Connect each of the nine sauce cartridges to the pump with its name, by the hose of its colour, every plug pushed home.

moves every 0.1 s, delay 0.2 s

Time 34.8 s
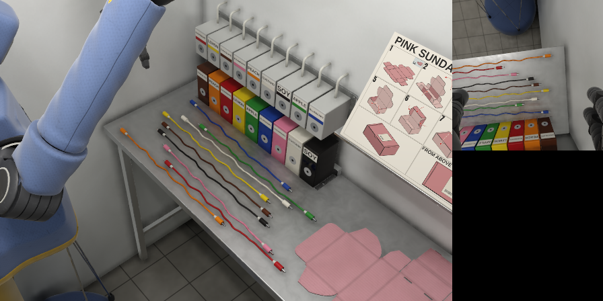C544 R426742611500600500451500587152t500408677i515590678m485590678e461630507

R498499500
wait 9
B503500505
B509501515
R499500502 B514501522
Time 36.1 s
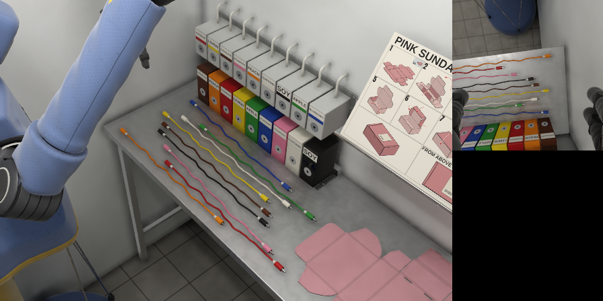C544 R426742611500600500451500587152t500408677i515590678m485590678e462630507

B511500518
hold
hold
hold
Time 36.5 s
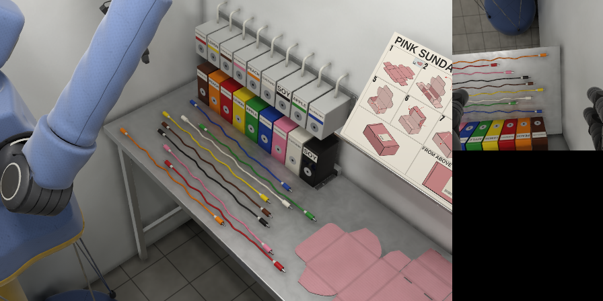C544 R425743619500600500447500585152t500408677i515590678m485590678e464630515

hold
hold
hold
hold
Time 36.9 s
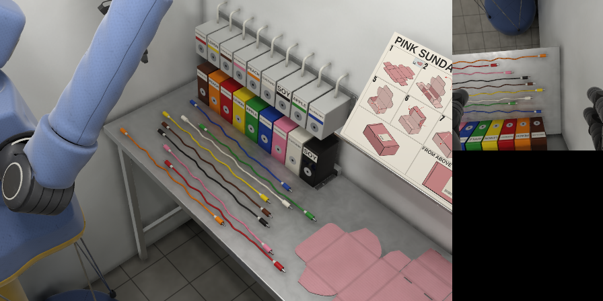C544 R424742617500600501447500585152t500408677i515590678m485590678e464630515

hold
hold
hold
hold
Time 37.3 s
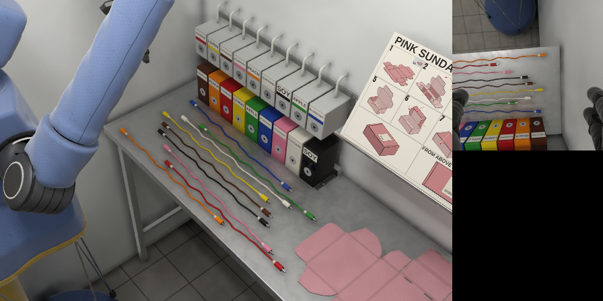C544 R424742618500600500447500585152t500408677i515590678m485590678e464630515

R499500501
Re502500503
hold
Re504497504
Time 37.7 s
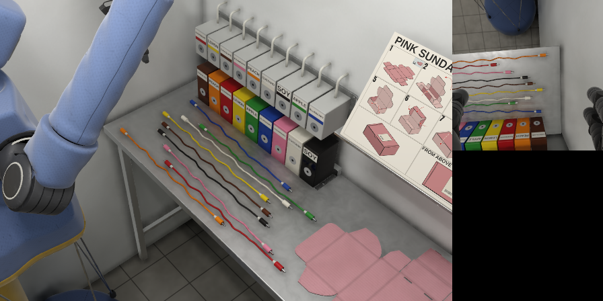C544 R424742617500600500447500585152t500408677i515590678m485590678e464630515

Re506495505
Re506493506
R498501500e506494507
Re507494507
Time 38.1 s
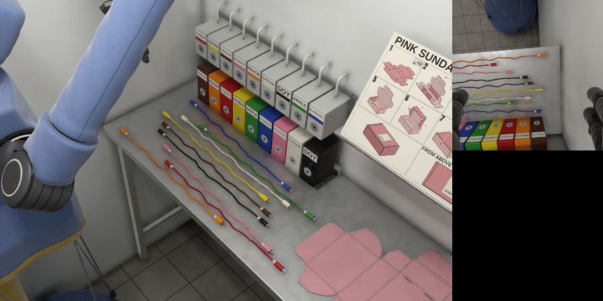C544 R424742617500600500447500585152t500408677i515590678m485590678e466627517

Re508492507
Re508491508
Re508491509
R498500500e508491509
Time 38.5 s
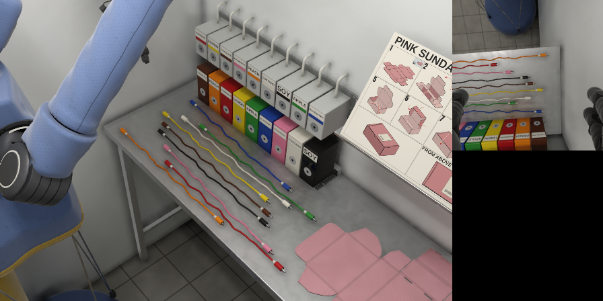C544 R424742617500600500447500585152t500408677i515590678m485590678e468624519

Re508490509
Re508490509
Re508491509
Re507491509
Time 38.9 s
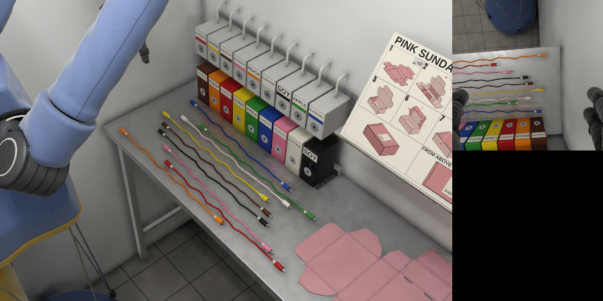C544 R424742617500600500447500585152t500408677i515590678m485590678e471619523

Re507491509
Re507491510
Re507491510
Re506491510
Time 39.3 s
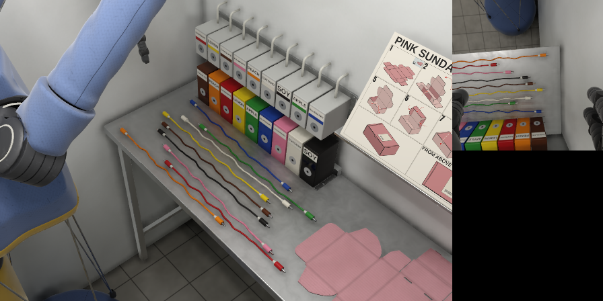C544 R424742617500600500447500585152t500408677i515590678m485590678e473615527

Re506491509
Re506491509
Re506491509
Re505492509
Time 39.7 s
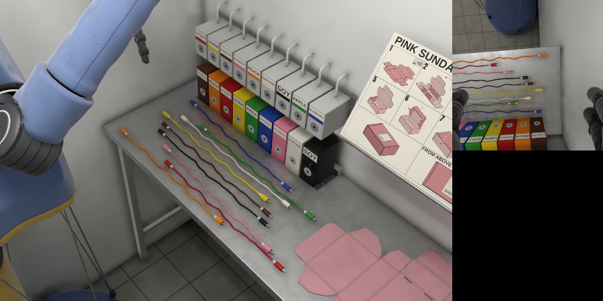C544 R424742617500600500447500585152t500408677i515590678m485590678e475610531

R497498500e504494507
Re504496506
Re504497505
Re503497504
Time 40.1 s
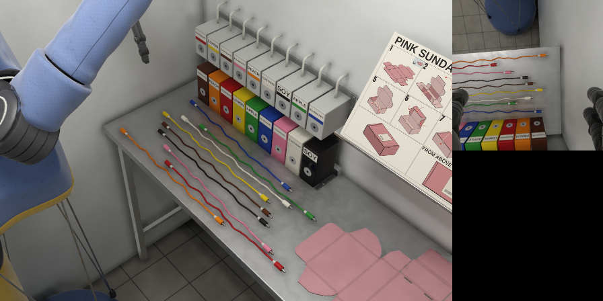C544 R424742618500600500447500585152t500408677i515590678m485590678e477607534

hold
Re502499502
hold
hold
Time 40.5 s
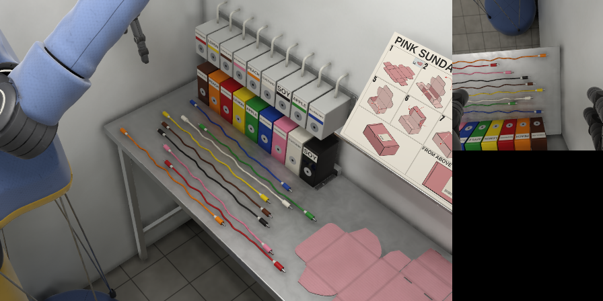C544 R424742617500600500447500585152t500408677i515590678m485590678e477606535

hold
hold
R502501497500501500500t500504500i500496500m500496500
R507506492500503500500t500512500i500488500m500488500
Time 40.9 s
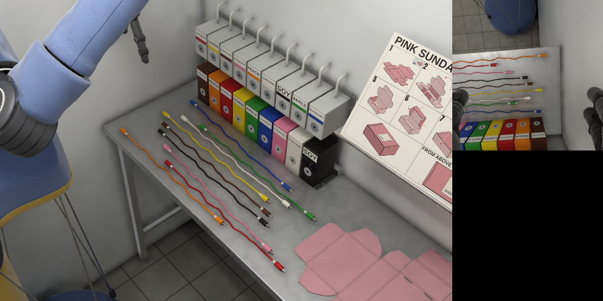C544 R424742617500600500447500585152t500408677i515590678m485590678e477605535

R516514484500506500500
R523521477500508500500t500510499i500490499m500489499e523513485
R530527471500510499500t500508499i500490499m500490499e527515480
R533529468500512499500t500507500i500489500m500489500e529518477
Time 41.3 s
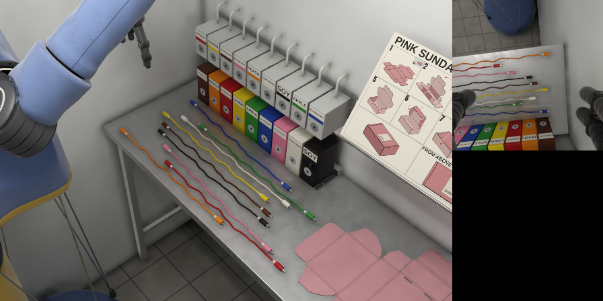C544 R431748612500600500453500588135t500420677i515578678m485577678e484609531

R533531466500513499500t500506500i500488500m500488500e530521475
R533530467500512499500t500506500i500487500m500487500e529521475
R533530468500512499500t500507500i500488500m500488500e528522474
R533530468500512499500t500508500i500488500m500488500e527522473
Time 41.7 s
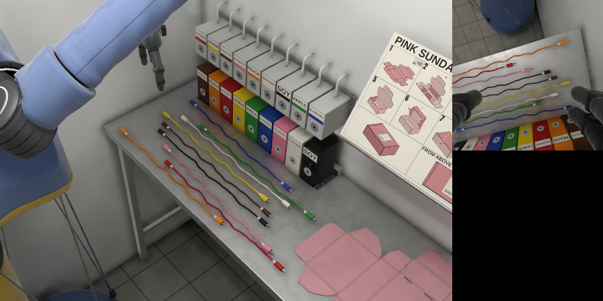C544 R445761598501600501470500595112t500429677i515564678m485563678e496617521

R533531468500512499500t500508500i500488500m500488500e526523472
R533530467500512499500t500509500i500488497m500488497e524523472
R533530467499512499500t500509500i500488492m500488491e523523471
R534530468499512499500t500510500i500487486m500487486e522524470
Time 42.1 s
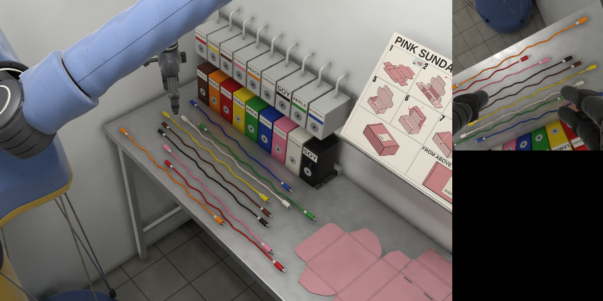C544 R460775584501600501487499599089t500438677i515549677m485549677e507626509

R534531468500512499500t500510500i500488485m500488485e520524469
R534530468500512499500t500510497i500489490m500489490e521528465
R533530467500513499500t500512490i500490495m500490495e526542457
R533530467500513499500t500512486i500491499m500491499e528555450
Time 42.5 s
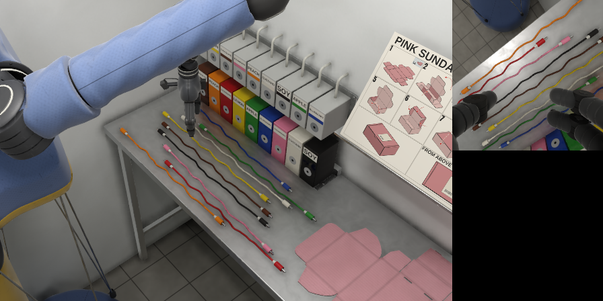C544 R476788571502600500504500600060t500450676i515533662m485533661e516636496

R534530467500512498500t500512485i500494499m500495500e524554449
R534530468500512498500t500510490i500495500m500496500e519553449
R533530468499512499500t500508495e514548451
R533531468499512499500t500506499m500498500e509537456
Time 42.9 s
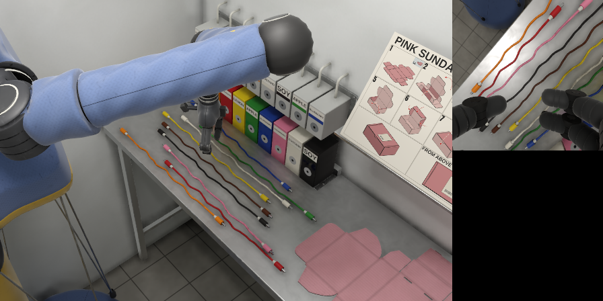C544 R491801557502600500522500597037t500466660i515525660m485525660e526657475

R533531468500512499500t500505500e505537457
R534530468500512498500t500506500e503540455
R533531468500512498500t500505499i500498499m500498499
R530533471500511499500t500503500i500500499m500499500
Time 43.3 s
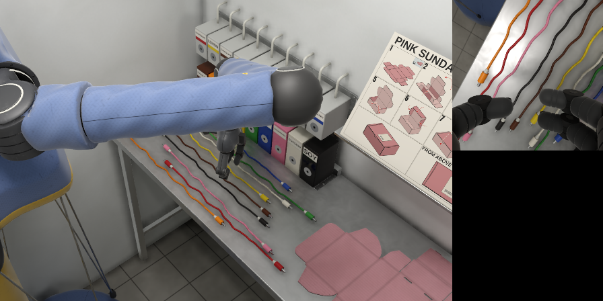C544 R505815543503600498539500592028t500473658i515523660m485523660e529673456

R522535479500508499500i500501500m500501500
R512537487500505499500i500501500m500501500
R504529496
R500518500e499525493
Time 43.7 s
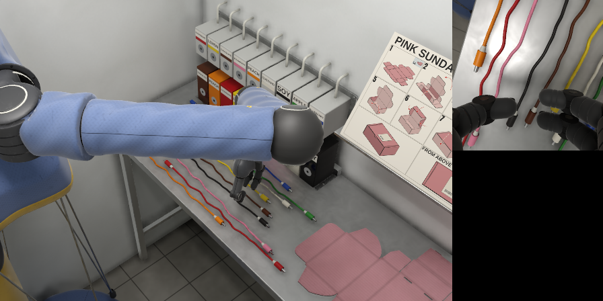C544 R516830534503600498550500587025t500476658i515523660m485523660e529685448

R499507500500500499500e498521493
R499502499
hold
hold
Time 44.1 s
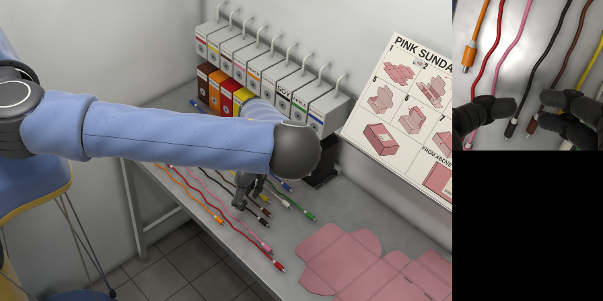C544 R516835534504600498551500586025t500476658i515523660m485523660e529691446

R498498501
hold
R498498501
R497497501
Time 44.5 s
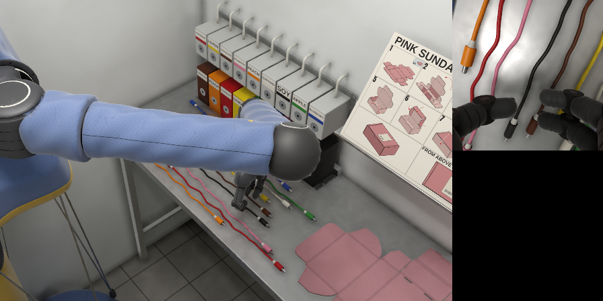C544 R516835534504600498550500586025t500476658i515523660m485523660e529692446

R497497501
hold
hold
R502500496500501500500
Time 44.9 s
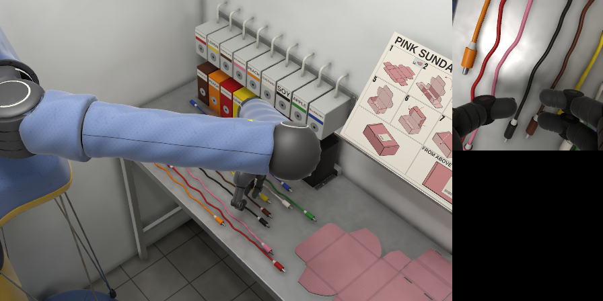C544 R516835534504600498550500586025t500476658i515523660m485523660e529691446

R507501490500503500500
R513504483500505500500
R518506478500506500500
R520507475500506500500
R521507475500507499500
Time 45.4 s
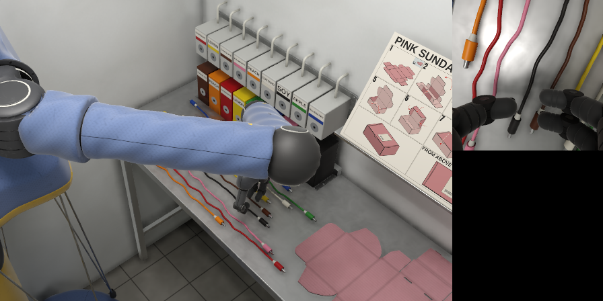C544 R520836529503600498555500584025t500476658i515523660m485523660e528693439

R520507475499507499500
R520507475499507499500e496503482
R518508478500506500500e496503483
R515509482500505500500e497503488
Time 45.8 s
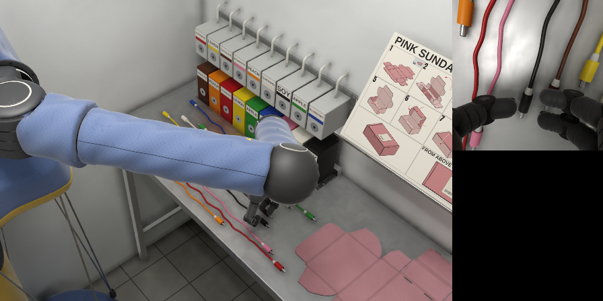C544 R529840518503600497563500578025t500476658i515523660m485523660e526694430

R507509491500503499500e498507495
R499511500e500510503
R492507508e502506509
R488501514e503503512
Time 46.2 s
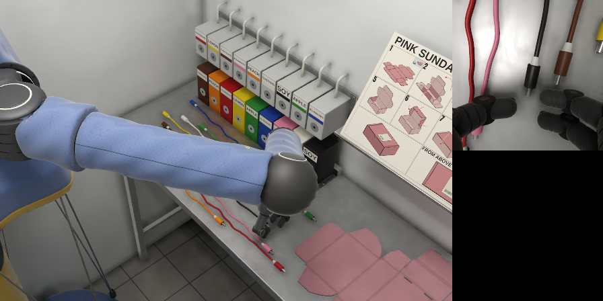C544 R534845512503600497567500574025t500476658i515523660m485523660e526696428

R486498516
R486499515
R487498513
R489498510
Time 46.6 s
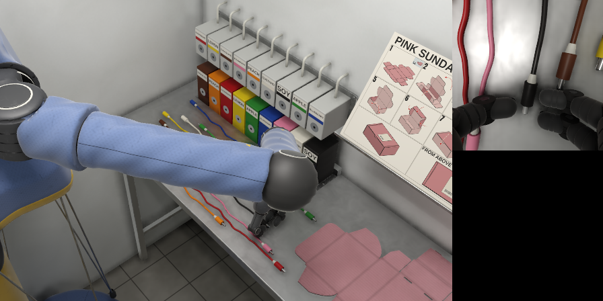C544 R530846518504600497567500574025t500476658i515523660m485523660e527697433

R493498507
R497499503
hold
hold
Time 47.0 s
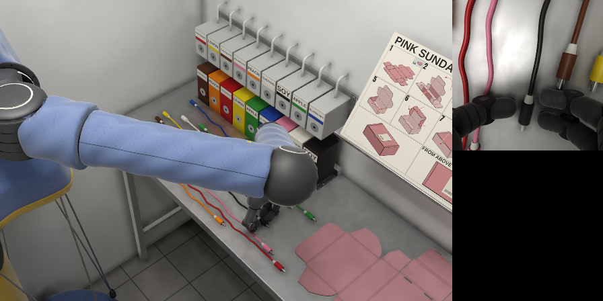C544 R527846521504600497567500574025t500476658i515523660m485523660e527698435

hold
hold
hold
R499498500
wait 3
R499501500
R499502500t500504500i500496500m500496500
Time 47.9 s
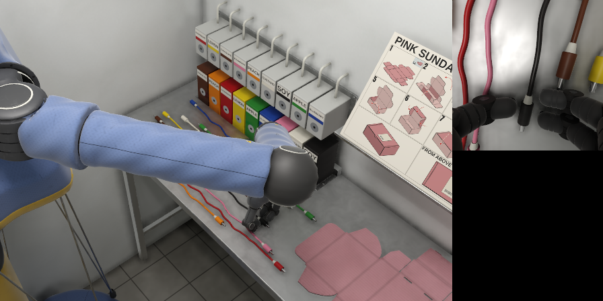C544 R527846521504600497567500574025t500476658i515523660m485523660e527698435

Rt500505500m500495500
R499501500i500496501
Rt500503500i500496501m500495500
Rm500495500
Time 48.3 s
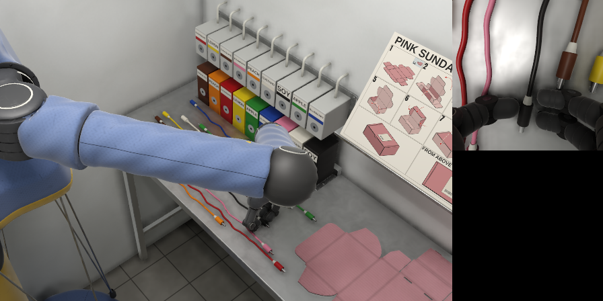C544 R527846521504600497567500574017t500480658i515519659m485519660e527698435

R498501500t500502500i500496501
Rt500503500i500496501m500495500
Rt500498501m500501500
Rt500500501i500501501m500499500
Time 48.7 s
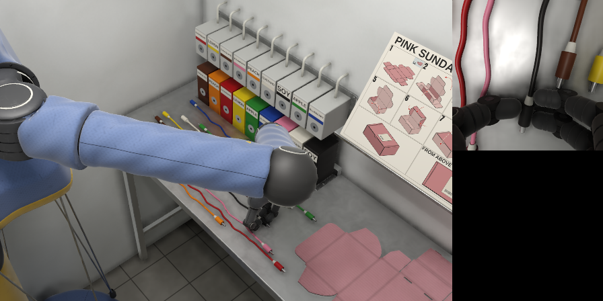C544 R527846521504600497567500574011t500482658i515515659m485515660e527698435

Rt500503499i500499500m500497499
Rt500505498i500498499m500495498
Rt500505498i500497499m500495498
Rt500505498
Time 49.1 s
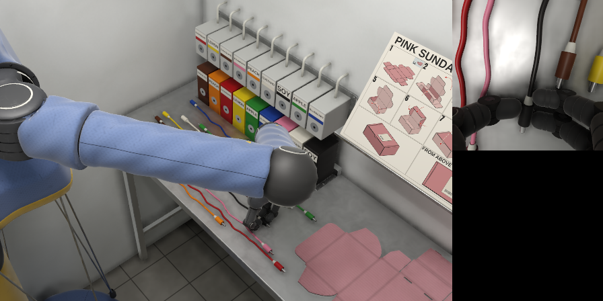C544 R527846521504600497567500574010t500482658i515515659m485514660e527698435

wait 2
R498495499t500510495i500492497m500491496
R498488499t500518489i500486493m500484491
R499478500500499500500t500523485i500481490m500480488e500487497
R499472501500497500500m500480488
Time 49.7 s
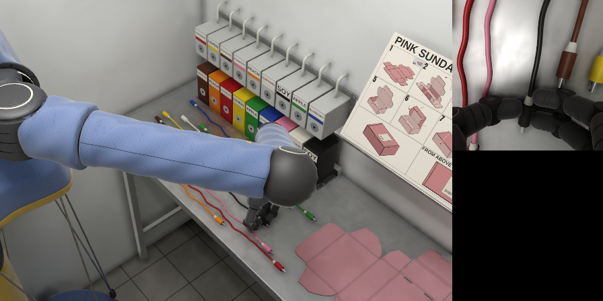C544 R527845521504600497567500574008t500484658i515514659m485514660e527698434

R499472502500494500500t500522485
R500475503499491500500t500522485i500481489m500479488
R503480506499488500500
R506486509499484500500
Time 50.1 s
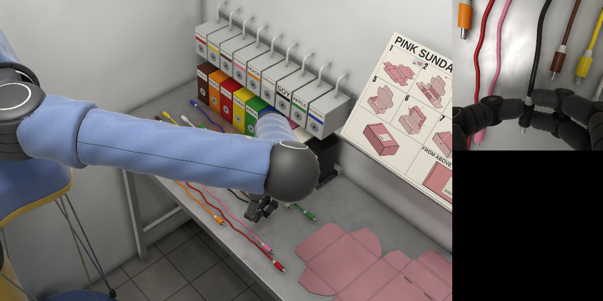C544 R528834521504600497561500579007t500484657i515513659m485514660e527691433

R508491511500482500500
R508493512500481500500e502493510
R508495512500481499500e503492512
R508496513500481499500
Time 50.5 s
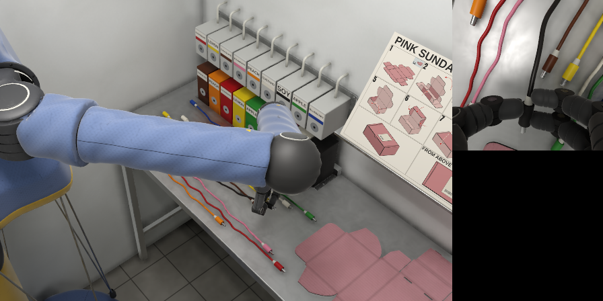C544 R531830526505600498540500592006t500484658i515513659m485513660e528687436

R509496513500480499500
R509497513500480499500
R509497512500481499500
R509497512500481499500
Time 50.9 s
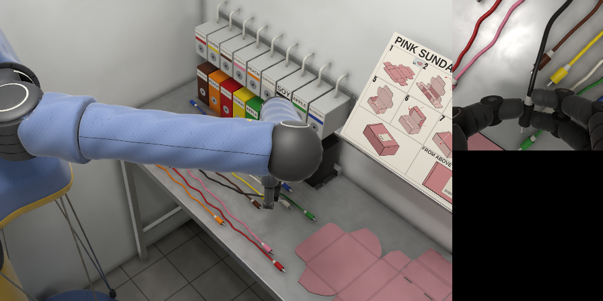C544 R535829531506600499512500599006t500484658i515513659m485513660e528685441

R509497513500481499500e502496513
R509497513500481499500e501497512
R508497514500480499500e501508505
R508498512500480500500e501514500
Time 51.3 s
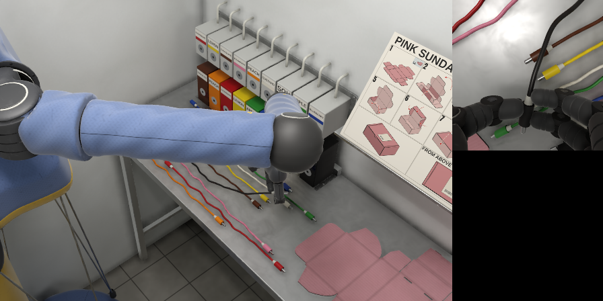C544 R540828537507600501484500599006t500484658i515513659m485513660e529682446

R510495512501481500500e501505503
R509498512501481499500e501499510
R510497514501481499500e501498510
R509497515500481499500e502498512
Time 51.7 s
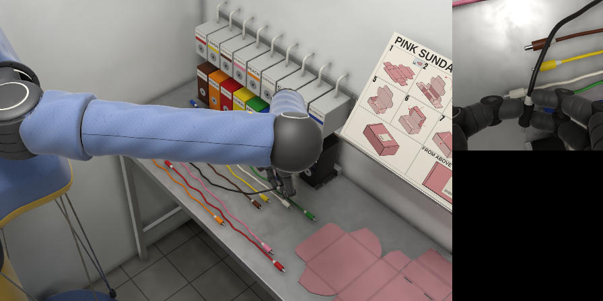C544 R544828541507600503457500590006t500484658i515513659m485513660e529685447

R510500514500481499500e501500514
R514500516501481499500e502499516
R515509516500484500500e502507518
R518508519501489499500e501507522
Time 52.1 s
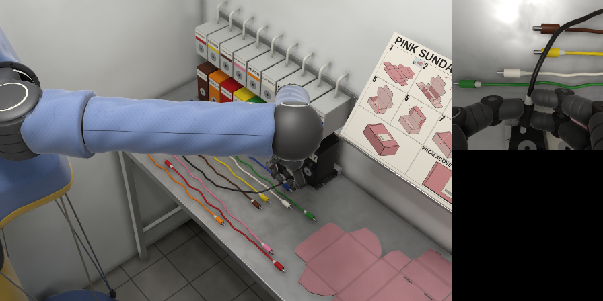C544 R549829548506600505434500575006t500484658i515513659m485513660e530684453

R513514514500494499500
R509508510
R504503504
hold
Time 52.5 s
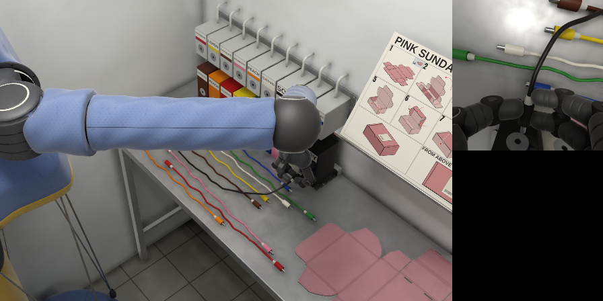C544 R555833554506600506426500567006t500484658i515513659m485513660e530686461

hold
R499498500500500500500
hold
hold
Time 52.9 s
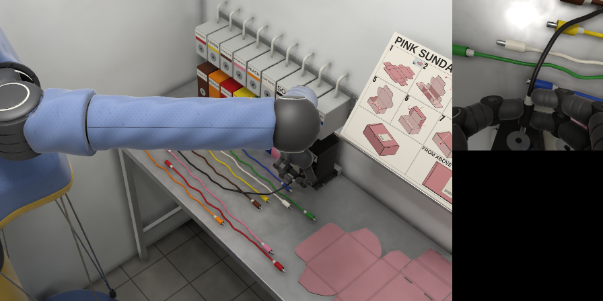C544 R556834554506600507426500567006t500484658i515513659m485513660e530686461

hold
R502500503
R506501505500501500500
R507501507
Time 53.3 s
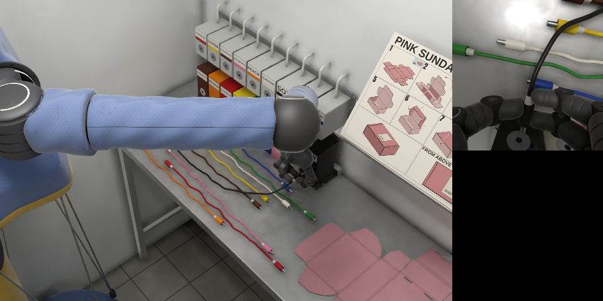C544 R556834555506600507426500567006t500484658i515513659m485513660e530687461

R506501507500501500500
R505499506
R504498504
hold
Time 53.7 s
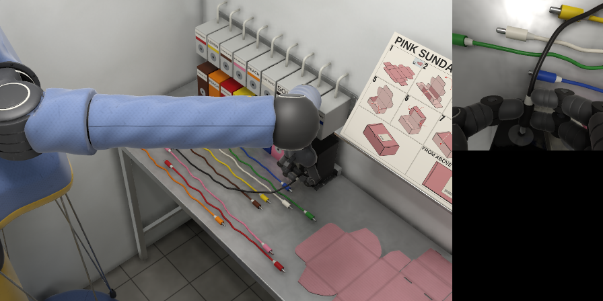C544 R560835557506600506427500568006t500484658i515513659m485513660e530688465

hold
hold
R500497502
R501496503
R503496504
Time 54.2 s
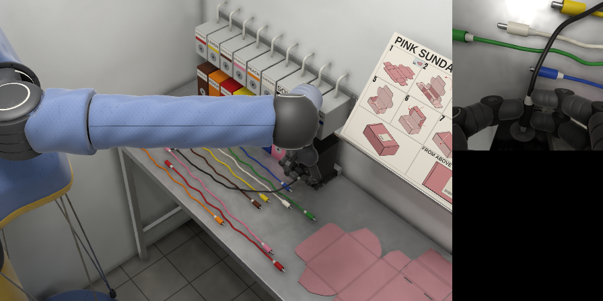C544 R560835558506600506427500568006t500484658i515513659m485513660e530688465

R505496506
R506497507
R506497507
R506496507
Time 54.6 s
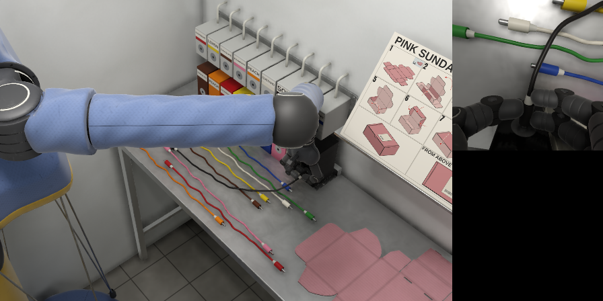C544 R562835558506600506427500568006t500484658i515513659m485514660e530689466

R506497507
R506497507
hold
R501497503e500498504
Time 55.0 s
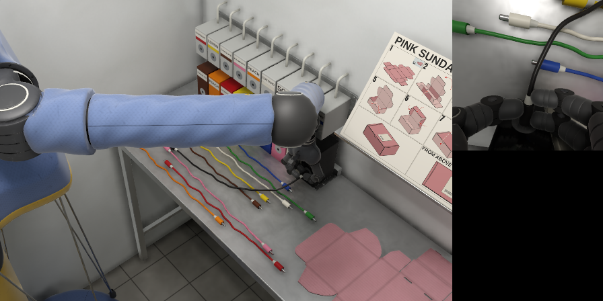C544 R563835559506600506427500568006t500485658i515513659m485514660e530689468

R499497501
R499497501
R499497501
hold
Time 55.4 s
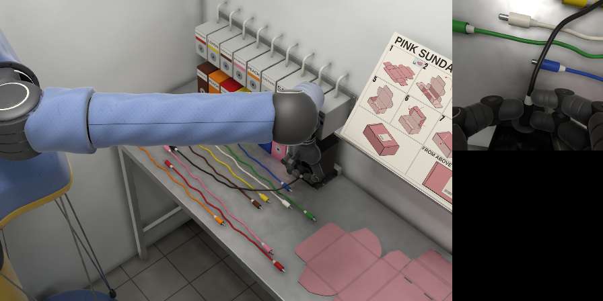C544 R562835559506600506427500568006t500484658i515513659m485513660e530688467

hold
Rt500521486i500483491m500481489
Rt500510493i500493496m500492494
Rt500497499i500505500m500504498
Rt500492501i500509501m500509500
Rt500492501i500510501m500509500
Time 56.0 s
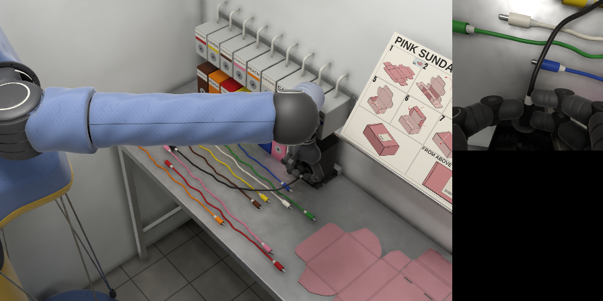C544 R562834559506600506427500568007t500484658i515513659m485514660e530688467

Rt500493501m500509501
Rt500498501i500503501
Rm500504501
Rt500501500i500499500
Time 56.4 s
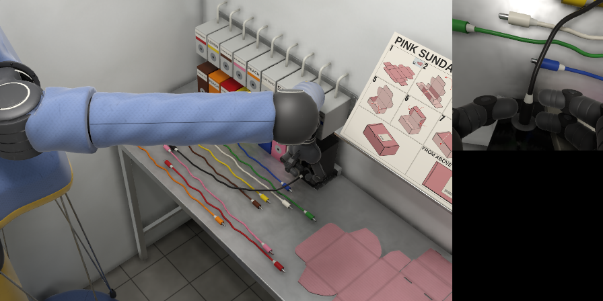C544 R563834560506600507427500568025t500476659i515523660m485523660e530687467

hold
Rm500500501
Rm500499500
hold
R496497498t500499500i500501500
R492495495
R488487491m500499500
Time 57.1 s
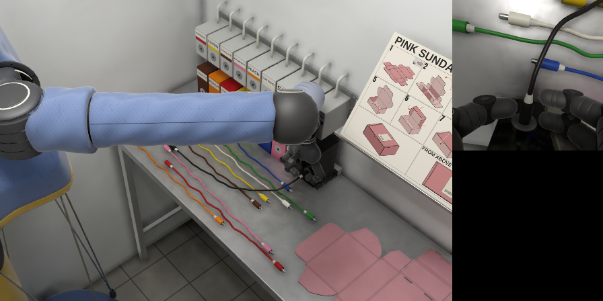C544 R562834559506600506427500568025t500476659i515522660m485525661e530687467

R485476488
R484471486500503500500m500499500
R484474484500508500500
R484484480499513501500e499493480
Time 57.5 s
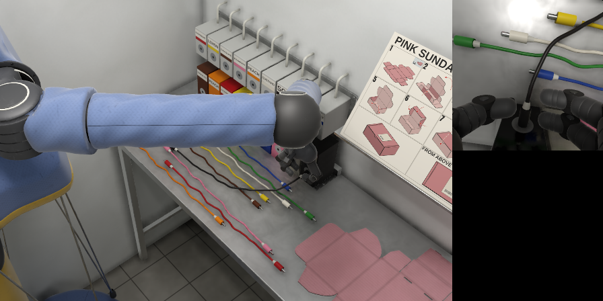C544 R557826554507600507428500569026t500475659i515523660m485524660e530683459

R485492478499516501500
R486497477499518501500
R485500477499519501500
R486499477499520501500
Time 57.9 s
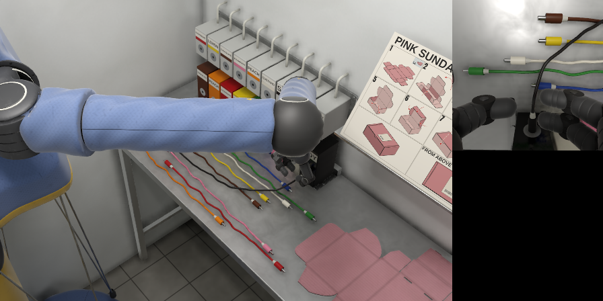C544 R551822545507600505445500583026t500475659i515523660m485524660e529681450

R486499477500519501500
R486499476500519500500
R485499476499519501500
R486499477499519501500
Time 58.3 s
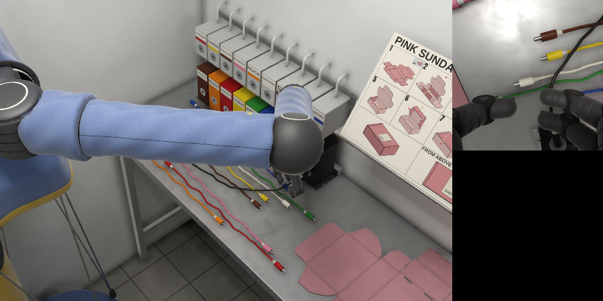C544 R546823535507600503470500595026t500475659i515523660m485523660e528683440

R486499477500520501500
R485499477500520501500
R486499477500519501500
R486499477499519501500
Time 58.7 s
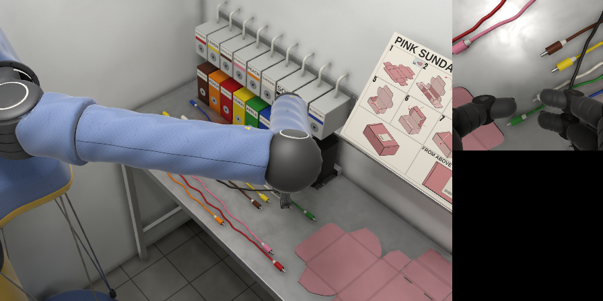C544 R541823525506600501499499600026t500475659i515523660m485523660e526685430

R486499476499519501500
R485499477500519500500e495498482
R486500476500519500500e495497481
R486499477500519501500e494500480
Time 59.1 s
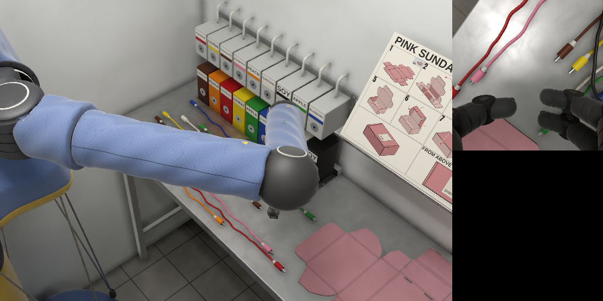C544 R536823515506600499526500597026t500475659i515523660m485523660e524686422

R486499476500519501500
R486502477500519501500
R486505478500519501500
R489511481500516500500
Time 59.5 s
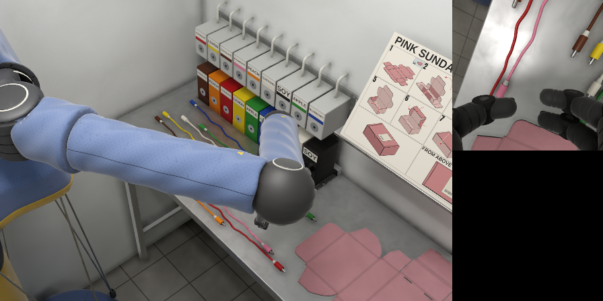C544 R530824505504600498552500586026t500475659i515523660m485523660e521687412

R491520485500512500500
R493524492500507500500
R496520497e501508504
R498512500e501505503
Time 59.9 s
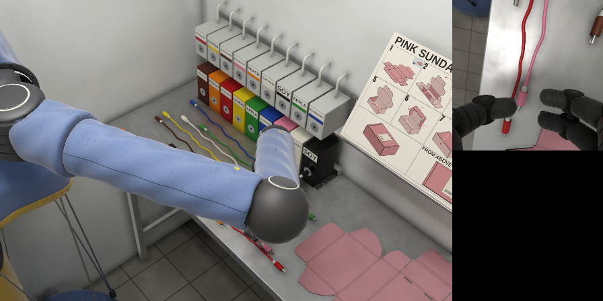C544 R527831499503600497567500575026t500475659i515523660m485523660e519692408

R500503501500500500500
hold
hold
hold
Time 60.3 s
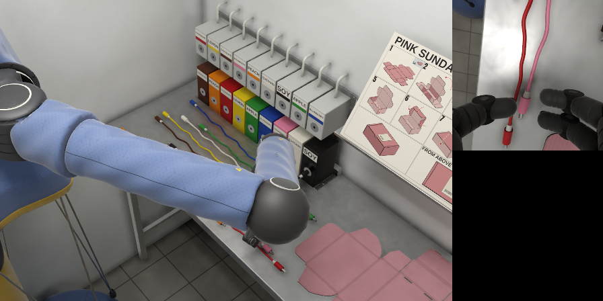C544 R527835498503600497567500574026t500475659i515523660m485523660e520693409

R500504499
R502512496499500499500
R502520495
R502523495
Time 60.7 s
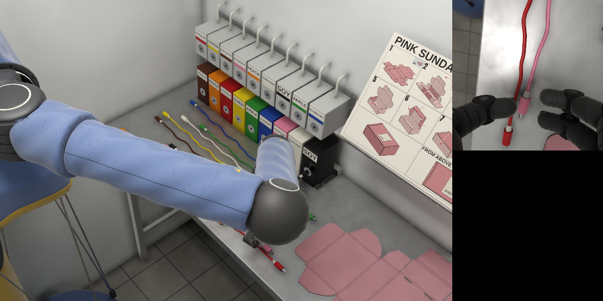C544 R528837497504600497567500574026t500475659i515523660m485523660e520694409

R501519497
R499513499e501505503
R499506500
Rt500498502i500496500m500495500
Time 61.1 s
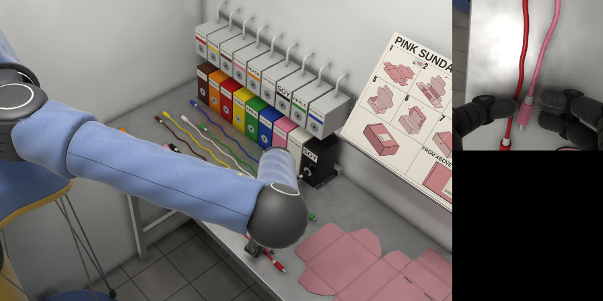C544 R528846496503600496567501574025t500476657i515523660m485523660e520698411

Rt500498502i500495500
Ri500495500m500495500
Ri500495500m500494500
Ri500495500m500495500
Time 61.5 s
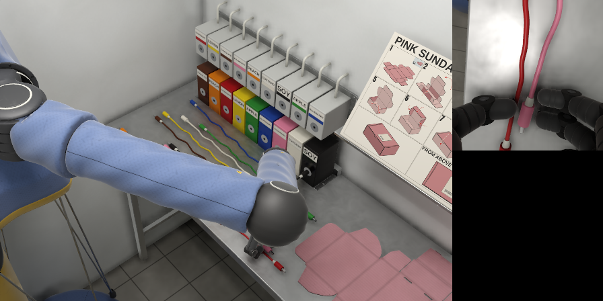C544 R528846496504600496567501574021t500476656i515519660m485519660e520698411

Ri500495500m500495500
Ri500495500m500494500
Ri500495500m500494500
Ri500495500m500494500
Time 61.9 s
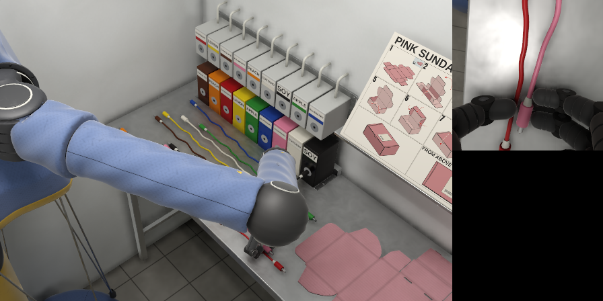C544 R528846496504600496567501574016t500476656i515514660m485513661e520698411

Ri500495500m500494500
Ri500495500m500494500
Ri500494500m500499500
Ri500494499m500500499
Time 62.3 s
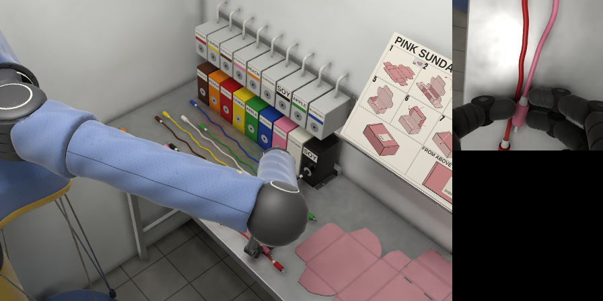C544 R529846496504600496567501574010t500475656i515509661m485507661e520698411

Rt500503502i500498498m500497498
Rt500506501i500497498m500494498
Rt500508500i500496497m500493497
Rm500493497
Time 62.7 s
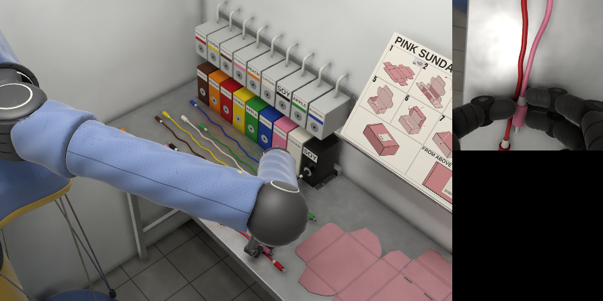C544 R528846496503600496567501574009t500476656i515507661m485507661e520698411

Ri500495497
Rt500507499
hold
hold
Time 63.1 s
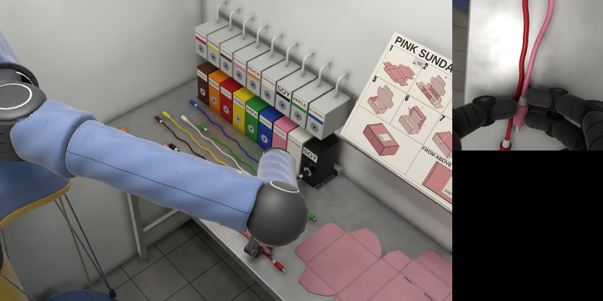C544 R528846496503600496567501574008t500477657i515507660m485507661e520697411

R499497501
R500491501
R499484500
R498477500t500508498i500494497m500492496
R497478500
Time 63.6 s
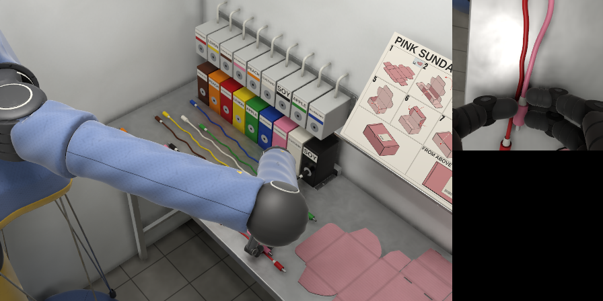C544 R529844496504600496567500574007t500477658i515507661m485507661e520696410

R498483501
R499490501t500505498i500495498m500494497
hold
R499499500
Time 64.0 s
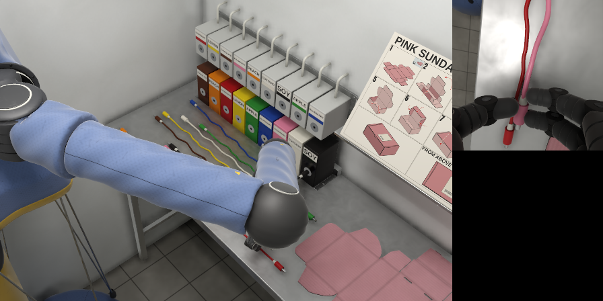C544 R529836496504600497567500574007t500478659i515507661m485507662e519693408

hold
R499499501
R502501504
R506504509
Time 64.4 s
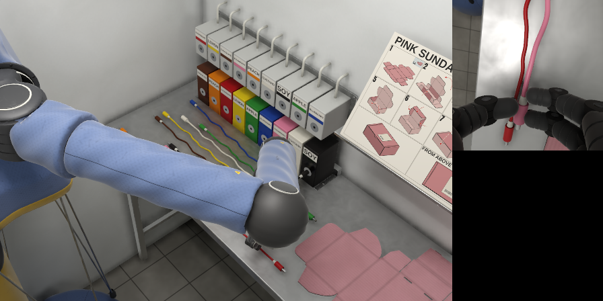C544 R529836496504600496567500574007t500478659i515507662m485507662e519694408

R512509514e507504518
R514513516
R510513511
R502512505
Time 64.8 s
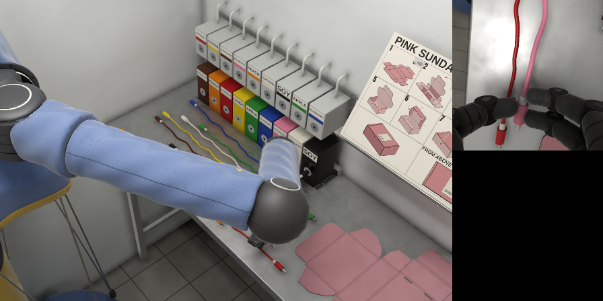C544 R532839500504600496567500574007t500478659i515507662m485507662e522695415

R499507500
hold
hold
hold
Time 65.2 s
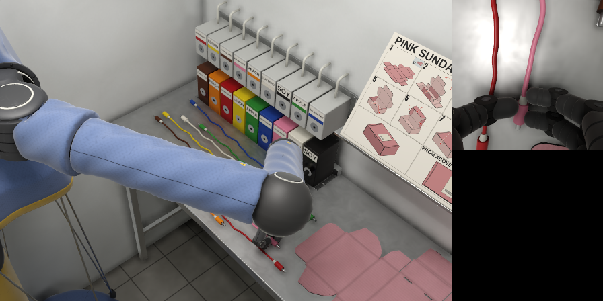C544 R534844502504600496567500574007t500478659i515507662m485507662e522697416

hold
Rt500504498i500500498m500499498
Rt500500499i500509498m500509498
Rt500498500i500515499m500515499
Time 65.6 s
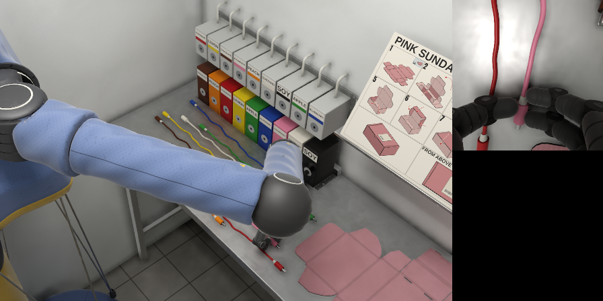C544 R534844502504600496567500574007t500478659i515507662m485507662e522697416

Ri500515499m500515499
Rt500498500i500510500
Ri500504500
Rm500501500
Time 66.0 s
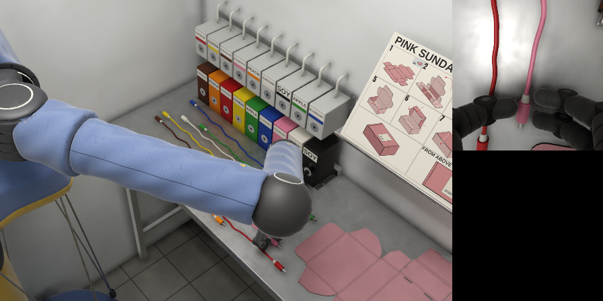C544 R534844502504600496567500574022t500476659i515521660m485520660e522697416

hold
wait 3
R498499500500498500500
R498501499500495500500
R498504498500494499500
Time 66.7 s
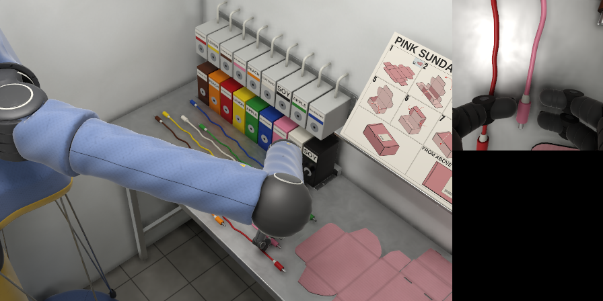C544 R534844502504600496567500574025t500476659i515523660m485523660e522697416

R498506498500496499500
R498504499500498500500
R498501500
hold
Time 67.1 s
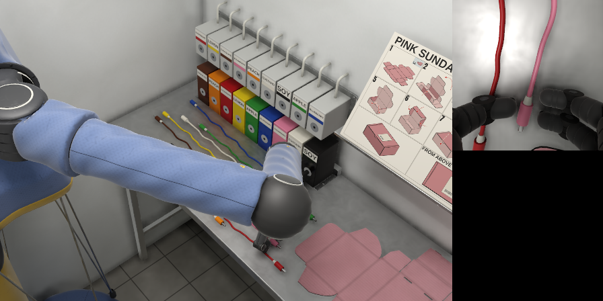C544 R534846501505600497562500579025t500476659i515523659m485523660e522698416

Rt500505500i500497501m500496500
Ri500496501m500495500
Rt500505500i500496501m500495500
Rt500504500i500496501m500495500
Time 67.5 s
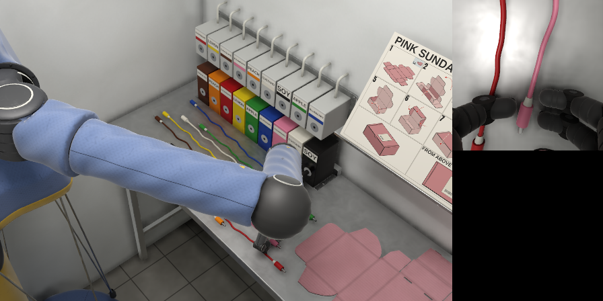C544 R534846501504600497561500579022t500477659i515521659m485521660e522698416

Ri500496501m500495500
Rt500503500i500496501m500495500
Rt500503500i500496501m500495500
Rt500499500i500495501m500500499
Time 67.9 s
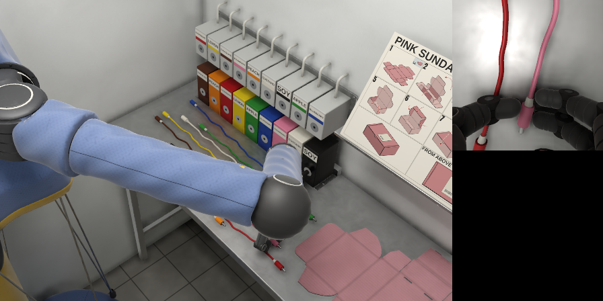C544 R534846501504600497561500579012t500481659i515516660m485516660e522698416

Ri500495500m500501499
Ri500495500
Rt500501500i500499500m500499500
Rt500503498i500499499m500497499
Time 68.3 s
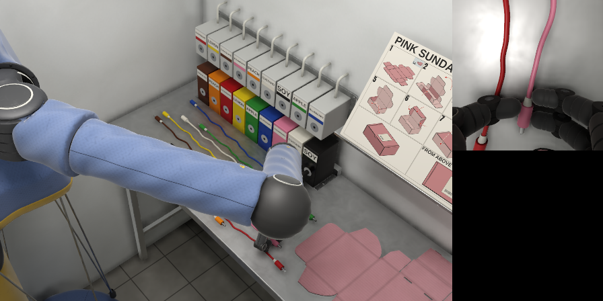C544 R534846502504600497561500579011t500480659i515513660m485515660e522698416

Rt500506498i500498499m500496499
Rt500507497i500496498m500495498
hold
hold
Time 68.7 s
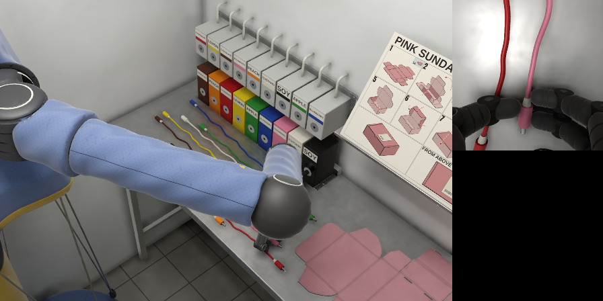C544 R534846501504600497561500579009t500482658i515512659m485514660e522698416

R499494500
R499487500t500511494i500491496m500491495
R499478500500498499500t500519489i500485492m500484492e499488495
R498472501500496499500t500523484i500481488m500480488e499484495
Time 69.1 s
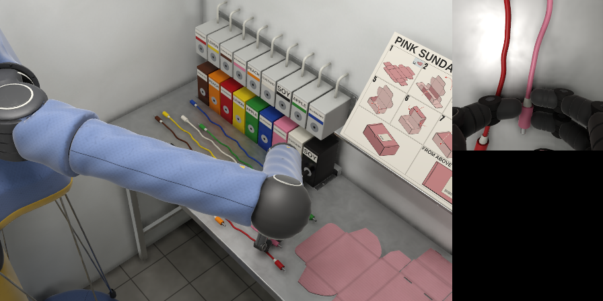C544 R534845501504600497561500579009t500482658i515512660m485514660e522697415

R497470504499494500500t500523484m500480488
R497472508499491500500i500481488m500480488
R497479519500486500500t500522485
R497486528500483500500
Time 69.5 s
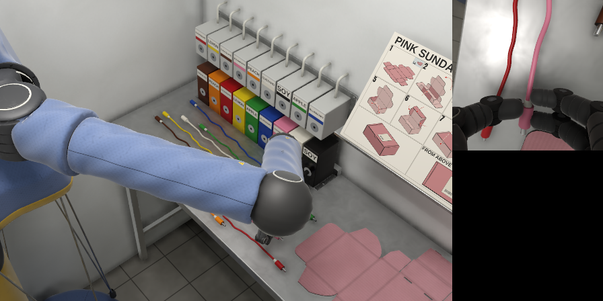C544 R534834502505600497556500583006t500484657i515512659m485514660e522691414

R496492535499481500500m500479488
R496495538499481500500e511497534
R495497539500480500500e510496534
R495497537500480499500e508498533
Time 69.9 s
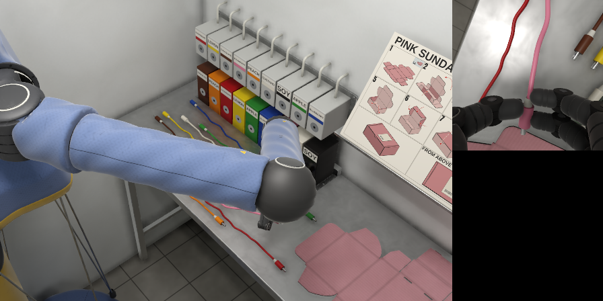C544 R533830514506600498534500594006t500484657i515512659m485514660e525689425

R494497536500481499500e507499533
R494498537500481500500e507499533
R495497538501480500500
R495497538501480499500
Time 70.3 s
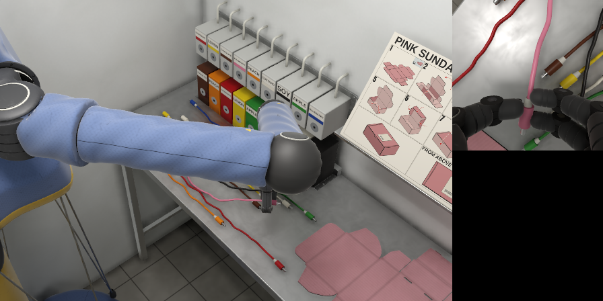C544 R531829529507600499506500600006t500484657i515512659m485514660e528687440

R495497538501481499500
R495497538500481499500e504498534
R496497538500481499500e503497535
R495497538500480499500e502498534
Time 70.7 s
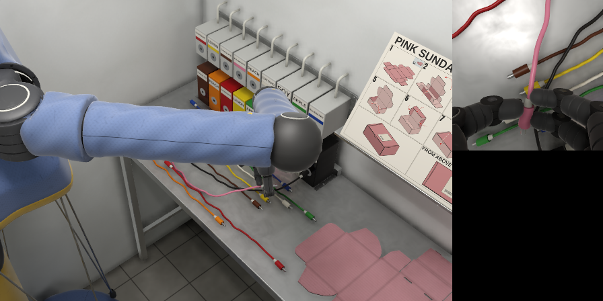C544 R530829545507600502478500597006t500484657i515512659m485514660e530687454

R495498537501480500500e501500532
R495497537501481500500
R497498537501482499500
R498500537501482499500
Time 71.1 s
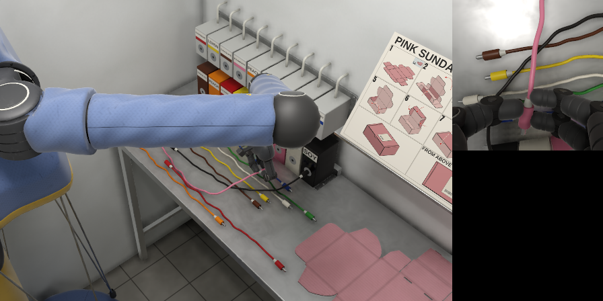C544 R528828561507600504451500587006t500484657i515512659m485514660e530685468

R505506534500486499500
R511512530500490500500e498509531
R511513521
R509510512
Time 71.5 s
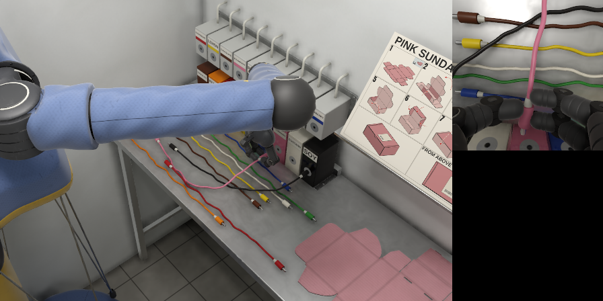C544 R529830576506600505432500574006t500484657i515512659m485514660e529687481

R504504504501500499500
hold
hold
hold
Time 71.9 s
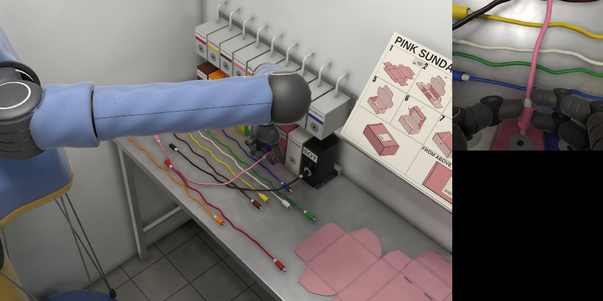C544 R533834580506600506430500572006t500484657i515512659m485514660e528689484

R503499504500499500500
R507501507
R508501508500499500500
R507500506
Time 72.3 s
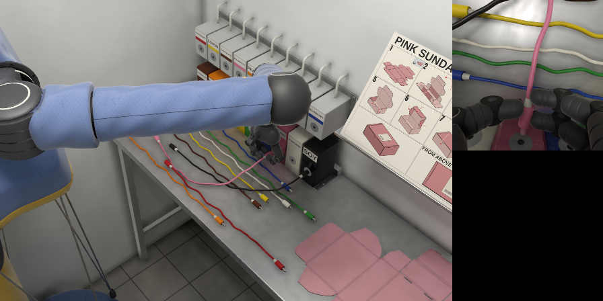C544 R534834581506600506430500571006t500484657i515512659m485514660e528689485

R506498505
R503498504
hold
hold
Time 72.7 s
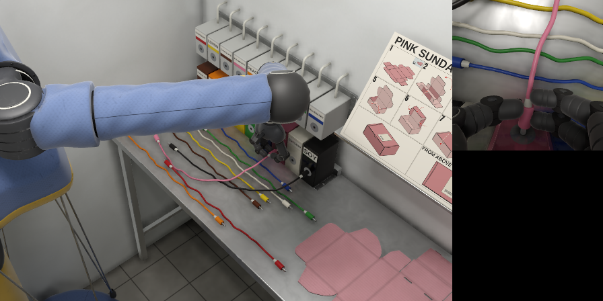C544 R537835584506600506429500571006t500484657i515512659m485513660e528690487

hold
R501497502
R502496503
R504496504
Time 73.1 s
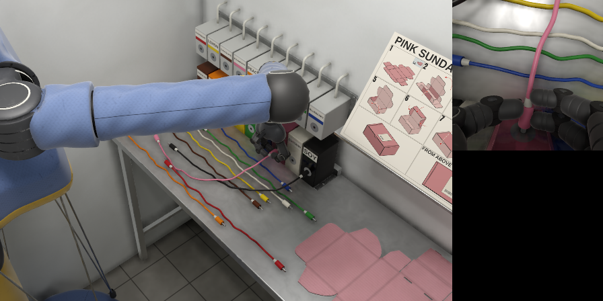C544 R537835584506600506429500571006t500484657i515512659m485514660e528690487

R505497505
R505497506
R506497507
R507497507
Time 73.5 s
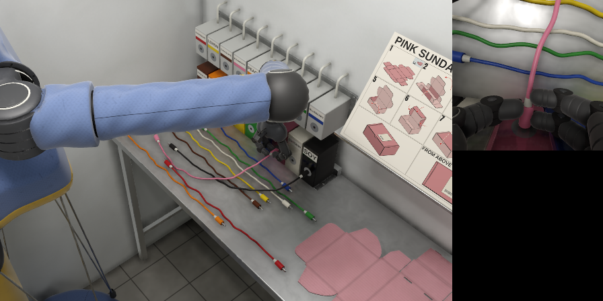C544 R538834585506600506429500570006t500484657i515512659m485514660e527690488

R506497506
hold
R504497504
R502497502e500499504
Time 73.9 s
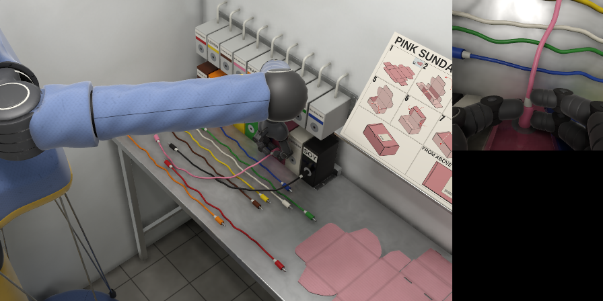C544 R539834586506600506429500570006t500484657i515512659m485514660e527691489

R500497501e500497503
R499497501e500499502
hold
hold
hold
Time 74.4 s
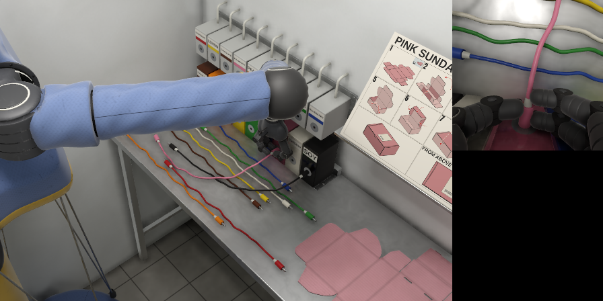C544 R539834586506600506429500571006t500484657i515512659m485514660e527689489

R500497501i500480489
Rt500516490i500487493m500486491
Rt500503497i500500498m500498497
Rt500493501i500509500m500507499
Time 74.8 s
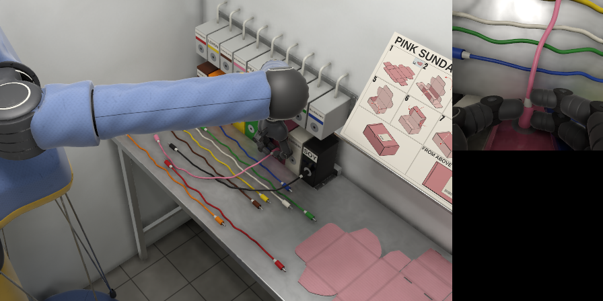C544 R539834586506600506429500571006t500484657i515512659m485514660e527689489

Rt500492502i500511501m500509500
Rt500492502i500510501m500509500
Rt500496501i500505501m500505501
Rt500499500i500501500m500501500
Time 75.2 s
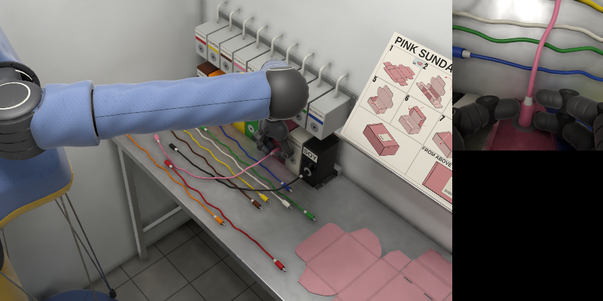C544 R540834586506600506429500571022t500477659i515521660m485521660e527689489

Rm500499500
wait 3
R494496497i500501500m500501500
R490492493
R486482490
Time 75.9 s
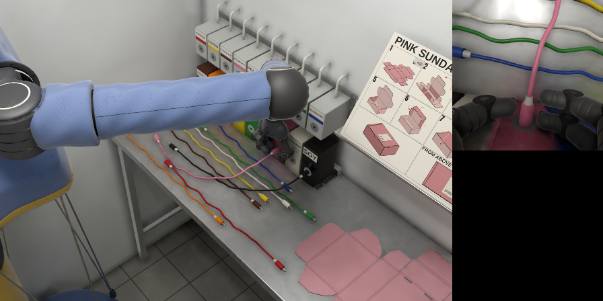C544 R539834586506600506429500571024t500476659i515523660m485522660e527689488

R483473490500499500500
R480472495500495500500
R478479503499491500500
R475488513499487500500e497489517
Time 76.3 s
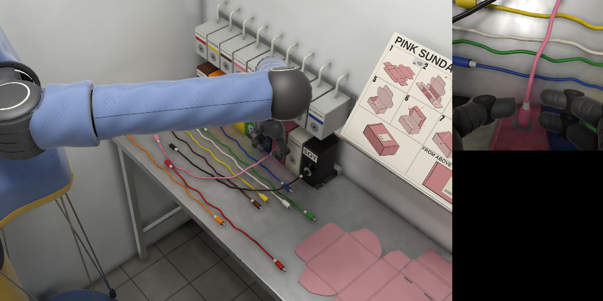C544 R534826582506600507428500570025t500476659i515523660m485523660e528683483

R472495521499484501500
R471498524499482501500
R470499524499481501500
R471499524500481500500
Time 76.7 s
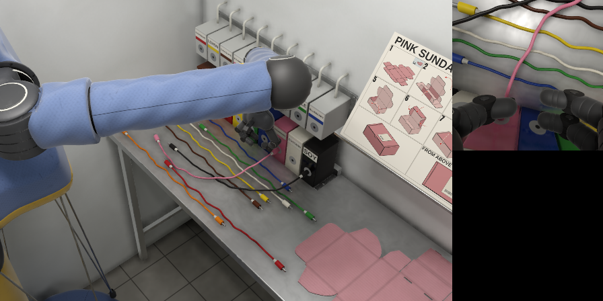C544 R524822587505600507416500554025t500476659i515523660m485523660e527680491

R470499524500481500500
R470499524500481500500e492496529
R470499525499481500500
R470499525499480500500
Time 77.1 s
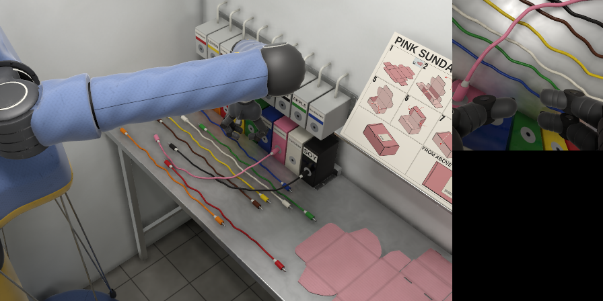C544 R512823597502600507404500529025t500476659i515523660m485523660e524678502

R470500524500481500500
R471500524500481500500
R471500524500481500500
R470499524499481500500e486496532
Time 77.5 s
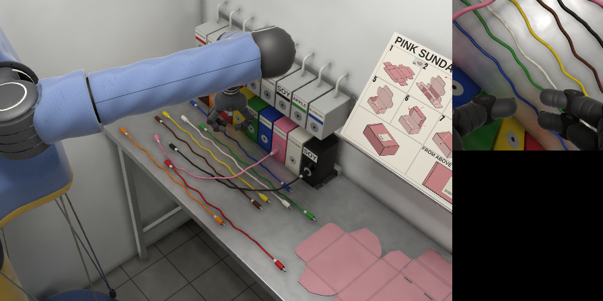C544 R500823607500600507400500501025t500476659i515523660m485523660e519677515

R470499524499481500500e484497534
R470499525500481500500e484497532
R470499525500481500500
R470499524500481500500
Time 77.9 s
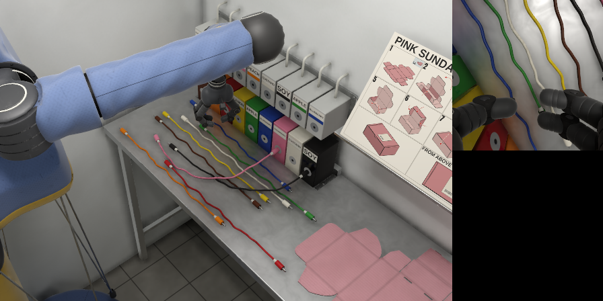C544 R488823617499600505404500474025t500476659i515523660m485523660e513675528

R471500524500481500500
R470500524500481500500
R470500524500481500500
R471502524500482500500e478500531
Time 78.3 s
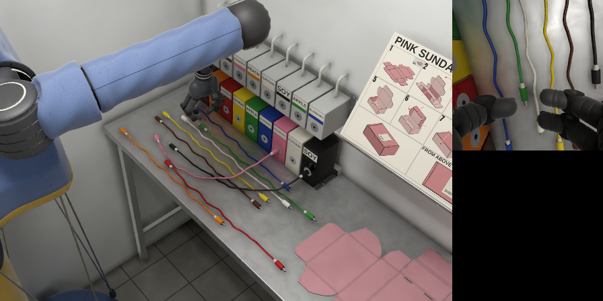C544 R476823627497600504415500448025t500476659i515523660m485523660e505675540

R473507522500483499500
R479516517500487499500
R485525511500491500500
R493524505
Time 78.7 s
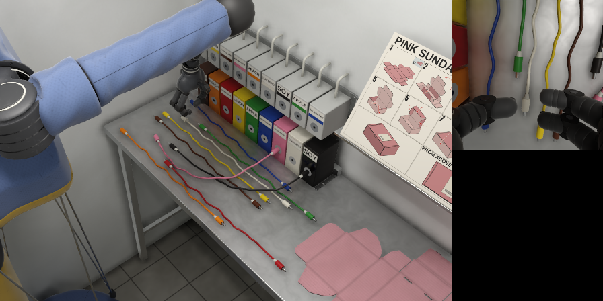C544 R464826637497600503431500428025t500476659i515523660m485523660e496676552

R497516502
R499507500
hold
R499499499
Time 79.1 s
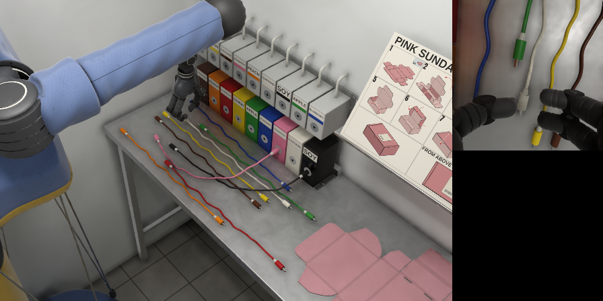C544 R462835639496600503435499424025t500476659i515523660m485523660e494682555

hold
hold
R499499500500499500500
R499502502
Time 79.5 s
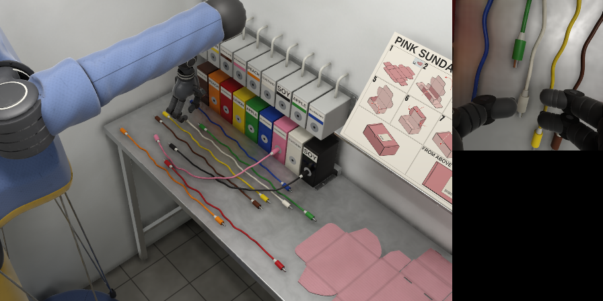C544 R462835638496600503435500424025t500476659i515523660m485523660e494682555

R498508504
R496516505500499500500
R496522506e498530502
R497522505501499500500e500533500
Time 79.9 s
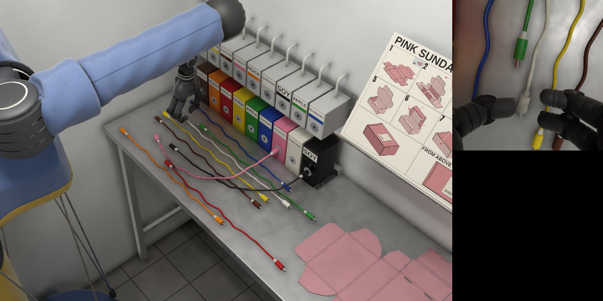C544 R461837640496600503435500424025t500476659i515523660m485523660e493685556

R498518501e500526500
R500508501
hold
Rt500499500i500500501
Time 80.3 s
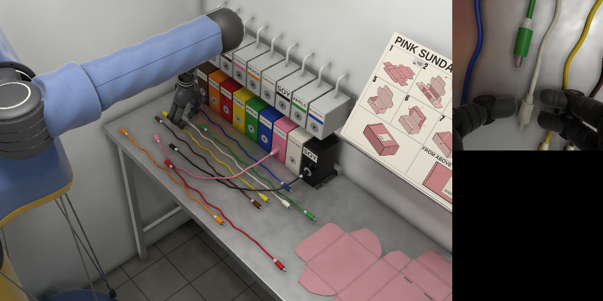C544 R461846641496600503436500423025t500476659i515523660m485523660e493694556

Rt500499500
Rt500505500i500496501m500495500
Rt500505500
hold
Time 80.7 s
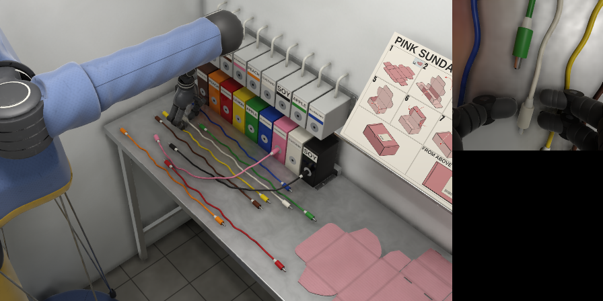C544 R461846641496600503436500423025t500476658i515523659m485523660e493694556

Rt500503500i500496501m500495500
Ri500496501m500495500
Rt500503500i500496501m500495500
Rt500503500i500496501m500495500
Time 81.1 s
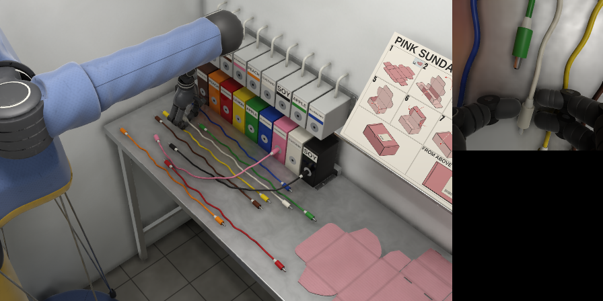C544 R461846641496600503436500423014t500481658i515518659m485518660e493694556

R499501501t500499500i500496501m500498500
Rt500498500i500496501m500500499
Ri500495501m500501500
Ri500495500
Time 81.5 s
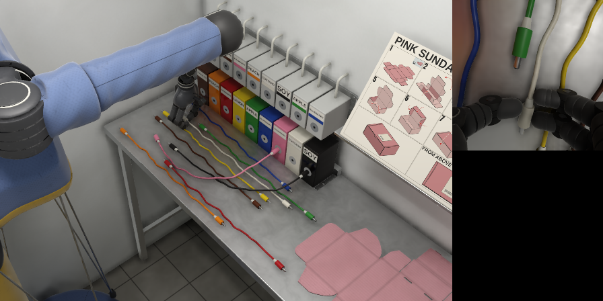C544 R461846641496600503436500423011t500482659i515515660m485515660e493694556

hold
Ri500495500
hold
Rt500501500i500500501
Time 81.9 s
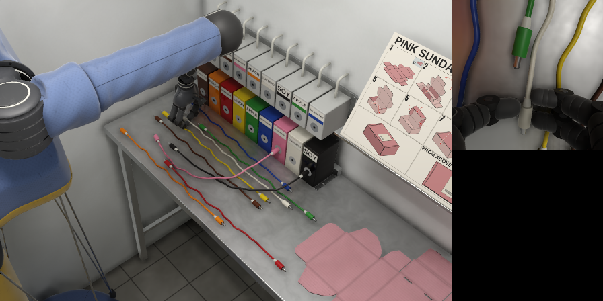C544 R461846641496600503436500423011t500480659i515512660m485516660e493694556

Rt500504499i500499499m500498499
Rt500506498i500498499m500496499
Rt500506497i500496498m500495498
hold
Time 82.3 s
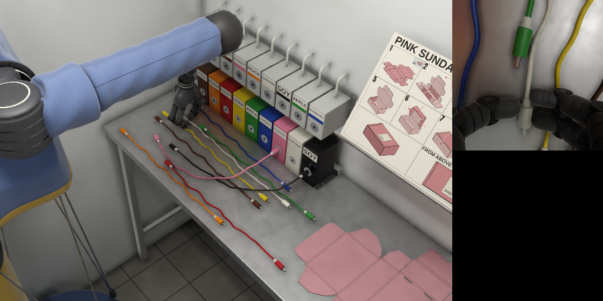C544 R461846641496600503436500423010t500481658i515512659m485515660e493694556

Rt500505498
Rt500505498
hold
hold
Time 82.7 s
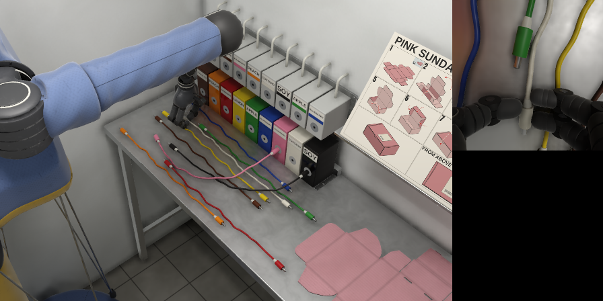C544 R461846641495600503436500423009t500482658i515512659m485515660e493694556

R499495500t500511494i500491496m500491495
R499488500t500519489i500485492m500484492
R499479501t500523484i500480488m500480488
R499472500500501500500t500523485
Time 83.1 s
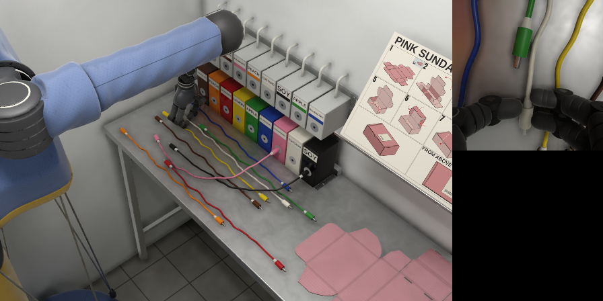C544 R461844641496600503436500423007t500483658i515511659m485514660e494693556

R499463498500504500500
R500457496500507500500t500521486i500481489m500481489
R500458494500512500500t500518488i500484491m500483491e509477488
R500462491499516500500t500519488i500483491e510480486
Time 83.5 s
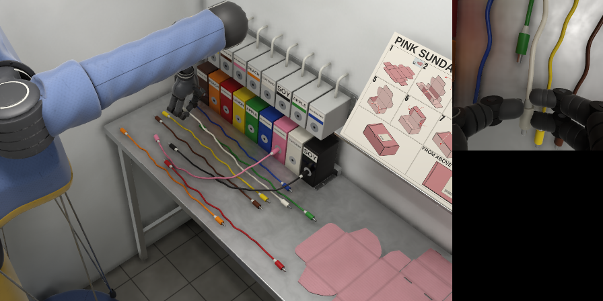C544 R461830640496600504432500426006t500484657i515511659m485514659e497684552

R500465490499519500500t500522486i500481489m500481489e509484487
R501467490499519500500t500523485i500480488m500480488e509487487
R500467491500519500500m500479488e510487485
R499470491499519500500e508490487
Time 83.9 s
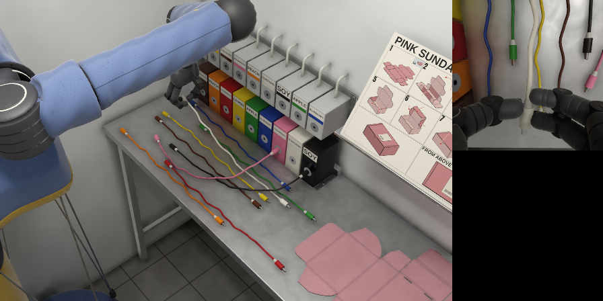C544 R462815636497600505416501446006t500485658i515511660m485514660e501675546

R500468491499519500500e508487486
R500467491499519501500
R500468490500519500500
R499468491500519500500
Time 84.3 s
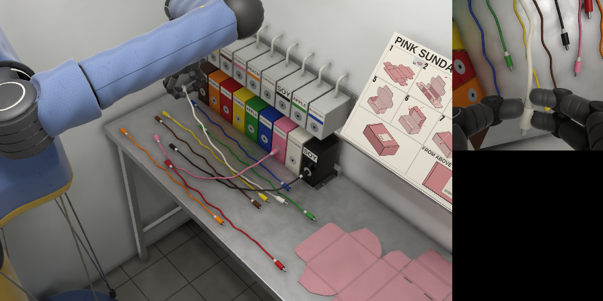C544 R462803632498600506404500471006t500485658i515511660m485514660e505670539

R500468492499519500500
R500467492499519500500
R500466493499519500500e503484490
R500466493499519500500e502483491
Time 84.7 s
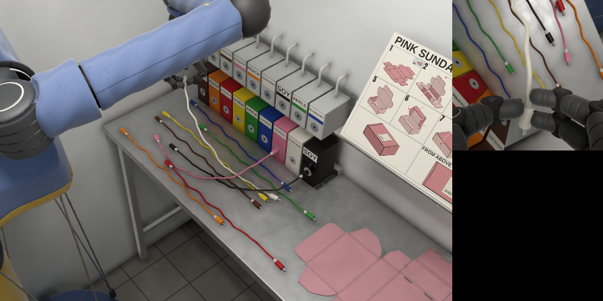C544 R463789629500600506400500499006t500485658i515511660m485514660e508664533

R500465494499519500500e501483492
R500465495500519500500e497473493
R500464496500519500500e494464493
R500463496499519500500e494469494
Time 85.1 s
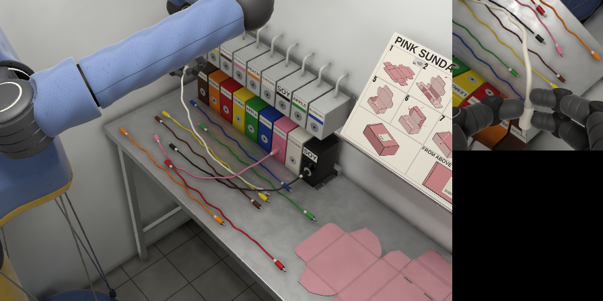C544 R464775626502600506404500526006t500485658i515511660m485514660e508655529

R500463497499519500500e494473494
R500462498499519500500e490464494
R500462498500519500500e490466494
R500461498500519500500e492473493
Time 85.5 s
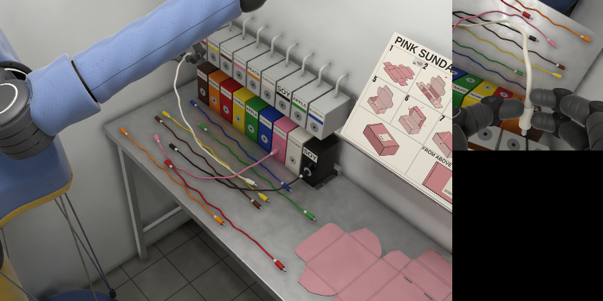C544 R465760624503600506415500552006t500485658i515511660m485514660e505640526

R500462497499519500500e489469493
R501461498499519500500e486466494
R500461499499519500500e486467494
R500462499500519500500e484466493
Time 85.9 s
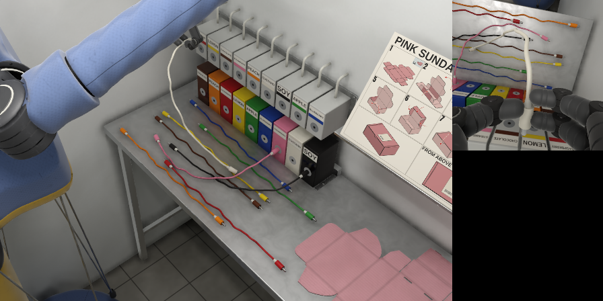C544 R466744623505600505432500574006t500485658i515511660m485514660e500626523

R500461498500519500500e485469493
R500461498499519500500e488476493
R501464497499519500500e484473494
R501468498500519500500e483473494
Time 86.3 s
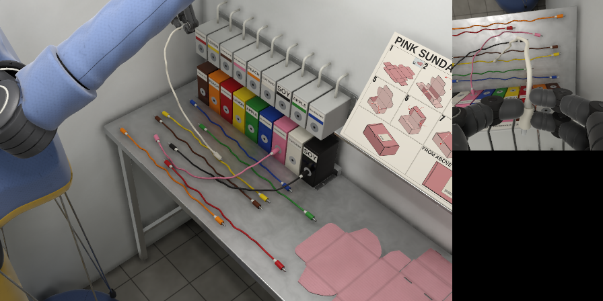C544 R466728622506600503455500589006t500485658i515511660m485514660e494613520

R501473497500519500500t500521486i500481489m500481489e488481494
R502478496500519500500t500523485i500479488m500479488e490485495
R503483495499519500500e489484496
R503487495499519500500i500479487e492489497
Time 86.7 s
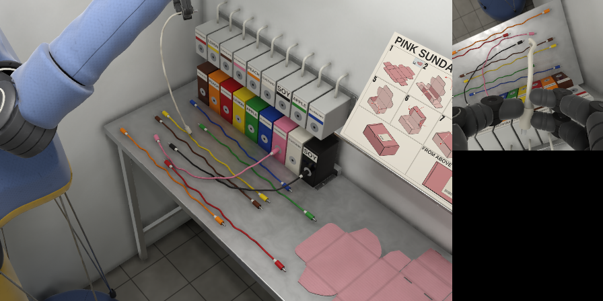C544 R467717621506600502481500598006t500485658i515511660m485514660e488603516

R503492495500519500500t500523484e499498498
R504494494500519500500e503502497
R504497494500517500500e499497498
R503500495499515500500e494492499
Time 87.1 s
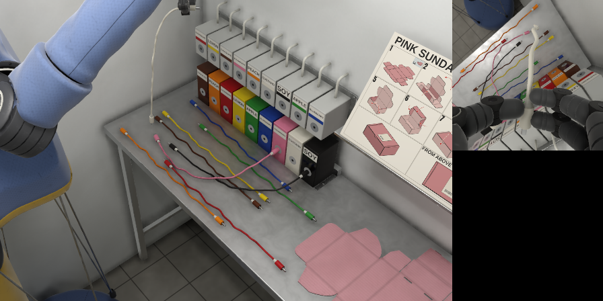C544 R470713618507600500509500600005t500485657i515511661m485514660e487600514

R501500497500511499500t500522486e495494500
R499499498500507499500t500519488i500482489m500482490
Rt500516490i500484491m500484491
hold
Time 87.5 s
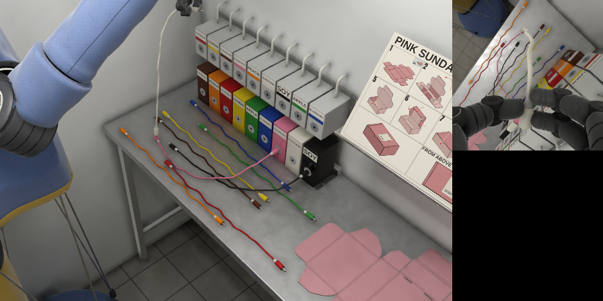C544 R471713616507600498526500597005t500485658i515511661m485514661e485597513

hold
hold
hold
R497499501
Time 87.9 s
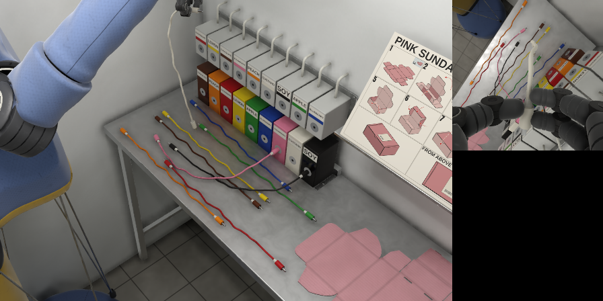C544 R472713616507600498526500596006t500485658i515511661m485514661e485597513

hold
hold
R498499500
hold
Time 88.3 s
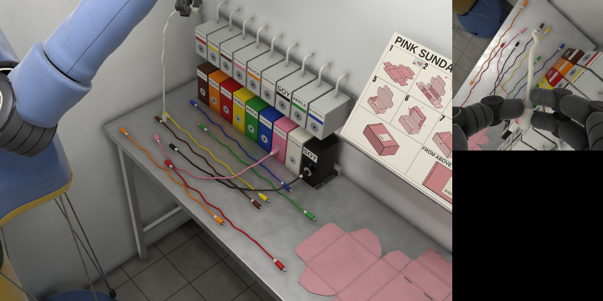C544 R471713616507600498526500596006t500485658i515511661m485514661e485597514

hold
R501503497500501500500
R504508492
R511517483
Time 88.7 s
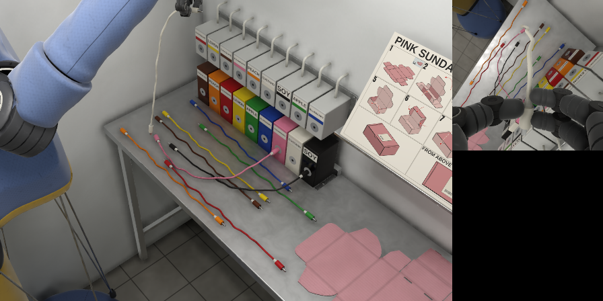C544 R472714616507600498527500596006t500485658i515511661m485514661e485597513

R517524476e520513482
R523531470e523516477
R525534467500501500500e524519476
R526536465e526521474
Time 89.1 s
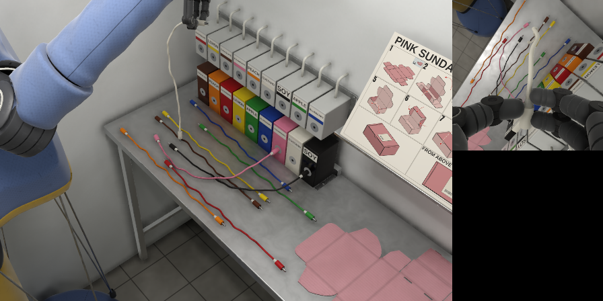C544 R479724607507600498527500596006t500485658i515511661m485514661e493602506

R525535466500501500500t500519488i500482489m500482490e525522474
R525535466500501500500t500518489m500483490e523522474
R525536465e522523474
R525536466i500483490e521523474
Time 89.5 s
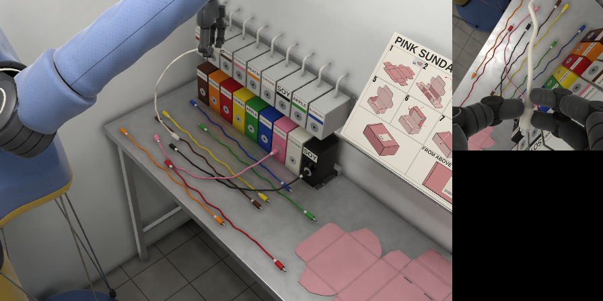C544 R491740592506600498529500596006t500485658i515511661m485514661e503610495

R526537467e520524475
R526538469500498500500t500517490i500484490m500484491e518525477
R526539471500495499500t500519488i500482489m500482489e517525478
R525541473500493499500t500521486i500480487m500480488e522537477
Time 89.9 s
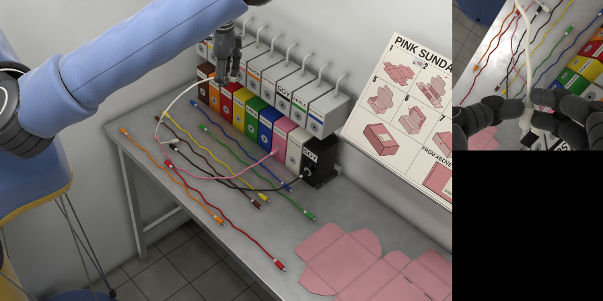C544 R503756578506600498528500596006t500485658i515511661m485514661e511619484

R525542475500491500500t500523484i500478486m500478486e524545475
R526544476500489500500
R526545479500487499500e518543479
R525545480500486499500e518547478
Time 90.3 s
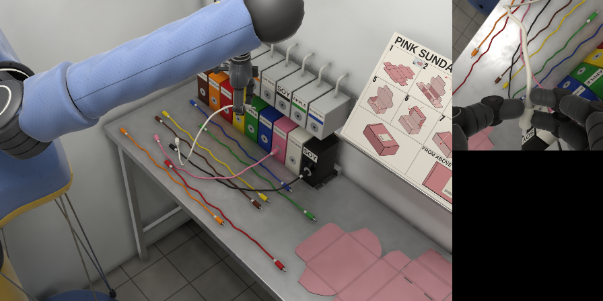C544 R514774568506600499515500599005t500485658i515511661m485514661e519635475

R524546481500486499500e515544480
R524545483501484499500e514549477
R521545486501482499500e511545482
R519542491501481499500e508539489
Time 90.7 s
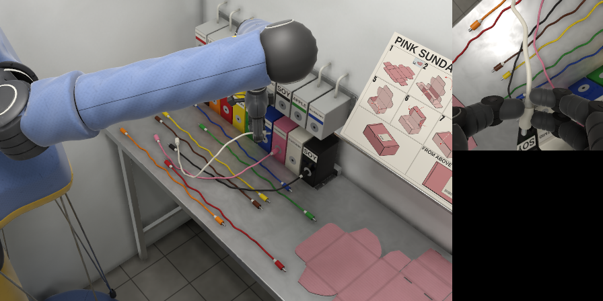C544 R526794560506600500494500600005t500485658i515511661m485514661e526653466

R515537497500481499500e507540491
R511532501500481499500
R509529503501480499500e504532496
R508526506501480498500e503530498
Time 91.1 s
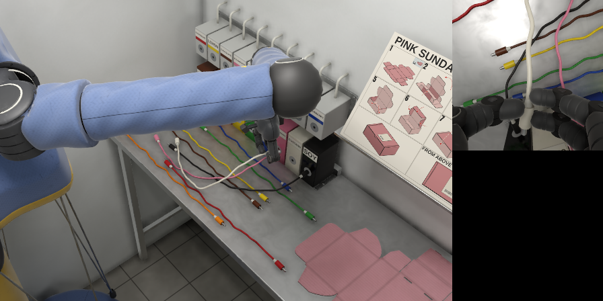C544 R533811557506600502467500594005t500485658i515511661m485514661e529668463

R505525507501481499500e502526503
R506524509501481499500e501518509
R508526511501481499500
R512527514501485499500e501523513
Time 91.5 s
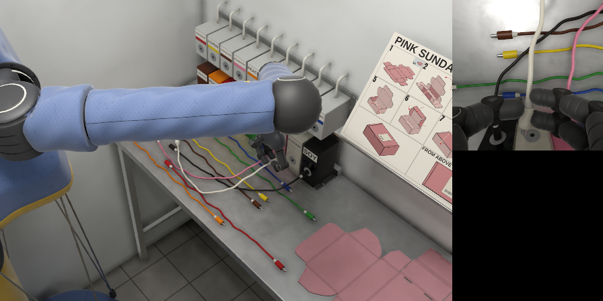C544 R536822560506600504441500581005t500485658i515511661m485514661e530678465

R515525516501490499500e501532511
R514520513500495499500
R509513508
R505502505
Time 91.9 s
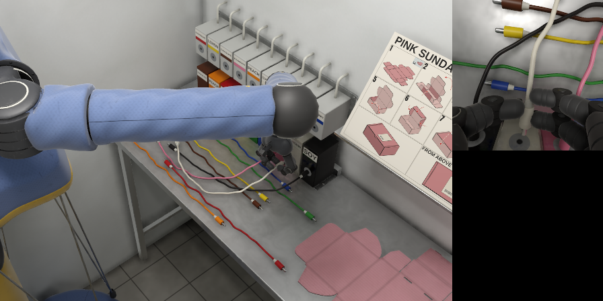C544 R542833566506600506429500570005t500485658i515511661m485514661e530688471

Rt500520487i500481488m500481489
Rt500517490i500483490m500483491
Ri500484490m500484491
hold
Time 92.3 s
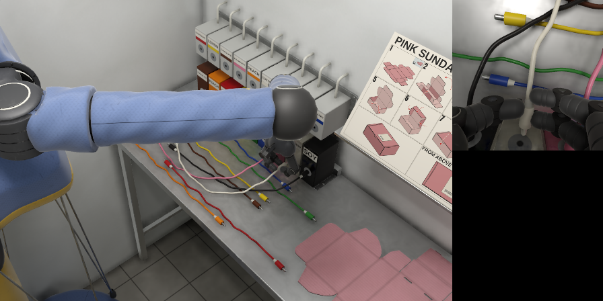C544 R544834567506600506429500570005t500485658i515511661m485514661e530688472

hold
R499499501
hold
R499498500
hold
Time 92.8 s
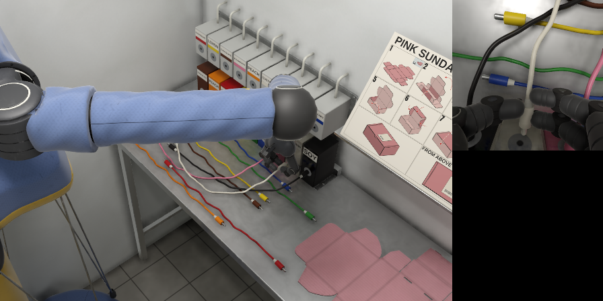C544 R544834567506600506429500570006t500485658i515511661m485514661e530689472

R499498500
hold
R501499502
R505500505500501500500
R507500507
R508500507
R506499506
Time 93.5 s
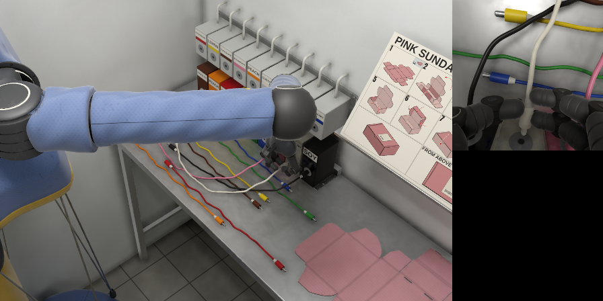C544 R546835568506600506430500571006t500485658i515511661m485514661e529689473

R504498505
R503498504
Rt500519488i500482489m500482489
Rt500521486i500480487m500480488
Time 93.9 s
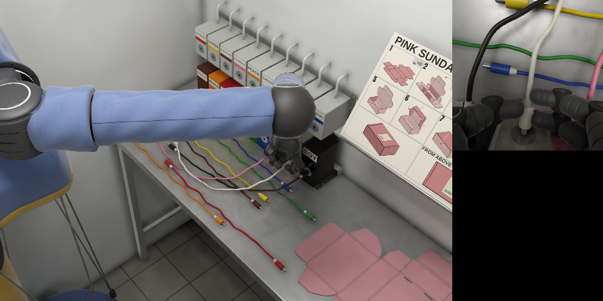C544 R548835570506600506430500571006t500485658i515511661m485514661e529690475

Rt500523484i500478486m500478486
hold
hold
R501497503
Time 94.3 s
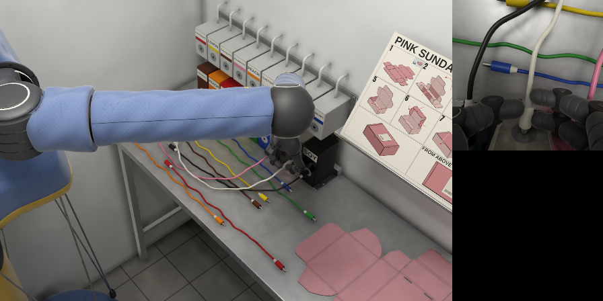C544 R549835570506600506429500571005t500485658i515511661m485514661e529690475

R501496503
R503496505
R505496506
R505497507
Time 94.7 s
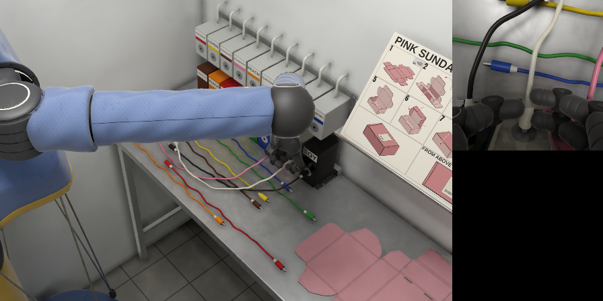C544 R549835571506600506430500571005t500485658i515511661m485514661e529690476

R506497508
R507497508
R508497508
hold
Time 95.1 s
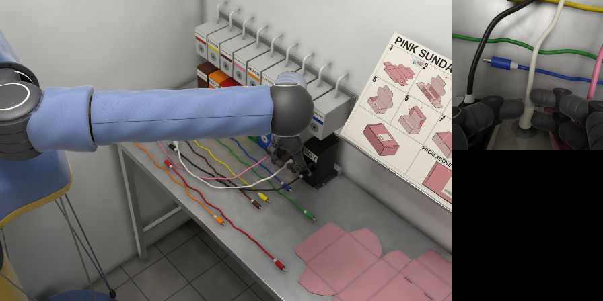C544 R550835571506600506430500571005t500485658i515511661m485514661e529690477

hold
R502498504
R500498502
R499498502
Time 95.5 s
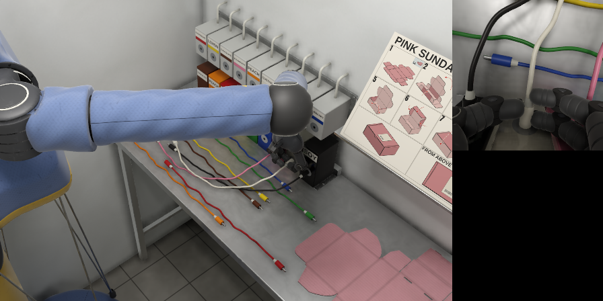C544 R550834572506600506430500571005t500485658i515511661m485514661e529690477

hold
hold
Rt500522485i500480487m500480487
Rt500512492i500490492m500489492
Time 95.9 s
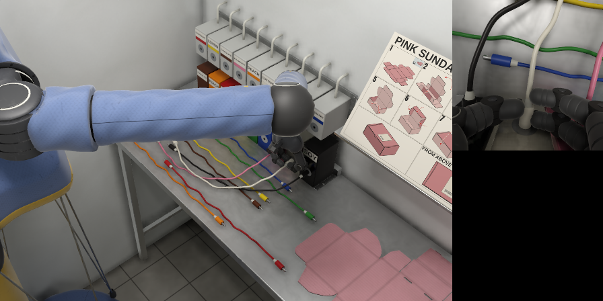C544 R550834572506600506430500571005t500485658i515511661m485514661e529690477

R500498502t500499499i500504498m500501498
Rt500492501i500511499m500508499
Rt500491502i500511500m500508500
Rt500491502m500508500
Rt500496500i500503500m500503500
Rt500500499
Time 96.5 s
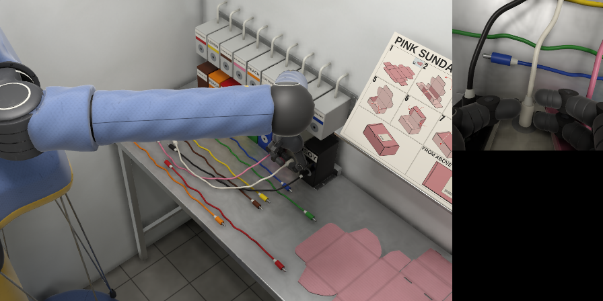C544 R551834573506600506430500571021t500478659i515521660m485521660e529690477

Rt500501500i500499500m500499500
Rt500501500
hold
hold
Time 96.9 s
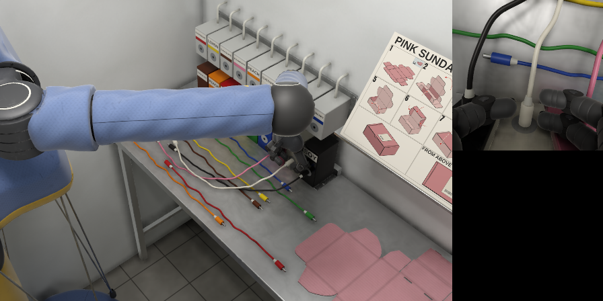C544 R551834572506600506430500571024t500476658i515522660m485522660e529690477

R494496497i500501500m500501500
R490491493
R486481489
R483472490
R481473496500496500500
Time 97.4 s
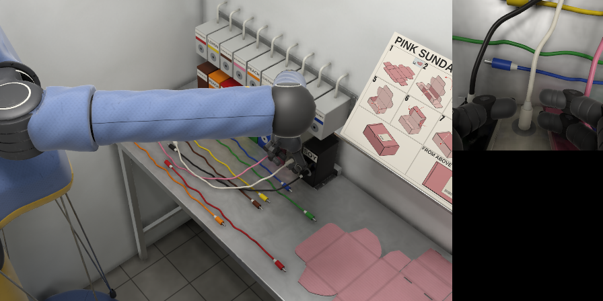C544 R548831570506600506430500571025t500476658i515523660m485523660e530688473

R478481504500492501500t500499500
R475491515499487501500e499493515
R473499522499483500500e498497525
R470503526499481500500e498499527
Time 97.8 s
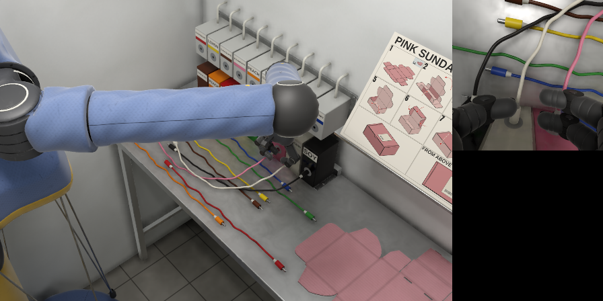C544 R539823571505600507423500563025t500475658i515523660m485523660e530683472

R470504525500481501500e497502527
R470503524500481501500e497501526
R469504524500480500500e496502528
R470502526500480500500
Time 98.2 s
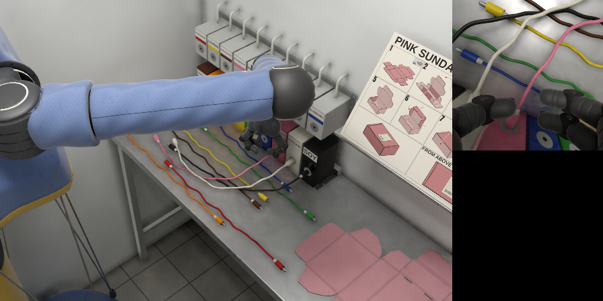C544 R527826581503600507408500540025t500475658i515523660m485523660e528682483

R470504526499481500500
R470505525499481500500
R470504525500481500500
R470504524500481500500e492501530
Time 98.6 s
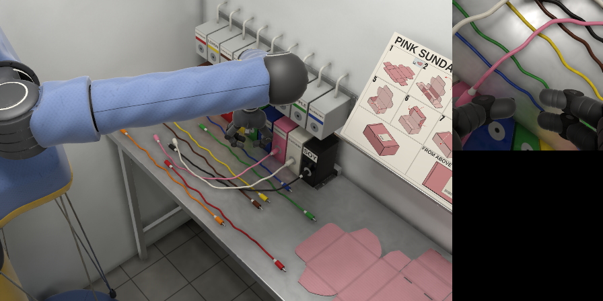C544 R515827591501600507401500512025t500475658i515523660m485523660e526682496

R470504525500481500500e491500532
R470502526500481500500e489499534
R471501526500481500500
R471502525499480500500
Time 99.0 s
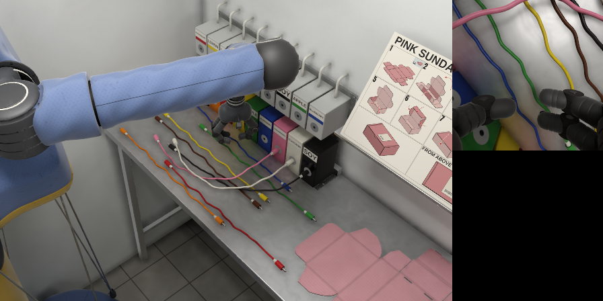C544 R503829602499600506401500484025t500475658i515523660m485523660e522681509

R473500525499480500500
R473499525500481500500
R475497525500481500500
R477493525500481500500
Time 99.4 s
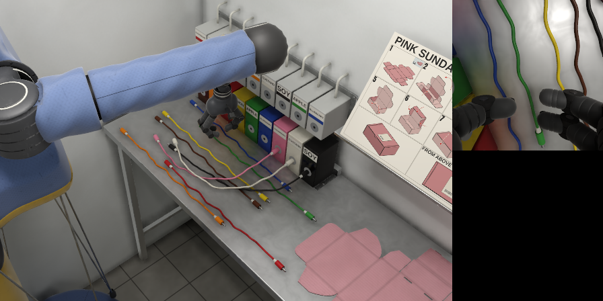C544 R492830612497600505410500457025t500475658i515523660m485523660e516681522

R479490524500481499500e484489529
R482491523500482499500e483489529
R484495521500483500500
R488506515500487500500
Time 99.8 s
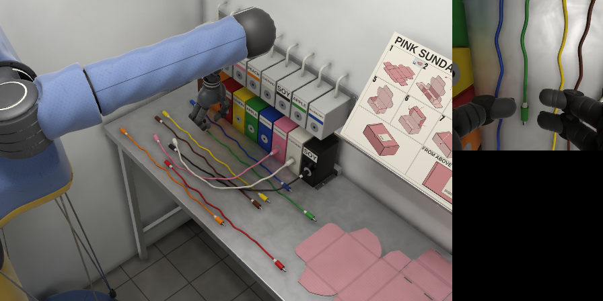C544 R483827622497600504425500434025t500475658i515523660m485523660e509676534

R491517510500491500500
R496519505
R497515502
R499507500
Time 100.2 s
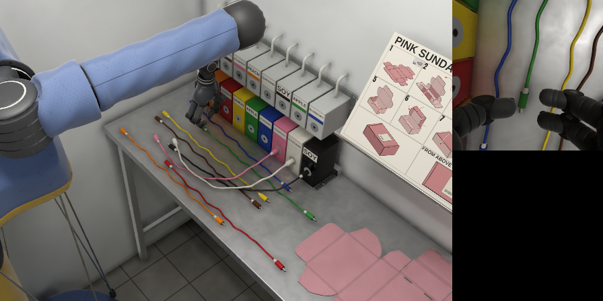C544 R480833627496600503435499424026t500475658i515523660m485523660e505680541

hold
hold
hold
R498506502500499500500
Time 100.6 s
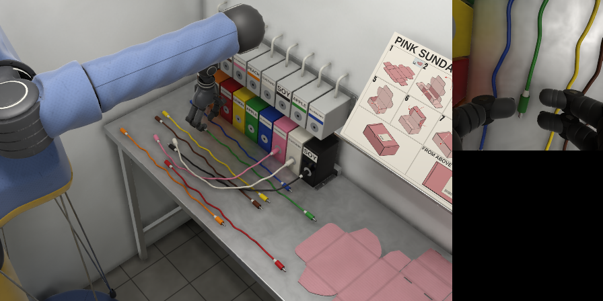C544 R480835627496600503435500424026t500475658i515523660m485523660e505681541

R497513505
R495521506500499500500
R496523506501499500500
R496521504
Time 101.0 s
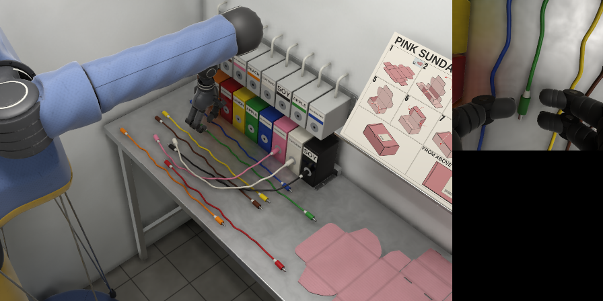C544 R479840628496600503436500424026t500475658i515523660m485523660e504686543

R497514501
R498506500
R499502500
Rt500501500
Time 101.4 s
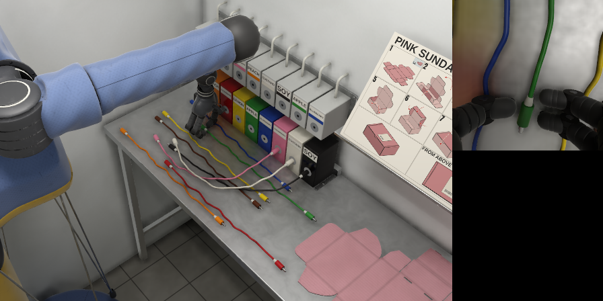C544 R478846629496600504436500423026t500475658i515522659m485523660e503691544

Rt500504500i500497501m500496500
Rt500505500m500495500
hold
Rt500504500i500497501m500495500
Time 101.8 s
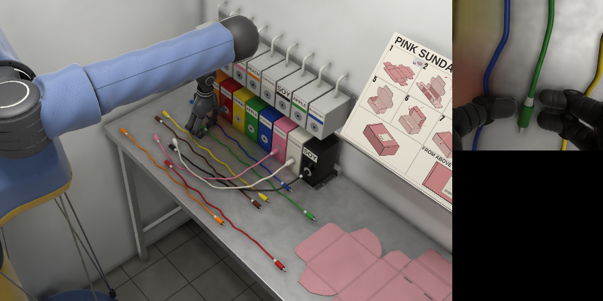C544 R479846629496600504436500423021t500477658i515521659m485521660e503691544

Ri500497501m500495500
Ri500497501m500495500
Rt500503500i500497501m500495500
Rt500504500i500497501m500495500
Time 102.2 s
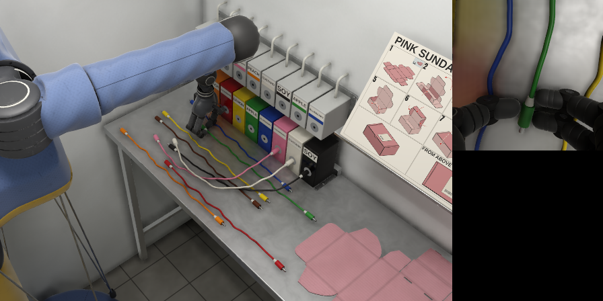C544 R479846629496600504436501423014t500480658i515517659m485515660e503691544

Rt500499501i500497502m500501500
Ri500496501
Ri500496501m500501499
Rt500499500i500496501
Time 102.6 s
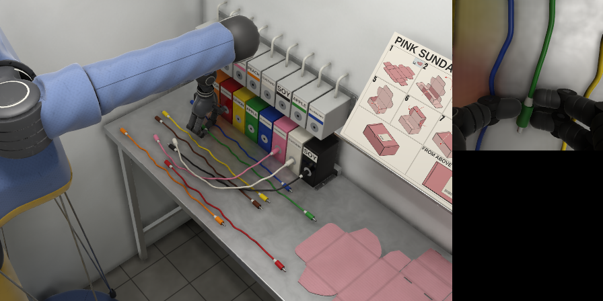C544 R478846629496600504436500423012t500480658i515515659m485514660e503691544

Rt500502500i500501501m500498500
Rt500504499i500499500m500497499
Rt500506498i500498499m500495498
Rt500506498i500497499
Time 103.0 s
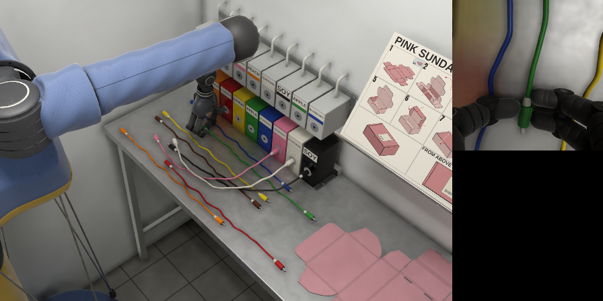C544 R478846629496600504436500423011t500481658i515513659m485514660e503691544

Rm500495498
hold
hold
R498496499t500511495i500492497m500491496e499496501
R498489499t500519489i500486493m500484491e500491501
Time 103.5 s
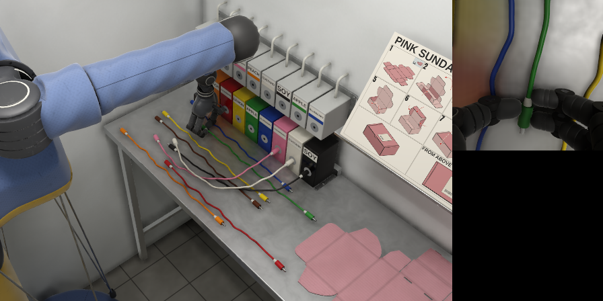C544 R479846629496600504436500423009t500482658i515513659m485514660e503691544

R499479500t500523484i500481489m500480487e503488498
R500471500t500523485m500479488e504483495
R497463496i500481489e505477492
R495457491500502501500m500479488e508471486
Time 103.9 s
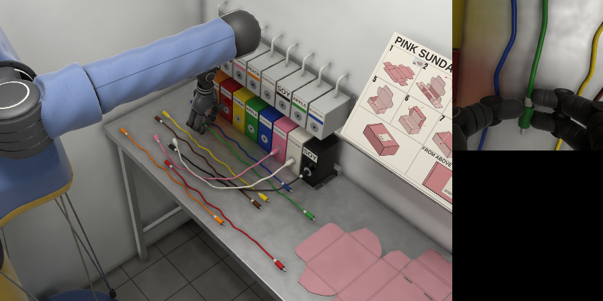C544 R479839629496600504436500423006t500484657i515512659m485513660e504685543

R493453481500504501500
R491453473499505500500
R490453468499505500500
R489454467499506500500e512468470
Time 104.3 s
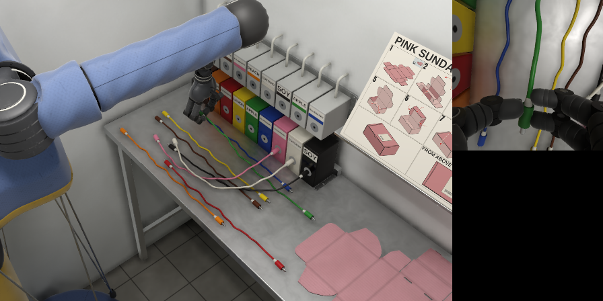C544 R476821622496600505432501426006t500484657i515512659m485513660e509671534

R489455466499506501500e511468468
R488454466499506501500e509469468
R488454466499506501500e508470466
R489453468499506500500e506469467
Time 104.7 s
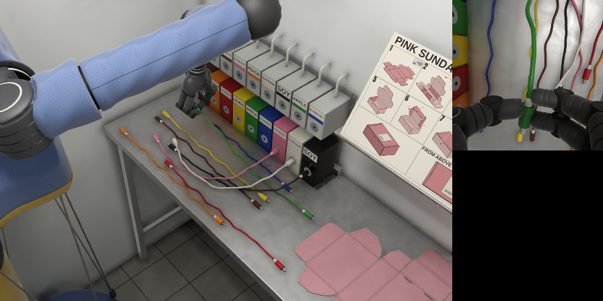C544 R472802608496600505426501432006t500484657i515512659m485513660e514657520

R491452470499506500500e503468468
R492449473499506501500e501467468
R495447478499506501500e499467469
R497445483499506501500e497467470
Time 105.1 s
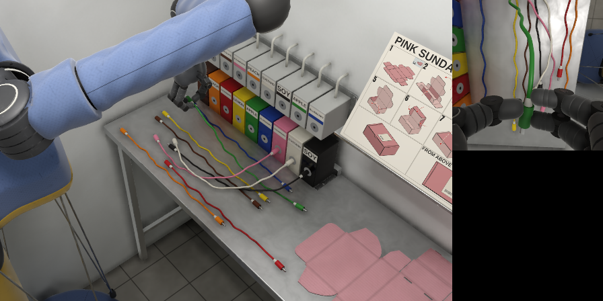C544 R469783595497600506421501439006t500484657i515512659m485513660e515643506

R499444488499506500500e494468473
R502442491499506500500e492467474
R503442494499506501500e491468475
R503442495499506501500e490469476
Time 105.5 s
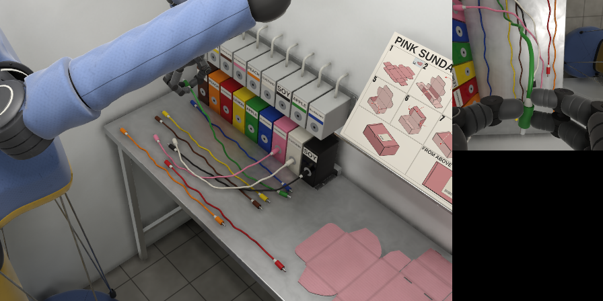C544 R469760589497600507416501446006t500484657i515512659m485513660e513628494

R503443495499506500500e489471477
R503442496499506500500e487471477
R503442496499506500500e486472478
R503442495499506500500e487473477
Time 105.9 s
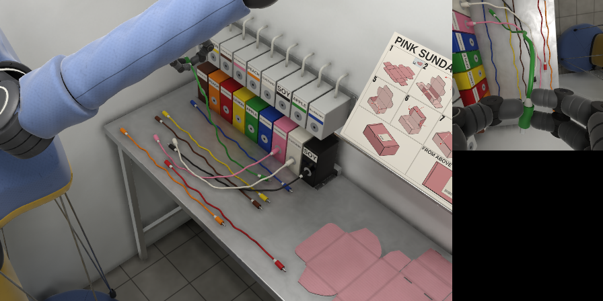C544 R471736586497600507411500454006t500484657i515512659m485513660e508615484

R507445491499506500500e488476474
R512450485499505500500e489479470
R520462474500504500500e494488461
R527474465500504500500e498495455
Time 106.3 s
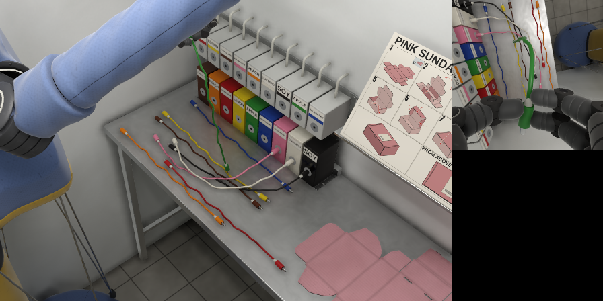C544 R475714582497600507408500461006t500484657i515512659m485513660e503604472

R533488459e502504453
R534495458499502500500e503508455
R535500458e501507456
R534500459499501499500e491497457
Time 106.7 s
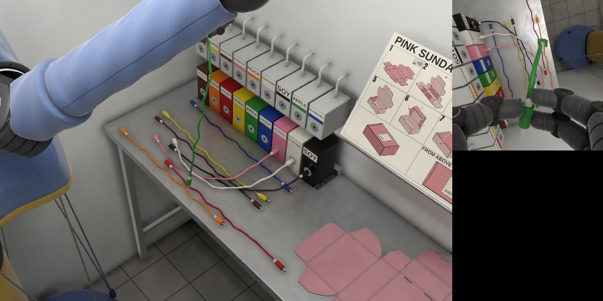C544 R489707566497600508406500465006t500484657i515512659m485513660e503604452

R533499458499501499500e489496458
R533498458499502499500e493504459
R536500458e498511461
R539502459e499513465
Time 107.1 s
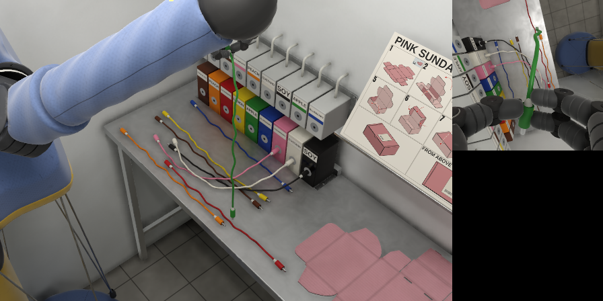C544 R504707548497600507406500467006t500484657i515512659m485513660e500604434

R543503466499501499500e501513473
R546504473e502512483
R549507481499501499500e505511492
R550508486e506510499
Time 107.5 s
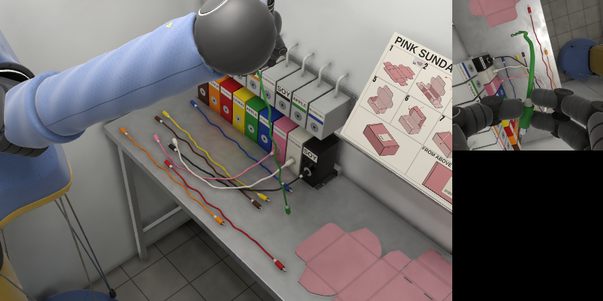C544 R522709533497600508405499468006t500484657i515512659m485513660e500610421

R547508489e507508504
R541507491
R529504493
R517502496
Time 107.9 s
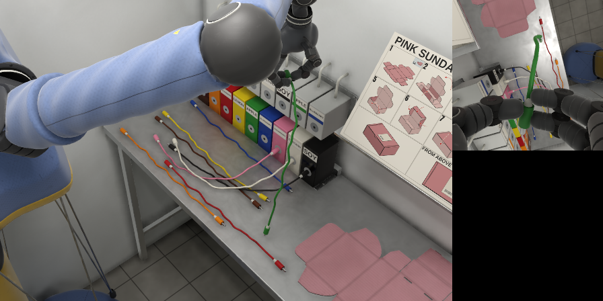C544 R543713528497600507405499468006t500484657i515512659m485513660e502613422

R507499499
hold
hold
hold
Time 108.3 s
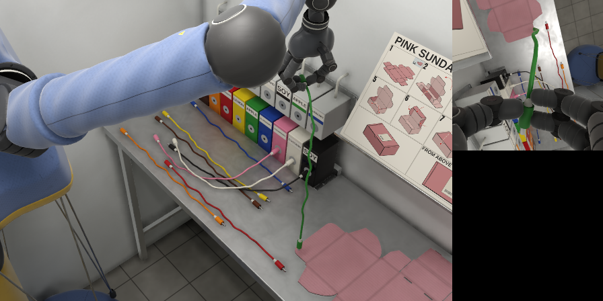C544 R548714527497600507405500468006t500484657i515512659m485513660e503614422

hold
hold
R495503504
R490508509
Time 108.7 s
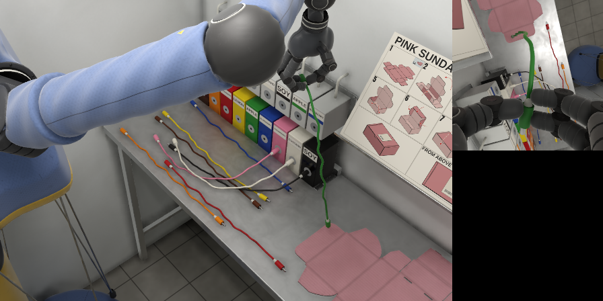C544 R548714527498600507405500468006t500484657i515512659m485513660e503614423

R483517517
R477524524500499500500e510508515
R472531531e512510520
R470534533500499500500e514512524
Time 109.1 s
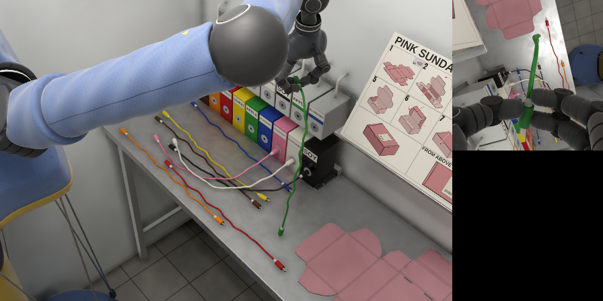C544 R542721533498600507405500468006t500484657i515512659m485513660e506615427

R468536534e515515526
R468536534501499500500e515516527
R468536534501499500500e515517529
R468536534e514517532
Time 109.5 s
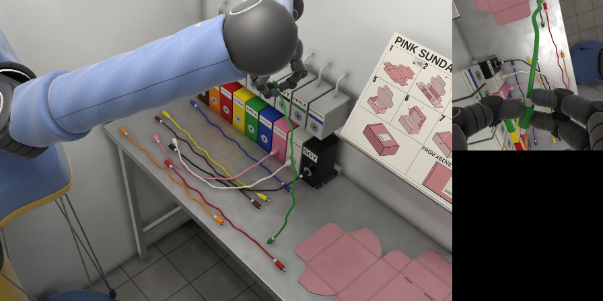C544 R530736547498600506406500467006t500484657i515512659m485513660e511620439

R468537534e514518535
R470537534e513519536
R472538533501503500500e513522537
R474540533501505500500e512525537
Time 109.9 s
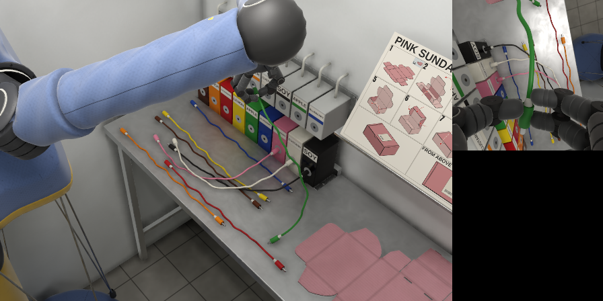C544 R518752561498600506406500466006t500484657i515512659m485513660e516626455

R476542532501508500500e512529538
R478543532501510500500e511532540
R481544531501512500500e510533538
R482546531501513500500e508535540
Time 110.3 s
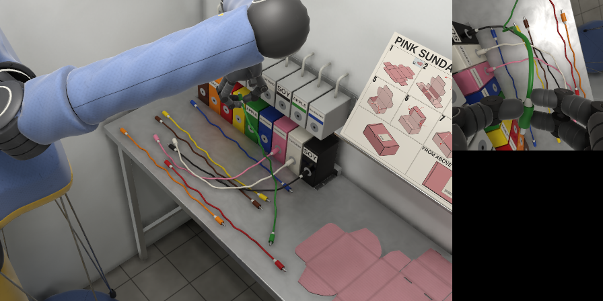C544 R508770574498600506403500476006t500484657i515512659m485513660e520636472

R483546530500514500500e506536540
R484546530500515500500e505538538
R487546529501517499500e504540534
R490545526501518499500e502540532
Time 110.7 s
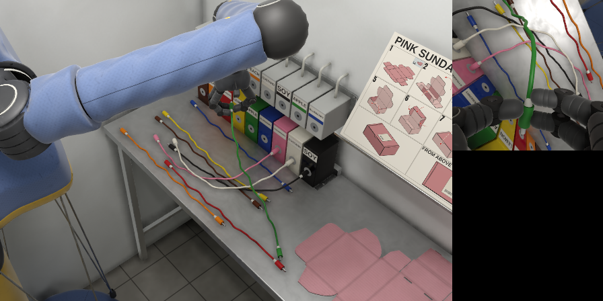C544 R501790587499600506400499496006t500484657i515512659m485513660e522650490

R494541521501519499500e502538524
R497536517501520499500e501536520
R501531512501520499500e501532514
R503528509501520499500e501530510
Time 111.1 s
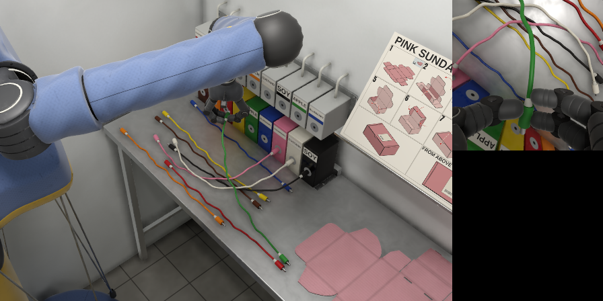C544 R499808597501600507403500523006t500484657i515512659m485513660e522665502

R505525508501520499500e501528507
R506524507501520500500e501527505
R508524507501520500500e500525506
R510526508501519499500e499528507
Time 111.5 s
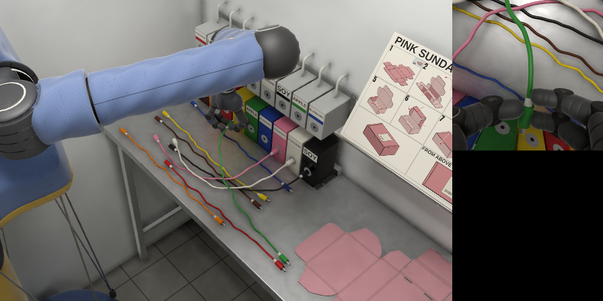C544 R501819600504600507413500550006t500484657i515512659m485513660e522676506

R513527512500515499500e498528511
R516526514500511499500
R515518514
R509513509
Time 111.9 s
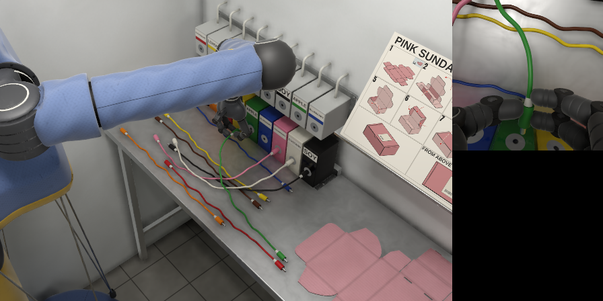C544 R507830605505600506427500568006t500484657i515512659m485513660e521686510

R505504505501500499500
hold
hold
hold
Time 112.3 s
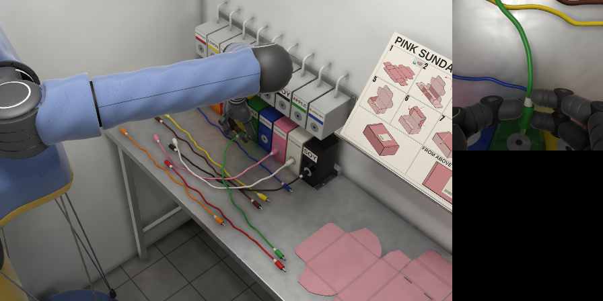C544 R510834607506600506428500569006t500484657i515512659m485513660e521690512

R503500503
R506501505
R507500506500499500500
R506499506
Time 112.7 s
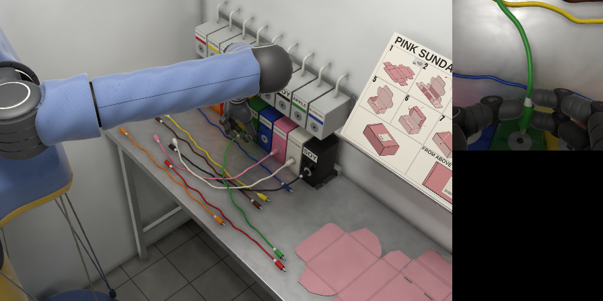C544 R512835608506600506428500569006t500484657i515512659m485513660e520690512

R505499506
R503499504
R501499502
hold
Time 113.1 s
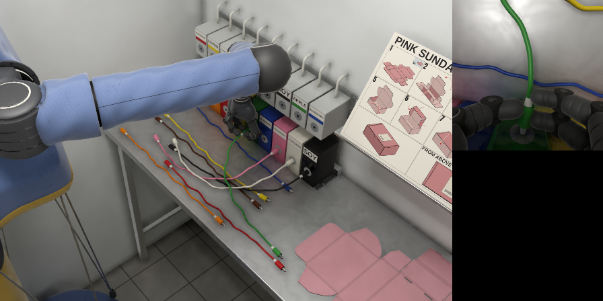C544 R514835610506600507427500569006t500484657i515512659m485513660e520691514

hold
R501497502e498497505
R502496503e499498505
R503496504
R504498505
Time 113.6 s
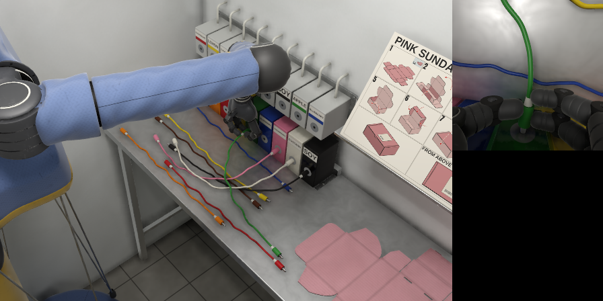C544 R515834611506600506427500568006t500484657i515512659m485513660e519689515

R507495507
R506498507
R506497507
R507497507
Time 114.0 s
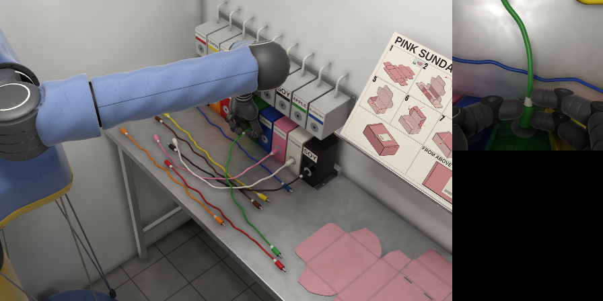C544 R516835611506600506427500568006t500484657i515512659m485514661e519690515

hold
R504497505
R501497502
R499497500
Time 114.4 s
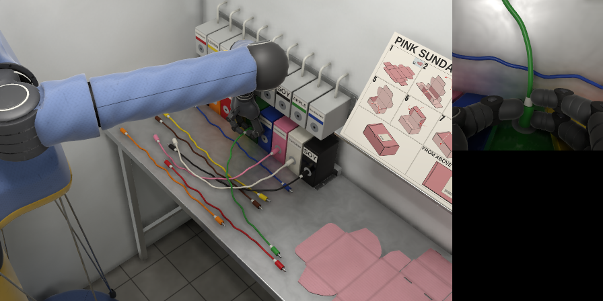C544 R517835612506600506427500568006t500485657i515512659m485514661e519690516

hold
hold
R499497501t500522485m500478487
Rt500516490i500487493m500485491
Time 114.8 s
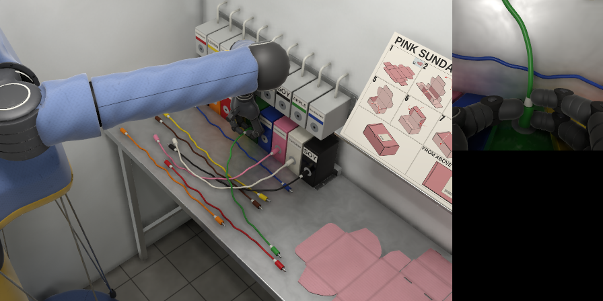C544 R517835612506600506427500568006t500485657i515512659m485514661e519690515

Rt500503497i500500498m500498496
Rt500493501i500509500m500507499
Rt500492502i500510501m500509499
Rt500492502i500510501m500509500
Rt500496501i500504501m500505501
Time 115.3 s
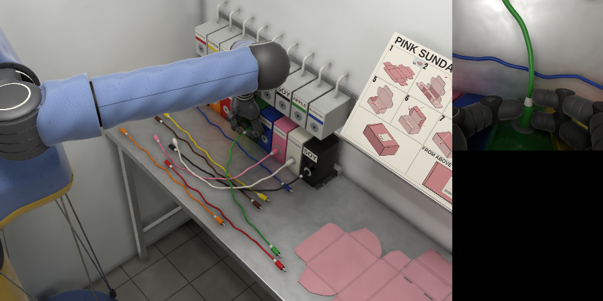C544 R517834612506600507427500569013t500481658i515517659m485517660e519690515

Rm500501500
Rt500501499i500499500
Rm500499500
hold
hold
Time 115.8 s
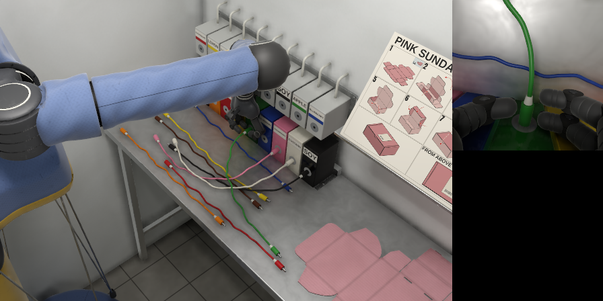C544 R517834612506600507427500569024t500477658i515522660m485523660e519690515

R494496497t500499500i500501500m500501500
R490492493
R486482489
R484473489e504482490
R480473495500496500500
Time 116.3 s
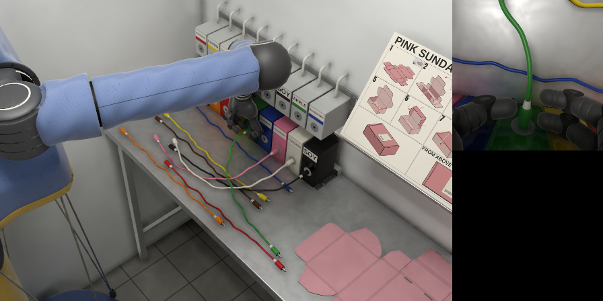C544 R514831610506600507427500569025t500476658i515523660m485523660e520688512

R476479503500492500500
R472489511499487500500
R470495518500483500500
R468499522500481500500e490497524
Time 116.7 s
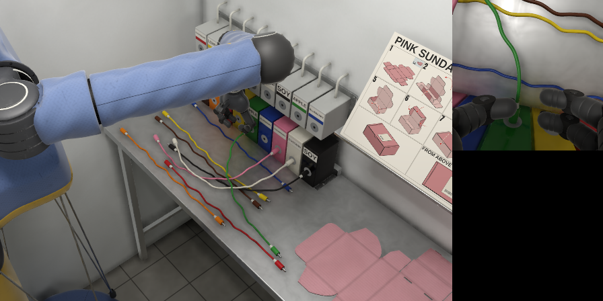C544 R505822610506600508420500561025t500476658i515523660m485523660e520681513

R467499522501481500500e489496525
R466499522501481499500
R467498521501481499500
R467500521501481500500
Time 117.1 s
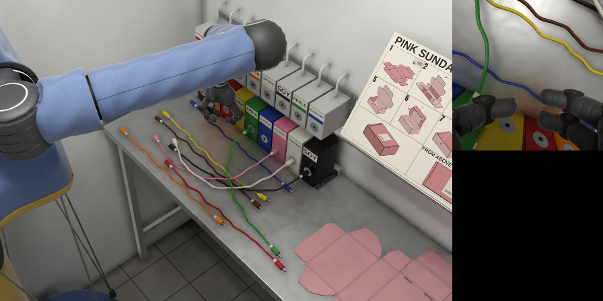C544 R492822619504599510407500537025t500476658i515523660m485523660e515679523

R468499522501481500500
R468500522501481500500
R467500522501481500500e485499526
R467500522501481500500e484497526
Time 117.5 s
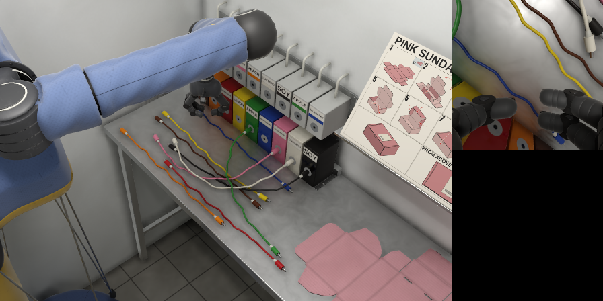C544 R478823628501599511400500510025t500476658i515523660m485523660e510679533

R467499522501482500500
R467500521501482500500
R468499522501481500500
R468499522501481501500
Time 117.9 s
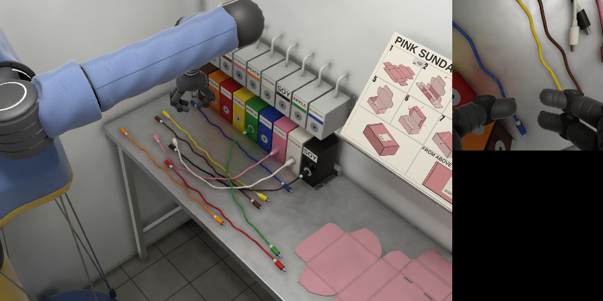C544 R465823637498599512402500483025t500476658i515523660m485523660e503677544

R467499522501481501500e480500526
R467500522501481500500e478498527
R467500522501481500500e478500526
R467500522501481501500e478502524
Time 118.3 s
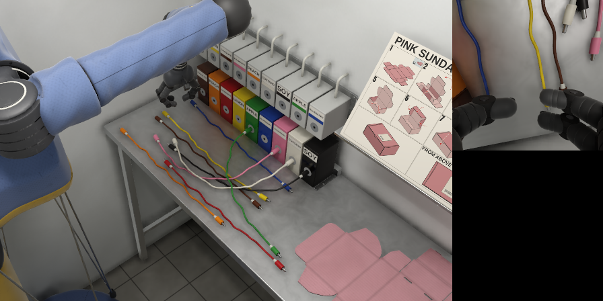C544 R452823646494599512410500456025t500476658i515523660m485523660e495676554

R469499522501481501500e477502524
R469503521501482500500e481515520
R472506520501484500500e486521516
R477517514501487501500
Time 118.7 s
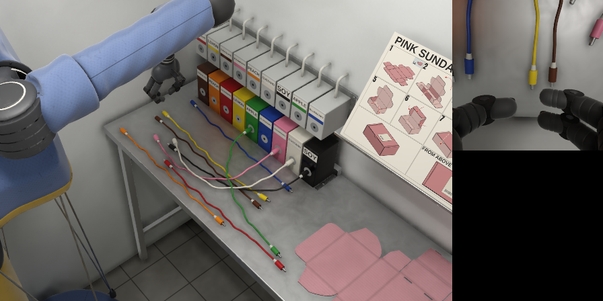C544 R439824655490599511426500433025t500476658i515523660m485523660e486678564

R485524509501491501500e494537507
R492524504e498536503
R498517501e499523501
R500507500501500499500e499510501
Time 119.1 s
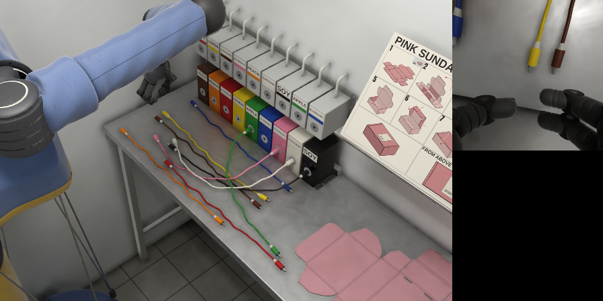C544 R431833659487599509436499424025t500476658i515523660m485523660e482690567

Re500506500
hold
hold
hold
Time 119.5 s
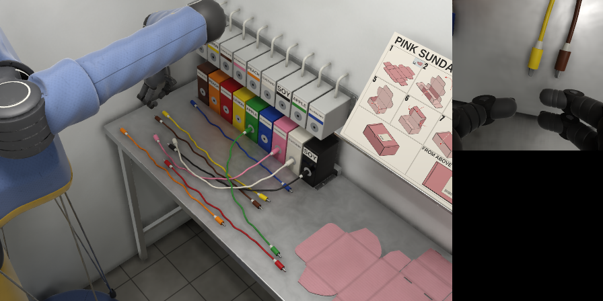C544 R432835659488599510436500423025t500476658i515523660m485523660e482692567

hold
hold
R499499499
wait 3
R499504502500500501500
R498511504501501501500
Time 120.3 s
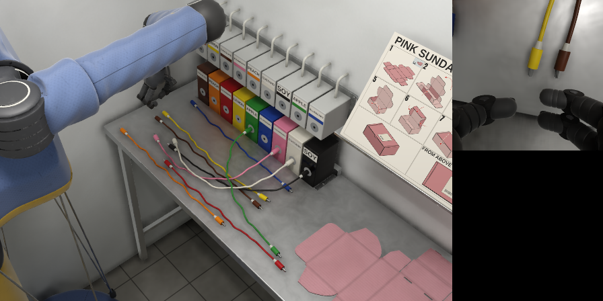C544 R432835659488599510436500424025t500476658i515523660m485523660e482692567

R497518505501501501500
R497521504501501501500e498526498
R501517499500501500500e502527494
R505510492e505519494
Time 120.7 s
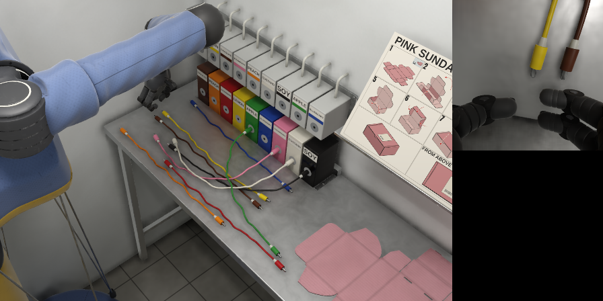C544 R431842661486598511435500424025t500476658i515523660m485523660e481699568

R509503487499500498500e506506494
R510501485498500497500e505500495
R511500484498500497500
R511501483497500497500
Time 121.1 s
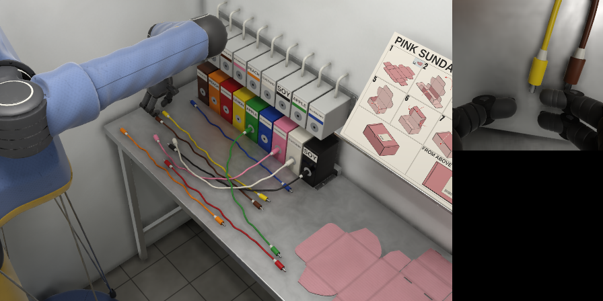C544 R435845657489599510434500425025t500476658i515523660m485523660e483703565

R512500484497500497500
R511500485498500497500
R510500486498500497500
R507500489498500498500
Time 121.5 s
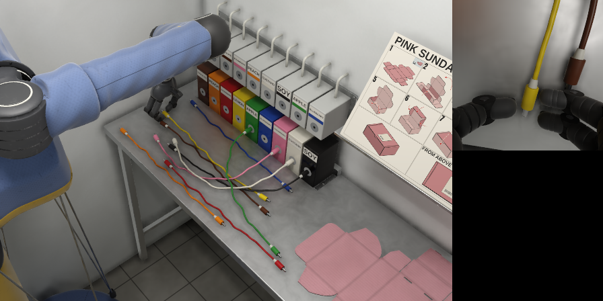C544 R440846650493600506434500425025t500476658i515523660m485523660e486701563

R504500494
hold
hold
R499499500i500499500
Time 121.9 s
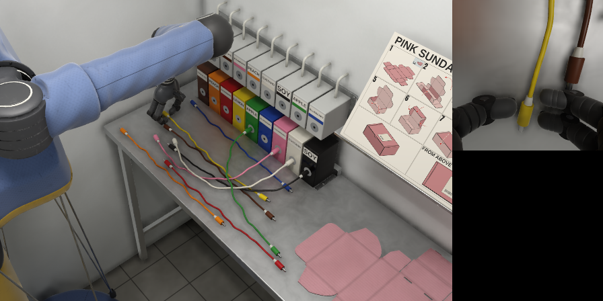C544 R442846647494600505434500425025t500476658i515523660m485523660e487700562

hold
hold
hold
hold
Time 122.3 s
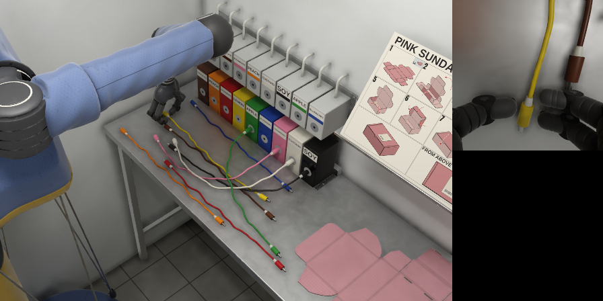C544 R442846647494600504434500425025t500476658i515522660m485523660e487700562

R499501500i500501500
R499502500t500504500i500496500m500496500
R499502499m500495500
Rt500504500i500496501m500495500
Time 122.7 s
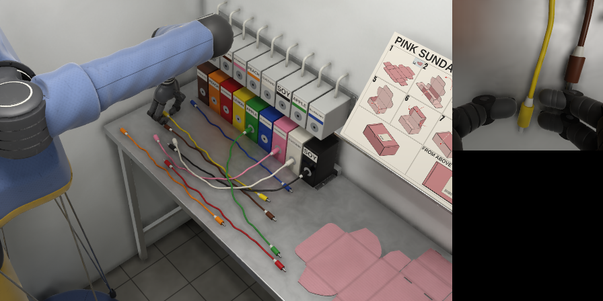C544 R442846647494600504434500425024t500476658i515522659m485523660e487701562

Rt500503500i500496501m500495500
Rt500503501m500495500
Ri500497501m500495500
Rt500503500i500497501m500495500
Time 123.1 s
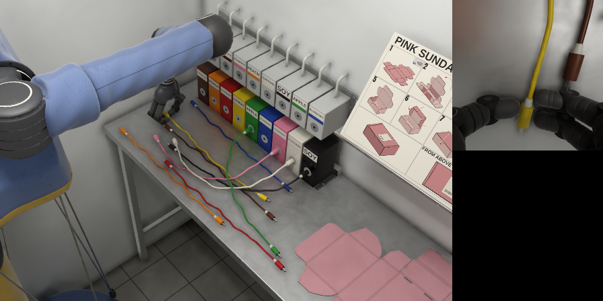C544 R442846647494600504434500425013t500481658i515517659m485517660e487701562

Rt500498500i500496501m500499500
Ri500496501
Ri500496501m500501499
Ri500496501
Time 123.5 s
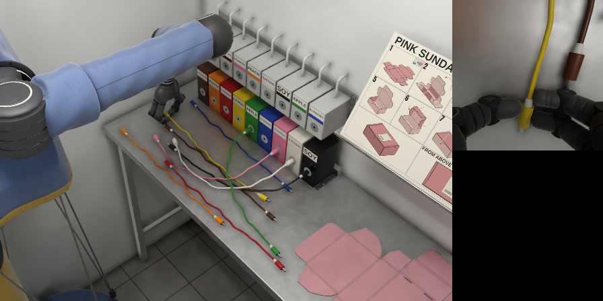C544 R442846647494600504434500425011t500480658i515514659m485515661e487701562

Ri500496501
Ri500496501
Rt500502500i500500501m500499500
Rt500505499i500499500m500497499
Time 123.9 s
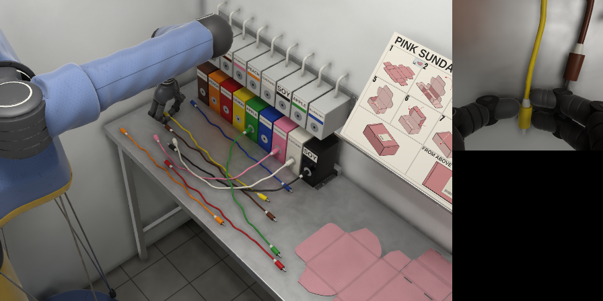C544 R442846647494600504434500425011t500479658i515510659m485515660e487701562

Rt500507497i500498498m500495498
hold
Ri500496499
hold
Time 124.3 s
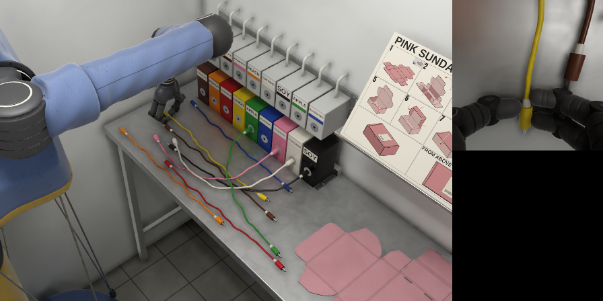C544 R442846647494600504434500425009t500482658i515511659m485514660e487701562

hold
R499495500t500511495i500492497m500491496
R499488500t500519489i500486492m500484492
R499478500t500524484i500481488m500480488
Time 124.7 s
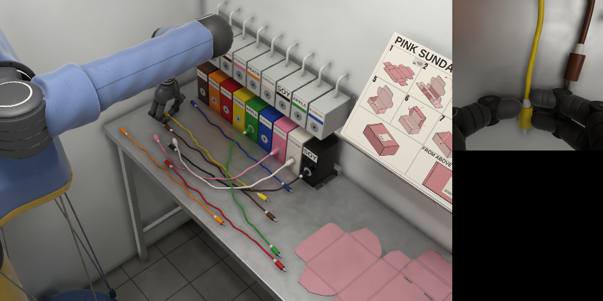C544 R442846647494600504434500425008t500482658i515511659m485514660e487701562

R499472499
R501470498500502500500t500523485i500480488m500480488e505480497
R504473496500505500500
R509480493500510500500
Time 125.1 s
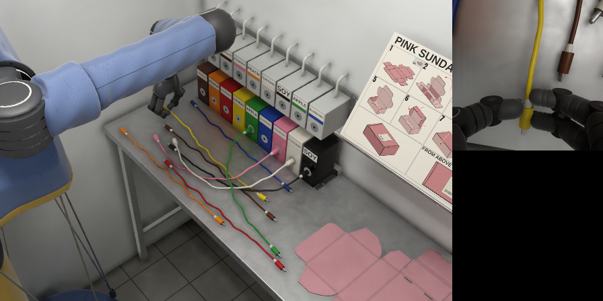C544 R443836647495600505433500425006t500484657i515511659m485514660e489693560

R515488490500515500500t500520488i500482490m500481490
R519493487499518500500t500517490i500484491m500484491
R520496486499519500500t500518489i500483491m500483491
R518497486500519500500t500521487i500481489m500480489
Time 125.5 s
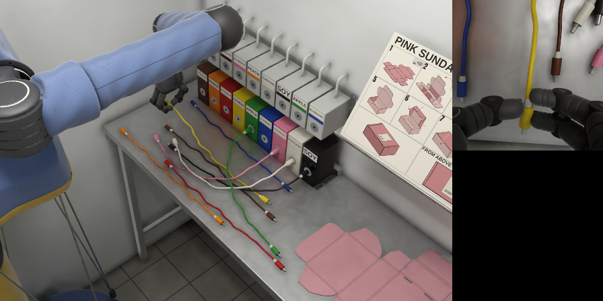C544 R449830643496600506420500440006t500484657i515511660m485514660e495691554

R519498486500520500500t500523485i500479487m500479487
R519498487500520500500
R519498487500520500500m500478487e513506482
R519498486500519500500e512504483
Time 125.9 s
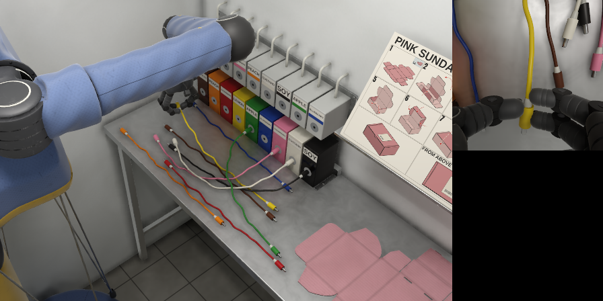C544 R457829638497600507406500465005t500485657i515511660m485514660e502694546

R519498486500519500500e512505482
R519498487500520500500e511506482
R518499487500520500500
R519497487500520500500
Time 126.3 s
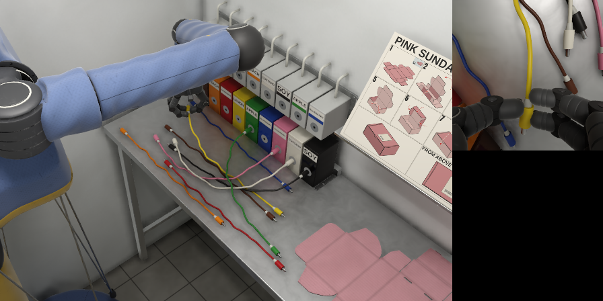C544 R466829632499600508400500493005t500485658i515511660m485514661e507695538

R519499486499519499500t500522486i500480488m500479488
R519498487499519499500t500519488i500482489m500482489
R519498488500519500500t500518489i500483490m500483490
R519498487500520500500
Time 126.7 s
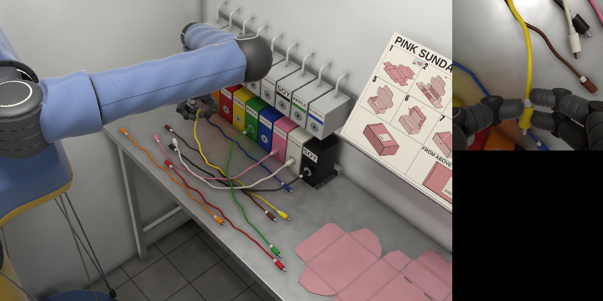C544 R474829627502600508402500521005t500484658i515511660m485514661e511697530

R519498486500520499500t500520487i500481489m500481489
R519498486500520499500t500522485i500480487m500479487e507504485
R519498487500519500500t500523484i500479486m500478486e507502485
R520499489500519500500
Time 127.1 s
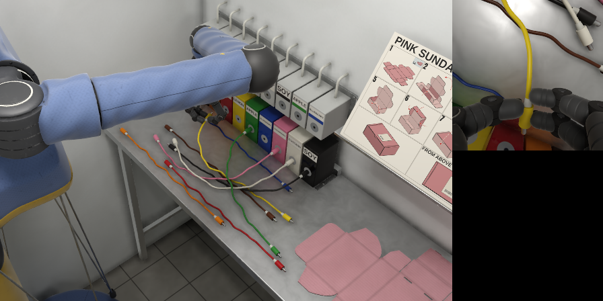C544 R483828621504600507412500548005t500484658i515511661m485514661e515699523

R521501492500518499500
R523508497500515499500t500521487i500481489m500481489
R523513504500511500500t500518489i500484490m500483490
R517513508t500517490i500484491m500484491
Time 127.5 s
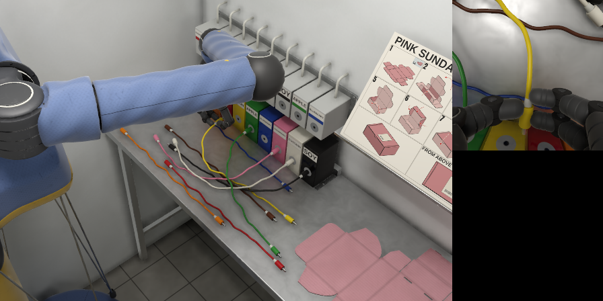C544 R493830617506600506427500569005t500485658i515511661m485514661e517701518

R510509508
R504504505500500499500t500518489i500483490m500483490
hold
hold
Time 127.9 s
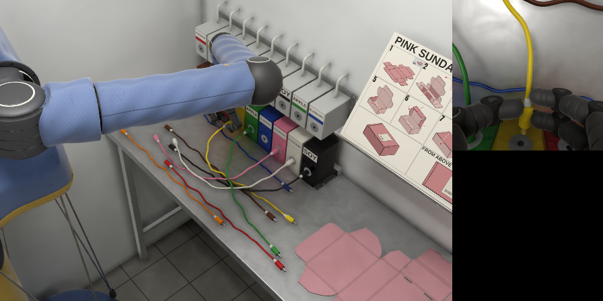C544 R498834620506600506431500572006t500484658i515511661m485514661e516705519

hold
R503499502
R507500506
R508500507
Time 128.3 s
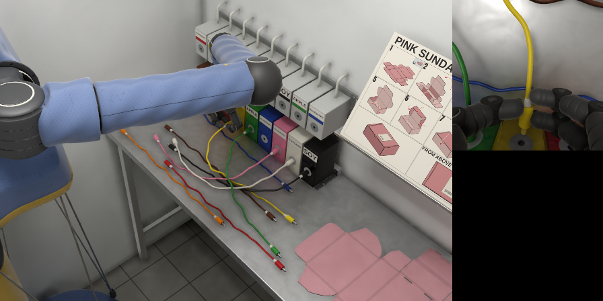C544 R499834620506600506431500572006t500484658i515511661m485514661e516705520

R507499507
R505498505
R503498504
Re499499502
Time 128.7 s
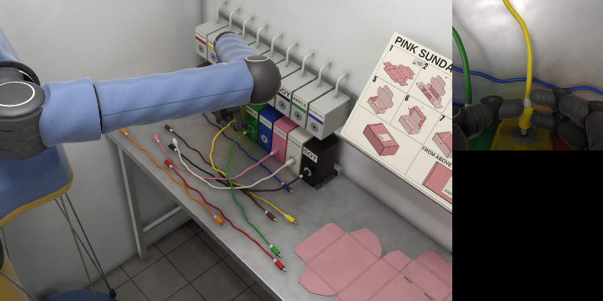C544 R503835623506600506431500572006t500484658i515511661m485514661e515705521

Rt500519488i500482489m500482489
Rt500522486i500480488m500480488
Rt500524484i500479486m500478486
hold
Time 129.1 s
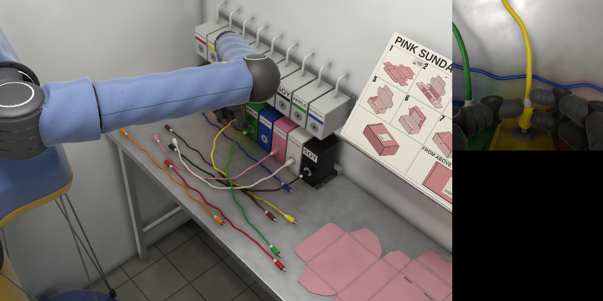C544 R503834623506600506431500572005t500485658i515511661m485514661e515704522

hold
R500498502
R501497503
R503497505
R504497506
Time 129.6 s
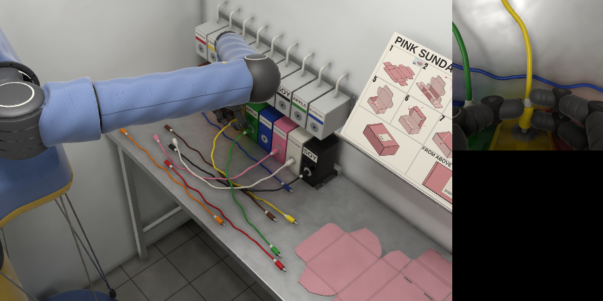C544 R503834624506600506431500572005t500485658i515511661m485514661e515704522

R506497507
R506498506
R507497507
R507497508
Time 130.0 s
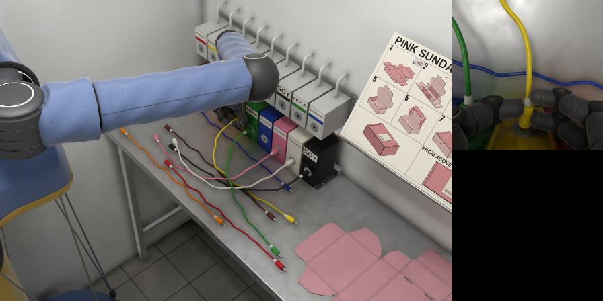C544 R504834625506600506431500572005t500485658i515511661m485514661e515705523

hold
hold
R502498503
R500498501
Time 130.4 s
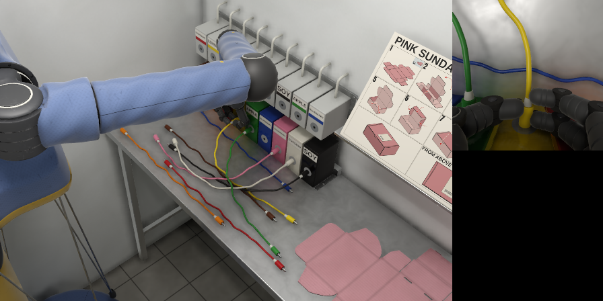C544 R505834625506600506431500572005t500485658i515511660m485513661e514705523

R499498501
R499498501
hold
hold
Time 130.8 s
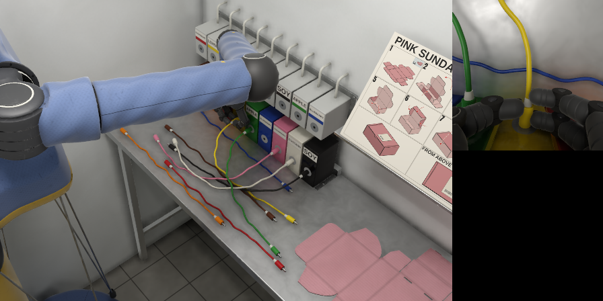C544 R505834625506600506431500572005t500485658i515511660m485513661e515704523

Rt500523485i500479487m500479487
Rt500515490i500487491m500486491
Rt500502497i500502497m500499496
Rt500493501i500511499m500508499
Rt500492501i500512499m500509499
Rt500491502i500510501m500509501
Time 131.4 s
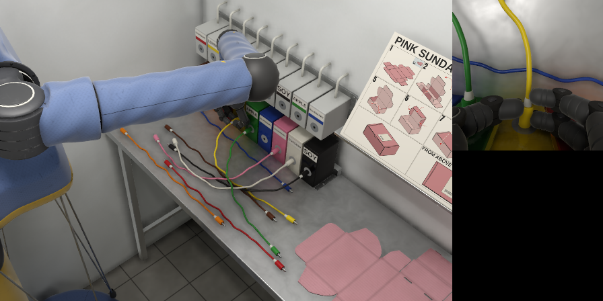C544 R505834625506600506431500572008t500484657i515513660m485514660e515704523

Rt500495501i500504501m500504501
Rt500499500m500501500
Rm500499500
Ri500499500
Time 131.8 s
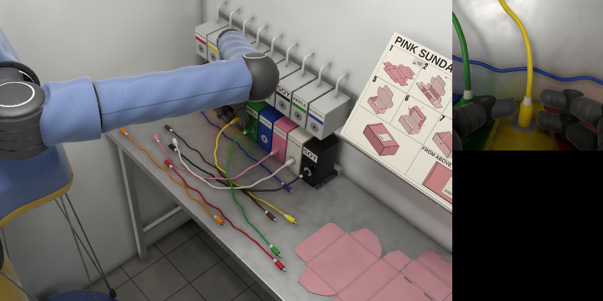C544 R505834626506600506431500572025t500475659i515523660m485523660e515704523

Rt500501500
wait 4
R498498500
hold
hold
R498499500
R494497497
R490493494t500496500i500505500m500505500
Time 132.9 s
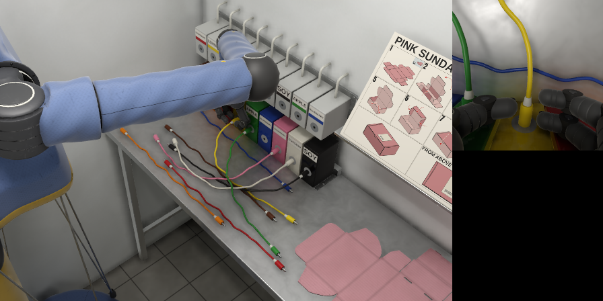C544 R505834626506600506431500572023t500476659i515522660m485522660e515704523

R487482490t500487501i500513501m500513501
R484474490t500485507i500521513m500521513e505484493
R481474497t500481517i500520518m500520518
R478480507
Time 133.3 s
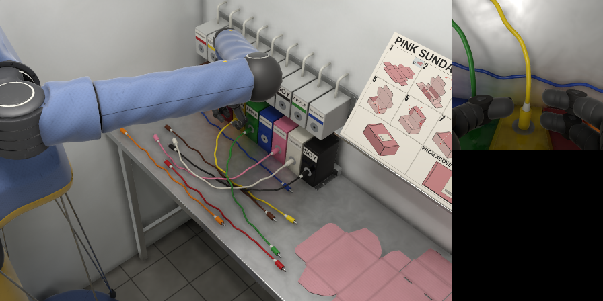C544 R500828622507600506431500572044t500466661i515533663m485533663e517700520

R473492522
R470501535
R467507542501500500500
R468506543503499500500t500499500e478510537
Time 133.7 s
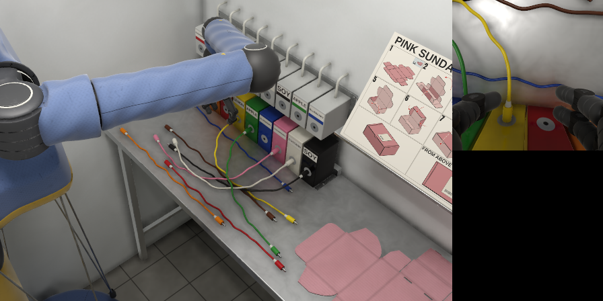C544 R490824629506600506431500572071t500453677i515546678m485547678e512699528

R470505542506498501500e482510528
R471504541508497501500e485512521
R473504539510497501500e489516513
R474504540512496501500e492515508
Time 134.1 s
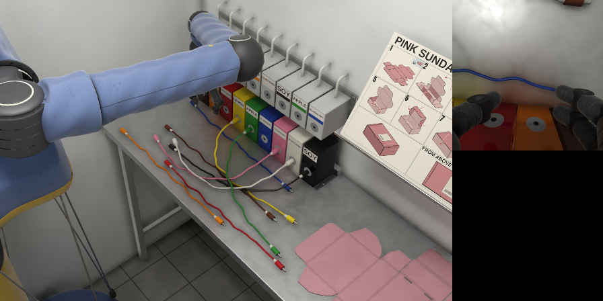C544 R478827647505599512429495570072t500452677i515546678m485546678e504703540

R477503538513496502500
R479503534512496502500
R485501525510497501500
R490500516507498501500
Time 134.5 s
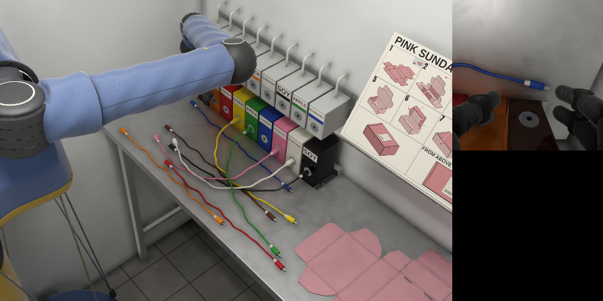C544 R468829663501596528426482565072t500452677i515546678m485546678e501709544

R495499507
hold
R498499500501500500500
R499499500
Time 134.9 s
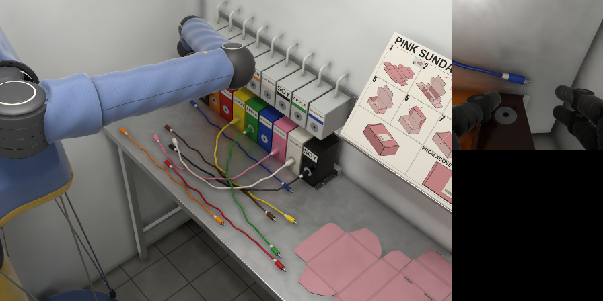C544 R465829668500594533425478562072t500452677i515546678m485546678e501711543

R499500500
R499504501
R499511501
R500517501
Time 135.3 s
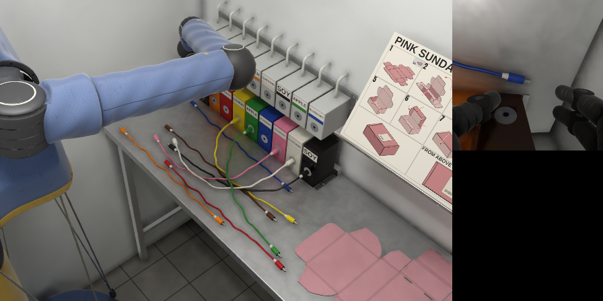C544 R465830668500594534425477562072t500452677i515546678m485546678e501712543

R500520500e495511503
R497516498
R493509496
R489503491
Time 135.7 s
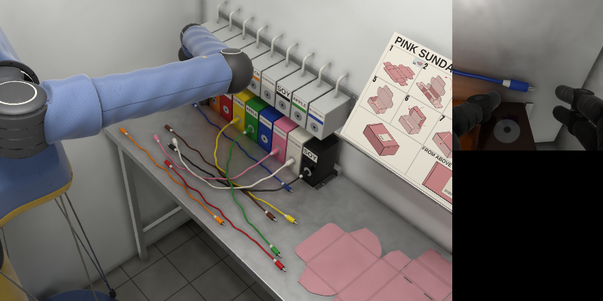C544 R466837668500594534425477562072t500452677i515546678m485546678e500716544

R484500487
R478499482
R474499479
R478499482e503502495
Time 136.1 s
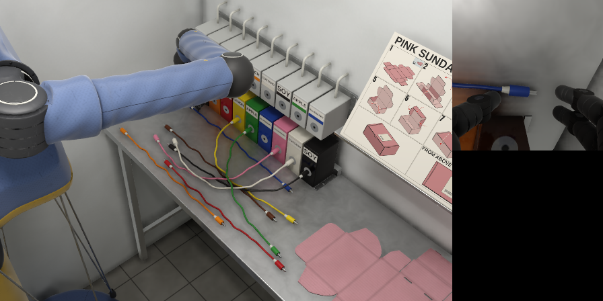C544 R460838662500594534425478562072t500452677i515546678m485546678e501718541

R484499489
R491499495
hold
hold
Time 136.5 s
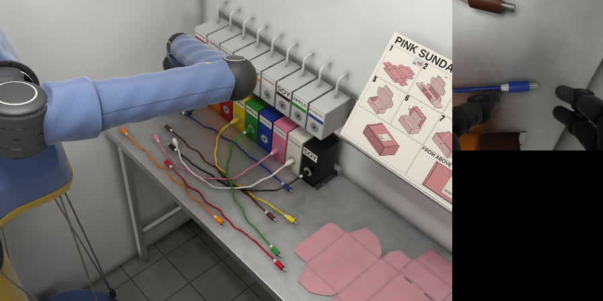C544 R453838657500594534425477562072t500452677i515546678m485546678e502718539

hold
hold
R498494500500499500500t500503495i500497495m500497495
R499489500500498500500t500508489i500488482m500488482
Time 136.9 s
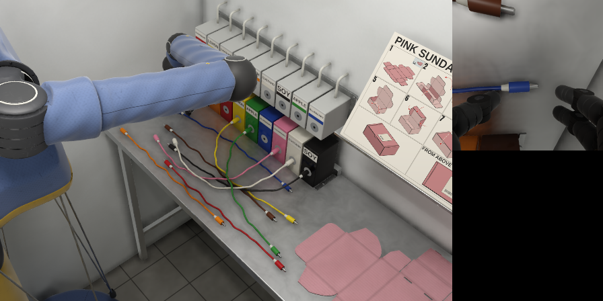C544 R453838657500594534425477562072t500452677i515546678m485546678e502718539

R500486500499494500500t500511484
R500488499498489499500t500511486i500490487m500490487
R500491498497485499500t500508492i500490496m500490496
R500494497497483499500i500490499m500490499
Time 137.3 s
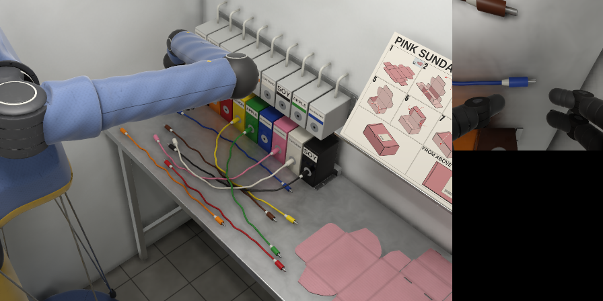C544 R453834656497594533420478556048t500464662i515534661m485534661e503714539

R501496498497481499500t500503499i500495500m500495500e499485506
R501498497497481499500t500504500i500496500m500496500
R501499497496481499500t500506500
R501500497496481498500t500503500i500499500m500499500
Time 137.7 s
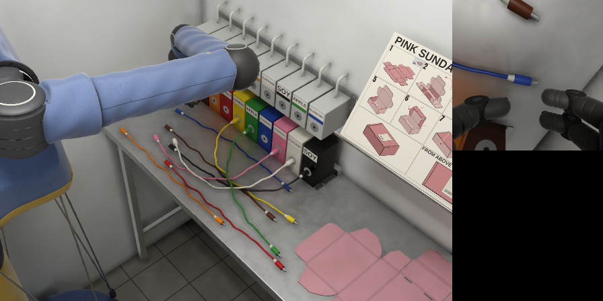C544 R454832655491596527407482533034t500469658i515525660m485525660e503708541

R500500498497481498500t500507498i500496498m500496498
R500500498498481498500t500502500i500499500m500499500
R501501497497481498500t500504498i500496498m500496498
R500501497497481497500t500509496i500491497m500491497e490486515
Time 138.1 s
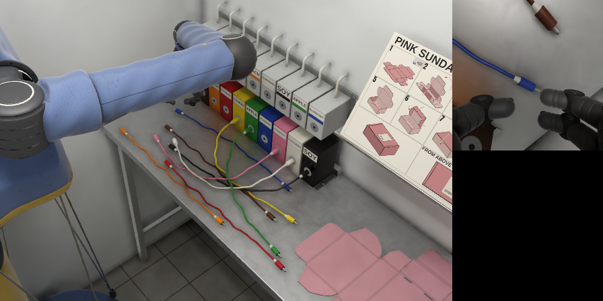C544 R454833654487597520401485507024t500476658i515522659m485522659e501703545

R500501498498481497500t500500501i500501501m500501501
R500501498498481497500
R500502497498481497500
R500501498498481497500
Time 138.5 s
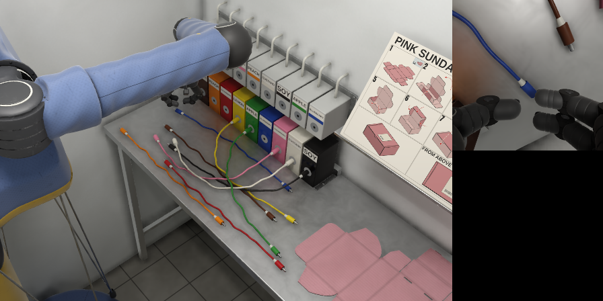C544 R455834652486598513403489480020t500478658i515520659m485520659e498698550

R500500498498482496500
R500500498499482496500
R500501497499481497500
R500500498499481497500
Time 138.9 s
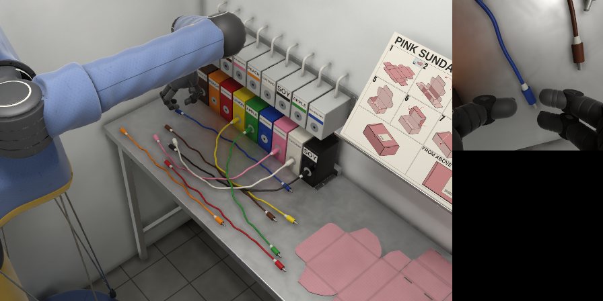C544 R456835651488599507411493455025t500476659i515523660m485523660e494693555

R500499498499482496500e487487515
R499500498500482496500
R499500498500481496500e492497509
R500499499500481497500
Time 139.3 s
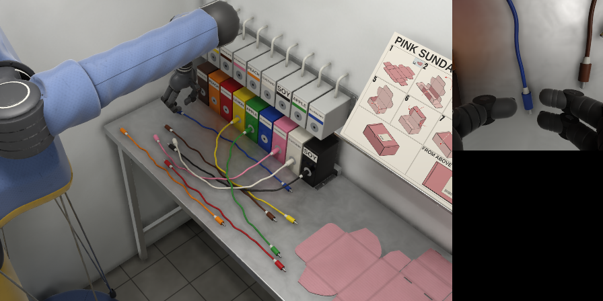C544 R456835650491600503426496432025t500476659i515523660m485523660e489688560

R499500499500483497500
R499499499501486497500e497501504
R499498500501490498500e501507500
R499499499500493499500
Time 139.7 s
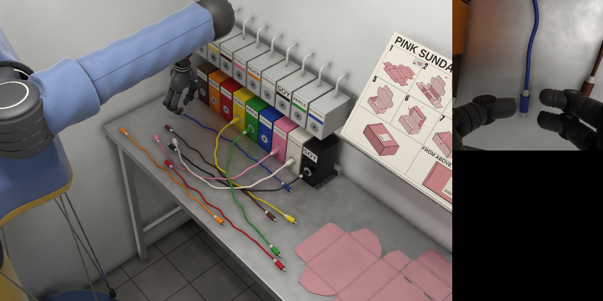C544 R456835650495600502445499416025t500476659i515523660m485523660e487686562

Re500508501
hold
hold
hold
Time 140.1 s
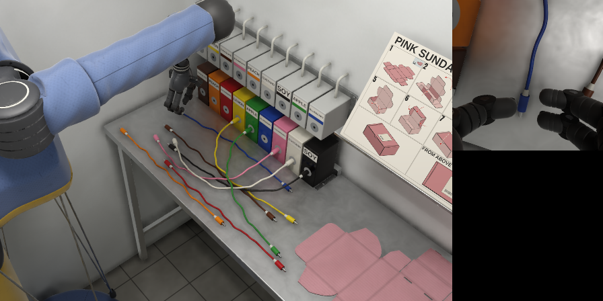C544 R456835650496600502451499413025t500476659i515523660m485523660e488689562

R498505502
R497512504501499500500
R495520505501498501500e496525503
R496523505e497533500
R497521502e497530500
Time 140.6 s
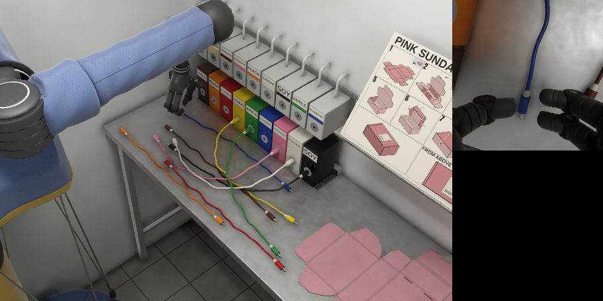C544 R456839651495600502451500413025t500476659i515523660m485523660e487693563

R498514501e497520501
R499506500e498510501
Re498504502
Rt500505500i500496501m500495500
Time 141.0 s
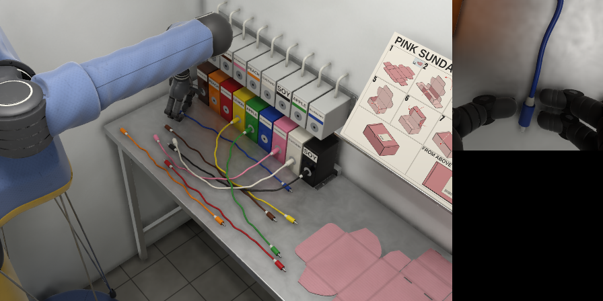C544 R455846652495600502452500412024t500476658i515523659m485523660e486701562

hold
Rm500495500
Rt500503501i500497502m500495500
Ri500497502m500495500
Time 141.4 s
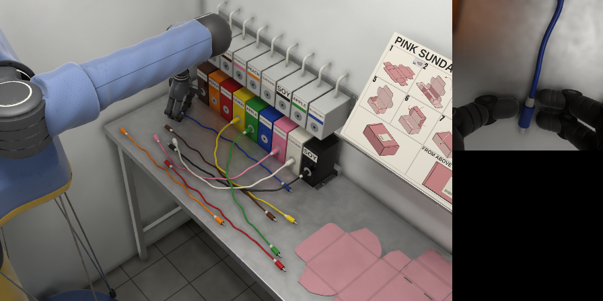C544 R455846652495600502452500412017t500480658i515519659m485519660e486701563

Rt500502500i500497501m500495500
Rt500499500i500496501m500495500
Rt500498500i500496501m500500499
Ri500496501
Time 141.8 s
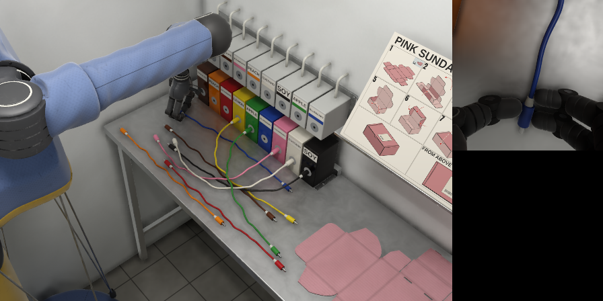C544 R455846652495600503452500412011t500482658i515516659m485515661e486701563

Ri500496501
Ri500496501m500501500
Rt500501500i500501501m500499500
Rt500503499i500499500m500498499
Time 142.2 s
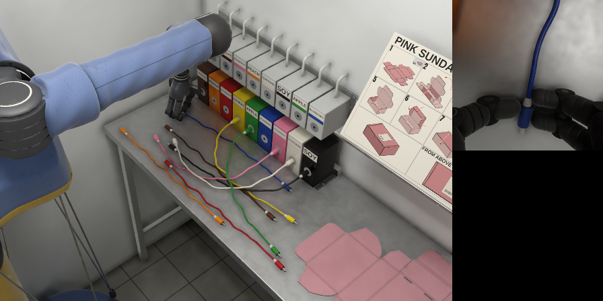C544 R455846652495600502452500412011t500480658i515513659m485515660e486701563

Rt500506498i500498499m500496498
Rt500506498m500495498
hold
Ri500497499
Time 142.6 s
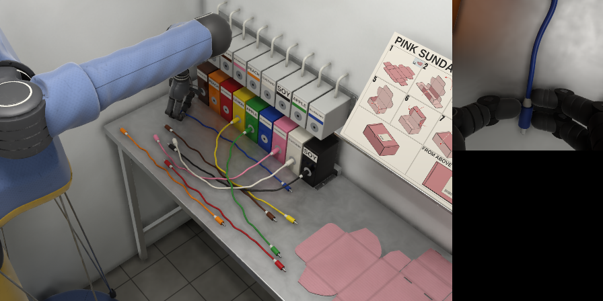C544 R455846652495600502452500412010t500482658i515513659m485515660e486701563

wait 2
R498495500t500510495i500492497m500491496
R498488500t500518489i500486493m500485492
R499478500t500523485i500481490m500480489
R499471498i500481489
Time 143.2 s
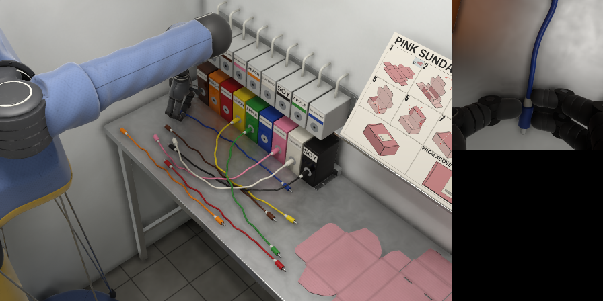C544 R455845652495600503452500412008t500483658i515512659m485514660e486699562

R499463498500503500500
R497459498500508500500t500522485m500480488
R496460496500513500500i500481489
R496465495500517500500
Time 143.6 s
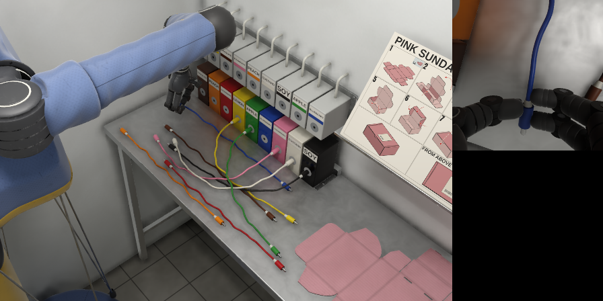C544 R455833652495600503449500414006t500484657i515512659m485513660e490690559

R496468495499519500500
R495470495499519501500
R495472495499519501500e506490493
R495472494499519500500
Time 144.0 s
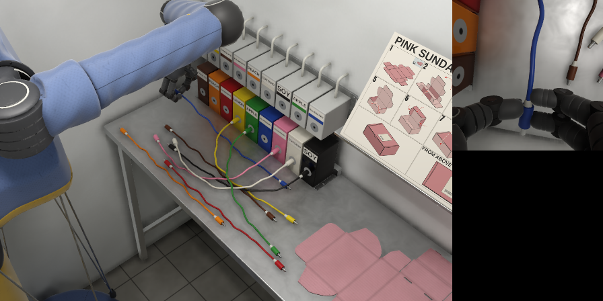C544 R454818650496600505430501429006t500484657i515512659m485514660e495685555

R494471495500520500500
R495471495500520500500
R495471495499519500500
R495471495499519500500
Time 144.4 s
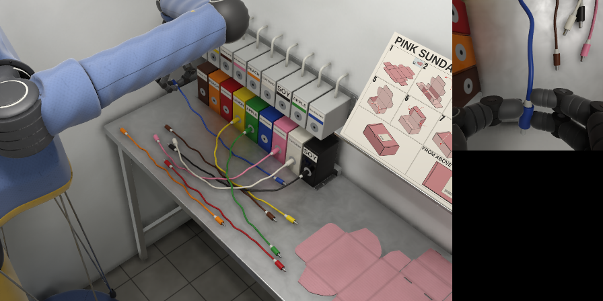C544 R452807648497600506412500452006t500484657i515512659m485514660e498681551

R495472495499519500500
R495471495500519500500e501479496
R495471495500519500500e497469499
R495469496499520500500e496471500
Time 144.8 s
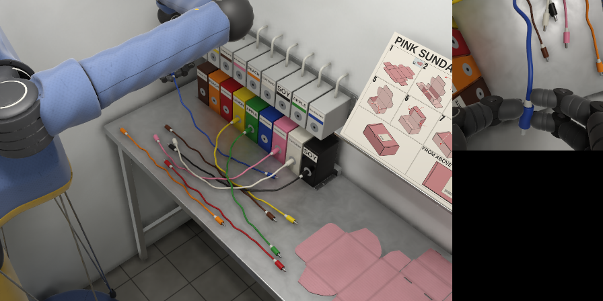C544 R451795645498600506403500478006t500484657i515512659m485514660e499675549

R496469497499520500500e495470500
R496469497499519500500e495470499
R497469497500519500500e495472498
R497468497500519500500e492466498
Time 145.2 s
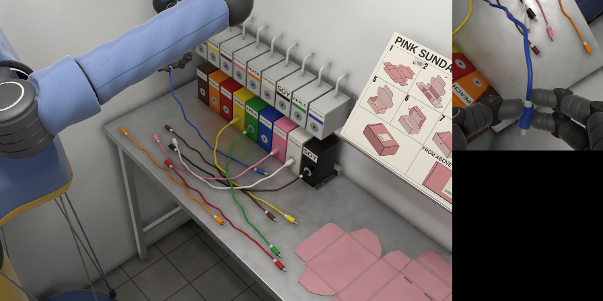C544 R450783644501600507400500506006t500484657i515512659m485514660e497661548

R498467498499519500500e493471498
R497467499499519500500e494477498
R498467499500520500500e492472497
R499466500500520500500e490468497
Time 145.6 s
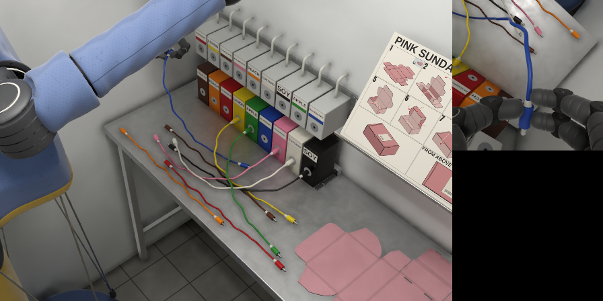C544 R449770643502600506406500533006t500484657i515512659m485514660e495649546

R499464500499519500500e492475497
R498465499499519500500e491475497
R498466500500519500500e487469496
R499465500500519500500e487471497
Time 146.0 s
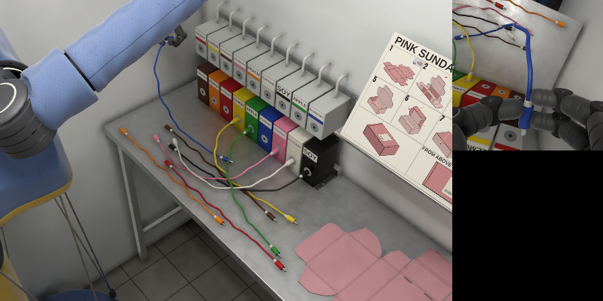C544 R449756642504600505419500559006t500484657i515512659m485514660e491636545

R499465500499520500500e485469496
R499465500499520500500e485470496
R498465500500519500500e485473496
R499466500500519500500e484471495
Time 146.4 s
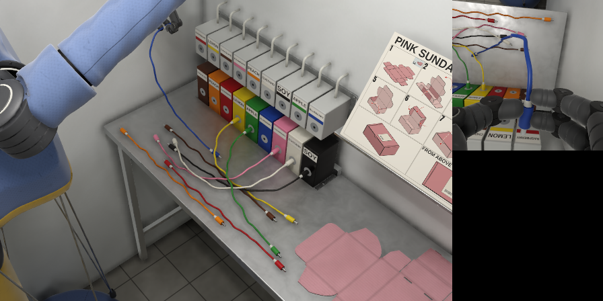C544 R449741642505600504439500579006t500484657i515512659m485514660e485622542

R499465500500520500500e484474496
R499466500499520500500e487481497
R498470500499519500500e484479497
R499472501500519500500e483478498
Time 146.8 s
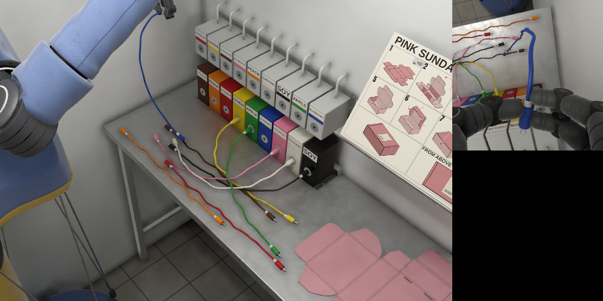C544 R449727642506600503464500593006t500484657i515512659m485514660e479611540

R498476501500519500500e485482499
R497481501500519500500e484484500
R497486501500519500500e487489502
R497489502500519500500e494497504
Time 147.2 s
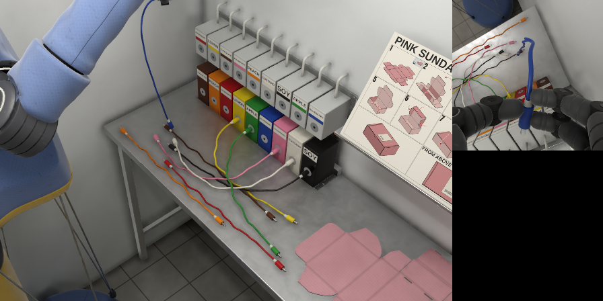C544 R449717642507600501491500600006t500484657i515512659m485514660e472602538

R498494502500518500500
R498498502499516500500
R497500501499511500500
R497500501500507500500
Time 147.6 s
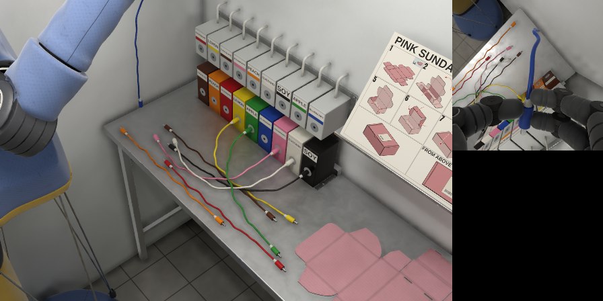C544 R449713643507600499518500598006t500484657i515512659m485514660e470602540

hold
hold
hold
hold
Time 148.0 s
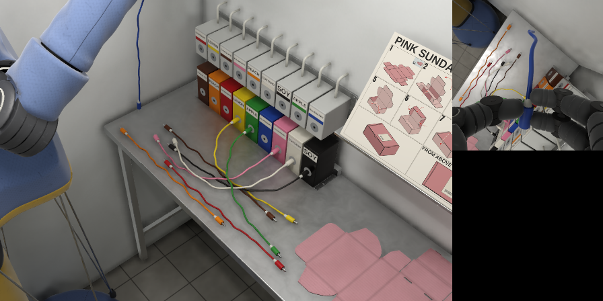C544 R449714643506600498526500596006t500484657i515512659m485514660e471603540

hold
R501503496500501500500
R505508491
R512516483
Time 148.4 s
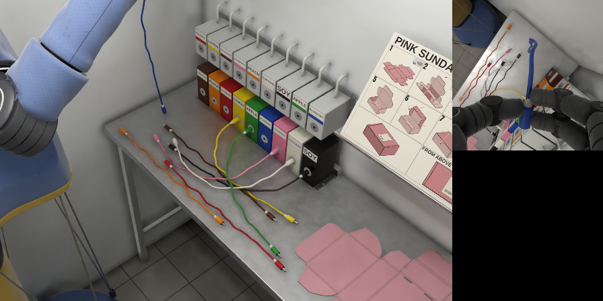C544 R449714643507600498526500597006t500484657i515512659m485514660e471603540

R518523476e523511484
R523530469e528513479
R525534466500501500500e531516477
R526535465e532519476
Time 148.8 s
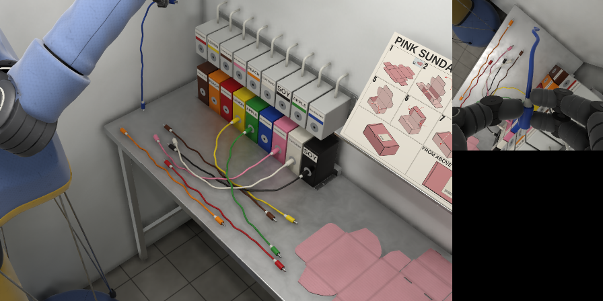C544 R455722635507600498527500596006t500484657i515512659m485514660e480607534

R526535465500501500500e531520476
R525536465500501500500e529520476
R525535466
R525536467
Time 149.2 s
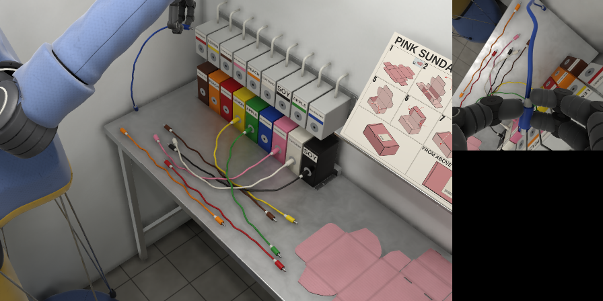C544 R467737621506600498528500596006t500484657i515512659m485514660e493614523

R526536468
R526538469500498500500e522521478
R526539470500496500500
R525540473500493500500
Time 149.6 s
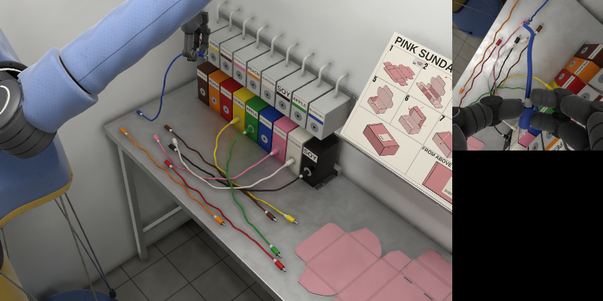C544 R478753607506600498528500596006t500484657i515512659m485514660e504623513

R525542475500491499500e519525483
R525544477500489499500e516525487
R525544479500488499500e516527487
R525545480500486500500e516528486
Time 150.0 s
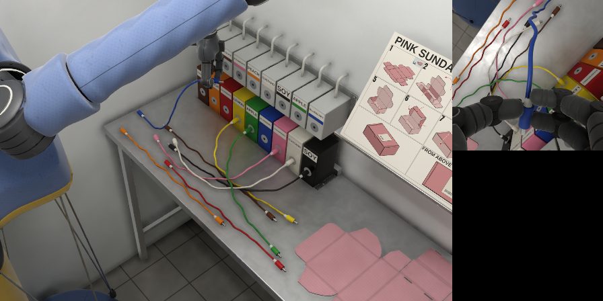C544 R490771596506600499518500598006t500484657i515512659m485514660e511632506

R525545480500486500500e514527488
R524545482500484500500e517538486
R522544486501483499500e519546482
R519543490501482499500e517545484
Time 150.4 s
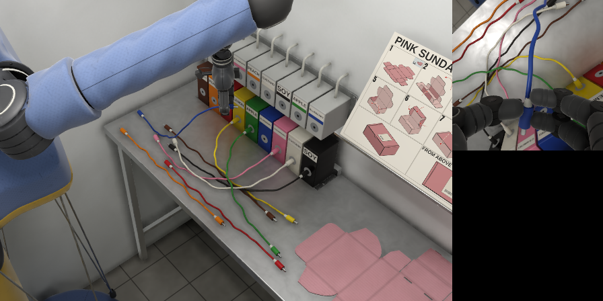C544 R501791587506600500498500600006t500484657i515512659m485514660e518644500

R517539495501481499500e514545487
R512533500500480499500e511542491
R509530503500481499500e509541492
R507527506501481499500e505531498
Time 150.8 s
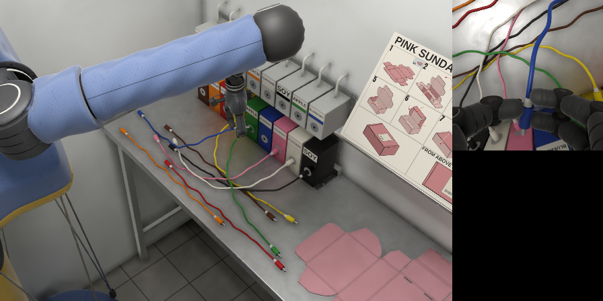C544 R510809584506600502471500596006t500484657i515512659m485514660e524662495

R506526508501480499500e504532499
R507525510501480498500e503534500
R508527510501482499500
R512527513501486499500
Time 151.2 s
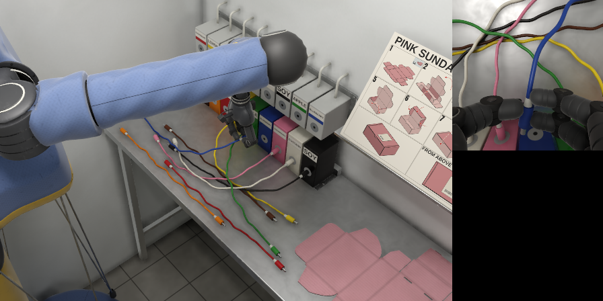C544 R513820587506600504445500584006t500484657i515512659m485514660e525676495

R515525516501490499500
R513520513
R510511509e500518504
R504504505e500512501
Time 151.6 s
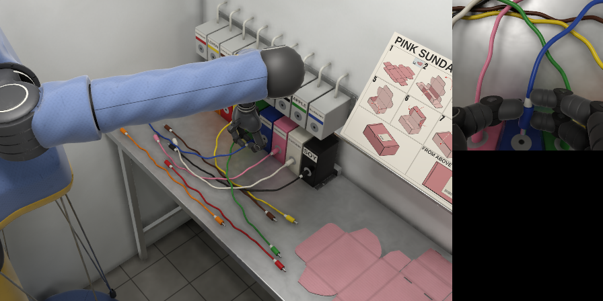C544 R519832592506600506430500572006t500484657i515512659m485513660e525684500

Re501508501
hold
hold
R502499503500498500500
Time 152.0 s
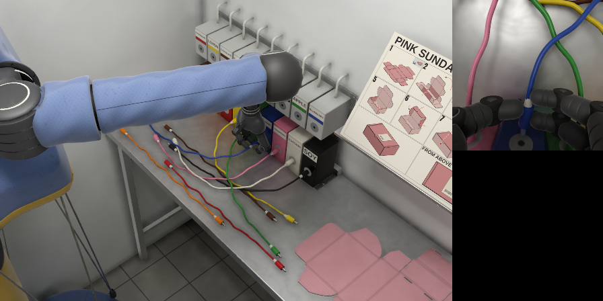C544 R521834594506600506431500572006t500484657i515512659m485513660e525687500

R506500506500497500500
R508500507
R506499506
R505498505
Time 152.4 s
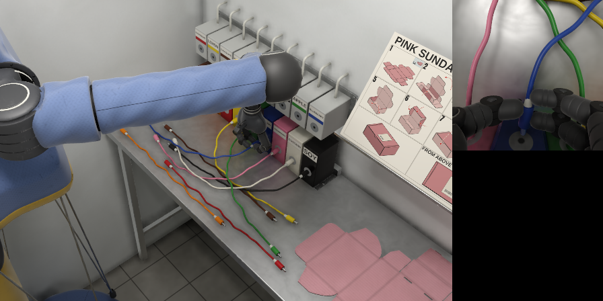C544 R523835595506600506429500570006t500484657i515512659m485513660e524687501

R503498504
hold
hold
R500498501
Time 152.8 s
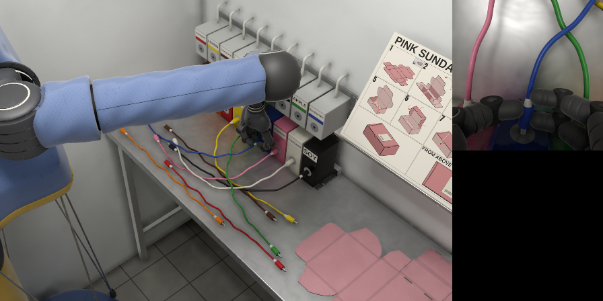C544 R526835597506600506429500570006t500484657i515512659m485513660e524687502

hold
hold
hold
hold
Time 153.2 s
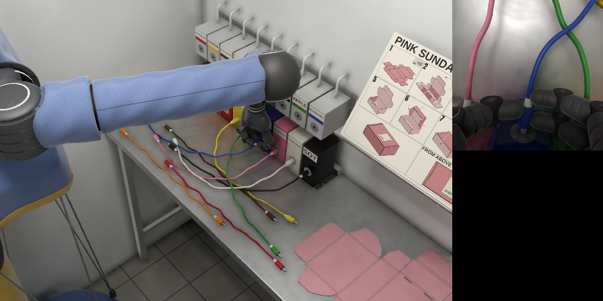C544 R526835597506600506429500570006t500484657i515512659m485513660e524687502

R501497502
R502496503
R504496504
R505497506
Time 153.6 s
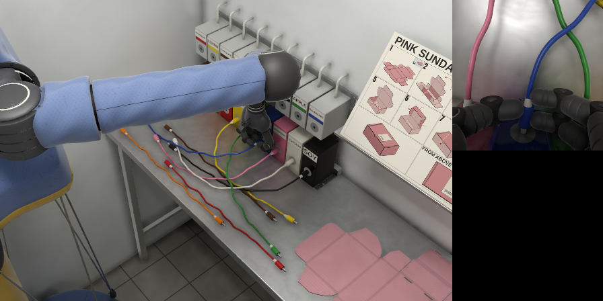C544 R526835597506600506429500570006t500484657i515512659m485514660e524687502

R506497507
R506497506
R507497507
R507497507
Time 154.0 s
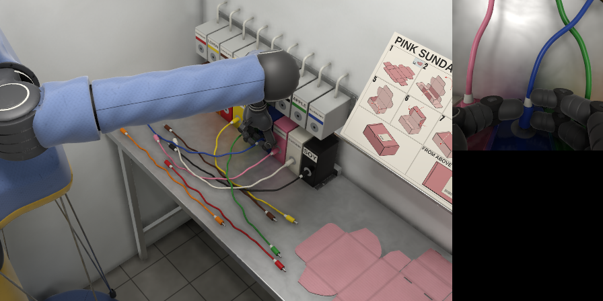C544 R527835598506600506429500570006t500484657i515512659m485514660e524688503

hold
hold
R504497504
R501496503
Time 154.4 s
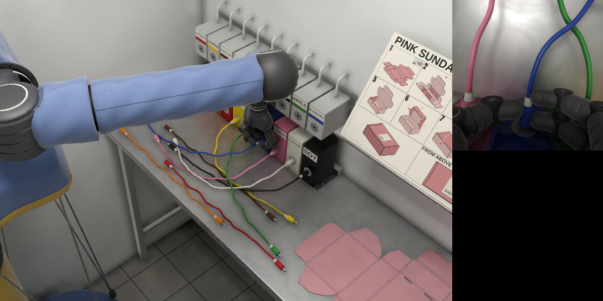C544 R527835598506600506429500570006t500484657i515512659m485514660e523688503

R501496502
hold
hold
R502496503
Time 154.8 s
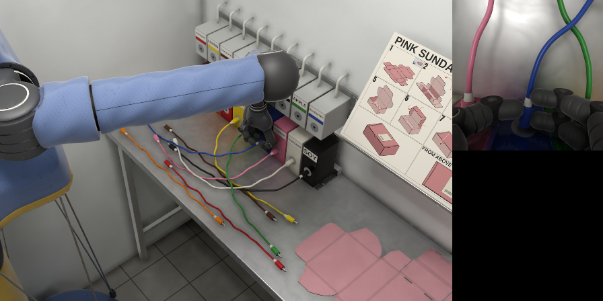C544 R527835598506600506429500570006t500484657i515512659m485514660e524688503

R503496504
R504496505
R506496507
R508496508
R509496508
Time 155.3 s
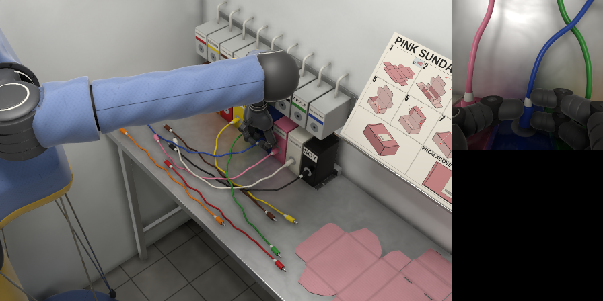C544 R527835598506600506429500570006t500484657i515512659m485514660e524688503

hold
R505496505
R502496503e500497504
R499496501
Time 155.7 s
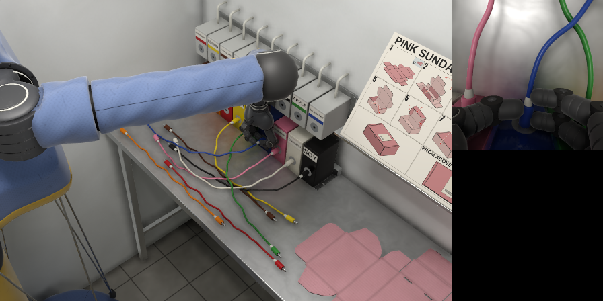C544 R528834599506600506429500570006t500484657i515512659m485514660e523688504

R499496500
hold
hold
Rt500520487i500483490m500481489
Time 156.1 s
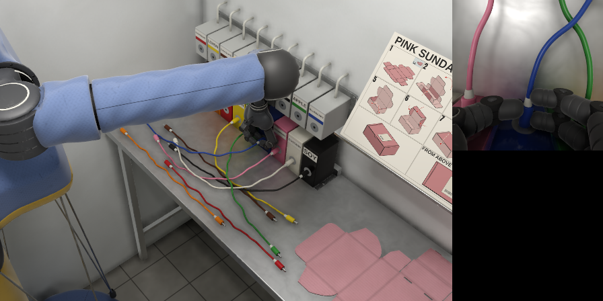C544 R528834599506600506429500570006t500484657i515512659m485514660e524687504

Rt500510494i500493495m500492494
Rt500497500i500506499m500504499
Rt500492502i500510501m500508500
R499497501t500491502i500510501m500509500
Rt500493501i500507501
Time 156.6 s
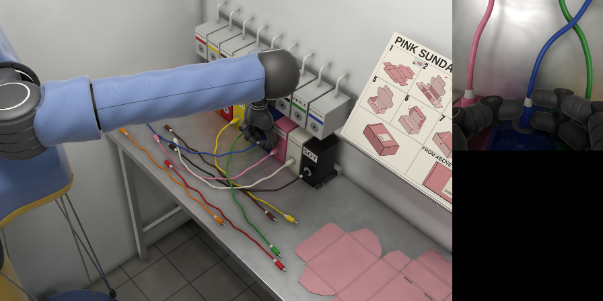C544 R528834599506600506429500570010t500483658i515515659m485516660e524687503

Rt500498500i500503500m500503500
hold
Ri500499500m500499500
hold
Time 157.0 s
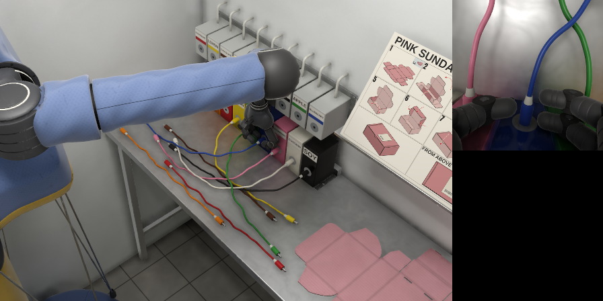C544 R528834599506600506429500570024t500476659i515522660m485523660e524687504

hold
R494496497t500499500i500501500m500501500
R489491493m500501500
R485480489
R483471489500498500500
R477472495500495500500e501480494
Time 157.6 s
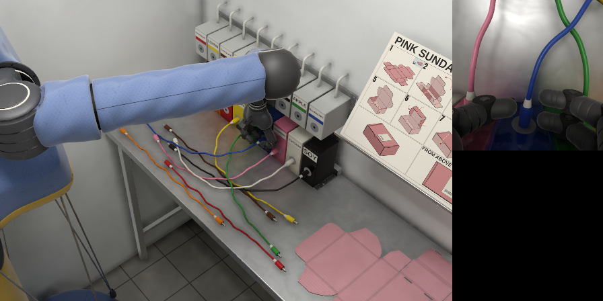C544 R526832597506600506429500570025t500475659i515523660m485523660e524684500

R470480503499491500500
R463489513499486500500
R458497519499482501500
R455500521499480501500
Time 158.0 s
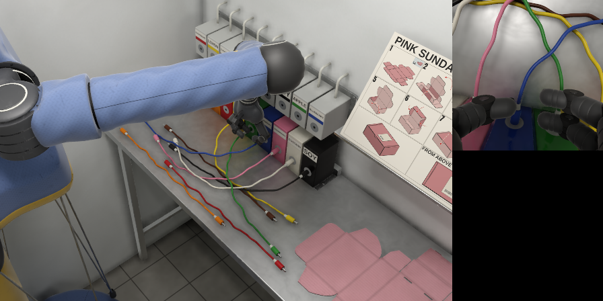C544 R515822596506600507422500563026t500475659i515523660m485523660e524677501

R455500521499480500500e490498530
R454500520499480500500e488497533
R454499520500480501500e488497530
R454499521500480501500
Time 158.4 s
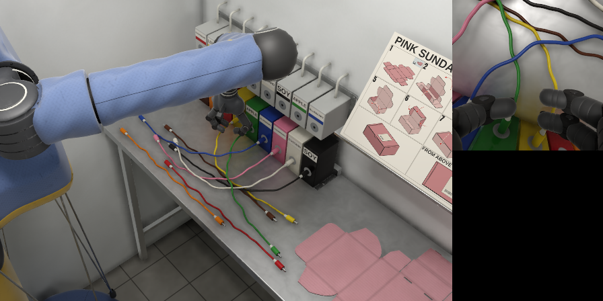C544 R497822604503600507408500539026t500475659i515523660m485523660e519676514

R455499521500480500500
R455499521499480500500
R455500521499481500500
R454500522500481500500e480499536
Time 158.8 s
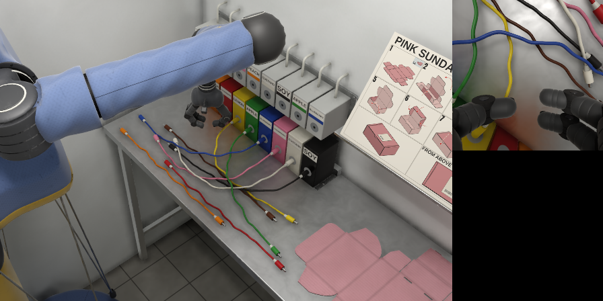C544 R479823612501600507401500511026t500475659i515523660m485523660e513675527

R454500521500480500500
R455499521500480500500
R455500520499480500500
R455500521499480500500e476500533
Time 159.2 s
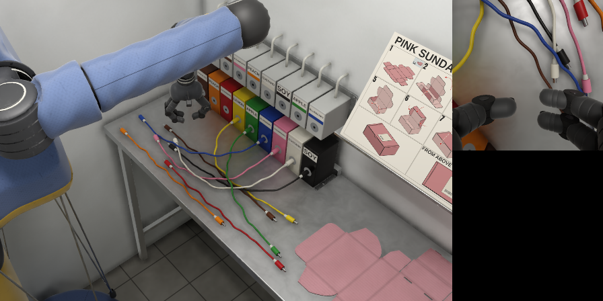C544 R460823621499600506402500482026t500475659i515523660m485523660e504674541

R455500521500480500500e473499534
R455500521500480500500e472498533
R454500521500481500500
R456502520499481500500
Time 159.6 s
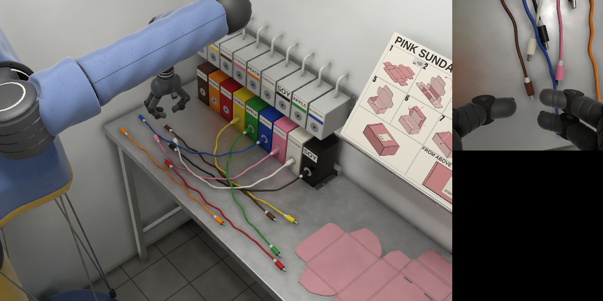C544 R442823629498600505411500454026t500475659i515523660m485523660e493673556

R459506519500482500500e478521524
R469516514500487500500e486532516
R480525508500492500500e493540509
R490524504501495500500e500540501
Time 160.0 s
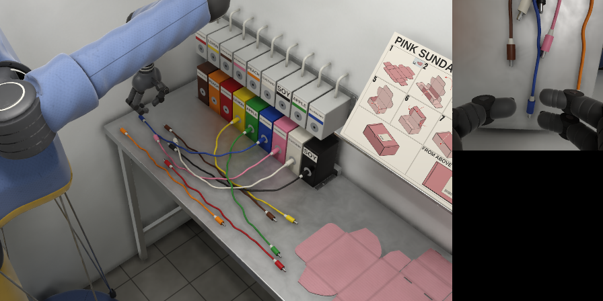C544 R424826638497600503426500433026t500475659i515523660m485523660e483680566

R496517501501498500500e505536495
R499510498e505526495
hold
hold
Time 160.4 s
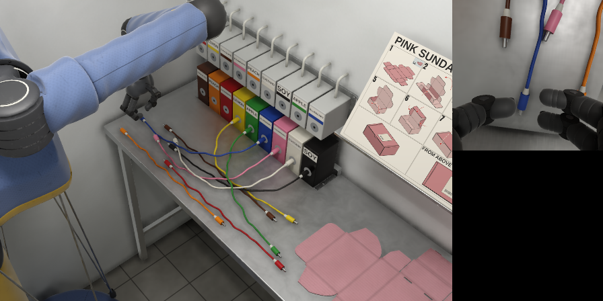C544 R421835639497600503430500428026t500475659i515523660m485523660e483693566

hold
hold
hold
hold
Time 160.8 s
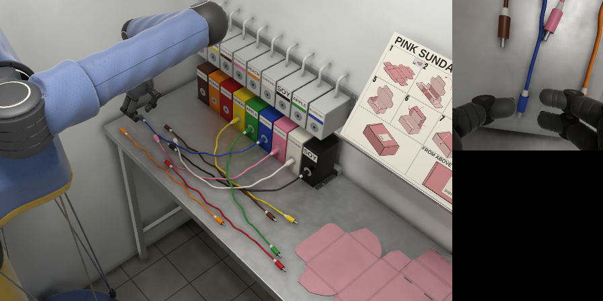C544 R420835639497600503430500428026t500475659i515523660m485523660e483694566

R501499499
hold
hold
hold
R497506502
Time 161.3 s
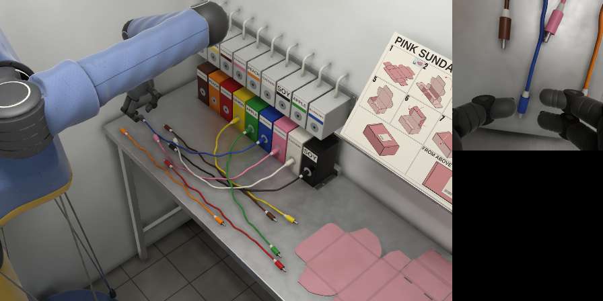C544 R421835639497600503430500428026t500475659i515523660m485523660e484694565

R496513505e499522498
R495520507501500501500e499535497
R496523506e498533497
R497521503
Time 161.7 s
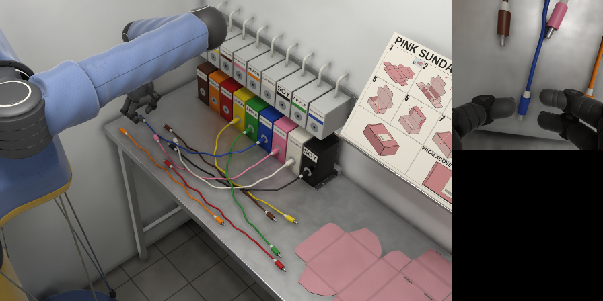C544 R420840641496600503430500428026t500475659i515523660m485523660e483701565

R498514501
R499507500
hold
Rt500505500i500496501m500495500
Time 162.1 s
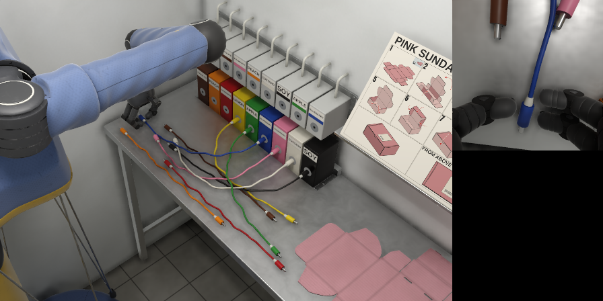C544 R420846642496600504430500428025t500475658i515523659m485523660e482707565

hold
Rm500495500
Rt500503500i500497501m500495500
Rt500502501i500497502m500495500
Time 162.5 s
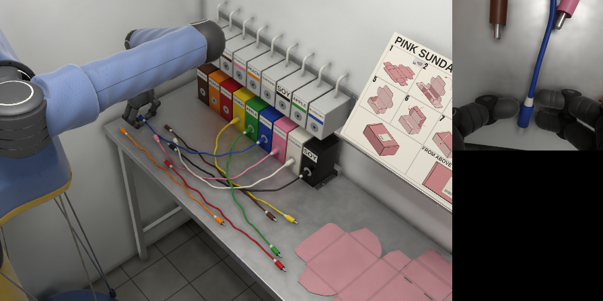C544 R420847642496600504430500428017t500480658i515519659m485519660e482707565

Rt500502501i500497502m500495500
Rt500503501i500497502m500495500
Rt500498500i500496501m500501500
Rt500498500i500496501m500501500
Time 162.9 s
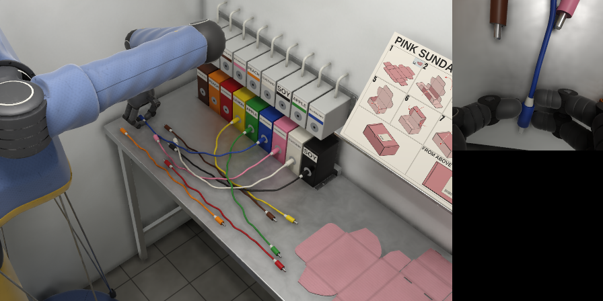C544 R420846642496600504430500428011t500482658i515516659m485514660e482707565

Ri500496501
Rt500502499i500501500m500497499
Rt500505499i500500499m500495498
Rt500507498i500499499m500494498
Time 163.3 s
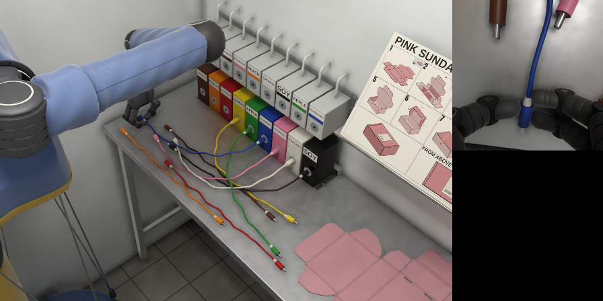C544 R419846642496600504430500428012t500480658i515513659m485515660e482707565

Rm500495498
hold
Ri500497500
hold
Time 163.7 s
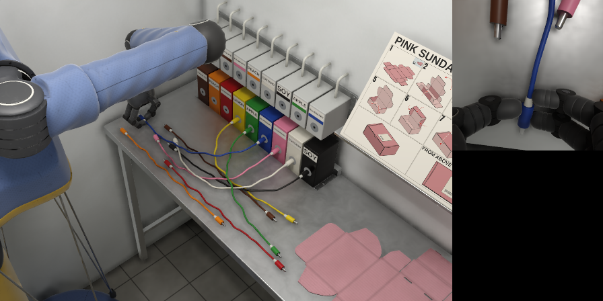C544 R420847642496600504430500428009t500483658i515514659m485514660e482707565

hold
R499495499t500510495i500493497m500490495
R499488499t500518489i500486493m500484491
R499478500t500523485i500482490m500479488
R500471499i500482490
R504466496500502500500i500482490m500479488
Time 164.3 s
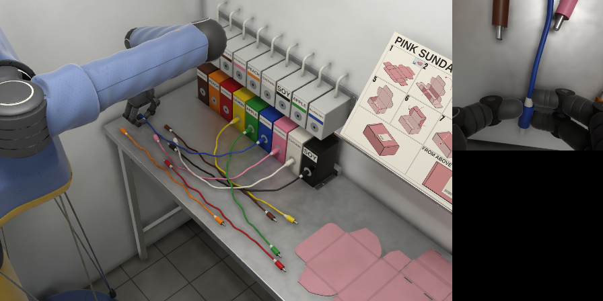C544 R419842642496600504430500428007t500484657i515513659m485513660e483704565

R510466491499504500500
R522469483499508500500t500522485e522478480
R534475474500511500500
R540478470500513500500
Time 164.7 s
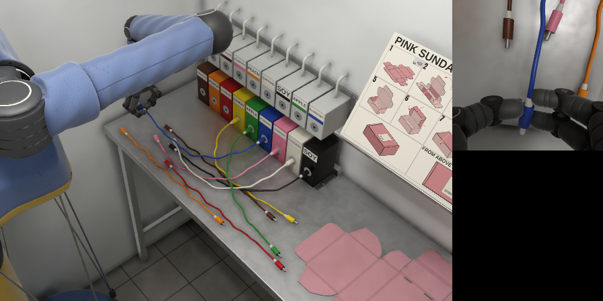C544 R424829638496600504426500433006t500484657i515513659m485513660e489695560

R540480469499514500500
R540480470499514500500
R540480470499514500500
R540481470499514500500e527486459
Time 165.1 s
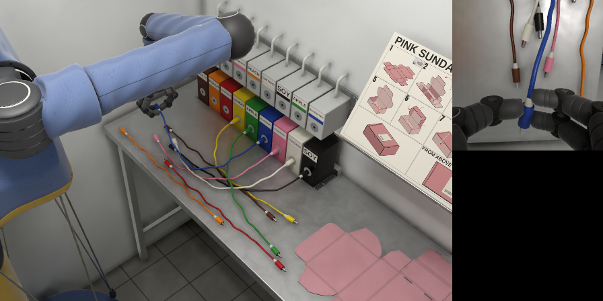C544 R442821626497600505414500449006t500485657i515513659m485513660e503690544

R540481470499514500500e524485459
R540481470499514500500
R540480470499514500500
R539482470499514500500
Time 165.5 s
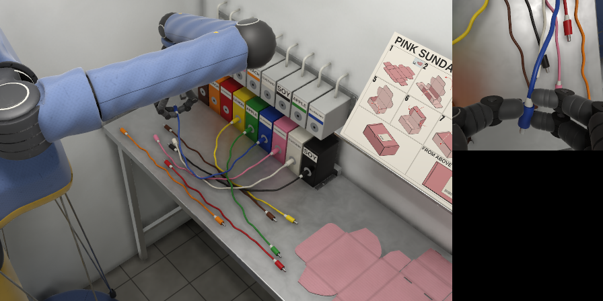C544 R459812613498600506405500467006t500485657i515513659m485513660e514684526

R540480471499514499500e517486457
R540480471499514499500e516485456
R539480471500514500500e513487456
R540480471500514500500e511488457
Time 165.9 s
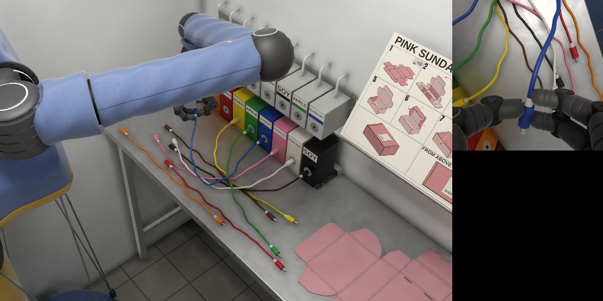C544 R477805601499600506401500487006t500485657i515513659m485513660e522678507

R540482469499514500500
R540479470499514500500
R540481470499514500500
R539480471499514499500e505488459
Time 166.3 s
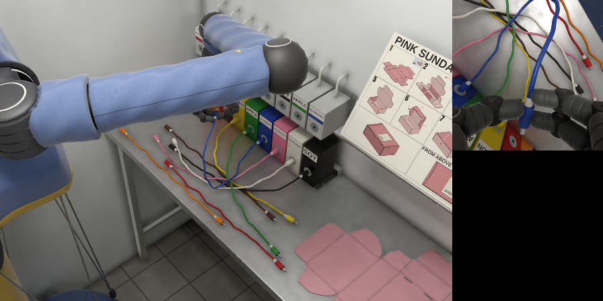C544 R494797588500600506400499508006t500485657i515513659m485513660e527673488

R539481470499514499500e503489462
R539480471499514499500e502490462
R540480471499514500500e501492463
R540480470499514500500e499483465
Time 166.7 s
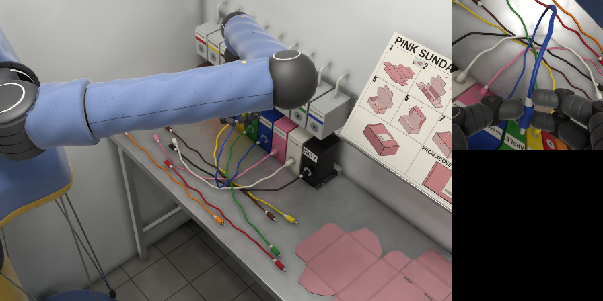C544 R512789576501600505404500528006t500485657i515513659m485513660e529669471

R540480470500514500500e496475470
R539480471500514499500e496481470
R539480471499514499500e497491470
R539480470499514500500e497495472
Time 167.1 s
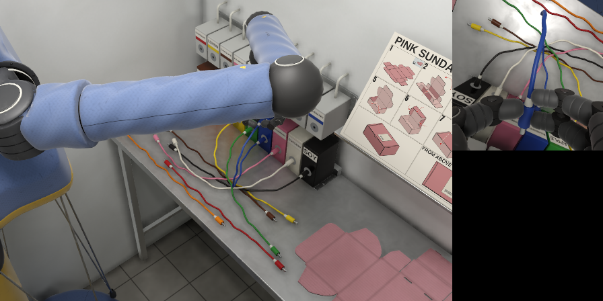C544 R529782563502600505412499547006t500485657i515513659m485513660e528661457

R539481472499514500500e497496475
R536489478499512499500e498499483
R531499487499509499500e500504493
R524512499499505499500e503511507
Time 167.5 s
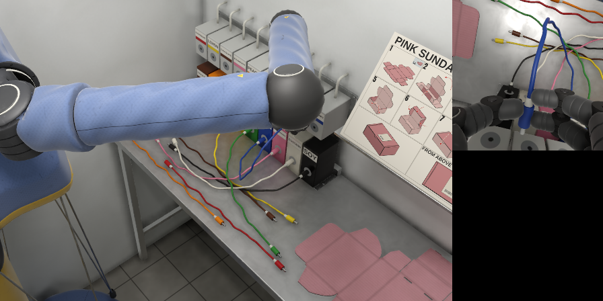C544 R546775552503600504422499563006t500485657i515513659m485513660e526658446

R518521507e504514513
R511521510e504514514
R507514507e503511510
R502506503e501505503
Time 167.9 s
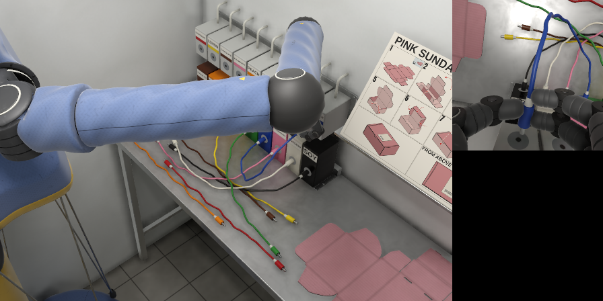C544 R555782553503600503425500567006t500485657i515513659m485513660e527663450

hold
hold
hold
R498499501500501500500
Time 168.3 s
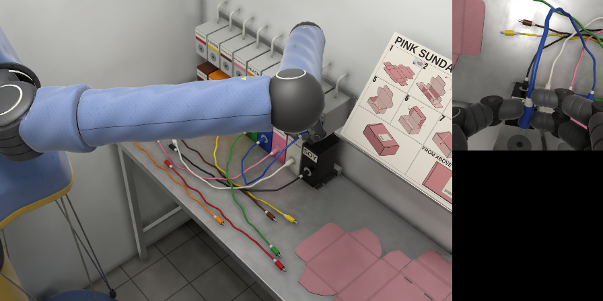C544 R556784553504600504425500567006t500485657i515513659m485513660e528663451

hold
R501499503
R504498506499501501500
R506498508498501502500
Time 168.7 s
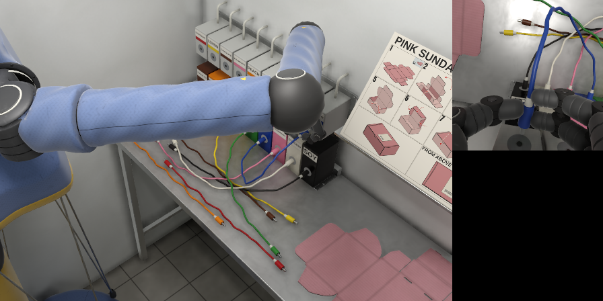C544 R556784554503600504426500567006t500485657i515513659m485513660e528664452

R507499508
R506499506
R504499505
R502498503
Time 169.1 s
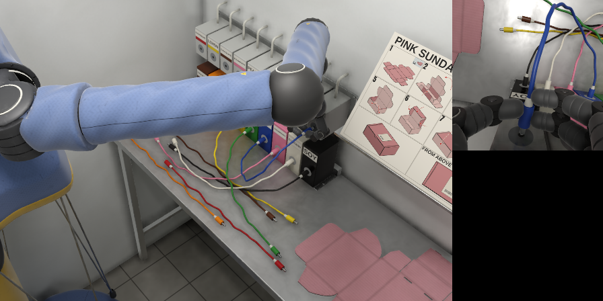C544 R559785557501600502426500568006t500485657i515513659m485513660e528664457

hold
hold
hold
R501498502
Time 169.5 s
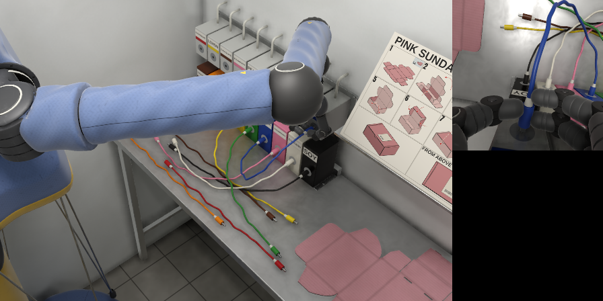C544 R560784557502600502426500568006t500485657i515513659m485513660e528664458

R503498503
R504498504
R504498505
R505498506
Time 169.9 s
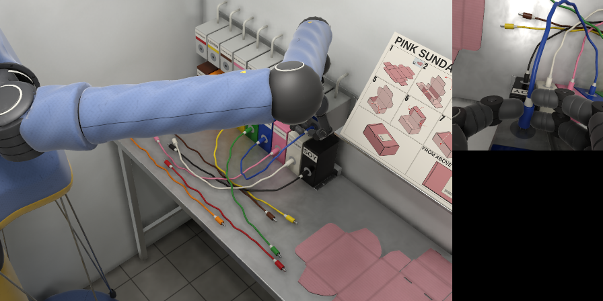C544 R561784558501600502426500568006t500485657i515513659m485513660e528664459

R506498506
R506498507
R505498506
hold
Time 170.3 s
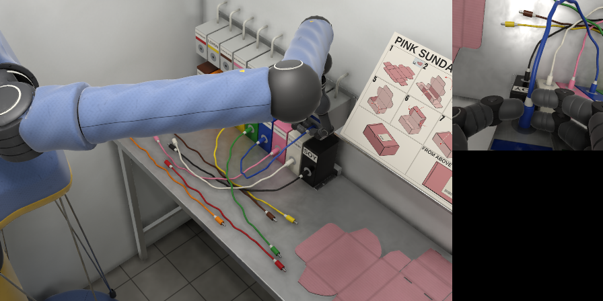C544 R562784559502600502426500568006t500485657i515513659m485514660e528665460

hold
R501497503
R499497501
R499498500t500523485i500481489m500478487
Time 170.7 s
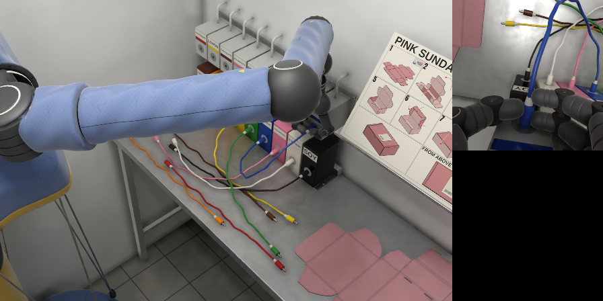C544 R562784559502600502426500568006t500485657i515513659m485514660e528665460

hold
R499497501
hold
Rt500522485
Rt500516490i500487493m500485491
Rt500502497i500499498m500498497
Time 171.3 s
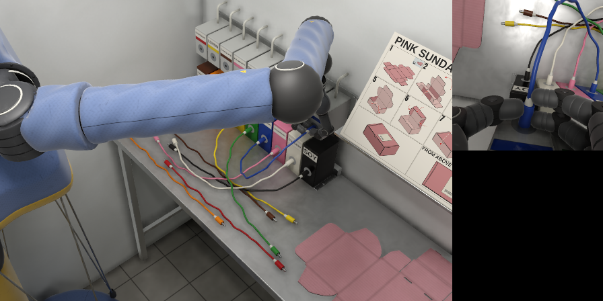C544 R562784559502600502426500568006t500485658i515513659m485514661e528665459

Rt500493501i500508500m500507499
R499498501t500491501i500509500m500508499
Rt500491502i500509501m500509500
Rt500496501i500504501m500505501
Rm500501501
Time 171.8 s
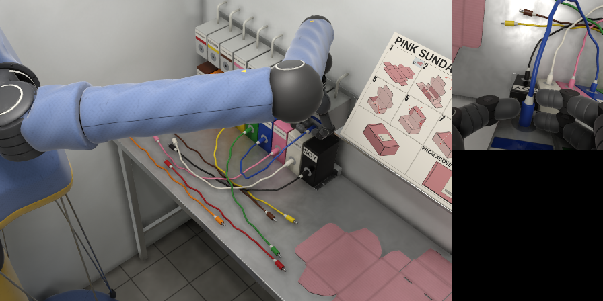C544 R562784559502600502426500568022t500477659i515521660m485521660e528664460

Rt500501499m500499500
hold
Rt500501500
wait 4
R497498501
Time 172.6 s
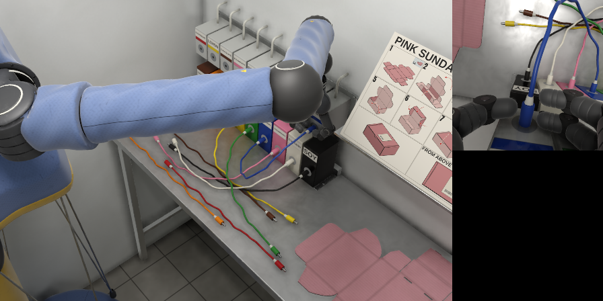C544 R562784559502600502426500568024t500477659i515523660m485522660e528664460

hold
R497498501
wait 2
R494495496t500499500m500501500
R489491492e499494492
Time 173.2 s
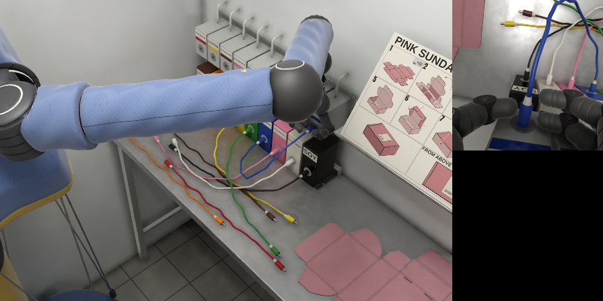C544 R562784559502600502426500568024t500477659i515523660m485522660e528664460

R485480489500501500500
R483470487500502500500e495477486
R483472482500505500500e494476484
R483481478500510501500e495485479
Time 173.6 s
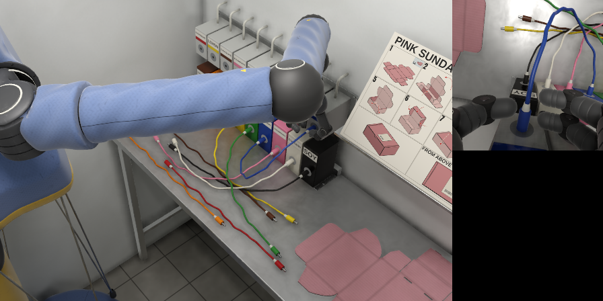C544 R558779556502600502427500568025t500476659i515523660m485523660e527658454

R484493474500515501500e497499474
R485500472500519500500e497505472
R486503471500520500500e497508471
R486504471500520500500
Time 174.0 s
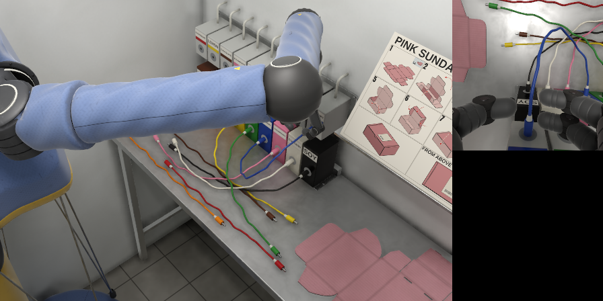C544 R551773546502600502439500579025t500476659i515523660m485523660e525654442

R485506472500520500500
R485510472499520500500
R486513473499520501500
R488516475500520500500
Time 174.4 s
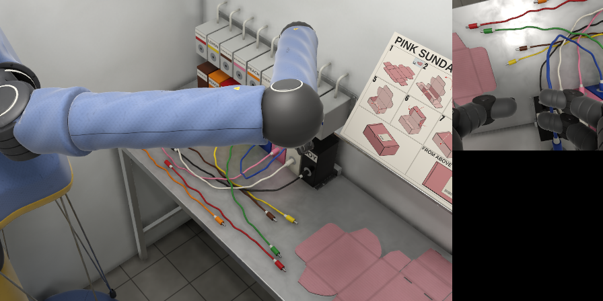C544 R546776534503600502465500594025t500476659i515523660m485523660e524658430

R489520476500520500500
R489522476500520500500e497516482
R489525477500520500500e497516483
R489527478500520500500e497518485
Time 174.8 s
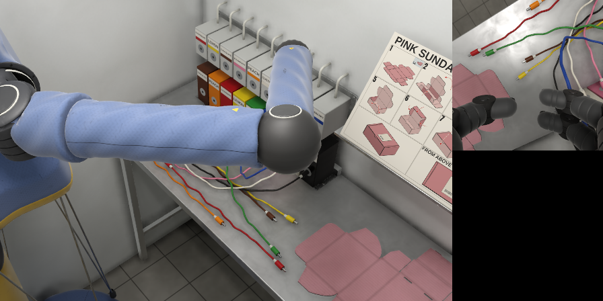C544 R542784523503600501494500600025t500476659i515523660m485523660e522664421

R490530479500520500500e497521485
R491531479500520500500e497521486
R491532479500520499500e497520487
R490533479500520499500e496525485
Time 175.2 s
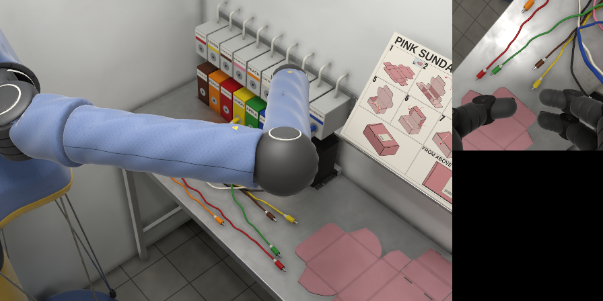C544 R538796513503600499523500597025t500476659i515523660m485523660e521672415

R490533480500519499500e495528483
R491533479500520500500e495525485
R492534480500520500500
R492537481500519500500
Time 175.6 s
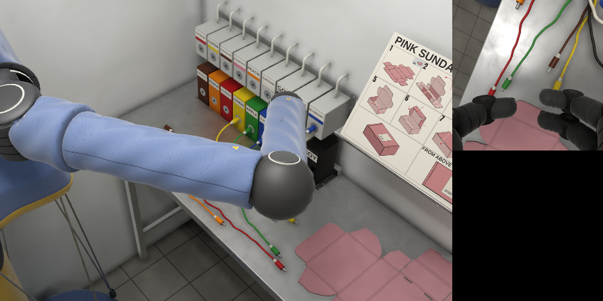C544 R535811504503600498550500587025t500476659i515523660m485523660e520681409

R492541485500515499500
R494539490500510499500e500519501
R496531496e501516503
R499519499e500511501
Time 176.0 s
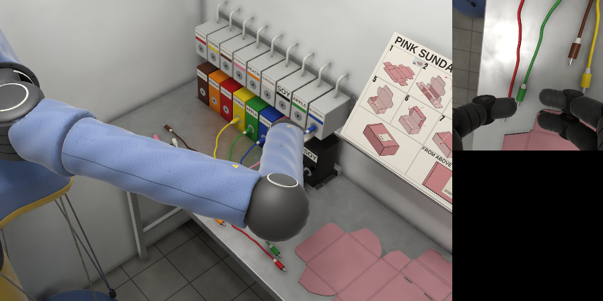C544 R533827497503600497570500572025t500476659i515523660m485523660e519690407

R499508500e500505501
Re500502500
R498499500500500500500
hold
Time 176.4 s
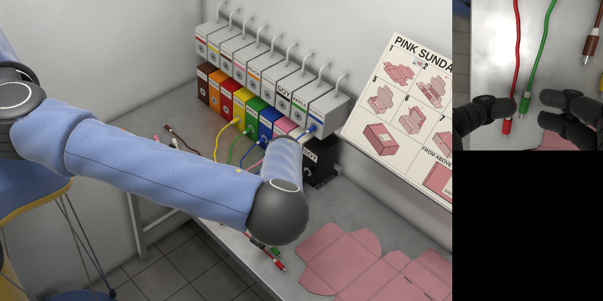C544 R533836496503600497571500570025t500476659i515523660m485523660e519693408

R499499500
R500505498
R503511496
R504517495499500499500
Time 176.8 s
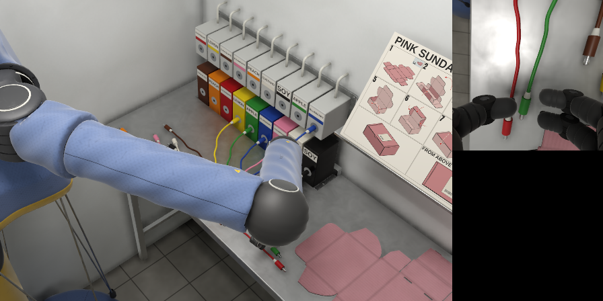C544 R533836496503600497571500570025t500476659i515523660m485523660e519693408

R505521495
R507515501
R511506506
R514500511e505499512
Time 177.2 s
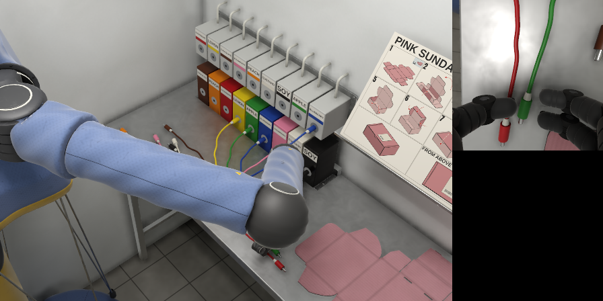C544 R535844494503600496571501570025t500476659i515523660m485523660e520697410

R515499512
R511500509
R504502504
hold
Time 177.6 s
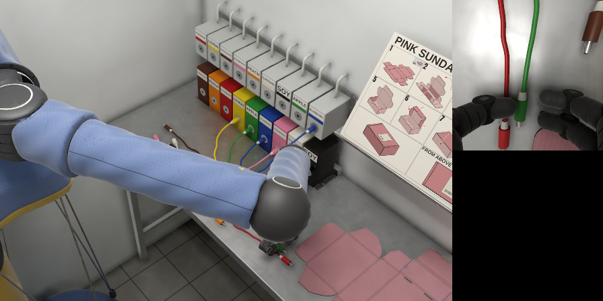C544 R542845498504600496571500570025t500476659i515523660m485523660e522697415

hold
hold
hold
hold
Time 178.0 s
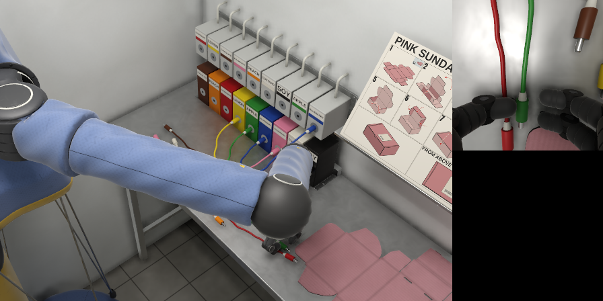C544 R542845499504600496571500570025t500476659i515523660m485523660e522697415

R498499501500498500500
R497499500500495500500
R496500500500490500500
R494500499501488500500
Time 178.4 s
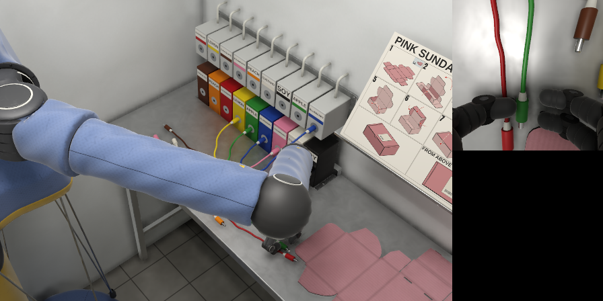C544 R542845499503600496570501572025t500476659i515523660m485523660e522697415

R495501499501489499500
R496502499500493499500
R497502500500497500500
R498502500t500498502
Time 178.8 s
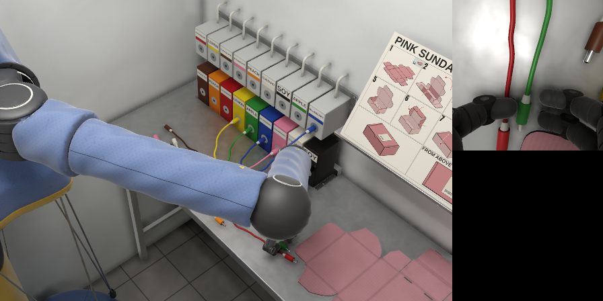C544 R541845499504600497558500581024t500477657i515523660m485523660e521697414

hold
Rt500502502i500496500m500496500
Rt500503502i500495500m500495500
Ri500495500m500495500
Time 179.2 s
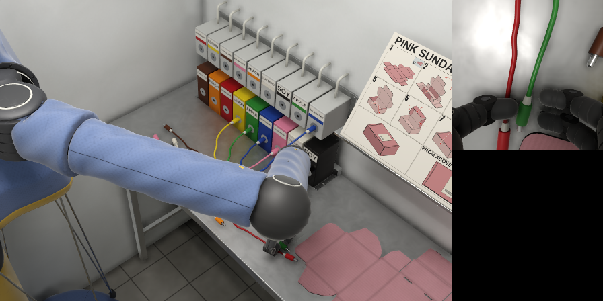C544 R540846499504600497557500582023t500477657i515523660m485523660e522697414

Rt500497501i500495500m500495500
Ri500495500m500495500
Ri500495500m500495500
Ri500495500m500495500
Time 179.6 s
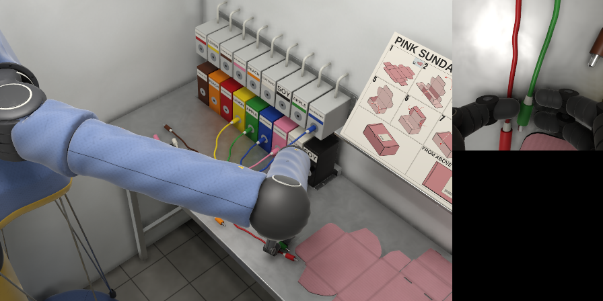C544 R540846498504600497557500582016t500479657i515517660m485517660e522697414

Ri500495500m500495500
Ri500495500m500495500
Ri500495500m500495500
Ri500495500m500495500
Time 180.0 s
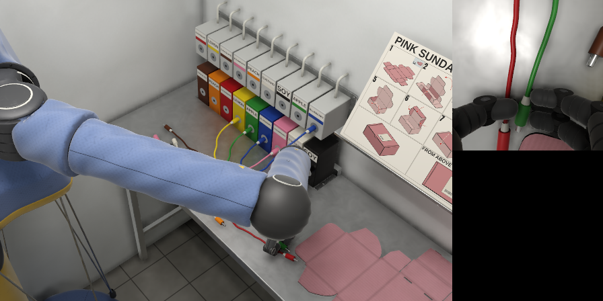C544 R541846499504600497557500582011t500478656i515511660m485511660e522697414

Rt500502501i500499499m500499499
Rt500505500i500497498m500497498
Rt500508499i500496497m500496497
Ri500495497m500495497
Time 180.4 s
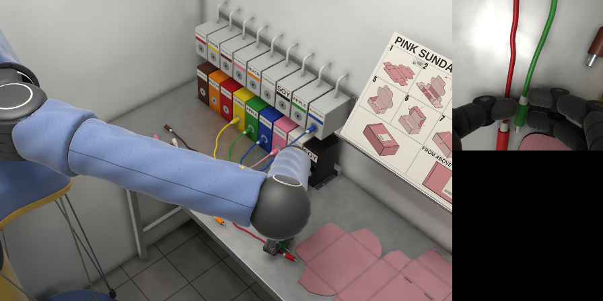C544 R541846499504600497557500582009t500477657i515509661m485509661e522697414

hold
Ri500494497
Rm500494497
hold
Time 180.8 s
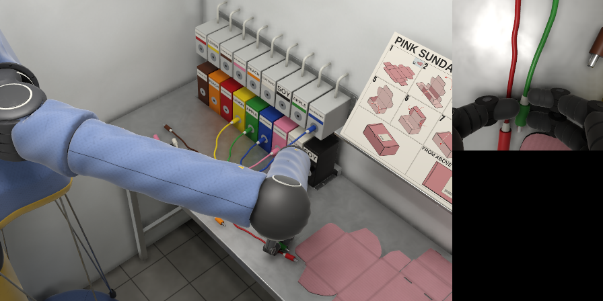C544 R540846498504600497557500582008t500479657i515509660m485509660e521697414

R498500500
R498496500
R499490501e500494499
R502486503500502499500
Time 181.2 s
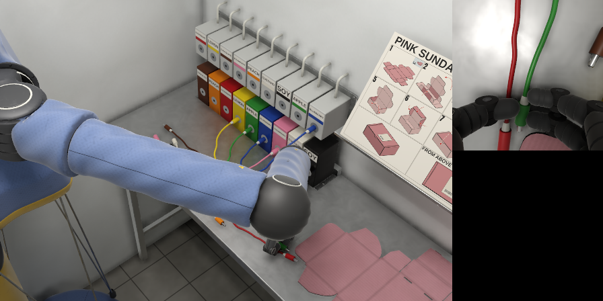C544 R540846498504600497557500582007t500479658i515509660m485509660e521697414

R506486507500505500500
R511491511500510500500
R515496514500513500500
R514502513500512500500
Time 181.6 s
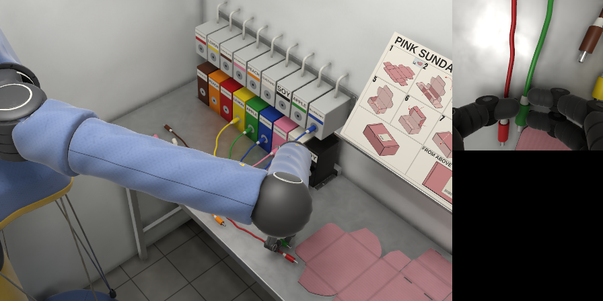C544 R542841500504600497561500579007t500479658i515509660m485509660e522694416

R512505510500510500500
R506508506
R500509502
R498506500
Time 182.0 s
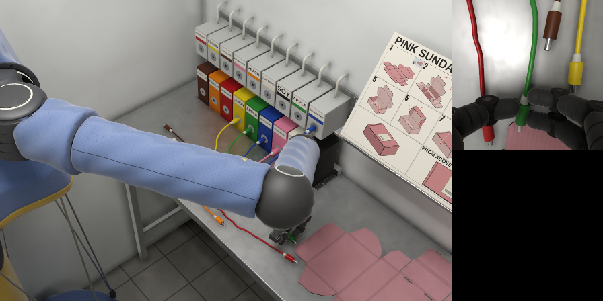C544 R548843505503600496573500568007t500479658i515509660m485509660e524697421

hold
hold
hold
hold
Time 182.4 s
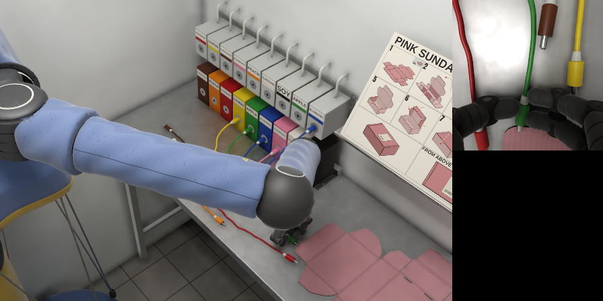C544 R548845505503600496573500568007t500479658i515509660m485509660e524698421

Rt500506498i500496498m500496498
Rt500503499i500503499m500502499
Rt500499500i500510499m500510499
Rt500497500i500512499m500512499
Ri500511500m500511500
Ri500506500m500506500
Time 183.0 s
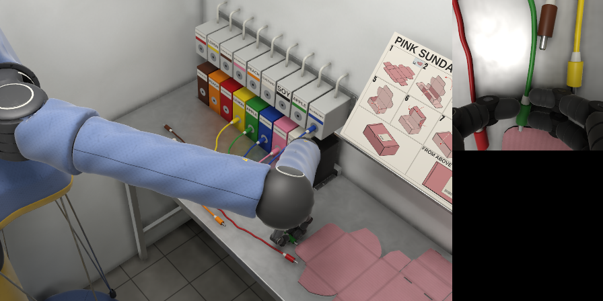C544 R548845505503600496573500568012t500480658i515514660m485514660e524698421

Ri500502500m500502500
hold
hold
hold
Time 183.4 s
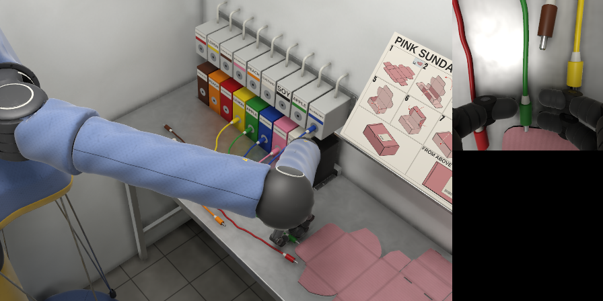C544 R548845505503600496573500568023t500477658i515522660m485522660e524698421

R499498500500499500500
R498498500500496500500
R498499500500492500500e501498503
R498499500500489500500
R499499500500487500500
R498501500500487499500
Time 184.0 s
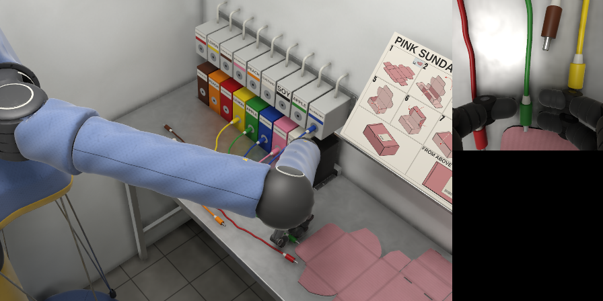C544 R548845505503600497568500574023t500477658i515522660m485522660e524697422

R498501500500490499500
R498502500500495500500
R499500500500498500500
Ri500500501
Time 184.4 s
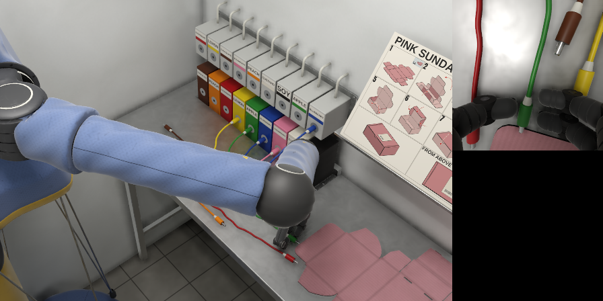C544 R548846505504600497555500583023t500477658i515522660m485522660e524697422

hold
Rt500505500i500497501m500496500
Ri500496501m500495500
R498500500
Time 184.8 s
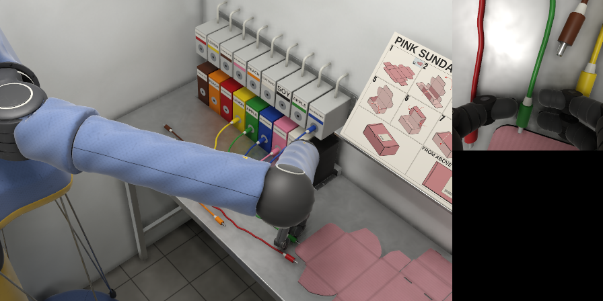C544 R548846505504600498554500584023t500477658i515521659m485522660e524697422

Rt500503500i500496500m500495500
Rt500503500i500496500m500495500
Ri500496501m500495500
Rt500498500i500496501m500501500
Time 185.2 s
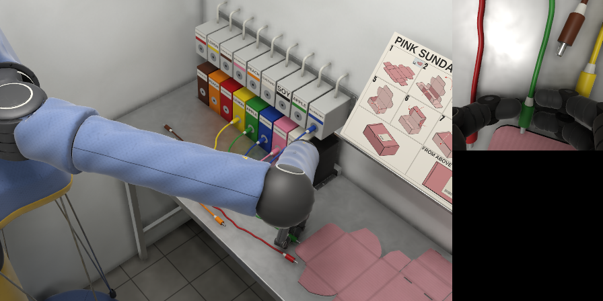C544 R548846505504600498554500584012t500482658i515517659m485517660e524697422

Rt500501499i500499500m500499499
Rt500504498i500498499m500497498
Rt500506497i500497498m500494498
hold
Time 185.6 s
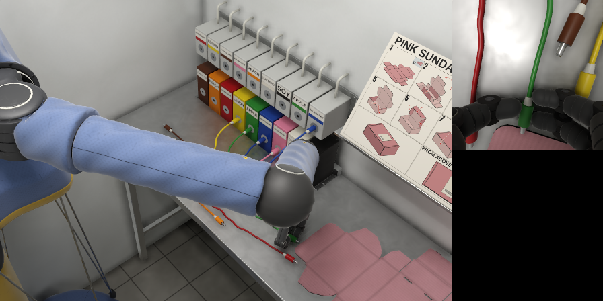C544 R548846505504600498554500584011t500481658i515514659m485515660e524697422

Rt500505498
hold
hold
R499493500t500511495i500492497m500491496
R499487500t500518489i500486493m500484492
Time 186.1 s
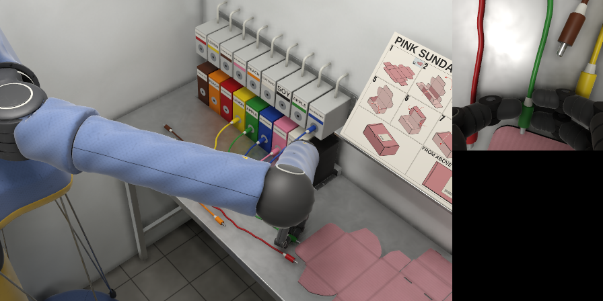C544 R548846505504600498554500584009t500483658i515514659m485514660e524697422

R499478501t500523484i500481489m500480488e500490498
R497472500t500523484m500479488e499485494
R494463501500497500500e498483492
R488459501500493500500e497482490
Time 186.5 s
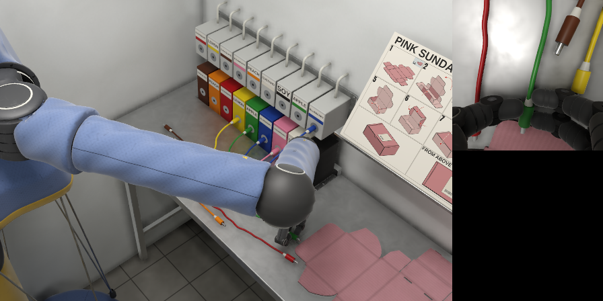C544 R548841505504600498554500584006t500485657i515513659m485514660e523692420

R479461503499488500500i500481489
R472466504499483500500
R469469506500481501500
R469471506500481501500
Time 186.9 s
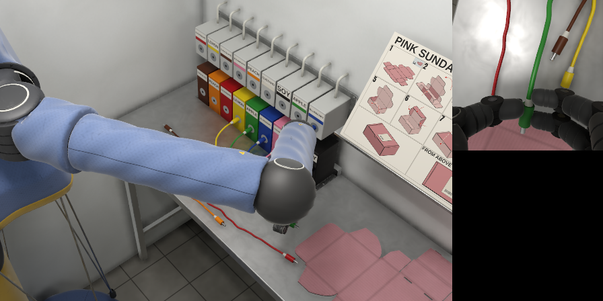C544 R542825506505600498543500590006t500485657i515513659m485514660e522685415

R472468508500481501500e498485497
R474465510499481500500e499482499
R478459513499481500500e500479503
R482455516499481501500e500478504
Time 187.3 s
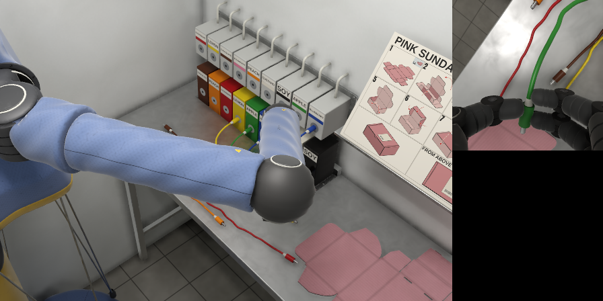C544 R531813508505600500517499599006t500485657i515513659m485514660e521678412

R489453520500481501500e500475507
R494455524500481501500
R500459531500481501500
R504466536499481501500
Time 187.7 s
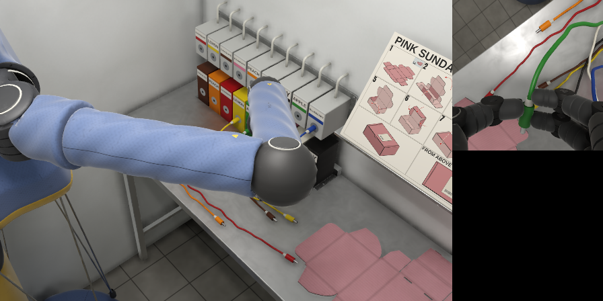C544 R524795515505600501489500599006t500485657i515513659m485514660e521668416

R509472542499481500500
R512477545500481500500e508486538
R514481547500481500500e507486540
R515483548500481500500e506487542
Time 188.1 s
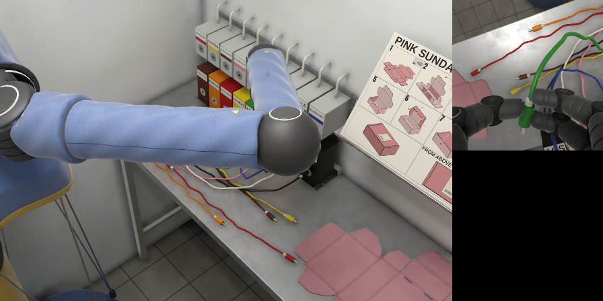C544 R527782531504600502462500593006t500485657i515513659m485514660e524661430

R516484549500481500500e506492543
R516486548501482500500e504492542
R517495543501485499500
R517504537501488499500
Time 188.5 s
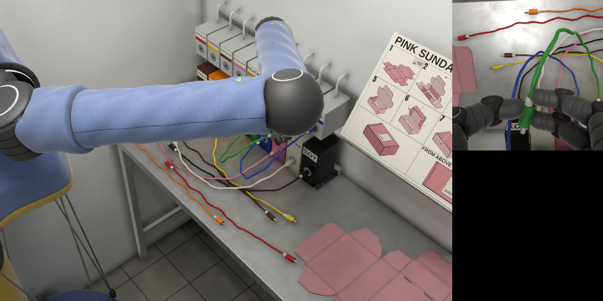C544 R534775551503600502438500579006t500485657i515513659m485514660e526655449

R516514527500493499500
R514521518500497499500
R510520510
R506514506
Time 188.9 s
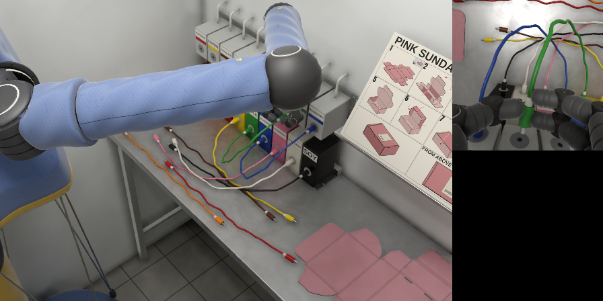C544 R541779565503600503427500569006t500485657i515513659m485514660e527658462

R502505503
R498501501
hold
hold
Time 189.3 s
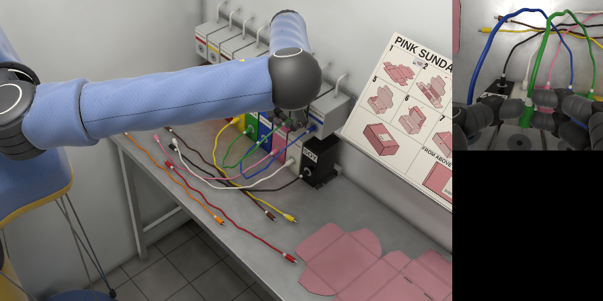C544 R544784567503600503427500568006t500485657i515513659m485514660e528661464

hold
R503499503500499500500
R508500506500499501500
R509499507
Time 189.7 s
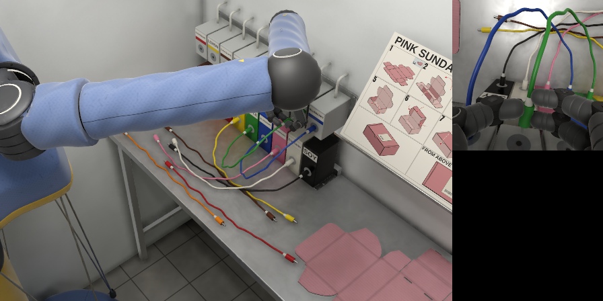C544 R544784567503600503427500568006t500485657i515513659m485514660e528661464

R507499507e500500510
R505498506
R503498505
hold
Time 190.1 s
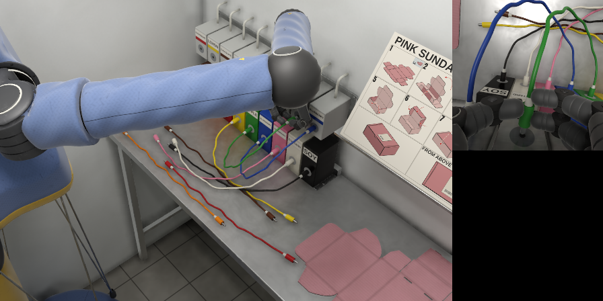C544 R548785570502600503427500568006t500485657i515513659m485514660e527660468

hold
hold
R501499502
R502498503
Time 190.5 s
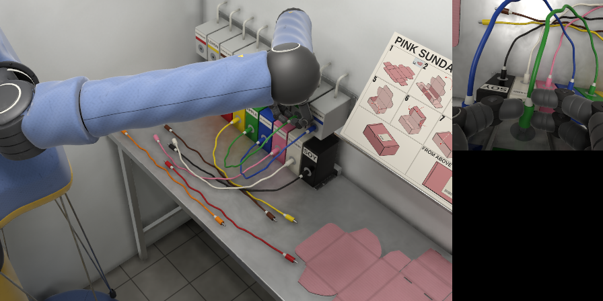C544 R549784571502600503427500568006t500485657i515513659m485514660e527661468

R504498505
R505499506
R505499506
R506498507
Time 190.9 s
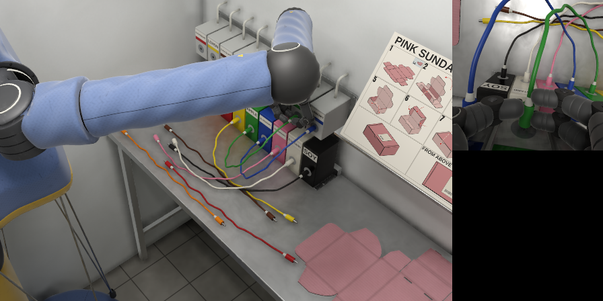C544 R550785571502600503427500568006t500485657i515513659m485514660e527661469

R506498507
R506499506
hold
hold
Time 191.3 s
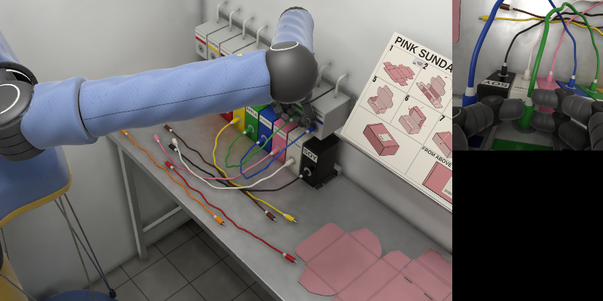C544 R551784572502600503427500568006t500485657i515513659m485514660e527661471

R502499503
R499499501
R499499501
R499498501
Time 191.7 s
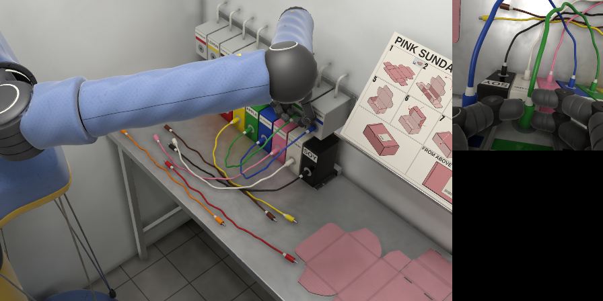C544 R551784572503600503427500568006t500485657i515513659m485514660e527661470

hold
hold
Rt500520487i500483490m500481489
Rt500509494i500493495m500492494
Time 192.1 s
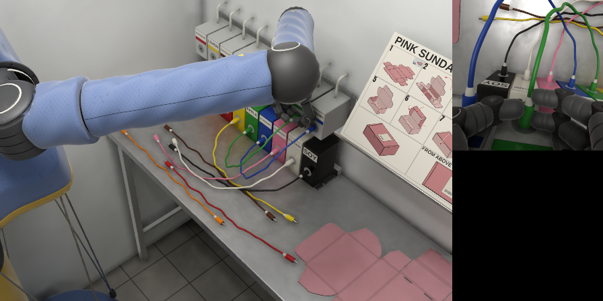C544 R551784572502600503427500568006t500485657i515513659m485514660e528661470

Rt500496500i500505500m500504499
Rt500492502i500509501m500508500
R499499501t500491502i500509501m500509500
Rt500492502
Rt500497500i500502500m500502500
hold
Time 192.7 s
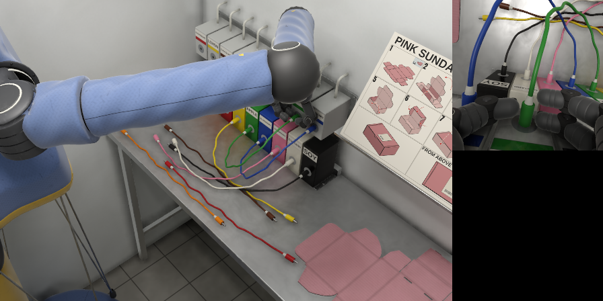C544 R551785573502600503427500568024t500476659i515522660m485522660e527661470

Rt500501500
Rt500501500
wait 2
R494496497
R489491493t500496500i500504500m500505500
R485480489t500488500i500513501m500513501
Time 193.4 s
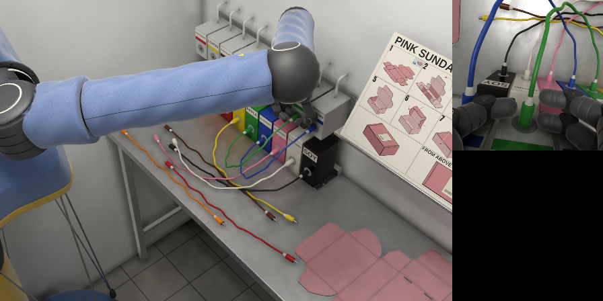C544 R551785572502600503427500568024t500476659i515522660m485522660e527661469

R482472489t500485507i500521514m500521514e497485486
R477474496502499500500t500481517i500516516m500515516
R471481506504499500500t500487516
R464493517506499501500i500506507m500506507
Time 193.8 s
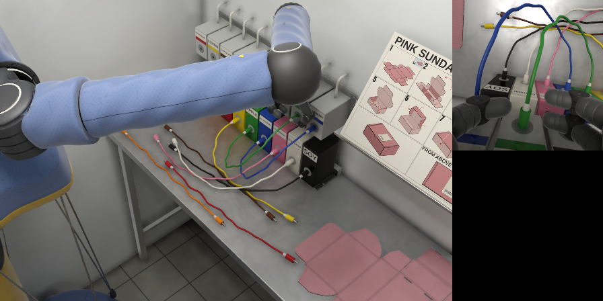C544 R545776568503600504427500568051t500464662i515538668m485538668e527655463

R458503525509499501500
R454510529510499501500i500503502e503515500
R453513527509499501500t500499500
R454516525507499501500
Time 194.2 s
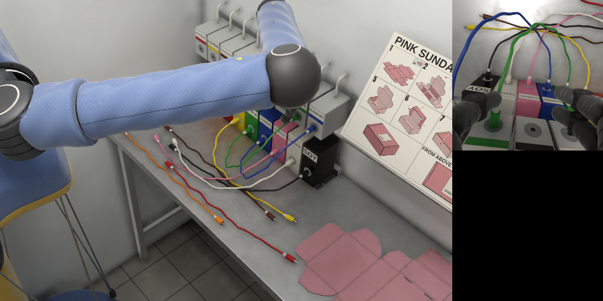C544 R530775576502599514425492566071t500453677i515547678m485546678e527659461

R455521522506499501500
R458523519505499501500
R460524518504499501500e502521517
R462524517503500501500e502520518
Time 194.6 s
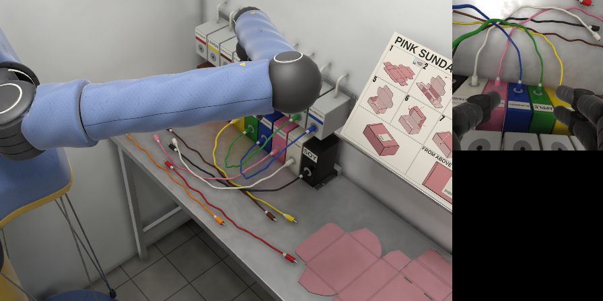C544 R512783586501597523425486564072t500452677i515547678m485547678e528666466

R462525516e502520519
R462526515502500500500e501522521
R462526514502500500500e500523521
R462526514502500500500e499523523
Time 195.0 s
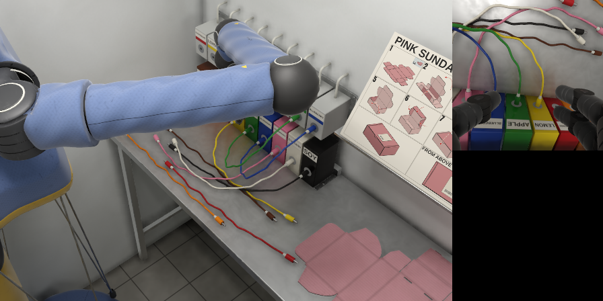C544 R496794592500597526425483564072t500452677i515547678m485547678e529674476

R463525514502500500500e498523524
R463526515502499500500
R463526515502499500500
R463526515502500500500
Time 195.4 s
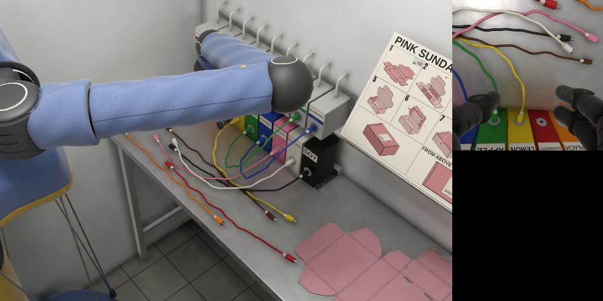C544 R481805598500596529425481563072t500452677i515547678m485547678e527683488

R463526515502500500500e495525525
R462526515502500500500e494524526
R463525515502500500500e492525526
R464525514502500500500e491528524
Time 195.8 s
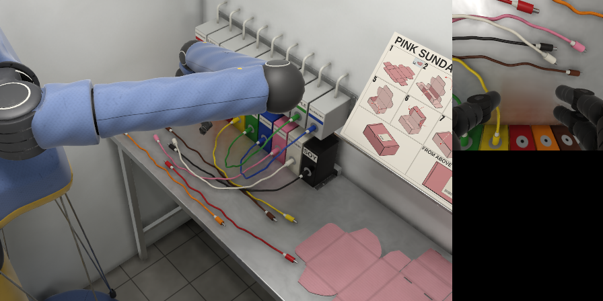C544 R466817605500595531425480562072t500452677i515547678m485547678e524693500

R467522513e492525521
R474517509e493520516
R484510506501500500500e496512508
R491504503
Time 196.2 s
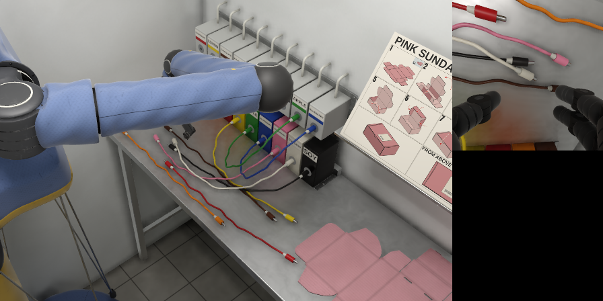C544 R452827610500594533425478562072t500452677i515547678m485547678e520703510

hold
hold
R499499500
hold
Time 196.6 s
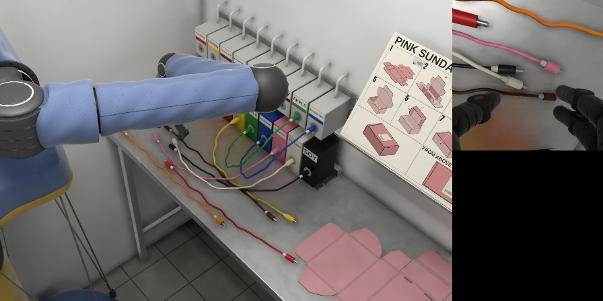C544 R449829611500594534425478562072t500452677i515547678m485547678e519704512

hold
hold
R499500500
hold
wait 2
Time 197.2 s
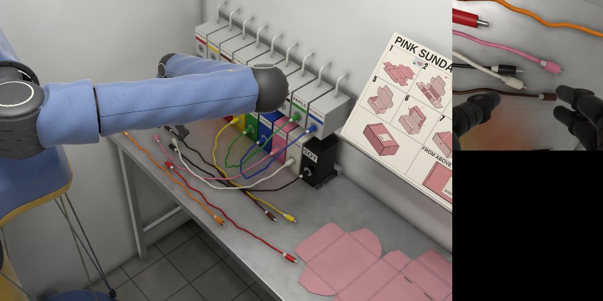C544 R449829611500594534425478562072t500452677i515547678m485547678e519704512

R500505501
R501512501
R501518500
R500519501
R501515503
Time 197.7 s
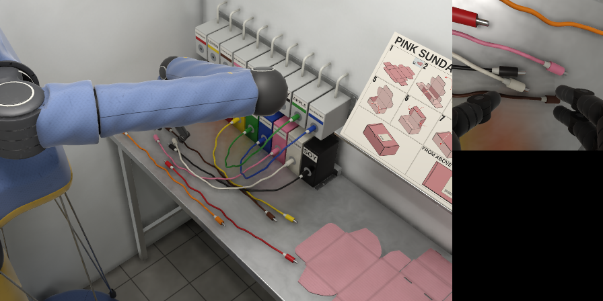C544 R450834611500594533425478562072t500452677i515547678m485547678e519708511

R505508506e500504499
R509502511e501499500
R513500516e501498501
R519499522e499499504
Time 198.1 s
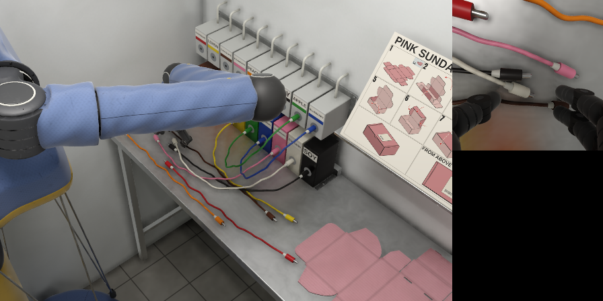C544 R452838614500594534425478562072t500452677i515547678m485547678e518710512

R524499526e498498506
R526499528t500499500e497498508
R524499527e498497507
R518499521
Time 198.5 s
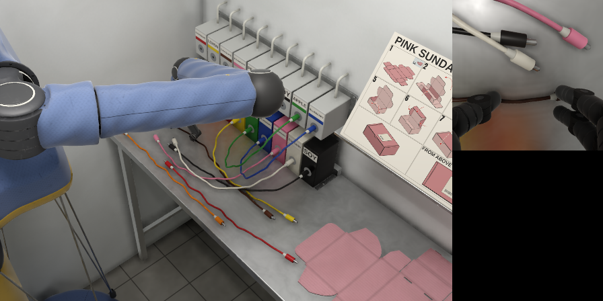C544 R462838624500594533425478562072t500453677i515547678m485547678e517709515

R512499514
R505499507501500500500
hold
hold
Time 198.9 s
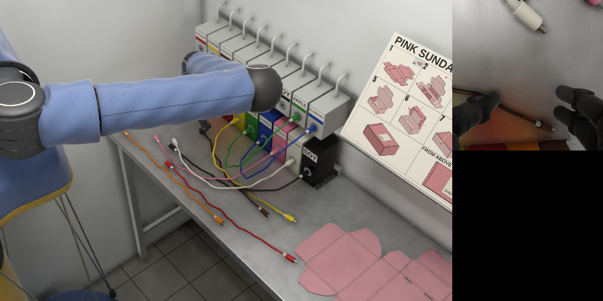C544 R468838630500594533425478562073t500452677i515547678m485547678e517709517

hold
R496494500
R493489498
R486484496
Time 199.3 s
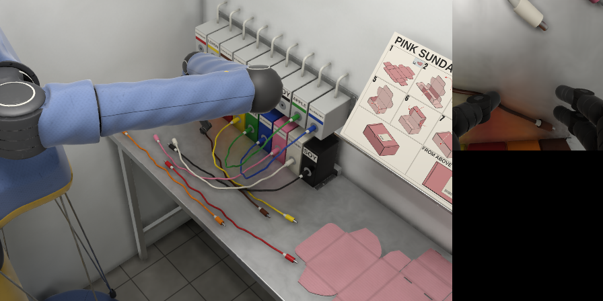C544 R468838630500594534425477562073t500452677i515547678m485547678e517708517

R478483493e500491503
R466487490e498496506
R457494488e496502509
R451499486e493507513
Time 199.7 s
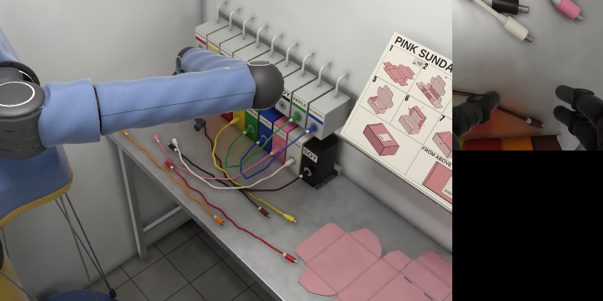C544 R460832627500594534425477562073t500452677i515547678m485547678e517705518

R452500486e492509514
R458502488e493510512
R468506490e493511510
R481512494e495511506
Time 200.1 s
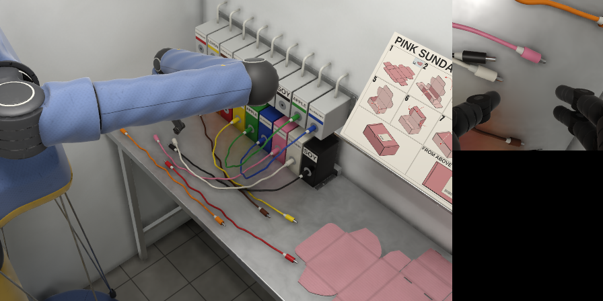C544 R441832621500594534425477562073t500452677i515547678m485547678e514708523

R492516498
R502513500
R509506500
R515501500
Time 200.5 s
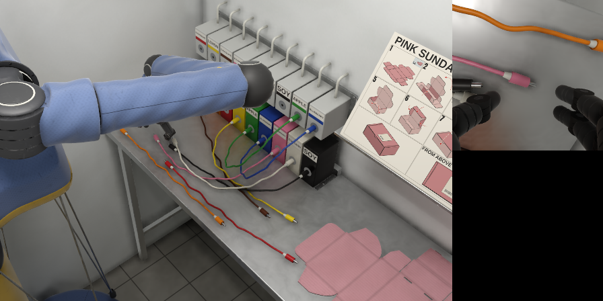C544 R437838620500594534425477562073t500452677i515547678m485547678e512713525

R517500501
R519499501
R520499500
R518499500
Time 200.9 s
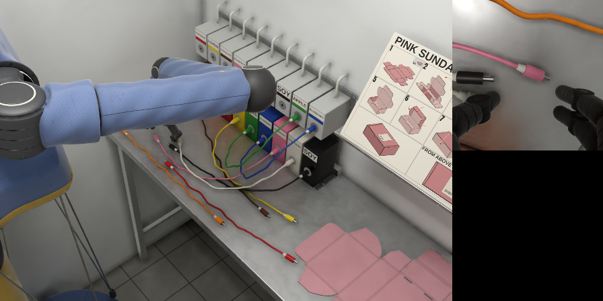C544 R444838620500594534425477562073t500452677i515547678m485547678e514712520

R514499501e504495493
R507499501e502496497
R501499501
hold
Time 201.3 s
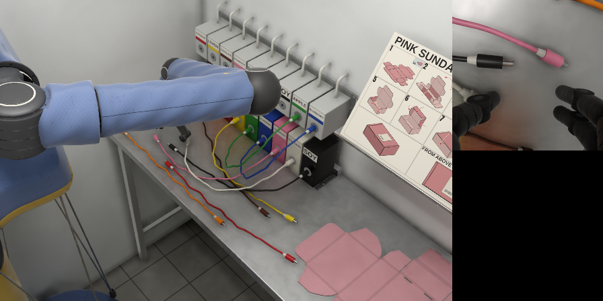C544 R450838620499594534425477562073t500452677i515547678m485547678e516710517

hold
R499494500t500503496i500497495m500497496
R499488500499499500500t500508489i500488482m500488483
R501485499498495500500t500512484m500488483
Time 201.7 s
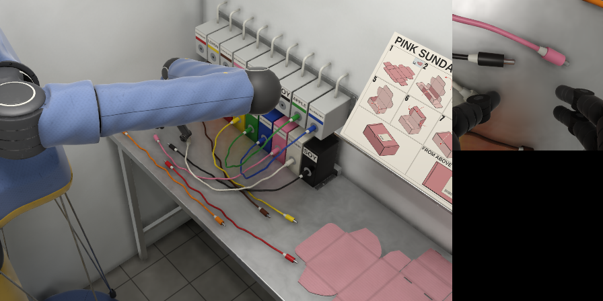C544 R451838620500594534425477562071t500452676i515546677m485546678e516710517

R503487498497491499500t500511486i500490488m500490487
R507491497495487499500t500508492i500490496m500490495
R508494496494484499500i500490499m500490499
R509497496494483498500t500503499i500494499m500494499
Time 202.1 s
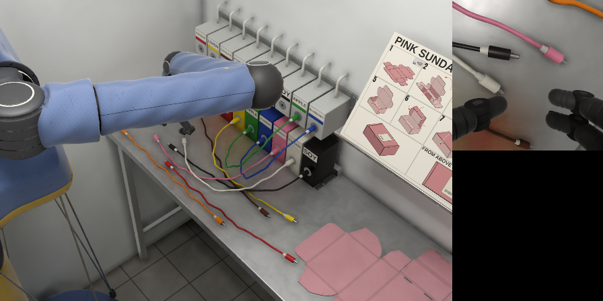C544 R452833619497595530418480553043t500466660i515532661m485532661e517705517

R508500495494483497500t500504500i500495500m500495500e497483511
R508501495494483497500t500506500
R508501495494483497500t500503500i500500499m500500499
R508502495494483497500t500506498i500497498m500497498
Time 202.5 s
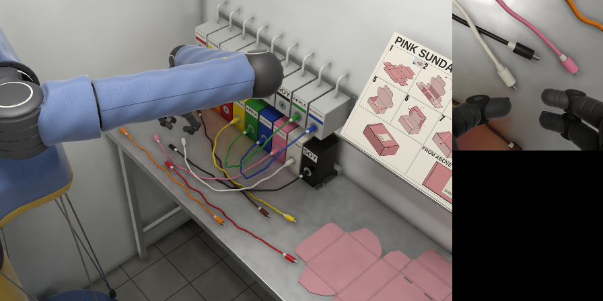C544 R456833617494598521406487533031t500471659i515524660m485524660e516697521

R508502495494483496500t500502500i500499500m500499500
R508502495494483495500t500504498i500496499m500496499
R508502496495483495500t500508496i500492497m500492497
R507502496495485496500t500500501i500501501m500501501e492489516
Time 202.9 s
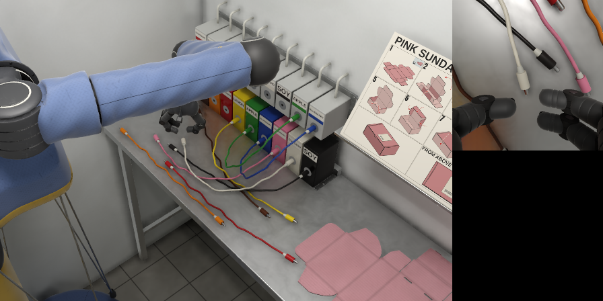C544 R460834614495599511401494509025t500475658i515522660m485522659e514693527

R506501496496487496500t500498502e494490515
R503501497497491497500i500505502e495494512
R501500499499494498500
R500499500
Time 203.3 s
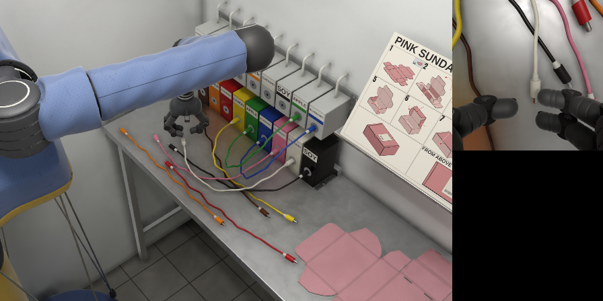C544 R463835613499600505400499490024t500476658i515522660m485522660e511688532

hold
hold
hold
R497499501499499500500
R496499503499497500500
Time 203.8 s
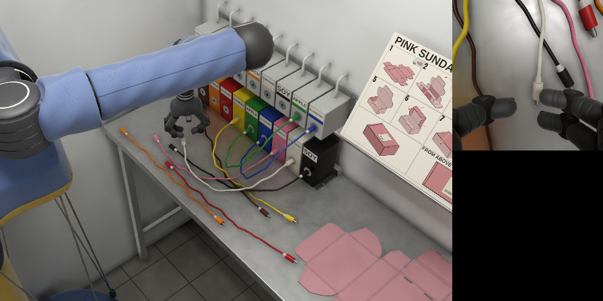C544 R464835612499600505401500488025t500475659i515523660m485523660e511688532

R493499506500493499500
R490499508500491499500
R488499509500490500500
R489499510500490500500
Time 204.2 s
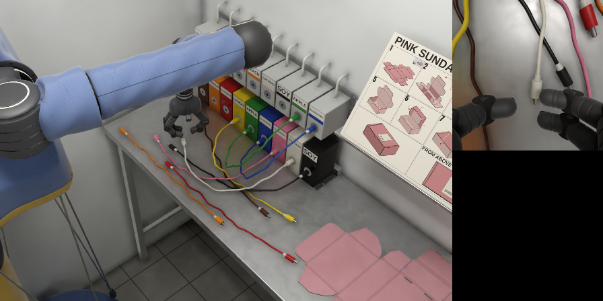C544 R462835614499600504402500481025t500475659i515523660m485523660e509687536

R491499507500492500500
R494499505500495500500
hold
R498499501500499500500
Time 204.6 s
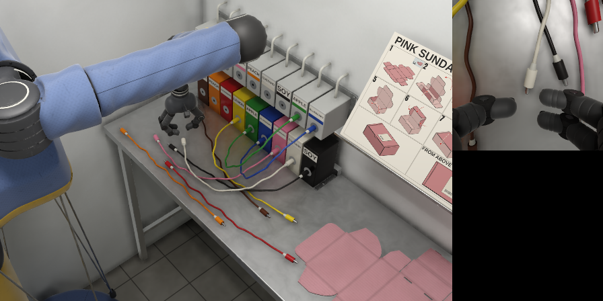C544 R458835617499600504405500469025t500475659i515523660m485523660e506687539

hold
hold
R499504502499500499500
R500510504498500499500
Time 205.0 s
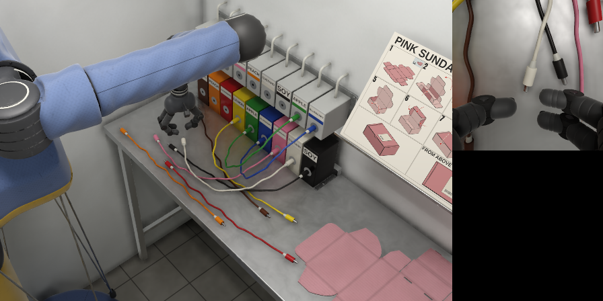C544 R458835618498600504405500468025t500475659i515523660m485523660e506687540

R499518506497500499500
R500522506497500499500e489516515
R500519502e492513511
R500512496
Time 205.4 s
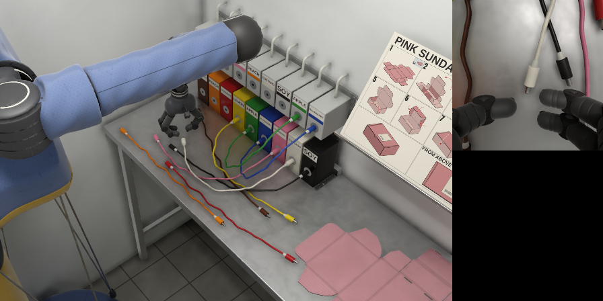C544 R458841619499600501405500468025t500475659i515523660m485523660e503692544

R501503488
R501499483
R502497481
R501498482
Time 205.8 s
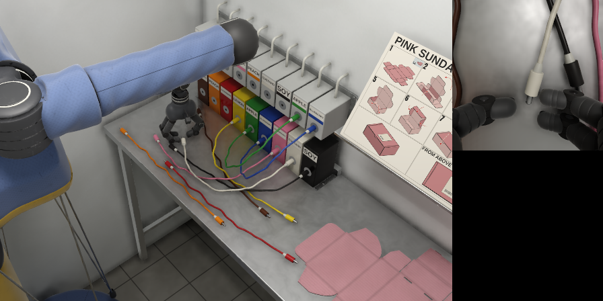C544 R459846616500600500405500468025t500475659i515523660m485523660e504693543

R501498484
R500499488
R500499493
hold
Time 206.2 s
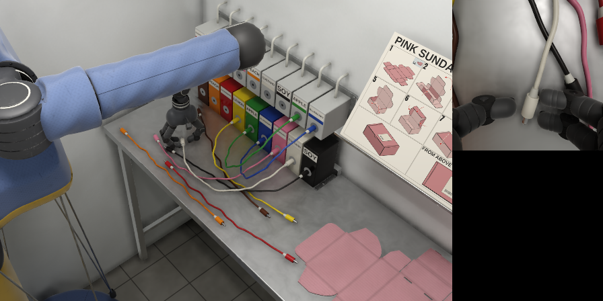C544 R460845609500600500405500468025t500475659i515523660m485523660e507692538

hold
hold
hold
hold
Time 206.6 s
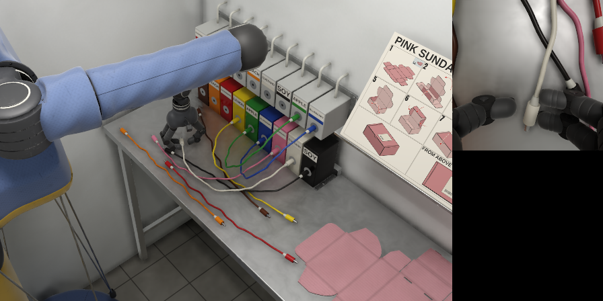C544 R460845608500600500405500468025t500475659i515523660m485523660e508692537

R496499499
R494499498499499499500
R494501499
R495503500i500501501
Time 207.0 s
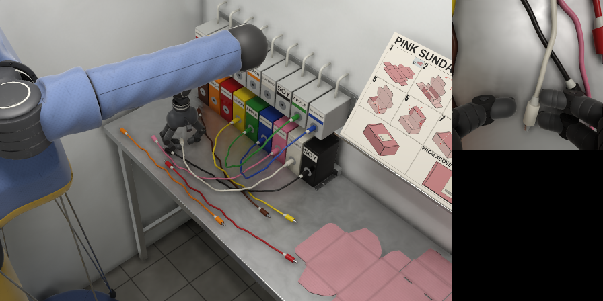C544 R460845608500600500405500467025t500475659i515523660m485523660e507692538

hold
R499501499
hold
Rt500505500i500495500m500495500
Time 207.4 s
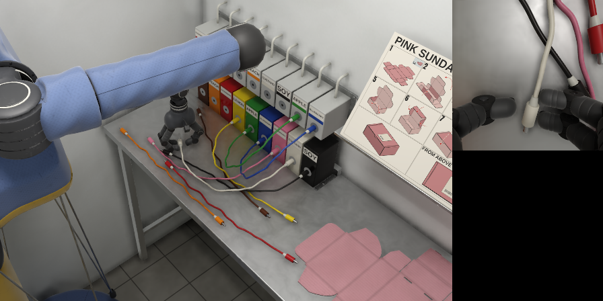C544 R459846608500600499406500467026t500475659i515523660m485523660e507693539

hold
Rt500505500i500494500m500495500
Rt500503500i500494500m500495500
Rt500503500i500494500m500495500
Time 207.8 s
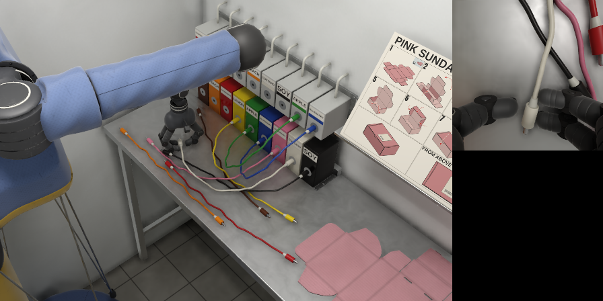C544 R459846607500600499406500467018t500479659i515520661m485519660e507693539

Rt500503500i500494500m500495500
Rt500499500i500494500m500495500
Rt500500499i500498499m500499499
Rt500504498i500497498m500497498
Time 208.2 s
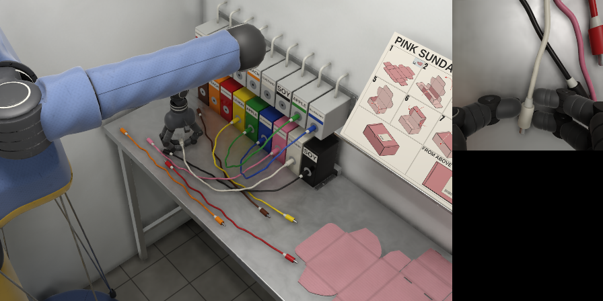C544 R459846607500600499406500467011t500481659i515514661m485515661e507693538

Rt500507497i500496497m500496498
Rt500507497i500495497m500495498
hold
Rt500506497
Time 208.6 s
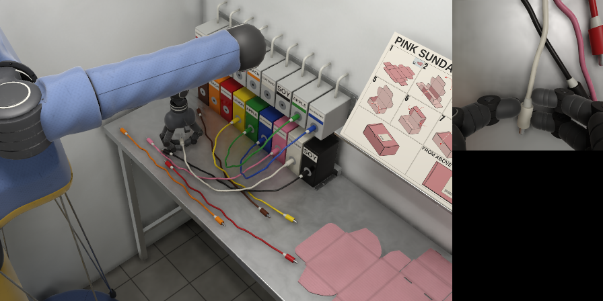C544 R459846607500600499406500467010t500482659i515513661m485514660e507693538

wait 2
R499493500t500512494i500490495m500490495
R499486500t500520488i500484491m500484491e501489499
R499477501t500524484i500480488m500480488
R499472500i500480488m500480488
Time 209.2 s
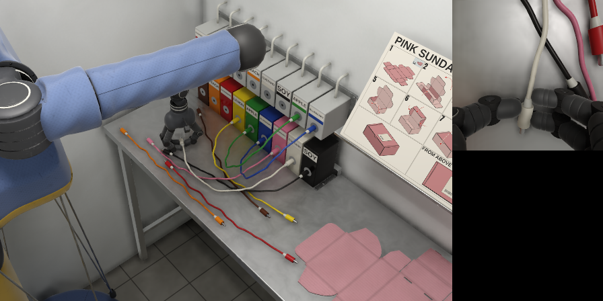C544 R459845607500600499406500467008t500482659i515513660m485513660e507691538

R503469497500502500500t500524484
R511469494500505500500i500480488m500479488
R525478487500511501500e515484473
R538485481501516501500
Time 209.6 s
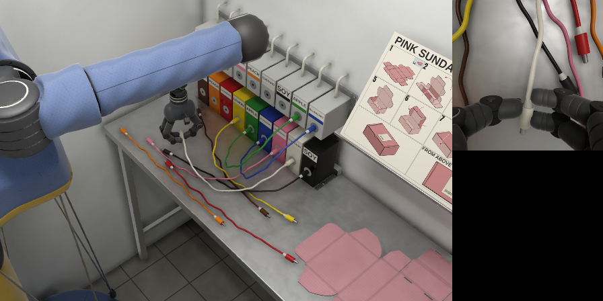C544 R460833607501600500405500469007t500484658i515512660m485513660e510683534

R543485479501519500500
R542479481501519500500
R538472485501520500500
R534466487501520500500e512481464
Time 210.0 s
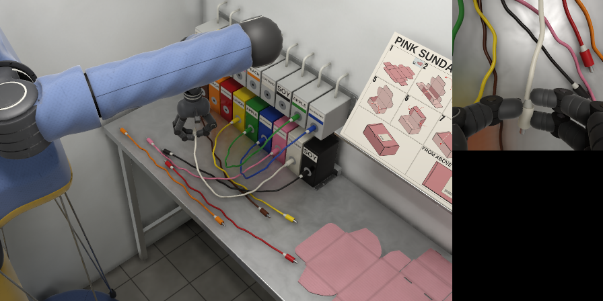C544 R476826599500600501400500491007t500484658i515512660m485513660e518678518

R531459490501519499500e509477468
R529455493501519499500e507476470
R528453493501519500500e505476471
R527453493500519500500e503475474
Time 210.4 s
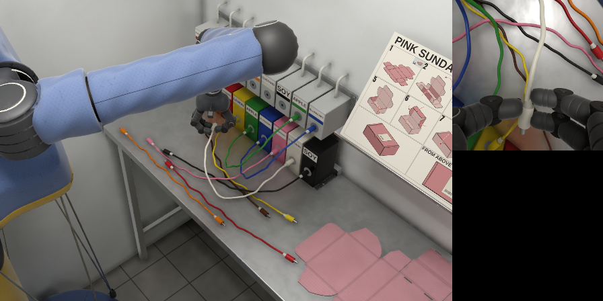C544 R491811594501600503402500519007t500484658i515512660m485513660e523668503

R528452494500519499500
R527452494501519499500
R526453494501519499500
R526456494500518499500e499479481
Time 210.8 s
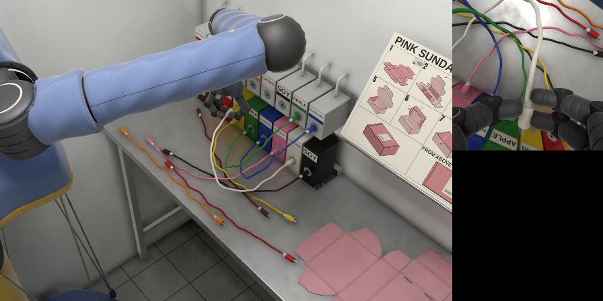C544 R503792591502600505411500546007t500484658i515512660m485513660e524658491

R523469498500515499500e498485490
R521484503500511499500
R518504508500506500500
R517517511
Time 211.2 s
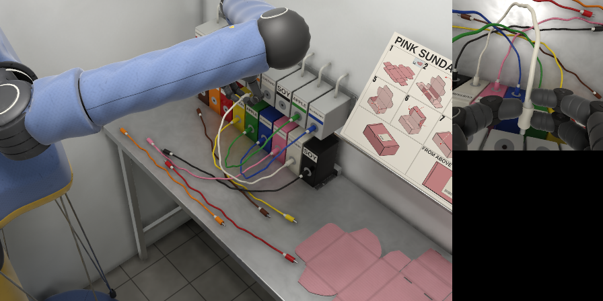C544 R514777590504600505425500566007t500484658i515512660m485513660e523652486

R512521509
R506515507500501499500
R501506504
R498501501500500499500
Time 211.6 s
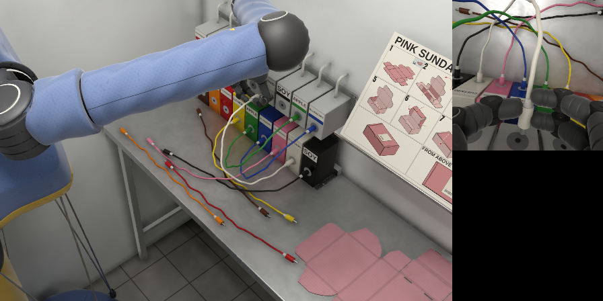C544 R521783594504600505427499568007t500484658i515512660m485513660e524657489

hold
hold
hold
R504500503
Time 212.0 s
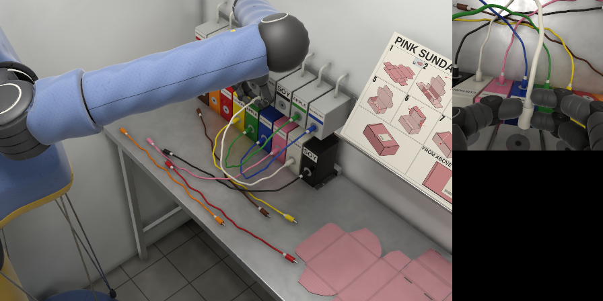C544 R521784594505600505427500569007t500484658i515512660m485513660e524657490

R508500505501499499500
R509499507e500501503
R507499506501500499500e499499505
R505498506e500502503
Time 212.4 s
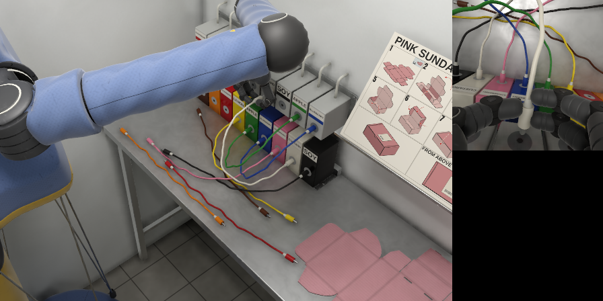C544 R524785595505600506427500568007t500484658i515512660m485513660e524658491

R503499505e500504503
hold
hold
hold
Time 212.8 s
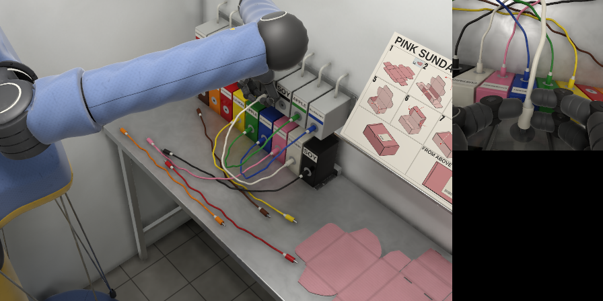C544 R526785597506600506427500568007t500484658i515512660m485513660e524657492

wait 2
R500498502
R502498503
R503498504
R504499505
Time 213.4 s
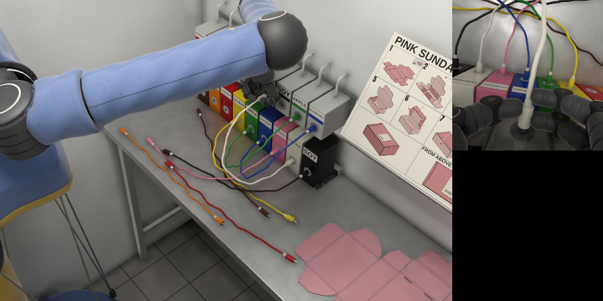C544 R526785598506600506427500568007t500484658i515512660m485513660e523657492

R505498506
R506498507
R507498507
R505499506
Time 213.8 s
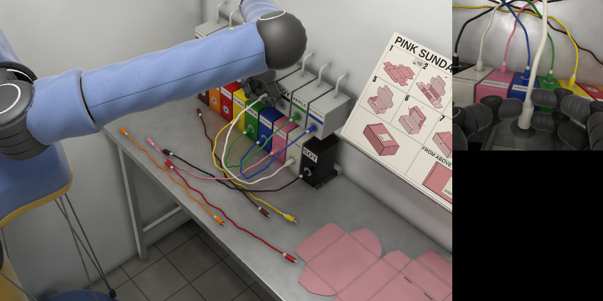C544 R527785599506600506427500568007t500484658i515512660m485513660e523658493

R505498505
R504498505
R502498503
R499498501
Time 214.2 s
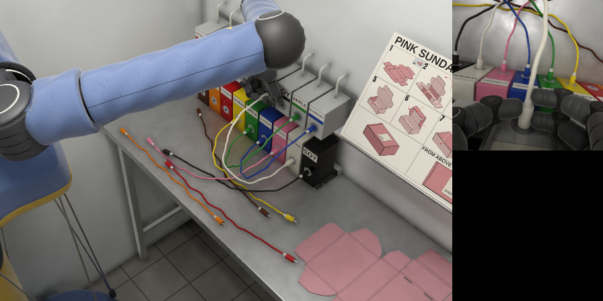C544 R528785599506600506427500568007t500484658i515512660m485513660e523658494

hold
R499498501
R499498501
hold
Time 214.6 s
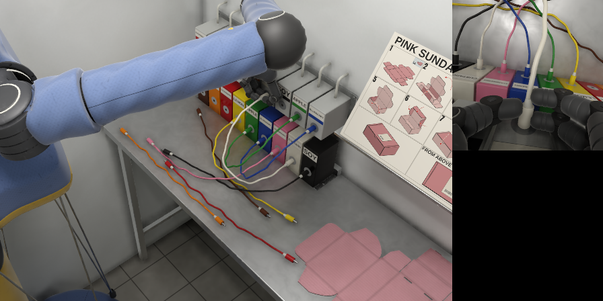C544 R528785599506600507427500568007t500484658i515512660m485513660e523658493

hold
Rt500517489i500486492m500486492
Rt500504496i500499497m500499497
Rt500494500i500509500m500508500
Rt500493500i500510500m500509500
Rt500492501i500510501m500509501
Rt500496501i500505501m500504501
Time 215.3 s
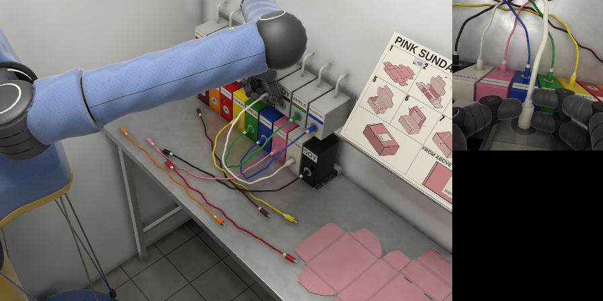C544 R528785599506600506427500568013t500481658i515516659m485517659e523658493

Rt500499500i500501500m500501500
Rt500501500
hold
hold
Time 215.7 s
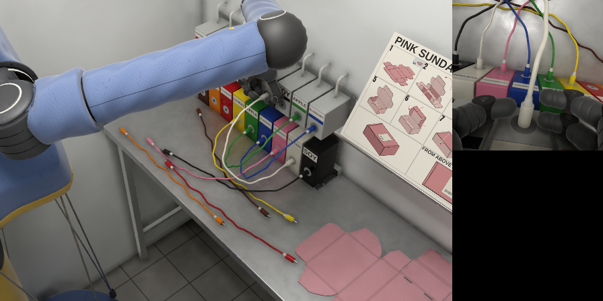C544 R528785599506600506427500568024t500476659i515523660m485523660e523658493

hold
R494496497t500499500
R489492493
R485481489
R482472489500499500500e499484487
R479473494500495500500e497483493
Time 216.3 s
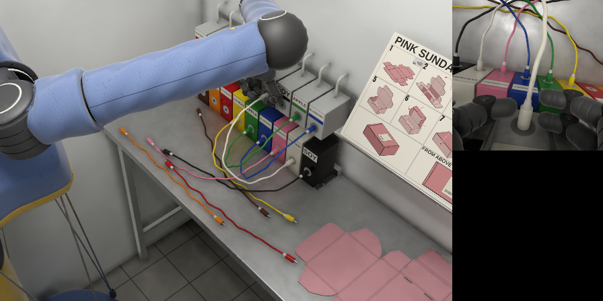C544 R526783597506600507427500568025t500476659i515523660m485523660e524656490

R475481500499490500500
R472493507499485500500
R470500512499482501500
R467507513499481501500
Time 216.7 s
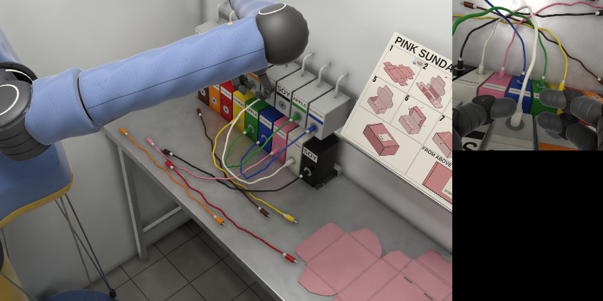C544 R517774595506600507421500561025t500475659i515523660m485523660e522649489

R465509512499480501500e497502518
R463513509500480500500e497503517
R461516508500480500500
R460520506499480500500
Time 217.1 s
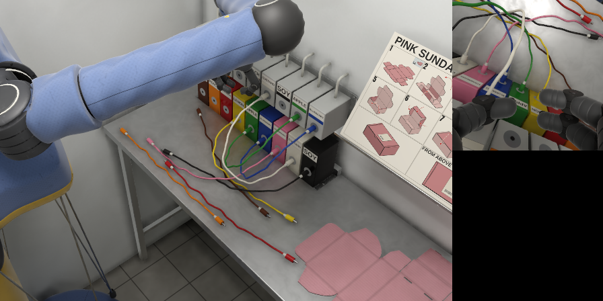C544 R504777600503600507407500536025t500475659i515523660m485523660e520650497

R459522507499480501500
R458525506500480501500
R457527505500480500500e496514523
R457527504500480500500e494514526
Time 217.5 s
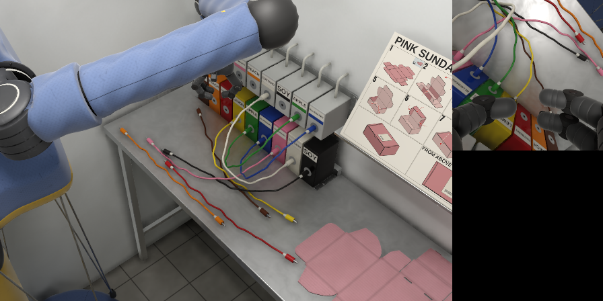C544 R487786602501600507400500508025t500475659i515523660m485523660e519654506

R456527504500480500500e492516529
R456528504499481500500e492517529
R456527505500481500500
R457528504500480500500
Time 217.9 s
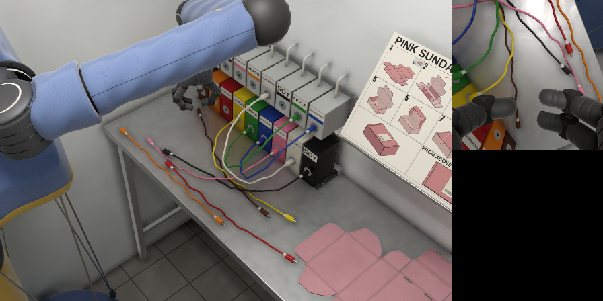C544 R470798604499600506402500479025t500475659i515523660m485523660e515659519

R457528504500480500500
R457527504499480500500
R456528504499480500500e483519535
R457529505500481500500e483519532
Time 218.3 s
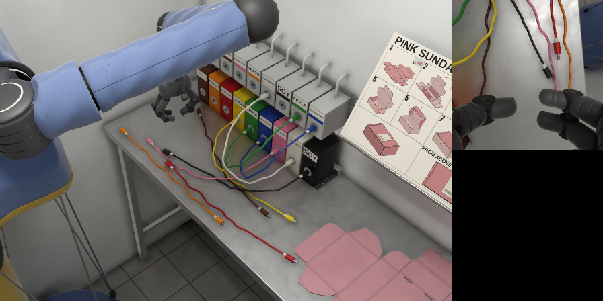C544 R452810605498600505412500452025t500475659i515523660m485523660e509668532

R459532504500482500500e482523532
R469536503500486500500e486527525
R480536502500491500500
R490532500
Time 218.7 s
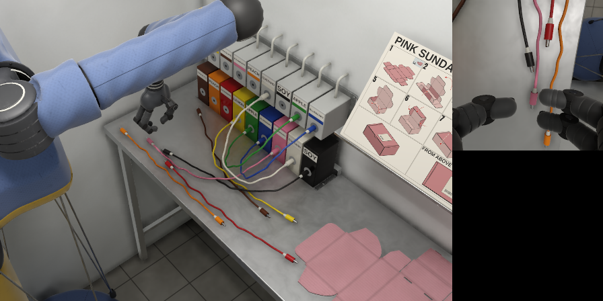C544 R435823607497600503428500430025t500475659i515523660m485523660e501676546

R497519500501499500500
R499508500
hold
hold
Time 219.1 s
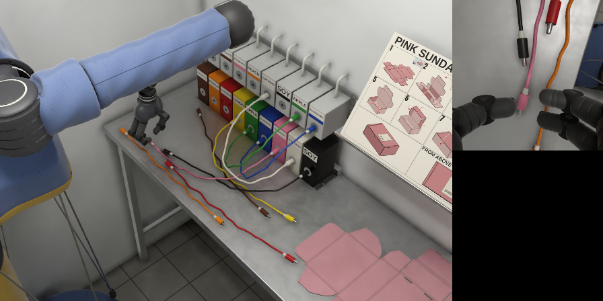C544 R432835607497600503432500426025t500475659i515523660m485523660e500684548

hold
R498505502
R498512504
R497520505
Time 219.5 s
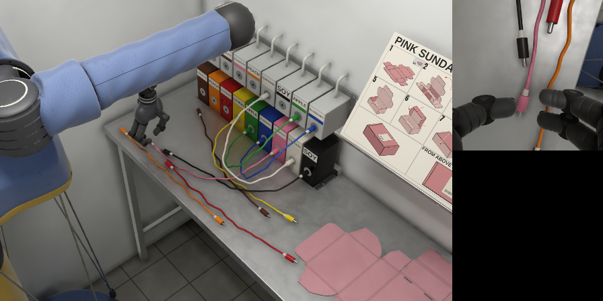C544 R432835607497600503432500426025t500475659i515523660m485523660e500685549

R497522505
R498520503
R498514501
R499507500501500500500
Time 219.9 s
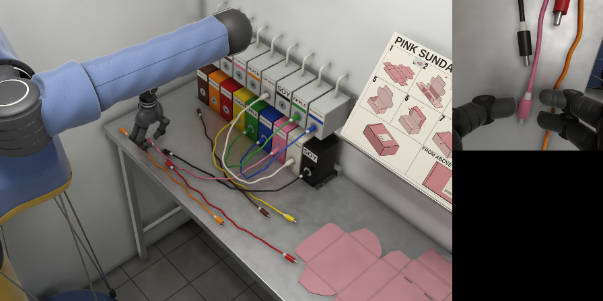C544 R431844609496600503432500426025t500475659i515523660m485523660e498692550

hold
Ri500500501
Rt500504500i500497501m500496500
Rt500505500i500496501m500495500
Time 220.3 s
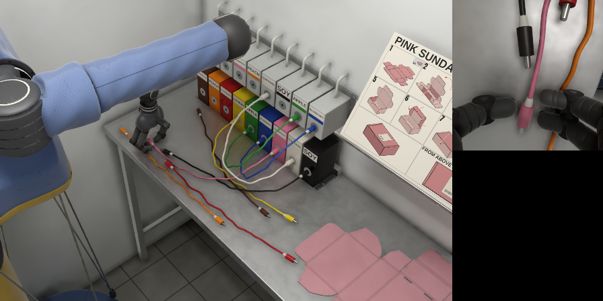C544 R431846609496600504432500426025t500476659i515522659m485523660e498694550

Rm500495500
Rt500504500i500496501m500495500
R499501501t500503500i500496501m500495500
Rt500503500i500496501m500495500
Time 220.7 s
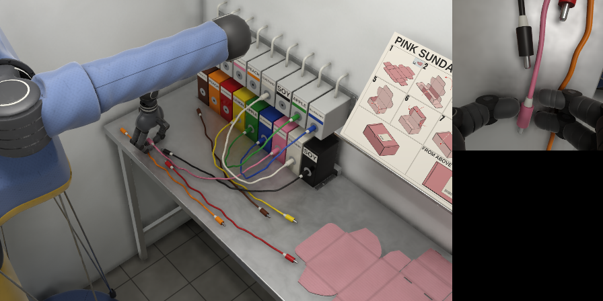C544 R431846609496600503432500426017t500480658i515520660m485518660e498694550

Rt500503500i500496501m500495500
Rt500498500i500495501m500501500
Ri500495500m500501499
Rt500500499i500499500m500499499
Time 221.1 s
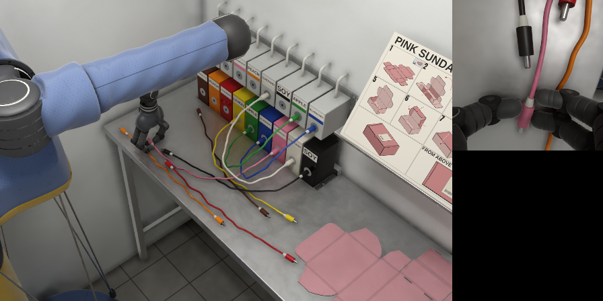C544 R431846609496600503432500426011t500482659i515518660m485514661e498694550

Rt500503499m500496499
Rt500506498i500498499m500495499
Rt500506497i500497498m500494498
hold
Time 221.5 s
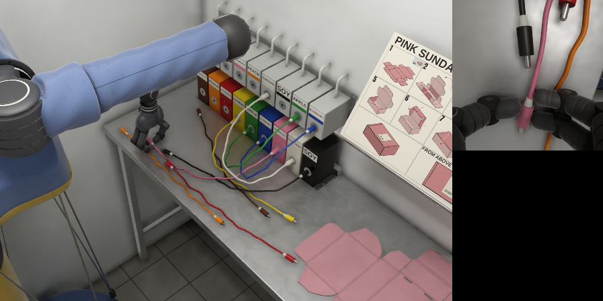C544 R431846609496600503432500426011t500482658i515516659m485514660e498694550

Ri500496499
hold
hold
R499495500t500510495i500492497m500490495
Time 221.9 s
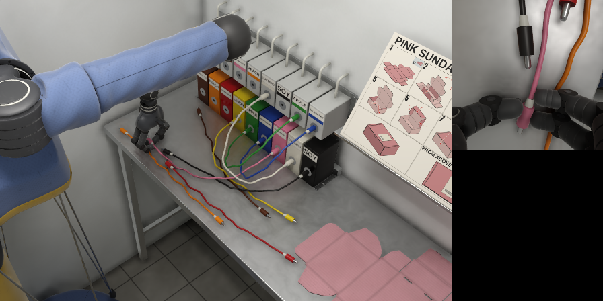C544 R431846609496600503432500426009t500483658i515516659m485514660e498694550

R499487500t500518489i500485493m500484491e501490499
R499478500t500523485i500482490m500480488e502482499
R500471501i500482490m500479488
R504464500500504500500t500522485
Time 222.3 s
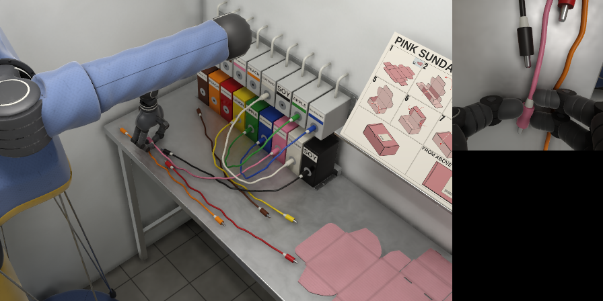C544 R431843609496600504432500426007t500485657i515514659m485513660e499689550

R511457502500508500500t500522485i500482490
R518461501499513500500t500520487i500484491m500480489
R524467502499517500500t500523484i500482489m500478487e512478482
R528470503499520500500
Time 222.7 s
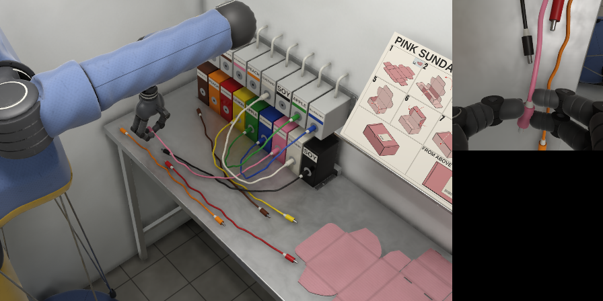C544 R434828610497600505427501432006t500485658i515514659m485513660e503679545

R528471504500520500500
R527474502500520500500
R527472502500520500500
R527471503499520500500
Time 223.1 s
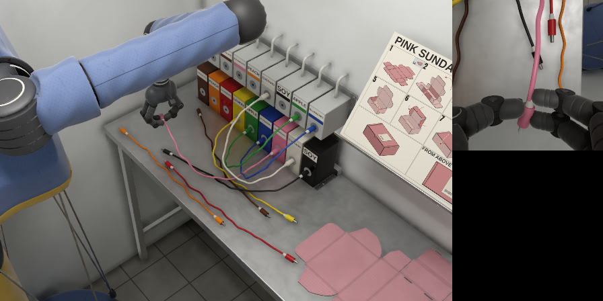C544 R446816611497600505411500455006t500485658i515514659m485513660e508672536

R527472503499520500500e507485483
R527472504500520499500
R527472503500519499500
R527471503499519500500
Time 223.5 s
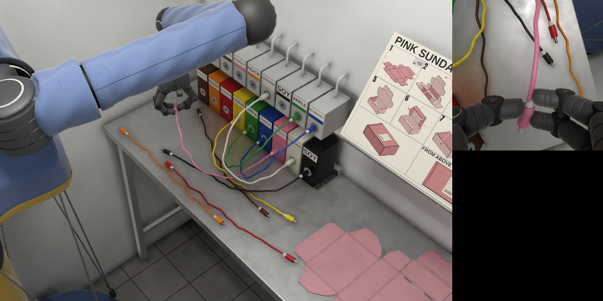C544 R458804612499600505402500483006t500485658i515514659m485513660e512665528

R528472503499520500500t500522485i500483490m500479488
R527473503500520500500t500519488i500485492m500481490
R527472503500520499500e503487487
R527471503499520499500e502486489
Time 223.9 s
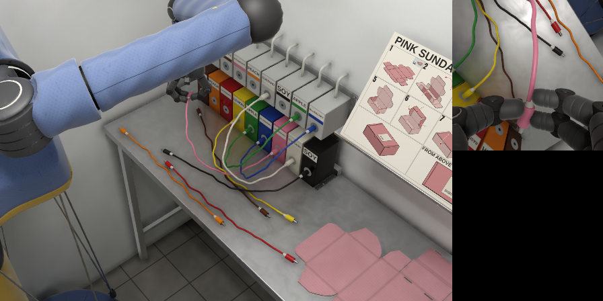C544 R470793613500600505401499511006t500485658i515514659m485513660e515660521

R527471504499520500500t500518489i500486492m500482490e502488489
R527472503500519500500t500519487i500485491m500481489e503491488
R527474503500519499500t500520487i500484491m500480489e502491490
R525482505500517499500e501495495
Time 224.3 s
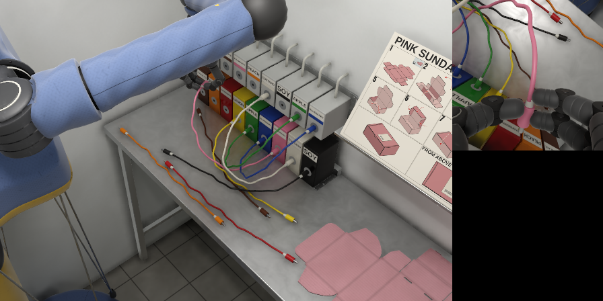C544 R482781614501600505408499539006t500485658i515514659m485513661e516655515

R523493507499513500500
R520509510499508500500
R517520512
R511521511500501499500t500521486i500483490m500479488
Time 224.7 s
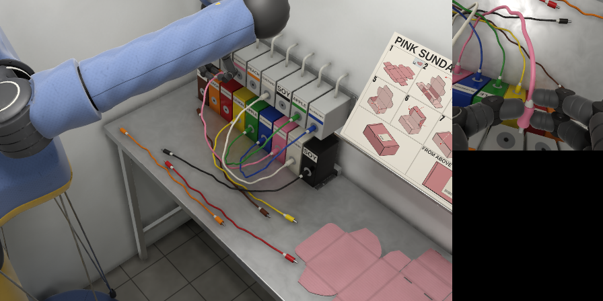C544 R493776617502600504419499558006t500485658i515514660m485513661e516654515

R506514508t500523484i500481489m500477487
R502506503
R499501500t500521486i500483490m500480488
Rt500518489i500486492m500482490
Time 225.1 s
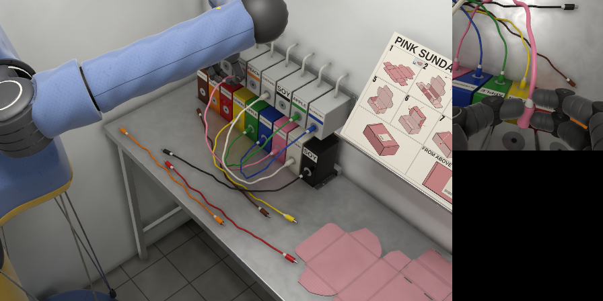C544 R498784621503600504420500560006t500485658i515514659m485513661e515659518

Rt500517490i500487493m500483491
R500499501t500517489
R503500504502501499500
R506500506503502498500
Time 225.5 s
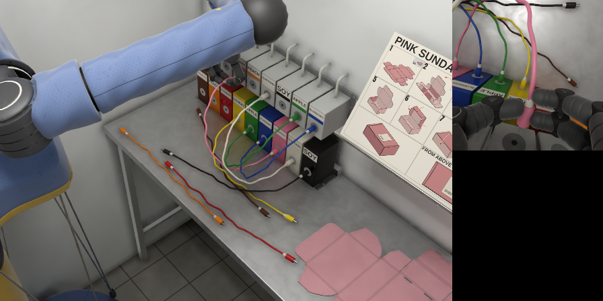C544 R498784620503600504420500560006t500485658i515514660m485513661e516659518

R508500506503502498500
R507499506502501498500
R506499506e498500505
R503498505
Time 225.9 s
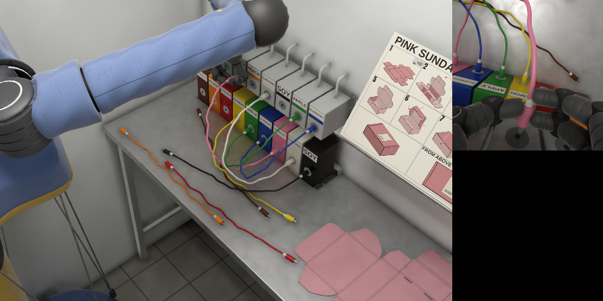C544 R502785623505600507421499562006t500485658i515514660m485513661e516660517

R501498503t500519488i500485491m500482489
R501499502t500521486i500483490m500480488
Rt500523484i500481488m500478486
Rt500524483m500477486
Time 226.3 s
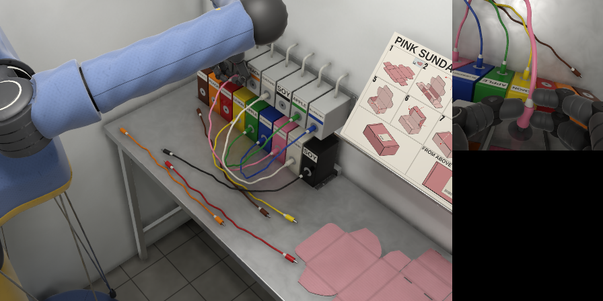C544 R503784624506600508421500562006t500485658i515514660m485513661e516660518

hold
R501498502
R502497503
R504497505
R505497505
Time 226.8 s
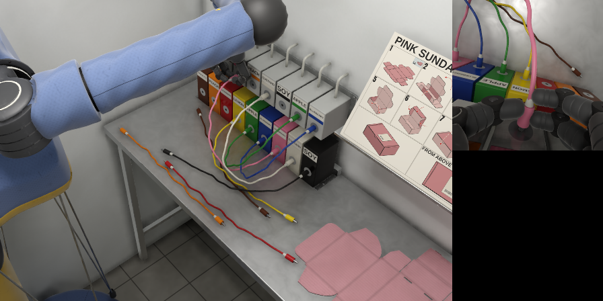C544 R503784624506599508421500562006t500485658i515514660m485513661e516660518

R505497506
R507497507
R507498508
R506498507
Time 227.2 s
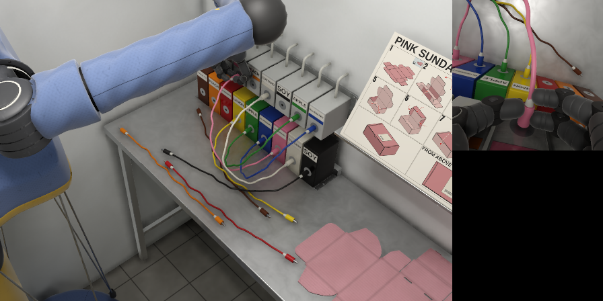C544 R504784625506600508421500561006t500485658i515514660m485513661e515660519

hold
hold
R502498503
R500498501
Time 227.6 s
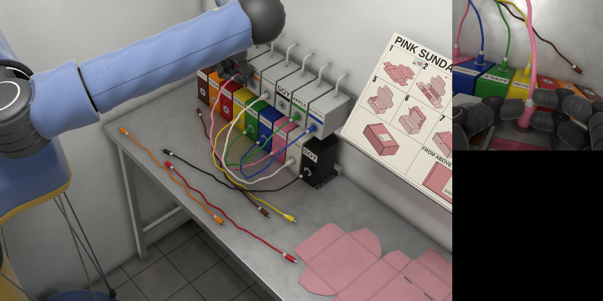C544 R505784625506600508421500561006t500485658i515514660m485513661e515660519

R499498501
hold
hold
Rt500521485i500483489m500479487
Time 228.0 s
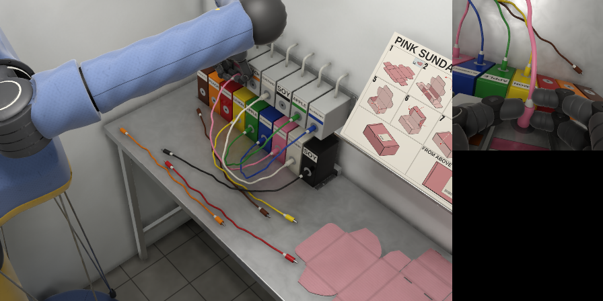C544 R505784625506599508421500562006t500485658i515514660m485513661e515660519

Rt500510493i500493495m500491493
Rt500496499i500504499m500504498
Rt500491500i500508500m500509499
Rt500490501i500508500m500510499
Rt500492501i500507500
Rt500497500i500502500m500503500
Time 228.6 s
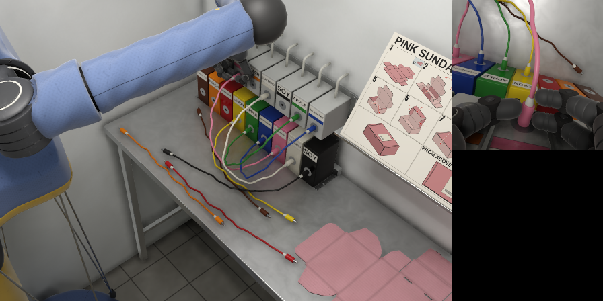C544 R505784626506599508421500562020t500478658i515520660m485520660e515660519

Rt500499500
Rm500499500
Rt500501500
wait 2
R494496497i500501500m500501500
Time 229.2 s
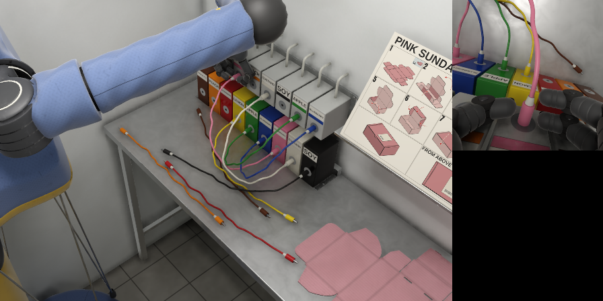C544 R505784626506599508421500562024t500476658i515522660m485522660e515660519

R489492493
R486482489
R484474489500499500500
R482475492499495500500e498483495
R481482497499491500500
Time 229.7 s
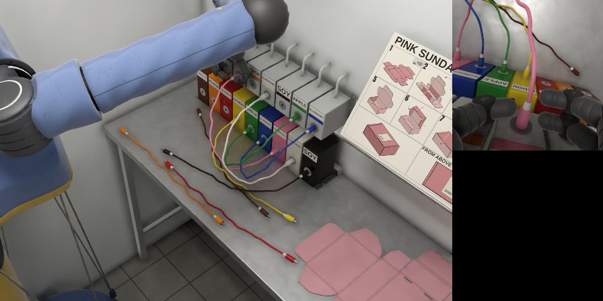C544 R502779622506599508421500562025t500476658i515523660m485523660e516656515

R480490503499487501500
R479497506499483501500
R479500508499481500500
R478502508499481500500
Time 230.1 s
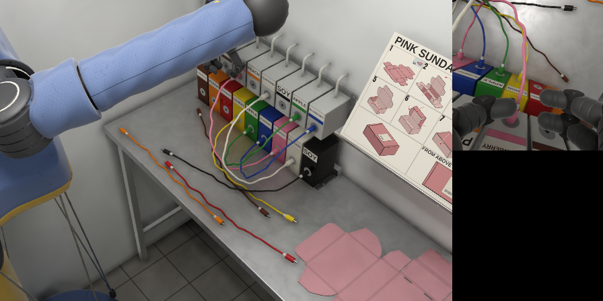C544 R494773621505600508413500549025t500476658i515523660m485523660e515651516

R478503507500481500500e494498512
R478505505500480501500
R478507503499480501500
R478511501499481500500
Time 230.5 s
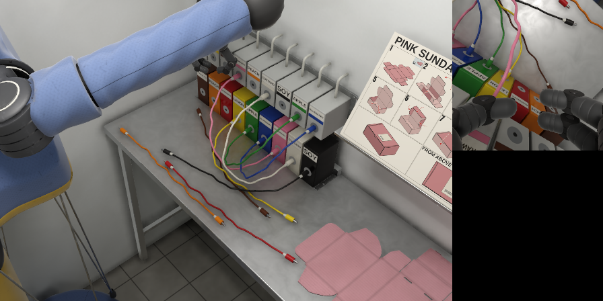C544 R486775624502600509403500523025t500476658i515523660m485523660e512650520

R478513499500481500500
R477515496500481500500
R477517494500480500500e498505507
R477520492499480500500
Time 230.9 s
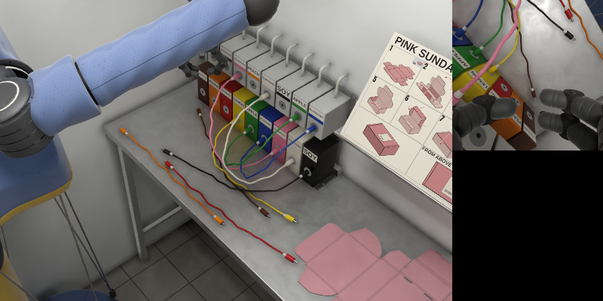C544 R477780624500600508400500495025t500476658i515523660m485523660e511651524

R478522489499481500500
R477524487500481500500
R477527485500481500500
R477528484500481500500
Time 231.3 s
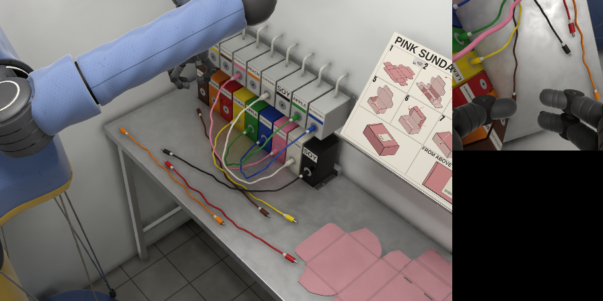C544 R468789620498600506406500467025t500476658i515523660m485523660e510654527

R477528484499480500500e498513509
R477527484499480500500e497512510
R477528484500481500500e497514510
R478528483500481500500
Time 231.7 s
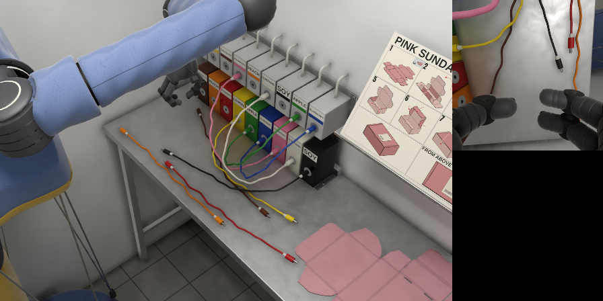C544 R459801613496600505419500442025t500476658i515523660m485523660e509659531

R478528483500481499500
R477528484500480499500
R477531484500481500500
R478533485499482500500e495520513
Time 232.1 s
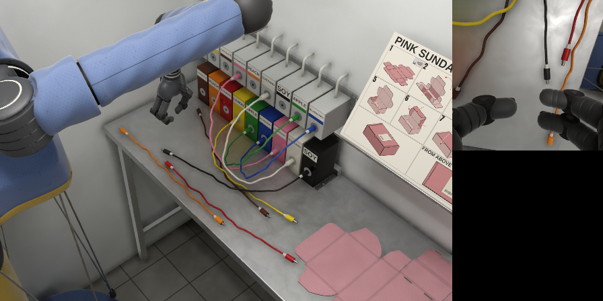C544 R450813606496600504438500421025t500476658i515523660m485523660e508665535

R483537488499486500500e495524513
R488538493500491499500
R494530497500496500500e502534501
R497519499500498500500e507534492
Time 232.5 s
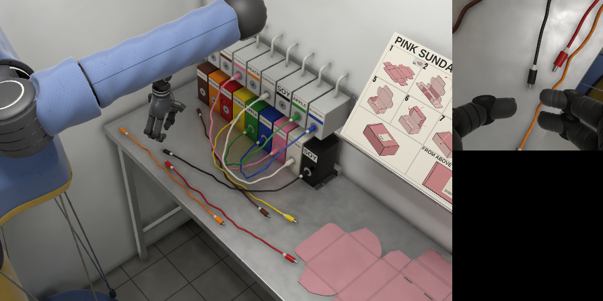C544 R443828600496600501458500409025t500476658i515523660m485523660e505675540

R500508499e507524491
Re504510496
hold
hold
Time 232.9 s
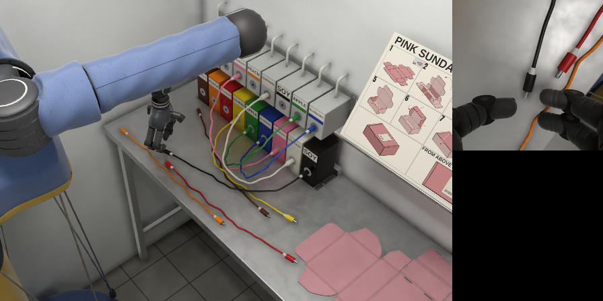C544 R442835600496600501461499408025t500476658i515523660m485523660e507684538

hold
hold
R498505502
R496511503
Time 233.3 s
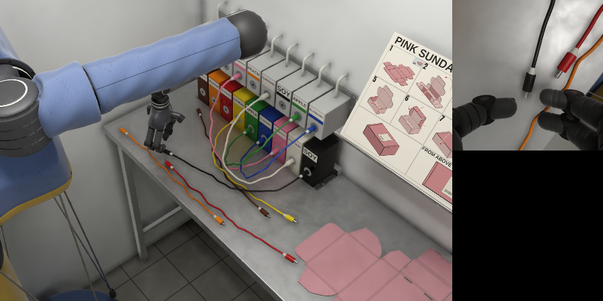C544 R442835600496600501461500408025t500476658i515523660m485523660e507684538

R495519503501500501500
R495522503
R500519500
R504511497
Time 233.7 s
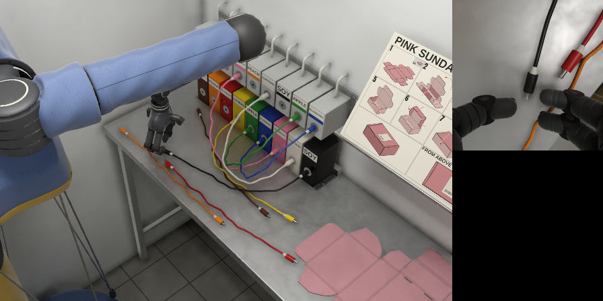C544 R441841601495600502461500408025t500476658i515523660m485523660e506690539

R511504493e510513483
R513500491e515516474
R514499490e513514476
R511498492i500500501e508504485
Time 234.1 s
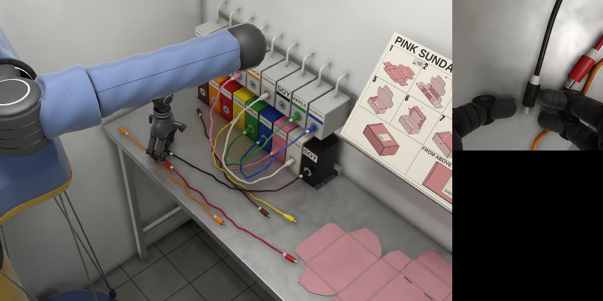C544 R444846599495600502461500408025t500476658i515523660m485523660e510696533

Re504501493
R500499499
hold
R499500500
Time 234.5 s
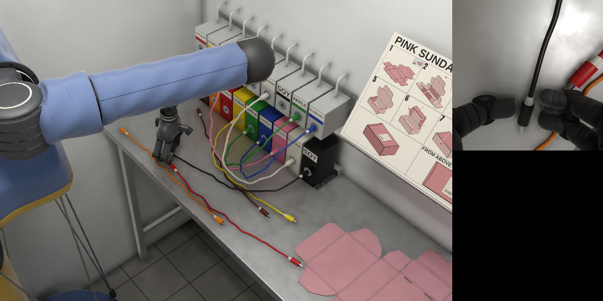C544 R448846596495600502461500408025t500476658i515523660m485523660e512696530

hold
hold
hold
R499499500
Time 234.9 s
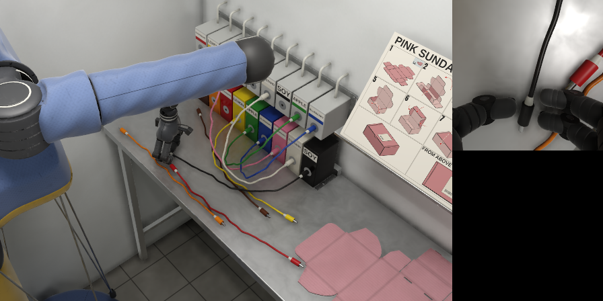C544 R448846596495600502461500408025t500476658i515523660m485523660e512697530

hold
hold
Ri500500499
hold
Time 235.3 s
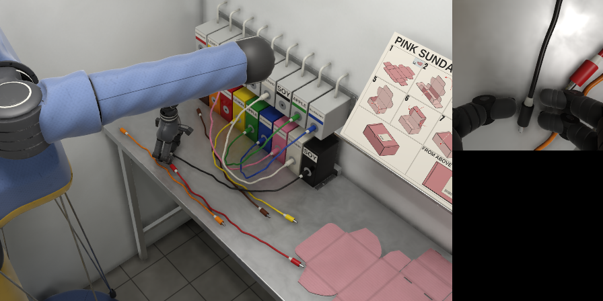C544 R449846596495600502461500408025t500476658i515523660m485523660e512696530

hold
hold
R499501500
R499503500t500504500i500497500m500496500
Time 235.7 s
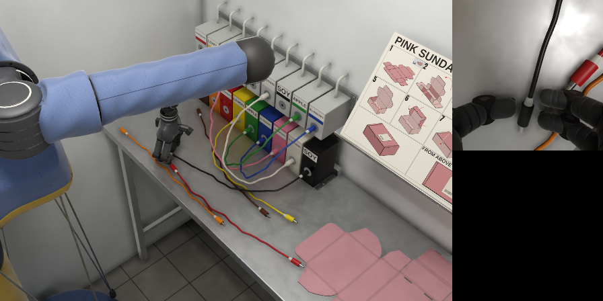C544 R449846596495600502461500408025t500476658i515523659m485523660e512696530

Ri500496501
Rt500504500m500496500
Rt500503500i500497501m500496500
Ri500496501m500496500
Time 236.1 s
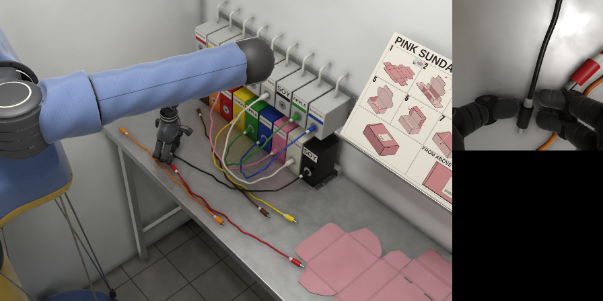C544 R448846596495600502461500408018t500479658i515520659m485520660e512697530

Rt500503500m500496500
Ri500496501m500496500
Rt500503500i500496501m500496500
Rt500498500m500500501
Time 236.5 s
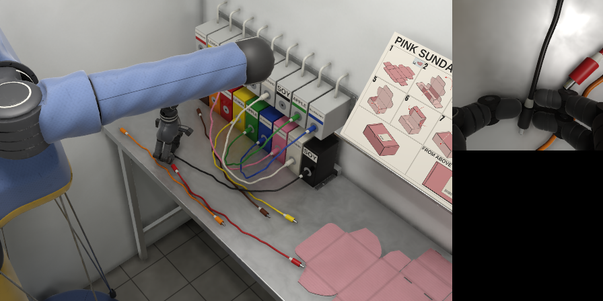C544 R449846596495600502461500408012t500482658i515516659m485516660e512697530

Ri500496501m500501500
Ri500496501
Ri500496501
R499501501i500496501
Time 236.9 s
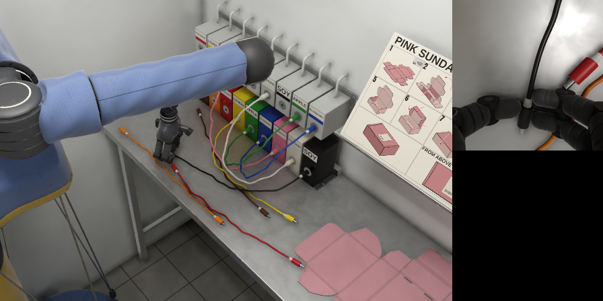C544 R449846596495600502461500408012t500480658i515513659m485516660e512697530

Ri500496501
Rt500502500i500500501m500499500
Rt500504499i500499500m500497499
Rt500506498i500498499m500496498
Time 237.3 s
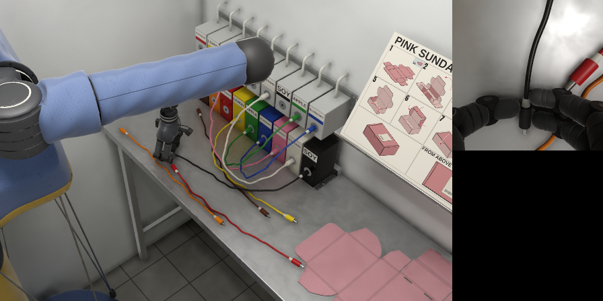C544 R448846596495600502461500408011t500480658i515510659m485516660e512697530

Rt500507497i500497498m500495498
hold
Ri500496499
Rt500505498
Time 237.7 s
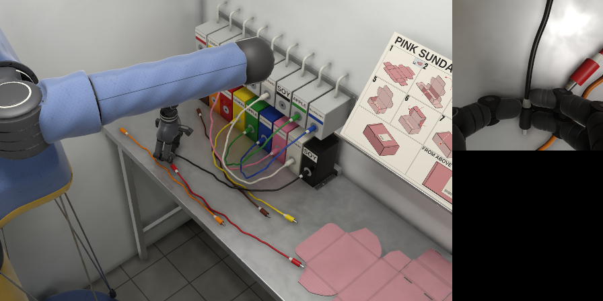C544 R449846596495600502461500408009t500482658i515511659m485515660e512697530

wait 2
R499495500t500511495i500492497m500491496
R499488500t500519489i500485492m500485492
R499479501t500524484i500481488m500480488
R498473500i500480488
R499468495500503500500
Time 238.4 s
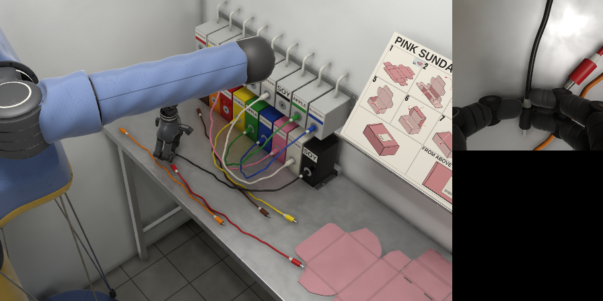C544 R449844596495600502461500408006t500484658i515511659m485514659e512694529

R499466488499506500500t500521486i500481489m500481489e507476488
R501471476499511500500t500518489i500483491m500483492
R502478465500515500500
R502484458500518500500t500521487i500481489m500481490
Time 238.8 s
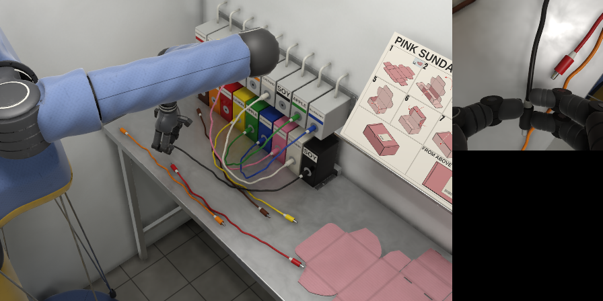C544 R449830593495600503455500411006t500484658i515510660m485514659e516685523

R502485457499519500500t500524484i500479487m500479487e514493464
R503484460499520500500e512492465
R505482464499520500500e512490462
R507479468499519500500e511486462
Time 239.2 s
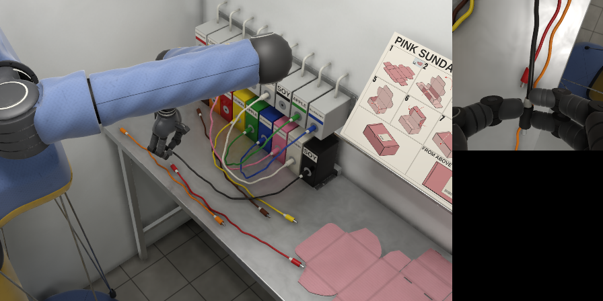C544 R451824575496600504434500425005t500485658i515510660m485514660e522682508

R511474473499519500500
R516469479499519500500
R520465485499519500500
R526459494499519500500
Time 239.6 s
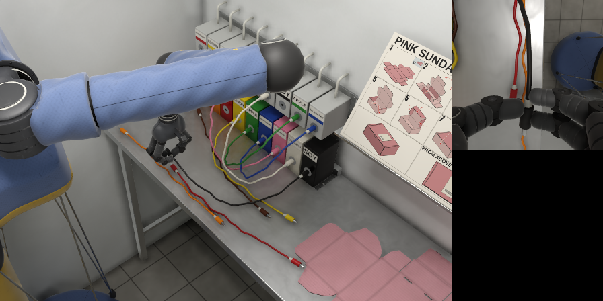C544 R455815562497600505415500447005t500485658i515510660m485514660e526675493

R529459500499519500500e500468469
R531462505499519500500e498470475
R532468506499519500500
R534472508499519500500
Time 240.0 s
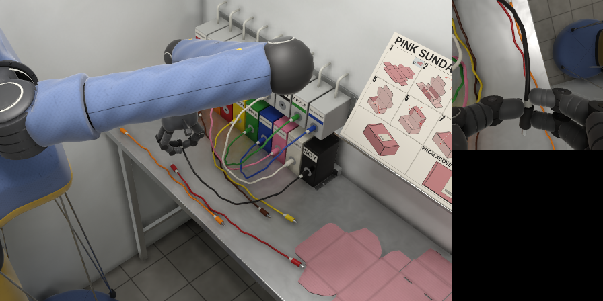C544 R467798560498600506404500472005t500485658i515510660m485514660e527662480

R535477508499519499500t500522485i500480488m500480488
R536480509499520499500t500519488i500482490m500482490
R535483509500519499500t500517490i500484491m500484491e499492487
R535484510500519500500e499493488
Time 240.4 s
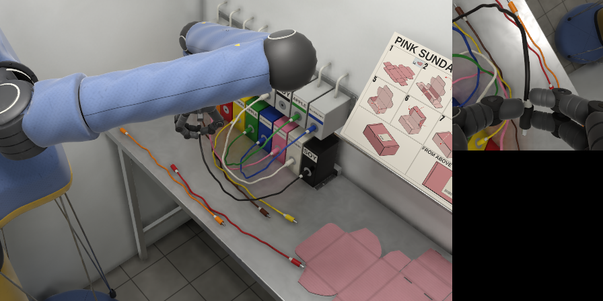C544 R481788563500600505400500500005t500485658i515510660m485514660e526656472

R536486510500519500500e499495491
R536486510500520499500
R536486510500520499500
R536486511500519499500
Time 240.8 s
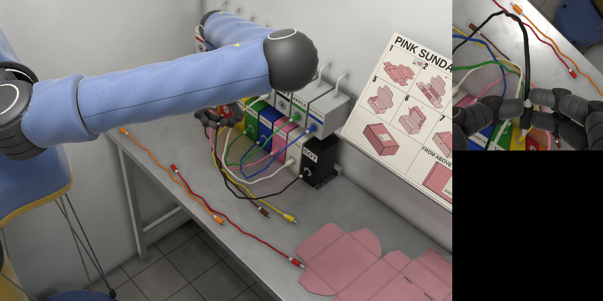C544 R497782567500600505404499528006t500484658i515510661m485514660e526653469

R537487511499519499500
R536487510499519499500t500519488i500483490e499497504
R535488511500519499500t500518489i500484491e499497504
R534494512500517499500e500502508
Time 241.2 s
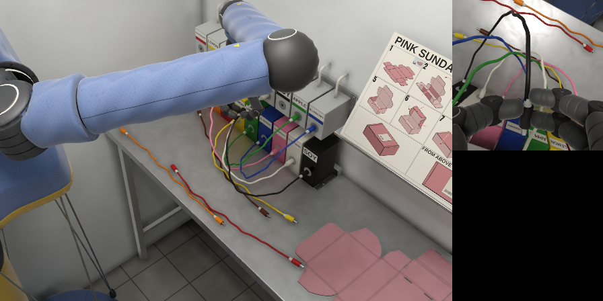C544 R513777572502600504416500554006t500484658i515510661m485514660e526652469

R531504513500514499500
R525515513500508500500i500483490m500483491
R518522513500503499500
R511521510500501499500t500521486i500481488m500481489
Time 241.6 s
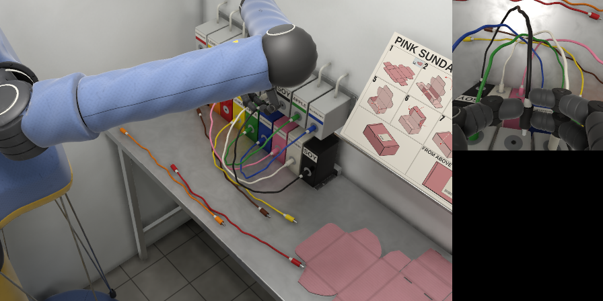C544 R527776577503600503430500571006t500484658i515511661m485514660e526655473

R506514507t500523484i500479487m500479487
R502505503t500524483i500479486
Rt500521486i500481488m500481489
Rt500518489i500484491m500483491
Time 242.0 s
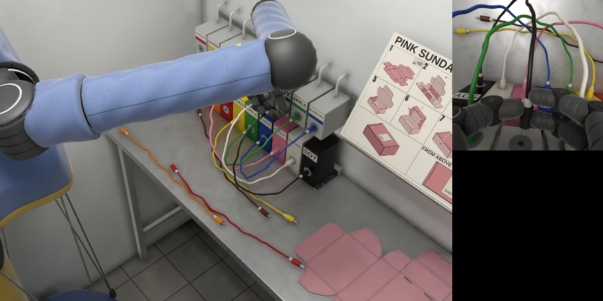C544 R533784581503600503431500573005t500484658i515510661m485514661e526659477

Rm500484491
hold
hold
R498499501
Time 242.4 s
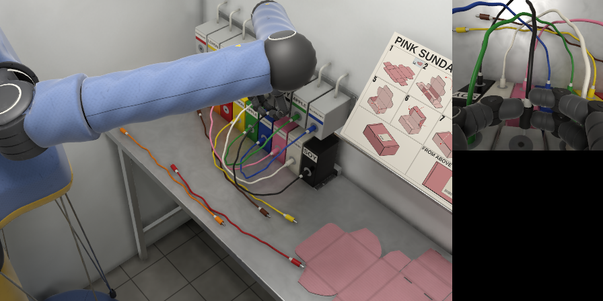C544 R532784580503600503431500572006t500484658i515510661m485514661e526659477

R497498502
hold
hold
hold
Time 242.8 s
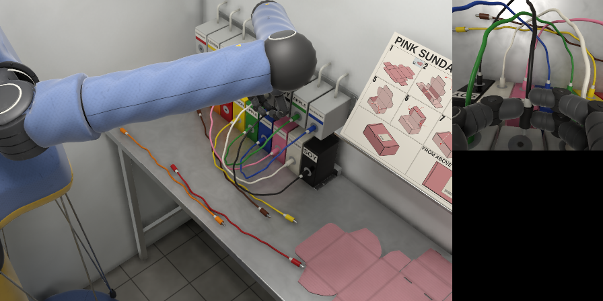C544 R532784581503600503431500572006t500484658i515510661m485514661e526659477

R503498502499500501500
R508498504
R509499506499501501500e499501510
R507499505499501501500
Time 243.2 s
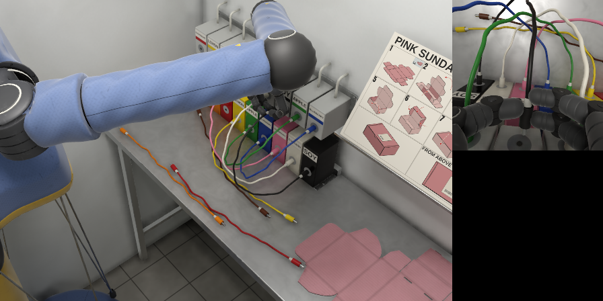C544 R533784581502600502431500572006t500484658i515510661m485514661e526659479

R505498505
R503498504
hold
Rt500520487i500482488m500482489
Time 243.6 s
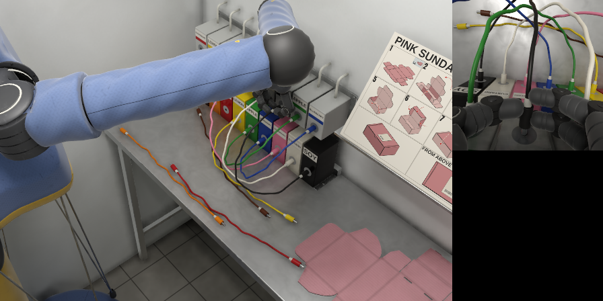C544 R537784583501600501432500573006t500484658i515510661m485514661e526659481

R500499501t500522485i500480487m500480488
Rt500524484i500478486m500478487
hold
hold
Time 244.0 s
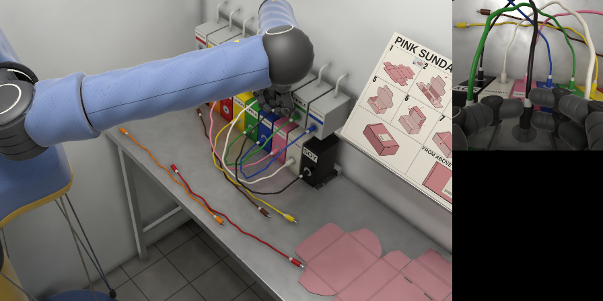C544 R537784584501600502432500573005t500484658i515510661m485514661e526659482

hold
R501498503
R502497504
R503497505
R504498506
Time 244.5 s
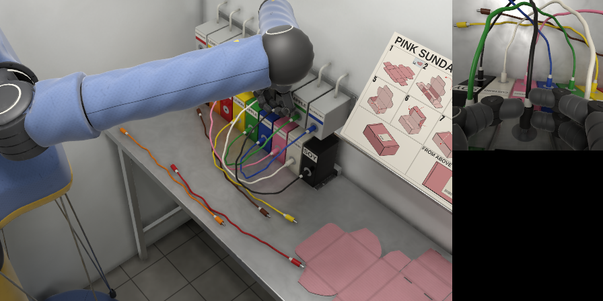C544 R537784584501600502432500573005t500485658i515510661m485514661e526659482

R505498506
R506498507
R506498507
R506498506
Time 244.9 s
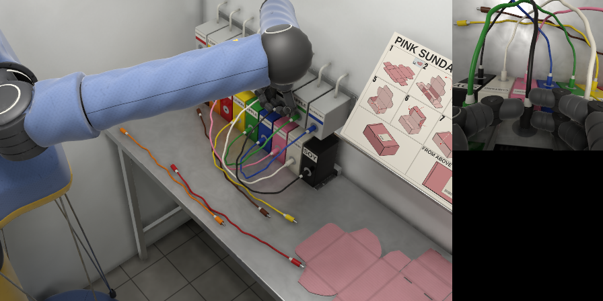C544 R538784585501600502432500573005t500485658i515510661m485514661e526660483

R504498505
hold
R501498503
R499498501
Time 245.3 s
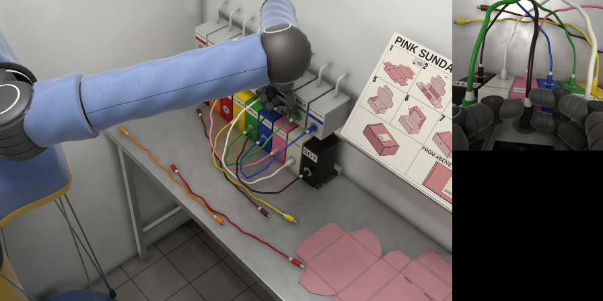C544 R539784585501600502432500573005t500485658i515510661m485514661e526660484

R499498500
hold
hold
Rt500521486i500481488m500481488
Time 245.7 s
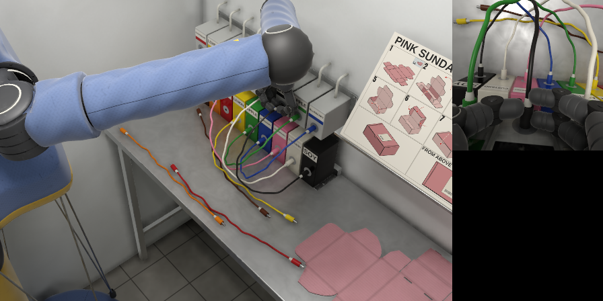C544 R539784585501600502432500573005t500485658i515510661m485514661e526660483

Rt500510493i500493494m500491494
Rt500497499i500507498m500504498
R499498501t500492501i500511499m500508499
Rt500491501i500512499m500508499
Rt500492501m500507500
Rt500497500i500503500m500502500
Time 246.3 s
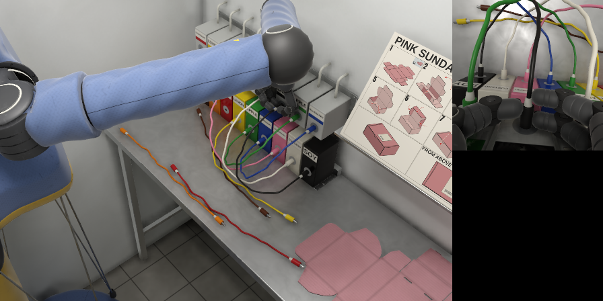C544 R539784585501600502432500573016t500480658i515517659m485519660e526660483

Rt500501500
R498498500
Rt500501500
hold
hold
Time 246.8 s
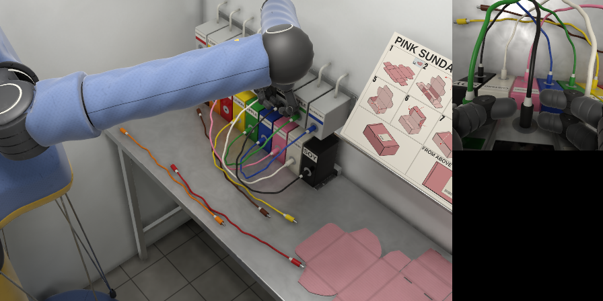C544 R539784585501600502432500573024t500477659i515523659m485522660e526660483

R494496497t500499500m500501500
R489492493
R485481489e499488489
R482472487500499500500
R476474486500496500500
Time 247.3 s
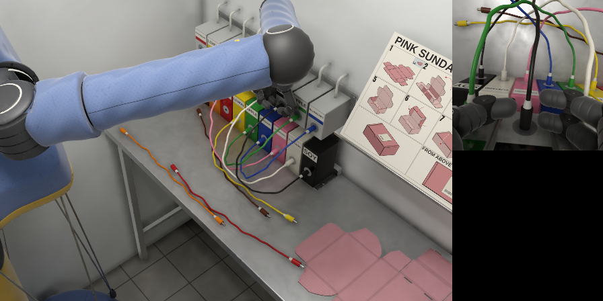C544 R537782584501600502432500573025t500476659i515523659m485523660e526657480

R469484486500491500500
R461498485499486500500
R456507485499483500500e501500491
R452512485500481501500e501502492
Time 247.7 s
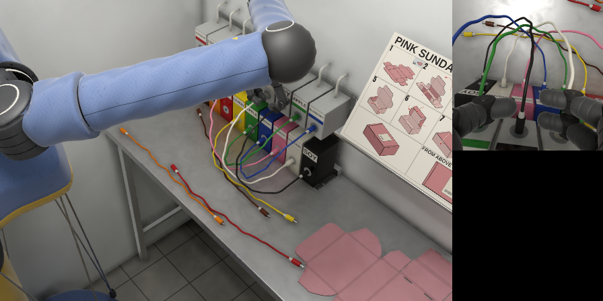C544 R526773577502600502425500567025t500476659i515523659m485523660e525652473

R451511484500480501500e501503492
R451512483500480500500e502506493
R452513484500481500500e502507497
R453516485500481501500e502509500
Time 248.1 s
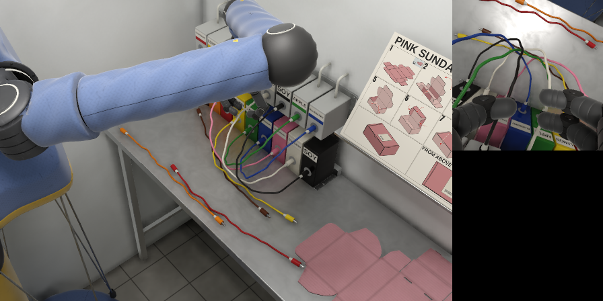C544 R507779570502600503410500544025t500476659i515523659m485523660e525652470

R454520487500480501500e502511505
R455523489500480501500
R457527490500481501500
R458532491500481500500
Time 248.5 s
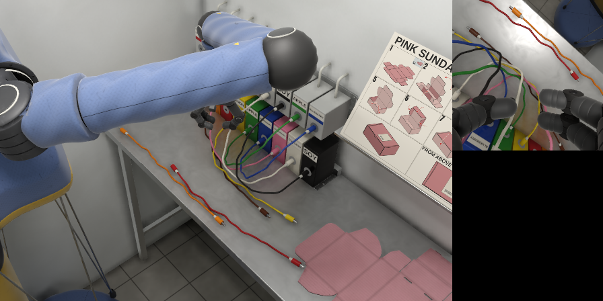C544 R488786564501600503401500517025t500476659i515523659m485523660e526656473

R459535493500481500500e503525520
R460538496500480500500e502528524
R462539498500480501500e501531524
R466538502501481501500e500531523
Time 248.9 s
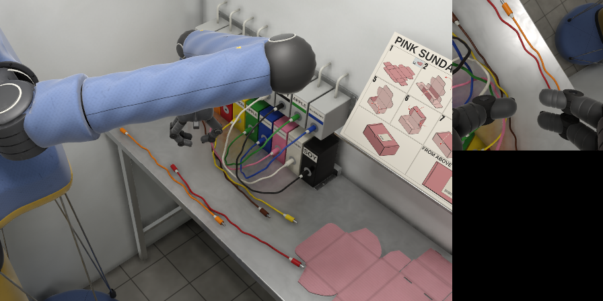C544 R471800560500600503401500489025t500476659i515523659m485523660e527666483

R470534504501481500500e499531522
R476529509501481500500e497528523
R482524516501481500500e496521523
R492519523501481500500e495514522
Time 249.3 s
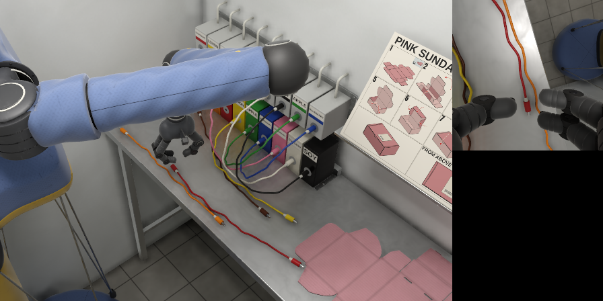C544 R458816561499600503408500461025t500476659i515523659m485523660e526678495

R497518526500482500500e495512521
R501522523500486500500e496517517
R500528517501491500500
R499528508501495500500
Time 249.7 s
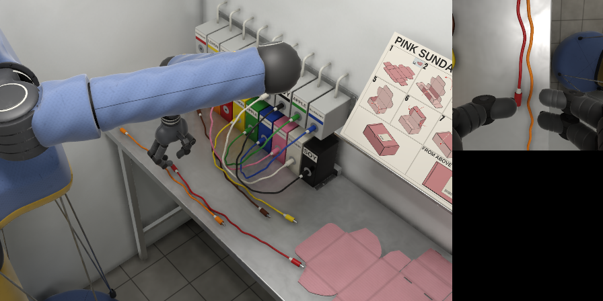C544 R455825571498600503421500438025t500476659i515523659m485523660e523683505

R500516503
R499508500
hold
R498499500
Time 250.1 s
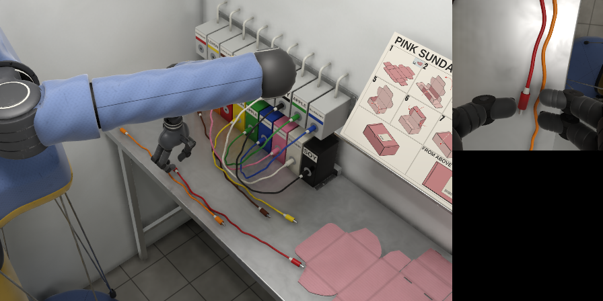C544 R456835574497600503426500433025t500476659i515523659m485523660e522691507

hold
hold
hold
hold
R499499499
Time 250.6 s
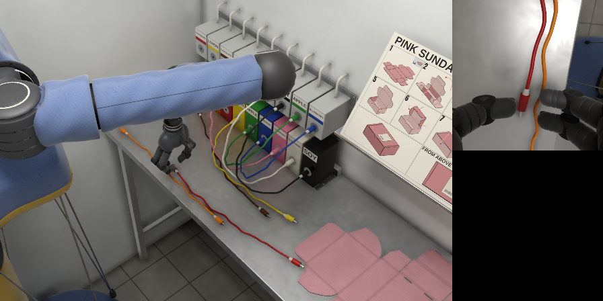C544 R456835574497600504426500433025t500476659i515523659m485523660e522691507

hold
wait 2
R498505503e500504501
R497512505500500501500e499508503
R497520506
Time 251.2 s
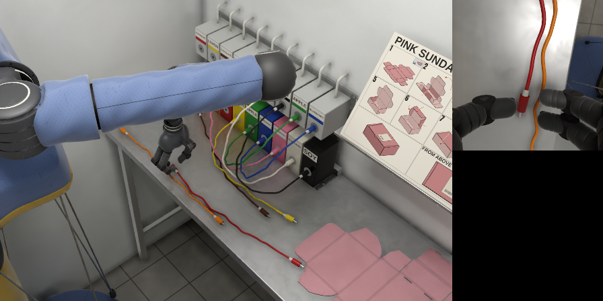C544 R456835573497600504426500433025t500476659i515523659m485523660e522691507

R497523506501499501500
R498520504501499500500
R498514501
R499506501
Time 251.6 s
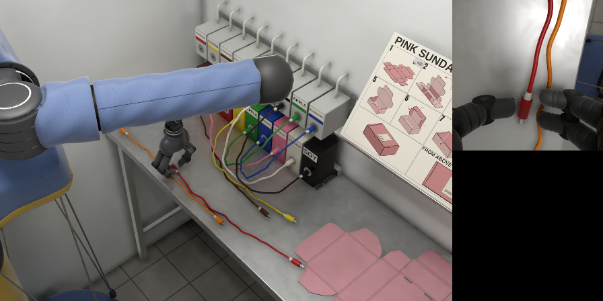C544 R455844576496600504426499433025t500476659i515523659m485523660e521698509

Rt500504500i500498502m500497501
Rt500505500i500502502
Rt500505500
Rt500504500m500502501
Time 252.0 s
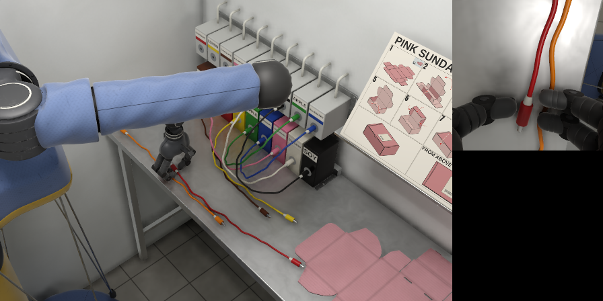C544 R455846575495600504426499433022t500477659i515522658m485522659e521699509

Rt500503500
Rt500503500
Rt500503500i500502502m500501502
Rt500503500i500502502m500502502
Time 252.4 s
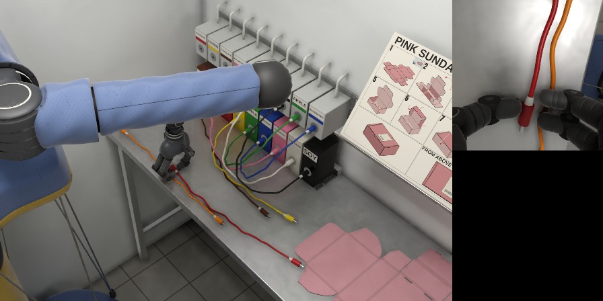C544 R455846576495600503426499433019t500482659i515523658m485523658e521699509

hold
Rt500502500
Rt500502500i500502502
Rt500502500
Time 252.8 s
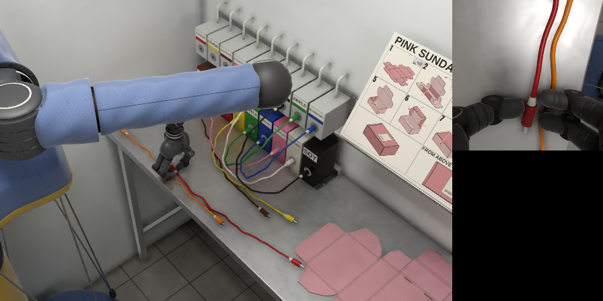C544 R455846576495600503426499433016t500485659i515523658m485524658e521699509

Rt500502500i500502502
hold
Rt500502500
hold
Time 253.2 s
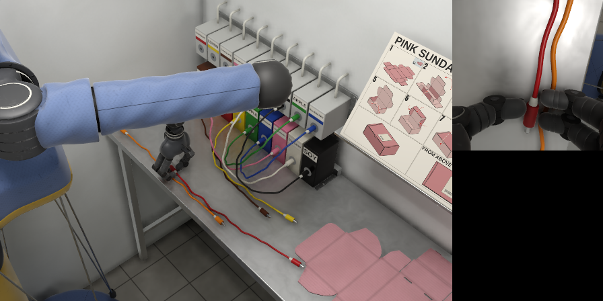C544 R455846576495600503426499433014t500487658i515524658m485524658e521699509

Rt500502500
hold
hold
Rt500502500
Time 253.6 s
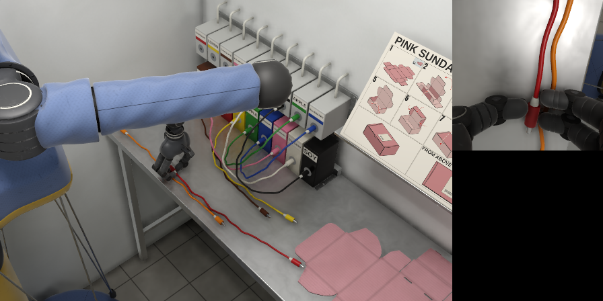C544 R455846576495600504426499433012t500489658i515524658m485524658e521699509

hold
hold
Rt500497500m500501501
R498504500t500499499i500500502m500499501
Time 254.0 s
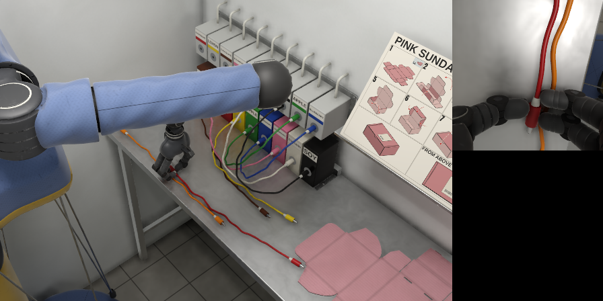C544 R455846576495600504426499433011t500491658i515524658m485524658e521699509

Rt500502497i500498500m500497500
Ri500498501
hold
hold
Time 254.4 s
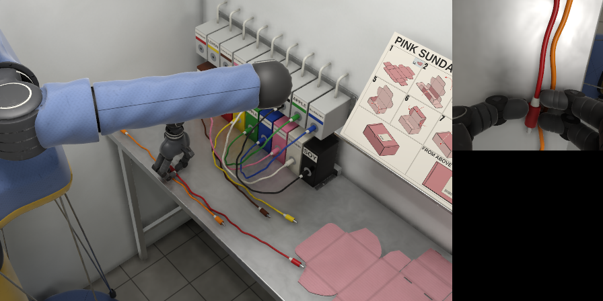C544 R455846575495600503426499433010t500491657i515523657m485523658e521699509

Rt500504498i500497501m500496500
Rt500511493i500491498m500490497
Rt500518487i500485494m500484493
Rt500519486i500484494m500483493
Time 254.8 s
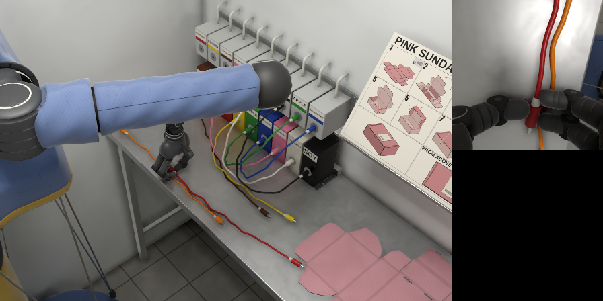C544 R455846575495600503426499433009t500491657i515522657m485523658e521699509

Rm500482493
Rt500519485i500485494
hold
R500500501
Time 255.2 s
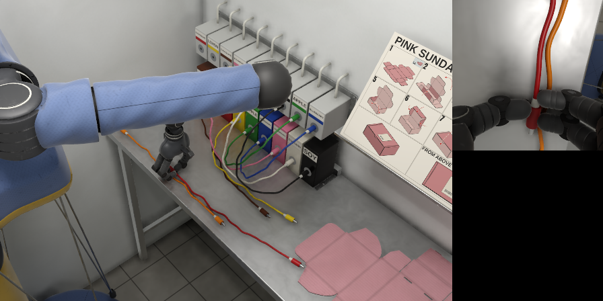C544 R455846575495600504426499433006t500493657i515520656m485522657e521699509

R500495501
R501489502
R503484504t500520484i500485493m500481492
R508484509
R515491514e500490501
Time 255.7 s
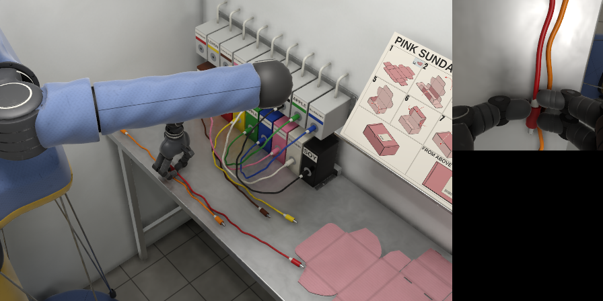C544 R456844576496600504426500433006t500492657i515519657m485522658e522697508

R518497517e500493502
R516499515
R511499510
hold
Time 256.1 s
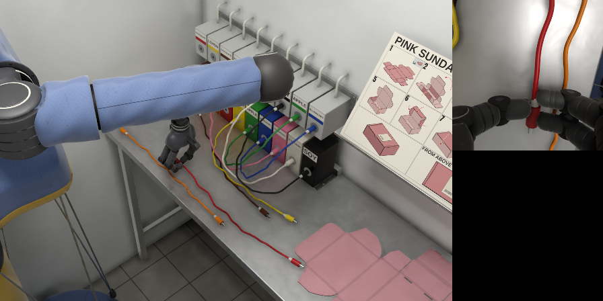C544 R462841582496600504426500433006t500492658i515519657m485522658e521693509

hold
R498499500
hold
hold
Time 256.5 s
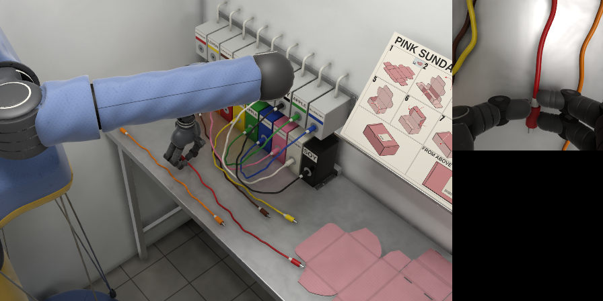C544 R464841583496600504426500433006t500492658i515519657m485522658e521693509

R497498504500503500500
R496497508500505500500
R494495515500510500500
R494493522500514500500
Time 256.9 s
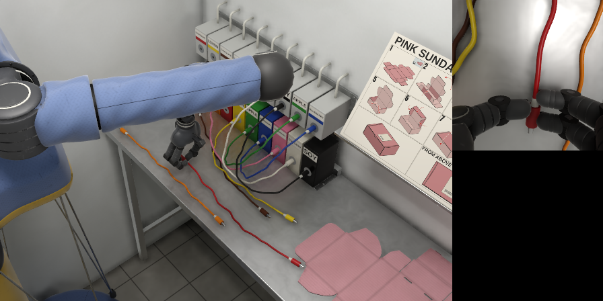C544 R464840584496600504424500435006t500492658i515519657m485522658e521694510

R495492526500518500500
R497493528500519500500
R499494528500520500500e493505516
R502495528501520499500
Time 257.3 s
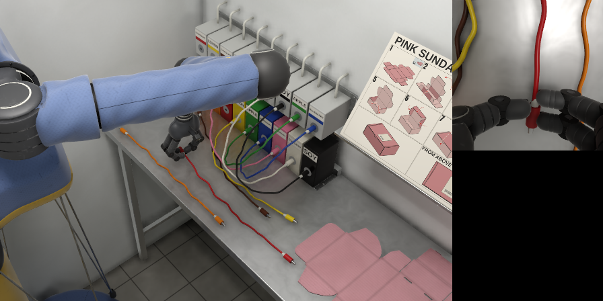C544 R462838594497600505412500452006t500492658i515519657m485522658e519696516

R504495527501520499500
R505496525501520500500
R507495523501520500500
R508495521500520500500
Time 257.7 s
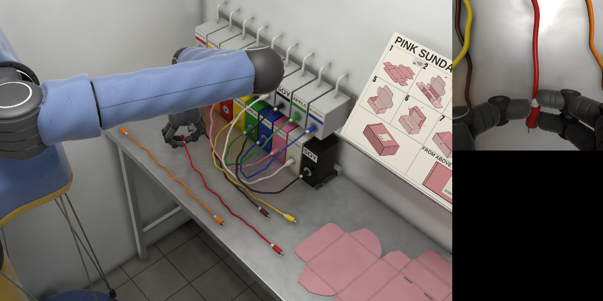C544 R464836605499600506402500479006t500492658i515519657m485522658e516698521

R509494520500520499500e495503510
R510494518500520499500
R510493516501520499500
R511493515501520500500
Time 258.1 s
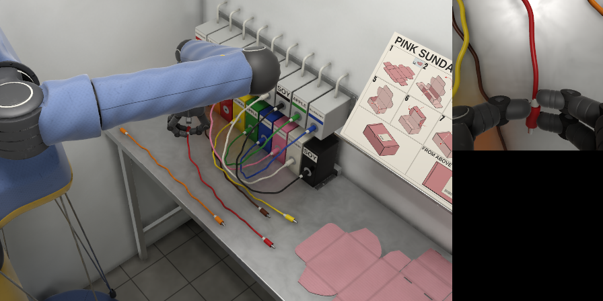C544 R468834614501600507400500509006t500492658i515519657m485522658e514699525

R512492514501520500500
R513492513500520499500
R513492512500520499500
R513492512500520499500e497502505
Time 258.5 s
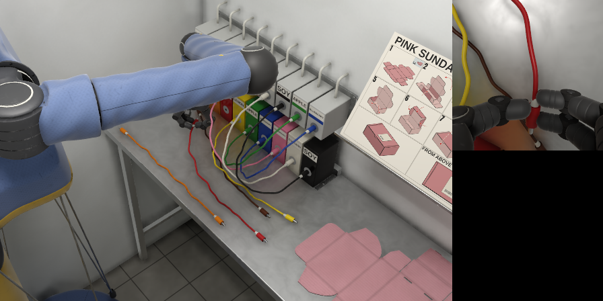C544 R473832620503600508407500537006t500492658i515519657m485522658e513701526

R516494513500520499500e497502505
R517497515501519500500e496504507
R519503516501516500500
R520507517500512499500
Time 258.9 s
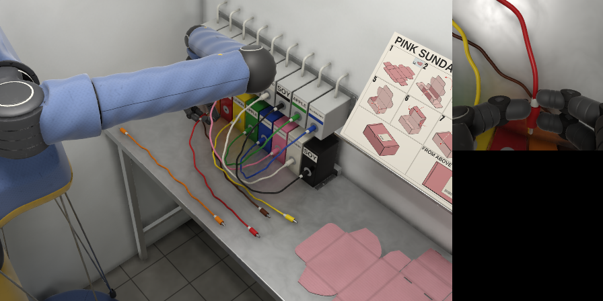C544 R480829625505600506422500562006t500492658i515519657m485522658e512702528

R516510514500506499500
R510509511
R505505505
hold
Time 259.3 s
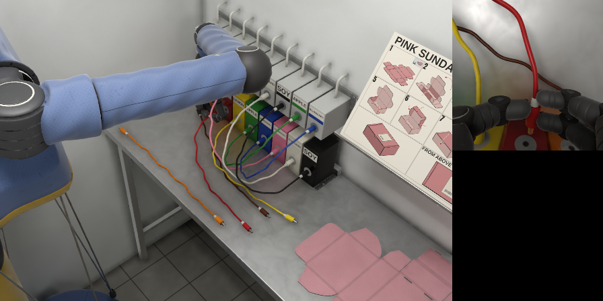C544 R487833631506600506431500573006t500492658i515519657m485522658e510706531

R499498500
hold
R500499501500501500500
R503500503
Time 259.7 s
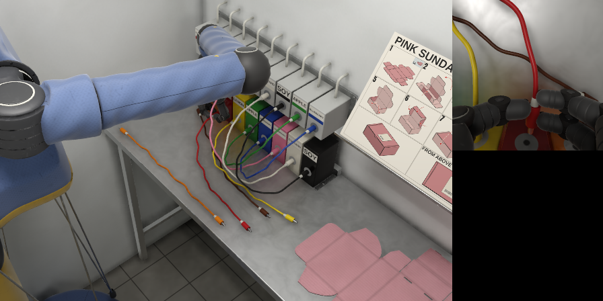C544 R488834632506600506431500572006t500492658i515519657m485522658e510706531

R507500505
R508499506
R507499506
R505499506
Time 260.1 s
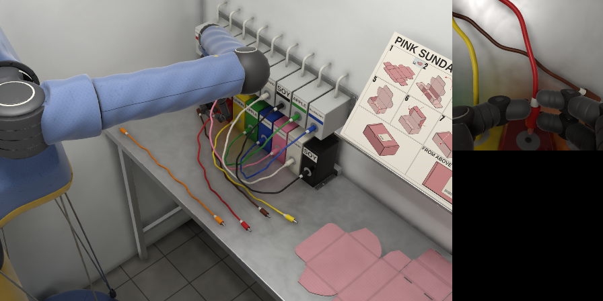C544 R491834634506600506432500573006t500492658i515519657m485522658e509706532

R503499504
R501498503
hold
hold
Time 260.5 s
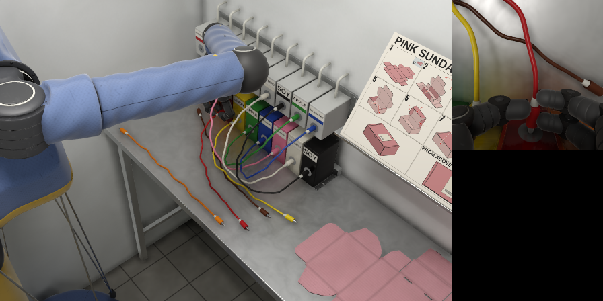C544 R493834635506600506432500573006t500492658i515519657m485522658e509706533

hold
R501498502
R503497504
R505497505
R506497506
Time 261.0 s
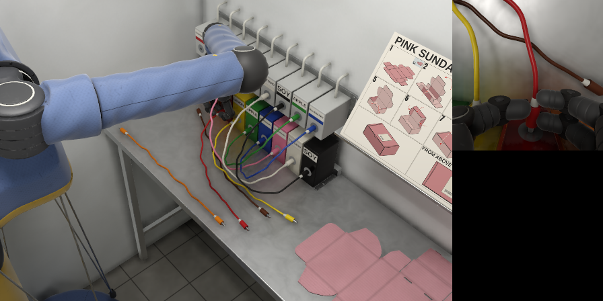C544 R493834636506600506432500573006t500492658i515519657m485522658e508706533

R506498506
R507497507
R508497507
R508497508
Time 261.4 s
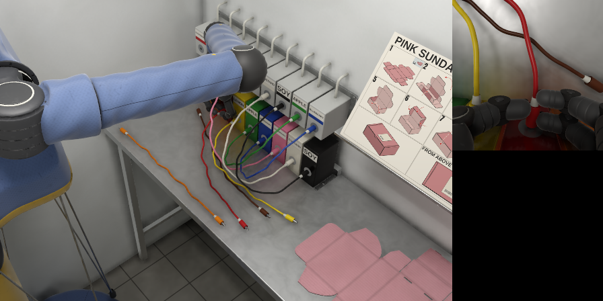C544 R494834637506600506431500573006t500492658i515519657m485521659e508707534

hold
hold
R502498502
R500498500
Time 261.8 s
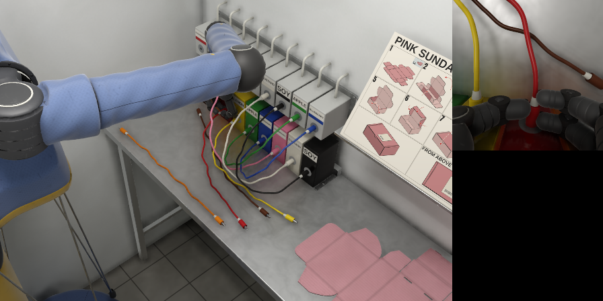C544 R495834637506600506431500573006t500492658i515519657m485521659e507707535

hold
R499498500500501500500
hold
hold
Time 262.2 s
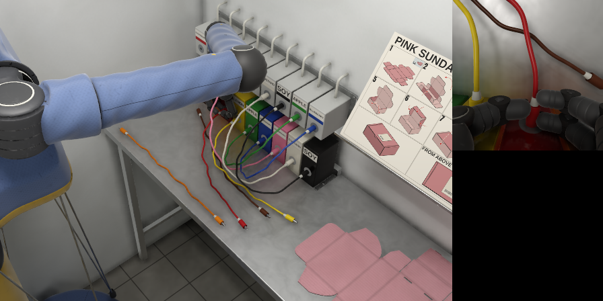C544 R495834637506600506431500573006t500492658i515519657m485521659e508706534

Rt500518485i500486494m500482492
Rt500506493i500492498m500489496
Rt500490499i500500502m500498500
R500498500t500485500i500503502m500501501
Rt500484502i500505503
Rt500490502m500502501
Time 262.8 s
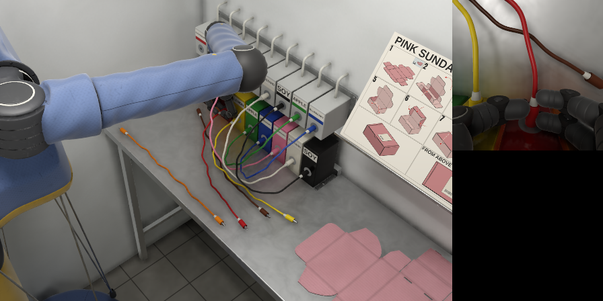C544 R495834638506600506432500573009t500488657i515518658m485521659e508706534

Rt500497501i500503502
Ri500501500
Ri500499500
Ri500499499
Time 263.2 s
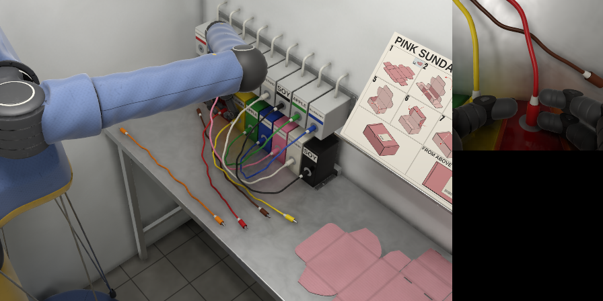C544 R495834637506600506432500573024t500477658i515523661m485523660e508706534

R499500500m500499500
Re499499502
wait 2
Rt500499501
R497498498
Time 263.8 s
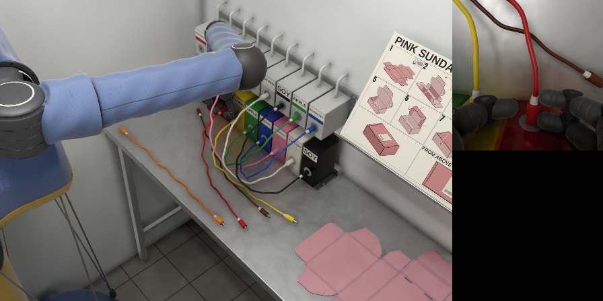C544 R495834638507600506432500573023t500477658i515522660m485523660e508705535

R492495494m500499501
R488487490t500489501i500509500m500508500
R484475488t500484503i500517507m500519507
R481471495502499500500t500483511i500520516m500522516
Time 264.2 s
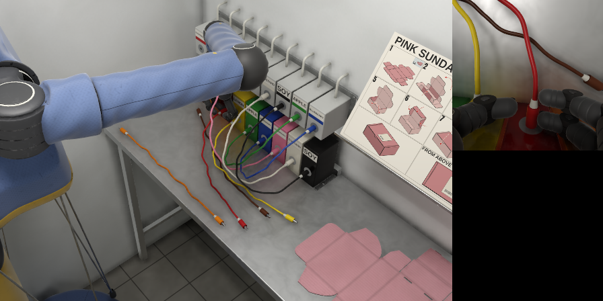C544 R493832635506600506432500573026t500475659i515523660m485524661e509704533

R477478505504498501500t500484516i500514515m500514514
R473490519507497501500m500505509
R468500533510495501500i500504504m500503504e495511506
R466508538513494502500e494517507
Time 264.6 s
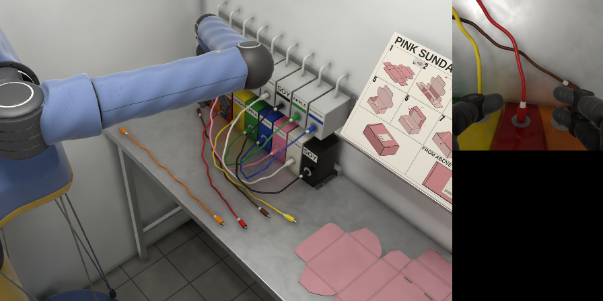C544 R484823637506599513430495571068t500454674i515543676m485544676e511701530

R468512537514495502500m500502501e496522501
R474511529512496502500i500501501e498521497
R482509519509497502500
R490505510506498501500
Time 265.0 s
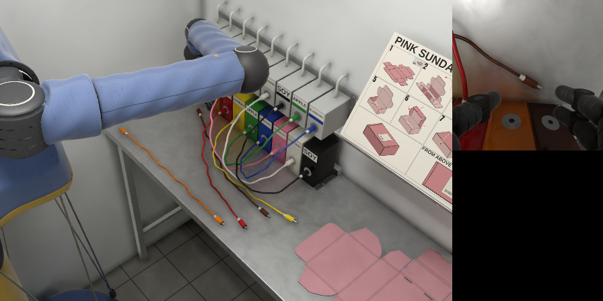C544 R472827652501596529426482564072t500452676i515546678m485547678e509708532

R495502504
hold
hold
hold
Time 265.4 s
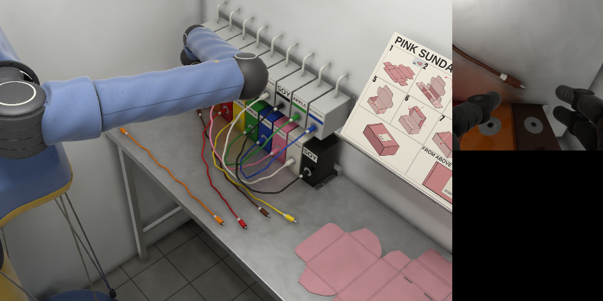C544 R469829654500594534425478562072t500453676i515547678m485547678e509711532

R499505500
R500512499
R500518499
R501519500
R498516499
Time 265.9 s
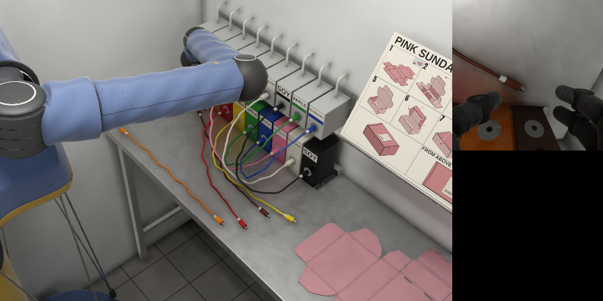C544 R469832654500594534425478562072t500453676i515547678m485547678e508714531

R493510496
R488503492
R484499488e502501496
R479499483e503501494
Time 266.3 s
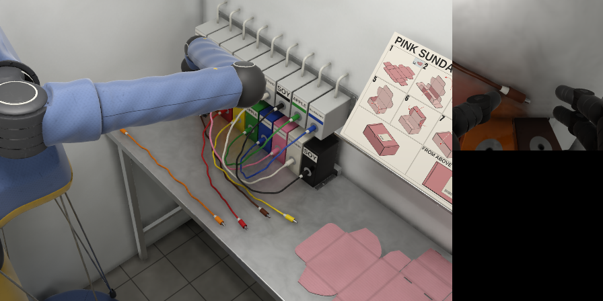C544 R468839653500594534425478562072t500453676i515547678m485547678e508717531

R475499480e504502492
R477500482
R484499488
R492499494
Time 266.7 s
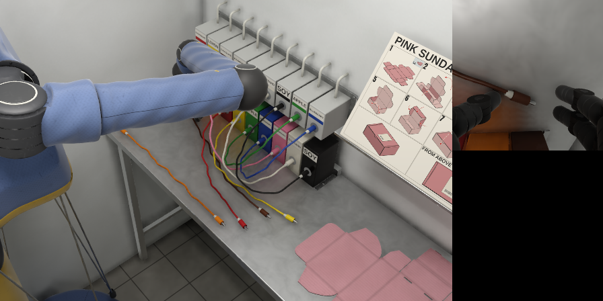C544 R460838646500594534425478562072t500453676i515547678m485547678e509718528

hold
hold
R498499501
hold
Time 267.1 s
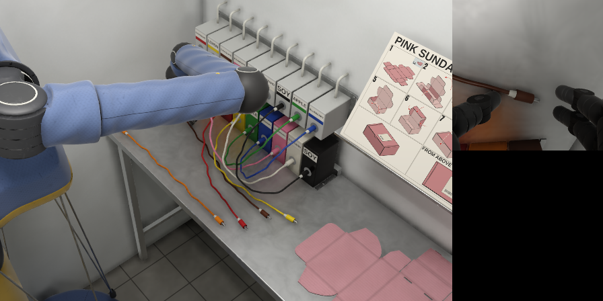C544 R457839643500594534425478562072t500453676i515547678m485547678e509718527

hold
hold
R498499501
hold
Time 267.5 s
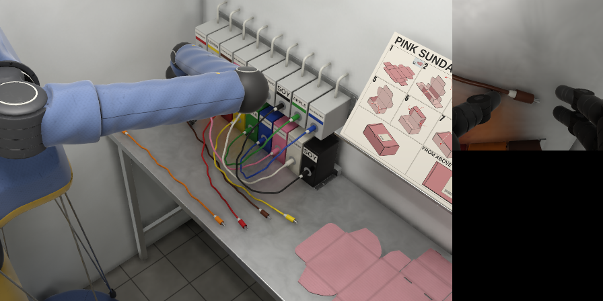C544 R457838643500594534425478562072t500453676i515547678m485547678e509718528

hold
hold
R499494500500499500500t500506491i500492487m500491487
R499489500499498500500t500511486i500488482m500488482
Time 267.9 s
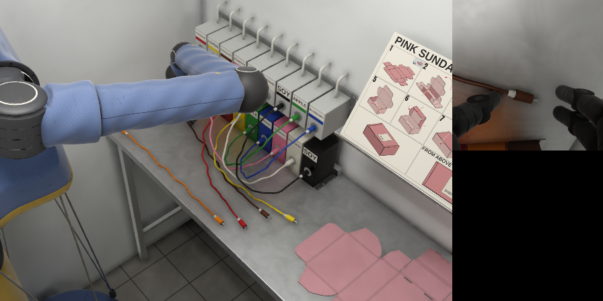C544 R457838644500594534425478562072t500453676i515547678m485547678e509718528

R500488500499494500500t500511484i500489484m500489484
R500490500498489500500t500509489i500490492m500490492
R500493499496485499500i500490498m500489498
R500495499496482499500t500503499i500494500m500495500e498484510
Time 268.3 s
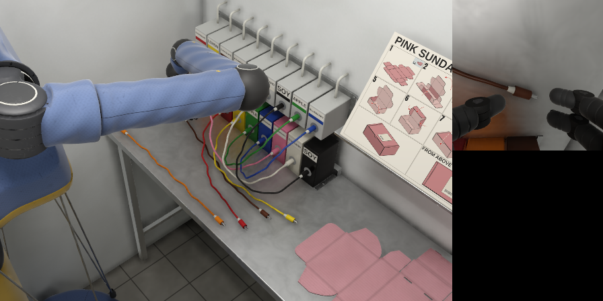C544 R457835643498594533421478557048t500464662i515534661m485534661e510715528

R501497500496481499500t500503500i500495500m500495500
R501497499496480498500t500506501i500496500m500497500
R500498499496480498500t500504500i500499500m500500499
R501498499496481497500t500507497i500496497m500496498
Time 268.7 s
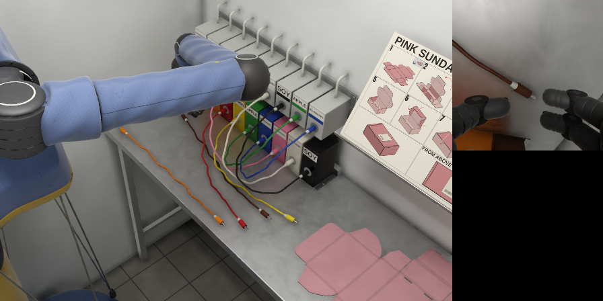C544 R458834643492596526409482536035t500469659i515526660m485526660e509708532

R500499499496481497500t500502500i500499500m500499500
R500499500496481497500t500504498i500495498m500496499
R501500499496481497500t500510496i500490497m500490497e490486519
R500501499497481497500t500501500i500499500m500499500
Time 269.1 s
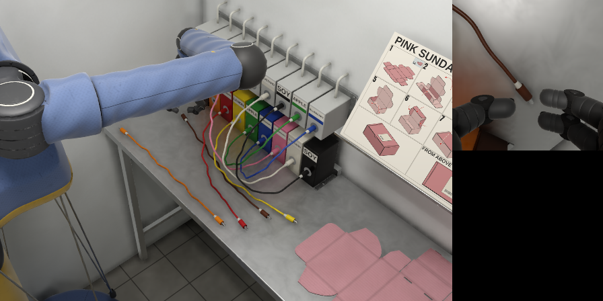C544 R458833642489598518401487510026t500475658i515523659m485523659e507703537

R500501499497481496500t500498502i500503502m500502502
R500500499497481496500
R500500499497481496500
R500501499498481496500
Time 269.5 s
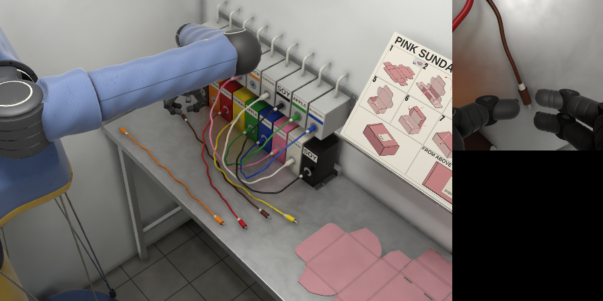C544 R459834642490599511402492483021t500477658i515521659m485521659e503697544

R500501499498481496500i500501500m500501500
R500501499498481496500e488487515
R499501500499483496500
R500501500499485496500
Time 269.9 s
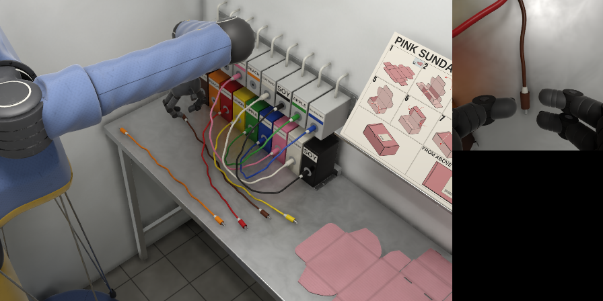C544 R460835641493600505410496456025t500476658i515523660m485523660e498692550

R499501499499489497500
R499499499500493498500
R499499499
hold
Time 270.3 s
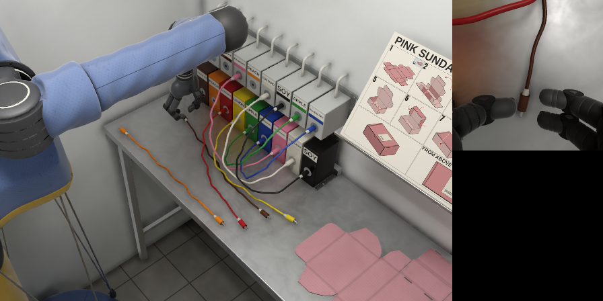C544 R460836641497600503420499440025t500475658i515523660m485523660e496689553

hold
hold
R498505503
R498512505
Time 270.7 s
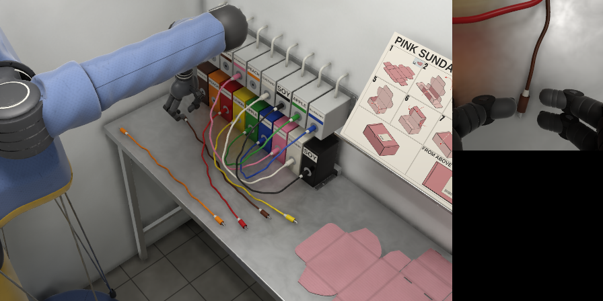C544 R460836641497600504421500439025t500475658i515523660m485523660e496689553

R498519505501500500500
R497521505
R498519503501501500500
R498513501
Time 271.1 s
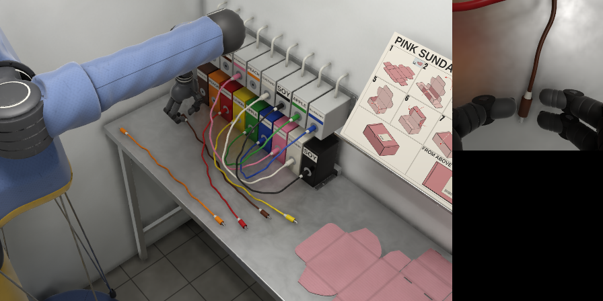C544 R460843643497600504421500439025t500475658i515523660m485523660e494695555

R499507499
hold
R500501500t500505500i500496501m500495500
hold
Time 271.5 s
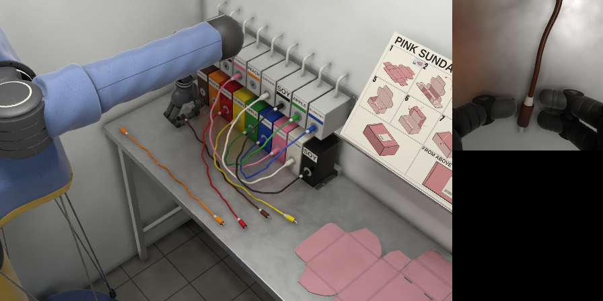C544 R460846643497600505421500439025t500476658i515522659m485523660e493698556

Rm500495500
Rt500503500i500497501m500495500
Ri500497502m500495500
Rt500503501i500497502m500495500
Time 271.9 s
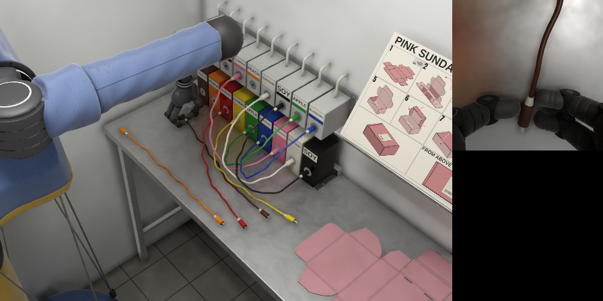C544 R460846643497600505421500439015t500480658i515518659m485517660e493698556

Rt500503501i500497502m500495500
Rt500498500i500496501m500500499
Rt500500499i500500501m500498499
Rt500503498i500498499m500496498
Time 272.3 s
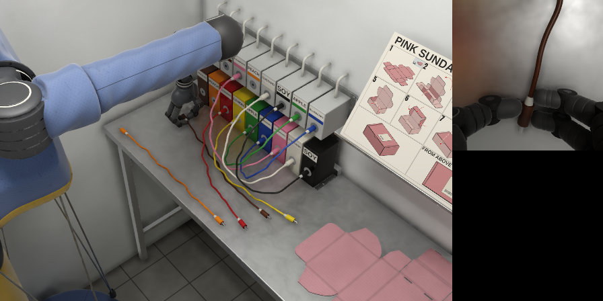C544 R460846643497600505421500439011t500482659i515515660m485514661e493698556

Rt500506498i500498499m500495498
Rt500506498i500497499m500495498
hold
hold
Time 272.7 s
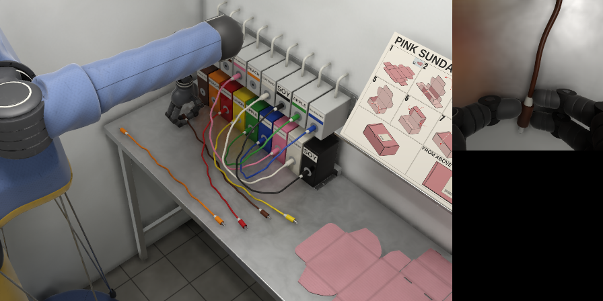C544 R460846643497600504421500439010t500482658i515515659m485514660e493698556

R499495499t500511495i500492497m500490495
R499488499t500518489i500486493m500484491
R499479500t500523485i500481490m500480488e502485499
R498471500m500479488e503480497
R495462499500499500500t500522485e504475497
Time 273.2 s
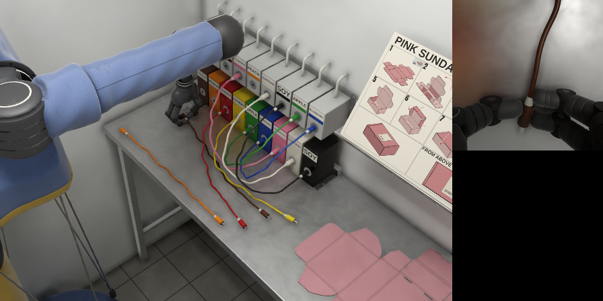C544 R460844643497600505421500439007t500484658i515514659m485513660e494694555

R491456498t500522485e505471496
R483452495i500481489e503468496
R476450493499499501500
R472450492499498501500
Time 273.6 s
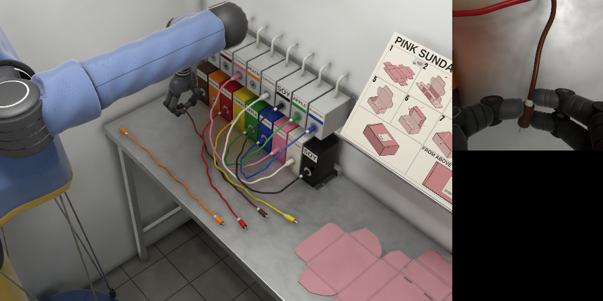C544 R457828642497600505421501439007t500485657i515514659m485513660e496682553

R470450492499497500500
R470451491e497467498
R470451491499498500500e496467498
R471449493500498501500e496469497
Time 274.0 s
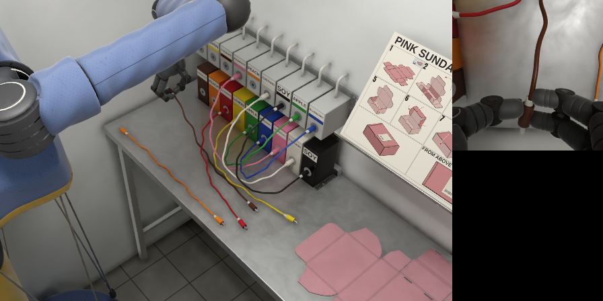C544 R446807638497600505423501436006t500484657i515513659m485513660e496668551

R473448494499498501500e495468497
R478447494499498501500e494467496
R481445496499498500500e493466495
R485444499499498500500e493467494
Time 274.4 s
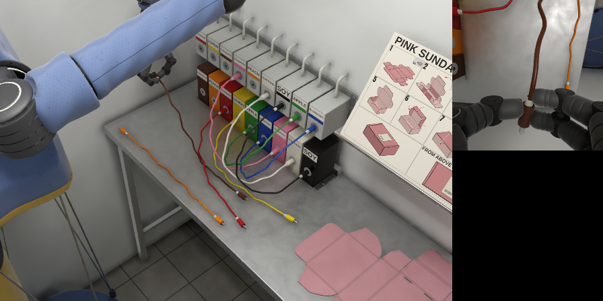C544 R436786635496600505424501435006t500485657i515513659m485513660e494653549

R488442501e493466492
R493442502499498501500e493466490
R495443503e492466490
R496442503500498500500
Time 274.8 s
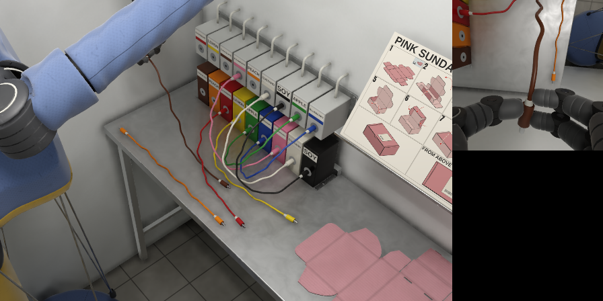C544 R430763634496600505426501433006t500485657i515513659m485513660e491638545

R496442503500498500500
R496443503
R497443504499499500500
R497443503499498500500e485467490
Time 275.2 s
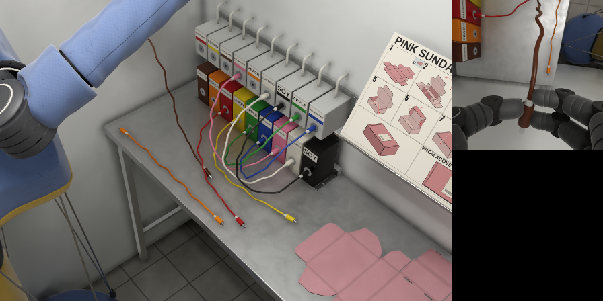C544 R429739635495600506428500431006t500485657i515513659m485513660e488624540

R499444499499498500500e485464486
R506451490500498500500e485457475
R516461480e494463467
R526476468500499500500e510480460
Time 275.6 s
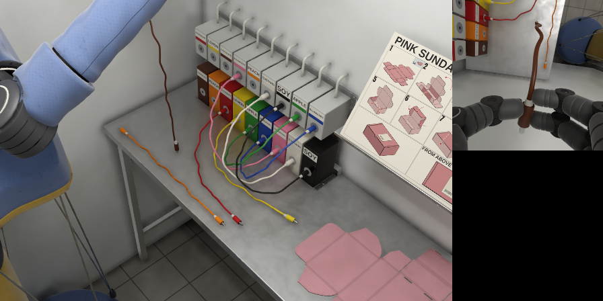C544 R429716636495600505430500429006t500485657i515513659m485513660e482608533

R533489460e522494457
R537497456
R537499456
R534500456499499500500
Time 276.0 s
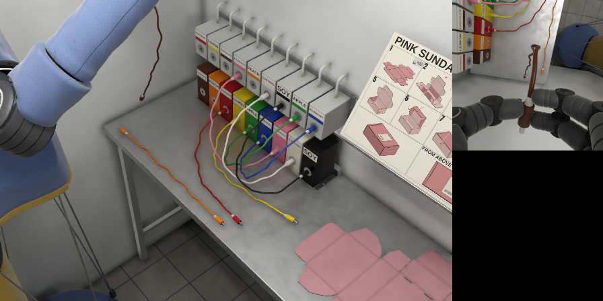C544 R441707622495600506430500428006t500485657i515513659m485513660e489602514

R533500457e519501454
R533499457e516501453
R534500457e515503452
R536502458e515506453
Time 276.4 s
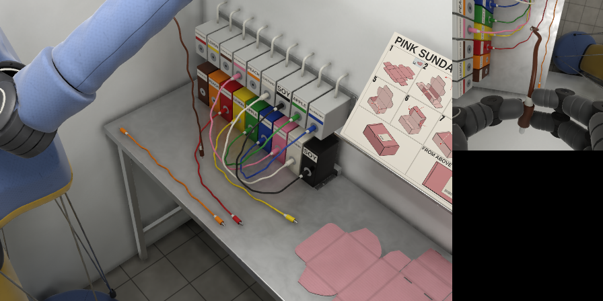C544 R457708604494600506431500428006t500485657i515513659m485513660e498603494

R538504460e513507455
R540506463
R540508465e510509460
R537508469e500497465
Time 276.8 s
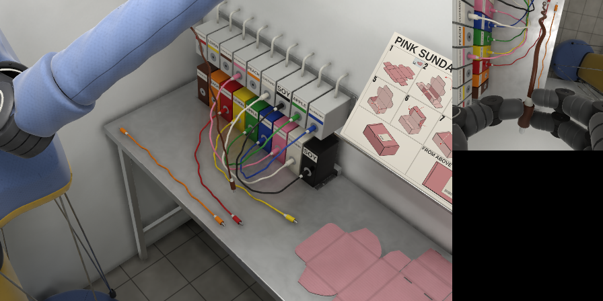C544 R473709586494600505431500428006t500485657i515513659m485513660e504606474

R532508474e496493471
R522505482e499498480
R513503489e502503488
hold
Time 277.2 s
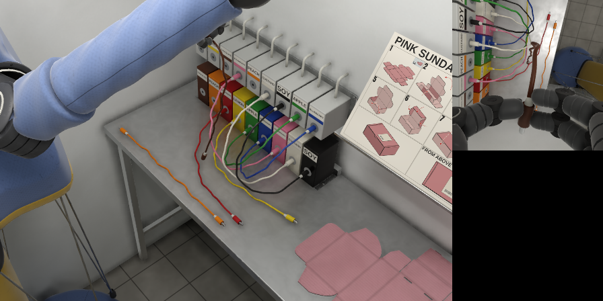C544 R489713574494600505431499428006t500485657i515513659m485513660e504605461

R501500499
hold
hold
hold
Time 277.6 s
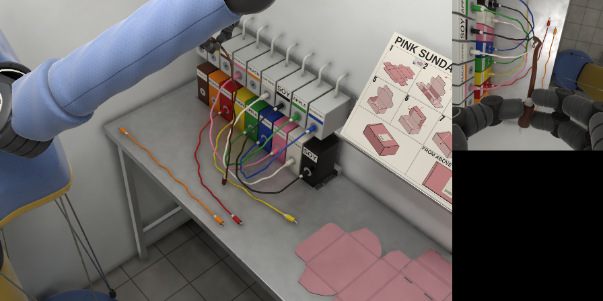C544 R492714572494600505431500428006t500485657i515513659m485513660e504606460

hold
R494502505
R490508510500499499500
R484517517
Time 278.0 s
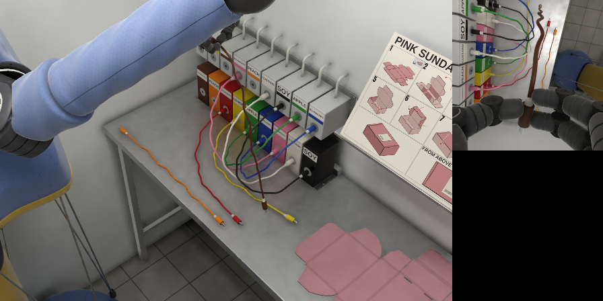C544 R492714572495600505431500428006t500485657i515513659m485513660e505606461

R478525524
R473531530e507514538
R469534533500499500500e506515542
R468536534e506519545
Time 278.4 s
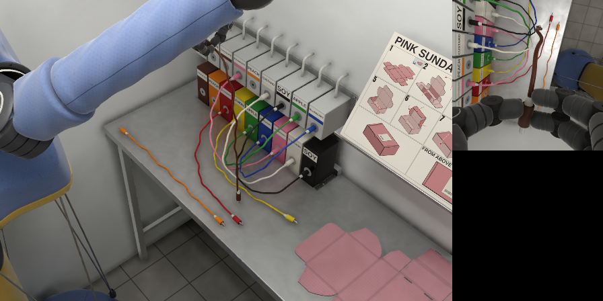C544 R485723579495600504432500427006t500485657i515513659m485513660e506609474

R468536534501499500500e505521545
R468536533e503522546
R469536533e501523546
R469537534e500526547
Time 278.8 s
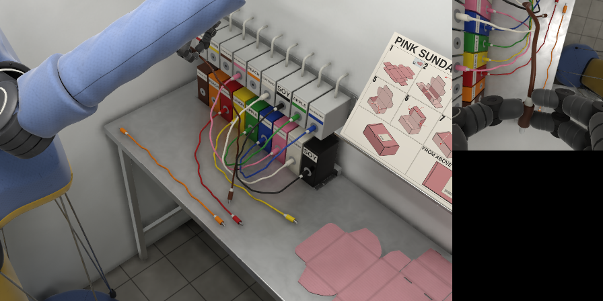C544 R472738593495600504433500426006t500485657i515513659m485513660e507616494

R470537533501501500500e498527546
R472538533501504500500e497529545
R474541533501507500500e496532545
R476542532500510500500
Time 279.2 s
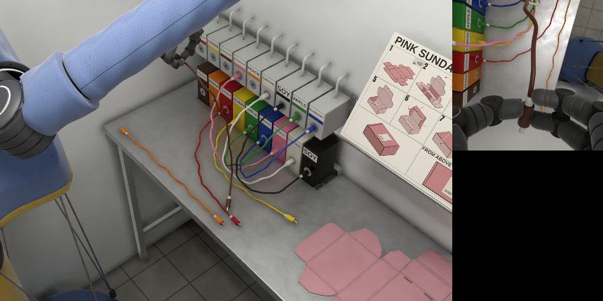C544 R460754607495600504432500427006t500485657i515513659m485513660e505627515

R478543531500513500500
R481544531501517500500
R483545530501519499500e494542536
R484546530501520499500e491540535
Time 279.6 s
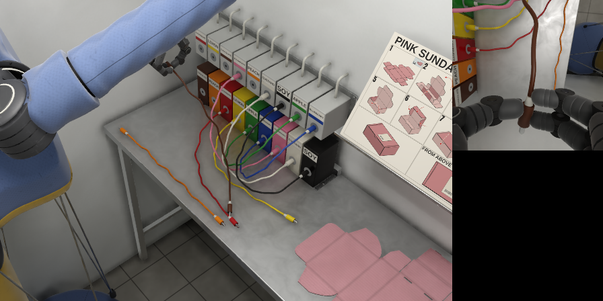C544 R451772621495600504421499438006t500485657i515513659m485513660e502642533

R485544529501520499500
R488541527501520500500
R492537524501520500500
R498533521501520499500
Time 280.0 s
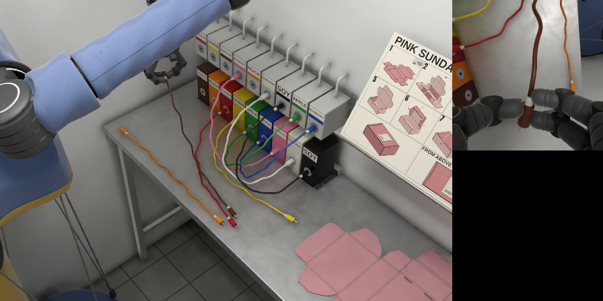C544 R444791633497600506407499463006t500485657i515513659m485513660e497659547

R502530518501520499500
R504526516501520500500e495527511
R507524515501520500500e495527510
R509521514501520499500e496526508
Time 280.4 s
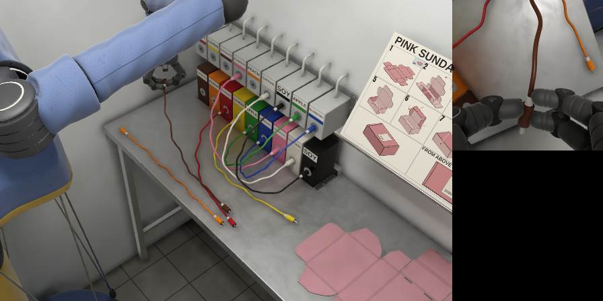C544 R444806642499600507400500491006t500485657i515513659m485513660e494672554

R510520513501520499500e498526505
R511519512501520499500e498524504
R513518511501520499500e498522504
R513517511500520500500
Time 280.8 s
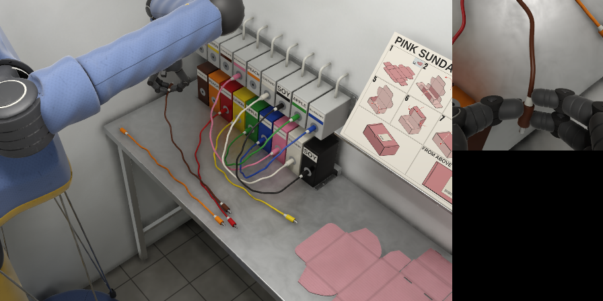C544 R448815648501600507402500520006t500485657i515513659m485513660e493682557

R514516511500520500500
R514519512501519499500
R515520514501519499500
R518522516501515499500
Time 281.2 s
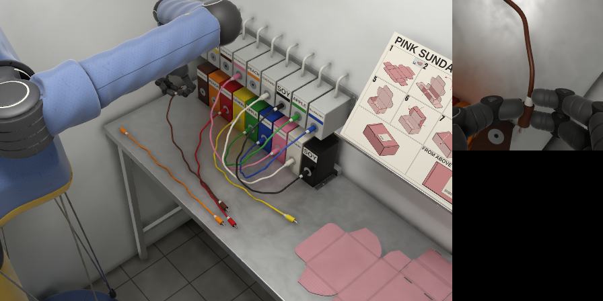C544 R454823652503600507412500547006t500485657i515513659m485513660e491691558

R520522517500511499500
R516518514
R510511509501502499500
R504504504
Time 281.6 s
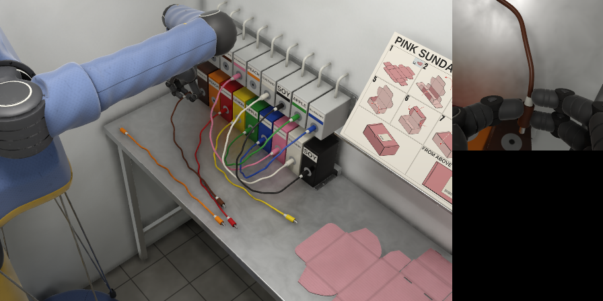C544 R462832659505600506423500564006t500485657i515513659m485513660e487700562

hold
hold
hold
hold
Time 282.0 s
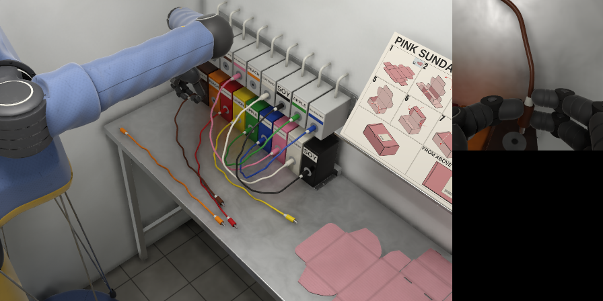C544 R464834661506600507423500564006t500485657i515513659m485513660e487701562

hold
R500499499
R500499499e498500503
Re498499502
hold
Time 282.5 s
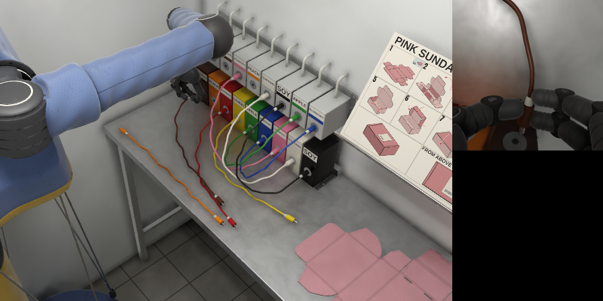C544 R465835661506600507423500564006t500485657i515513659m485513660e487701562

hold
hold
R504499502500501500500
R508500504
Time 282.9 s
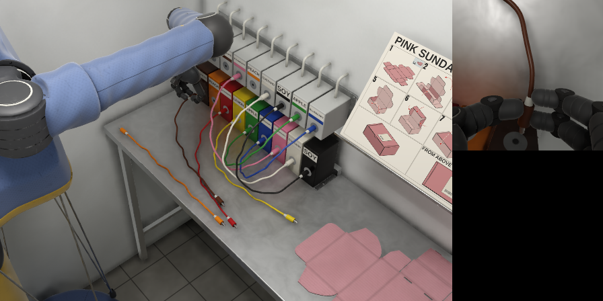C544 R464835661506600507423500564006t500485657i515513659m485513660e487700562

R509500505500501500500
R508499505500501500500
R506499504
R504499503
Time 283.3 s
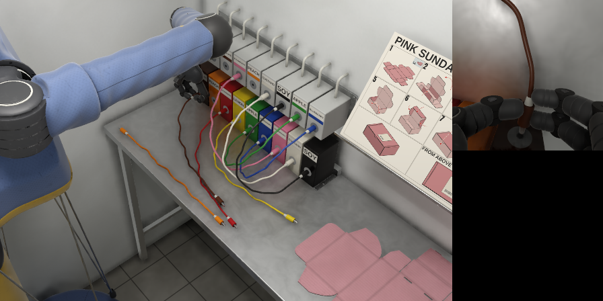C544 R468835663506600507424500565006t500485657i515513659m485513660e486701563

R501499502
hold
hold
hold
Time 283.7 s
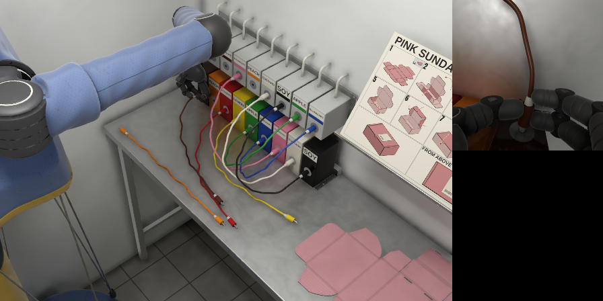C544 R469835664506600507424500565006t500485657i515513659m485513660e485701563

hold
R501497502
R502496503
R504497504
R506498505
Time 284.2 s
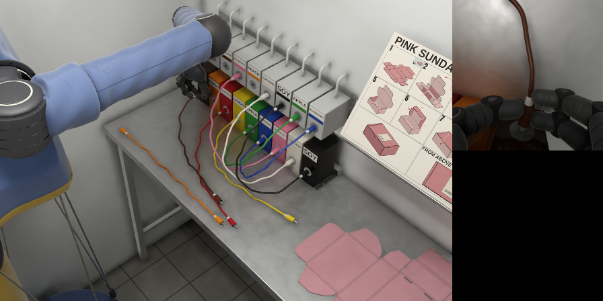C544 R470835664506600507424500565006t500485657i515513659m485513660e485701563

R506498506
R507497506
R507498507
R507498507
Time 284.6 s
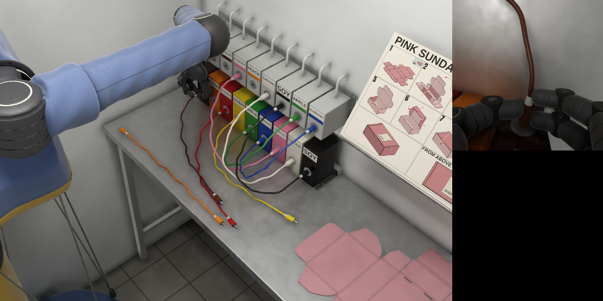C544 R471835665506600507424500565006t500485658i515513659m485513661e485701564

Rt500523484m500478486
R504498504
R502498502
R500498500
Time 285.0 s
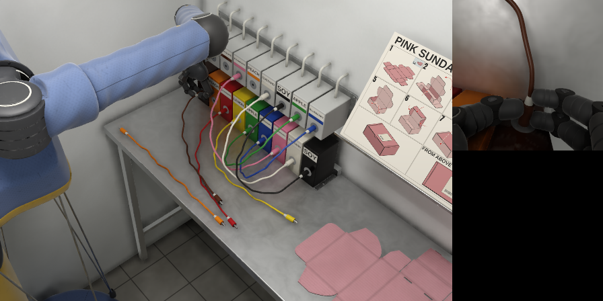C544 R471834666506600507424500565006t500485657i515514659m485513661e484702564

R499498500
hold
hold
Rt500520487i500483491m500481488
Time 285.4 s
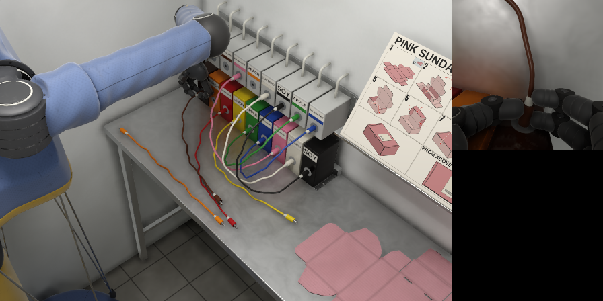C544 R471834666506600507424500566006t500485658i515514659m485513661e485701564

Rt500510494i500493496m500491494
Rt500497500i500504500m500504498
Rt500492501i500508501m500509499
Rt500491501i500509501m500509499
Rt500492501
Rt500498500i500503500m500503500
hold
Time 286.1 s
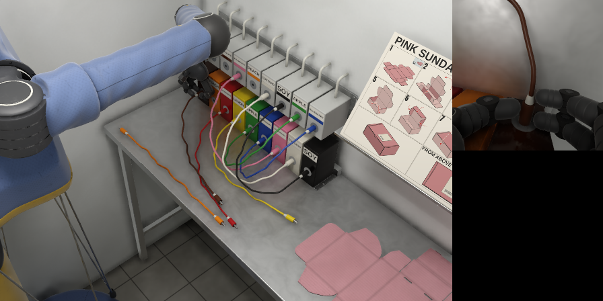C544 R472834666506600507424500566022t500477658i515521660m485521660e485701564

Ri500499500m500499500
hold
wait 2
R495497496t500499500i500501500m500501500
R490492492
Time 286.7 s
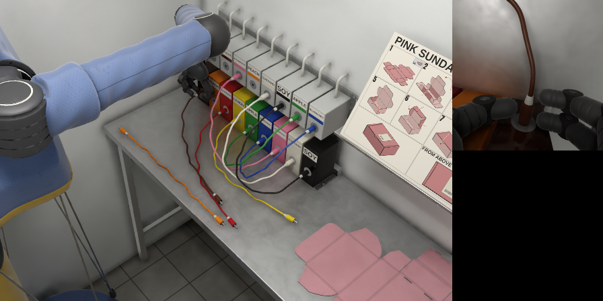C544 R471834666506600507424500565024t500476658i515522660m485522660e485701564

R486482489e506488497
R485473487500499500500e509481493
R482473486500495500500e509481493
R479479485499490501500e507486494
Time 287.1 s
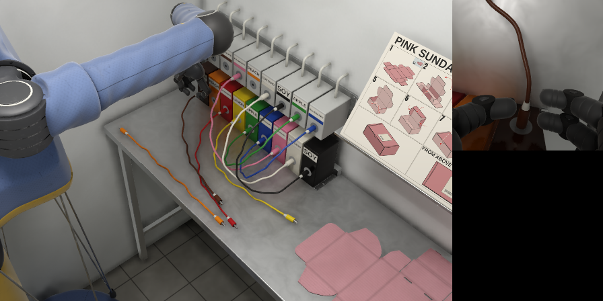C544 R467828662506600507424500565025t500475658i515523660m485523660e488696561

R476488485499486501500e504488497
R477494485499483500500e503492497
R476499484499481500500e502495499
R475500485499481501500e501494500
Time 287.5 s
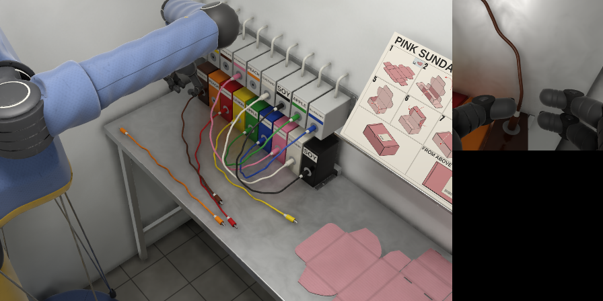C544 R458822655505600508413500550025t500475658i515523660m485523660e491690559

R475500485499481501500
R476499485499481500500
R476500485499481500500
R475500485499481501500
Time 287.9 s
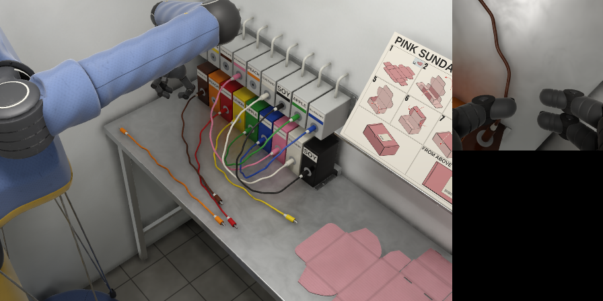C544 R448823649502600507403500524025t500475658i515523660m485523660e491686558

R476500485499481501500
R476499485499481500500
R476499485500481500500e497492503
R476500485500481500500e497491503
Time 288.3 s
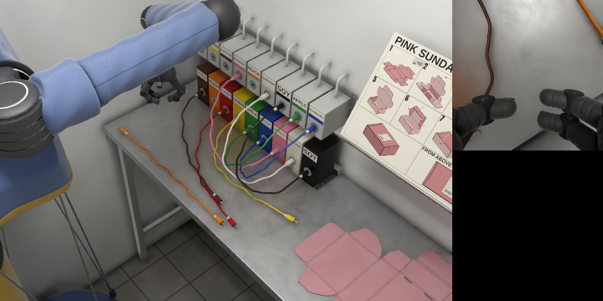C544 R438823643500600507400500496025t500475658i515523660m485523660e491684559

R476500485499481500500
R475501484499481500500
R476498485499481500500
R475500485499481500500
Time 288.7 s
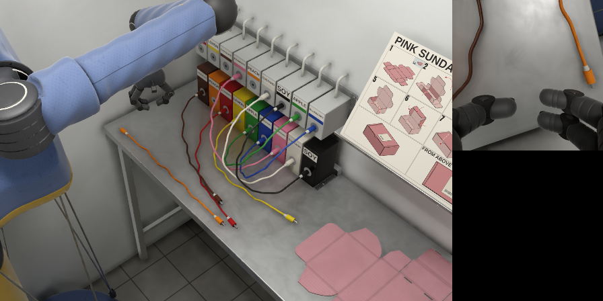C544 R429823636499600506405501469025t500475658i515523660m485523660e489680561

R475500486499481500500
R476500485499481500500
R476499485499481500500e496502504
R476500485500481500500e501512500
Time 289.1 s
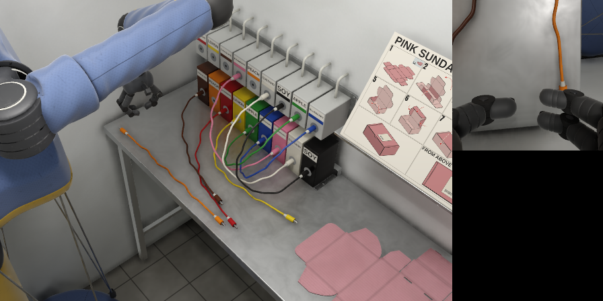C544 R419824630497600504417500444025t500475658i515523660m485523660e486678564

R475504485500481500500e499514502
R477508486499482500500e498520503
R482517489499486500500
R488524493500491500500e500532500
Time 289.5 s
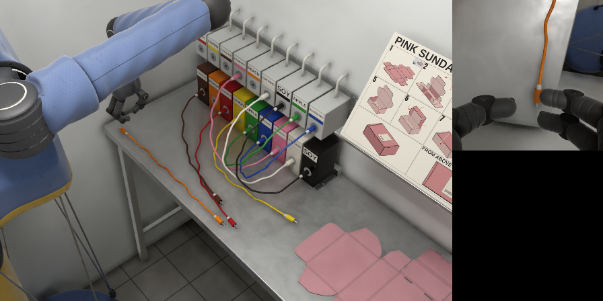C544 R409826624497600503436500423025t500475658i515523660m485523660e484683565

R493523497e501533498
R497517498500499500500e504527495
R499507499e502513497
R499503499e501508498
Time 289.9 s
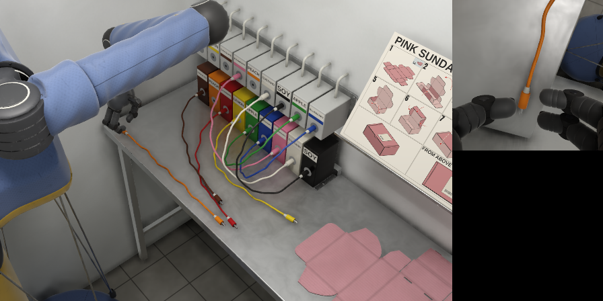C544 R406834622496600503442500418025t500475658i515523660m485523660e484694565

Re501500499
hold
hold
R498505502
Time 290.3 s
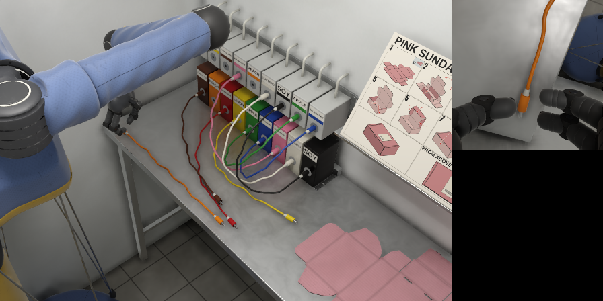C544 R406836622496600503442500418025t500475658i515523660m485523660e484696565

R497512503
R496520504501500501500
R496522504501501501500e502529494
R498520502e503535491
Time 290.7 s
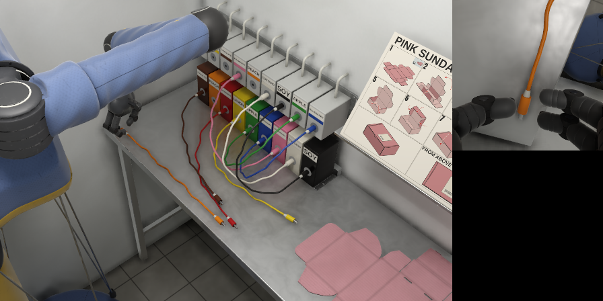C544 R405840623496600503442500418025t500475658i515523660m485523660e483699565

R499514500e502529492
R499507500
hold
Rt500500501
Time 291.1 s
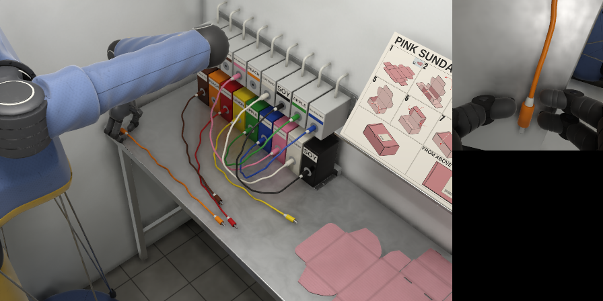C544 R405847623495600503441500419025t500475658i515523659m485523660e484710563

Rt500504501i500497502m500496501
Rt500505501
Ri500496501m500495500
Rt500503500i500496501m500495500
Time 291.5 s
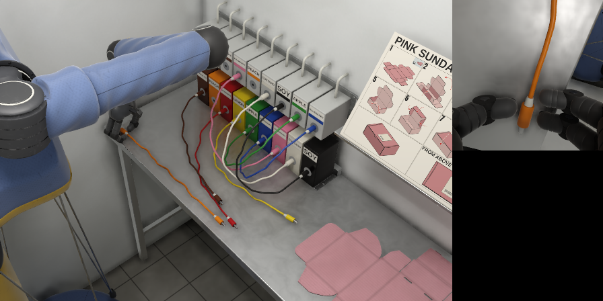C544 R405846623495600503441500419020t500478658i515521659m485521660e484710563

Rt500503500i500496501m500495500
Ri500496501m500495500
Rt500503500i500496501m500495500
Rt500498500i500496501m500500499
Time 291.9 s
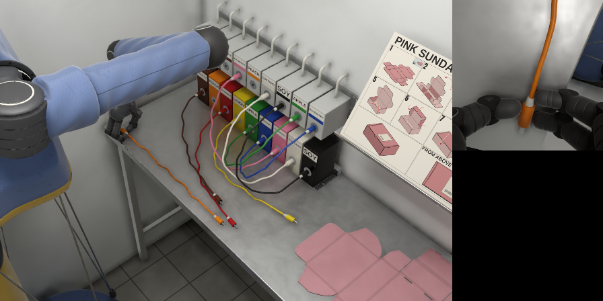C544 R405846623495600503441500419012t500482658i515516659m485515660e484710563

Ri500496501
Rt500501500i500500501m500498499
Rt500504499i500499500m500496499
Rt500506498i500499499m500494498
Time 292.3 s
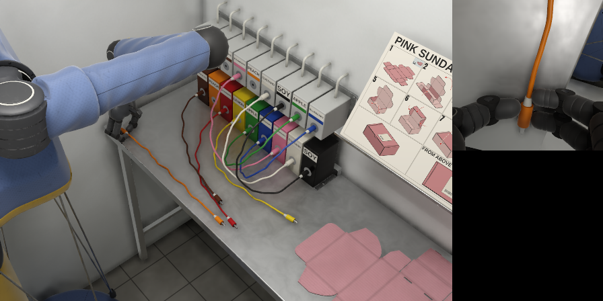C544 R405846623495600503441500419012t500480658i515513659m485515660e484710563

Rt500506498i500498499
Ri500497499
Rm500495498
hold
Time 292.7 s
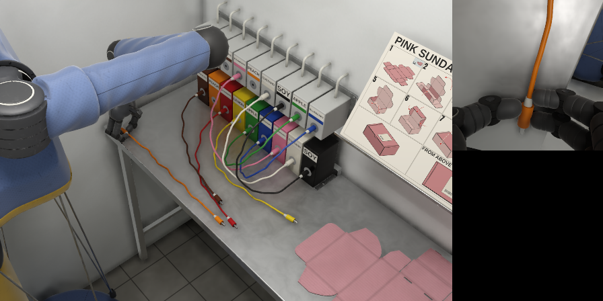C544 R405847623495600503441500419009t500482658i515514659m485514660e484710563

hold
R499495500t500510495i500492497m500490496
R499488500t500518489i500486493m500484491
R499478500t500523485i500482490m500479488
R499471500t500523484i500482489
R502470500500502500500m500479488
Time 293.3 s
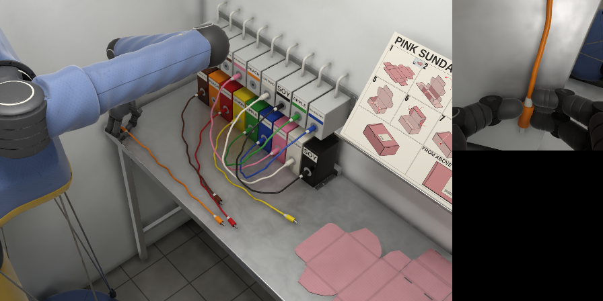C544 R405842624495600503442500419007t500484657i515513659m485513660e485707562

R507473501500505500500t500522485
R514480504500511500500
R519488505500515500500m500478487
R524494507500518500500
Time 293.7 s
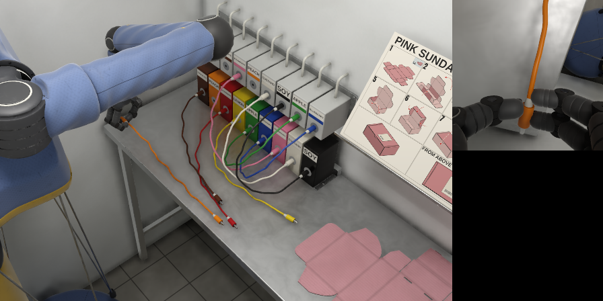C544 R408832624496600504435500424006t500484657i515513659m485513660e488701560

R526497507500520500500e512501487
R525498507500520500500
R525497507500520500500
R525497508500520500500
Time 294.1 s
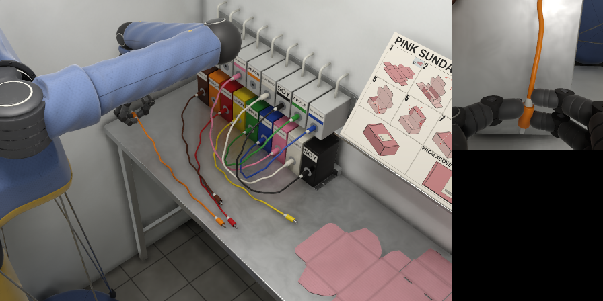C544 R419830627496600505417500444006t500484657i515513659m485513660e493701555

R525498507500519500500
R525499507500519500500
R525499507501520500500
R525498507501520499500
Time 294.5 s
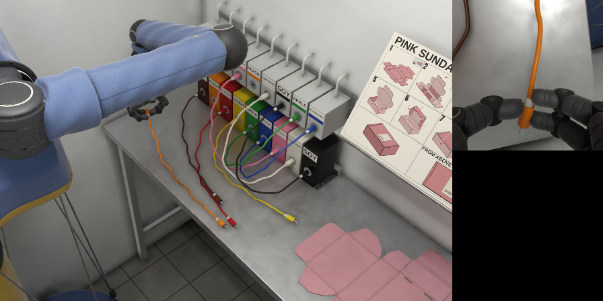C544 R430829631497600506405499470006t500484657i515513659m485513660e497703550

R526498507500520499500
R525498508500520499500e504502494
R525498508501520500500e505501493
R525498508501519500500e504503494
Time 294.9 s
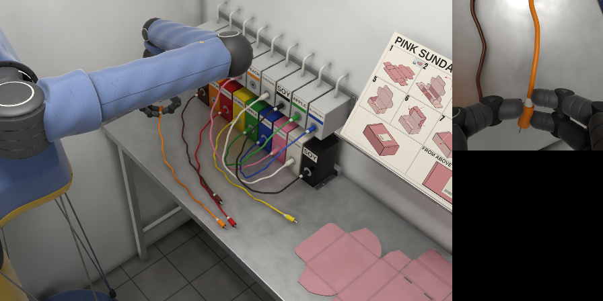C544 R441829634500600507400500499006t500484657i515513659m485513660e500705547

R526498508500520499500
R525498507500520499500
R524498507501520499500
R524498507501519500500
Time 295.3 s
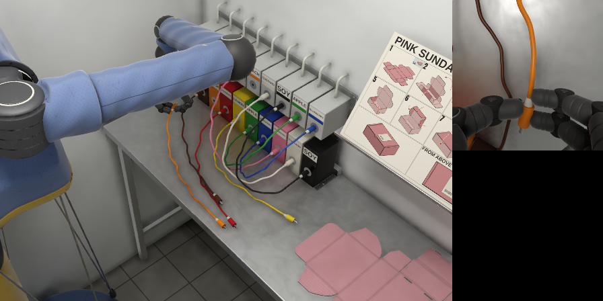C544 R452829637502600507404500528006t500484657i515513659m485513660e502706544

R525498508500519500500
R526500509500520499500
R527502511500519499500
R528507514500515499500
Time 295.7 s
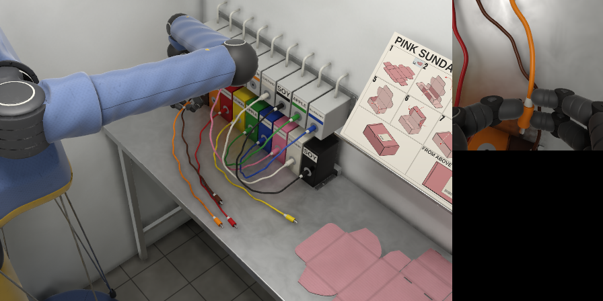C544 R463828640504600507415500553006t500484657i515513659m485513660e502708542

R527512515500511499500
R519513513501506499500
R510510509e495504506
R504505505
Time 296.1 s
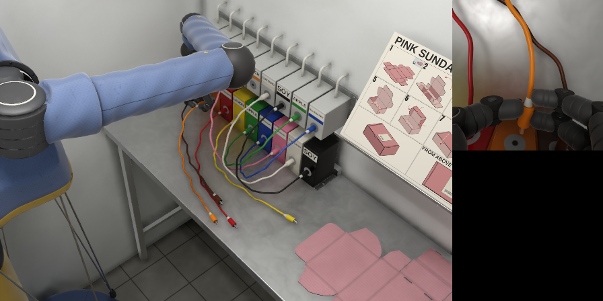C544 R474833646505600506426500567006t500484657i515513659m485513660e500712544

hold
hold
hold
R503499502
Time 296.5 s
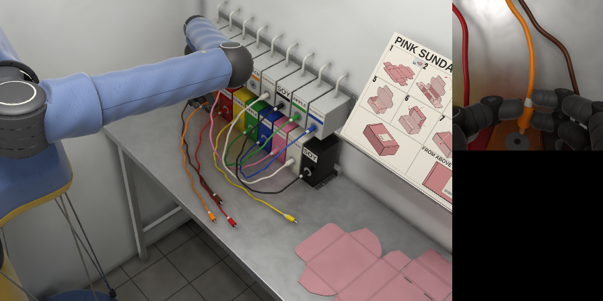C544 R476834647506600507426500567006t500484657i515513659m485513660e500711545

R507499504
R508499505500499500500
R507499505
R505499505
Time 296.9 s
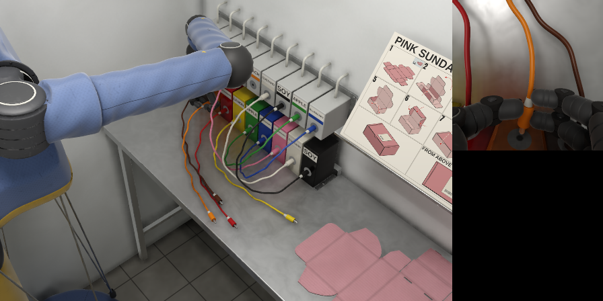C544 R478835649506600507425500567006t500484657i515513659m485513660e500711545

R503499504
hold
hold
R499498501
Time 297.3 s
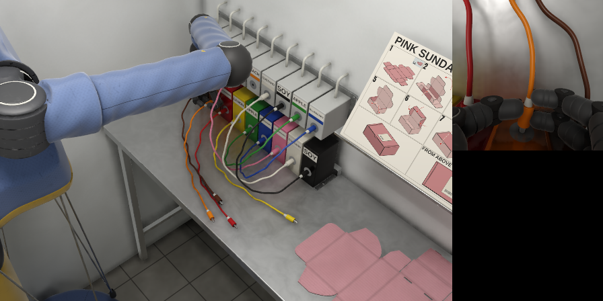C544 R480835650506600507425500566006t500484657i515513659m485513660e499711546

hold
hold
R501498502
R503498503
R504498505
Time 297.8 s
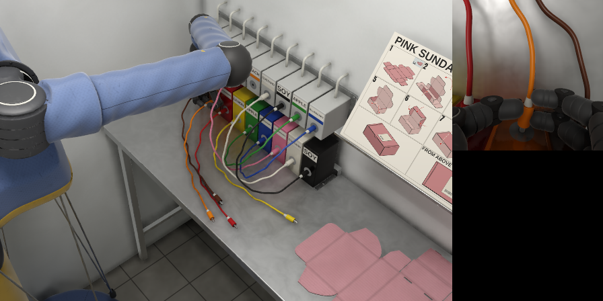C544 R480835650506600507425500566006t500484657i515513659m485513660e499711546

R506498506
R506498506
R506498506
R507498507
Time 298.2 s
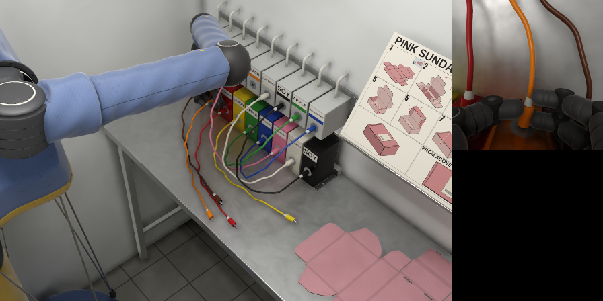C544 R482835651506600507425500566006t500484657i515513659m485513660e498711547

R507498507
hold
hold
R501498502
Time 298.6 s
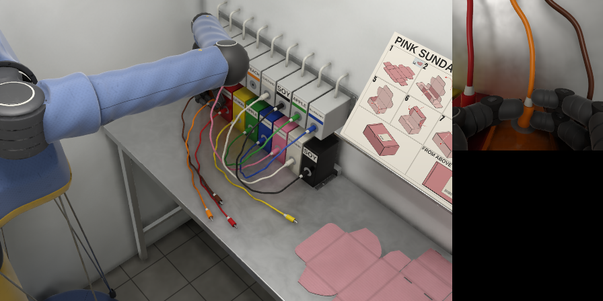C544 R483835652506600507425500566006t500484657i515513659m485513660e498712547

R499498500
R499498500
hold
hold
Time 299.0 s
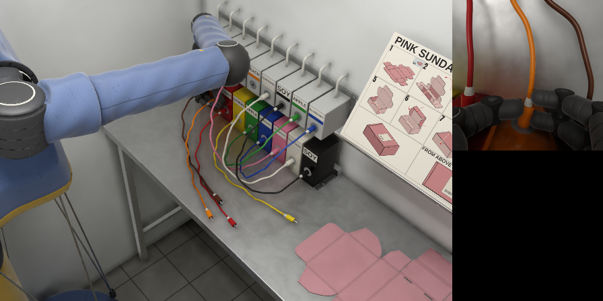C544 R482835652506600507425500566006t500485657i515513659m485513660e498711547

Rt500520487i500484491m500481488
Rt500510494i500493496m500492494
Rt500497500i500505500m500504498
Rt500492501i500509501m500509499
Rt500491502i500509502m500509500
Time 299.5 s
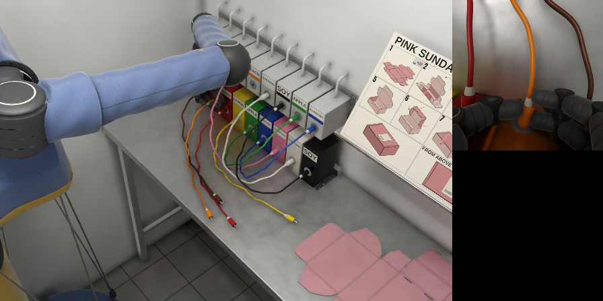C544 R483834652506600507425500566008t500484657i515514659m485515660e498711547

Rt500493501i500507501
Rt500498501i500502501m500503501
Rm500500501
Rt500501500i500499500m500499500
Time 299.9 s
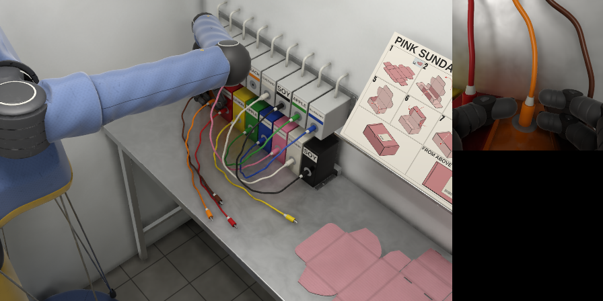C544 R483834652506600507425500566025t500476659i515523660m485523660e498711547

hold
R498499500
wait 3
R494496497t500499500i500501500m500501500
R490492493
R487482489
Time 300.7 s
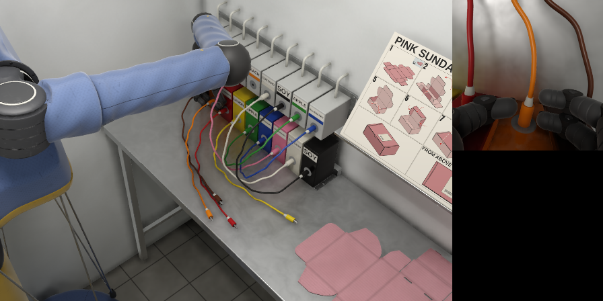C544 R482834652506600507425500566024t500476659i515522660m485522660e498711547

R485474486499501500500
R484475481499504501500
R484482473499507501500e512491485
R485494463499512500500e514486482
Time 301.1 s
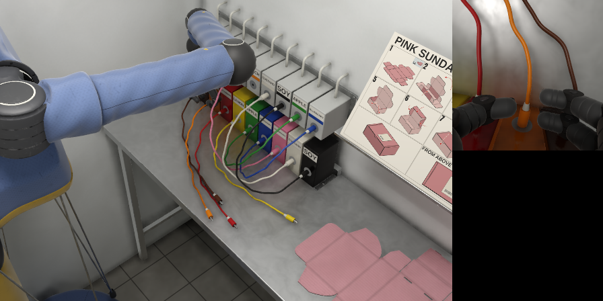C544 R476826646506600507427500568025t500475659i515523660m485523660e502707542

R484504455499516500500e515492478
R483511450499519501500e515502475
R483511449499520501500e514496477
R484511449499519501500e513497477
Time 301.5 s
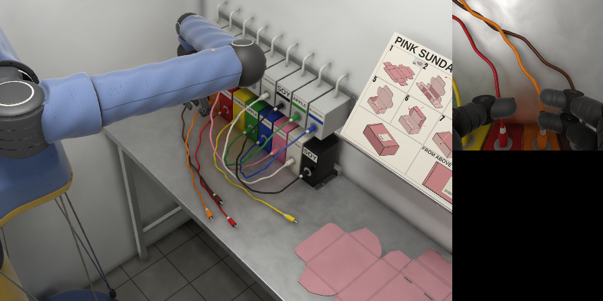C544 R470826628507600505443500582025t500475659i515523660m485523660e509704533

R486510450499519501500e513506473
R487510448499519501500e513502473
R491508448499519501500e512492476
R494506448499519501500e513494472
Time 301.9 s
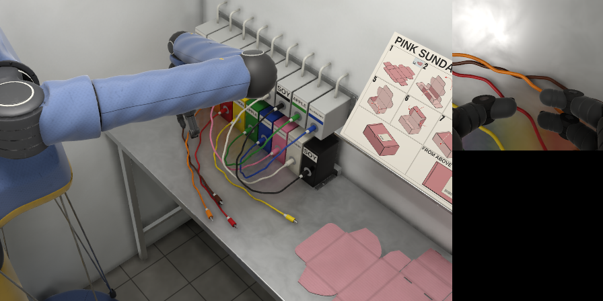C544 R465831606507600503468499595025t500475659i515523660m485523660e515704522

R496506448499519501500
R500505447499519501500
R502504446499519501500
R504503446499519501500e513504454
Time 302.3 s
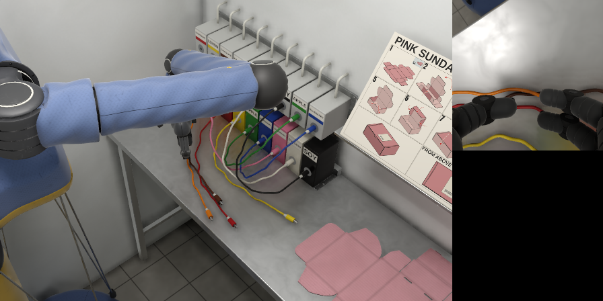C544 R464834584507600501495499600025t500475659i515523660m485523660e521704508

R506502447499519500500
R507501449499519500500
R508500451499518501500
R509498455499518501500e508498450
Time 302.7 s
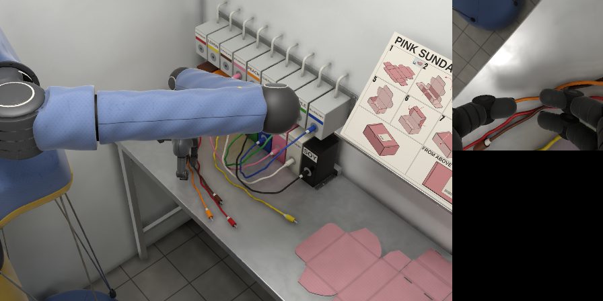C544 R467835562506600499523499597025t500475659i515523660m485523660e526706489

R510497459499519500500
R511494464500519500500
R512492469500519500500
R513490473500519500500
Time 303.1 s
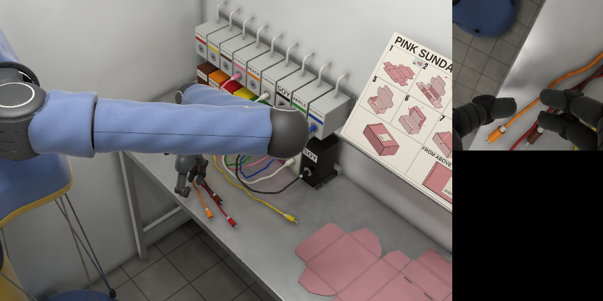C544 R472834544505600498548499588025t500475659i515523660m485523660e529705470

R513489477499519501500e501489465
R515487480499519501500
R516486483500518500500
R515490485500518500500
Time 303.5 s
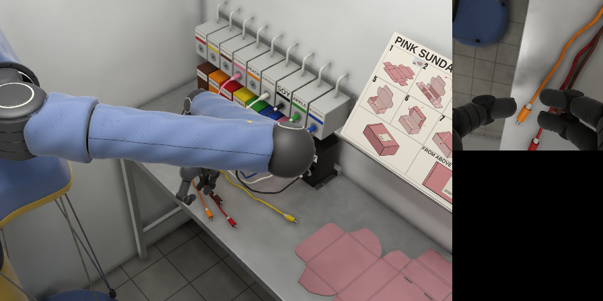C544 R478830534503600497570500571025t500475659i515523660m485523660e529701455

R513496486500516500500
R509507490500513500500
R506517494500508500500
R502519497499504500500
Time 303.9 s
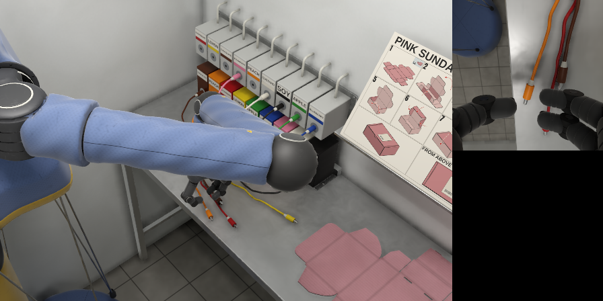C544 R484829528502600497585500553025t500475659i515523660m485523660e528700444

R500514499
R498507501e500503499
hold
hold
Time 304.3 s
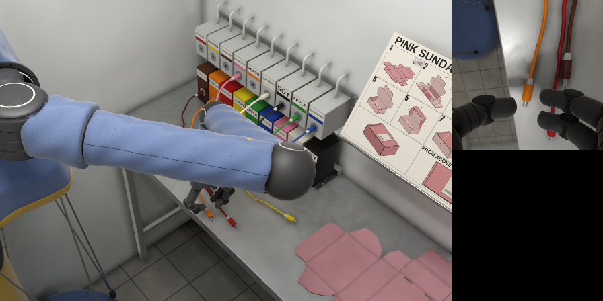C544 R485836527502600496587501550025t500475659i515523660m485523660e528704444

hold
R500503498500499499500
R501508495500498499500
R502515492499497499500
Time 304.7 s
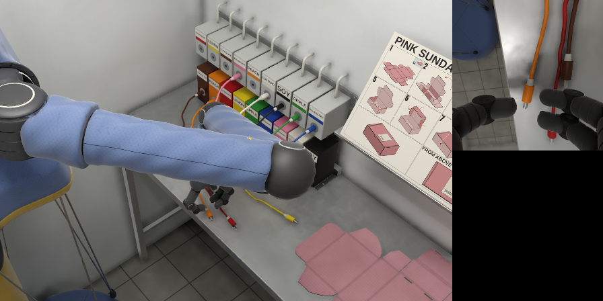C544 R485836527502600496586500550025t500475659i515523660m485523660e528704444

R503519492499496500500
R502518496
R499515500
R496508507e500505508
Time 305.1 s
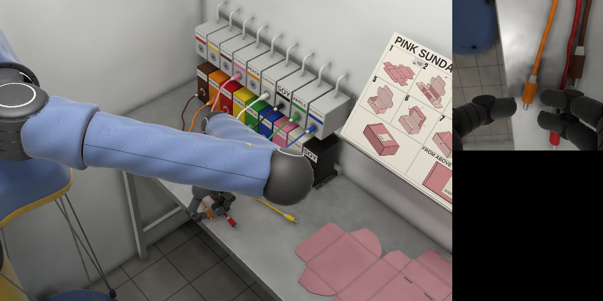C544 R487844524502600495584501554025t500475659i515523660m485523660e527709443

R494502512500500499500
R493499514
R494499511
R496499506
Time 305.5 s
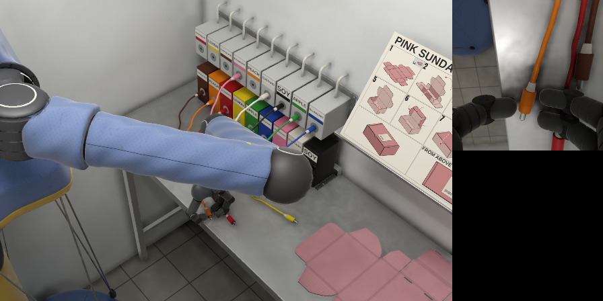C544 R485846528503600495584500554025t500475659i515523660m485523660e527710448

hold
hold
hold
hold
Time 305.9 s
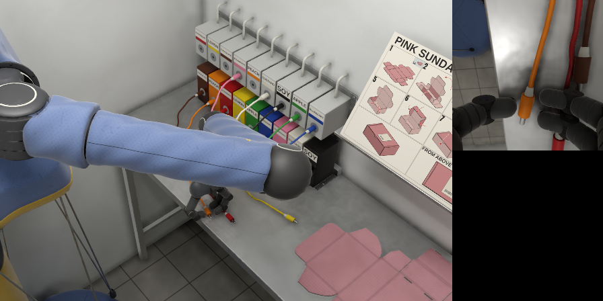C544 R485846529503600495584500554025t500475659i515523660m485523660e527711450

hold
hold
R498499501
R497499504500499500500
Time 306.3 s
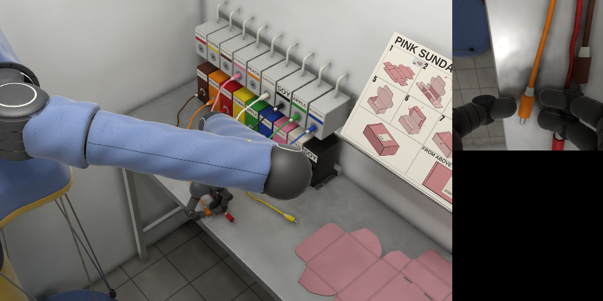C544 R485846529503600495584500554025t500475659i515523660m485523660e527711450

R496499507500498500500
R496500507500498500500
R496502505
R497502502500499500500
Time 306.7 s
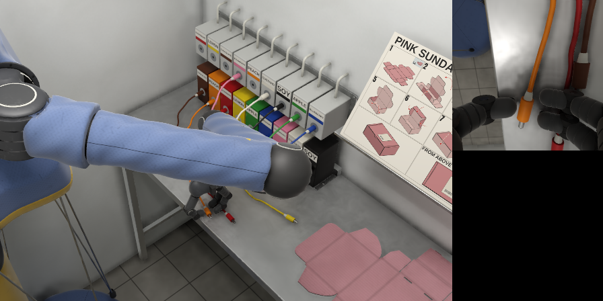C544 R484846531503600495583500556025t500475659i515523660m485523660e527711452

hold
hold
Rt500504500i500497501m500496500
Rt500505500i500496501m500495500
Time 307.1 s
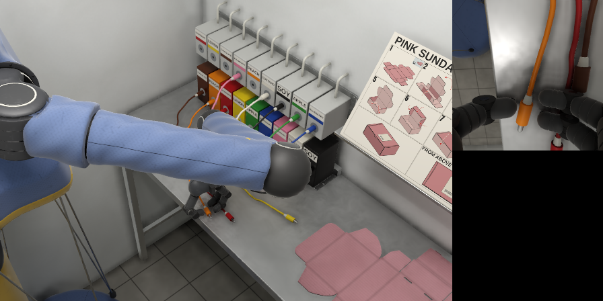C544 R484846531503600496583500556025t500476658i515522659m485523660e527712452

Rm500495500
Rt500503500i500496501m500495500
Rt500503500i500496501m500495500
Ri500496501m500495500
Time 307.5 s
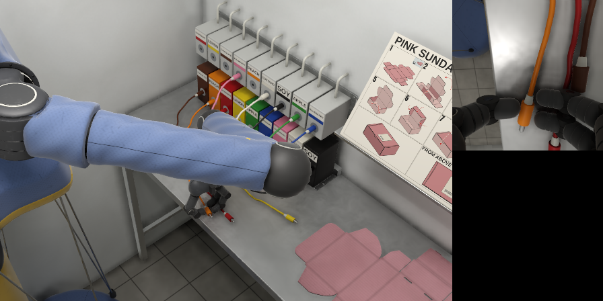C544 R484846532503600496583500556015t500481658i515518659m485518660e527712452

Rt500503500i500496501m500495500
Rt500499500i500501501m500499500
Rt500502499i500499500m500498499
Rt500504498i500497499m500496498
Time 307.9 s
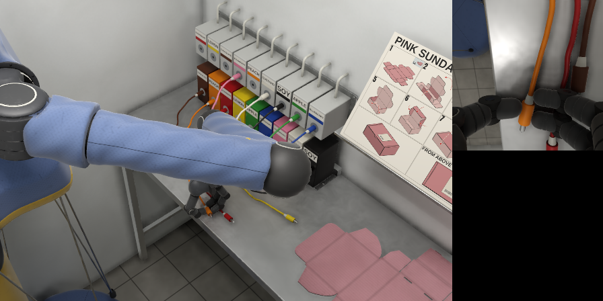C544 R484846532503600496583499556011t500482659i515516660m485515661e527712452

Rt500506497i500496498m500494497
Ri500496499
hold
hold
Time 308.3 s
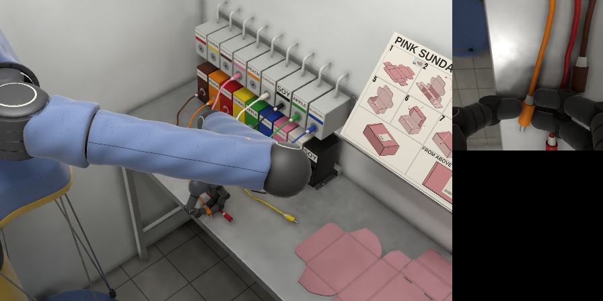C544 R484846532504600496583499556010t500483658i515515659m485515660e527712452

R498495500
R498487500t500510494i500491496m500490495
R498478500500498500500t500518489i500485492m500484491e502485496
R498472500500496500500t500523485i500481489m500480488
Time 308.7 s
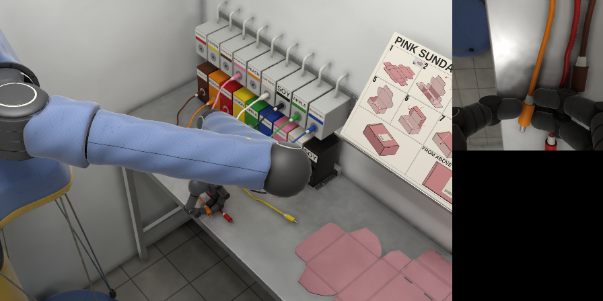C544 R483844531503600496583500556009t500483658i515515659m485514660e528711452

R497470501499493500500m500480488
R495473502499490500500t500522485i500481489m500479488
R490479503500486500500
R486485503500482500500
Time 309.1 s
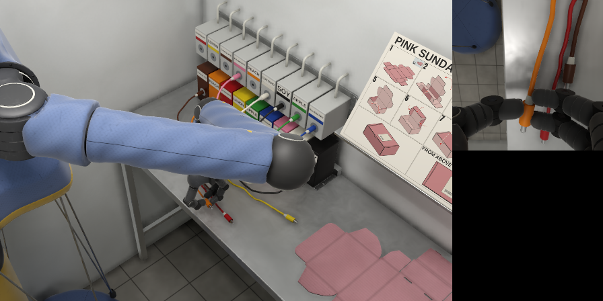C544 R483833532504600496577500564007t500485657i515514659m485514660e529703452

R484489505500480500500t500522485e501493510
R485490508500480500500e502492511
R489486512499480500500
R494480516499481500500
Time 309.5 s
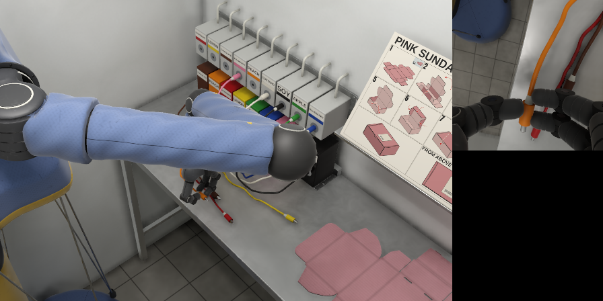C544 R477828534505600498556499583006t500485657i515514659m485514660e529700456

R499473521500480501500
R503468523500480501500e502466514
R507464526500481500500
R508463527500483500500e499457519
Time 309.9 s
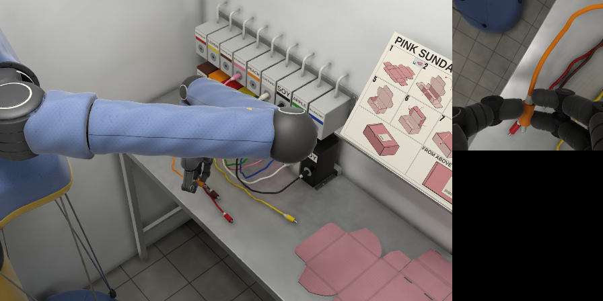C544 R477818541505600498531500595006t500485657i515514659m485514660e530691463

R510462528500483500500e498463514
R512459531500482500500e498465510
R513459532500481501500e496471511
R514459534500481500500
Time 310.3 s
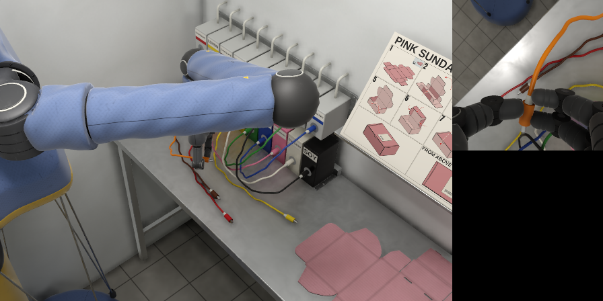C544 R481803553505600500505500600006t500485657i515514659m485514660e529675471

R515464535500481500500
R515468537500480500500e495474515
R516471538500480500500e491462521
R517474538500480500500e490465523
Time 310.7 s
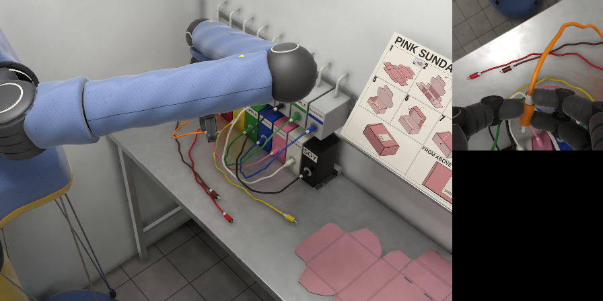C544 R488788568504600501477500597006t500485657i515514659m485514660e527663478

R517478539500480500500e492477521
R518482539501480500500e493488521
R519484539501480500500e493491523
R520484539501480500500
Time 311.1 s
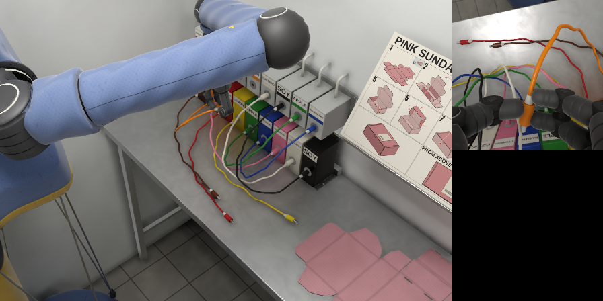C544 R495779584503600502450500586006t500485657i515514659m485514660e523651488

R519490538500481500500
R519497536500484499500
R518508530501489499500
R517519522501494499500e498514519
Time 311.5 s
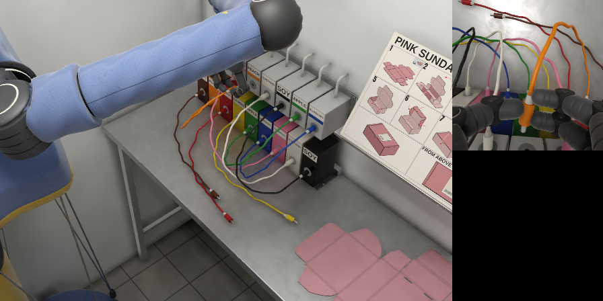C544 R504775600502600502429500570006t500485657i515514659m485514660e519649499

R514523513e501521514
R508518509e503522508
R503510504e503516503
R500503501
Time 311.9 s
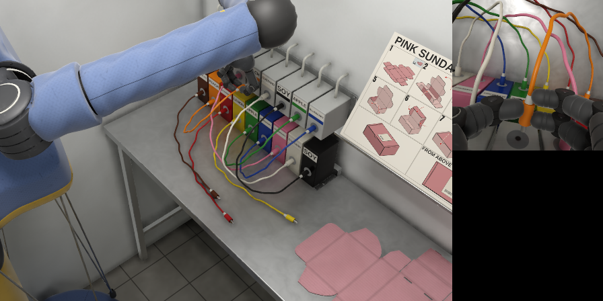C544 R510783607502600503425500566006t500485657i515514659m485514660e519655505

hold
hold
hold
R499499501
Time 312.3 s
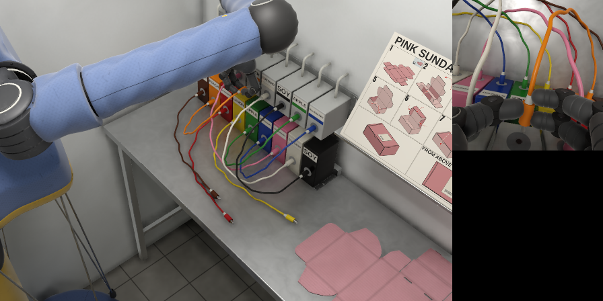C544 R511784608503600503425500566006t500485657i515514659m485514660e520656505

R500499501
R503499503499501501500
R506499506498502502500
R507498507
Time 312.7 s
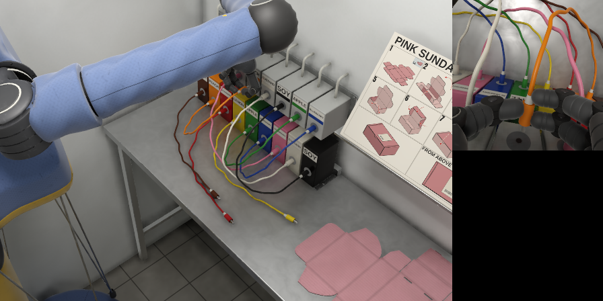C544 R512784608502600503425500566006t500485657i515514659m485514660e519657506

R506498507499501501500
R505498505
R503499504
hold
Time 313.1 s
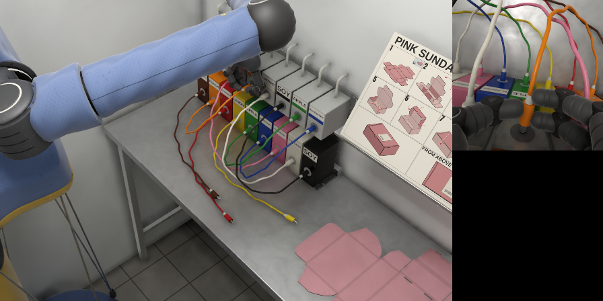C544 R515784611500600501426499568006t500485657i515514659m485514660e519658509

hold
hold
R501499502
R502499503
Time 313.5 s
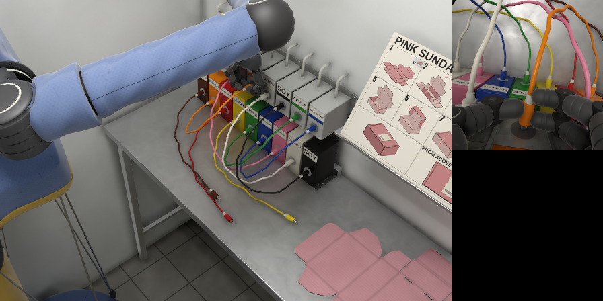C544 R515784611501600501426500568006t500485657i515514659m485514660e519658509

R503498505
R505498506
R505499506
R506499507
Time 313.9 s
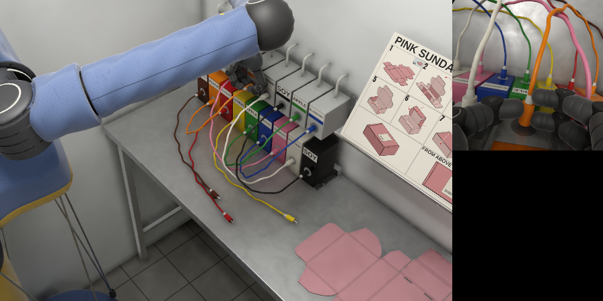C544 R516784612501600501426500568006t500485657i515514659m485514660e518658510

R507499507
R507499507
hold
hold
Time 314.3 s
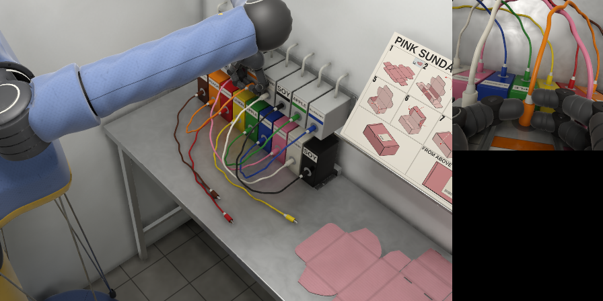C544 R517784613501600501426500568006t500485657i515514659m485514660e518659511

R502498503
R500498501
R499498501
hold
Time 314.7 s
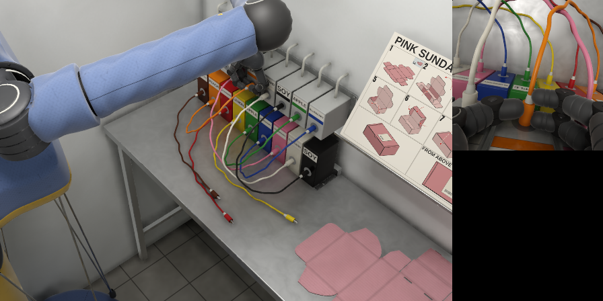C544 R517784613501600502426500568006t500485657i515514659m485514660e518659511

hold
Rt500520487i500483490m500481489
Rt500509493i500493495m500492494
Rt500497500i500504500m500504499
Rt500492502i500508501m500508500
Rt500491502i500509501m500509500
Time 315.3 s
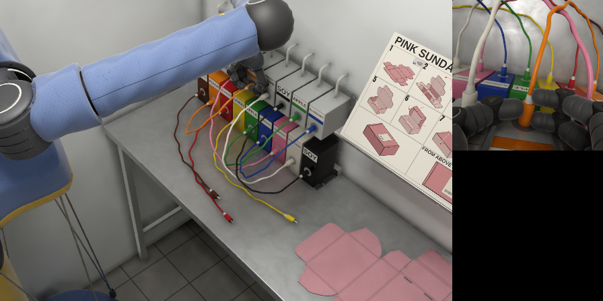C544 R517784613501600501426500568008t500484657i515515659m485515660e518658510

Rt500492502m500508501
Rt500494500i500503500m500507501
Rm500505501
Ri500499500
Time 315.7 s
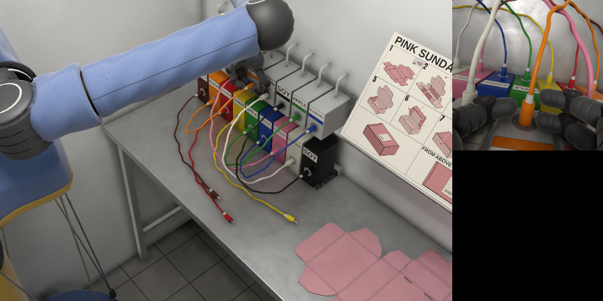C544 R517784613501600501427500568025t500475659i515523660m485522660e518658510

Rt500499500
Rt500502500
Rt500506498i500497499m500497499
Rt500510496i500494497m500493497
R497498499t500510496i500493497m500492497
R493495495t500505498i500497498m500494498
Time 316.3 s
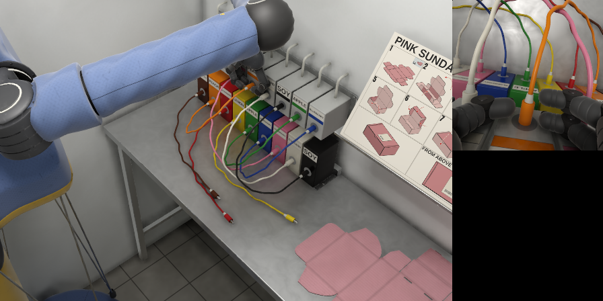C544 R517784613501600501427500568024t500476658i515521660m485524660e518658510

R488487491t500499501i500501500m500498500
R484475488t500492504i500507503m500505503e500484489
R484471482500502500500t500492503
R488476475500505500500t500495502
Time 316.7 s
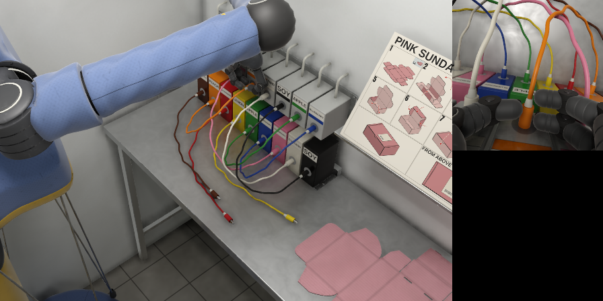C544 R514781610501600501427500568013t500482656i515517658m485518658e519655507

R494487464499509500500m500502500
R500498453499513500500
R503504446500516500500e512506450
R503506443500517500500e510505448
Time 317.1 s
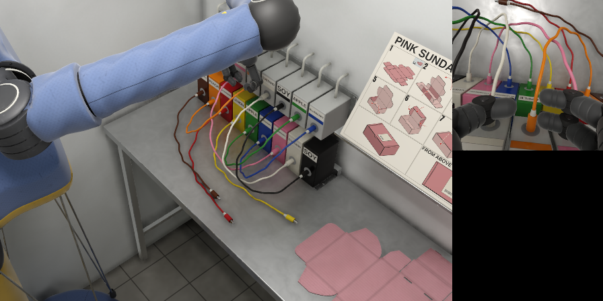C544 R511773598502600501433500574025t500476659i515523660m485523660e522651492

R502505443500518500500e508506448
R501505444499518500500e507509447
R501504445499517500500e504508448
R502505444499517500500e502509445
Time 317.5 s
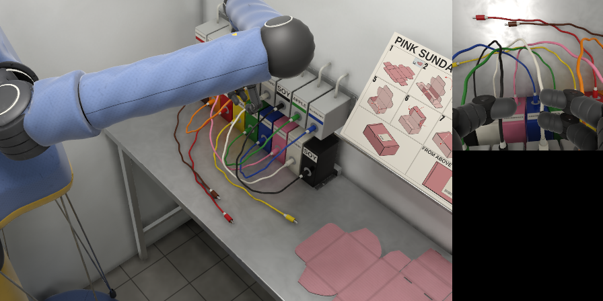C544 R513776574502600502454499589025t500476659i515523660m485523660e526653470

R503505444500517500500e500511443
R503507443499517500500e498511443
R505509444499516500500e495510447
R507513445499515500500
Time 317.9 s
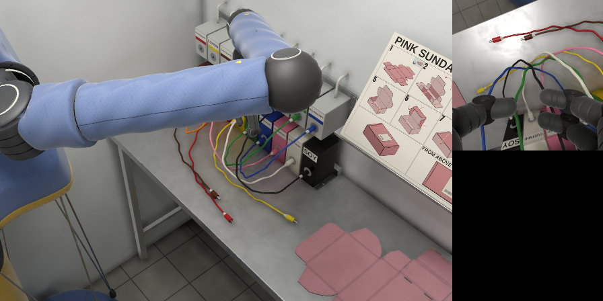C544 R515779550503600502477499597025t500476659i515523660m485523660e526657446

R510516449499513500500
R513522451499511500500
R518526455500510500500e490518457
R521531460500509499500
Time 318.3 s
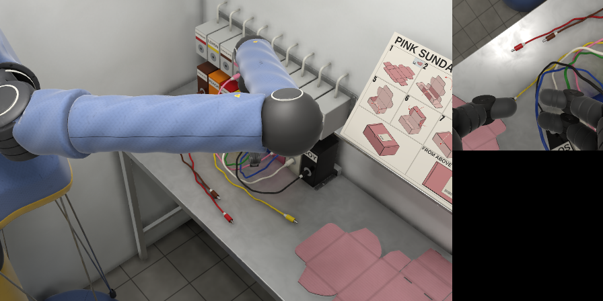C544 R519785528503600500498500600025t500476659i515523660m485523660e523663425

R524536470499510499500
R526541484499513499500
R528543501500516499500e507523513
R527541518500517499500
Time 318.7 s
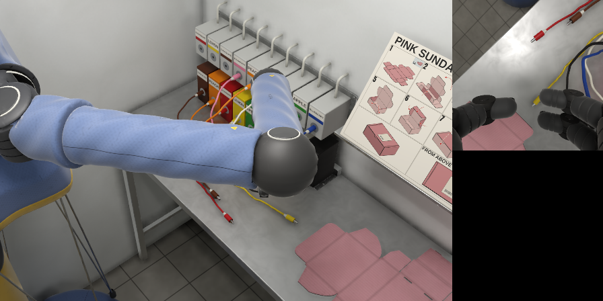C544 R529800513503600500513500599025t500476659i515523660m485523660e522672416

R525539529500518499500
R522539533500518499500
R518539528500515498500e510525535
R511539519501509498500e507525528
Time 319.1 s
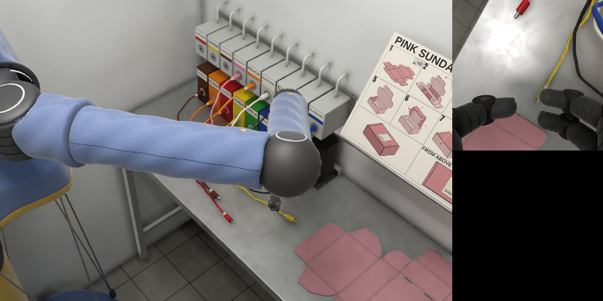C544 R541818520502600498537501593025t500476659i515523660m485523660e526681430

R505534510501505499500
R500523505501502499500
R498511502
R498504502
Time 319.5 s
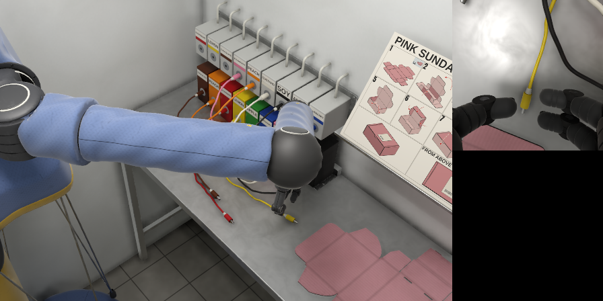C544 R546833526503600497549501587025t500476659i515523660m485523660e528690438

hold
hold
hold
hold
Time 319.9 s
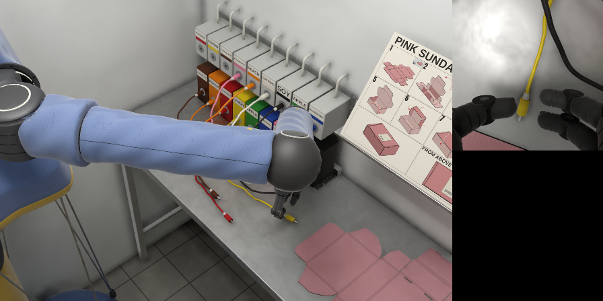C544 R546836527504600498548500588025t500476659i515523660m485523660e528691439

R501504497
R504511495
R505518494499500499500
R505521495e500513505
R503519497e500511505
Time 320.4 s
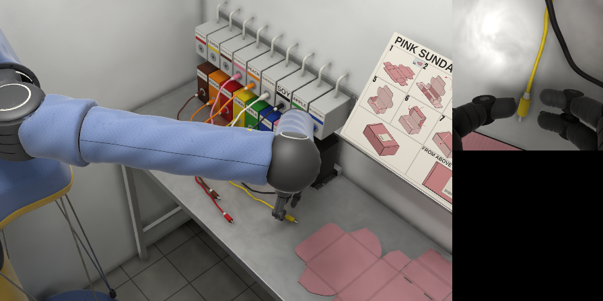C544 R547839525504600498548500588025t500476659i515523660m485523660e528693439

R500513499e500508504
R498506501
Ri500501501
Rt500505500i500497501m500496500
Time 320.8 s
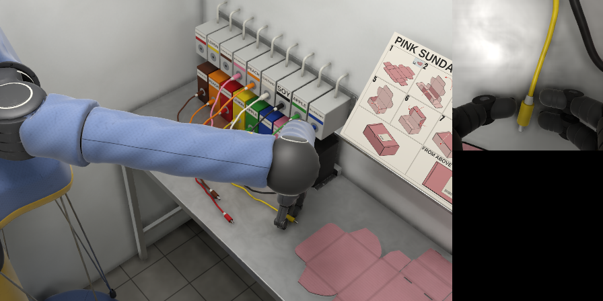C544 R549846524504600497548500588025t500476658i515522659m485523660e528696441

Ri500496501m500495500
hold
Rt500503500i500497501m500495500
Ri500497501m500495500
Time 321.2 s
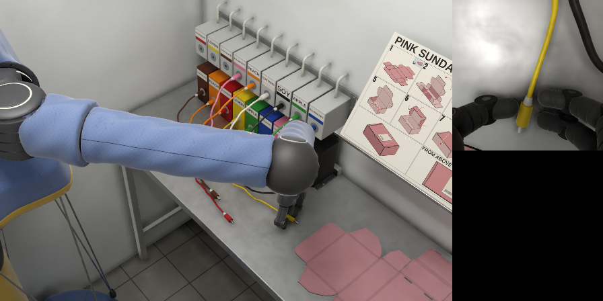C544 R549846525504600498548500588017t500480658i515519659m485520660e528696441

Rt500502500i500497501
Rt500503500i500497501m500495500
Rt500498500i500497501m500501500
Ri500496501m500501500
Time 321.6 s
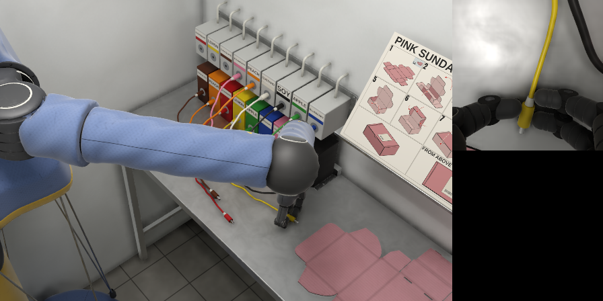C544 R549846525504600498548500588012t500482658i515516659m485515660e528696441

Rt500500501i500501501m500499500
Rt500503499i500500501m500497499
Rt500506498i500499499m500495498
Ri500498499m500495498
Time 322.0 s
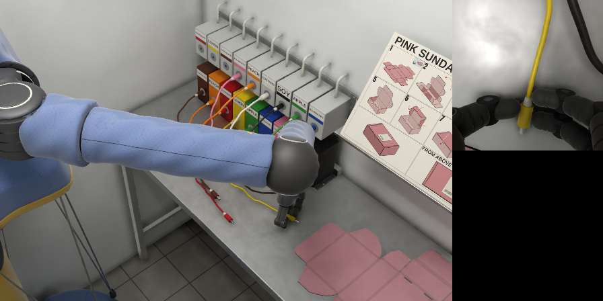C544 R549846525504600498548500588012t500481658i515514659m485515660e528696441

Rt500505498
hold
hold
R498494499t500510495i500493497m500491496
R498487499t500518490i500487494m500484492
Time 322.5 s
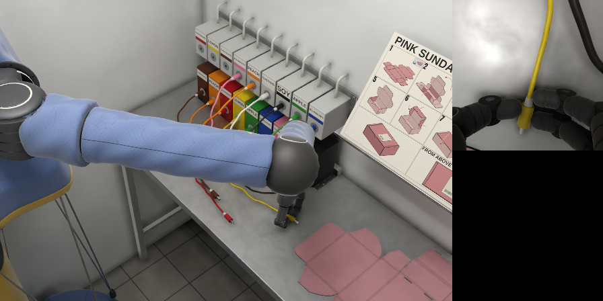C544 R549846525505600498548500588009t500483657i515515658m485514660e528696441

R499477500t500522485i500482490m500480488
R498469500t500522485m500480488
R492465499i500482490e499483491
R484465496e498481487
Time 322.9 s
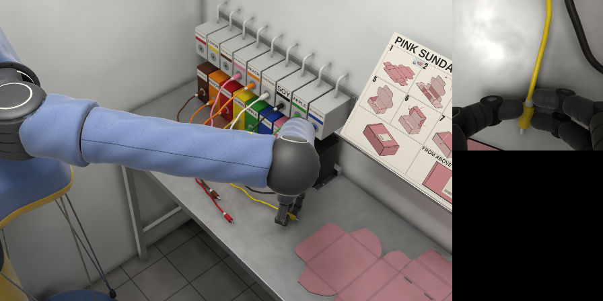C544 R549841524505600498548500588007t500485657i515513658m485514660e528692438

R469469490t500522486e497484481
R457475486m500479488
R450480484
R449481485
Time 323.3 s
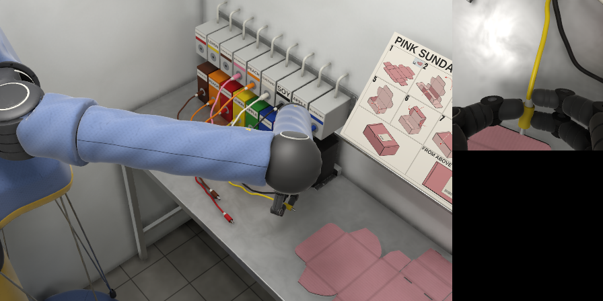C544 R540828521505600498548500588006t500485657i515513658m485514660e526685430

R448482485
R447481488500499501500e496491488
R448481495500496501500e499489498
R448480505499493501500e502491508
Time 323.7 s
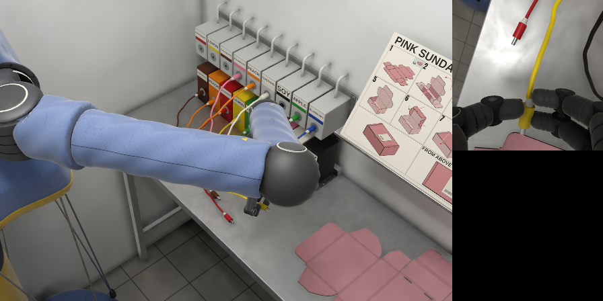C544 R519820514505600498548499588006t500485657i515514658m485514660e524683422

R451480518499490501500e506494523
R456481528499487501500e509492536
R464480539500484501500e510489545
R469485545500483501500e509491552
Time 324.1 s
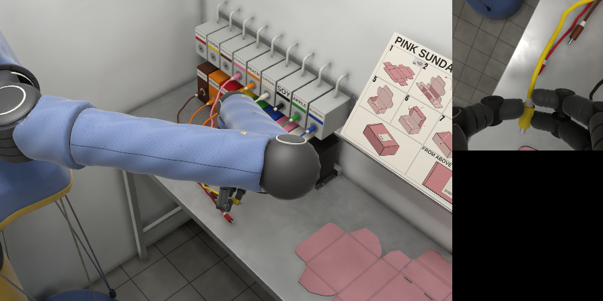C544 R499812518505600498538499592006t500485657i515514658m485514660e526679431

R473486548500482501500
R475484549500482501500
R476484548500482501500
R476485549500482500500e501491551
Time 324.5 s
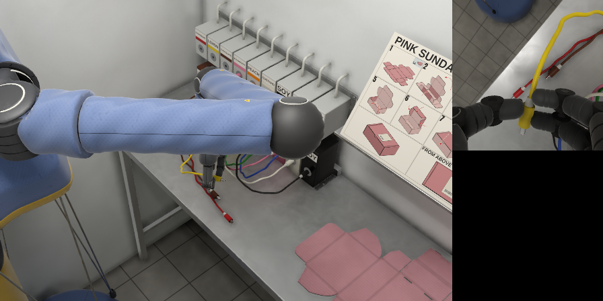C544 R486806536505600499514500599006t500485657i515514658m485514660e529675455

R476486549500482500500e498490553
R475485549501482500500e495490550
R475486549501482501500e493492548
R476485549500482501500e491492548
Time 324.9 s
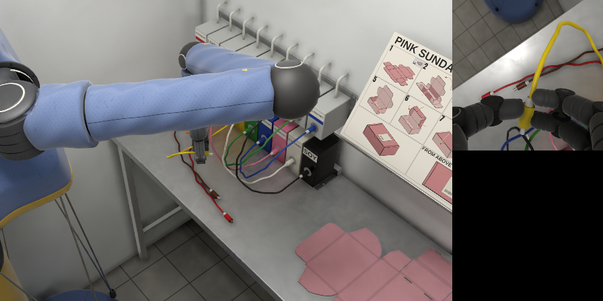C544 R477800556505600500488500599006t500485657i515514658m485514660e528670479

R476485549500482501500e489492548
R476486548501482500500e487493546
R478484549501483500500e486492544
R479484550500483500500e485491543
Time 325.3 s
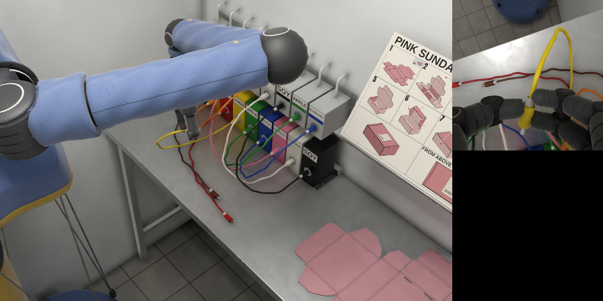C544 R467795577504600501463500593006t500485657i515514659m485514660e523666501

R484483551500484501500e485491538
R489483552501486501500e484491535
R496483551501488500500
R502481552501490500500
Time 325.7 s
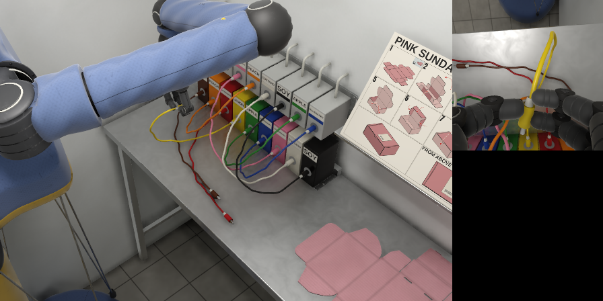C544 R460788598503600501442500581006t500485657i515514659m485514660e515662519

R508480551501492500500
R512480551501493500500
R516481549500495500500e482490527
R517482548500496499500e481490527
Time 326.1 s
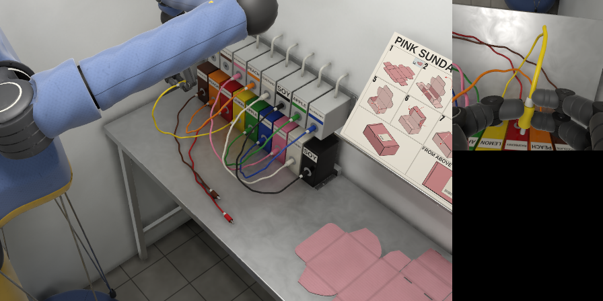C544 R461781619502600502431500572006t500485657i515514659m485514660e508658531

R518488545501496499500e483496525
R518498539501496499500e486505523
R518512529e490512519
R515522519e494518515
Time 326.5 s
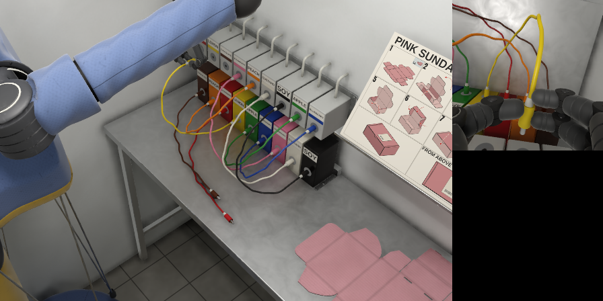C544 R469775639502600502426500567006t500485657i515514659m485514660e501655541

R511521512e497517510
R507516506
R502507502
hold
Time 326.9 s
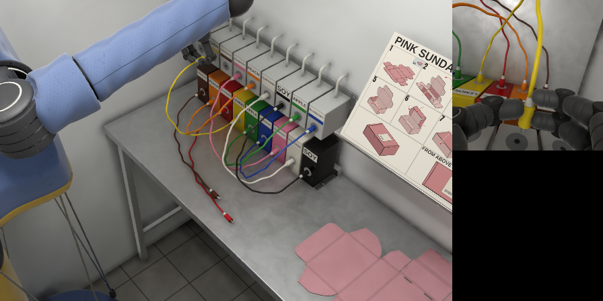C544 R475783647502600502425500567006t500485657i515514659m485514660e499661546

hold
hold
R499499501
R501499502
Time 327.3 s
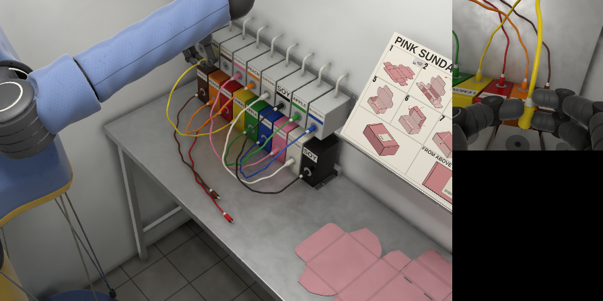C544 R476784647502600503425500567006t500485657i515514659m485514660e499661546

R504500504
R507499505
R508499506500501501500
R507499506
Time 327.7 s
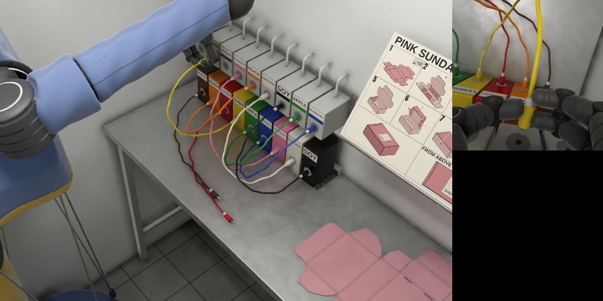C544 R477784648502600503426500567006t500485657i515514659m485514660e499661546

R505499505500500500500
R502499504
hold
hold
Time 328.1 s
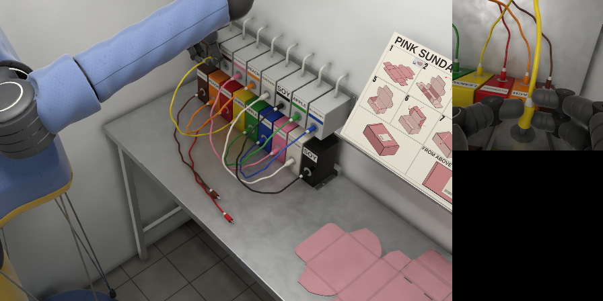C544 R480784650501600502426499567006t500485657i515514659m485514660e498662547

R500499501
hold
hold
R501499502
R503499504
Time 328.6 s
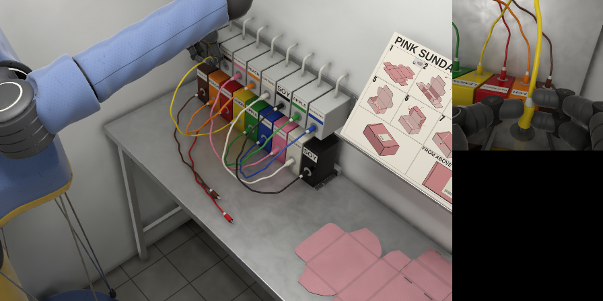C544 R480784650502600503426500567006t500485657i515514659m485514660e498662547

R505499505
R506499506
R506499506
R507499507
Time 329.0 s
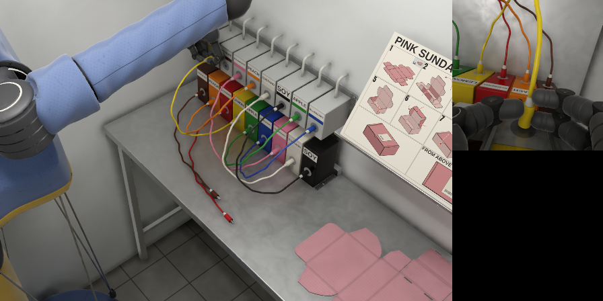C544 R481784651502600502426500567006t500485657i515514659m485514660e497663548

R508499507
R508499507
hold
R503498504
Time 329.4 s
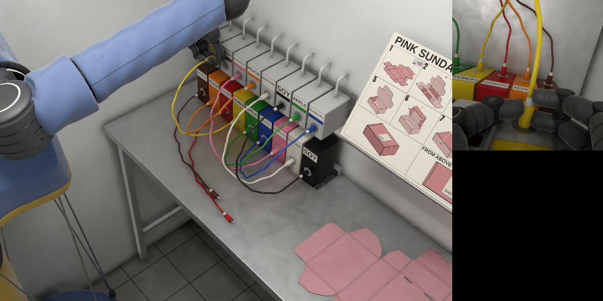C544 R483785652502600502426500567006t500485657i515514659m485514660e497663549

R500498502
R499498501
R499498501
hold
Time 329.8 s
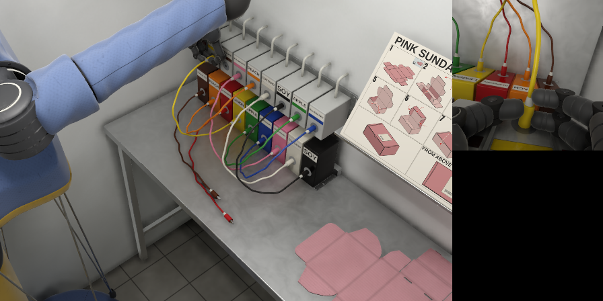C544 R483785652502600503426500567006t500485657i515514659m485514660e497663549

R499498501
hold
Rt500520487i500483491m500480489
Rt500511493i500492495m500490493
Rt500497500i500504500m500503499
Rt500492502i500508501m500508500
Rt500491502i500509501m500509500
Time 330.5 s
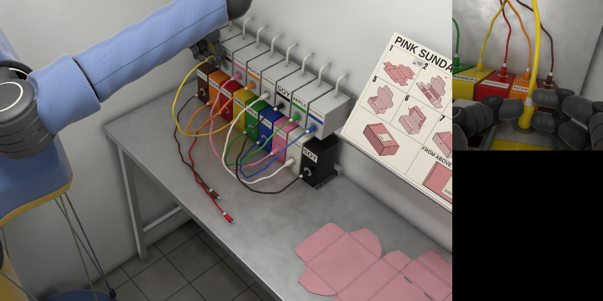C544 R482784652502600503426500567008t500484657i515514659m485515660e497663548

Rt500492501
Rt500497500i500503500m500503500
hold
Rt500501500i500499500m500499500
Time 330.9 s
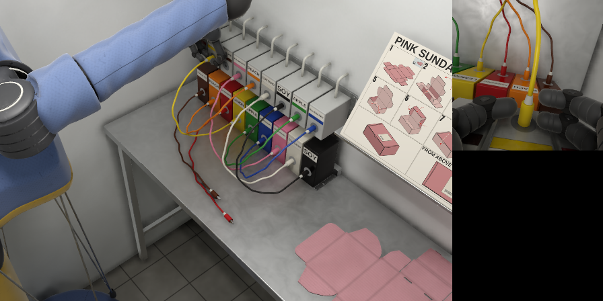C544 R483784652502600503426500567025t500475659i515523660m485523660e497663549

hold
Rt500501500
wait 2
R494497496t500499500i500501500m500501500
R490492492e501494497
R486482489
R484473487
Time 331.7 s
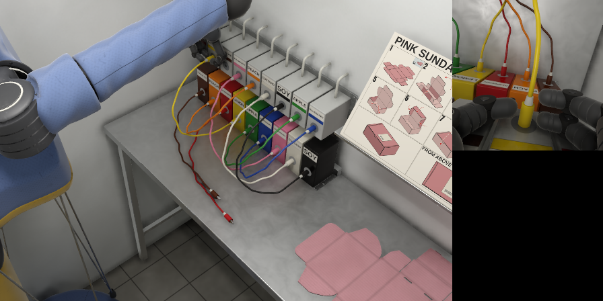C544 R481784651502600503426500567024t500476659i515522660m485522660e498661547

R484474480499504500500
R486483471499508500500
R488496461500513500500e514490475
R489506453500517500500e515489472
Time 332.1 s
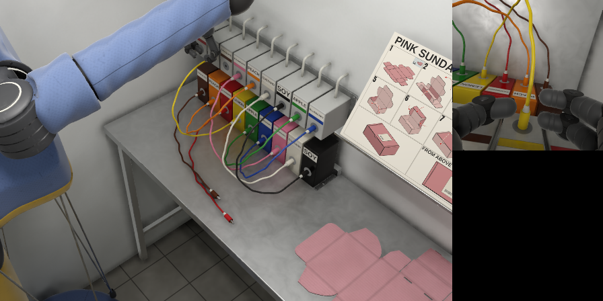C544 R476775644502600502428500570025t500475659i515523660m485523660e501655541

R488510448499519501500e518496469
R488511447499520501500e520507468
R489511448499520501500e521511466
R489512448499519500500
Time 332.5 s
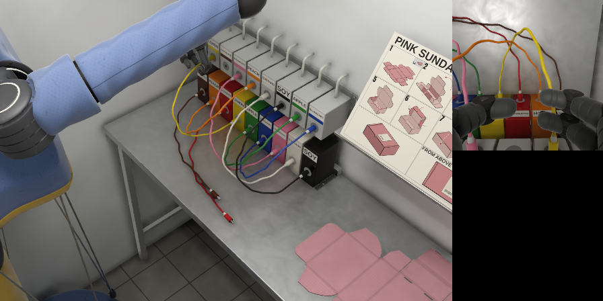C544 R472777624503600502447500585025t500475659i515523660m485523660e509653527

R489511448499519500500
R488512448499519500500
R489512449499520500500e515511468
R490514450499519500500
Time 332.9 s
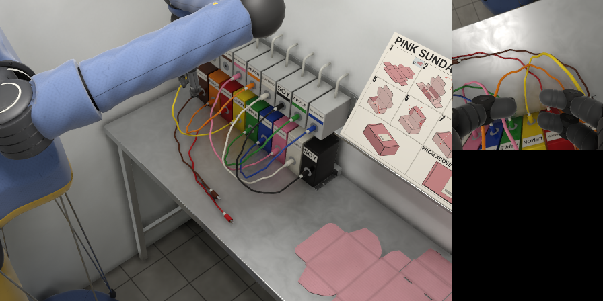C544 R468782602503600502473499596025t500475659i515523660m485523660e517658513

R492517452499519500500
R495521454499519500500
R498524456499520500500e512521470
R500527457499519500500e512522468
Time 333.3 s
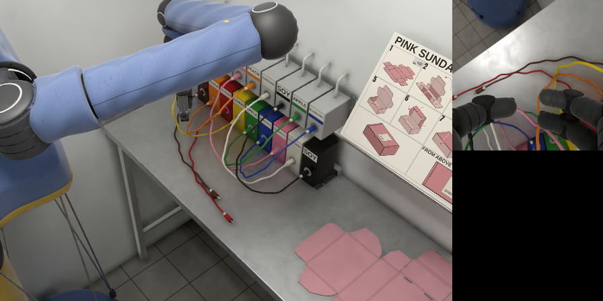C544 R465789581504600501501499600025t500475659i515523660m485523660e522664501

R502532459499519500500e511527468
R504535461500519500500e510530466
R506537463500519500500e508529467
R507537464500519500500
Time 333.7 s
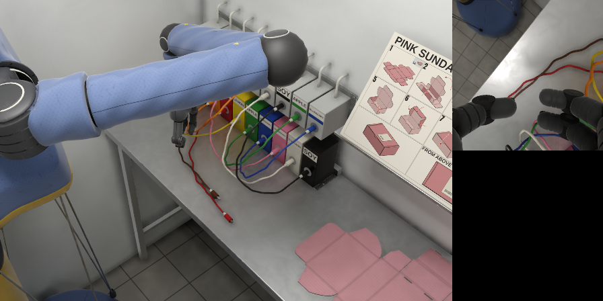C544 R466802563504600499529500596025t500475659i515523660m485523660e527674489

R508539464499520500500
R508539464499519499500
R506540470500516499500
R504540476500513499500
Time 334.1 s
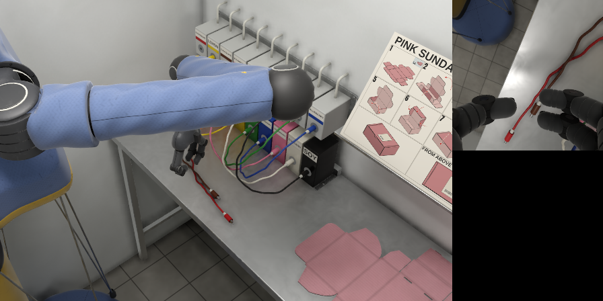C544 R470819548503600498555500584025t500475659i515523660m485523660e529687475

R503537487500507500500e499534479
R502533497500503500500
R506523506
R512512512
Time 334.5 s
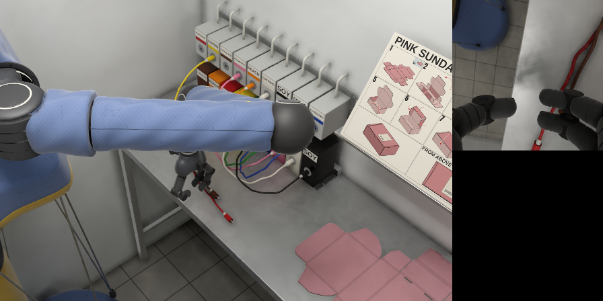C544 R473835539503600497567501574025t500475659i515523660m485523660e529701468

R516504515
R518500516
R519498517
R518498516e500497504
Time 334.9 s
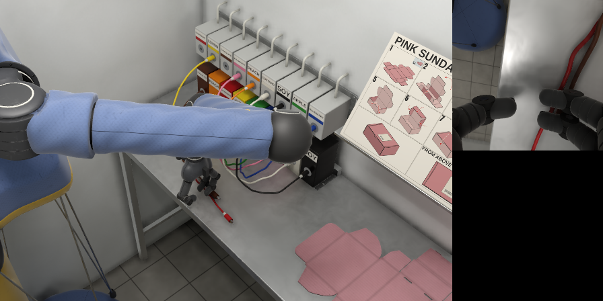C544 R478841544503600497567501574025t500475659i515523660m485523660e529703469

R515499514e500497504
R511499511e500498503
R505498506
hold
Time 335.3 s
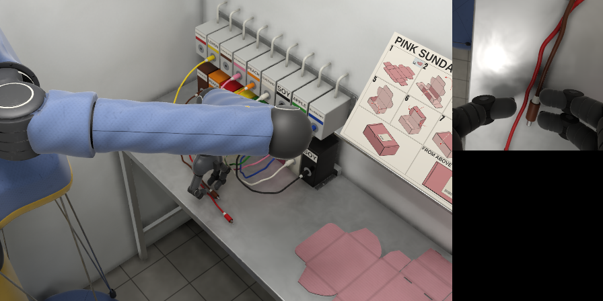C544 R486840550503600497567501574025t500475659i515523660m485523660e529702472

hold
hold
hold
hold
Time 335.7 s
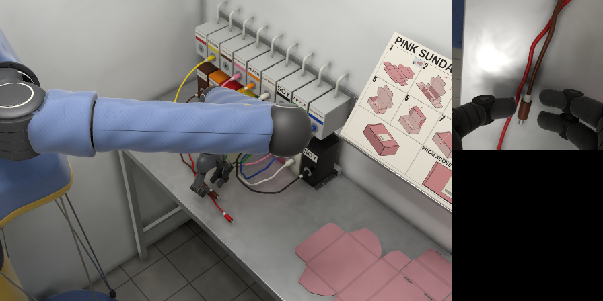C544 R487840551503600497567500574025t500475659i515523660m485523660e529701472

R500502499
R502505497501500500500
R502509496
R501512497
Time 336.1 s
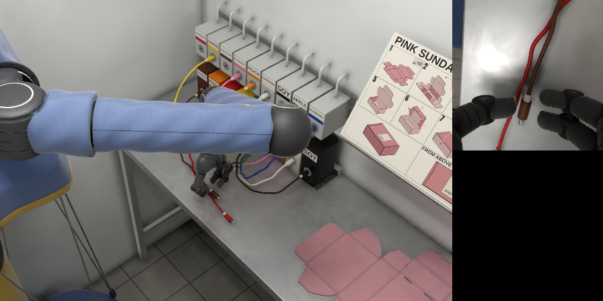C544 R487841551503600497567500574025t500475659i515523660m485523660e529702471

R500512499500499500500
R499508501
R499504501500500500500
Ri500495500m500495500
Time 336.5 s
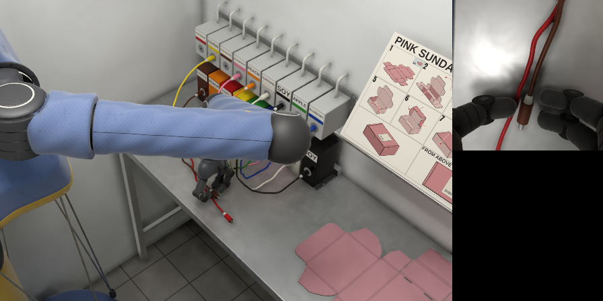C544 R488846550503600498567500575025t500476657i515523660m485523660e528705470

hold
Rt500498502i500495500m500495500
Ri500495500m500495500
Ri500495500m500495500
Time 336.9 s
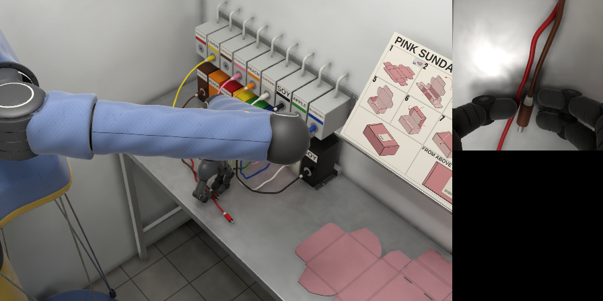C544 R488846550502600498567500574021t500476656i515519660m485519660e528706470

Ri500495500m500495500
Ri500495500m500495500
Ri500495500m500495500
Ri500495500m500495500
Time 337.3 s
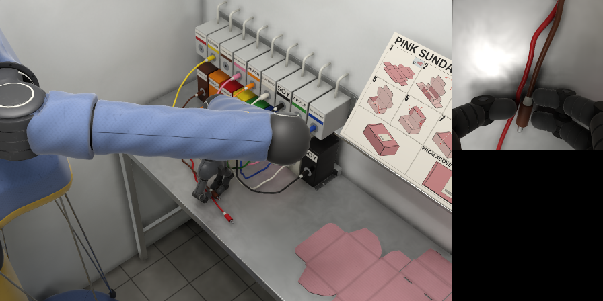C544 R488846550502600498567500574016t500475656i515514660m485514660e528706470

Ri500495500m500495500
Ri500501500m500498500
Rt500503502i500499499m500499499
Rt500506501i500497498m500497498
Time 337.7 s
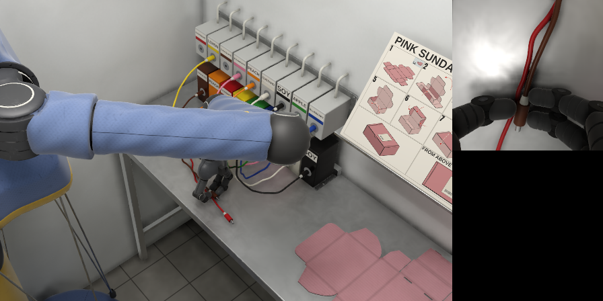C544 R488846550502600498567500574012t500475656i515509660m485509660e528705470

R498502500t500507500i500495498m500496498
Ri500495498m500495498
Rt500506500i500495498
Rt500506499
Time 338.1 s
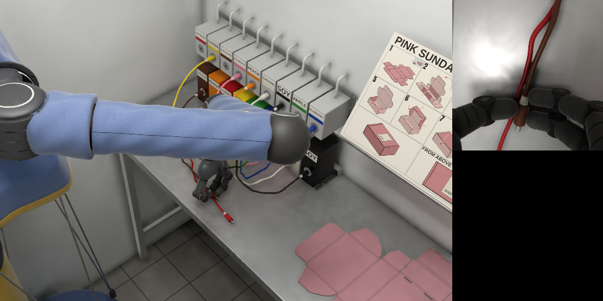C544 R488846550502600498567500574009t500477657i515509660m485509660e528705470

hold
Ri500495498
R499499501
R499493501
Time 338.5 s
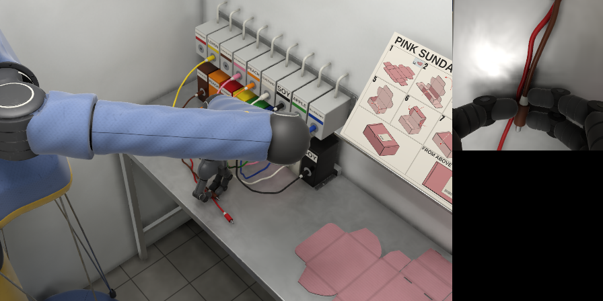C544 R488846550502600497567500574009t500477657i515509660m485508660e528705470

R496487500e501492497
R490482499t500507498i500494497m500494497e501488500
R481483498
R472490497
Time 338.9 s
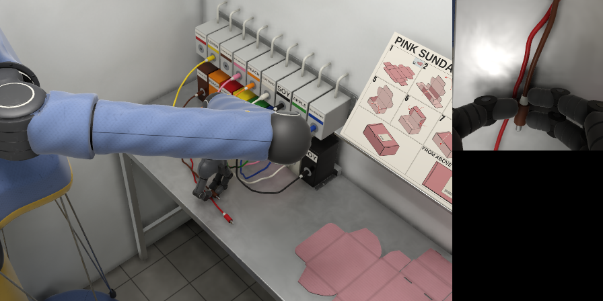C544 R488843550502600498567500574009t500478658i515509660m485509660e529702470

R470496496
R476498497
R485499498
hold
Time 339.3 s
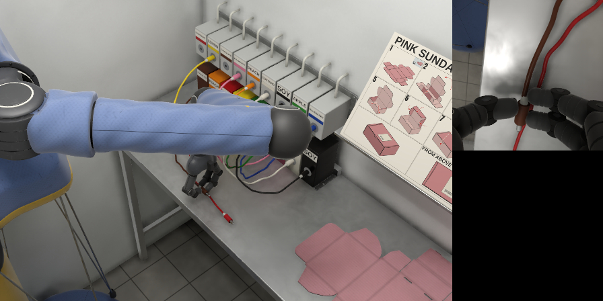C544 R477839548503600498567500574008t500478658i515509660m485509660e529703472

hold
hold
Rt500513494i500489494m500489494
Rt500521489i500483490m500483490
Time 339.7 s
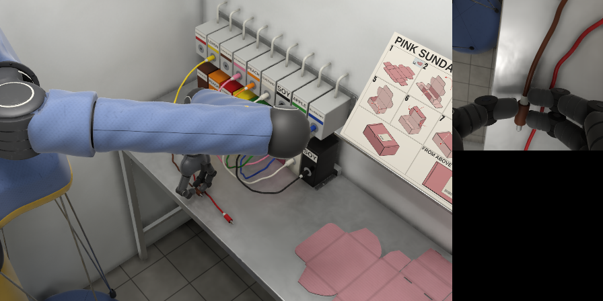C544 R475839548503600498567500574008t500478658i515509660m485509660e528704473

Rt500525484i500479486m500479486
Rt500525484i500478486m500478486
hold
hold
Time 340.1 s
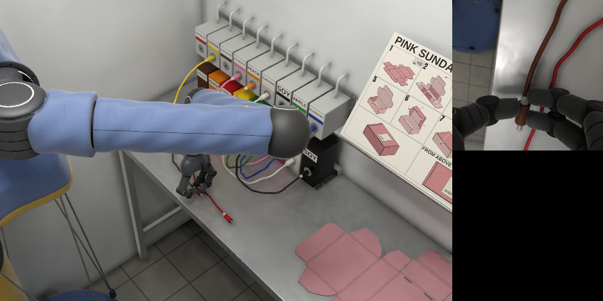C544 R475839548503600498567500574006t500480658i515508660m485508660e528704473

R493503501t500525484i500478486m500477486
R488508502e499507506
R489513502e498510507
R493514501e498510504
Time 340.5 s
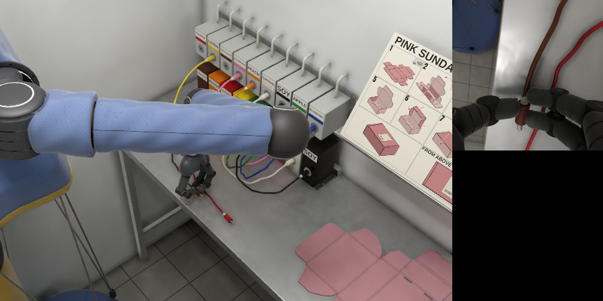C544 R473841548502600498567500574005t500480659i515508661m485508661e528705475

R496509500t500526483i500477485m500477485e499508498
hold
hold
hold
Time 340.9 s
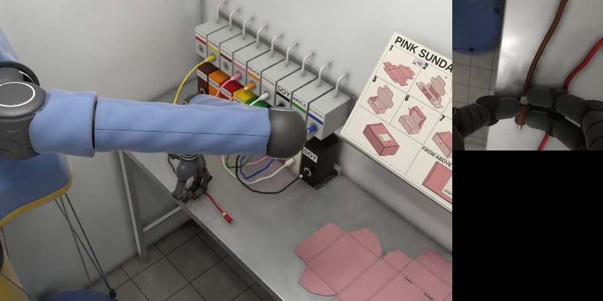C544 R471845548503600498567500574005t500480659i515507661m485508661e528708476

Rt500526484
Rt500520489i500486490m500485490
Rt500507497i500502496m500502496
Rt500497501i500514499m500514499
Rt500495501i500515499m500515499
Rt500493501i500514499m500514499
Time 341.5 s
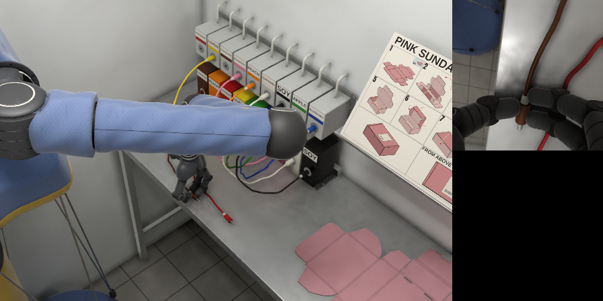C544 R472845548503600498567500574009t500481658i515512660m485513660e528708476

Rt500496500i500507500m500507500
Rt500499499i500502500m500501500
Ri500499500
hold
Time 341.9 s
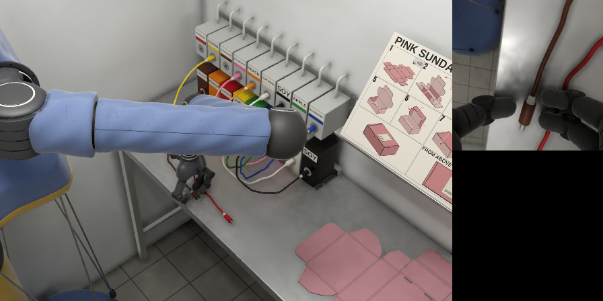C544 R472845548502600498567500574026t500475659i515524660m485523660e528708476

Ri500499500
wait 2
R499500501499501499500
R500501502499502499500
R501503502499503499500
R501504502499503499500
hold
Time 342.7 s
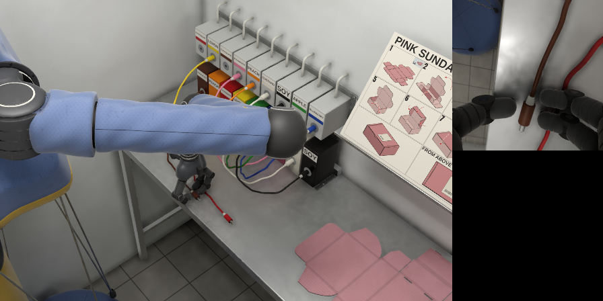C544 R472846549503600497568500573026t500475659i515523660m485523660e527708478

Ri500501501
Rt500504500i500497501m500496501
hold
Rt500504500i500496501
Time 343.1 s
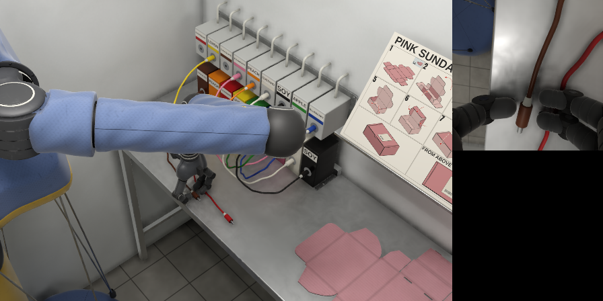C544 R472846549504600497570500572024t500475658i515522659m485522659e527709478

Rt500504500i500496501m500495500
Ri500496501m500495500
Rt500503500i500496501m500495500
Rt500503500i500496500m500495500
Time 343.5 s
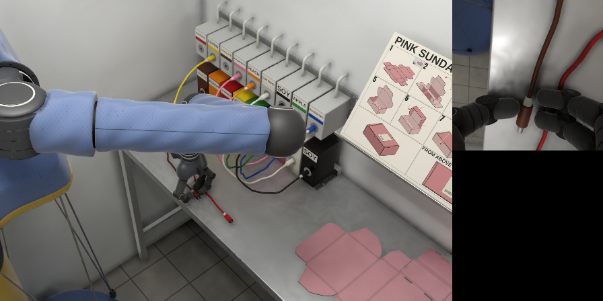C544 R473846549504600497570499572016t500480658i515519659m485518660e527709478

Rt500503500i500496500m500495500
Rt500499500i500495500m500500501
Rm500501500
Ri500495500
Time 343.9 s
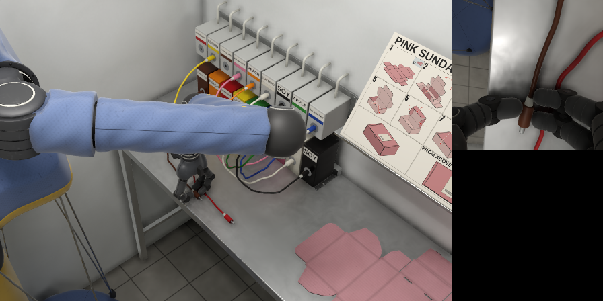C544 R473846549504600497570499572011t500482659i515516660m485515660e527709478

Rt500501500i500499500m500499500
Rt500504498i500499499m500497499
Rt500506497i500497498m500496498
Rt500506497m500495498
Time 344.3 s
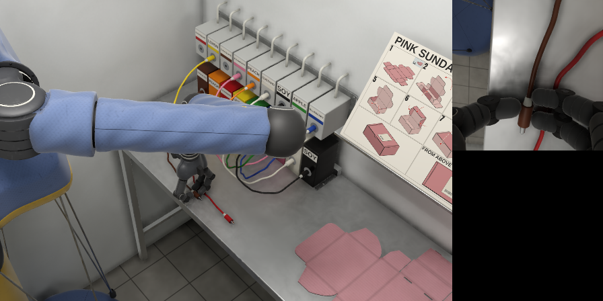C544 R473846549504600497570499572011t500481659i515514660m485515660e527709478

hold
hold
R497496499t500510494i500492496m500491496
R497489499t500518489i500485492m500485492
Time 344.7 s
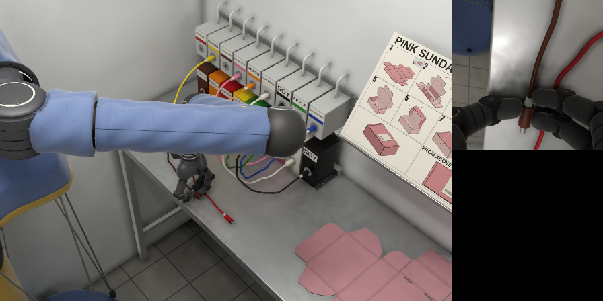C544 R473846549504600497570499572009t500483658i515514659m485515659e527709478

R498481499499498500500t500522485i500481489m500481489
R498473500499496500500t500522485m500481489e504480497
R494464503500492500500e503474501
R490459507500488500500t500521486e502470507
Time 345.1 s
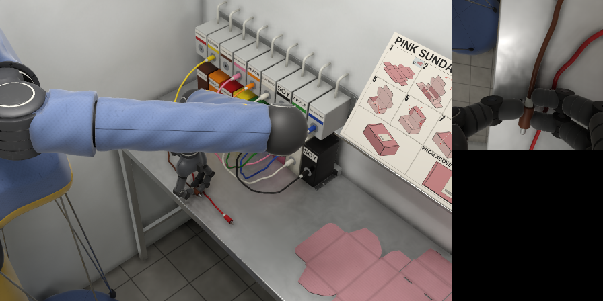C544 R472839549504600496568500574006t500485657i515513659m485514659e528704478

R481460512499484500500m500480489
R473463518499482500500i500481490
R469466521499481500500
R469468521500481500500
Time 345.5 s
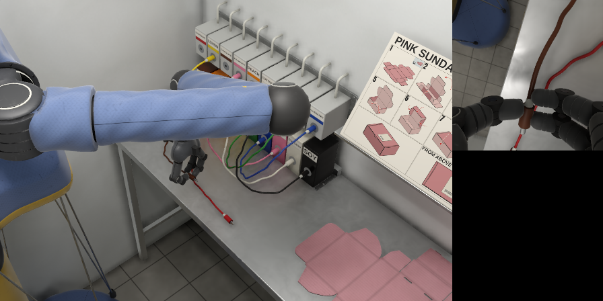C544 R465823553505600498551500586006t500485657i515513659m485514659e528693486

R473468522500481500500
R478469524500481501500t500520488i500483490m500482490e489455537
R485470528500481501500t500517490i500486492m500485492e488450534
R492471532500481500500i500485492m500484492
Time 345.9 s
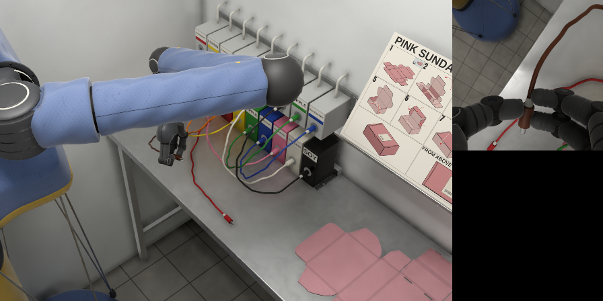C544 R455811562505600499525500597006t500485657i515513659m485514659e524681501

R499474534500481500500
R506473536500480501500t500516491i500486492m500485492
R513475539500481501500t500517490i500485491m500484491
R518476541500481500500t500520488i500483490m500482490e494481508
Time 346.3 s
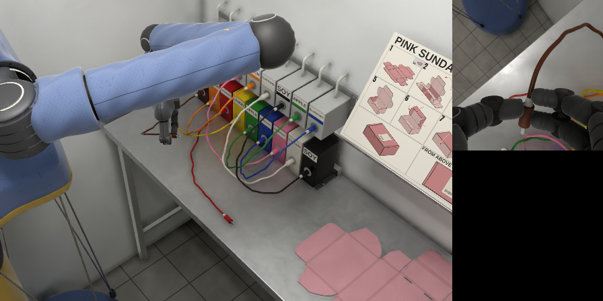C544 R454799577505600500497500600006t500485657i515513660m485514660e520668511

R521477543500481500500t500522486i500481488m500480488e493480509
R521477543500482500500t500523485i500480488m500479488e493482509
R522477543500482500500e494484508
R522477542501482500500e492486511
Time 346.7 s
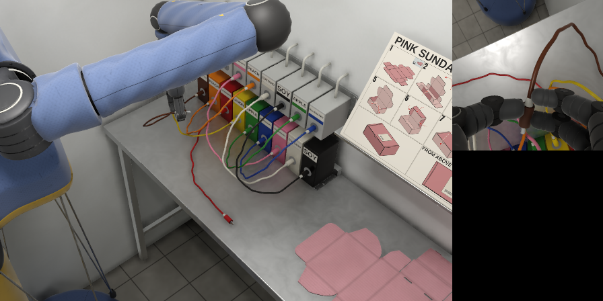C544 R462790594504600501470500596006t500485657i515513660m485514660e516659515

R522478542501481500500e490485514
R523477543501481500500
R522477543500482500500
R522479542500482499500
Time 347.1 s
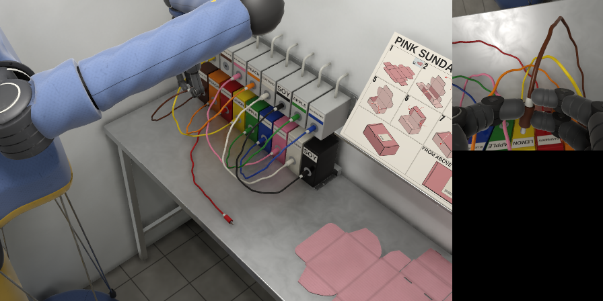C544 R472781612503600502446500584006t500485657i515513660m485514660e512652521

R521488538501485499500e488493519
R520499533501488500500e490501519
R518512525501493500500
R515521517501497499500e501525511
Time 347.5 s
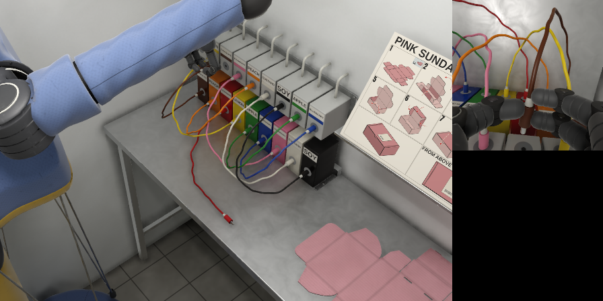C544 R482776628502600503429500570006t500486657i515513660m485514660e507649529

R511521510e502526509
R506514506
R502506503
hold
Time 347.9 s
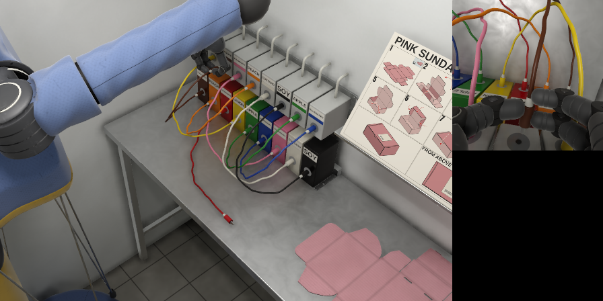C544 R487784634503600503427500568006t500485657i515513660m485514660e507657533

R498499500
hold
hold
hold
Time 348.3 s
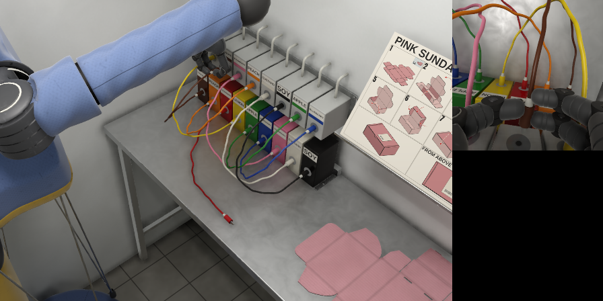C544 R487784634503600504427500568006t500486657i515513660m485514660e507657533

R503498503
R507498505
R508498506
R506499506
R505499505
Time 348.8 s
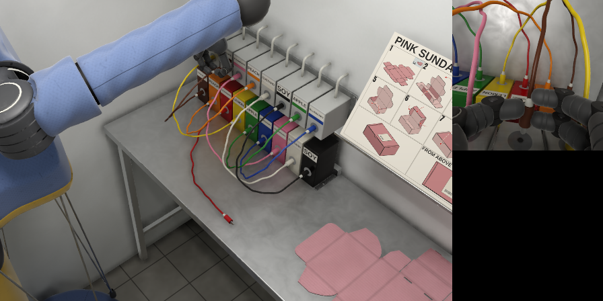C544 R490784635503600503427500568006t500486657i515513660m485514660e507657534

R503499504
hold
R500499502
hold
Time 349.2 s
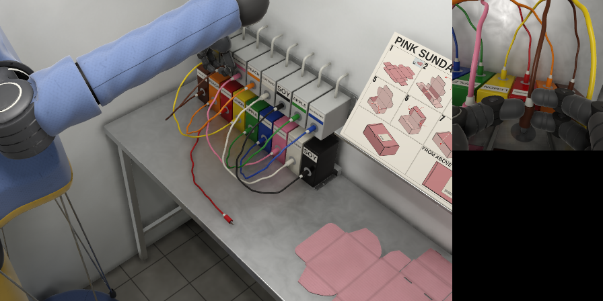C544 R492784637503600503427500568006t500486657i515513660m485514660e506658534

hold
R501498502
R503498504
R505498505
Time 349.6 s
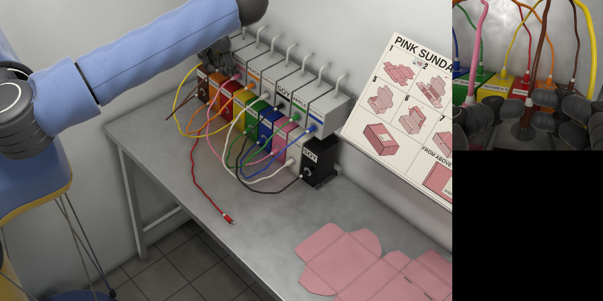C544 R492784637503600504427500568006t500486657i515513660m485514660e506658535

R505498506
R505498506
R507498507
R507499507
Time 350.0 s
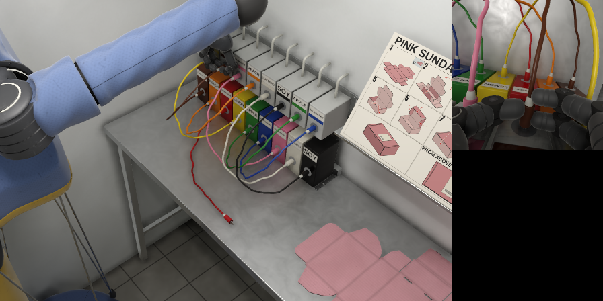C544 R493784638503600503427500568006t500486657i515513660m485514660e506658535

R507499508
hold
R504498505
R502498503
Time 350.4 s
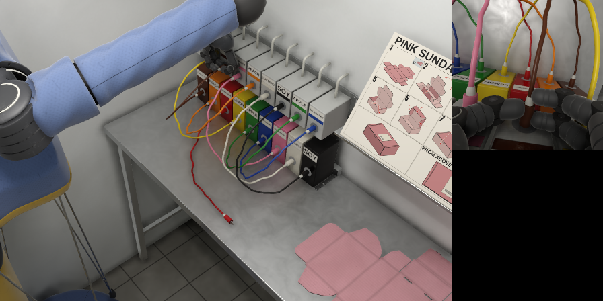C544 R494784639503600503427500568006t500486658i515514660m485514661e505659536

R500498501
R499498500
hold
hold
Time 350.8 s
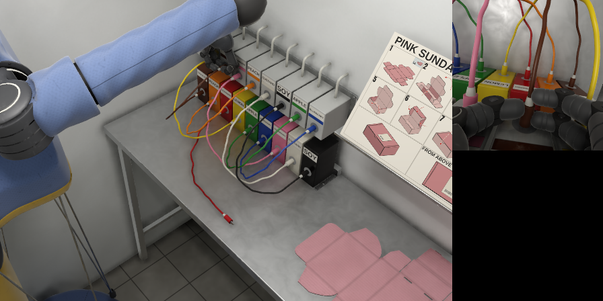C544 R494784639503600504427500568006t500486658i515513660m485514661e506659535

Rm500478487
Rt500515490i500486492m500485491
Rt500502497i500498497m500497496
Rt500492501i500507499m500507499
Rt500490502i500509500m500508500
Rt500490502i500508500m500508500
Rt500495501m500504501
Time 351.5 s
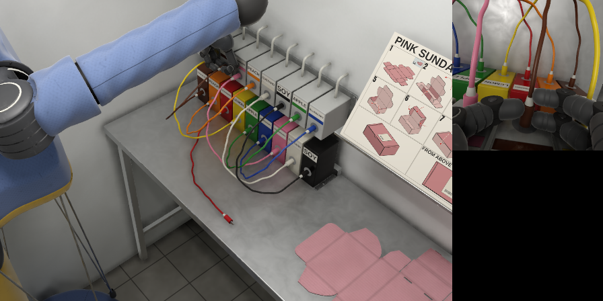C544 R494784639503600504427500568013t500482657i515517660m485517659e506658535

Rt500499500i500501500m500501500
Rt500501500
hold
hold
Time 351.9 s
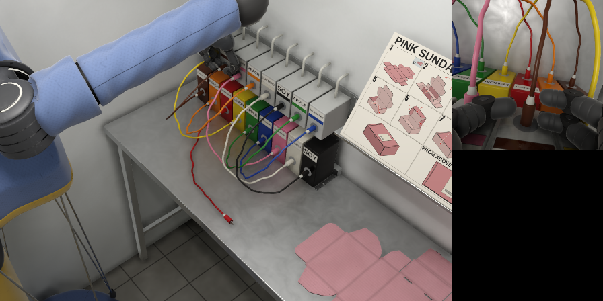C544 R494784639503600504427500568024t500476659i515523660m485523660e506658535

hold
hold
R498499501
hold
hold
R498499500
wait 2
R494496497t500499500i500501500
R489492493
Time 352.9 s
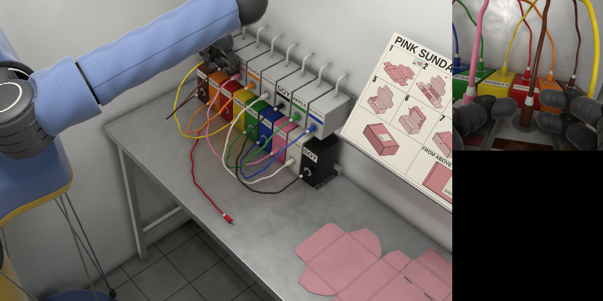C544 R494784639503600504427500568024t500476659i515522660m485523660e506658535

R485481489e501487493
R484471485500501500500e502482489
R485471476500505500500e506483481
R486480465499510500500e511490474
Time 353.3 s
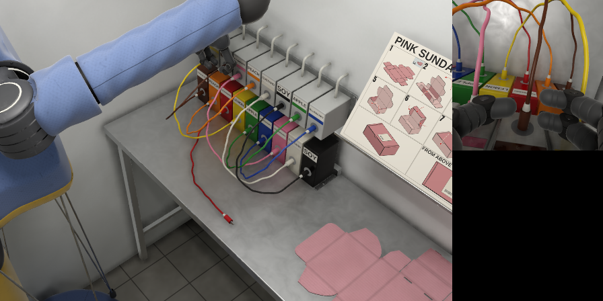C544 R489777635503600504427500568025t500475659i515523660m485523660e507653531

R488489454499515501500e516496466
R489497447499518501500
R490502444499520501500
R490505445499520500500e514498463
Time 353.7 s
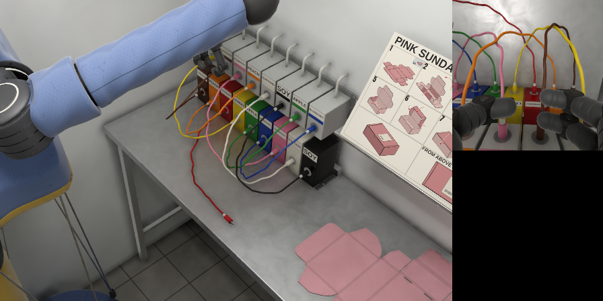C544 R485772616504600503442500581026t500475659i515523660m485523660e513649517

R490510447499520500500e509490467
R490515448499520500500e510497467
R491520449499520501500e513511466
R493524451499520501500e514519467
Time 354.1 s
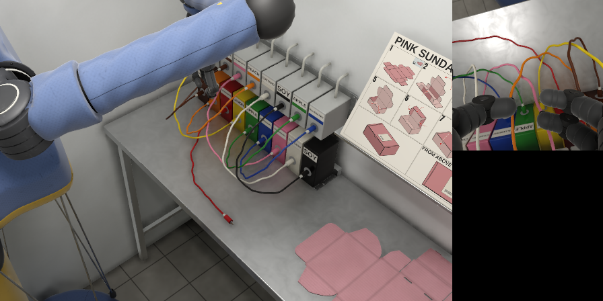C544 R481776594505600502467500595026t500475659i515523660m485523660e518648502

R494529452499520501500
R494532454499520500500
R493533454499520500500
R493533455500519500500e510526469
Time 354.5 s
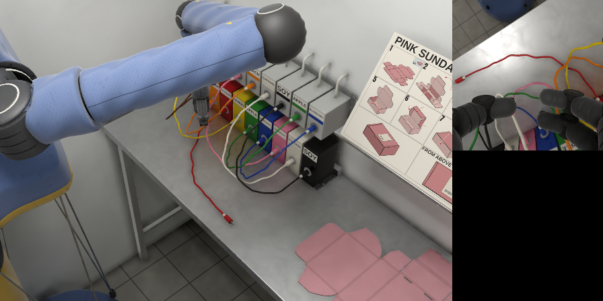C544 R480788573504600501496500600026t500475659i515523660m485523660e524657489

R493533455500519500500e511534463
R494532456499519500500e510537463
R496532456499519500500e507534464
R498533456500519500500e504530463
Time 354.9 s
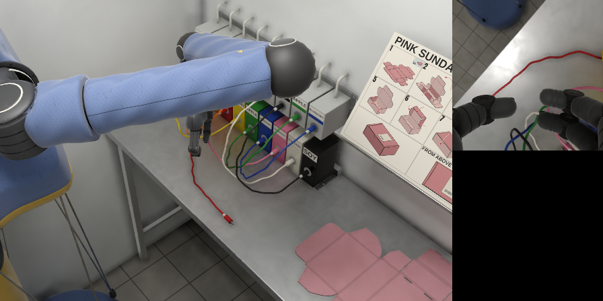C544 R478803554504600499524500597026t500475659i515523660m485523660e528670476

R501534458500519500500
R504535459500520500500
R513535464500519500500
R520535470500518500500
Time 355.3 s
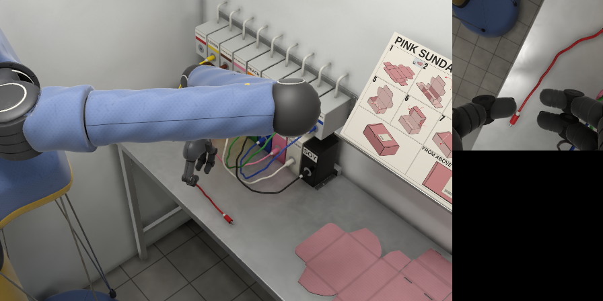C544 R479817536503600498550500586026t500475659i515523660m485523660e530682460

R518536480500513500500e498521472
R512536489500507499500
R509532496500503499500
R510525499e497524488
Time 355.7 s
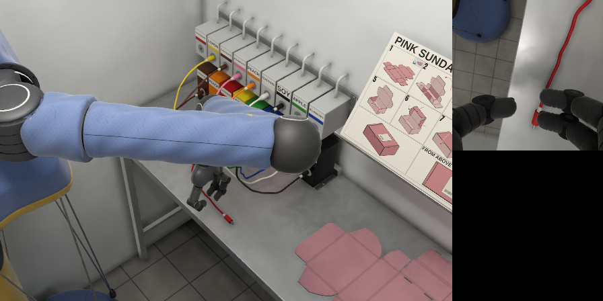C544 R486833527503600497566500575026t500475659i515523660m485523660e529692449

R515515498e497515485
R520505497e497506484
R520499498e498499487
R516498499500500500500
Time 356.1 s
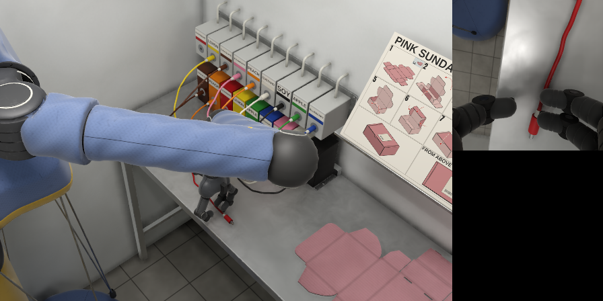C544 R493841526503600497567500574026t500475659i515523660m485523660e529698445

R508499500
hold
hold
hold
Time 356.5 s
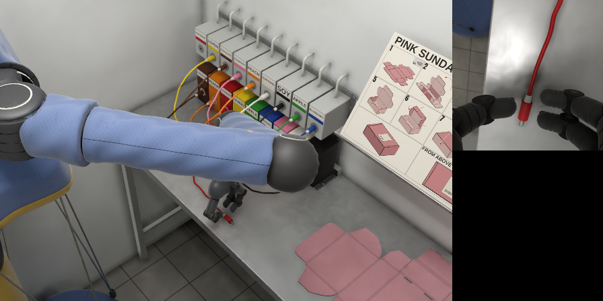C544 R498841526503600497567500574026t500475659i515523660m485523660e528697443

R501501498500500499500
R503504496499500499500
R503508496499500499500
R501511498
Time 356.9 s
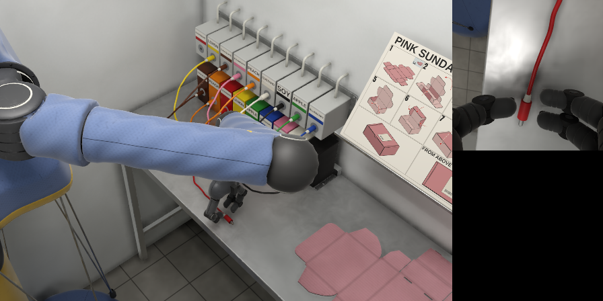C544 R499842525504600497567500574026t500475659i515523660m485523660e528698443

R499511499
R499509500
hold
Ri500500501
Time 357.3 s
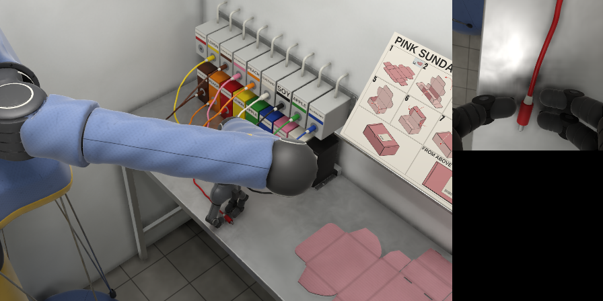C544 R499846524504600496567500575025t500475659i515523659m485523660e528701443

R498501500t500505500i500496501m500495500
hold
Ri500496501m500495500
Rt500503500i500496501m500495500
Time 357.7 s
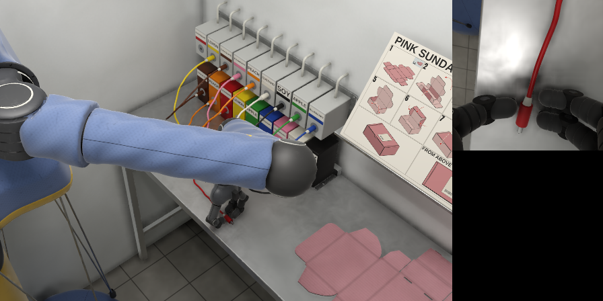C544 R499846524504600497567500574019t500479658i515520659m485520660e528701443

Rt500503500i500496501m500495500
Ri500496501m500495500
Rt500498500i500496501m500495500
Ri500496501m500500499
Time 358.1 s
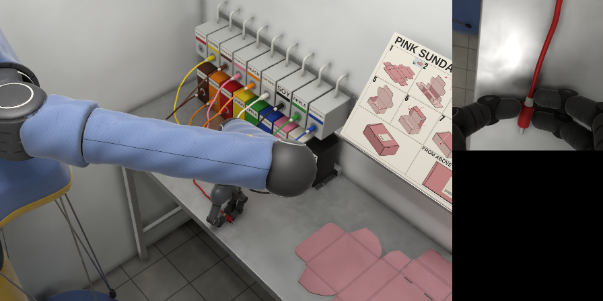C544 R499846524504600497567500574011t500482658i515516659m485515660e528701443

Ri500496501m500501500
Ri500496501
Ri500496501m500501500
Rt500502500i500500501m500499499
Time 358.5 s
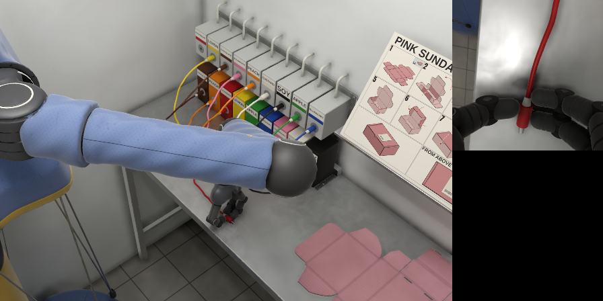C544 R500846525504600497567500574012t500479658i515512659m485515660e528701443

Rt500504499i500499500m500497499
Rt500507498i500498499m500495498
Rm500495498
Rt500506498i500497499m500495498
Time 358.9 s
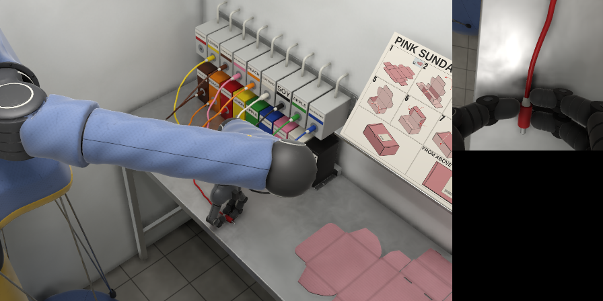C544 R499846524504600497567500574010t500481658i515512659m485514660e528701443

hold
hold
R498494499t500511494i500492496m500490495
R497488499t500519489i500485492m500484491
R493481501t500524485i500481489m500480488e501488499
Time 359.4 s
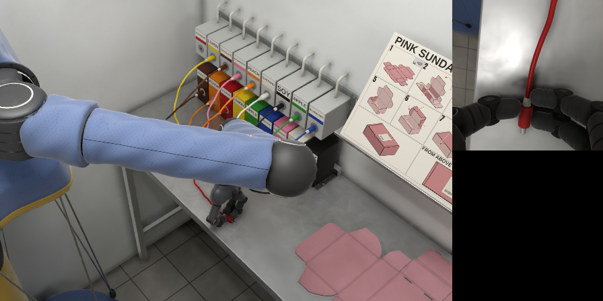C544 R499846524504600497567500574008t500482658i515512659m485514660e528701443

R486478503t500523485m500480488
R473478507500498500500i500481489m500479488
R463480511499495500500
R461478520499491500500t500523485e504494532
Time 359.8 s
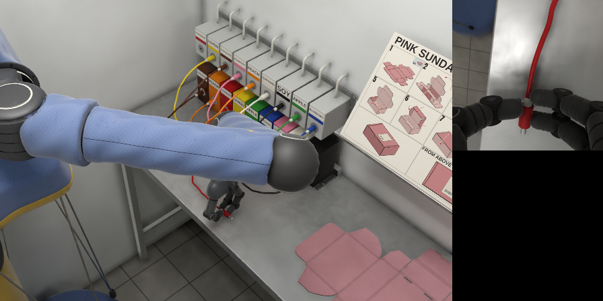C544 R494838525504600497566500575006t500484658i515511659m485513660e529696444

R465475529500487500500e503489540
R467472534500485500500e503486543
R468471535500484500500e501486544
R470472536500483501500i500480488e498484545
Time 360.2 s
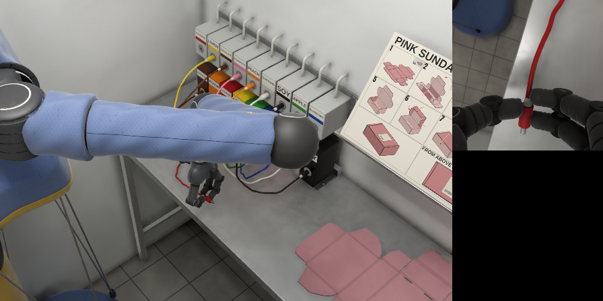C544 R479828535505600498553499585006t500484658i515511660m485513660e530692461

R471472537499483501500
R474471539500483501500
R477471541500483500500
R481471542500484500500e493481540
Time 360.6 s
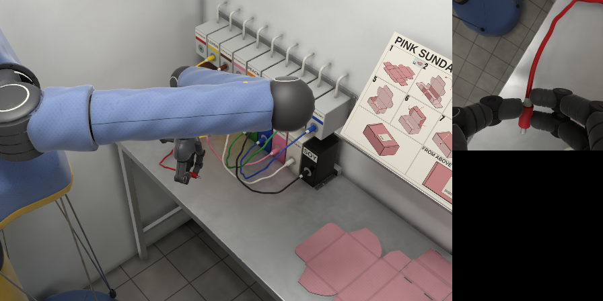C544 R467817551505600499530500595006t500484658i515511660m485513660e529685482

R483472543500485501500e491478539
R487473545500485501500
R490474546500485500500
R492473547501485500500
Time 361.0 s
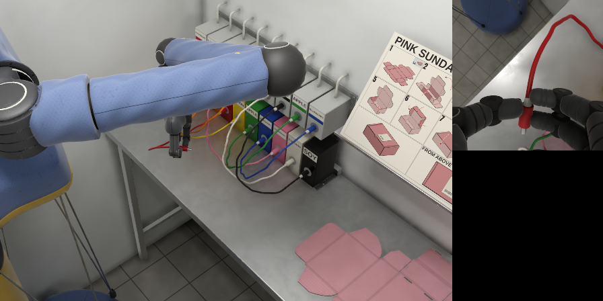C544 R461806569505600499508500600006t500484658i515511660m485513660e524676500

R492472546501485500500
R492472547500486500500e487481530
R492473547500486500500e482467533
R493474548500485500500e478459534
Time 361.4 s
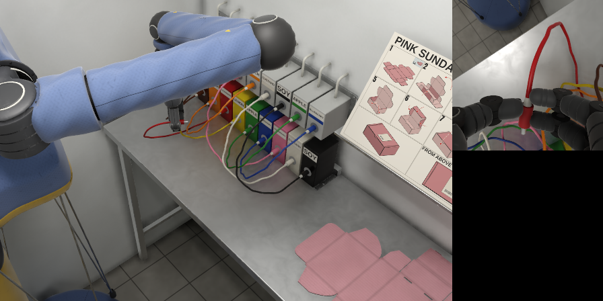C544 R457795588504600500486500599006t500484658i515511660m485513660e519669514

R494474547500485500500e479468531
R494476548501486501500e482479526
R497478549501486501500
R499480550501486500500
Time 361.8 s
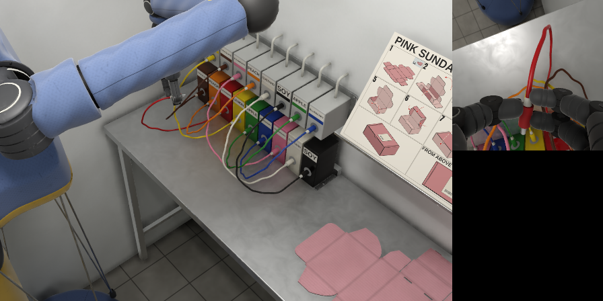C544 R455784608504600501466500594006t500484658i515511660m485513660e509654528

R500482551500485500500
R501485552500485500500
R502487552501486500500e477494530
R504489552501486500500e475494531
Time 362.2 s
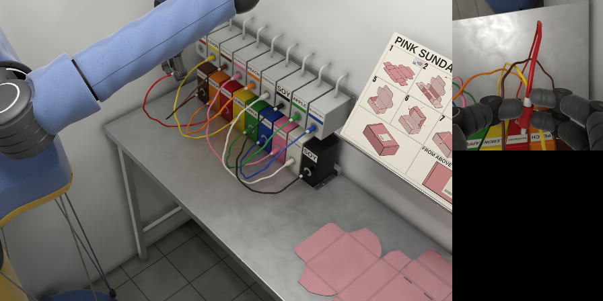C544 R455777629503600501447500585006t500484658i515511660m485513660e500650540

R505491551501486500500e474497531
R508498547501488500500
R510507541501491499500
R513517530501495499500e490524520
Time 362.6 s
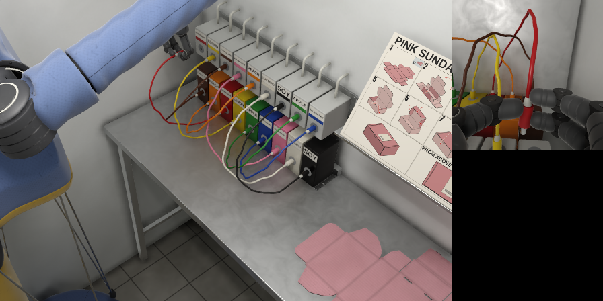C544 R458774651502600502431500573006t500484658i515511660m485513660e489649553

R512523519
R511521509
R507514505
R502506501
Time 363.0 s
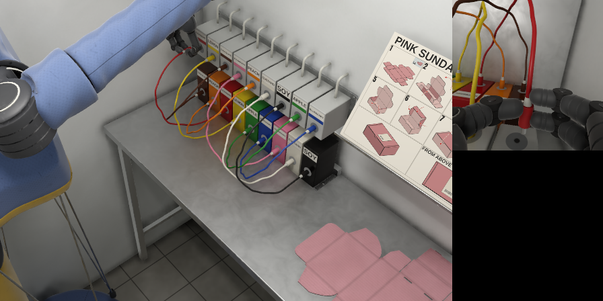C544 R463782660502600502428500569006t500484658i515511660m485513660e486657560

R499501500
hold
hold
hold
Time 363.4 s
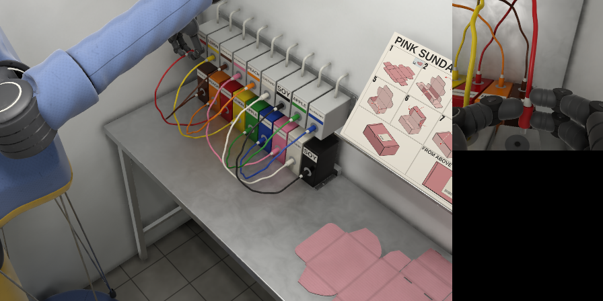C544 R464784661502600502428500569006t500484658i515511660m485513660e486658560

hold
R500499499
hold
hold
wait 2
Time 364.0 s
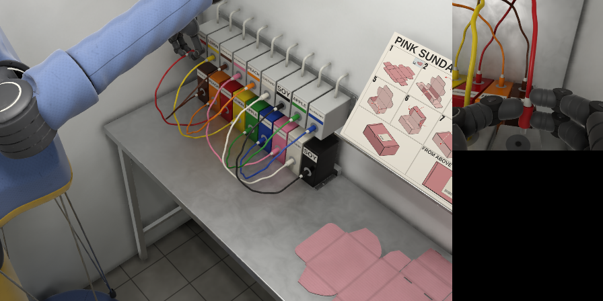C544 R464784661502600502428500569006t500484658i515511660m485513660e486658560

R502498501499501501500
R505497503498502502500
R507497505498501502500
R507498506498501502500
R506498505
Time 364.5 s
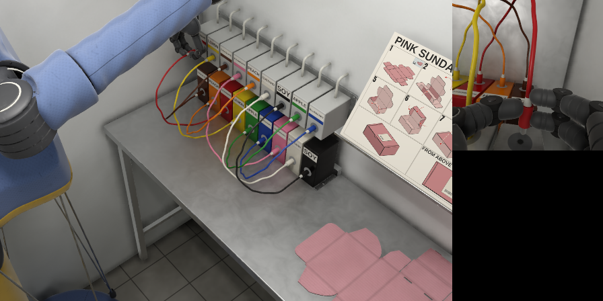C544 R466784662500600501429500571006t500484658i515511660m485513660e485659561

R504499503
R502499502
hold
hold
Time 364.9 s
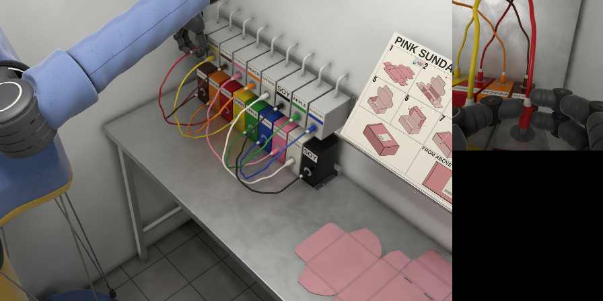C544 R469784664499600499430500571006t500484658i515511660m485513660e484660562

hold
R501499501
R503499502
R504499503
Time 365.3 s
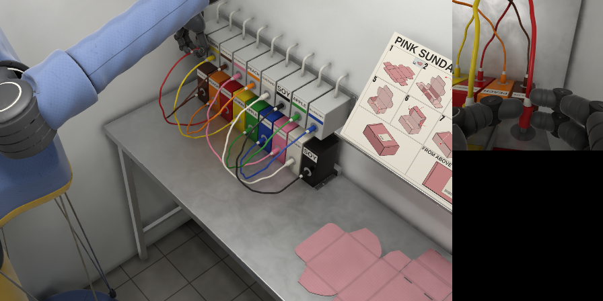C544 R469784664499600499430500571006t500484658i515511660m485513660e484660562

R506499504
R506499505
R506498505
R507499505
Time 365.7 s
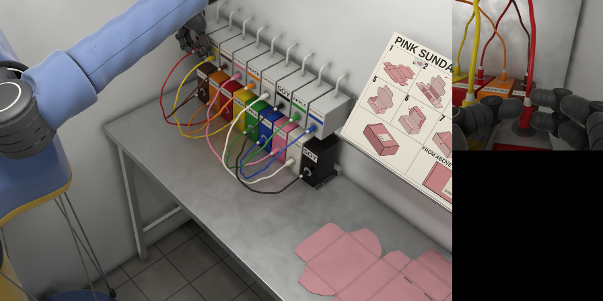C544 R470784665499600499430500571006t500484658i515511660m485513660e483661563

R507499506
hold
hold
R501498501
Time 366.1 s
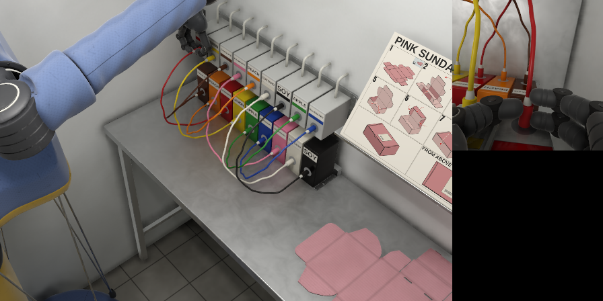C544 R471784666499600499430500571006t500484658i515511660m485513660e483661564

R499497498
R499498498500500500500
hold
hold
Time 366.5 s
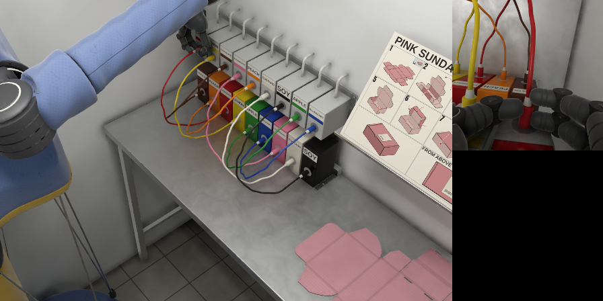C544 R471784665499600500430500571006t500484658i515511660m485513660e483661563

Rm500478487
Rt500516489i500486491m500485491
Rt500503497i500500497m500498497
Rt500494501i500509500m500507500
R499498499t500492502i500511500m500509500
Rt500492501i500511500m500508499
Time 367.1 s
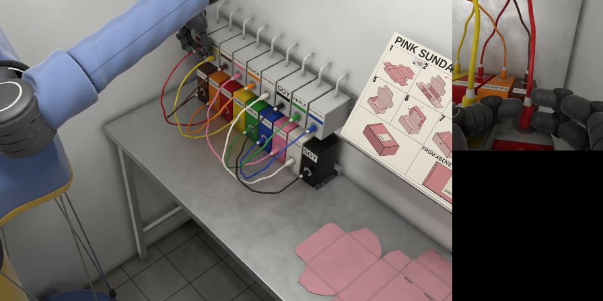C544 R471784665500600500430500571010t500483658i515514660m485516660e483661563

Rt500495500i500505500m500505499
Rt500499500i500501500m500501500
Rt500501500
hold
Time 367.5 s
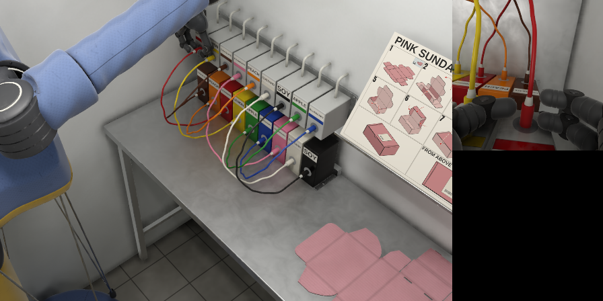C544 R471784665499600500430500571024t500476659i515523660m485523660e483661563

hold
R494496496
R490492492
R487482489e503488494
R485472485e504480490
R488467477
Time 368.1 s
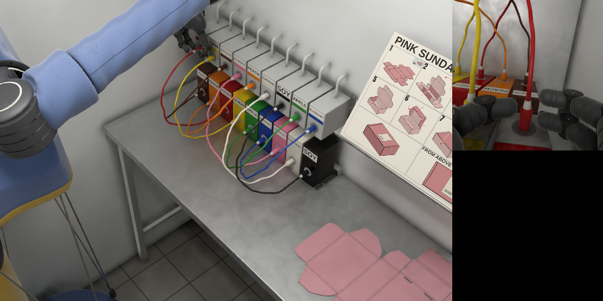C544 R468782663499600500430500571024t500476659i515522660m485522660e485658561

R492469468501500499500
R499473460
R502478454501500499500
R504480452501500499500e524482460
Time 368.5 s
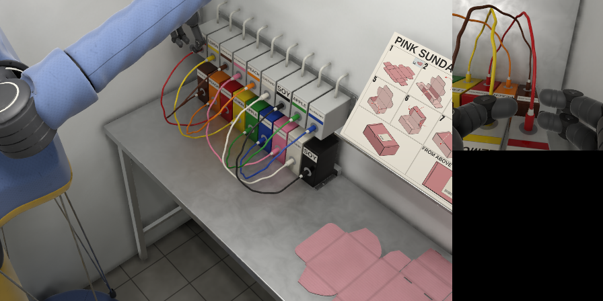C544 R465770653501600501430500571024t500477659i515522660m485522660e492648549

R504481452501500498500t500495500i500504500m500504500e522482459
R503481452501500498500t500487501i500513501m500513501e520483459
R502481453t500485506i500518509m500518509e519486459
R503481453501500499500t500487508e517486458
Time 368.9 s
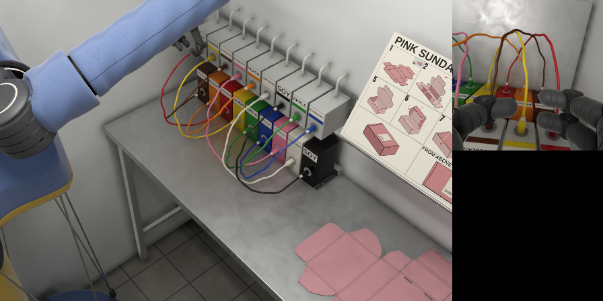C544 R467762633504600504430500571027t500474659i515524660m485524660e502640532

R503481454501500498500
R503483456i500502502m500502502
R502484461500501499500
R501488472500501499500
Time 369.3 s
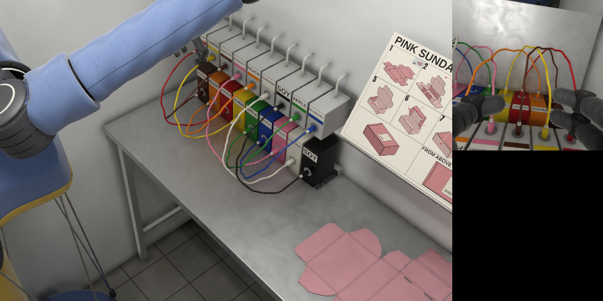C544 R469754614506600507430499571059t500459667i515541669m485541669e509633514

R500492484
R499496494
Rt500499500
hold
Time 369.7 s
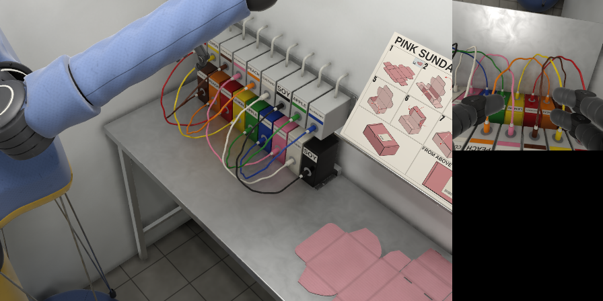C544 R470750603507599508430500572059t500459667i515541669m485541669e511631506

hold
hold
hold
hold
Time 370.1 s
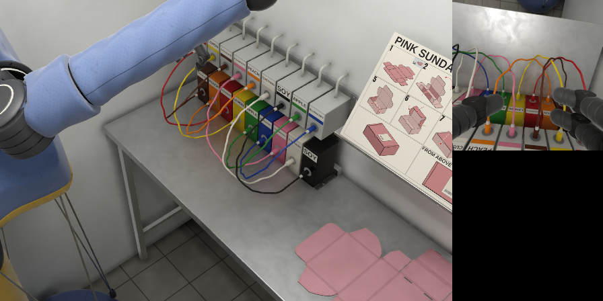C544 R470750603507599507430500572060t500458667i515541669m485541669e511631506

hold
hold
hold
R498499500
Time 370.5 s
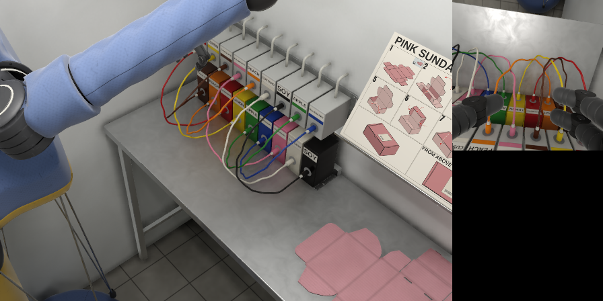C544 R470750603507599507430500572060t500458667i515541669m485541669e511631506

hold
hold
hold
hold
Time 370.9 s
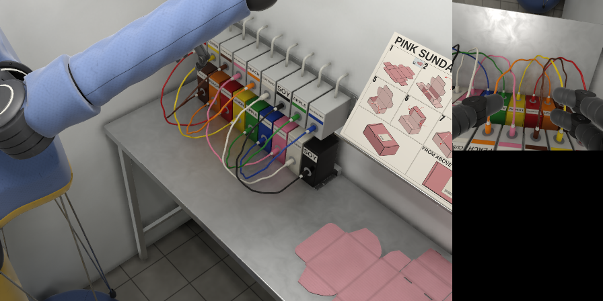C544 R470750603507599507430500572060t500458667i515541669m485541669e511631506

done
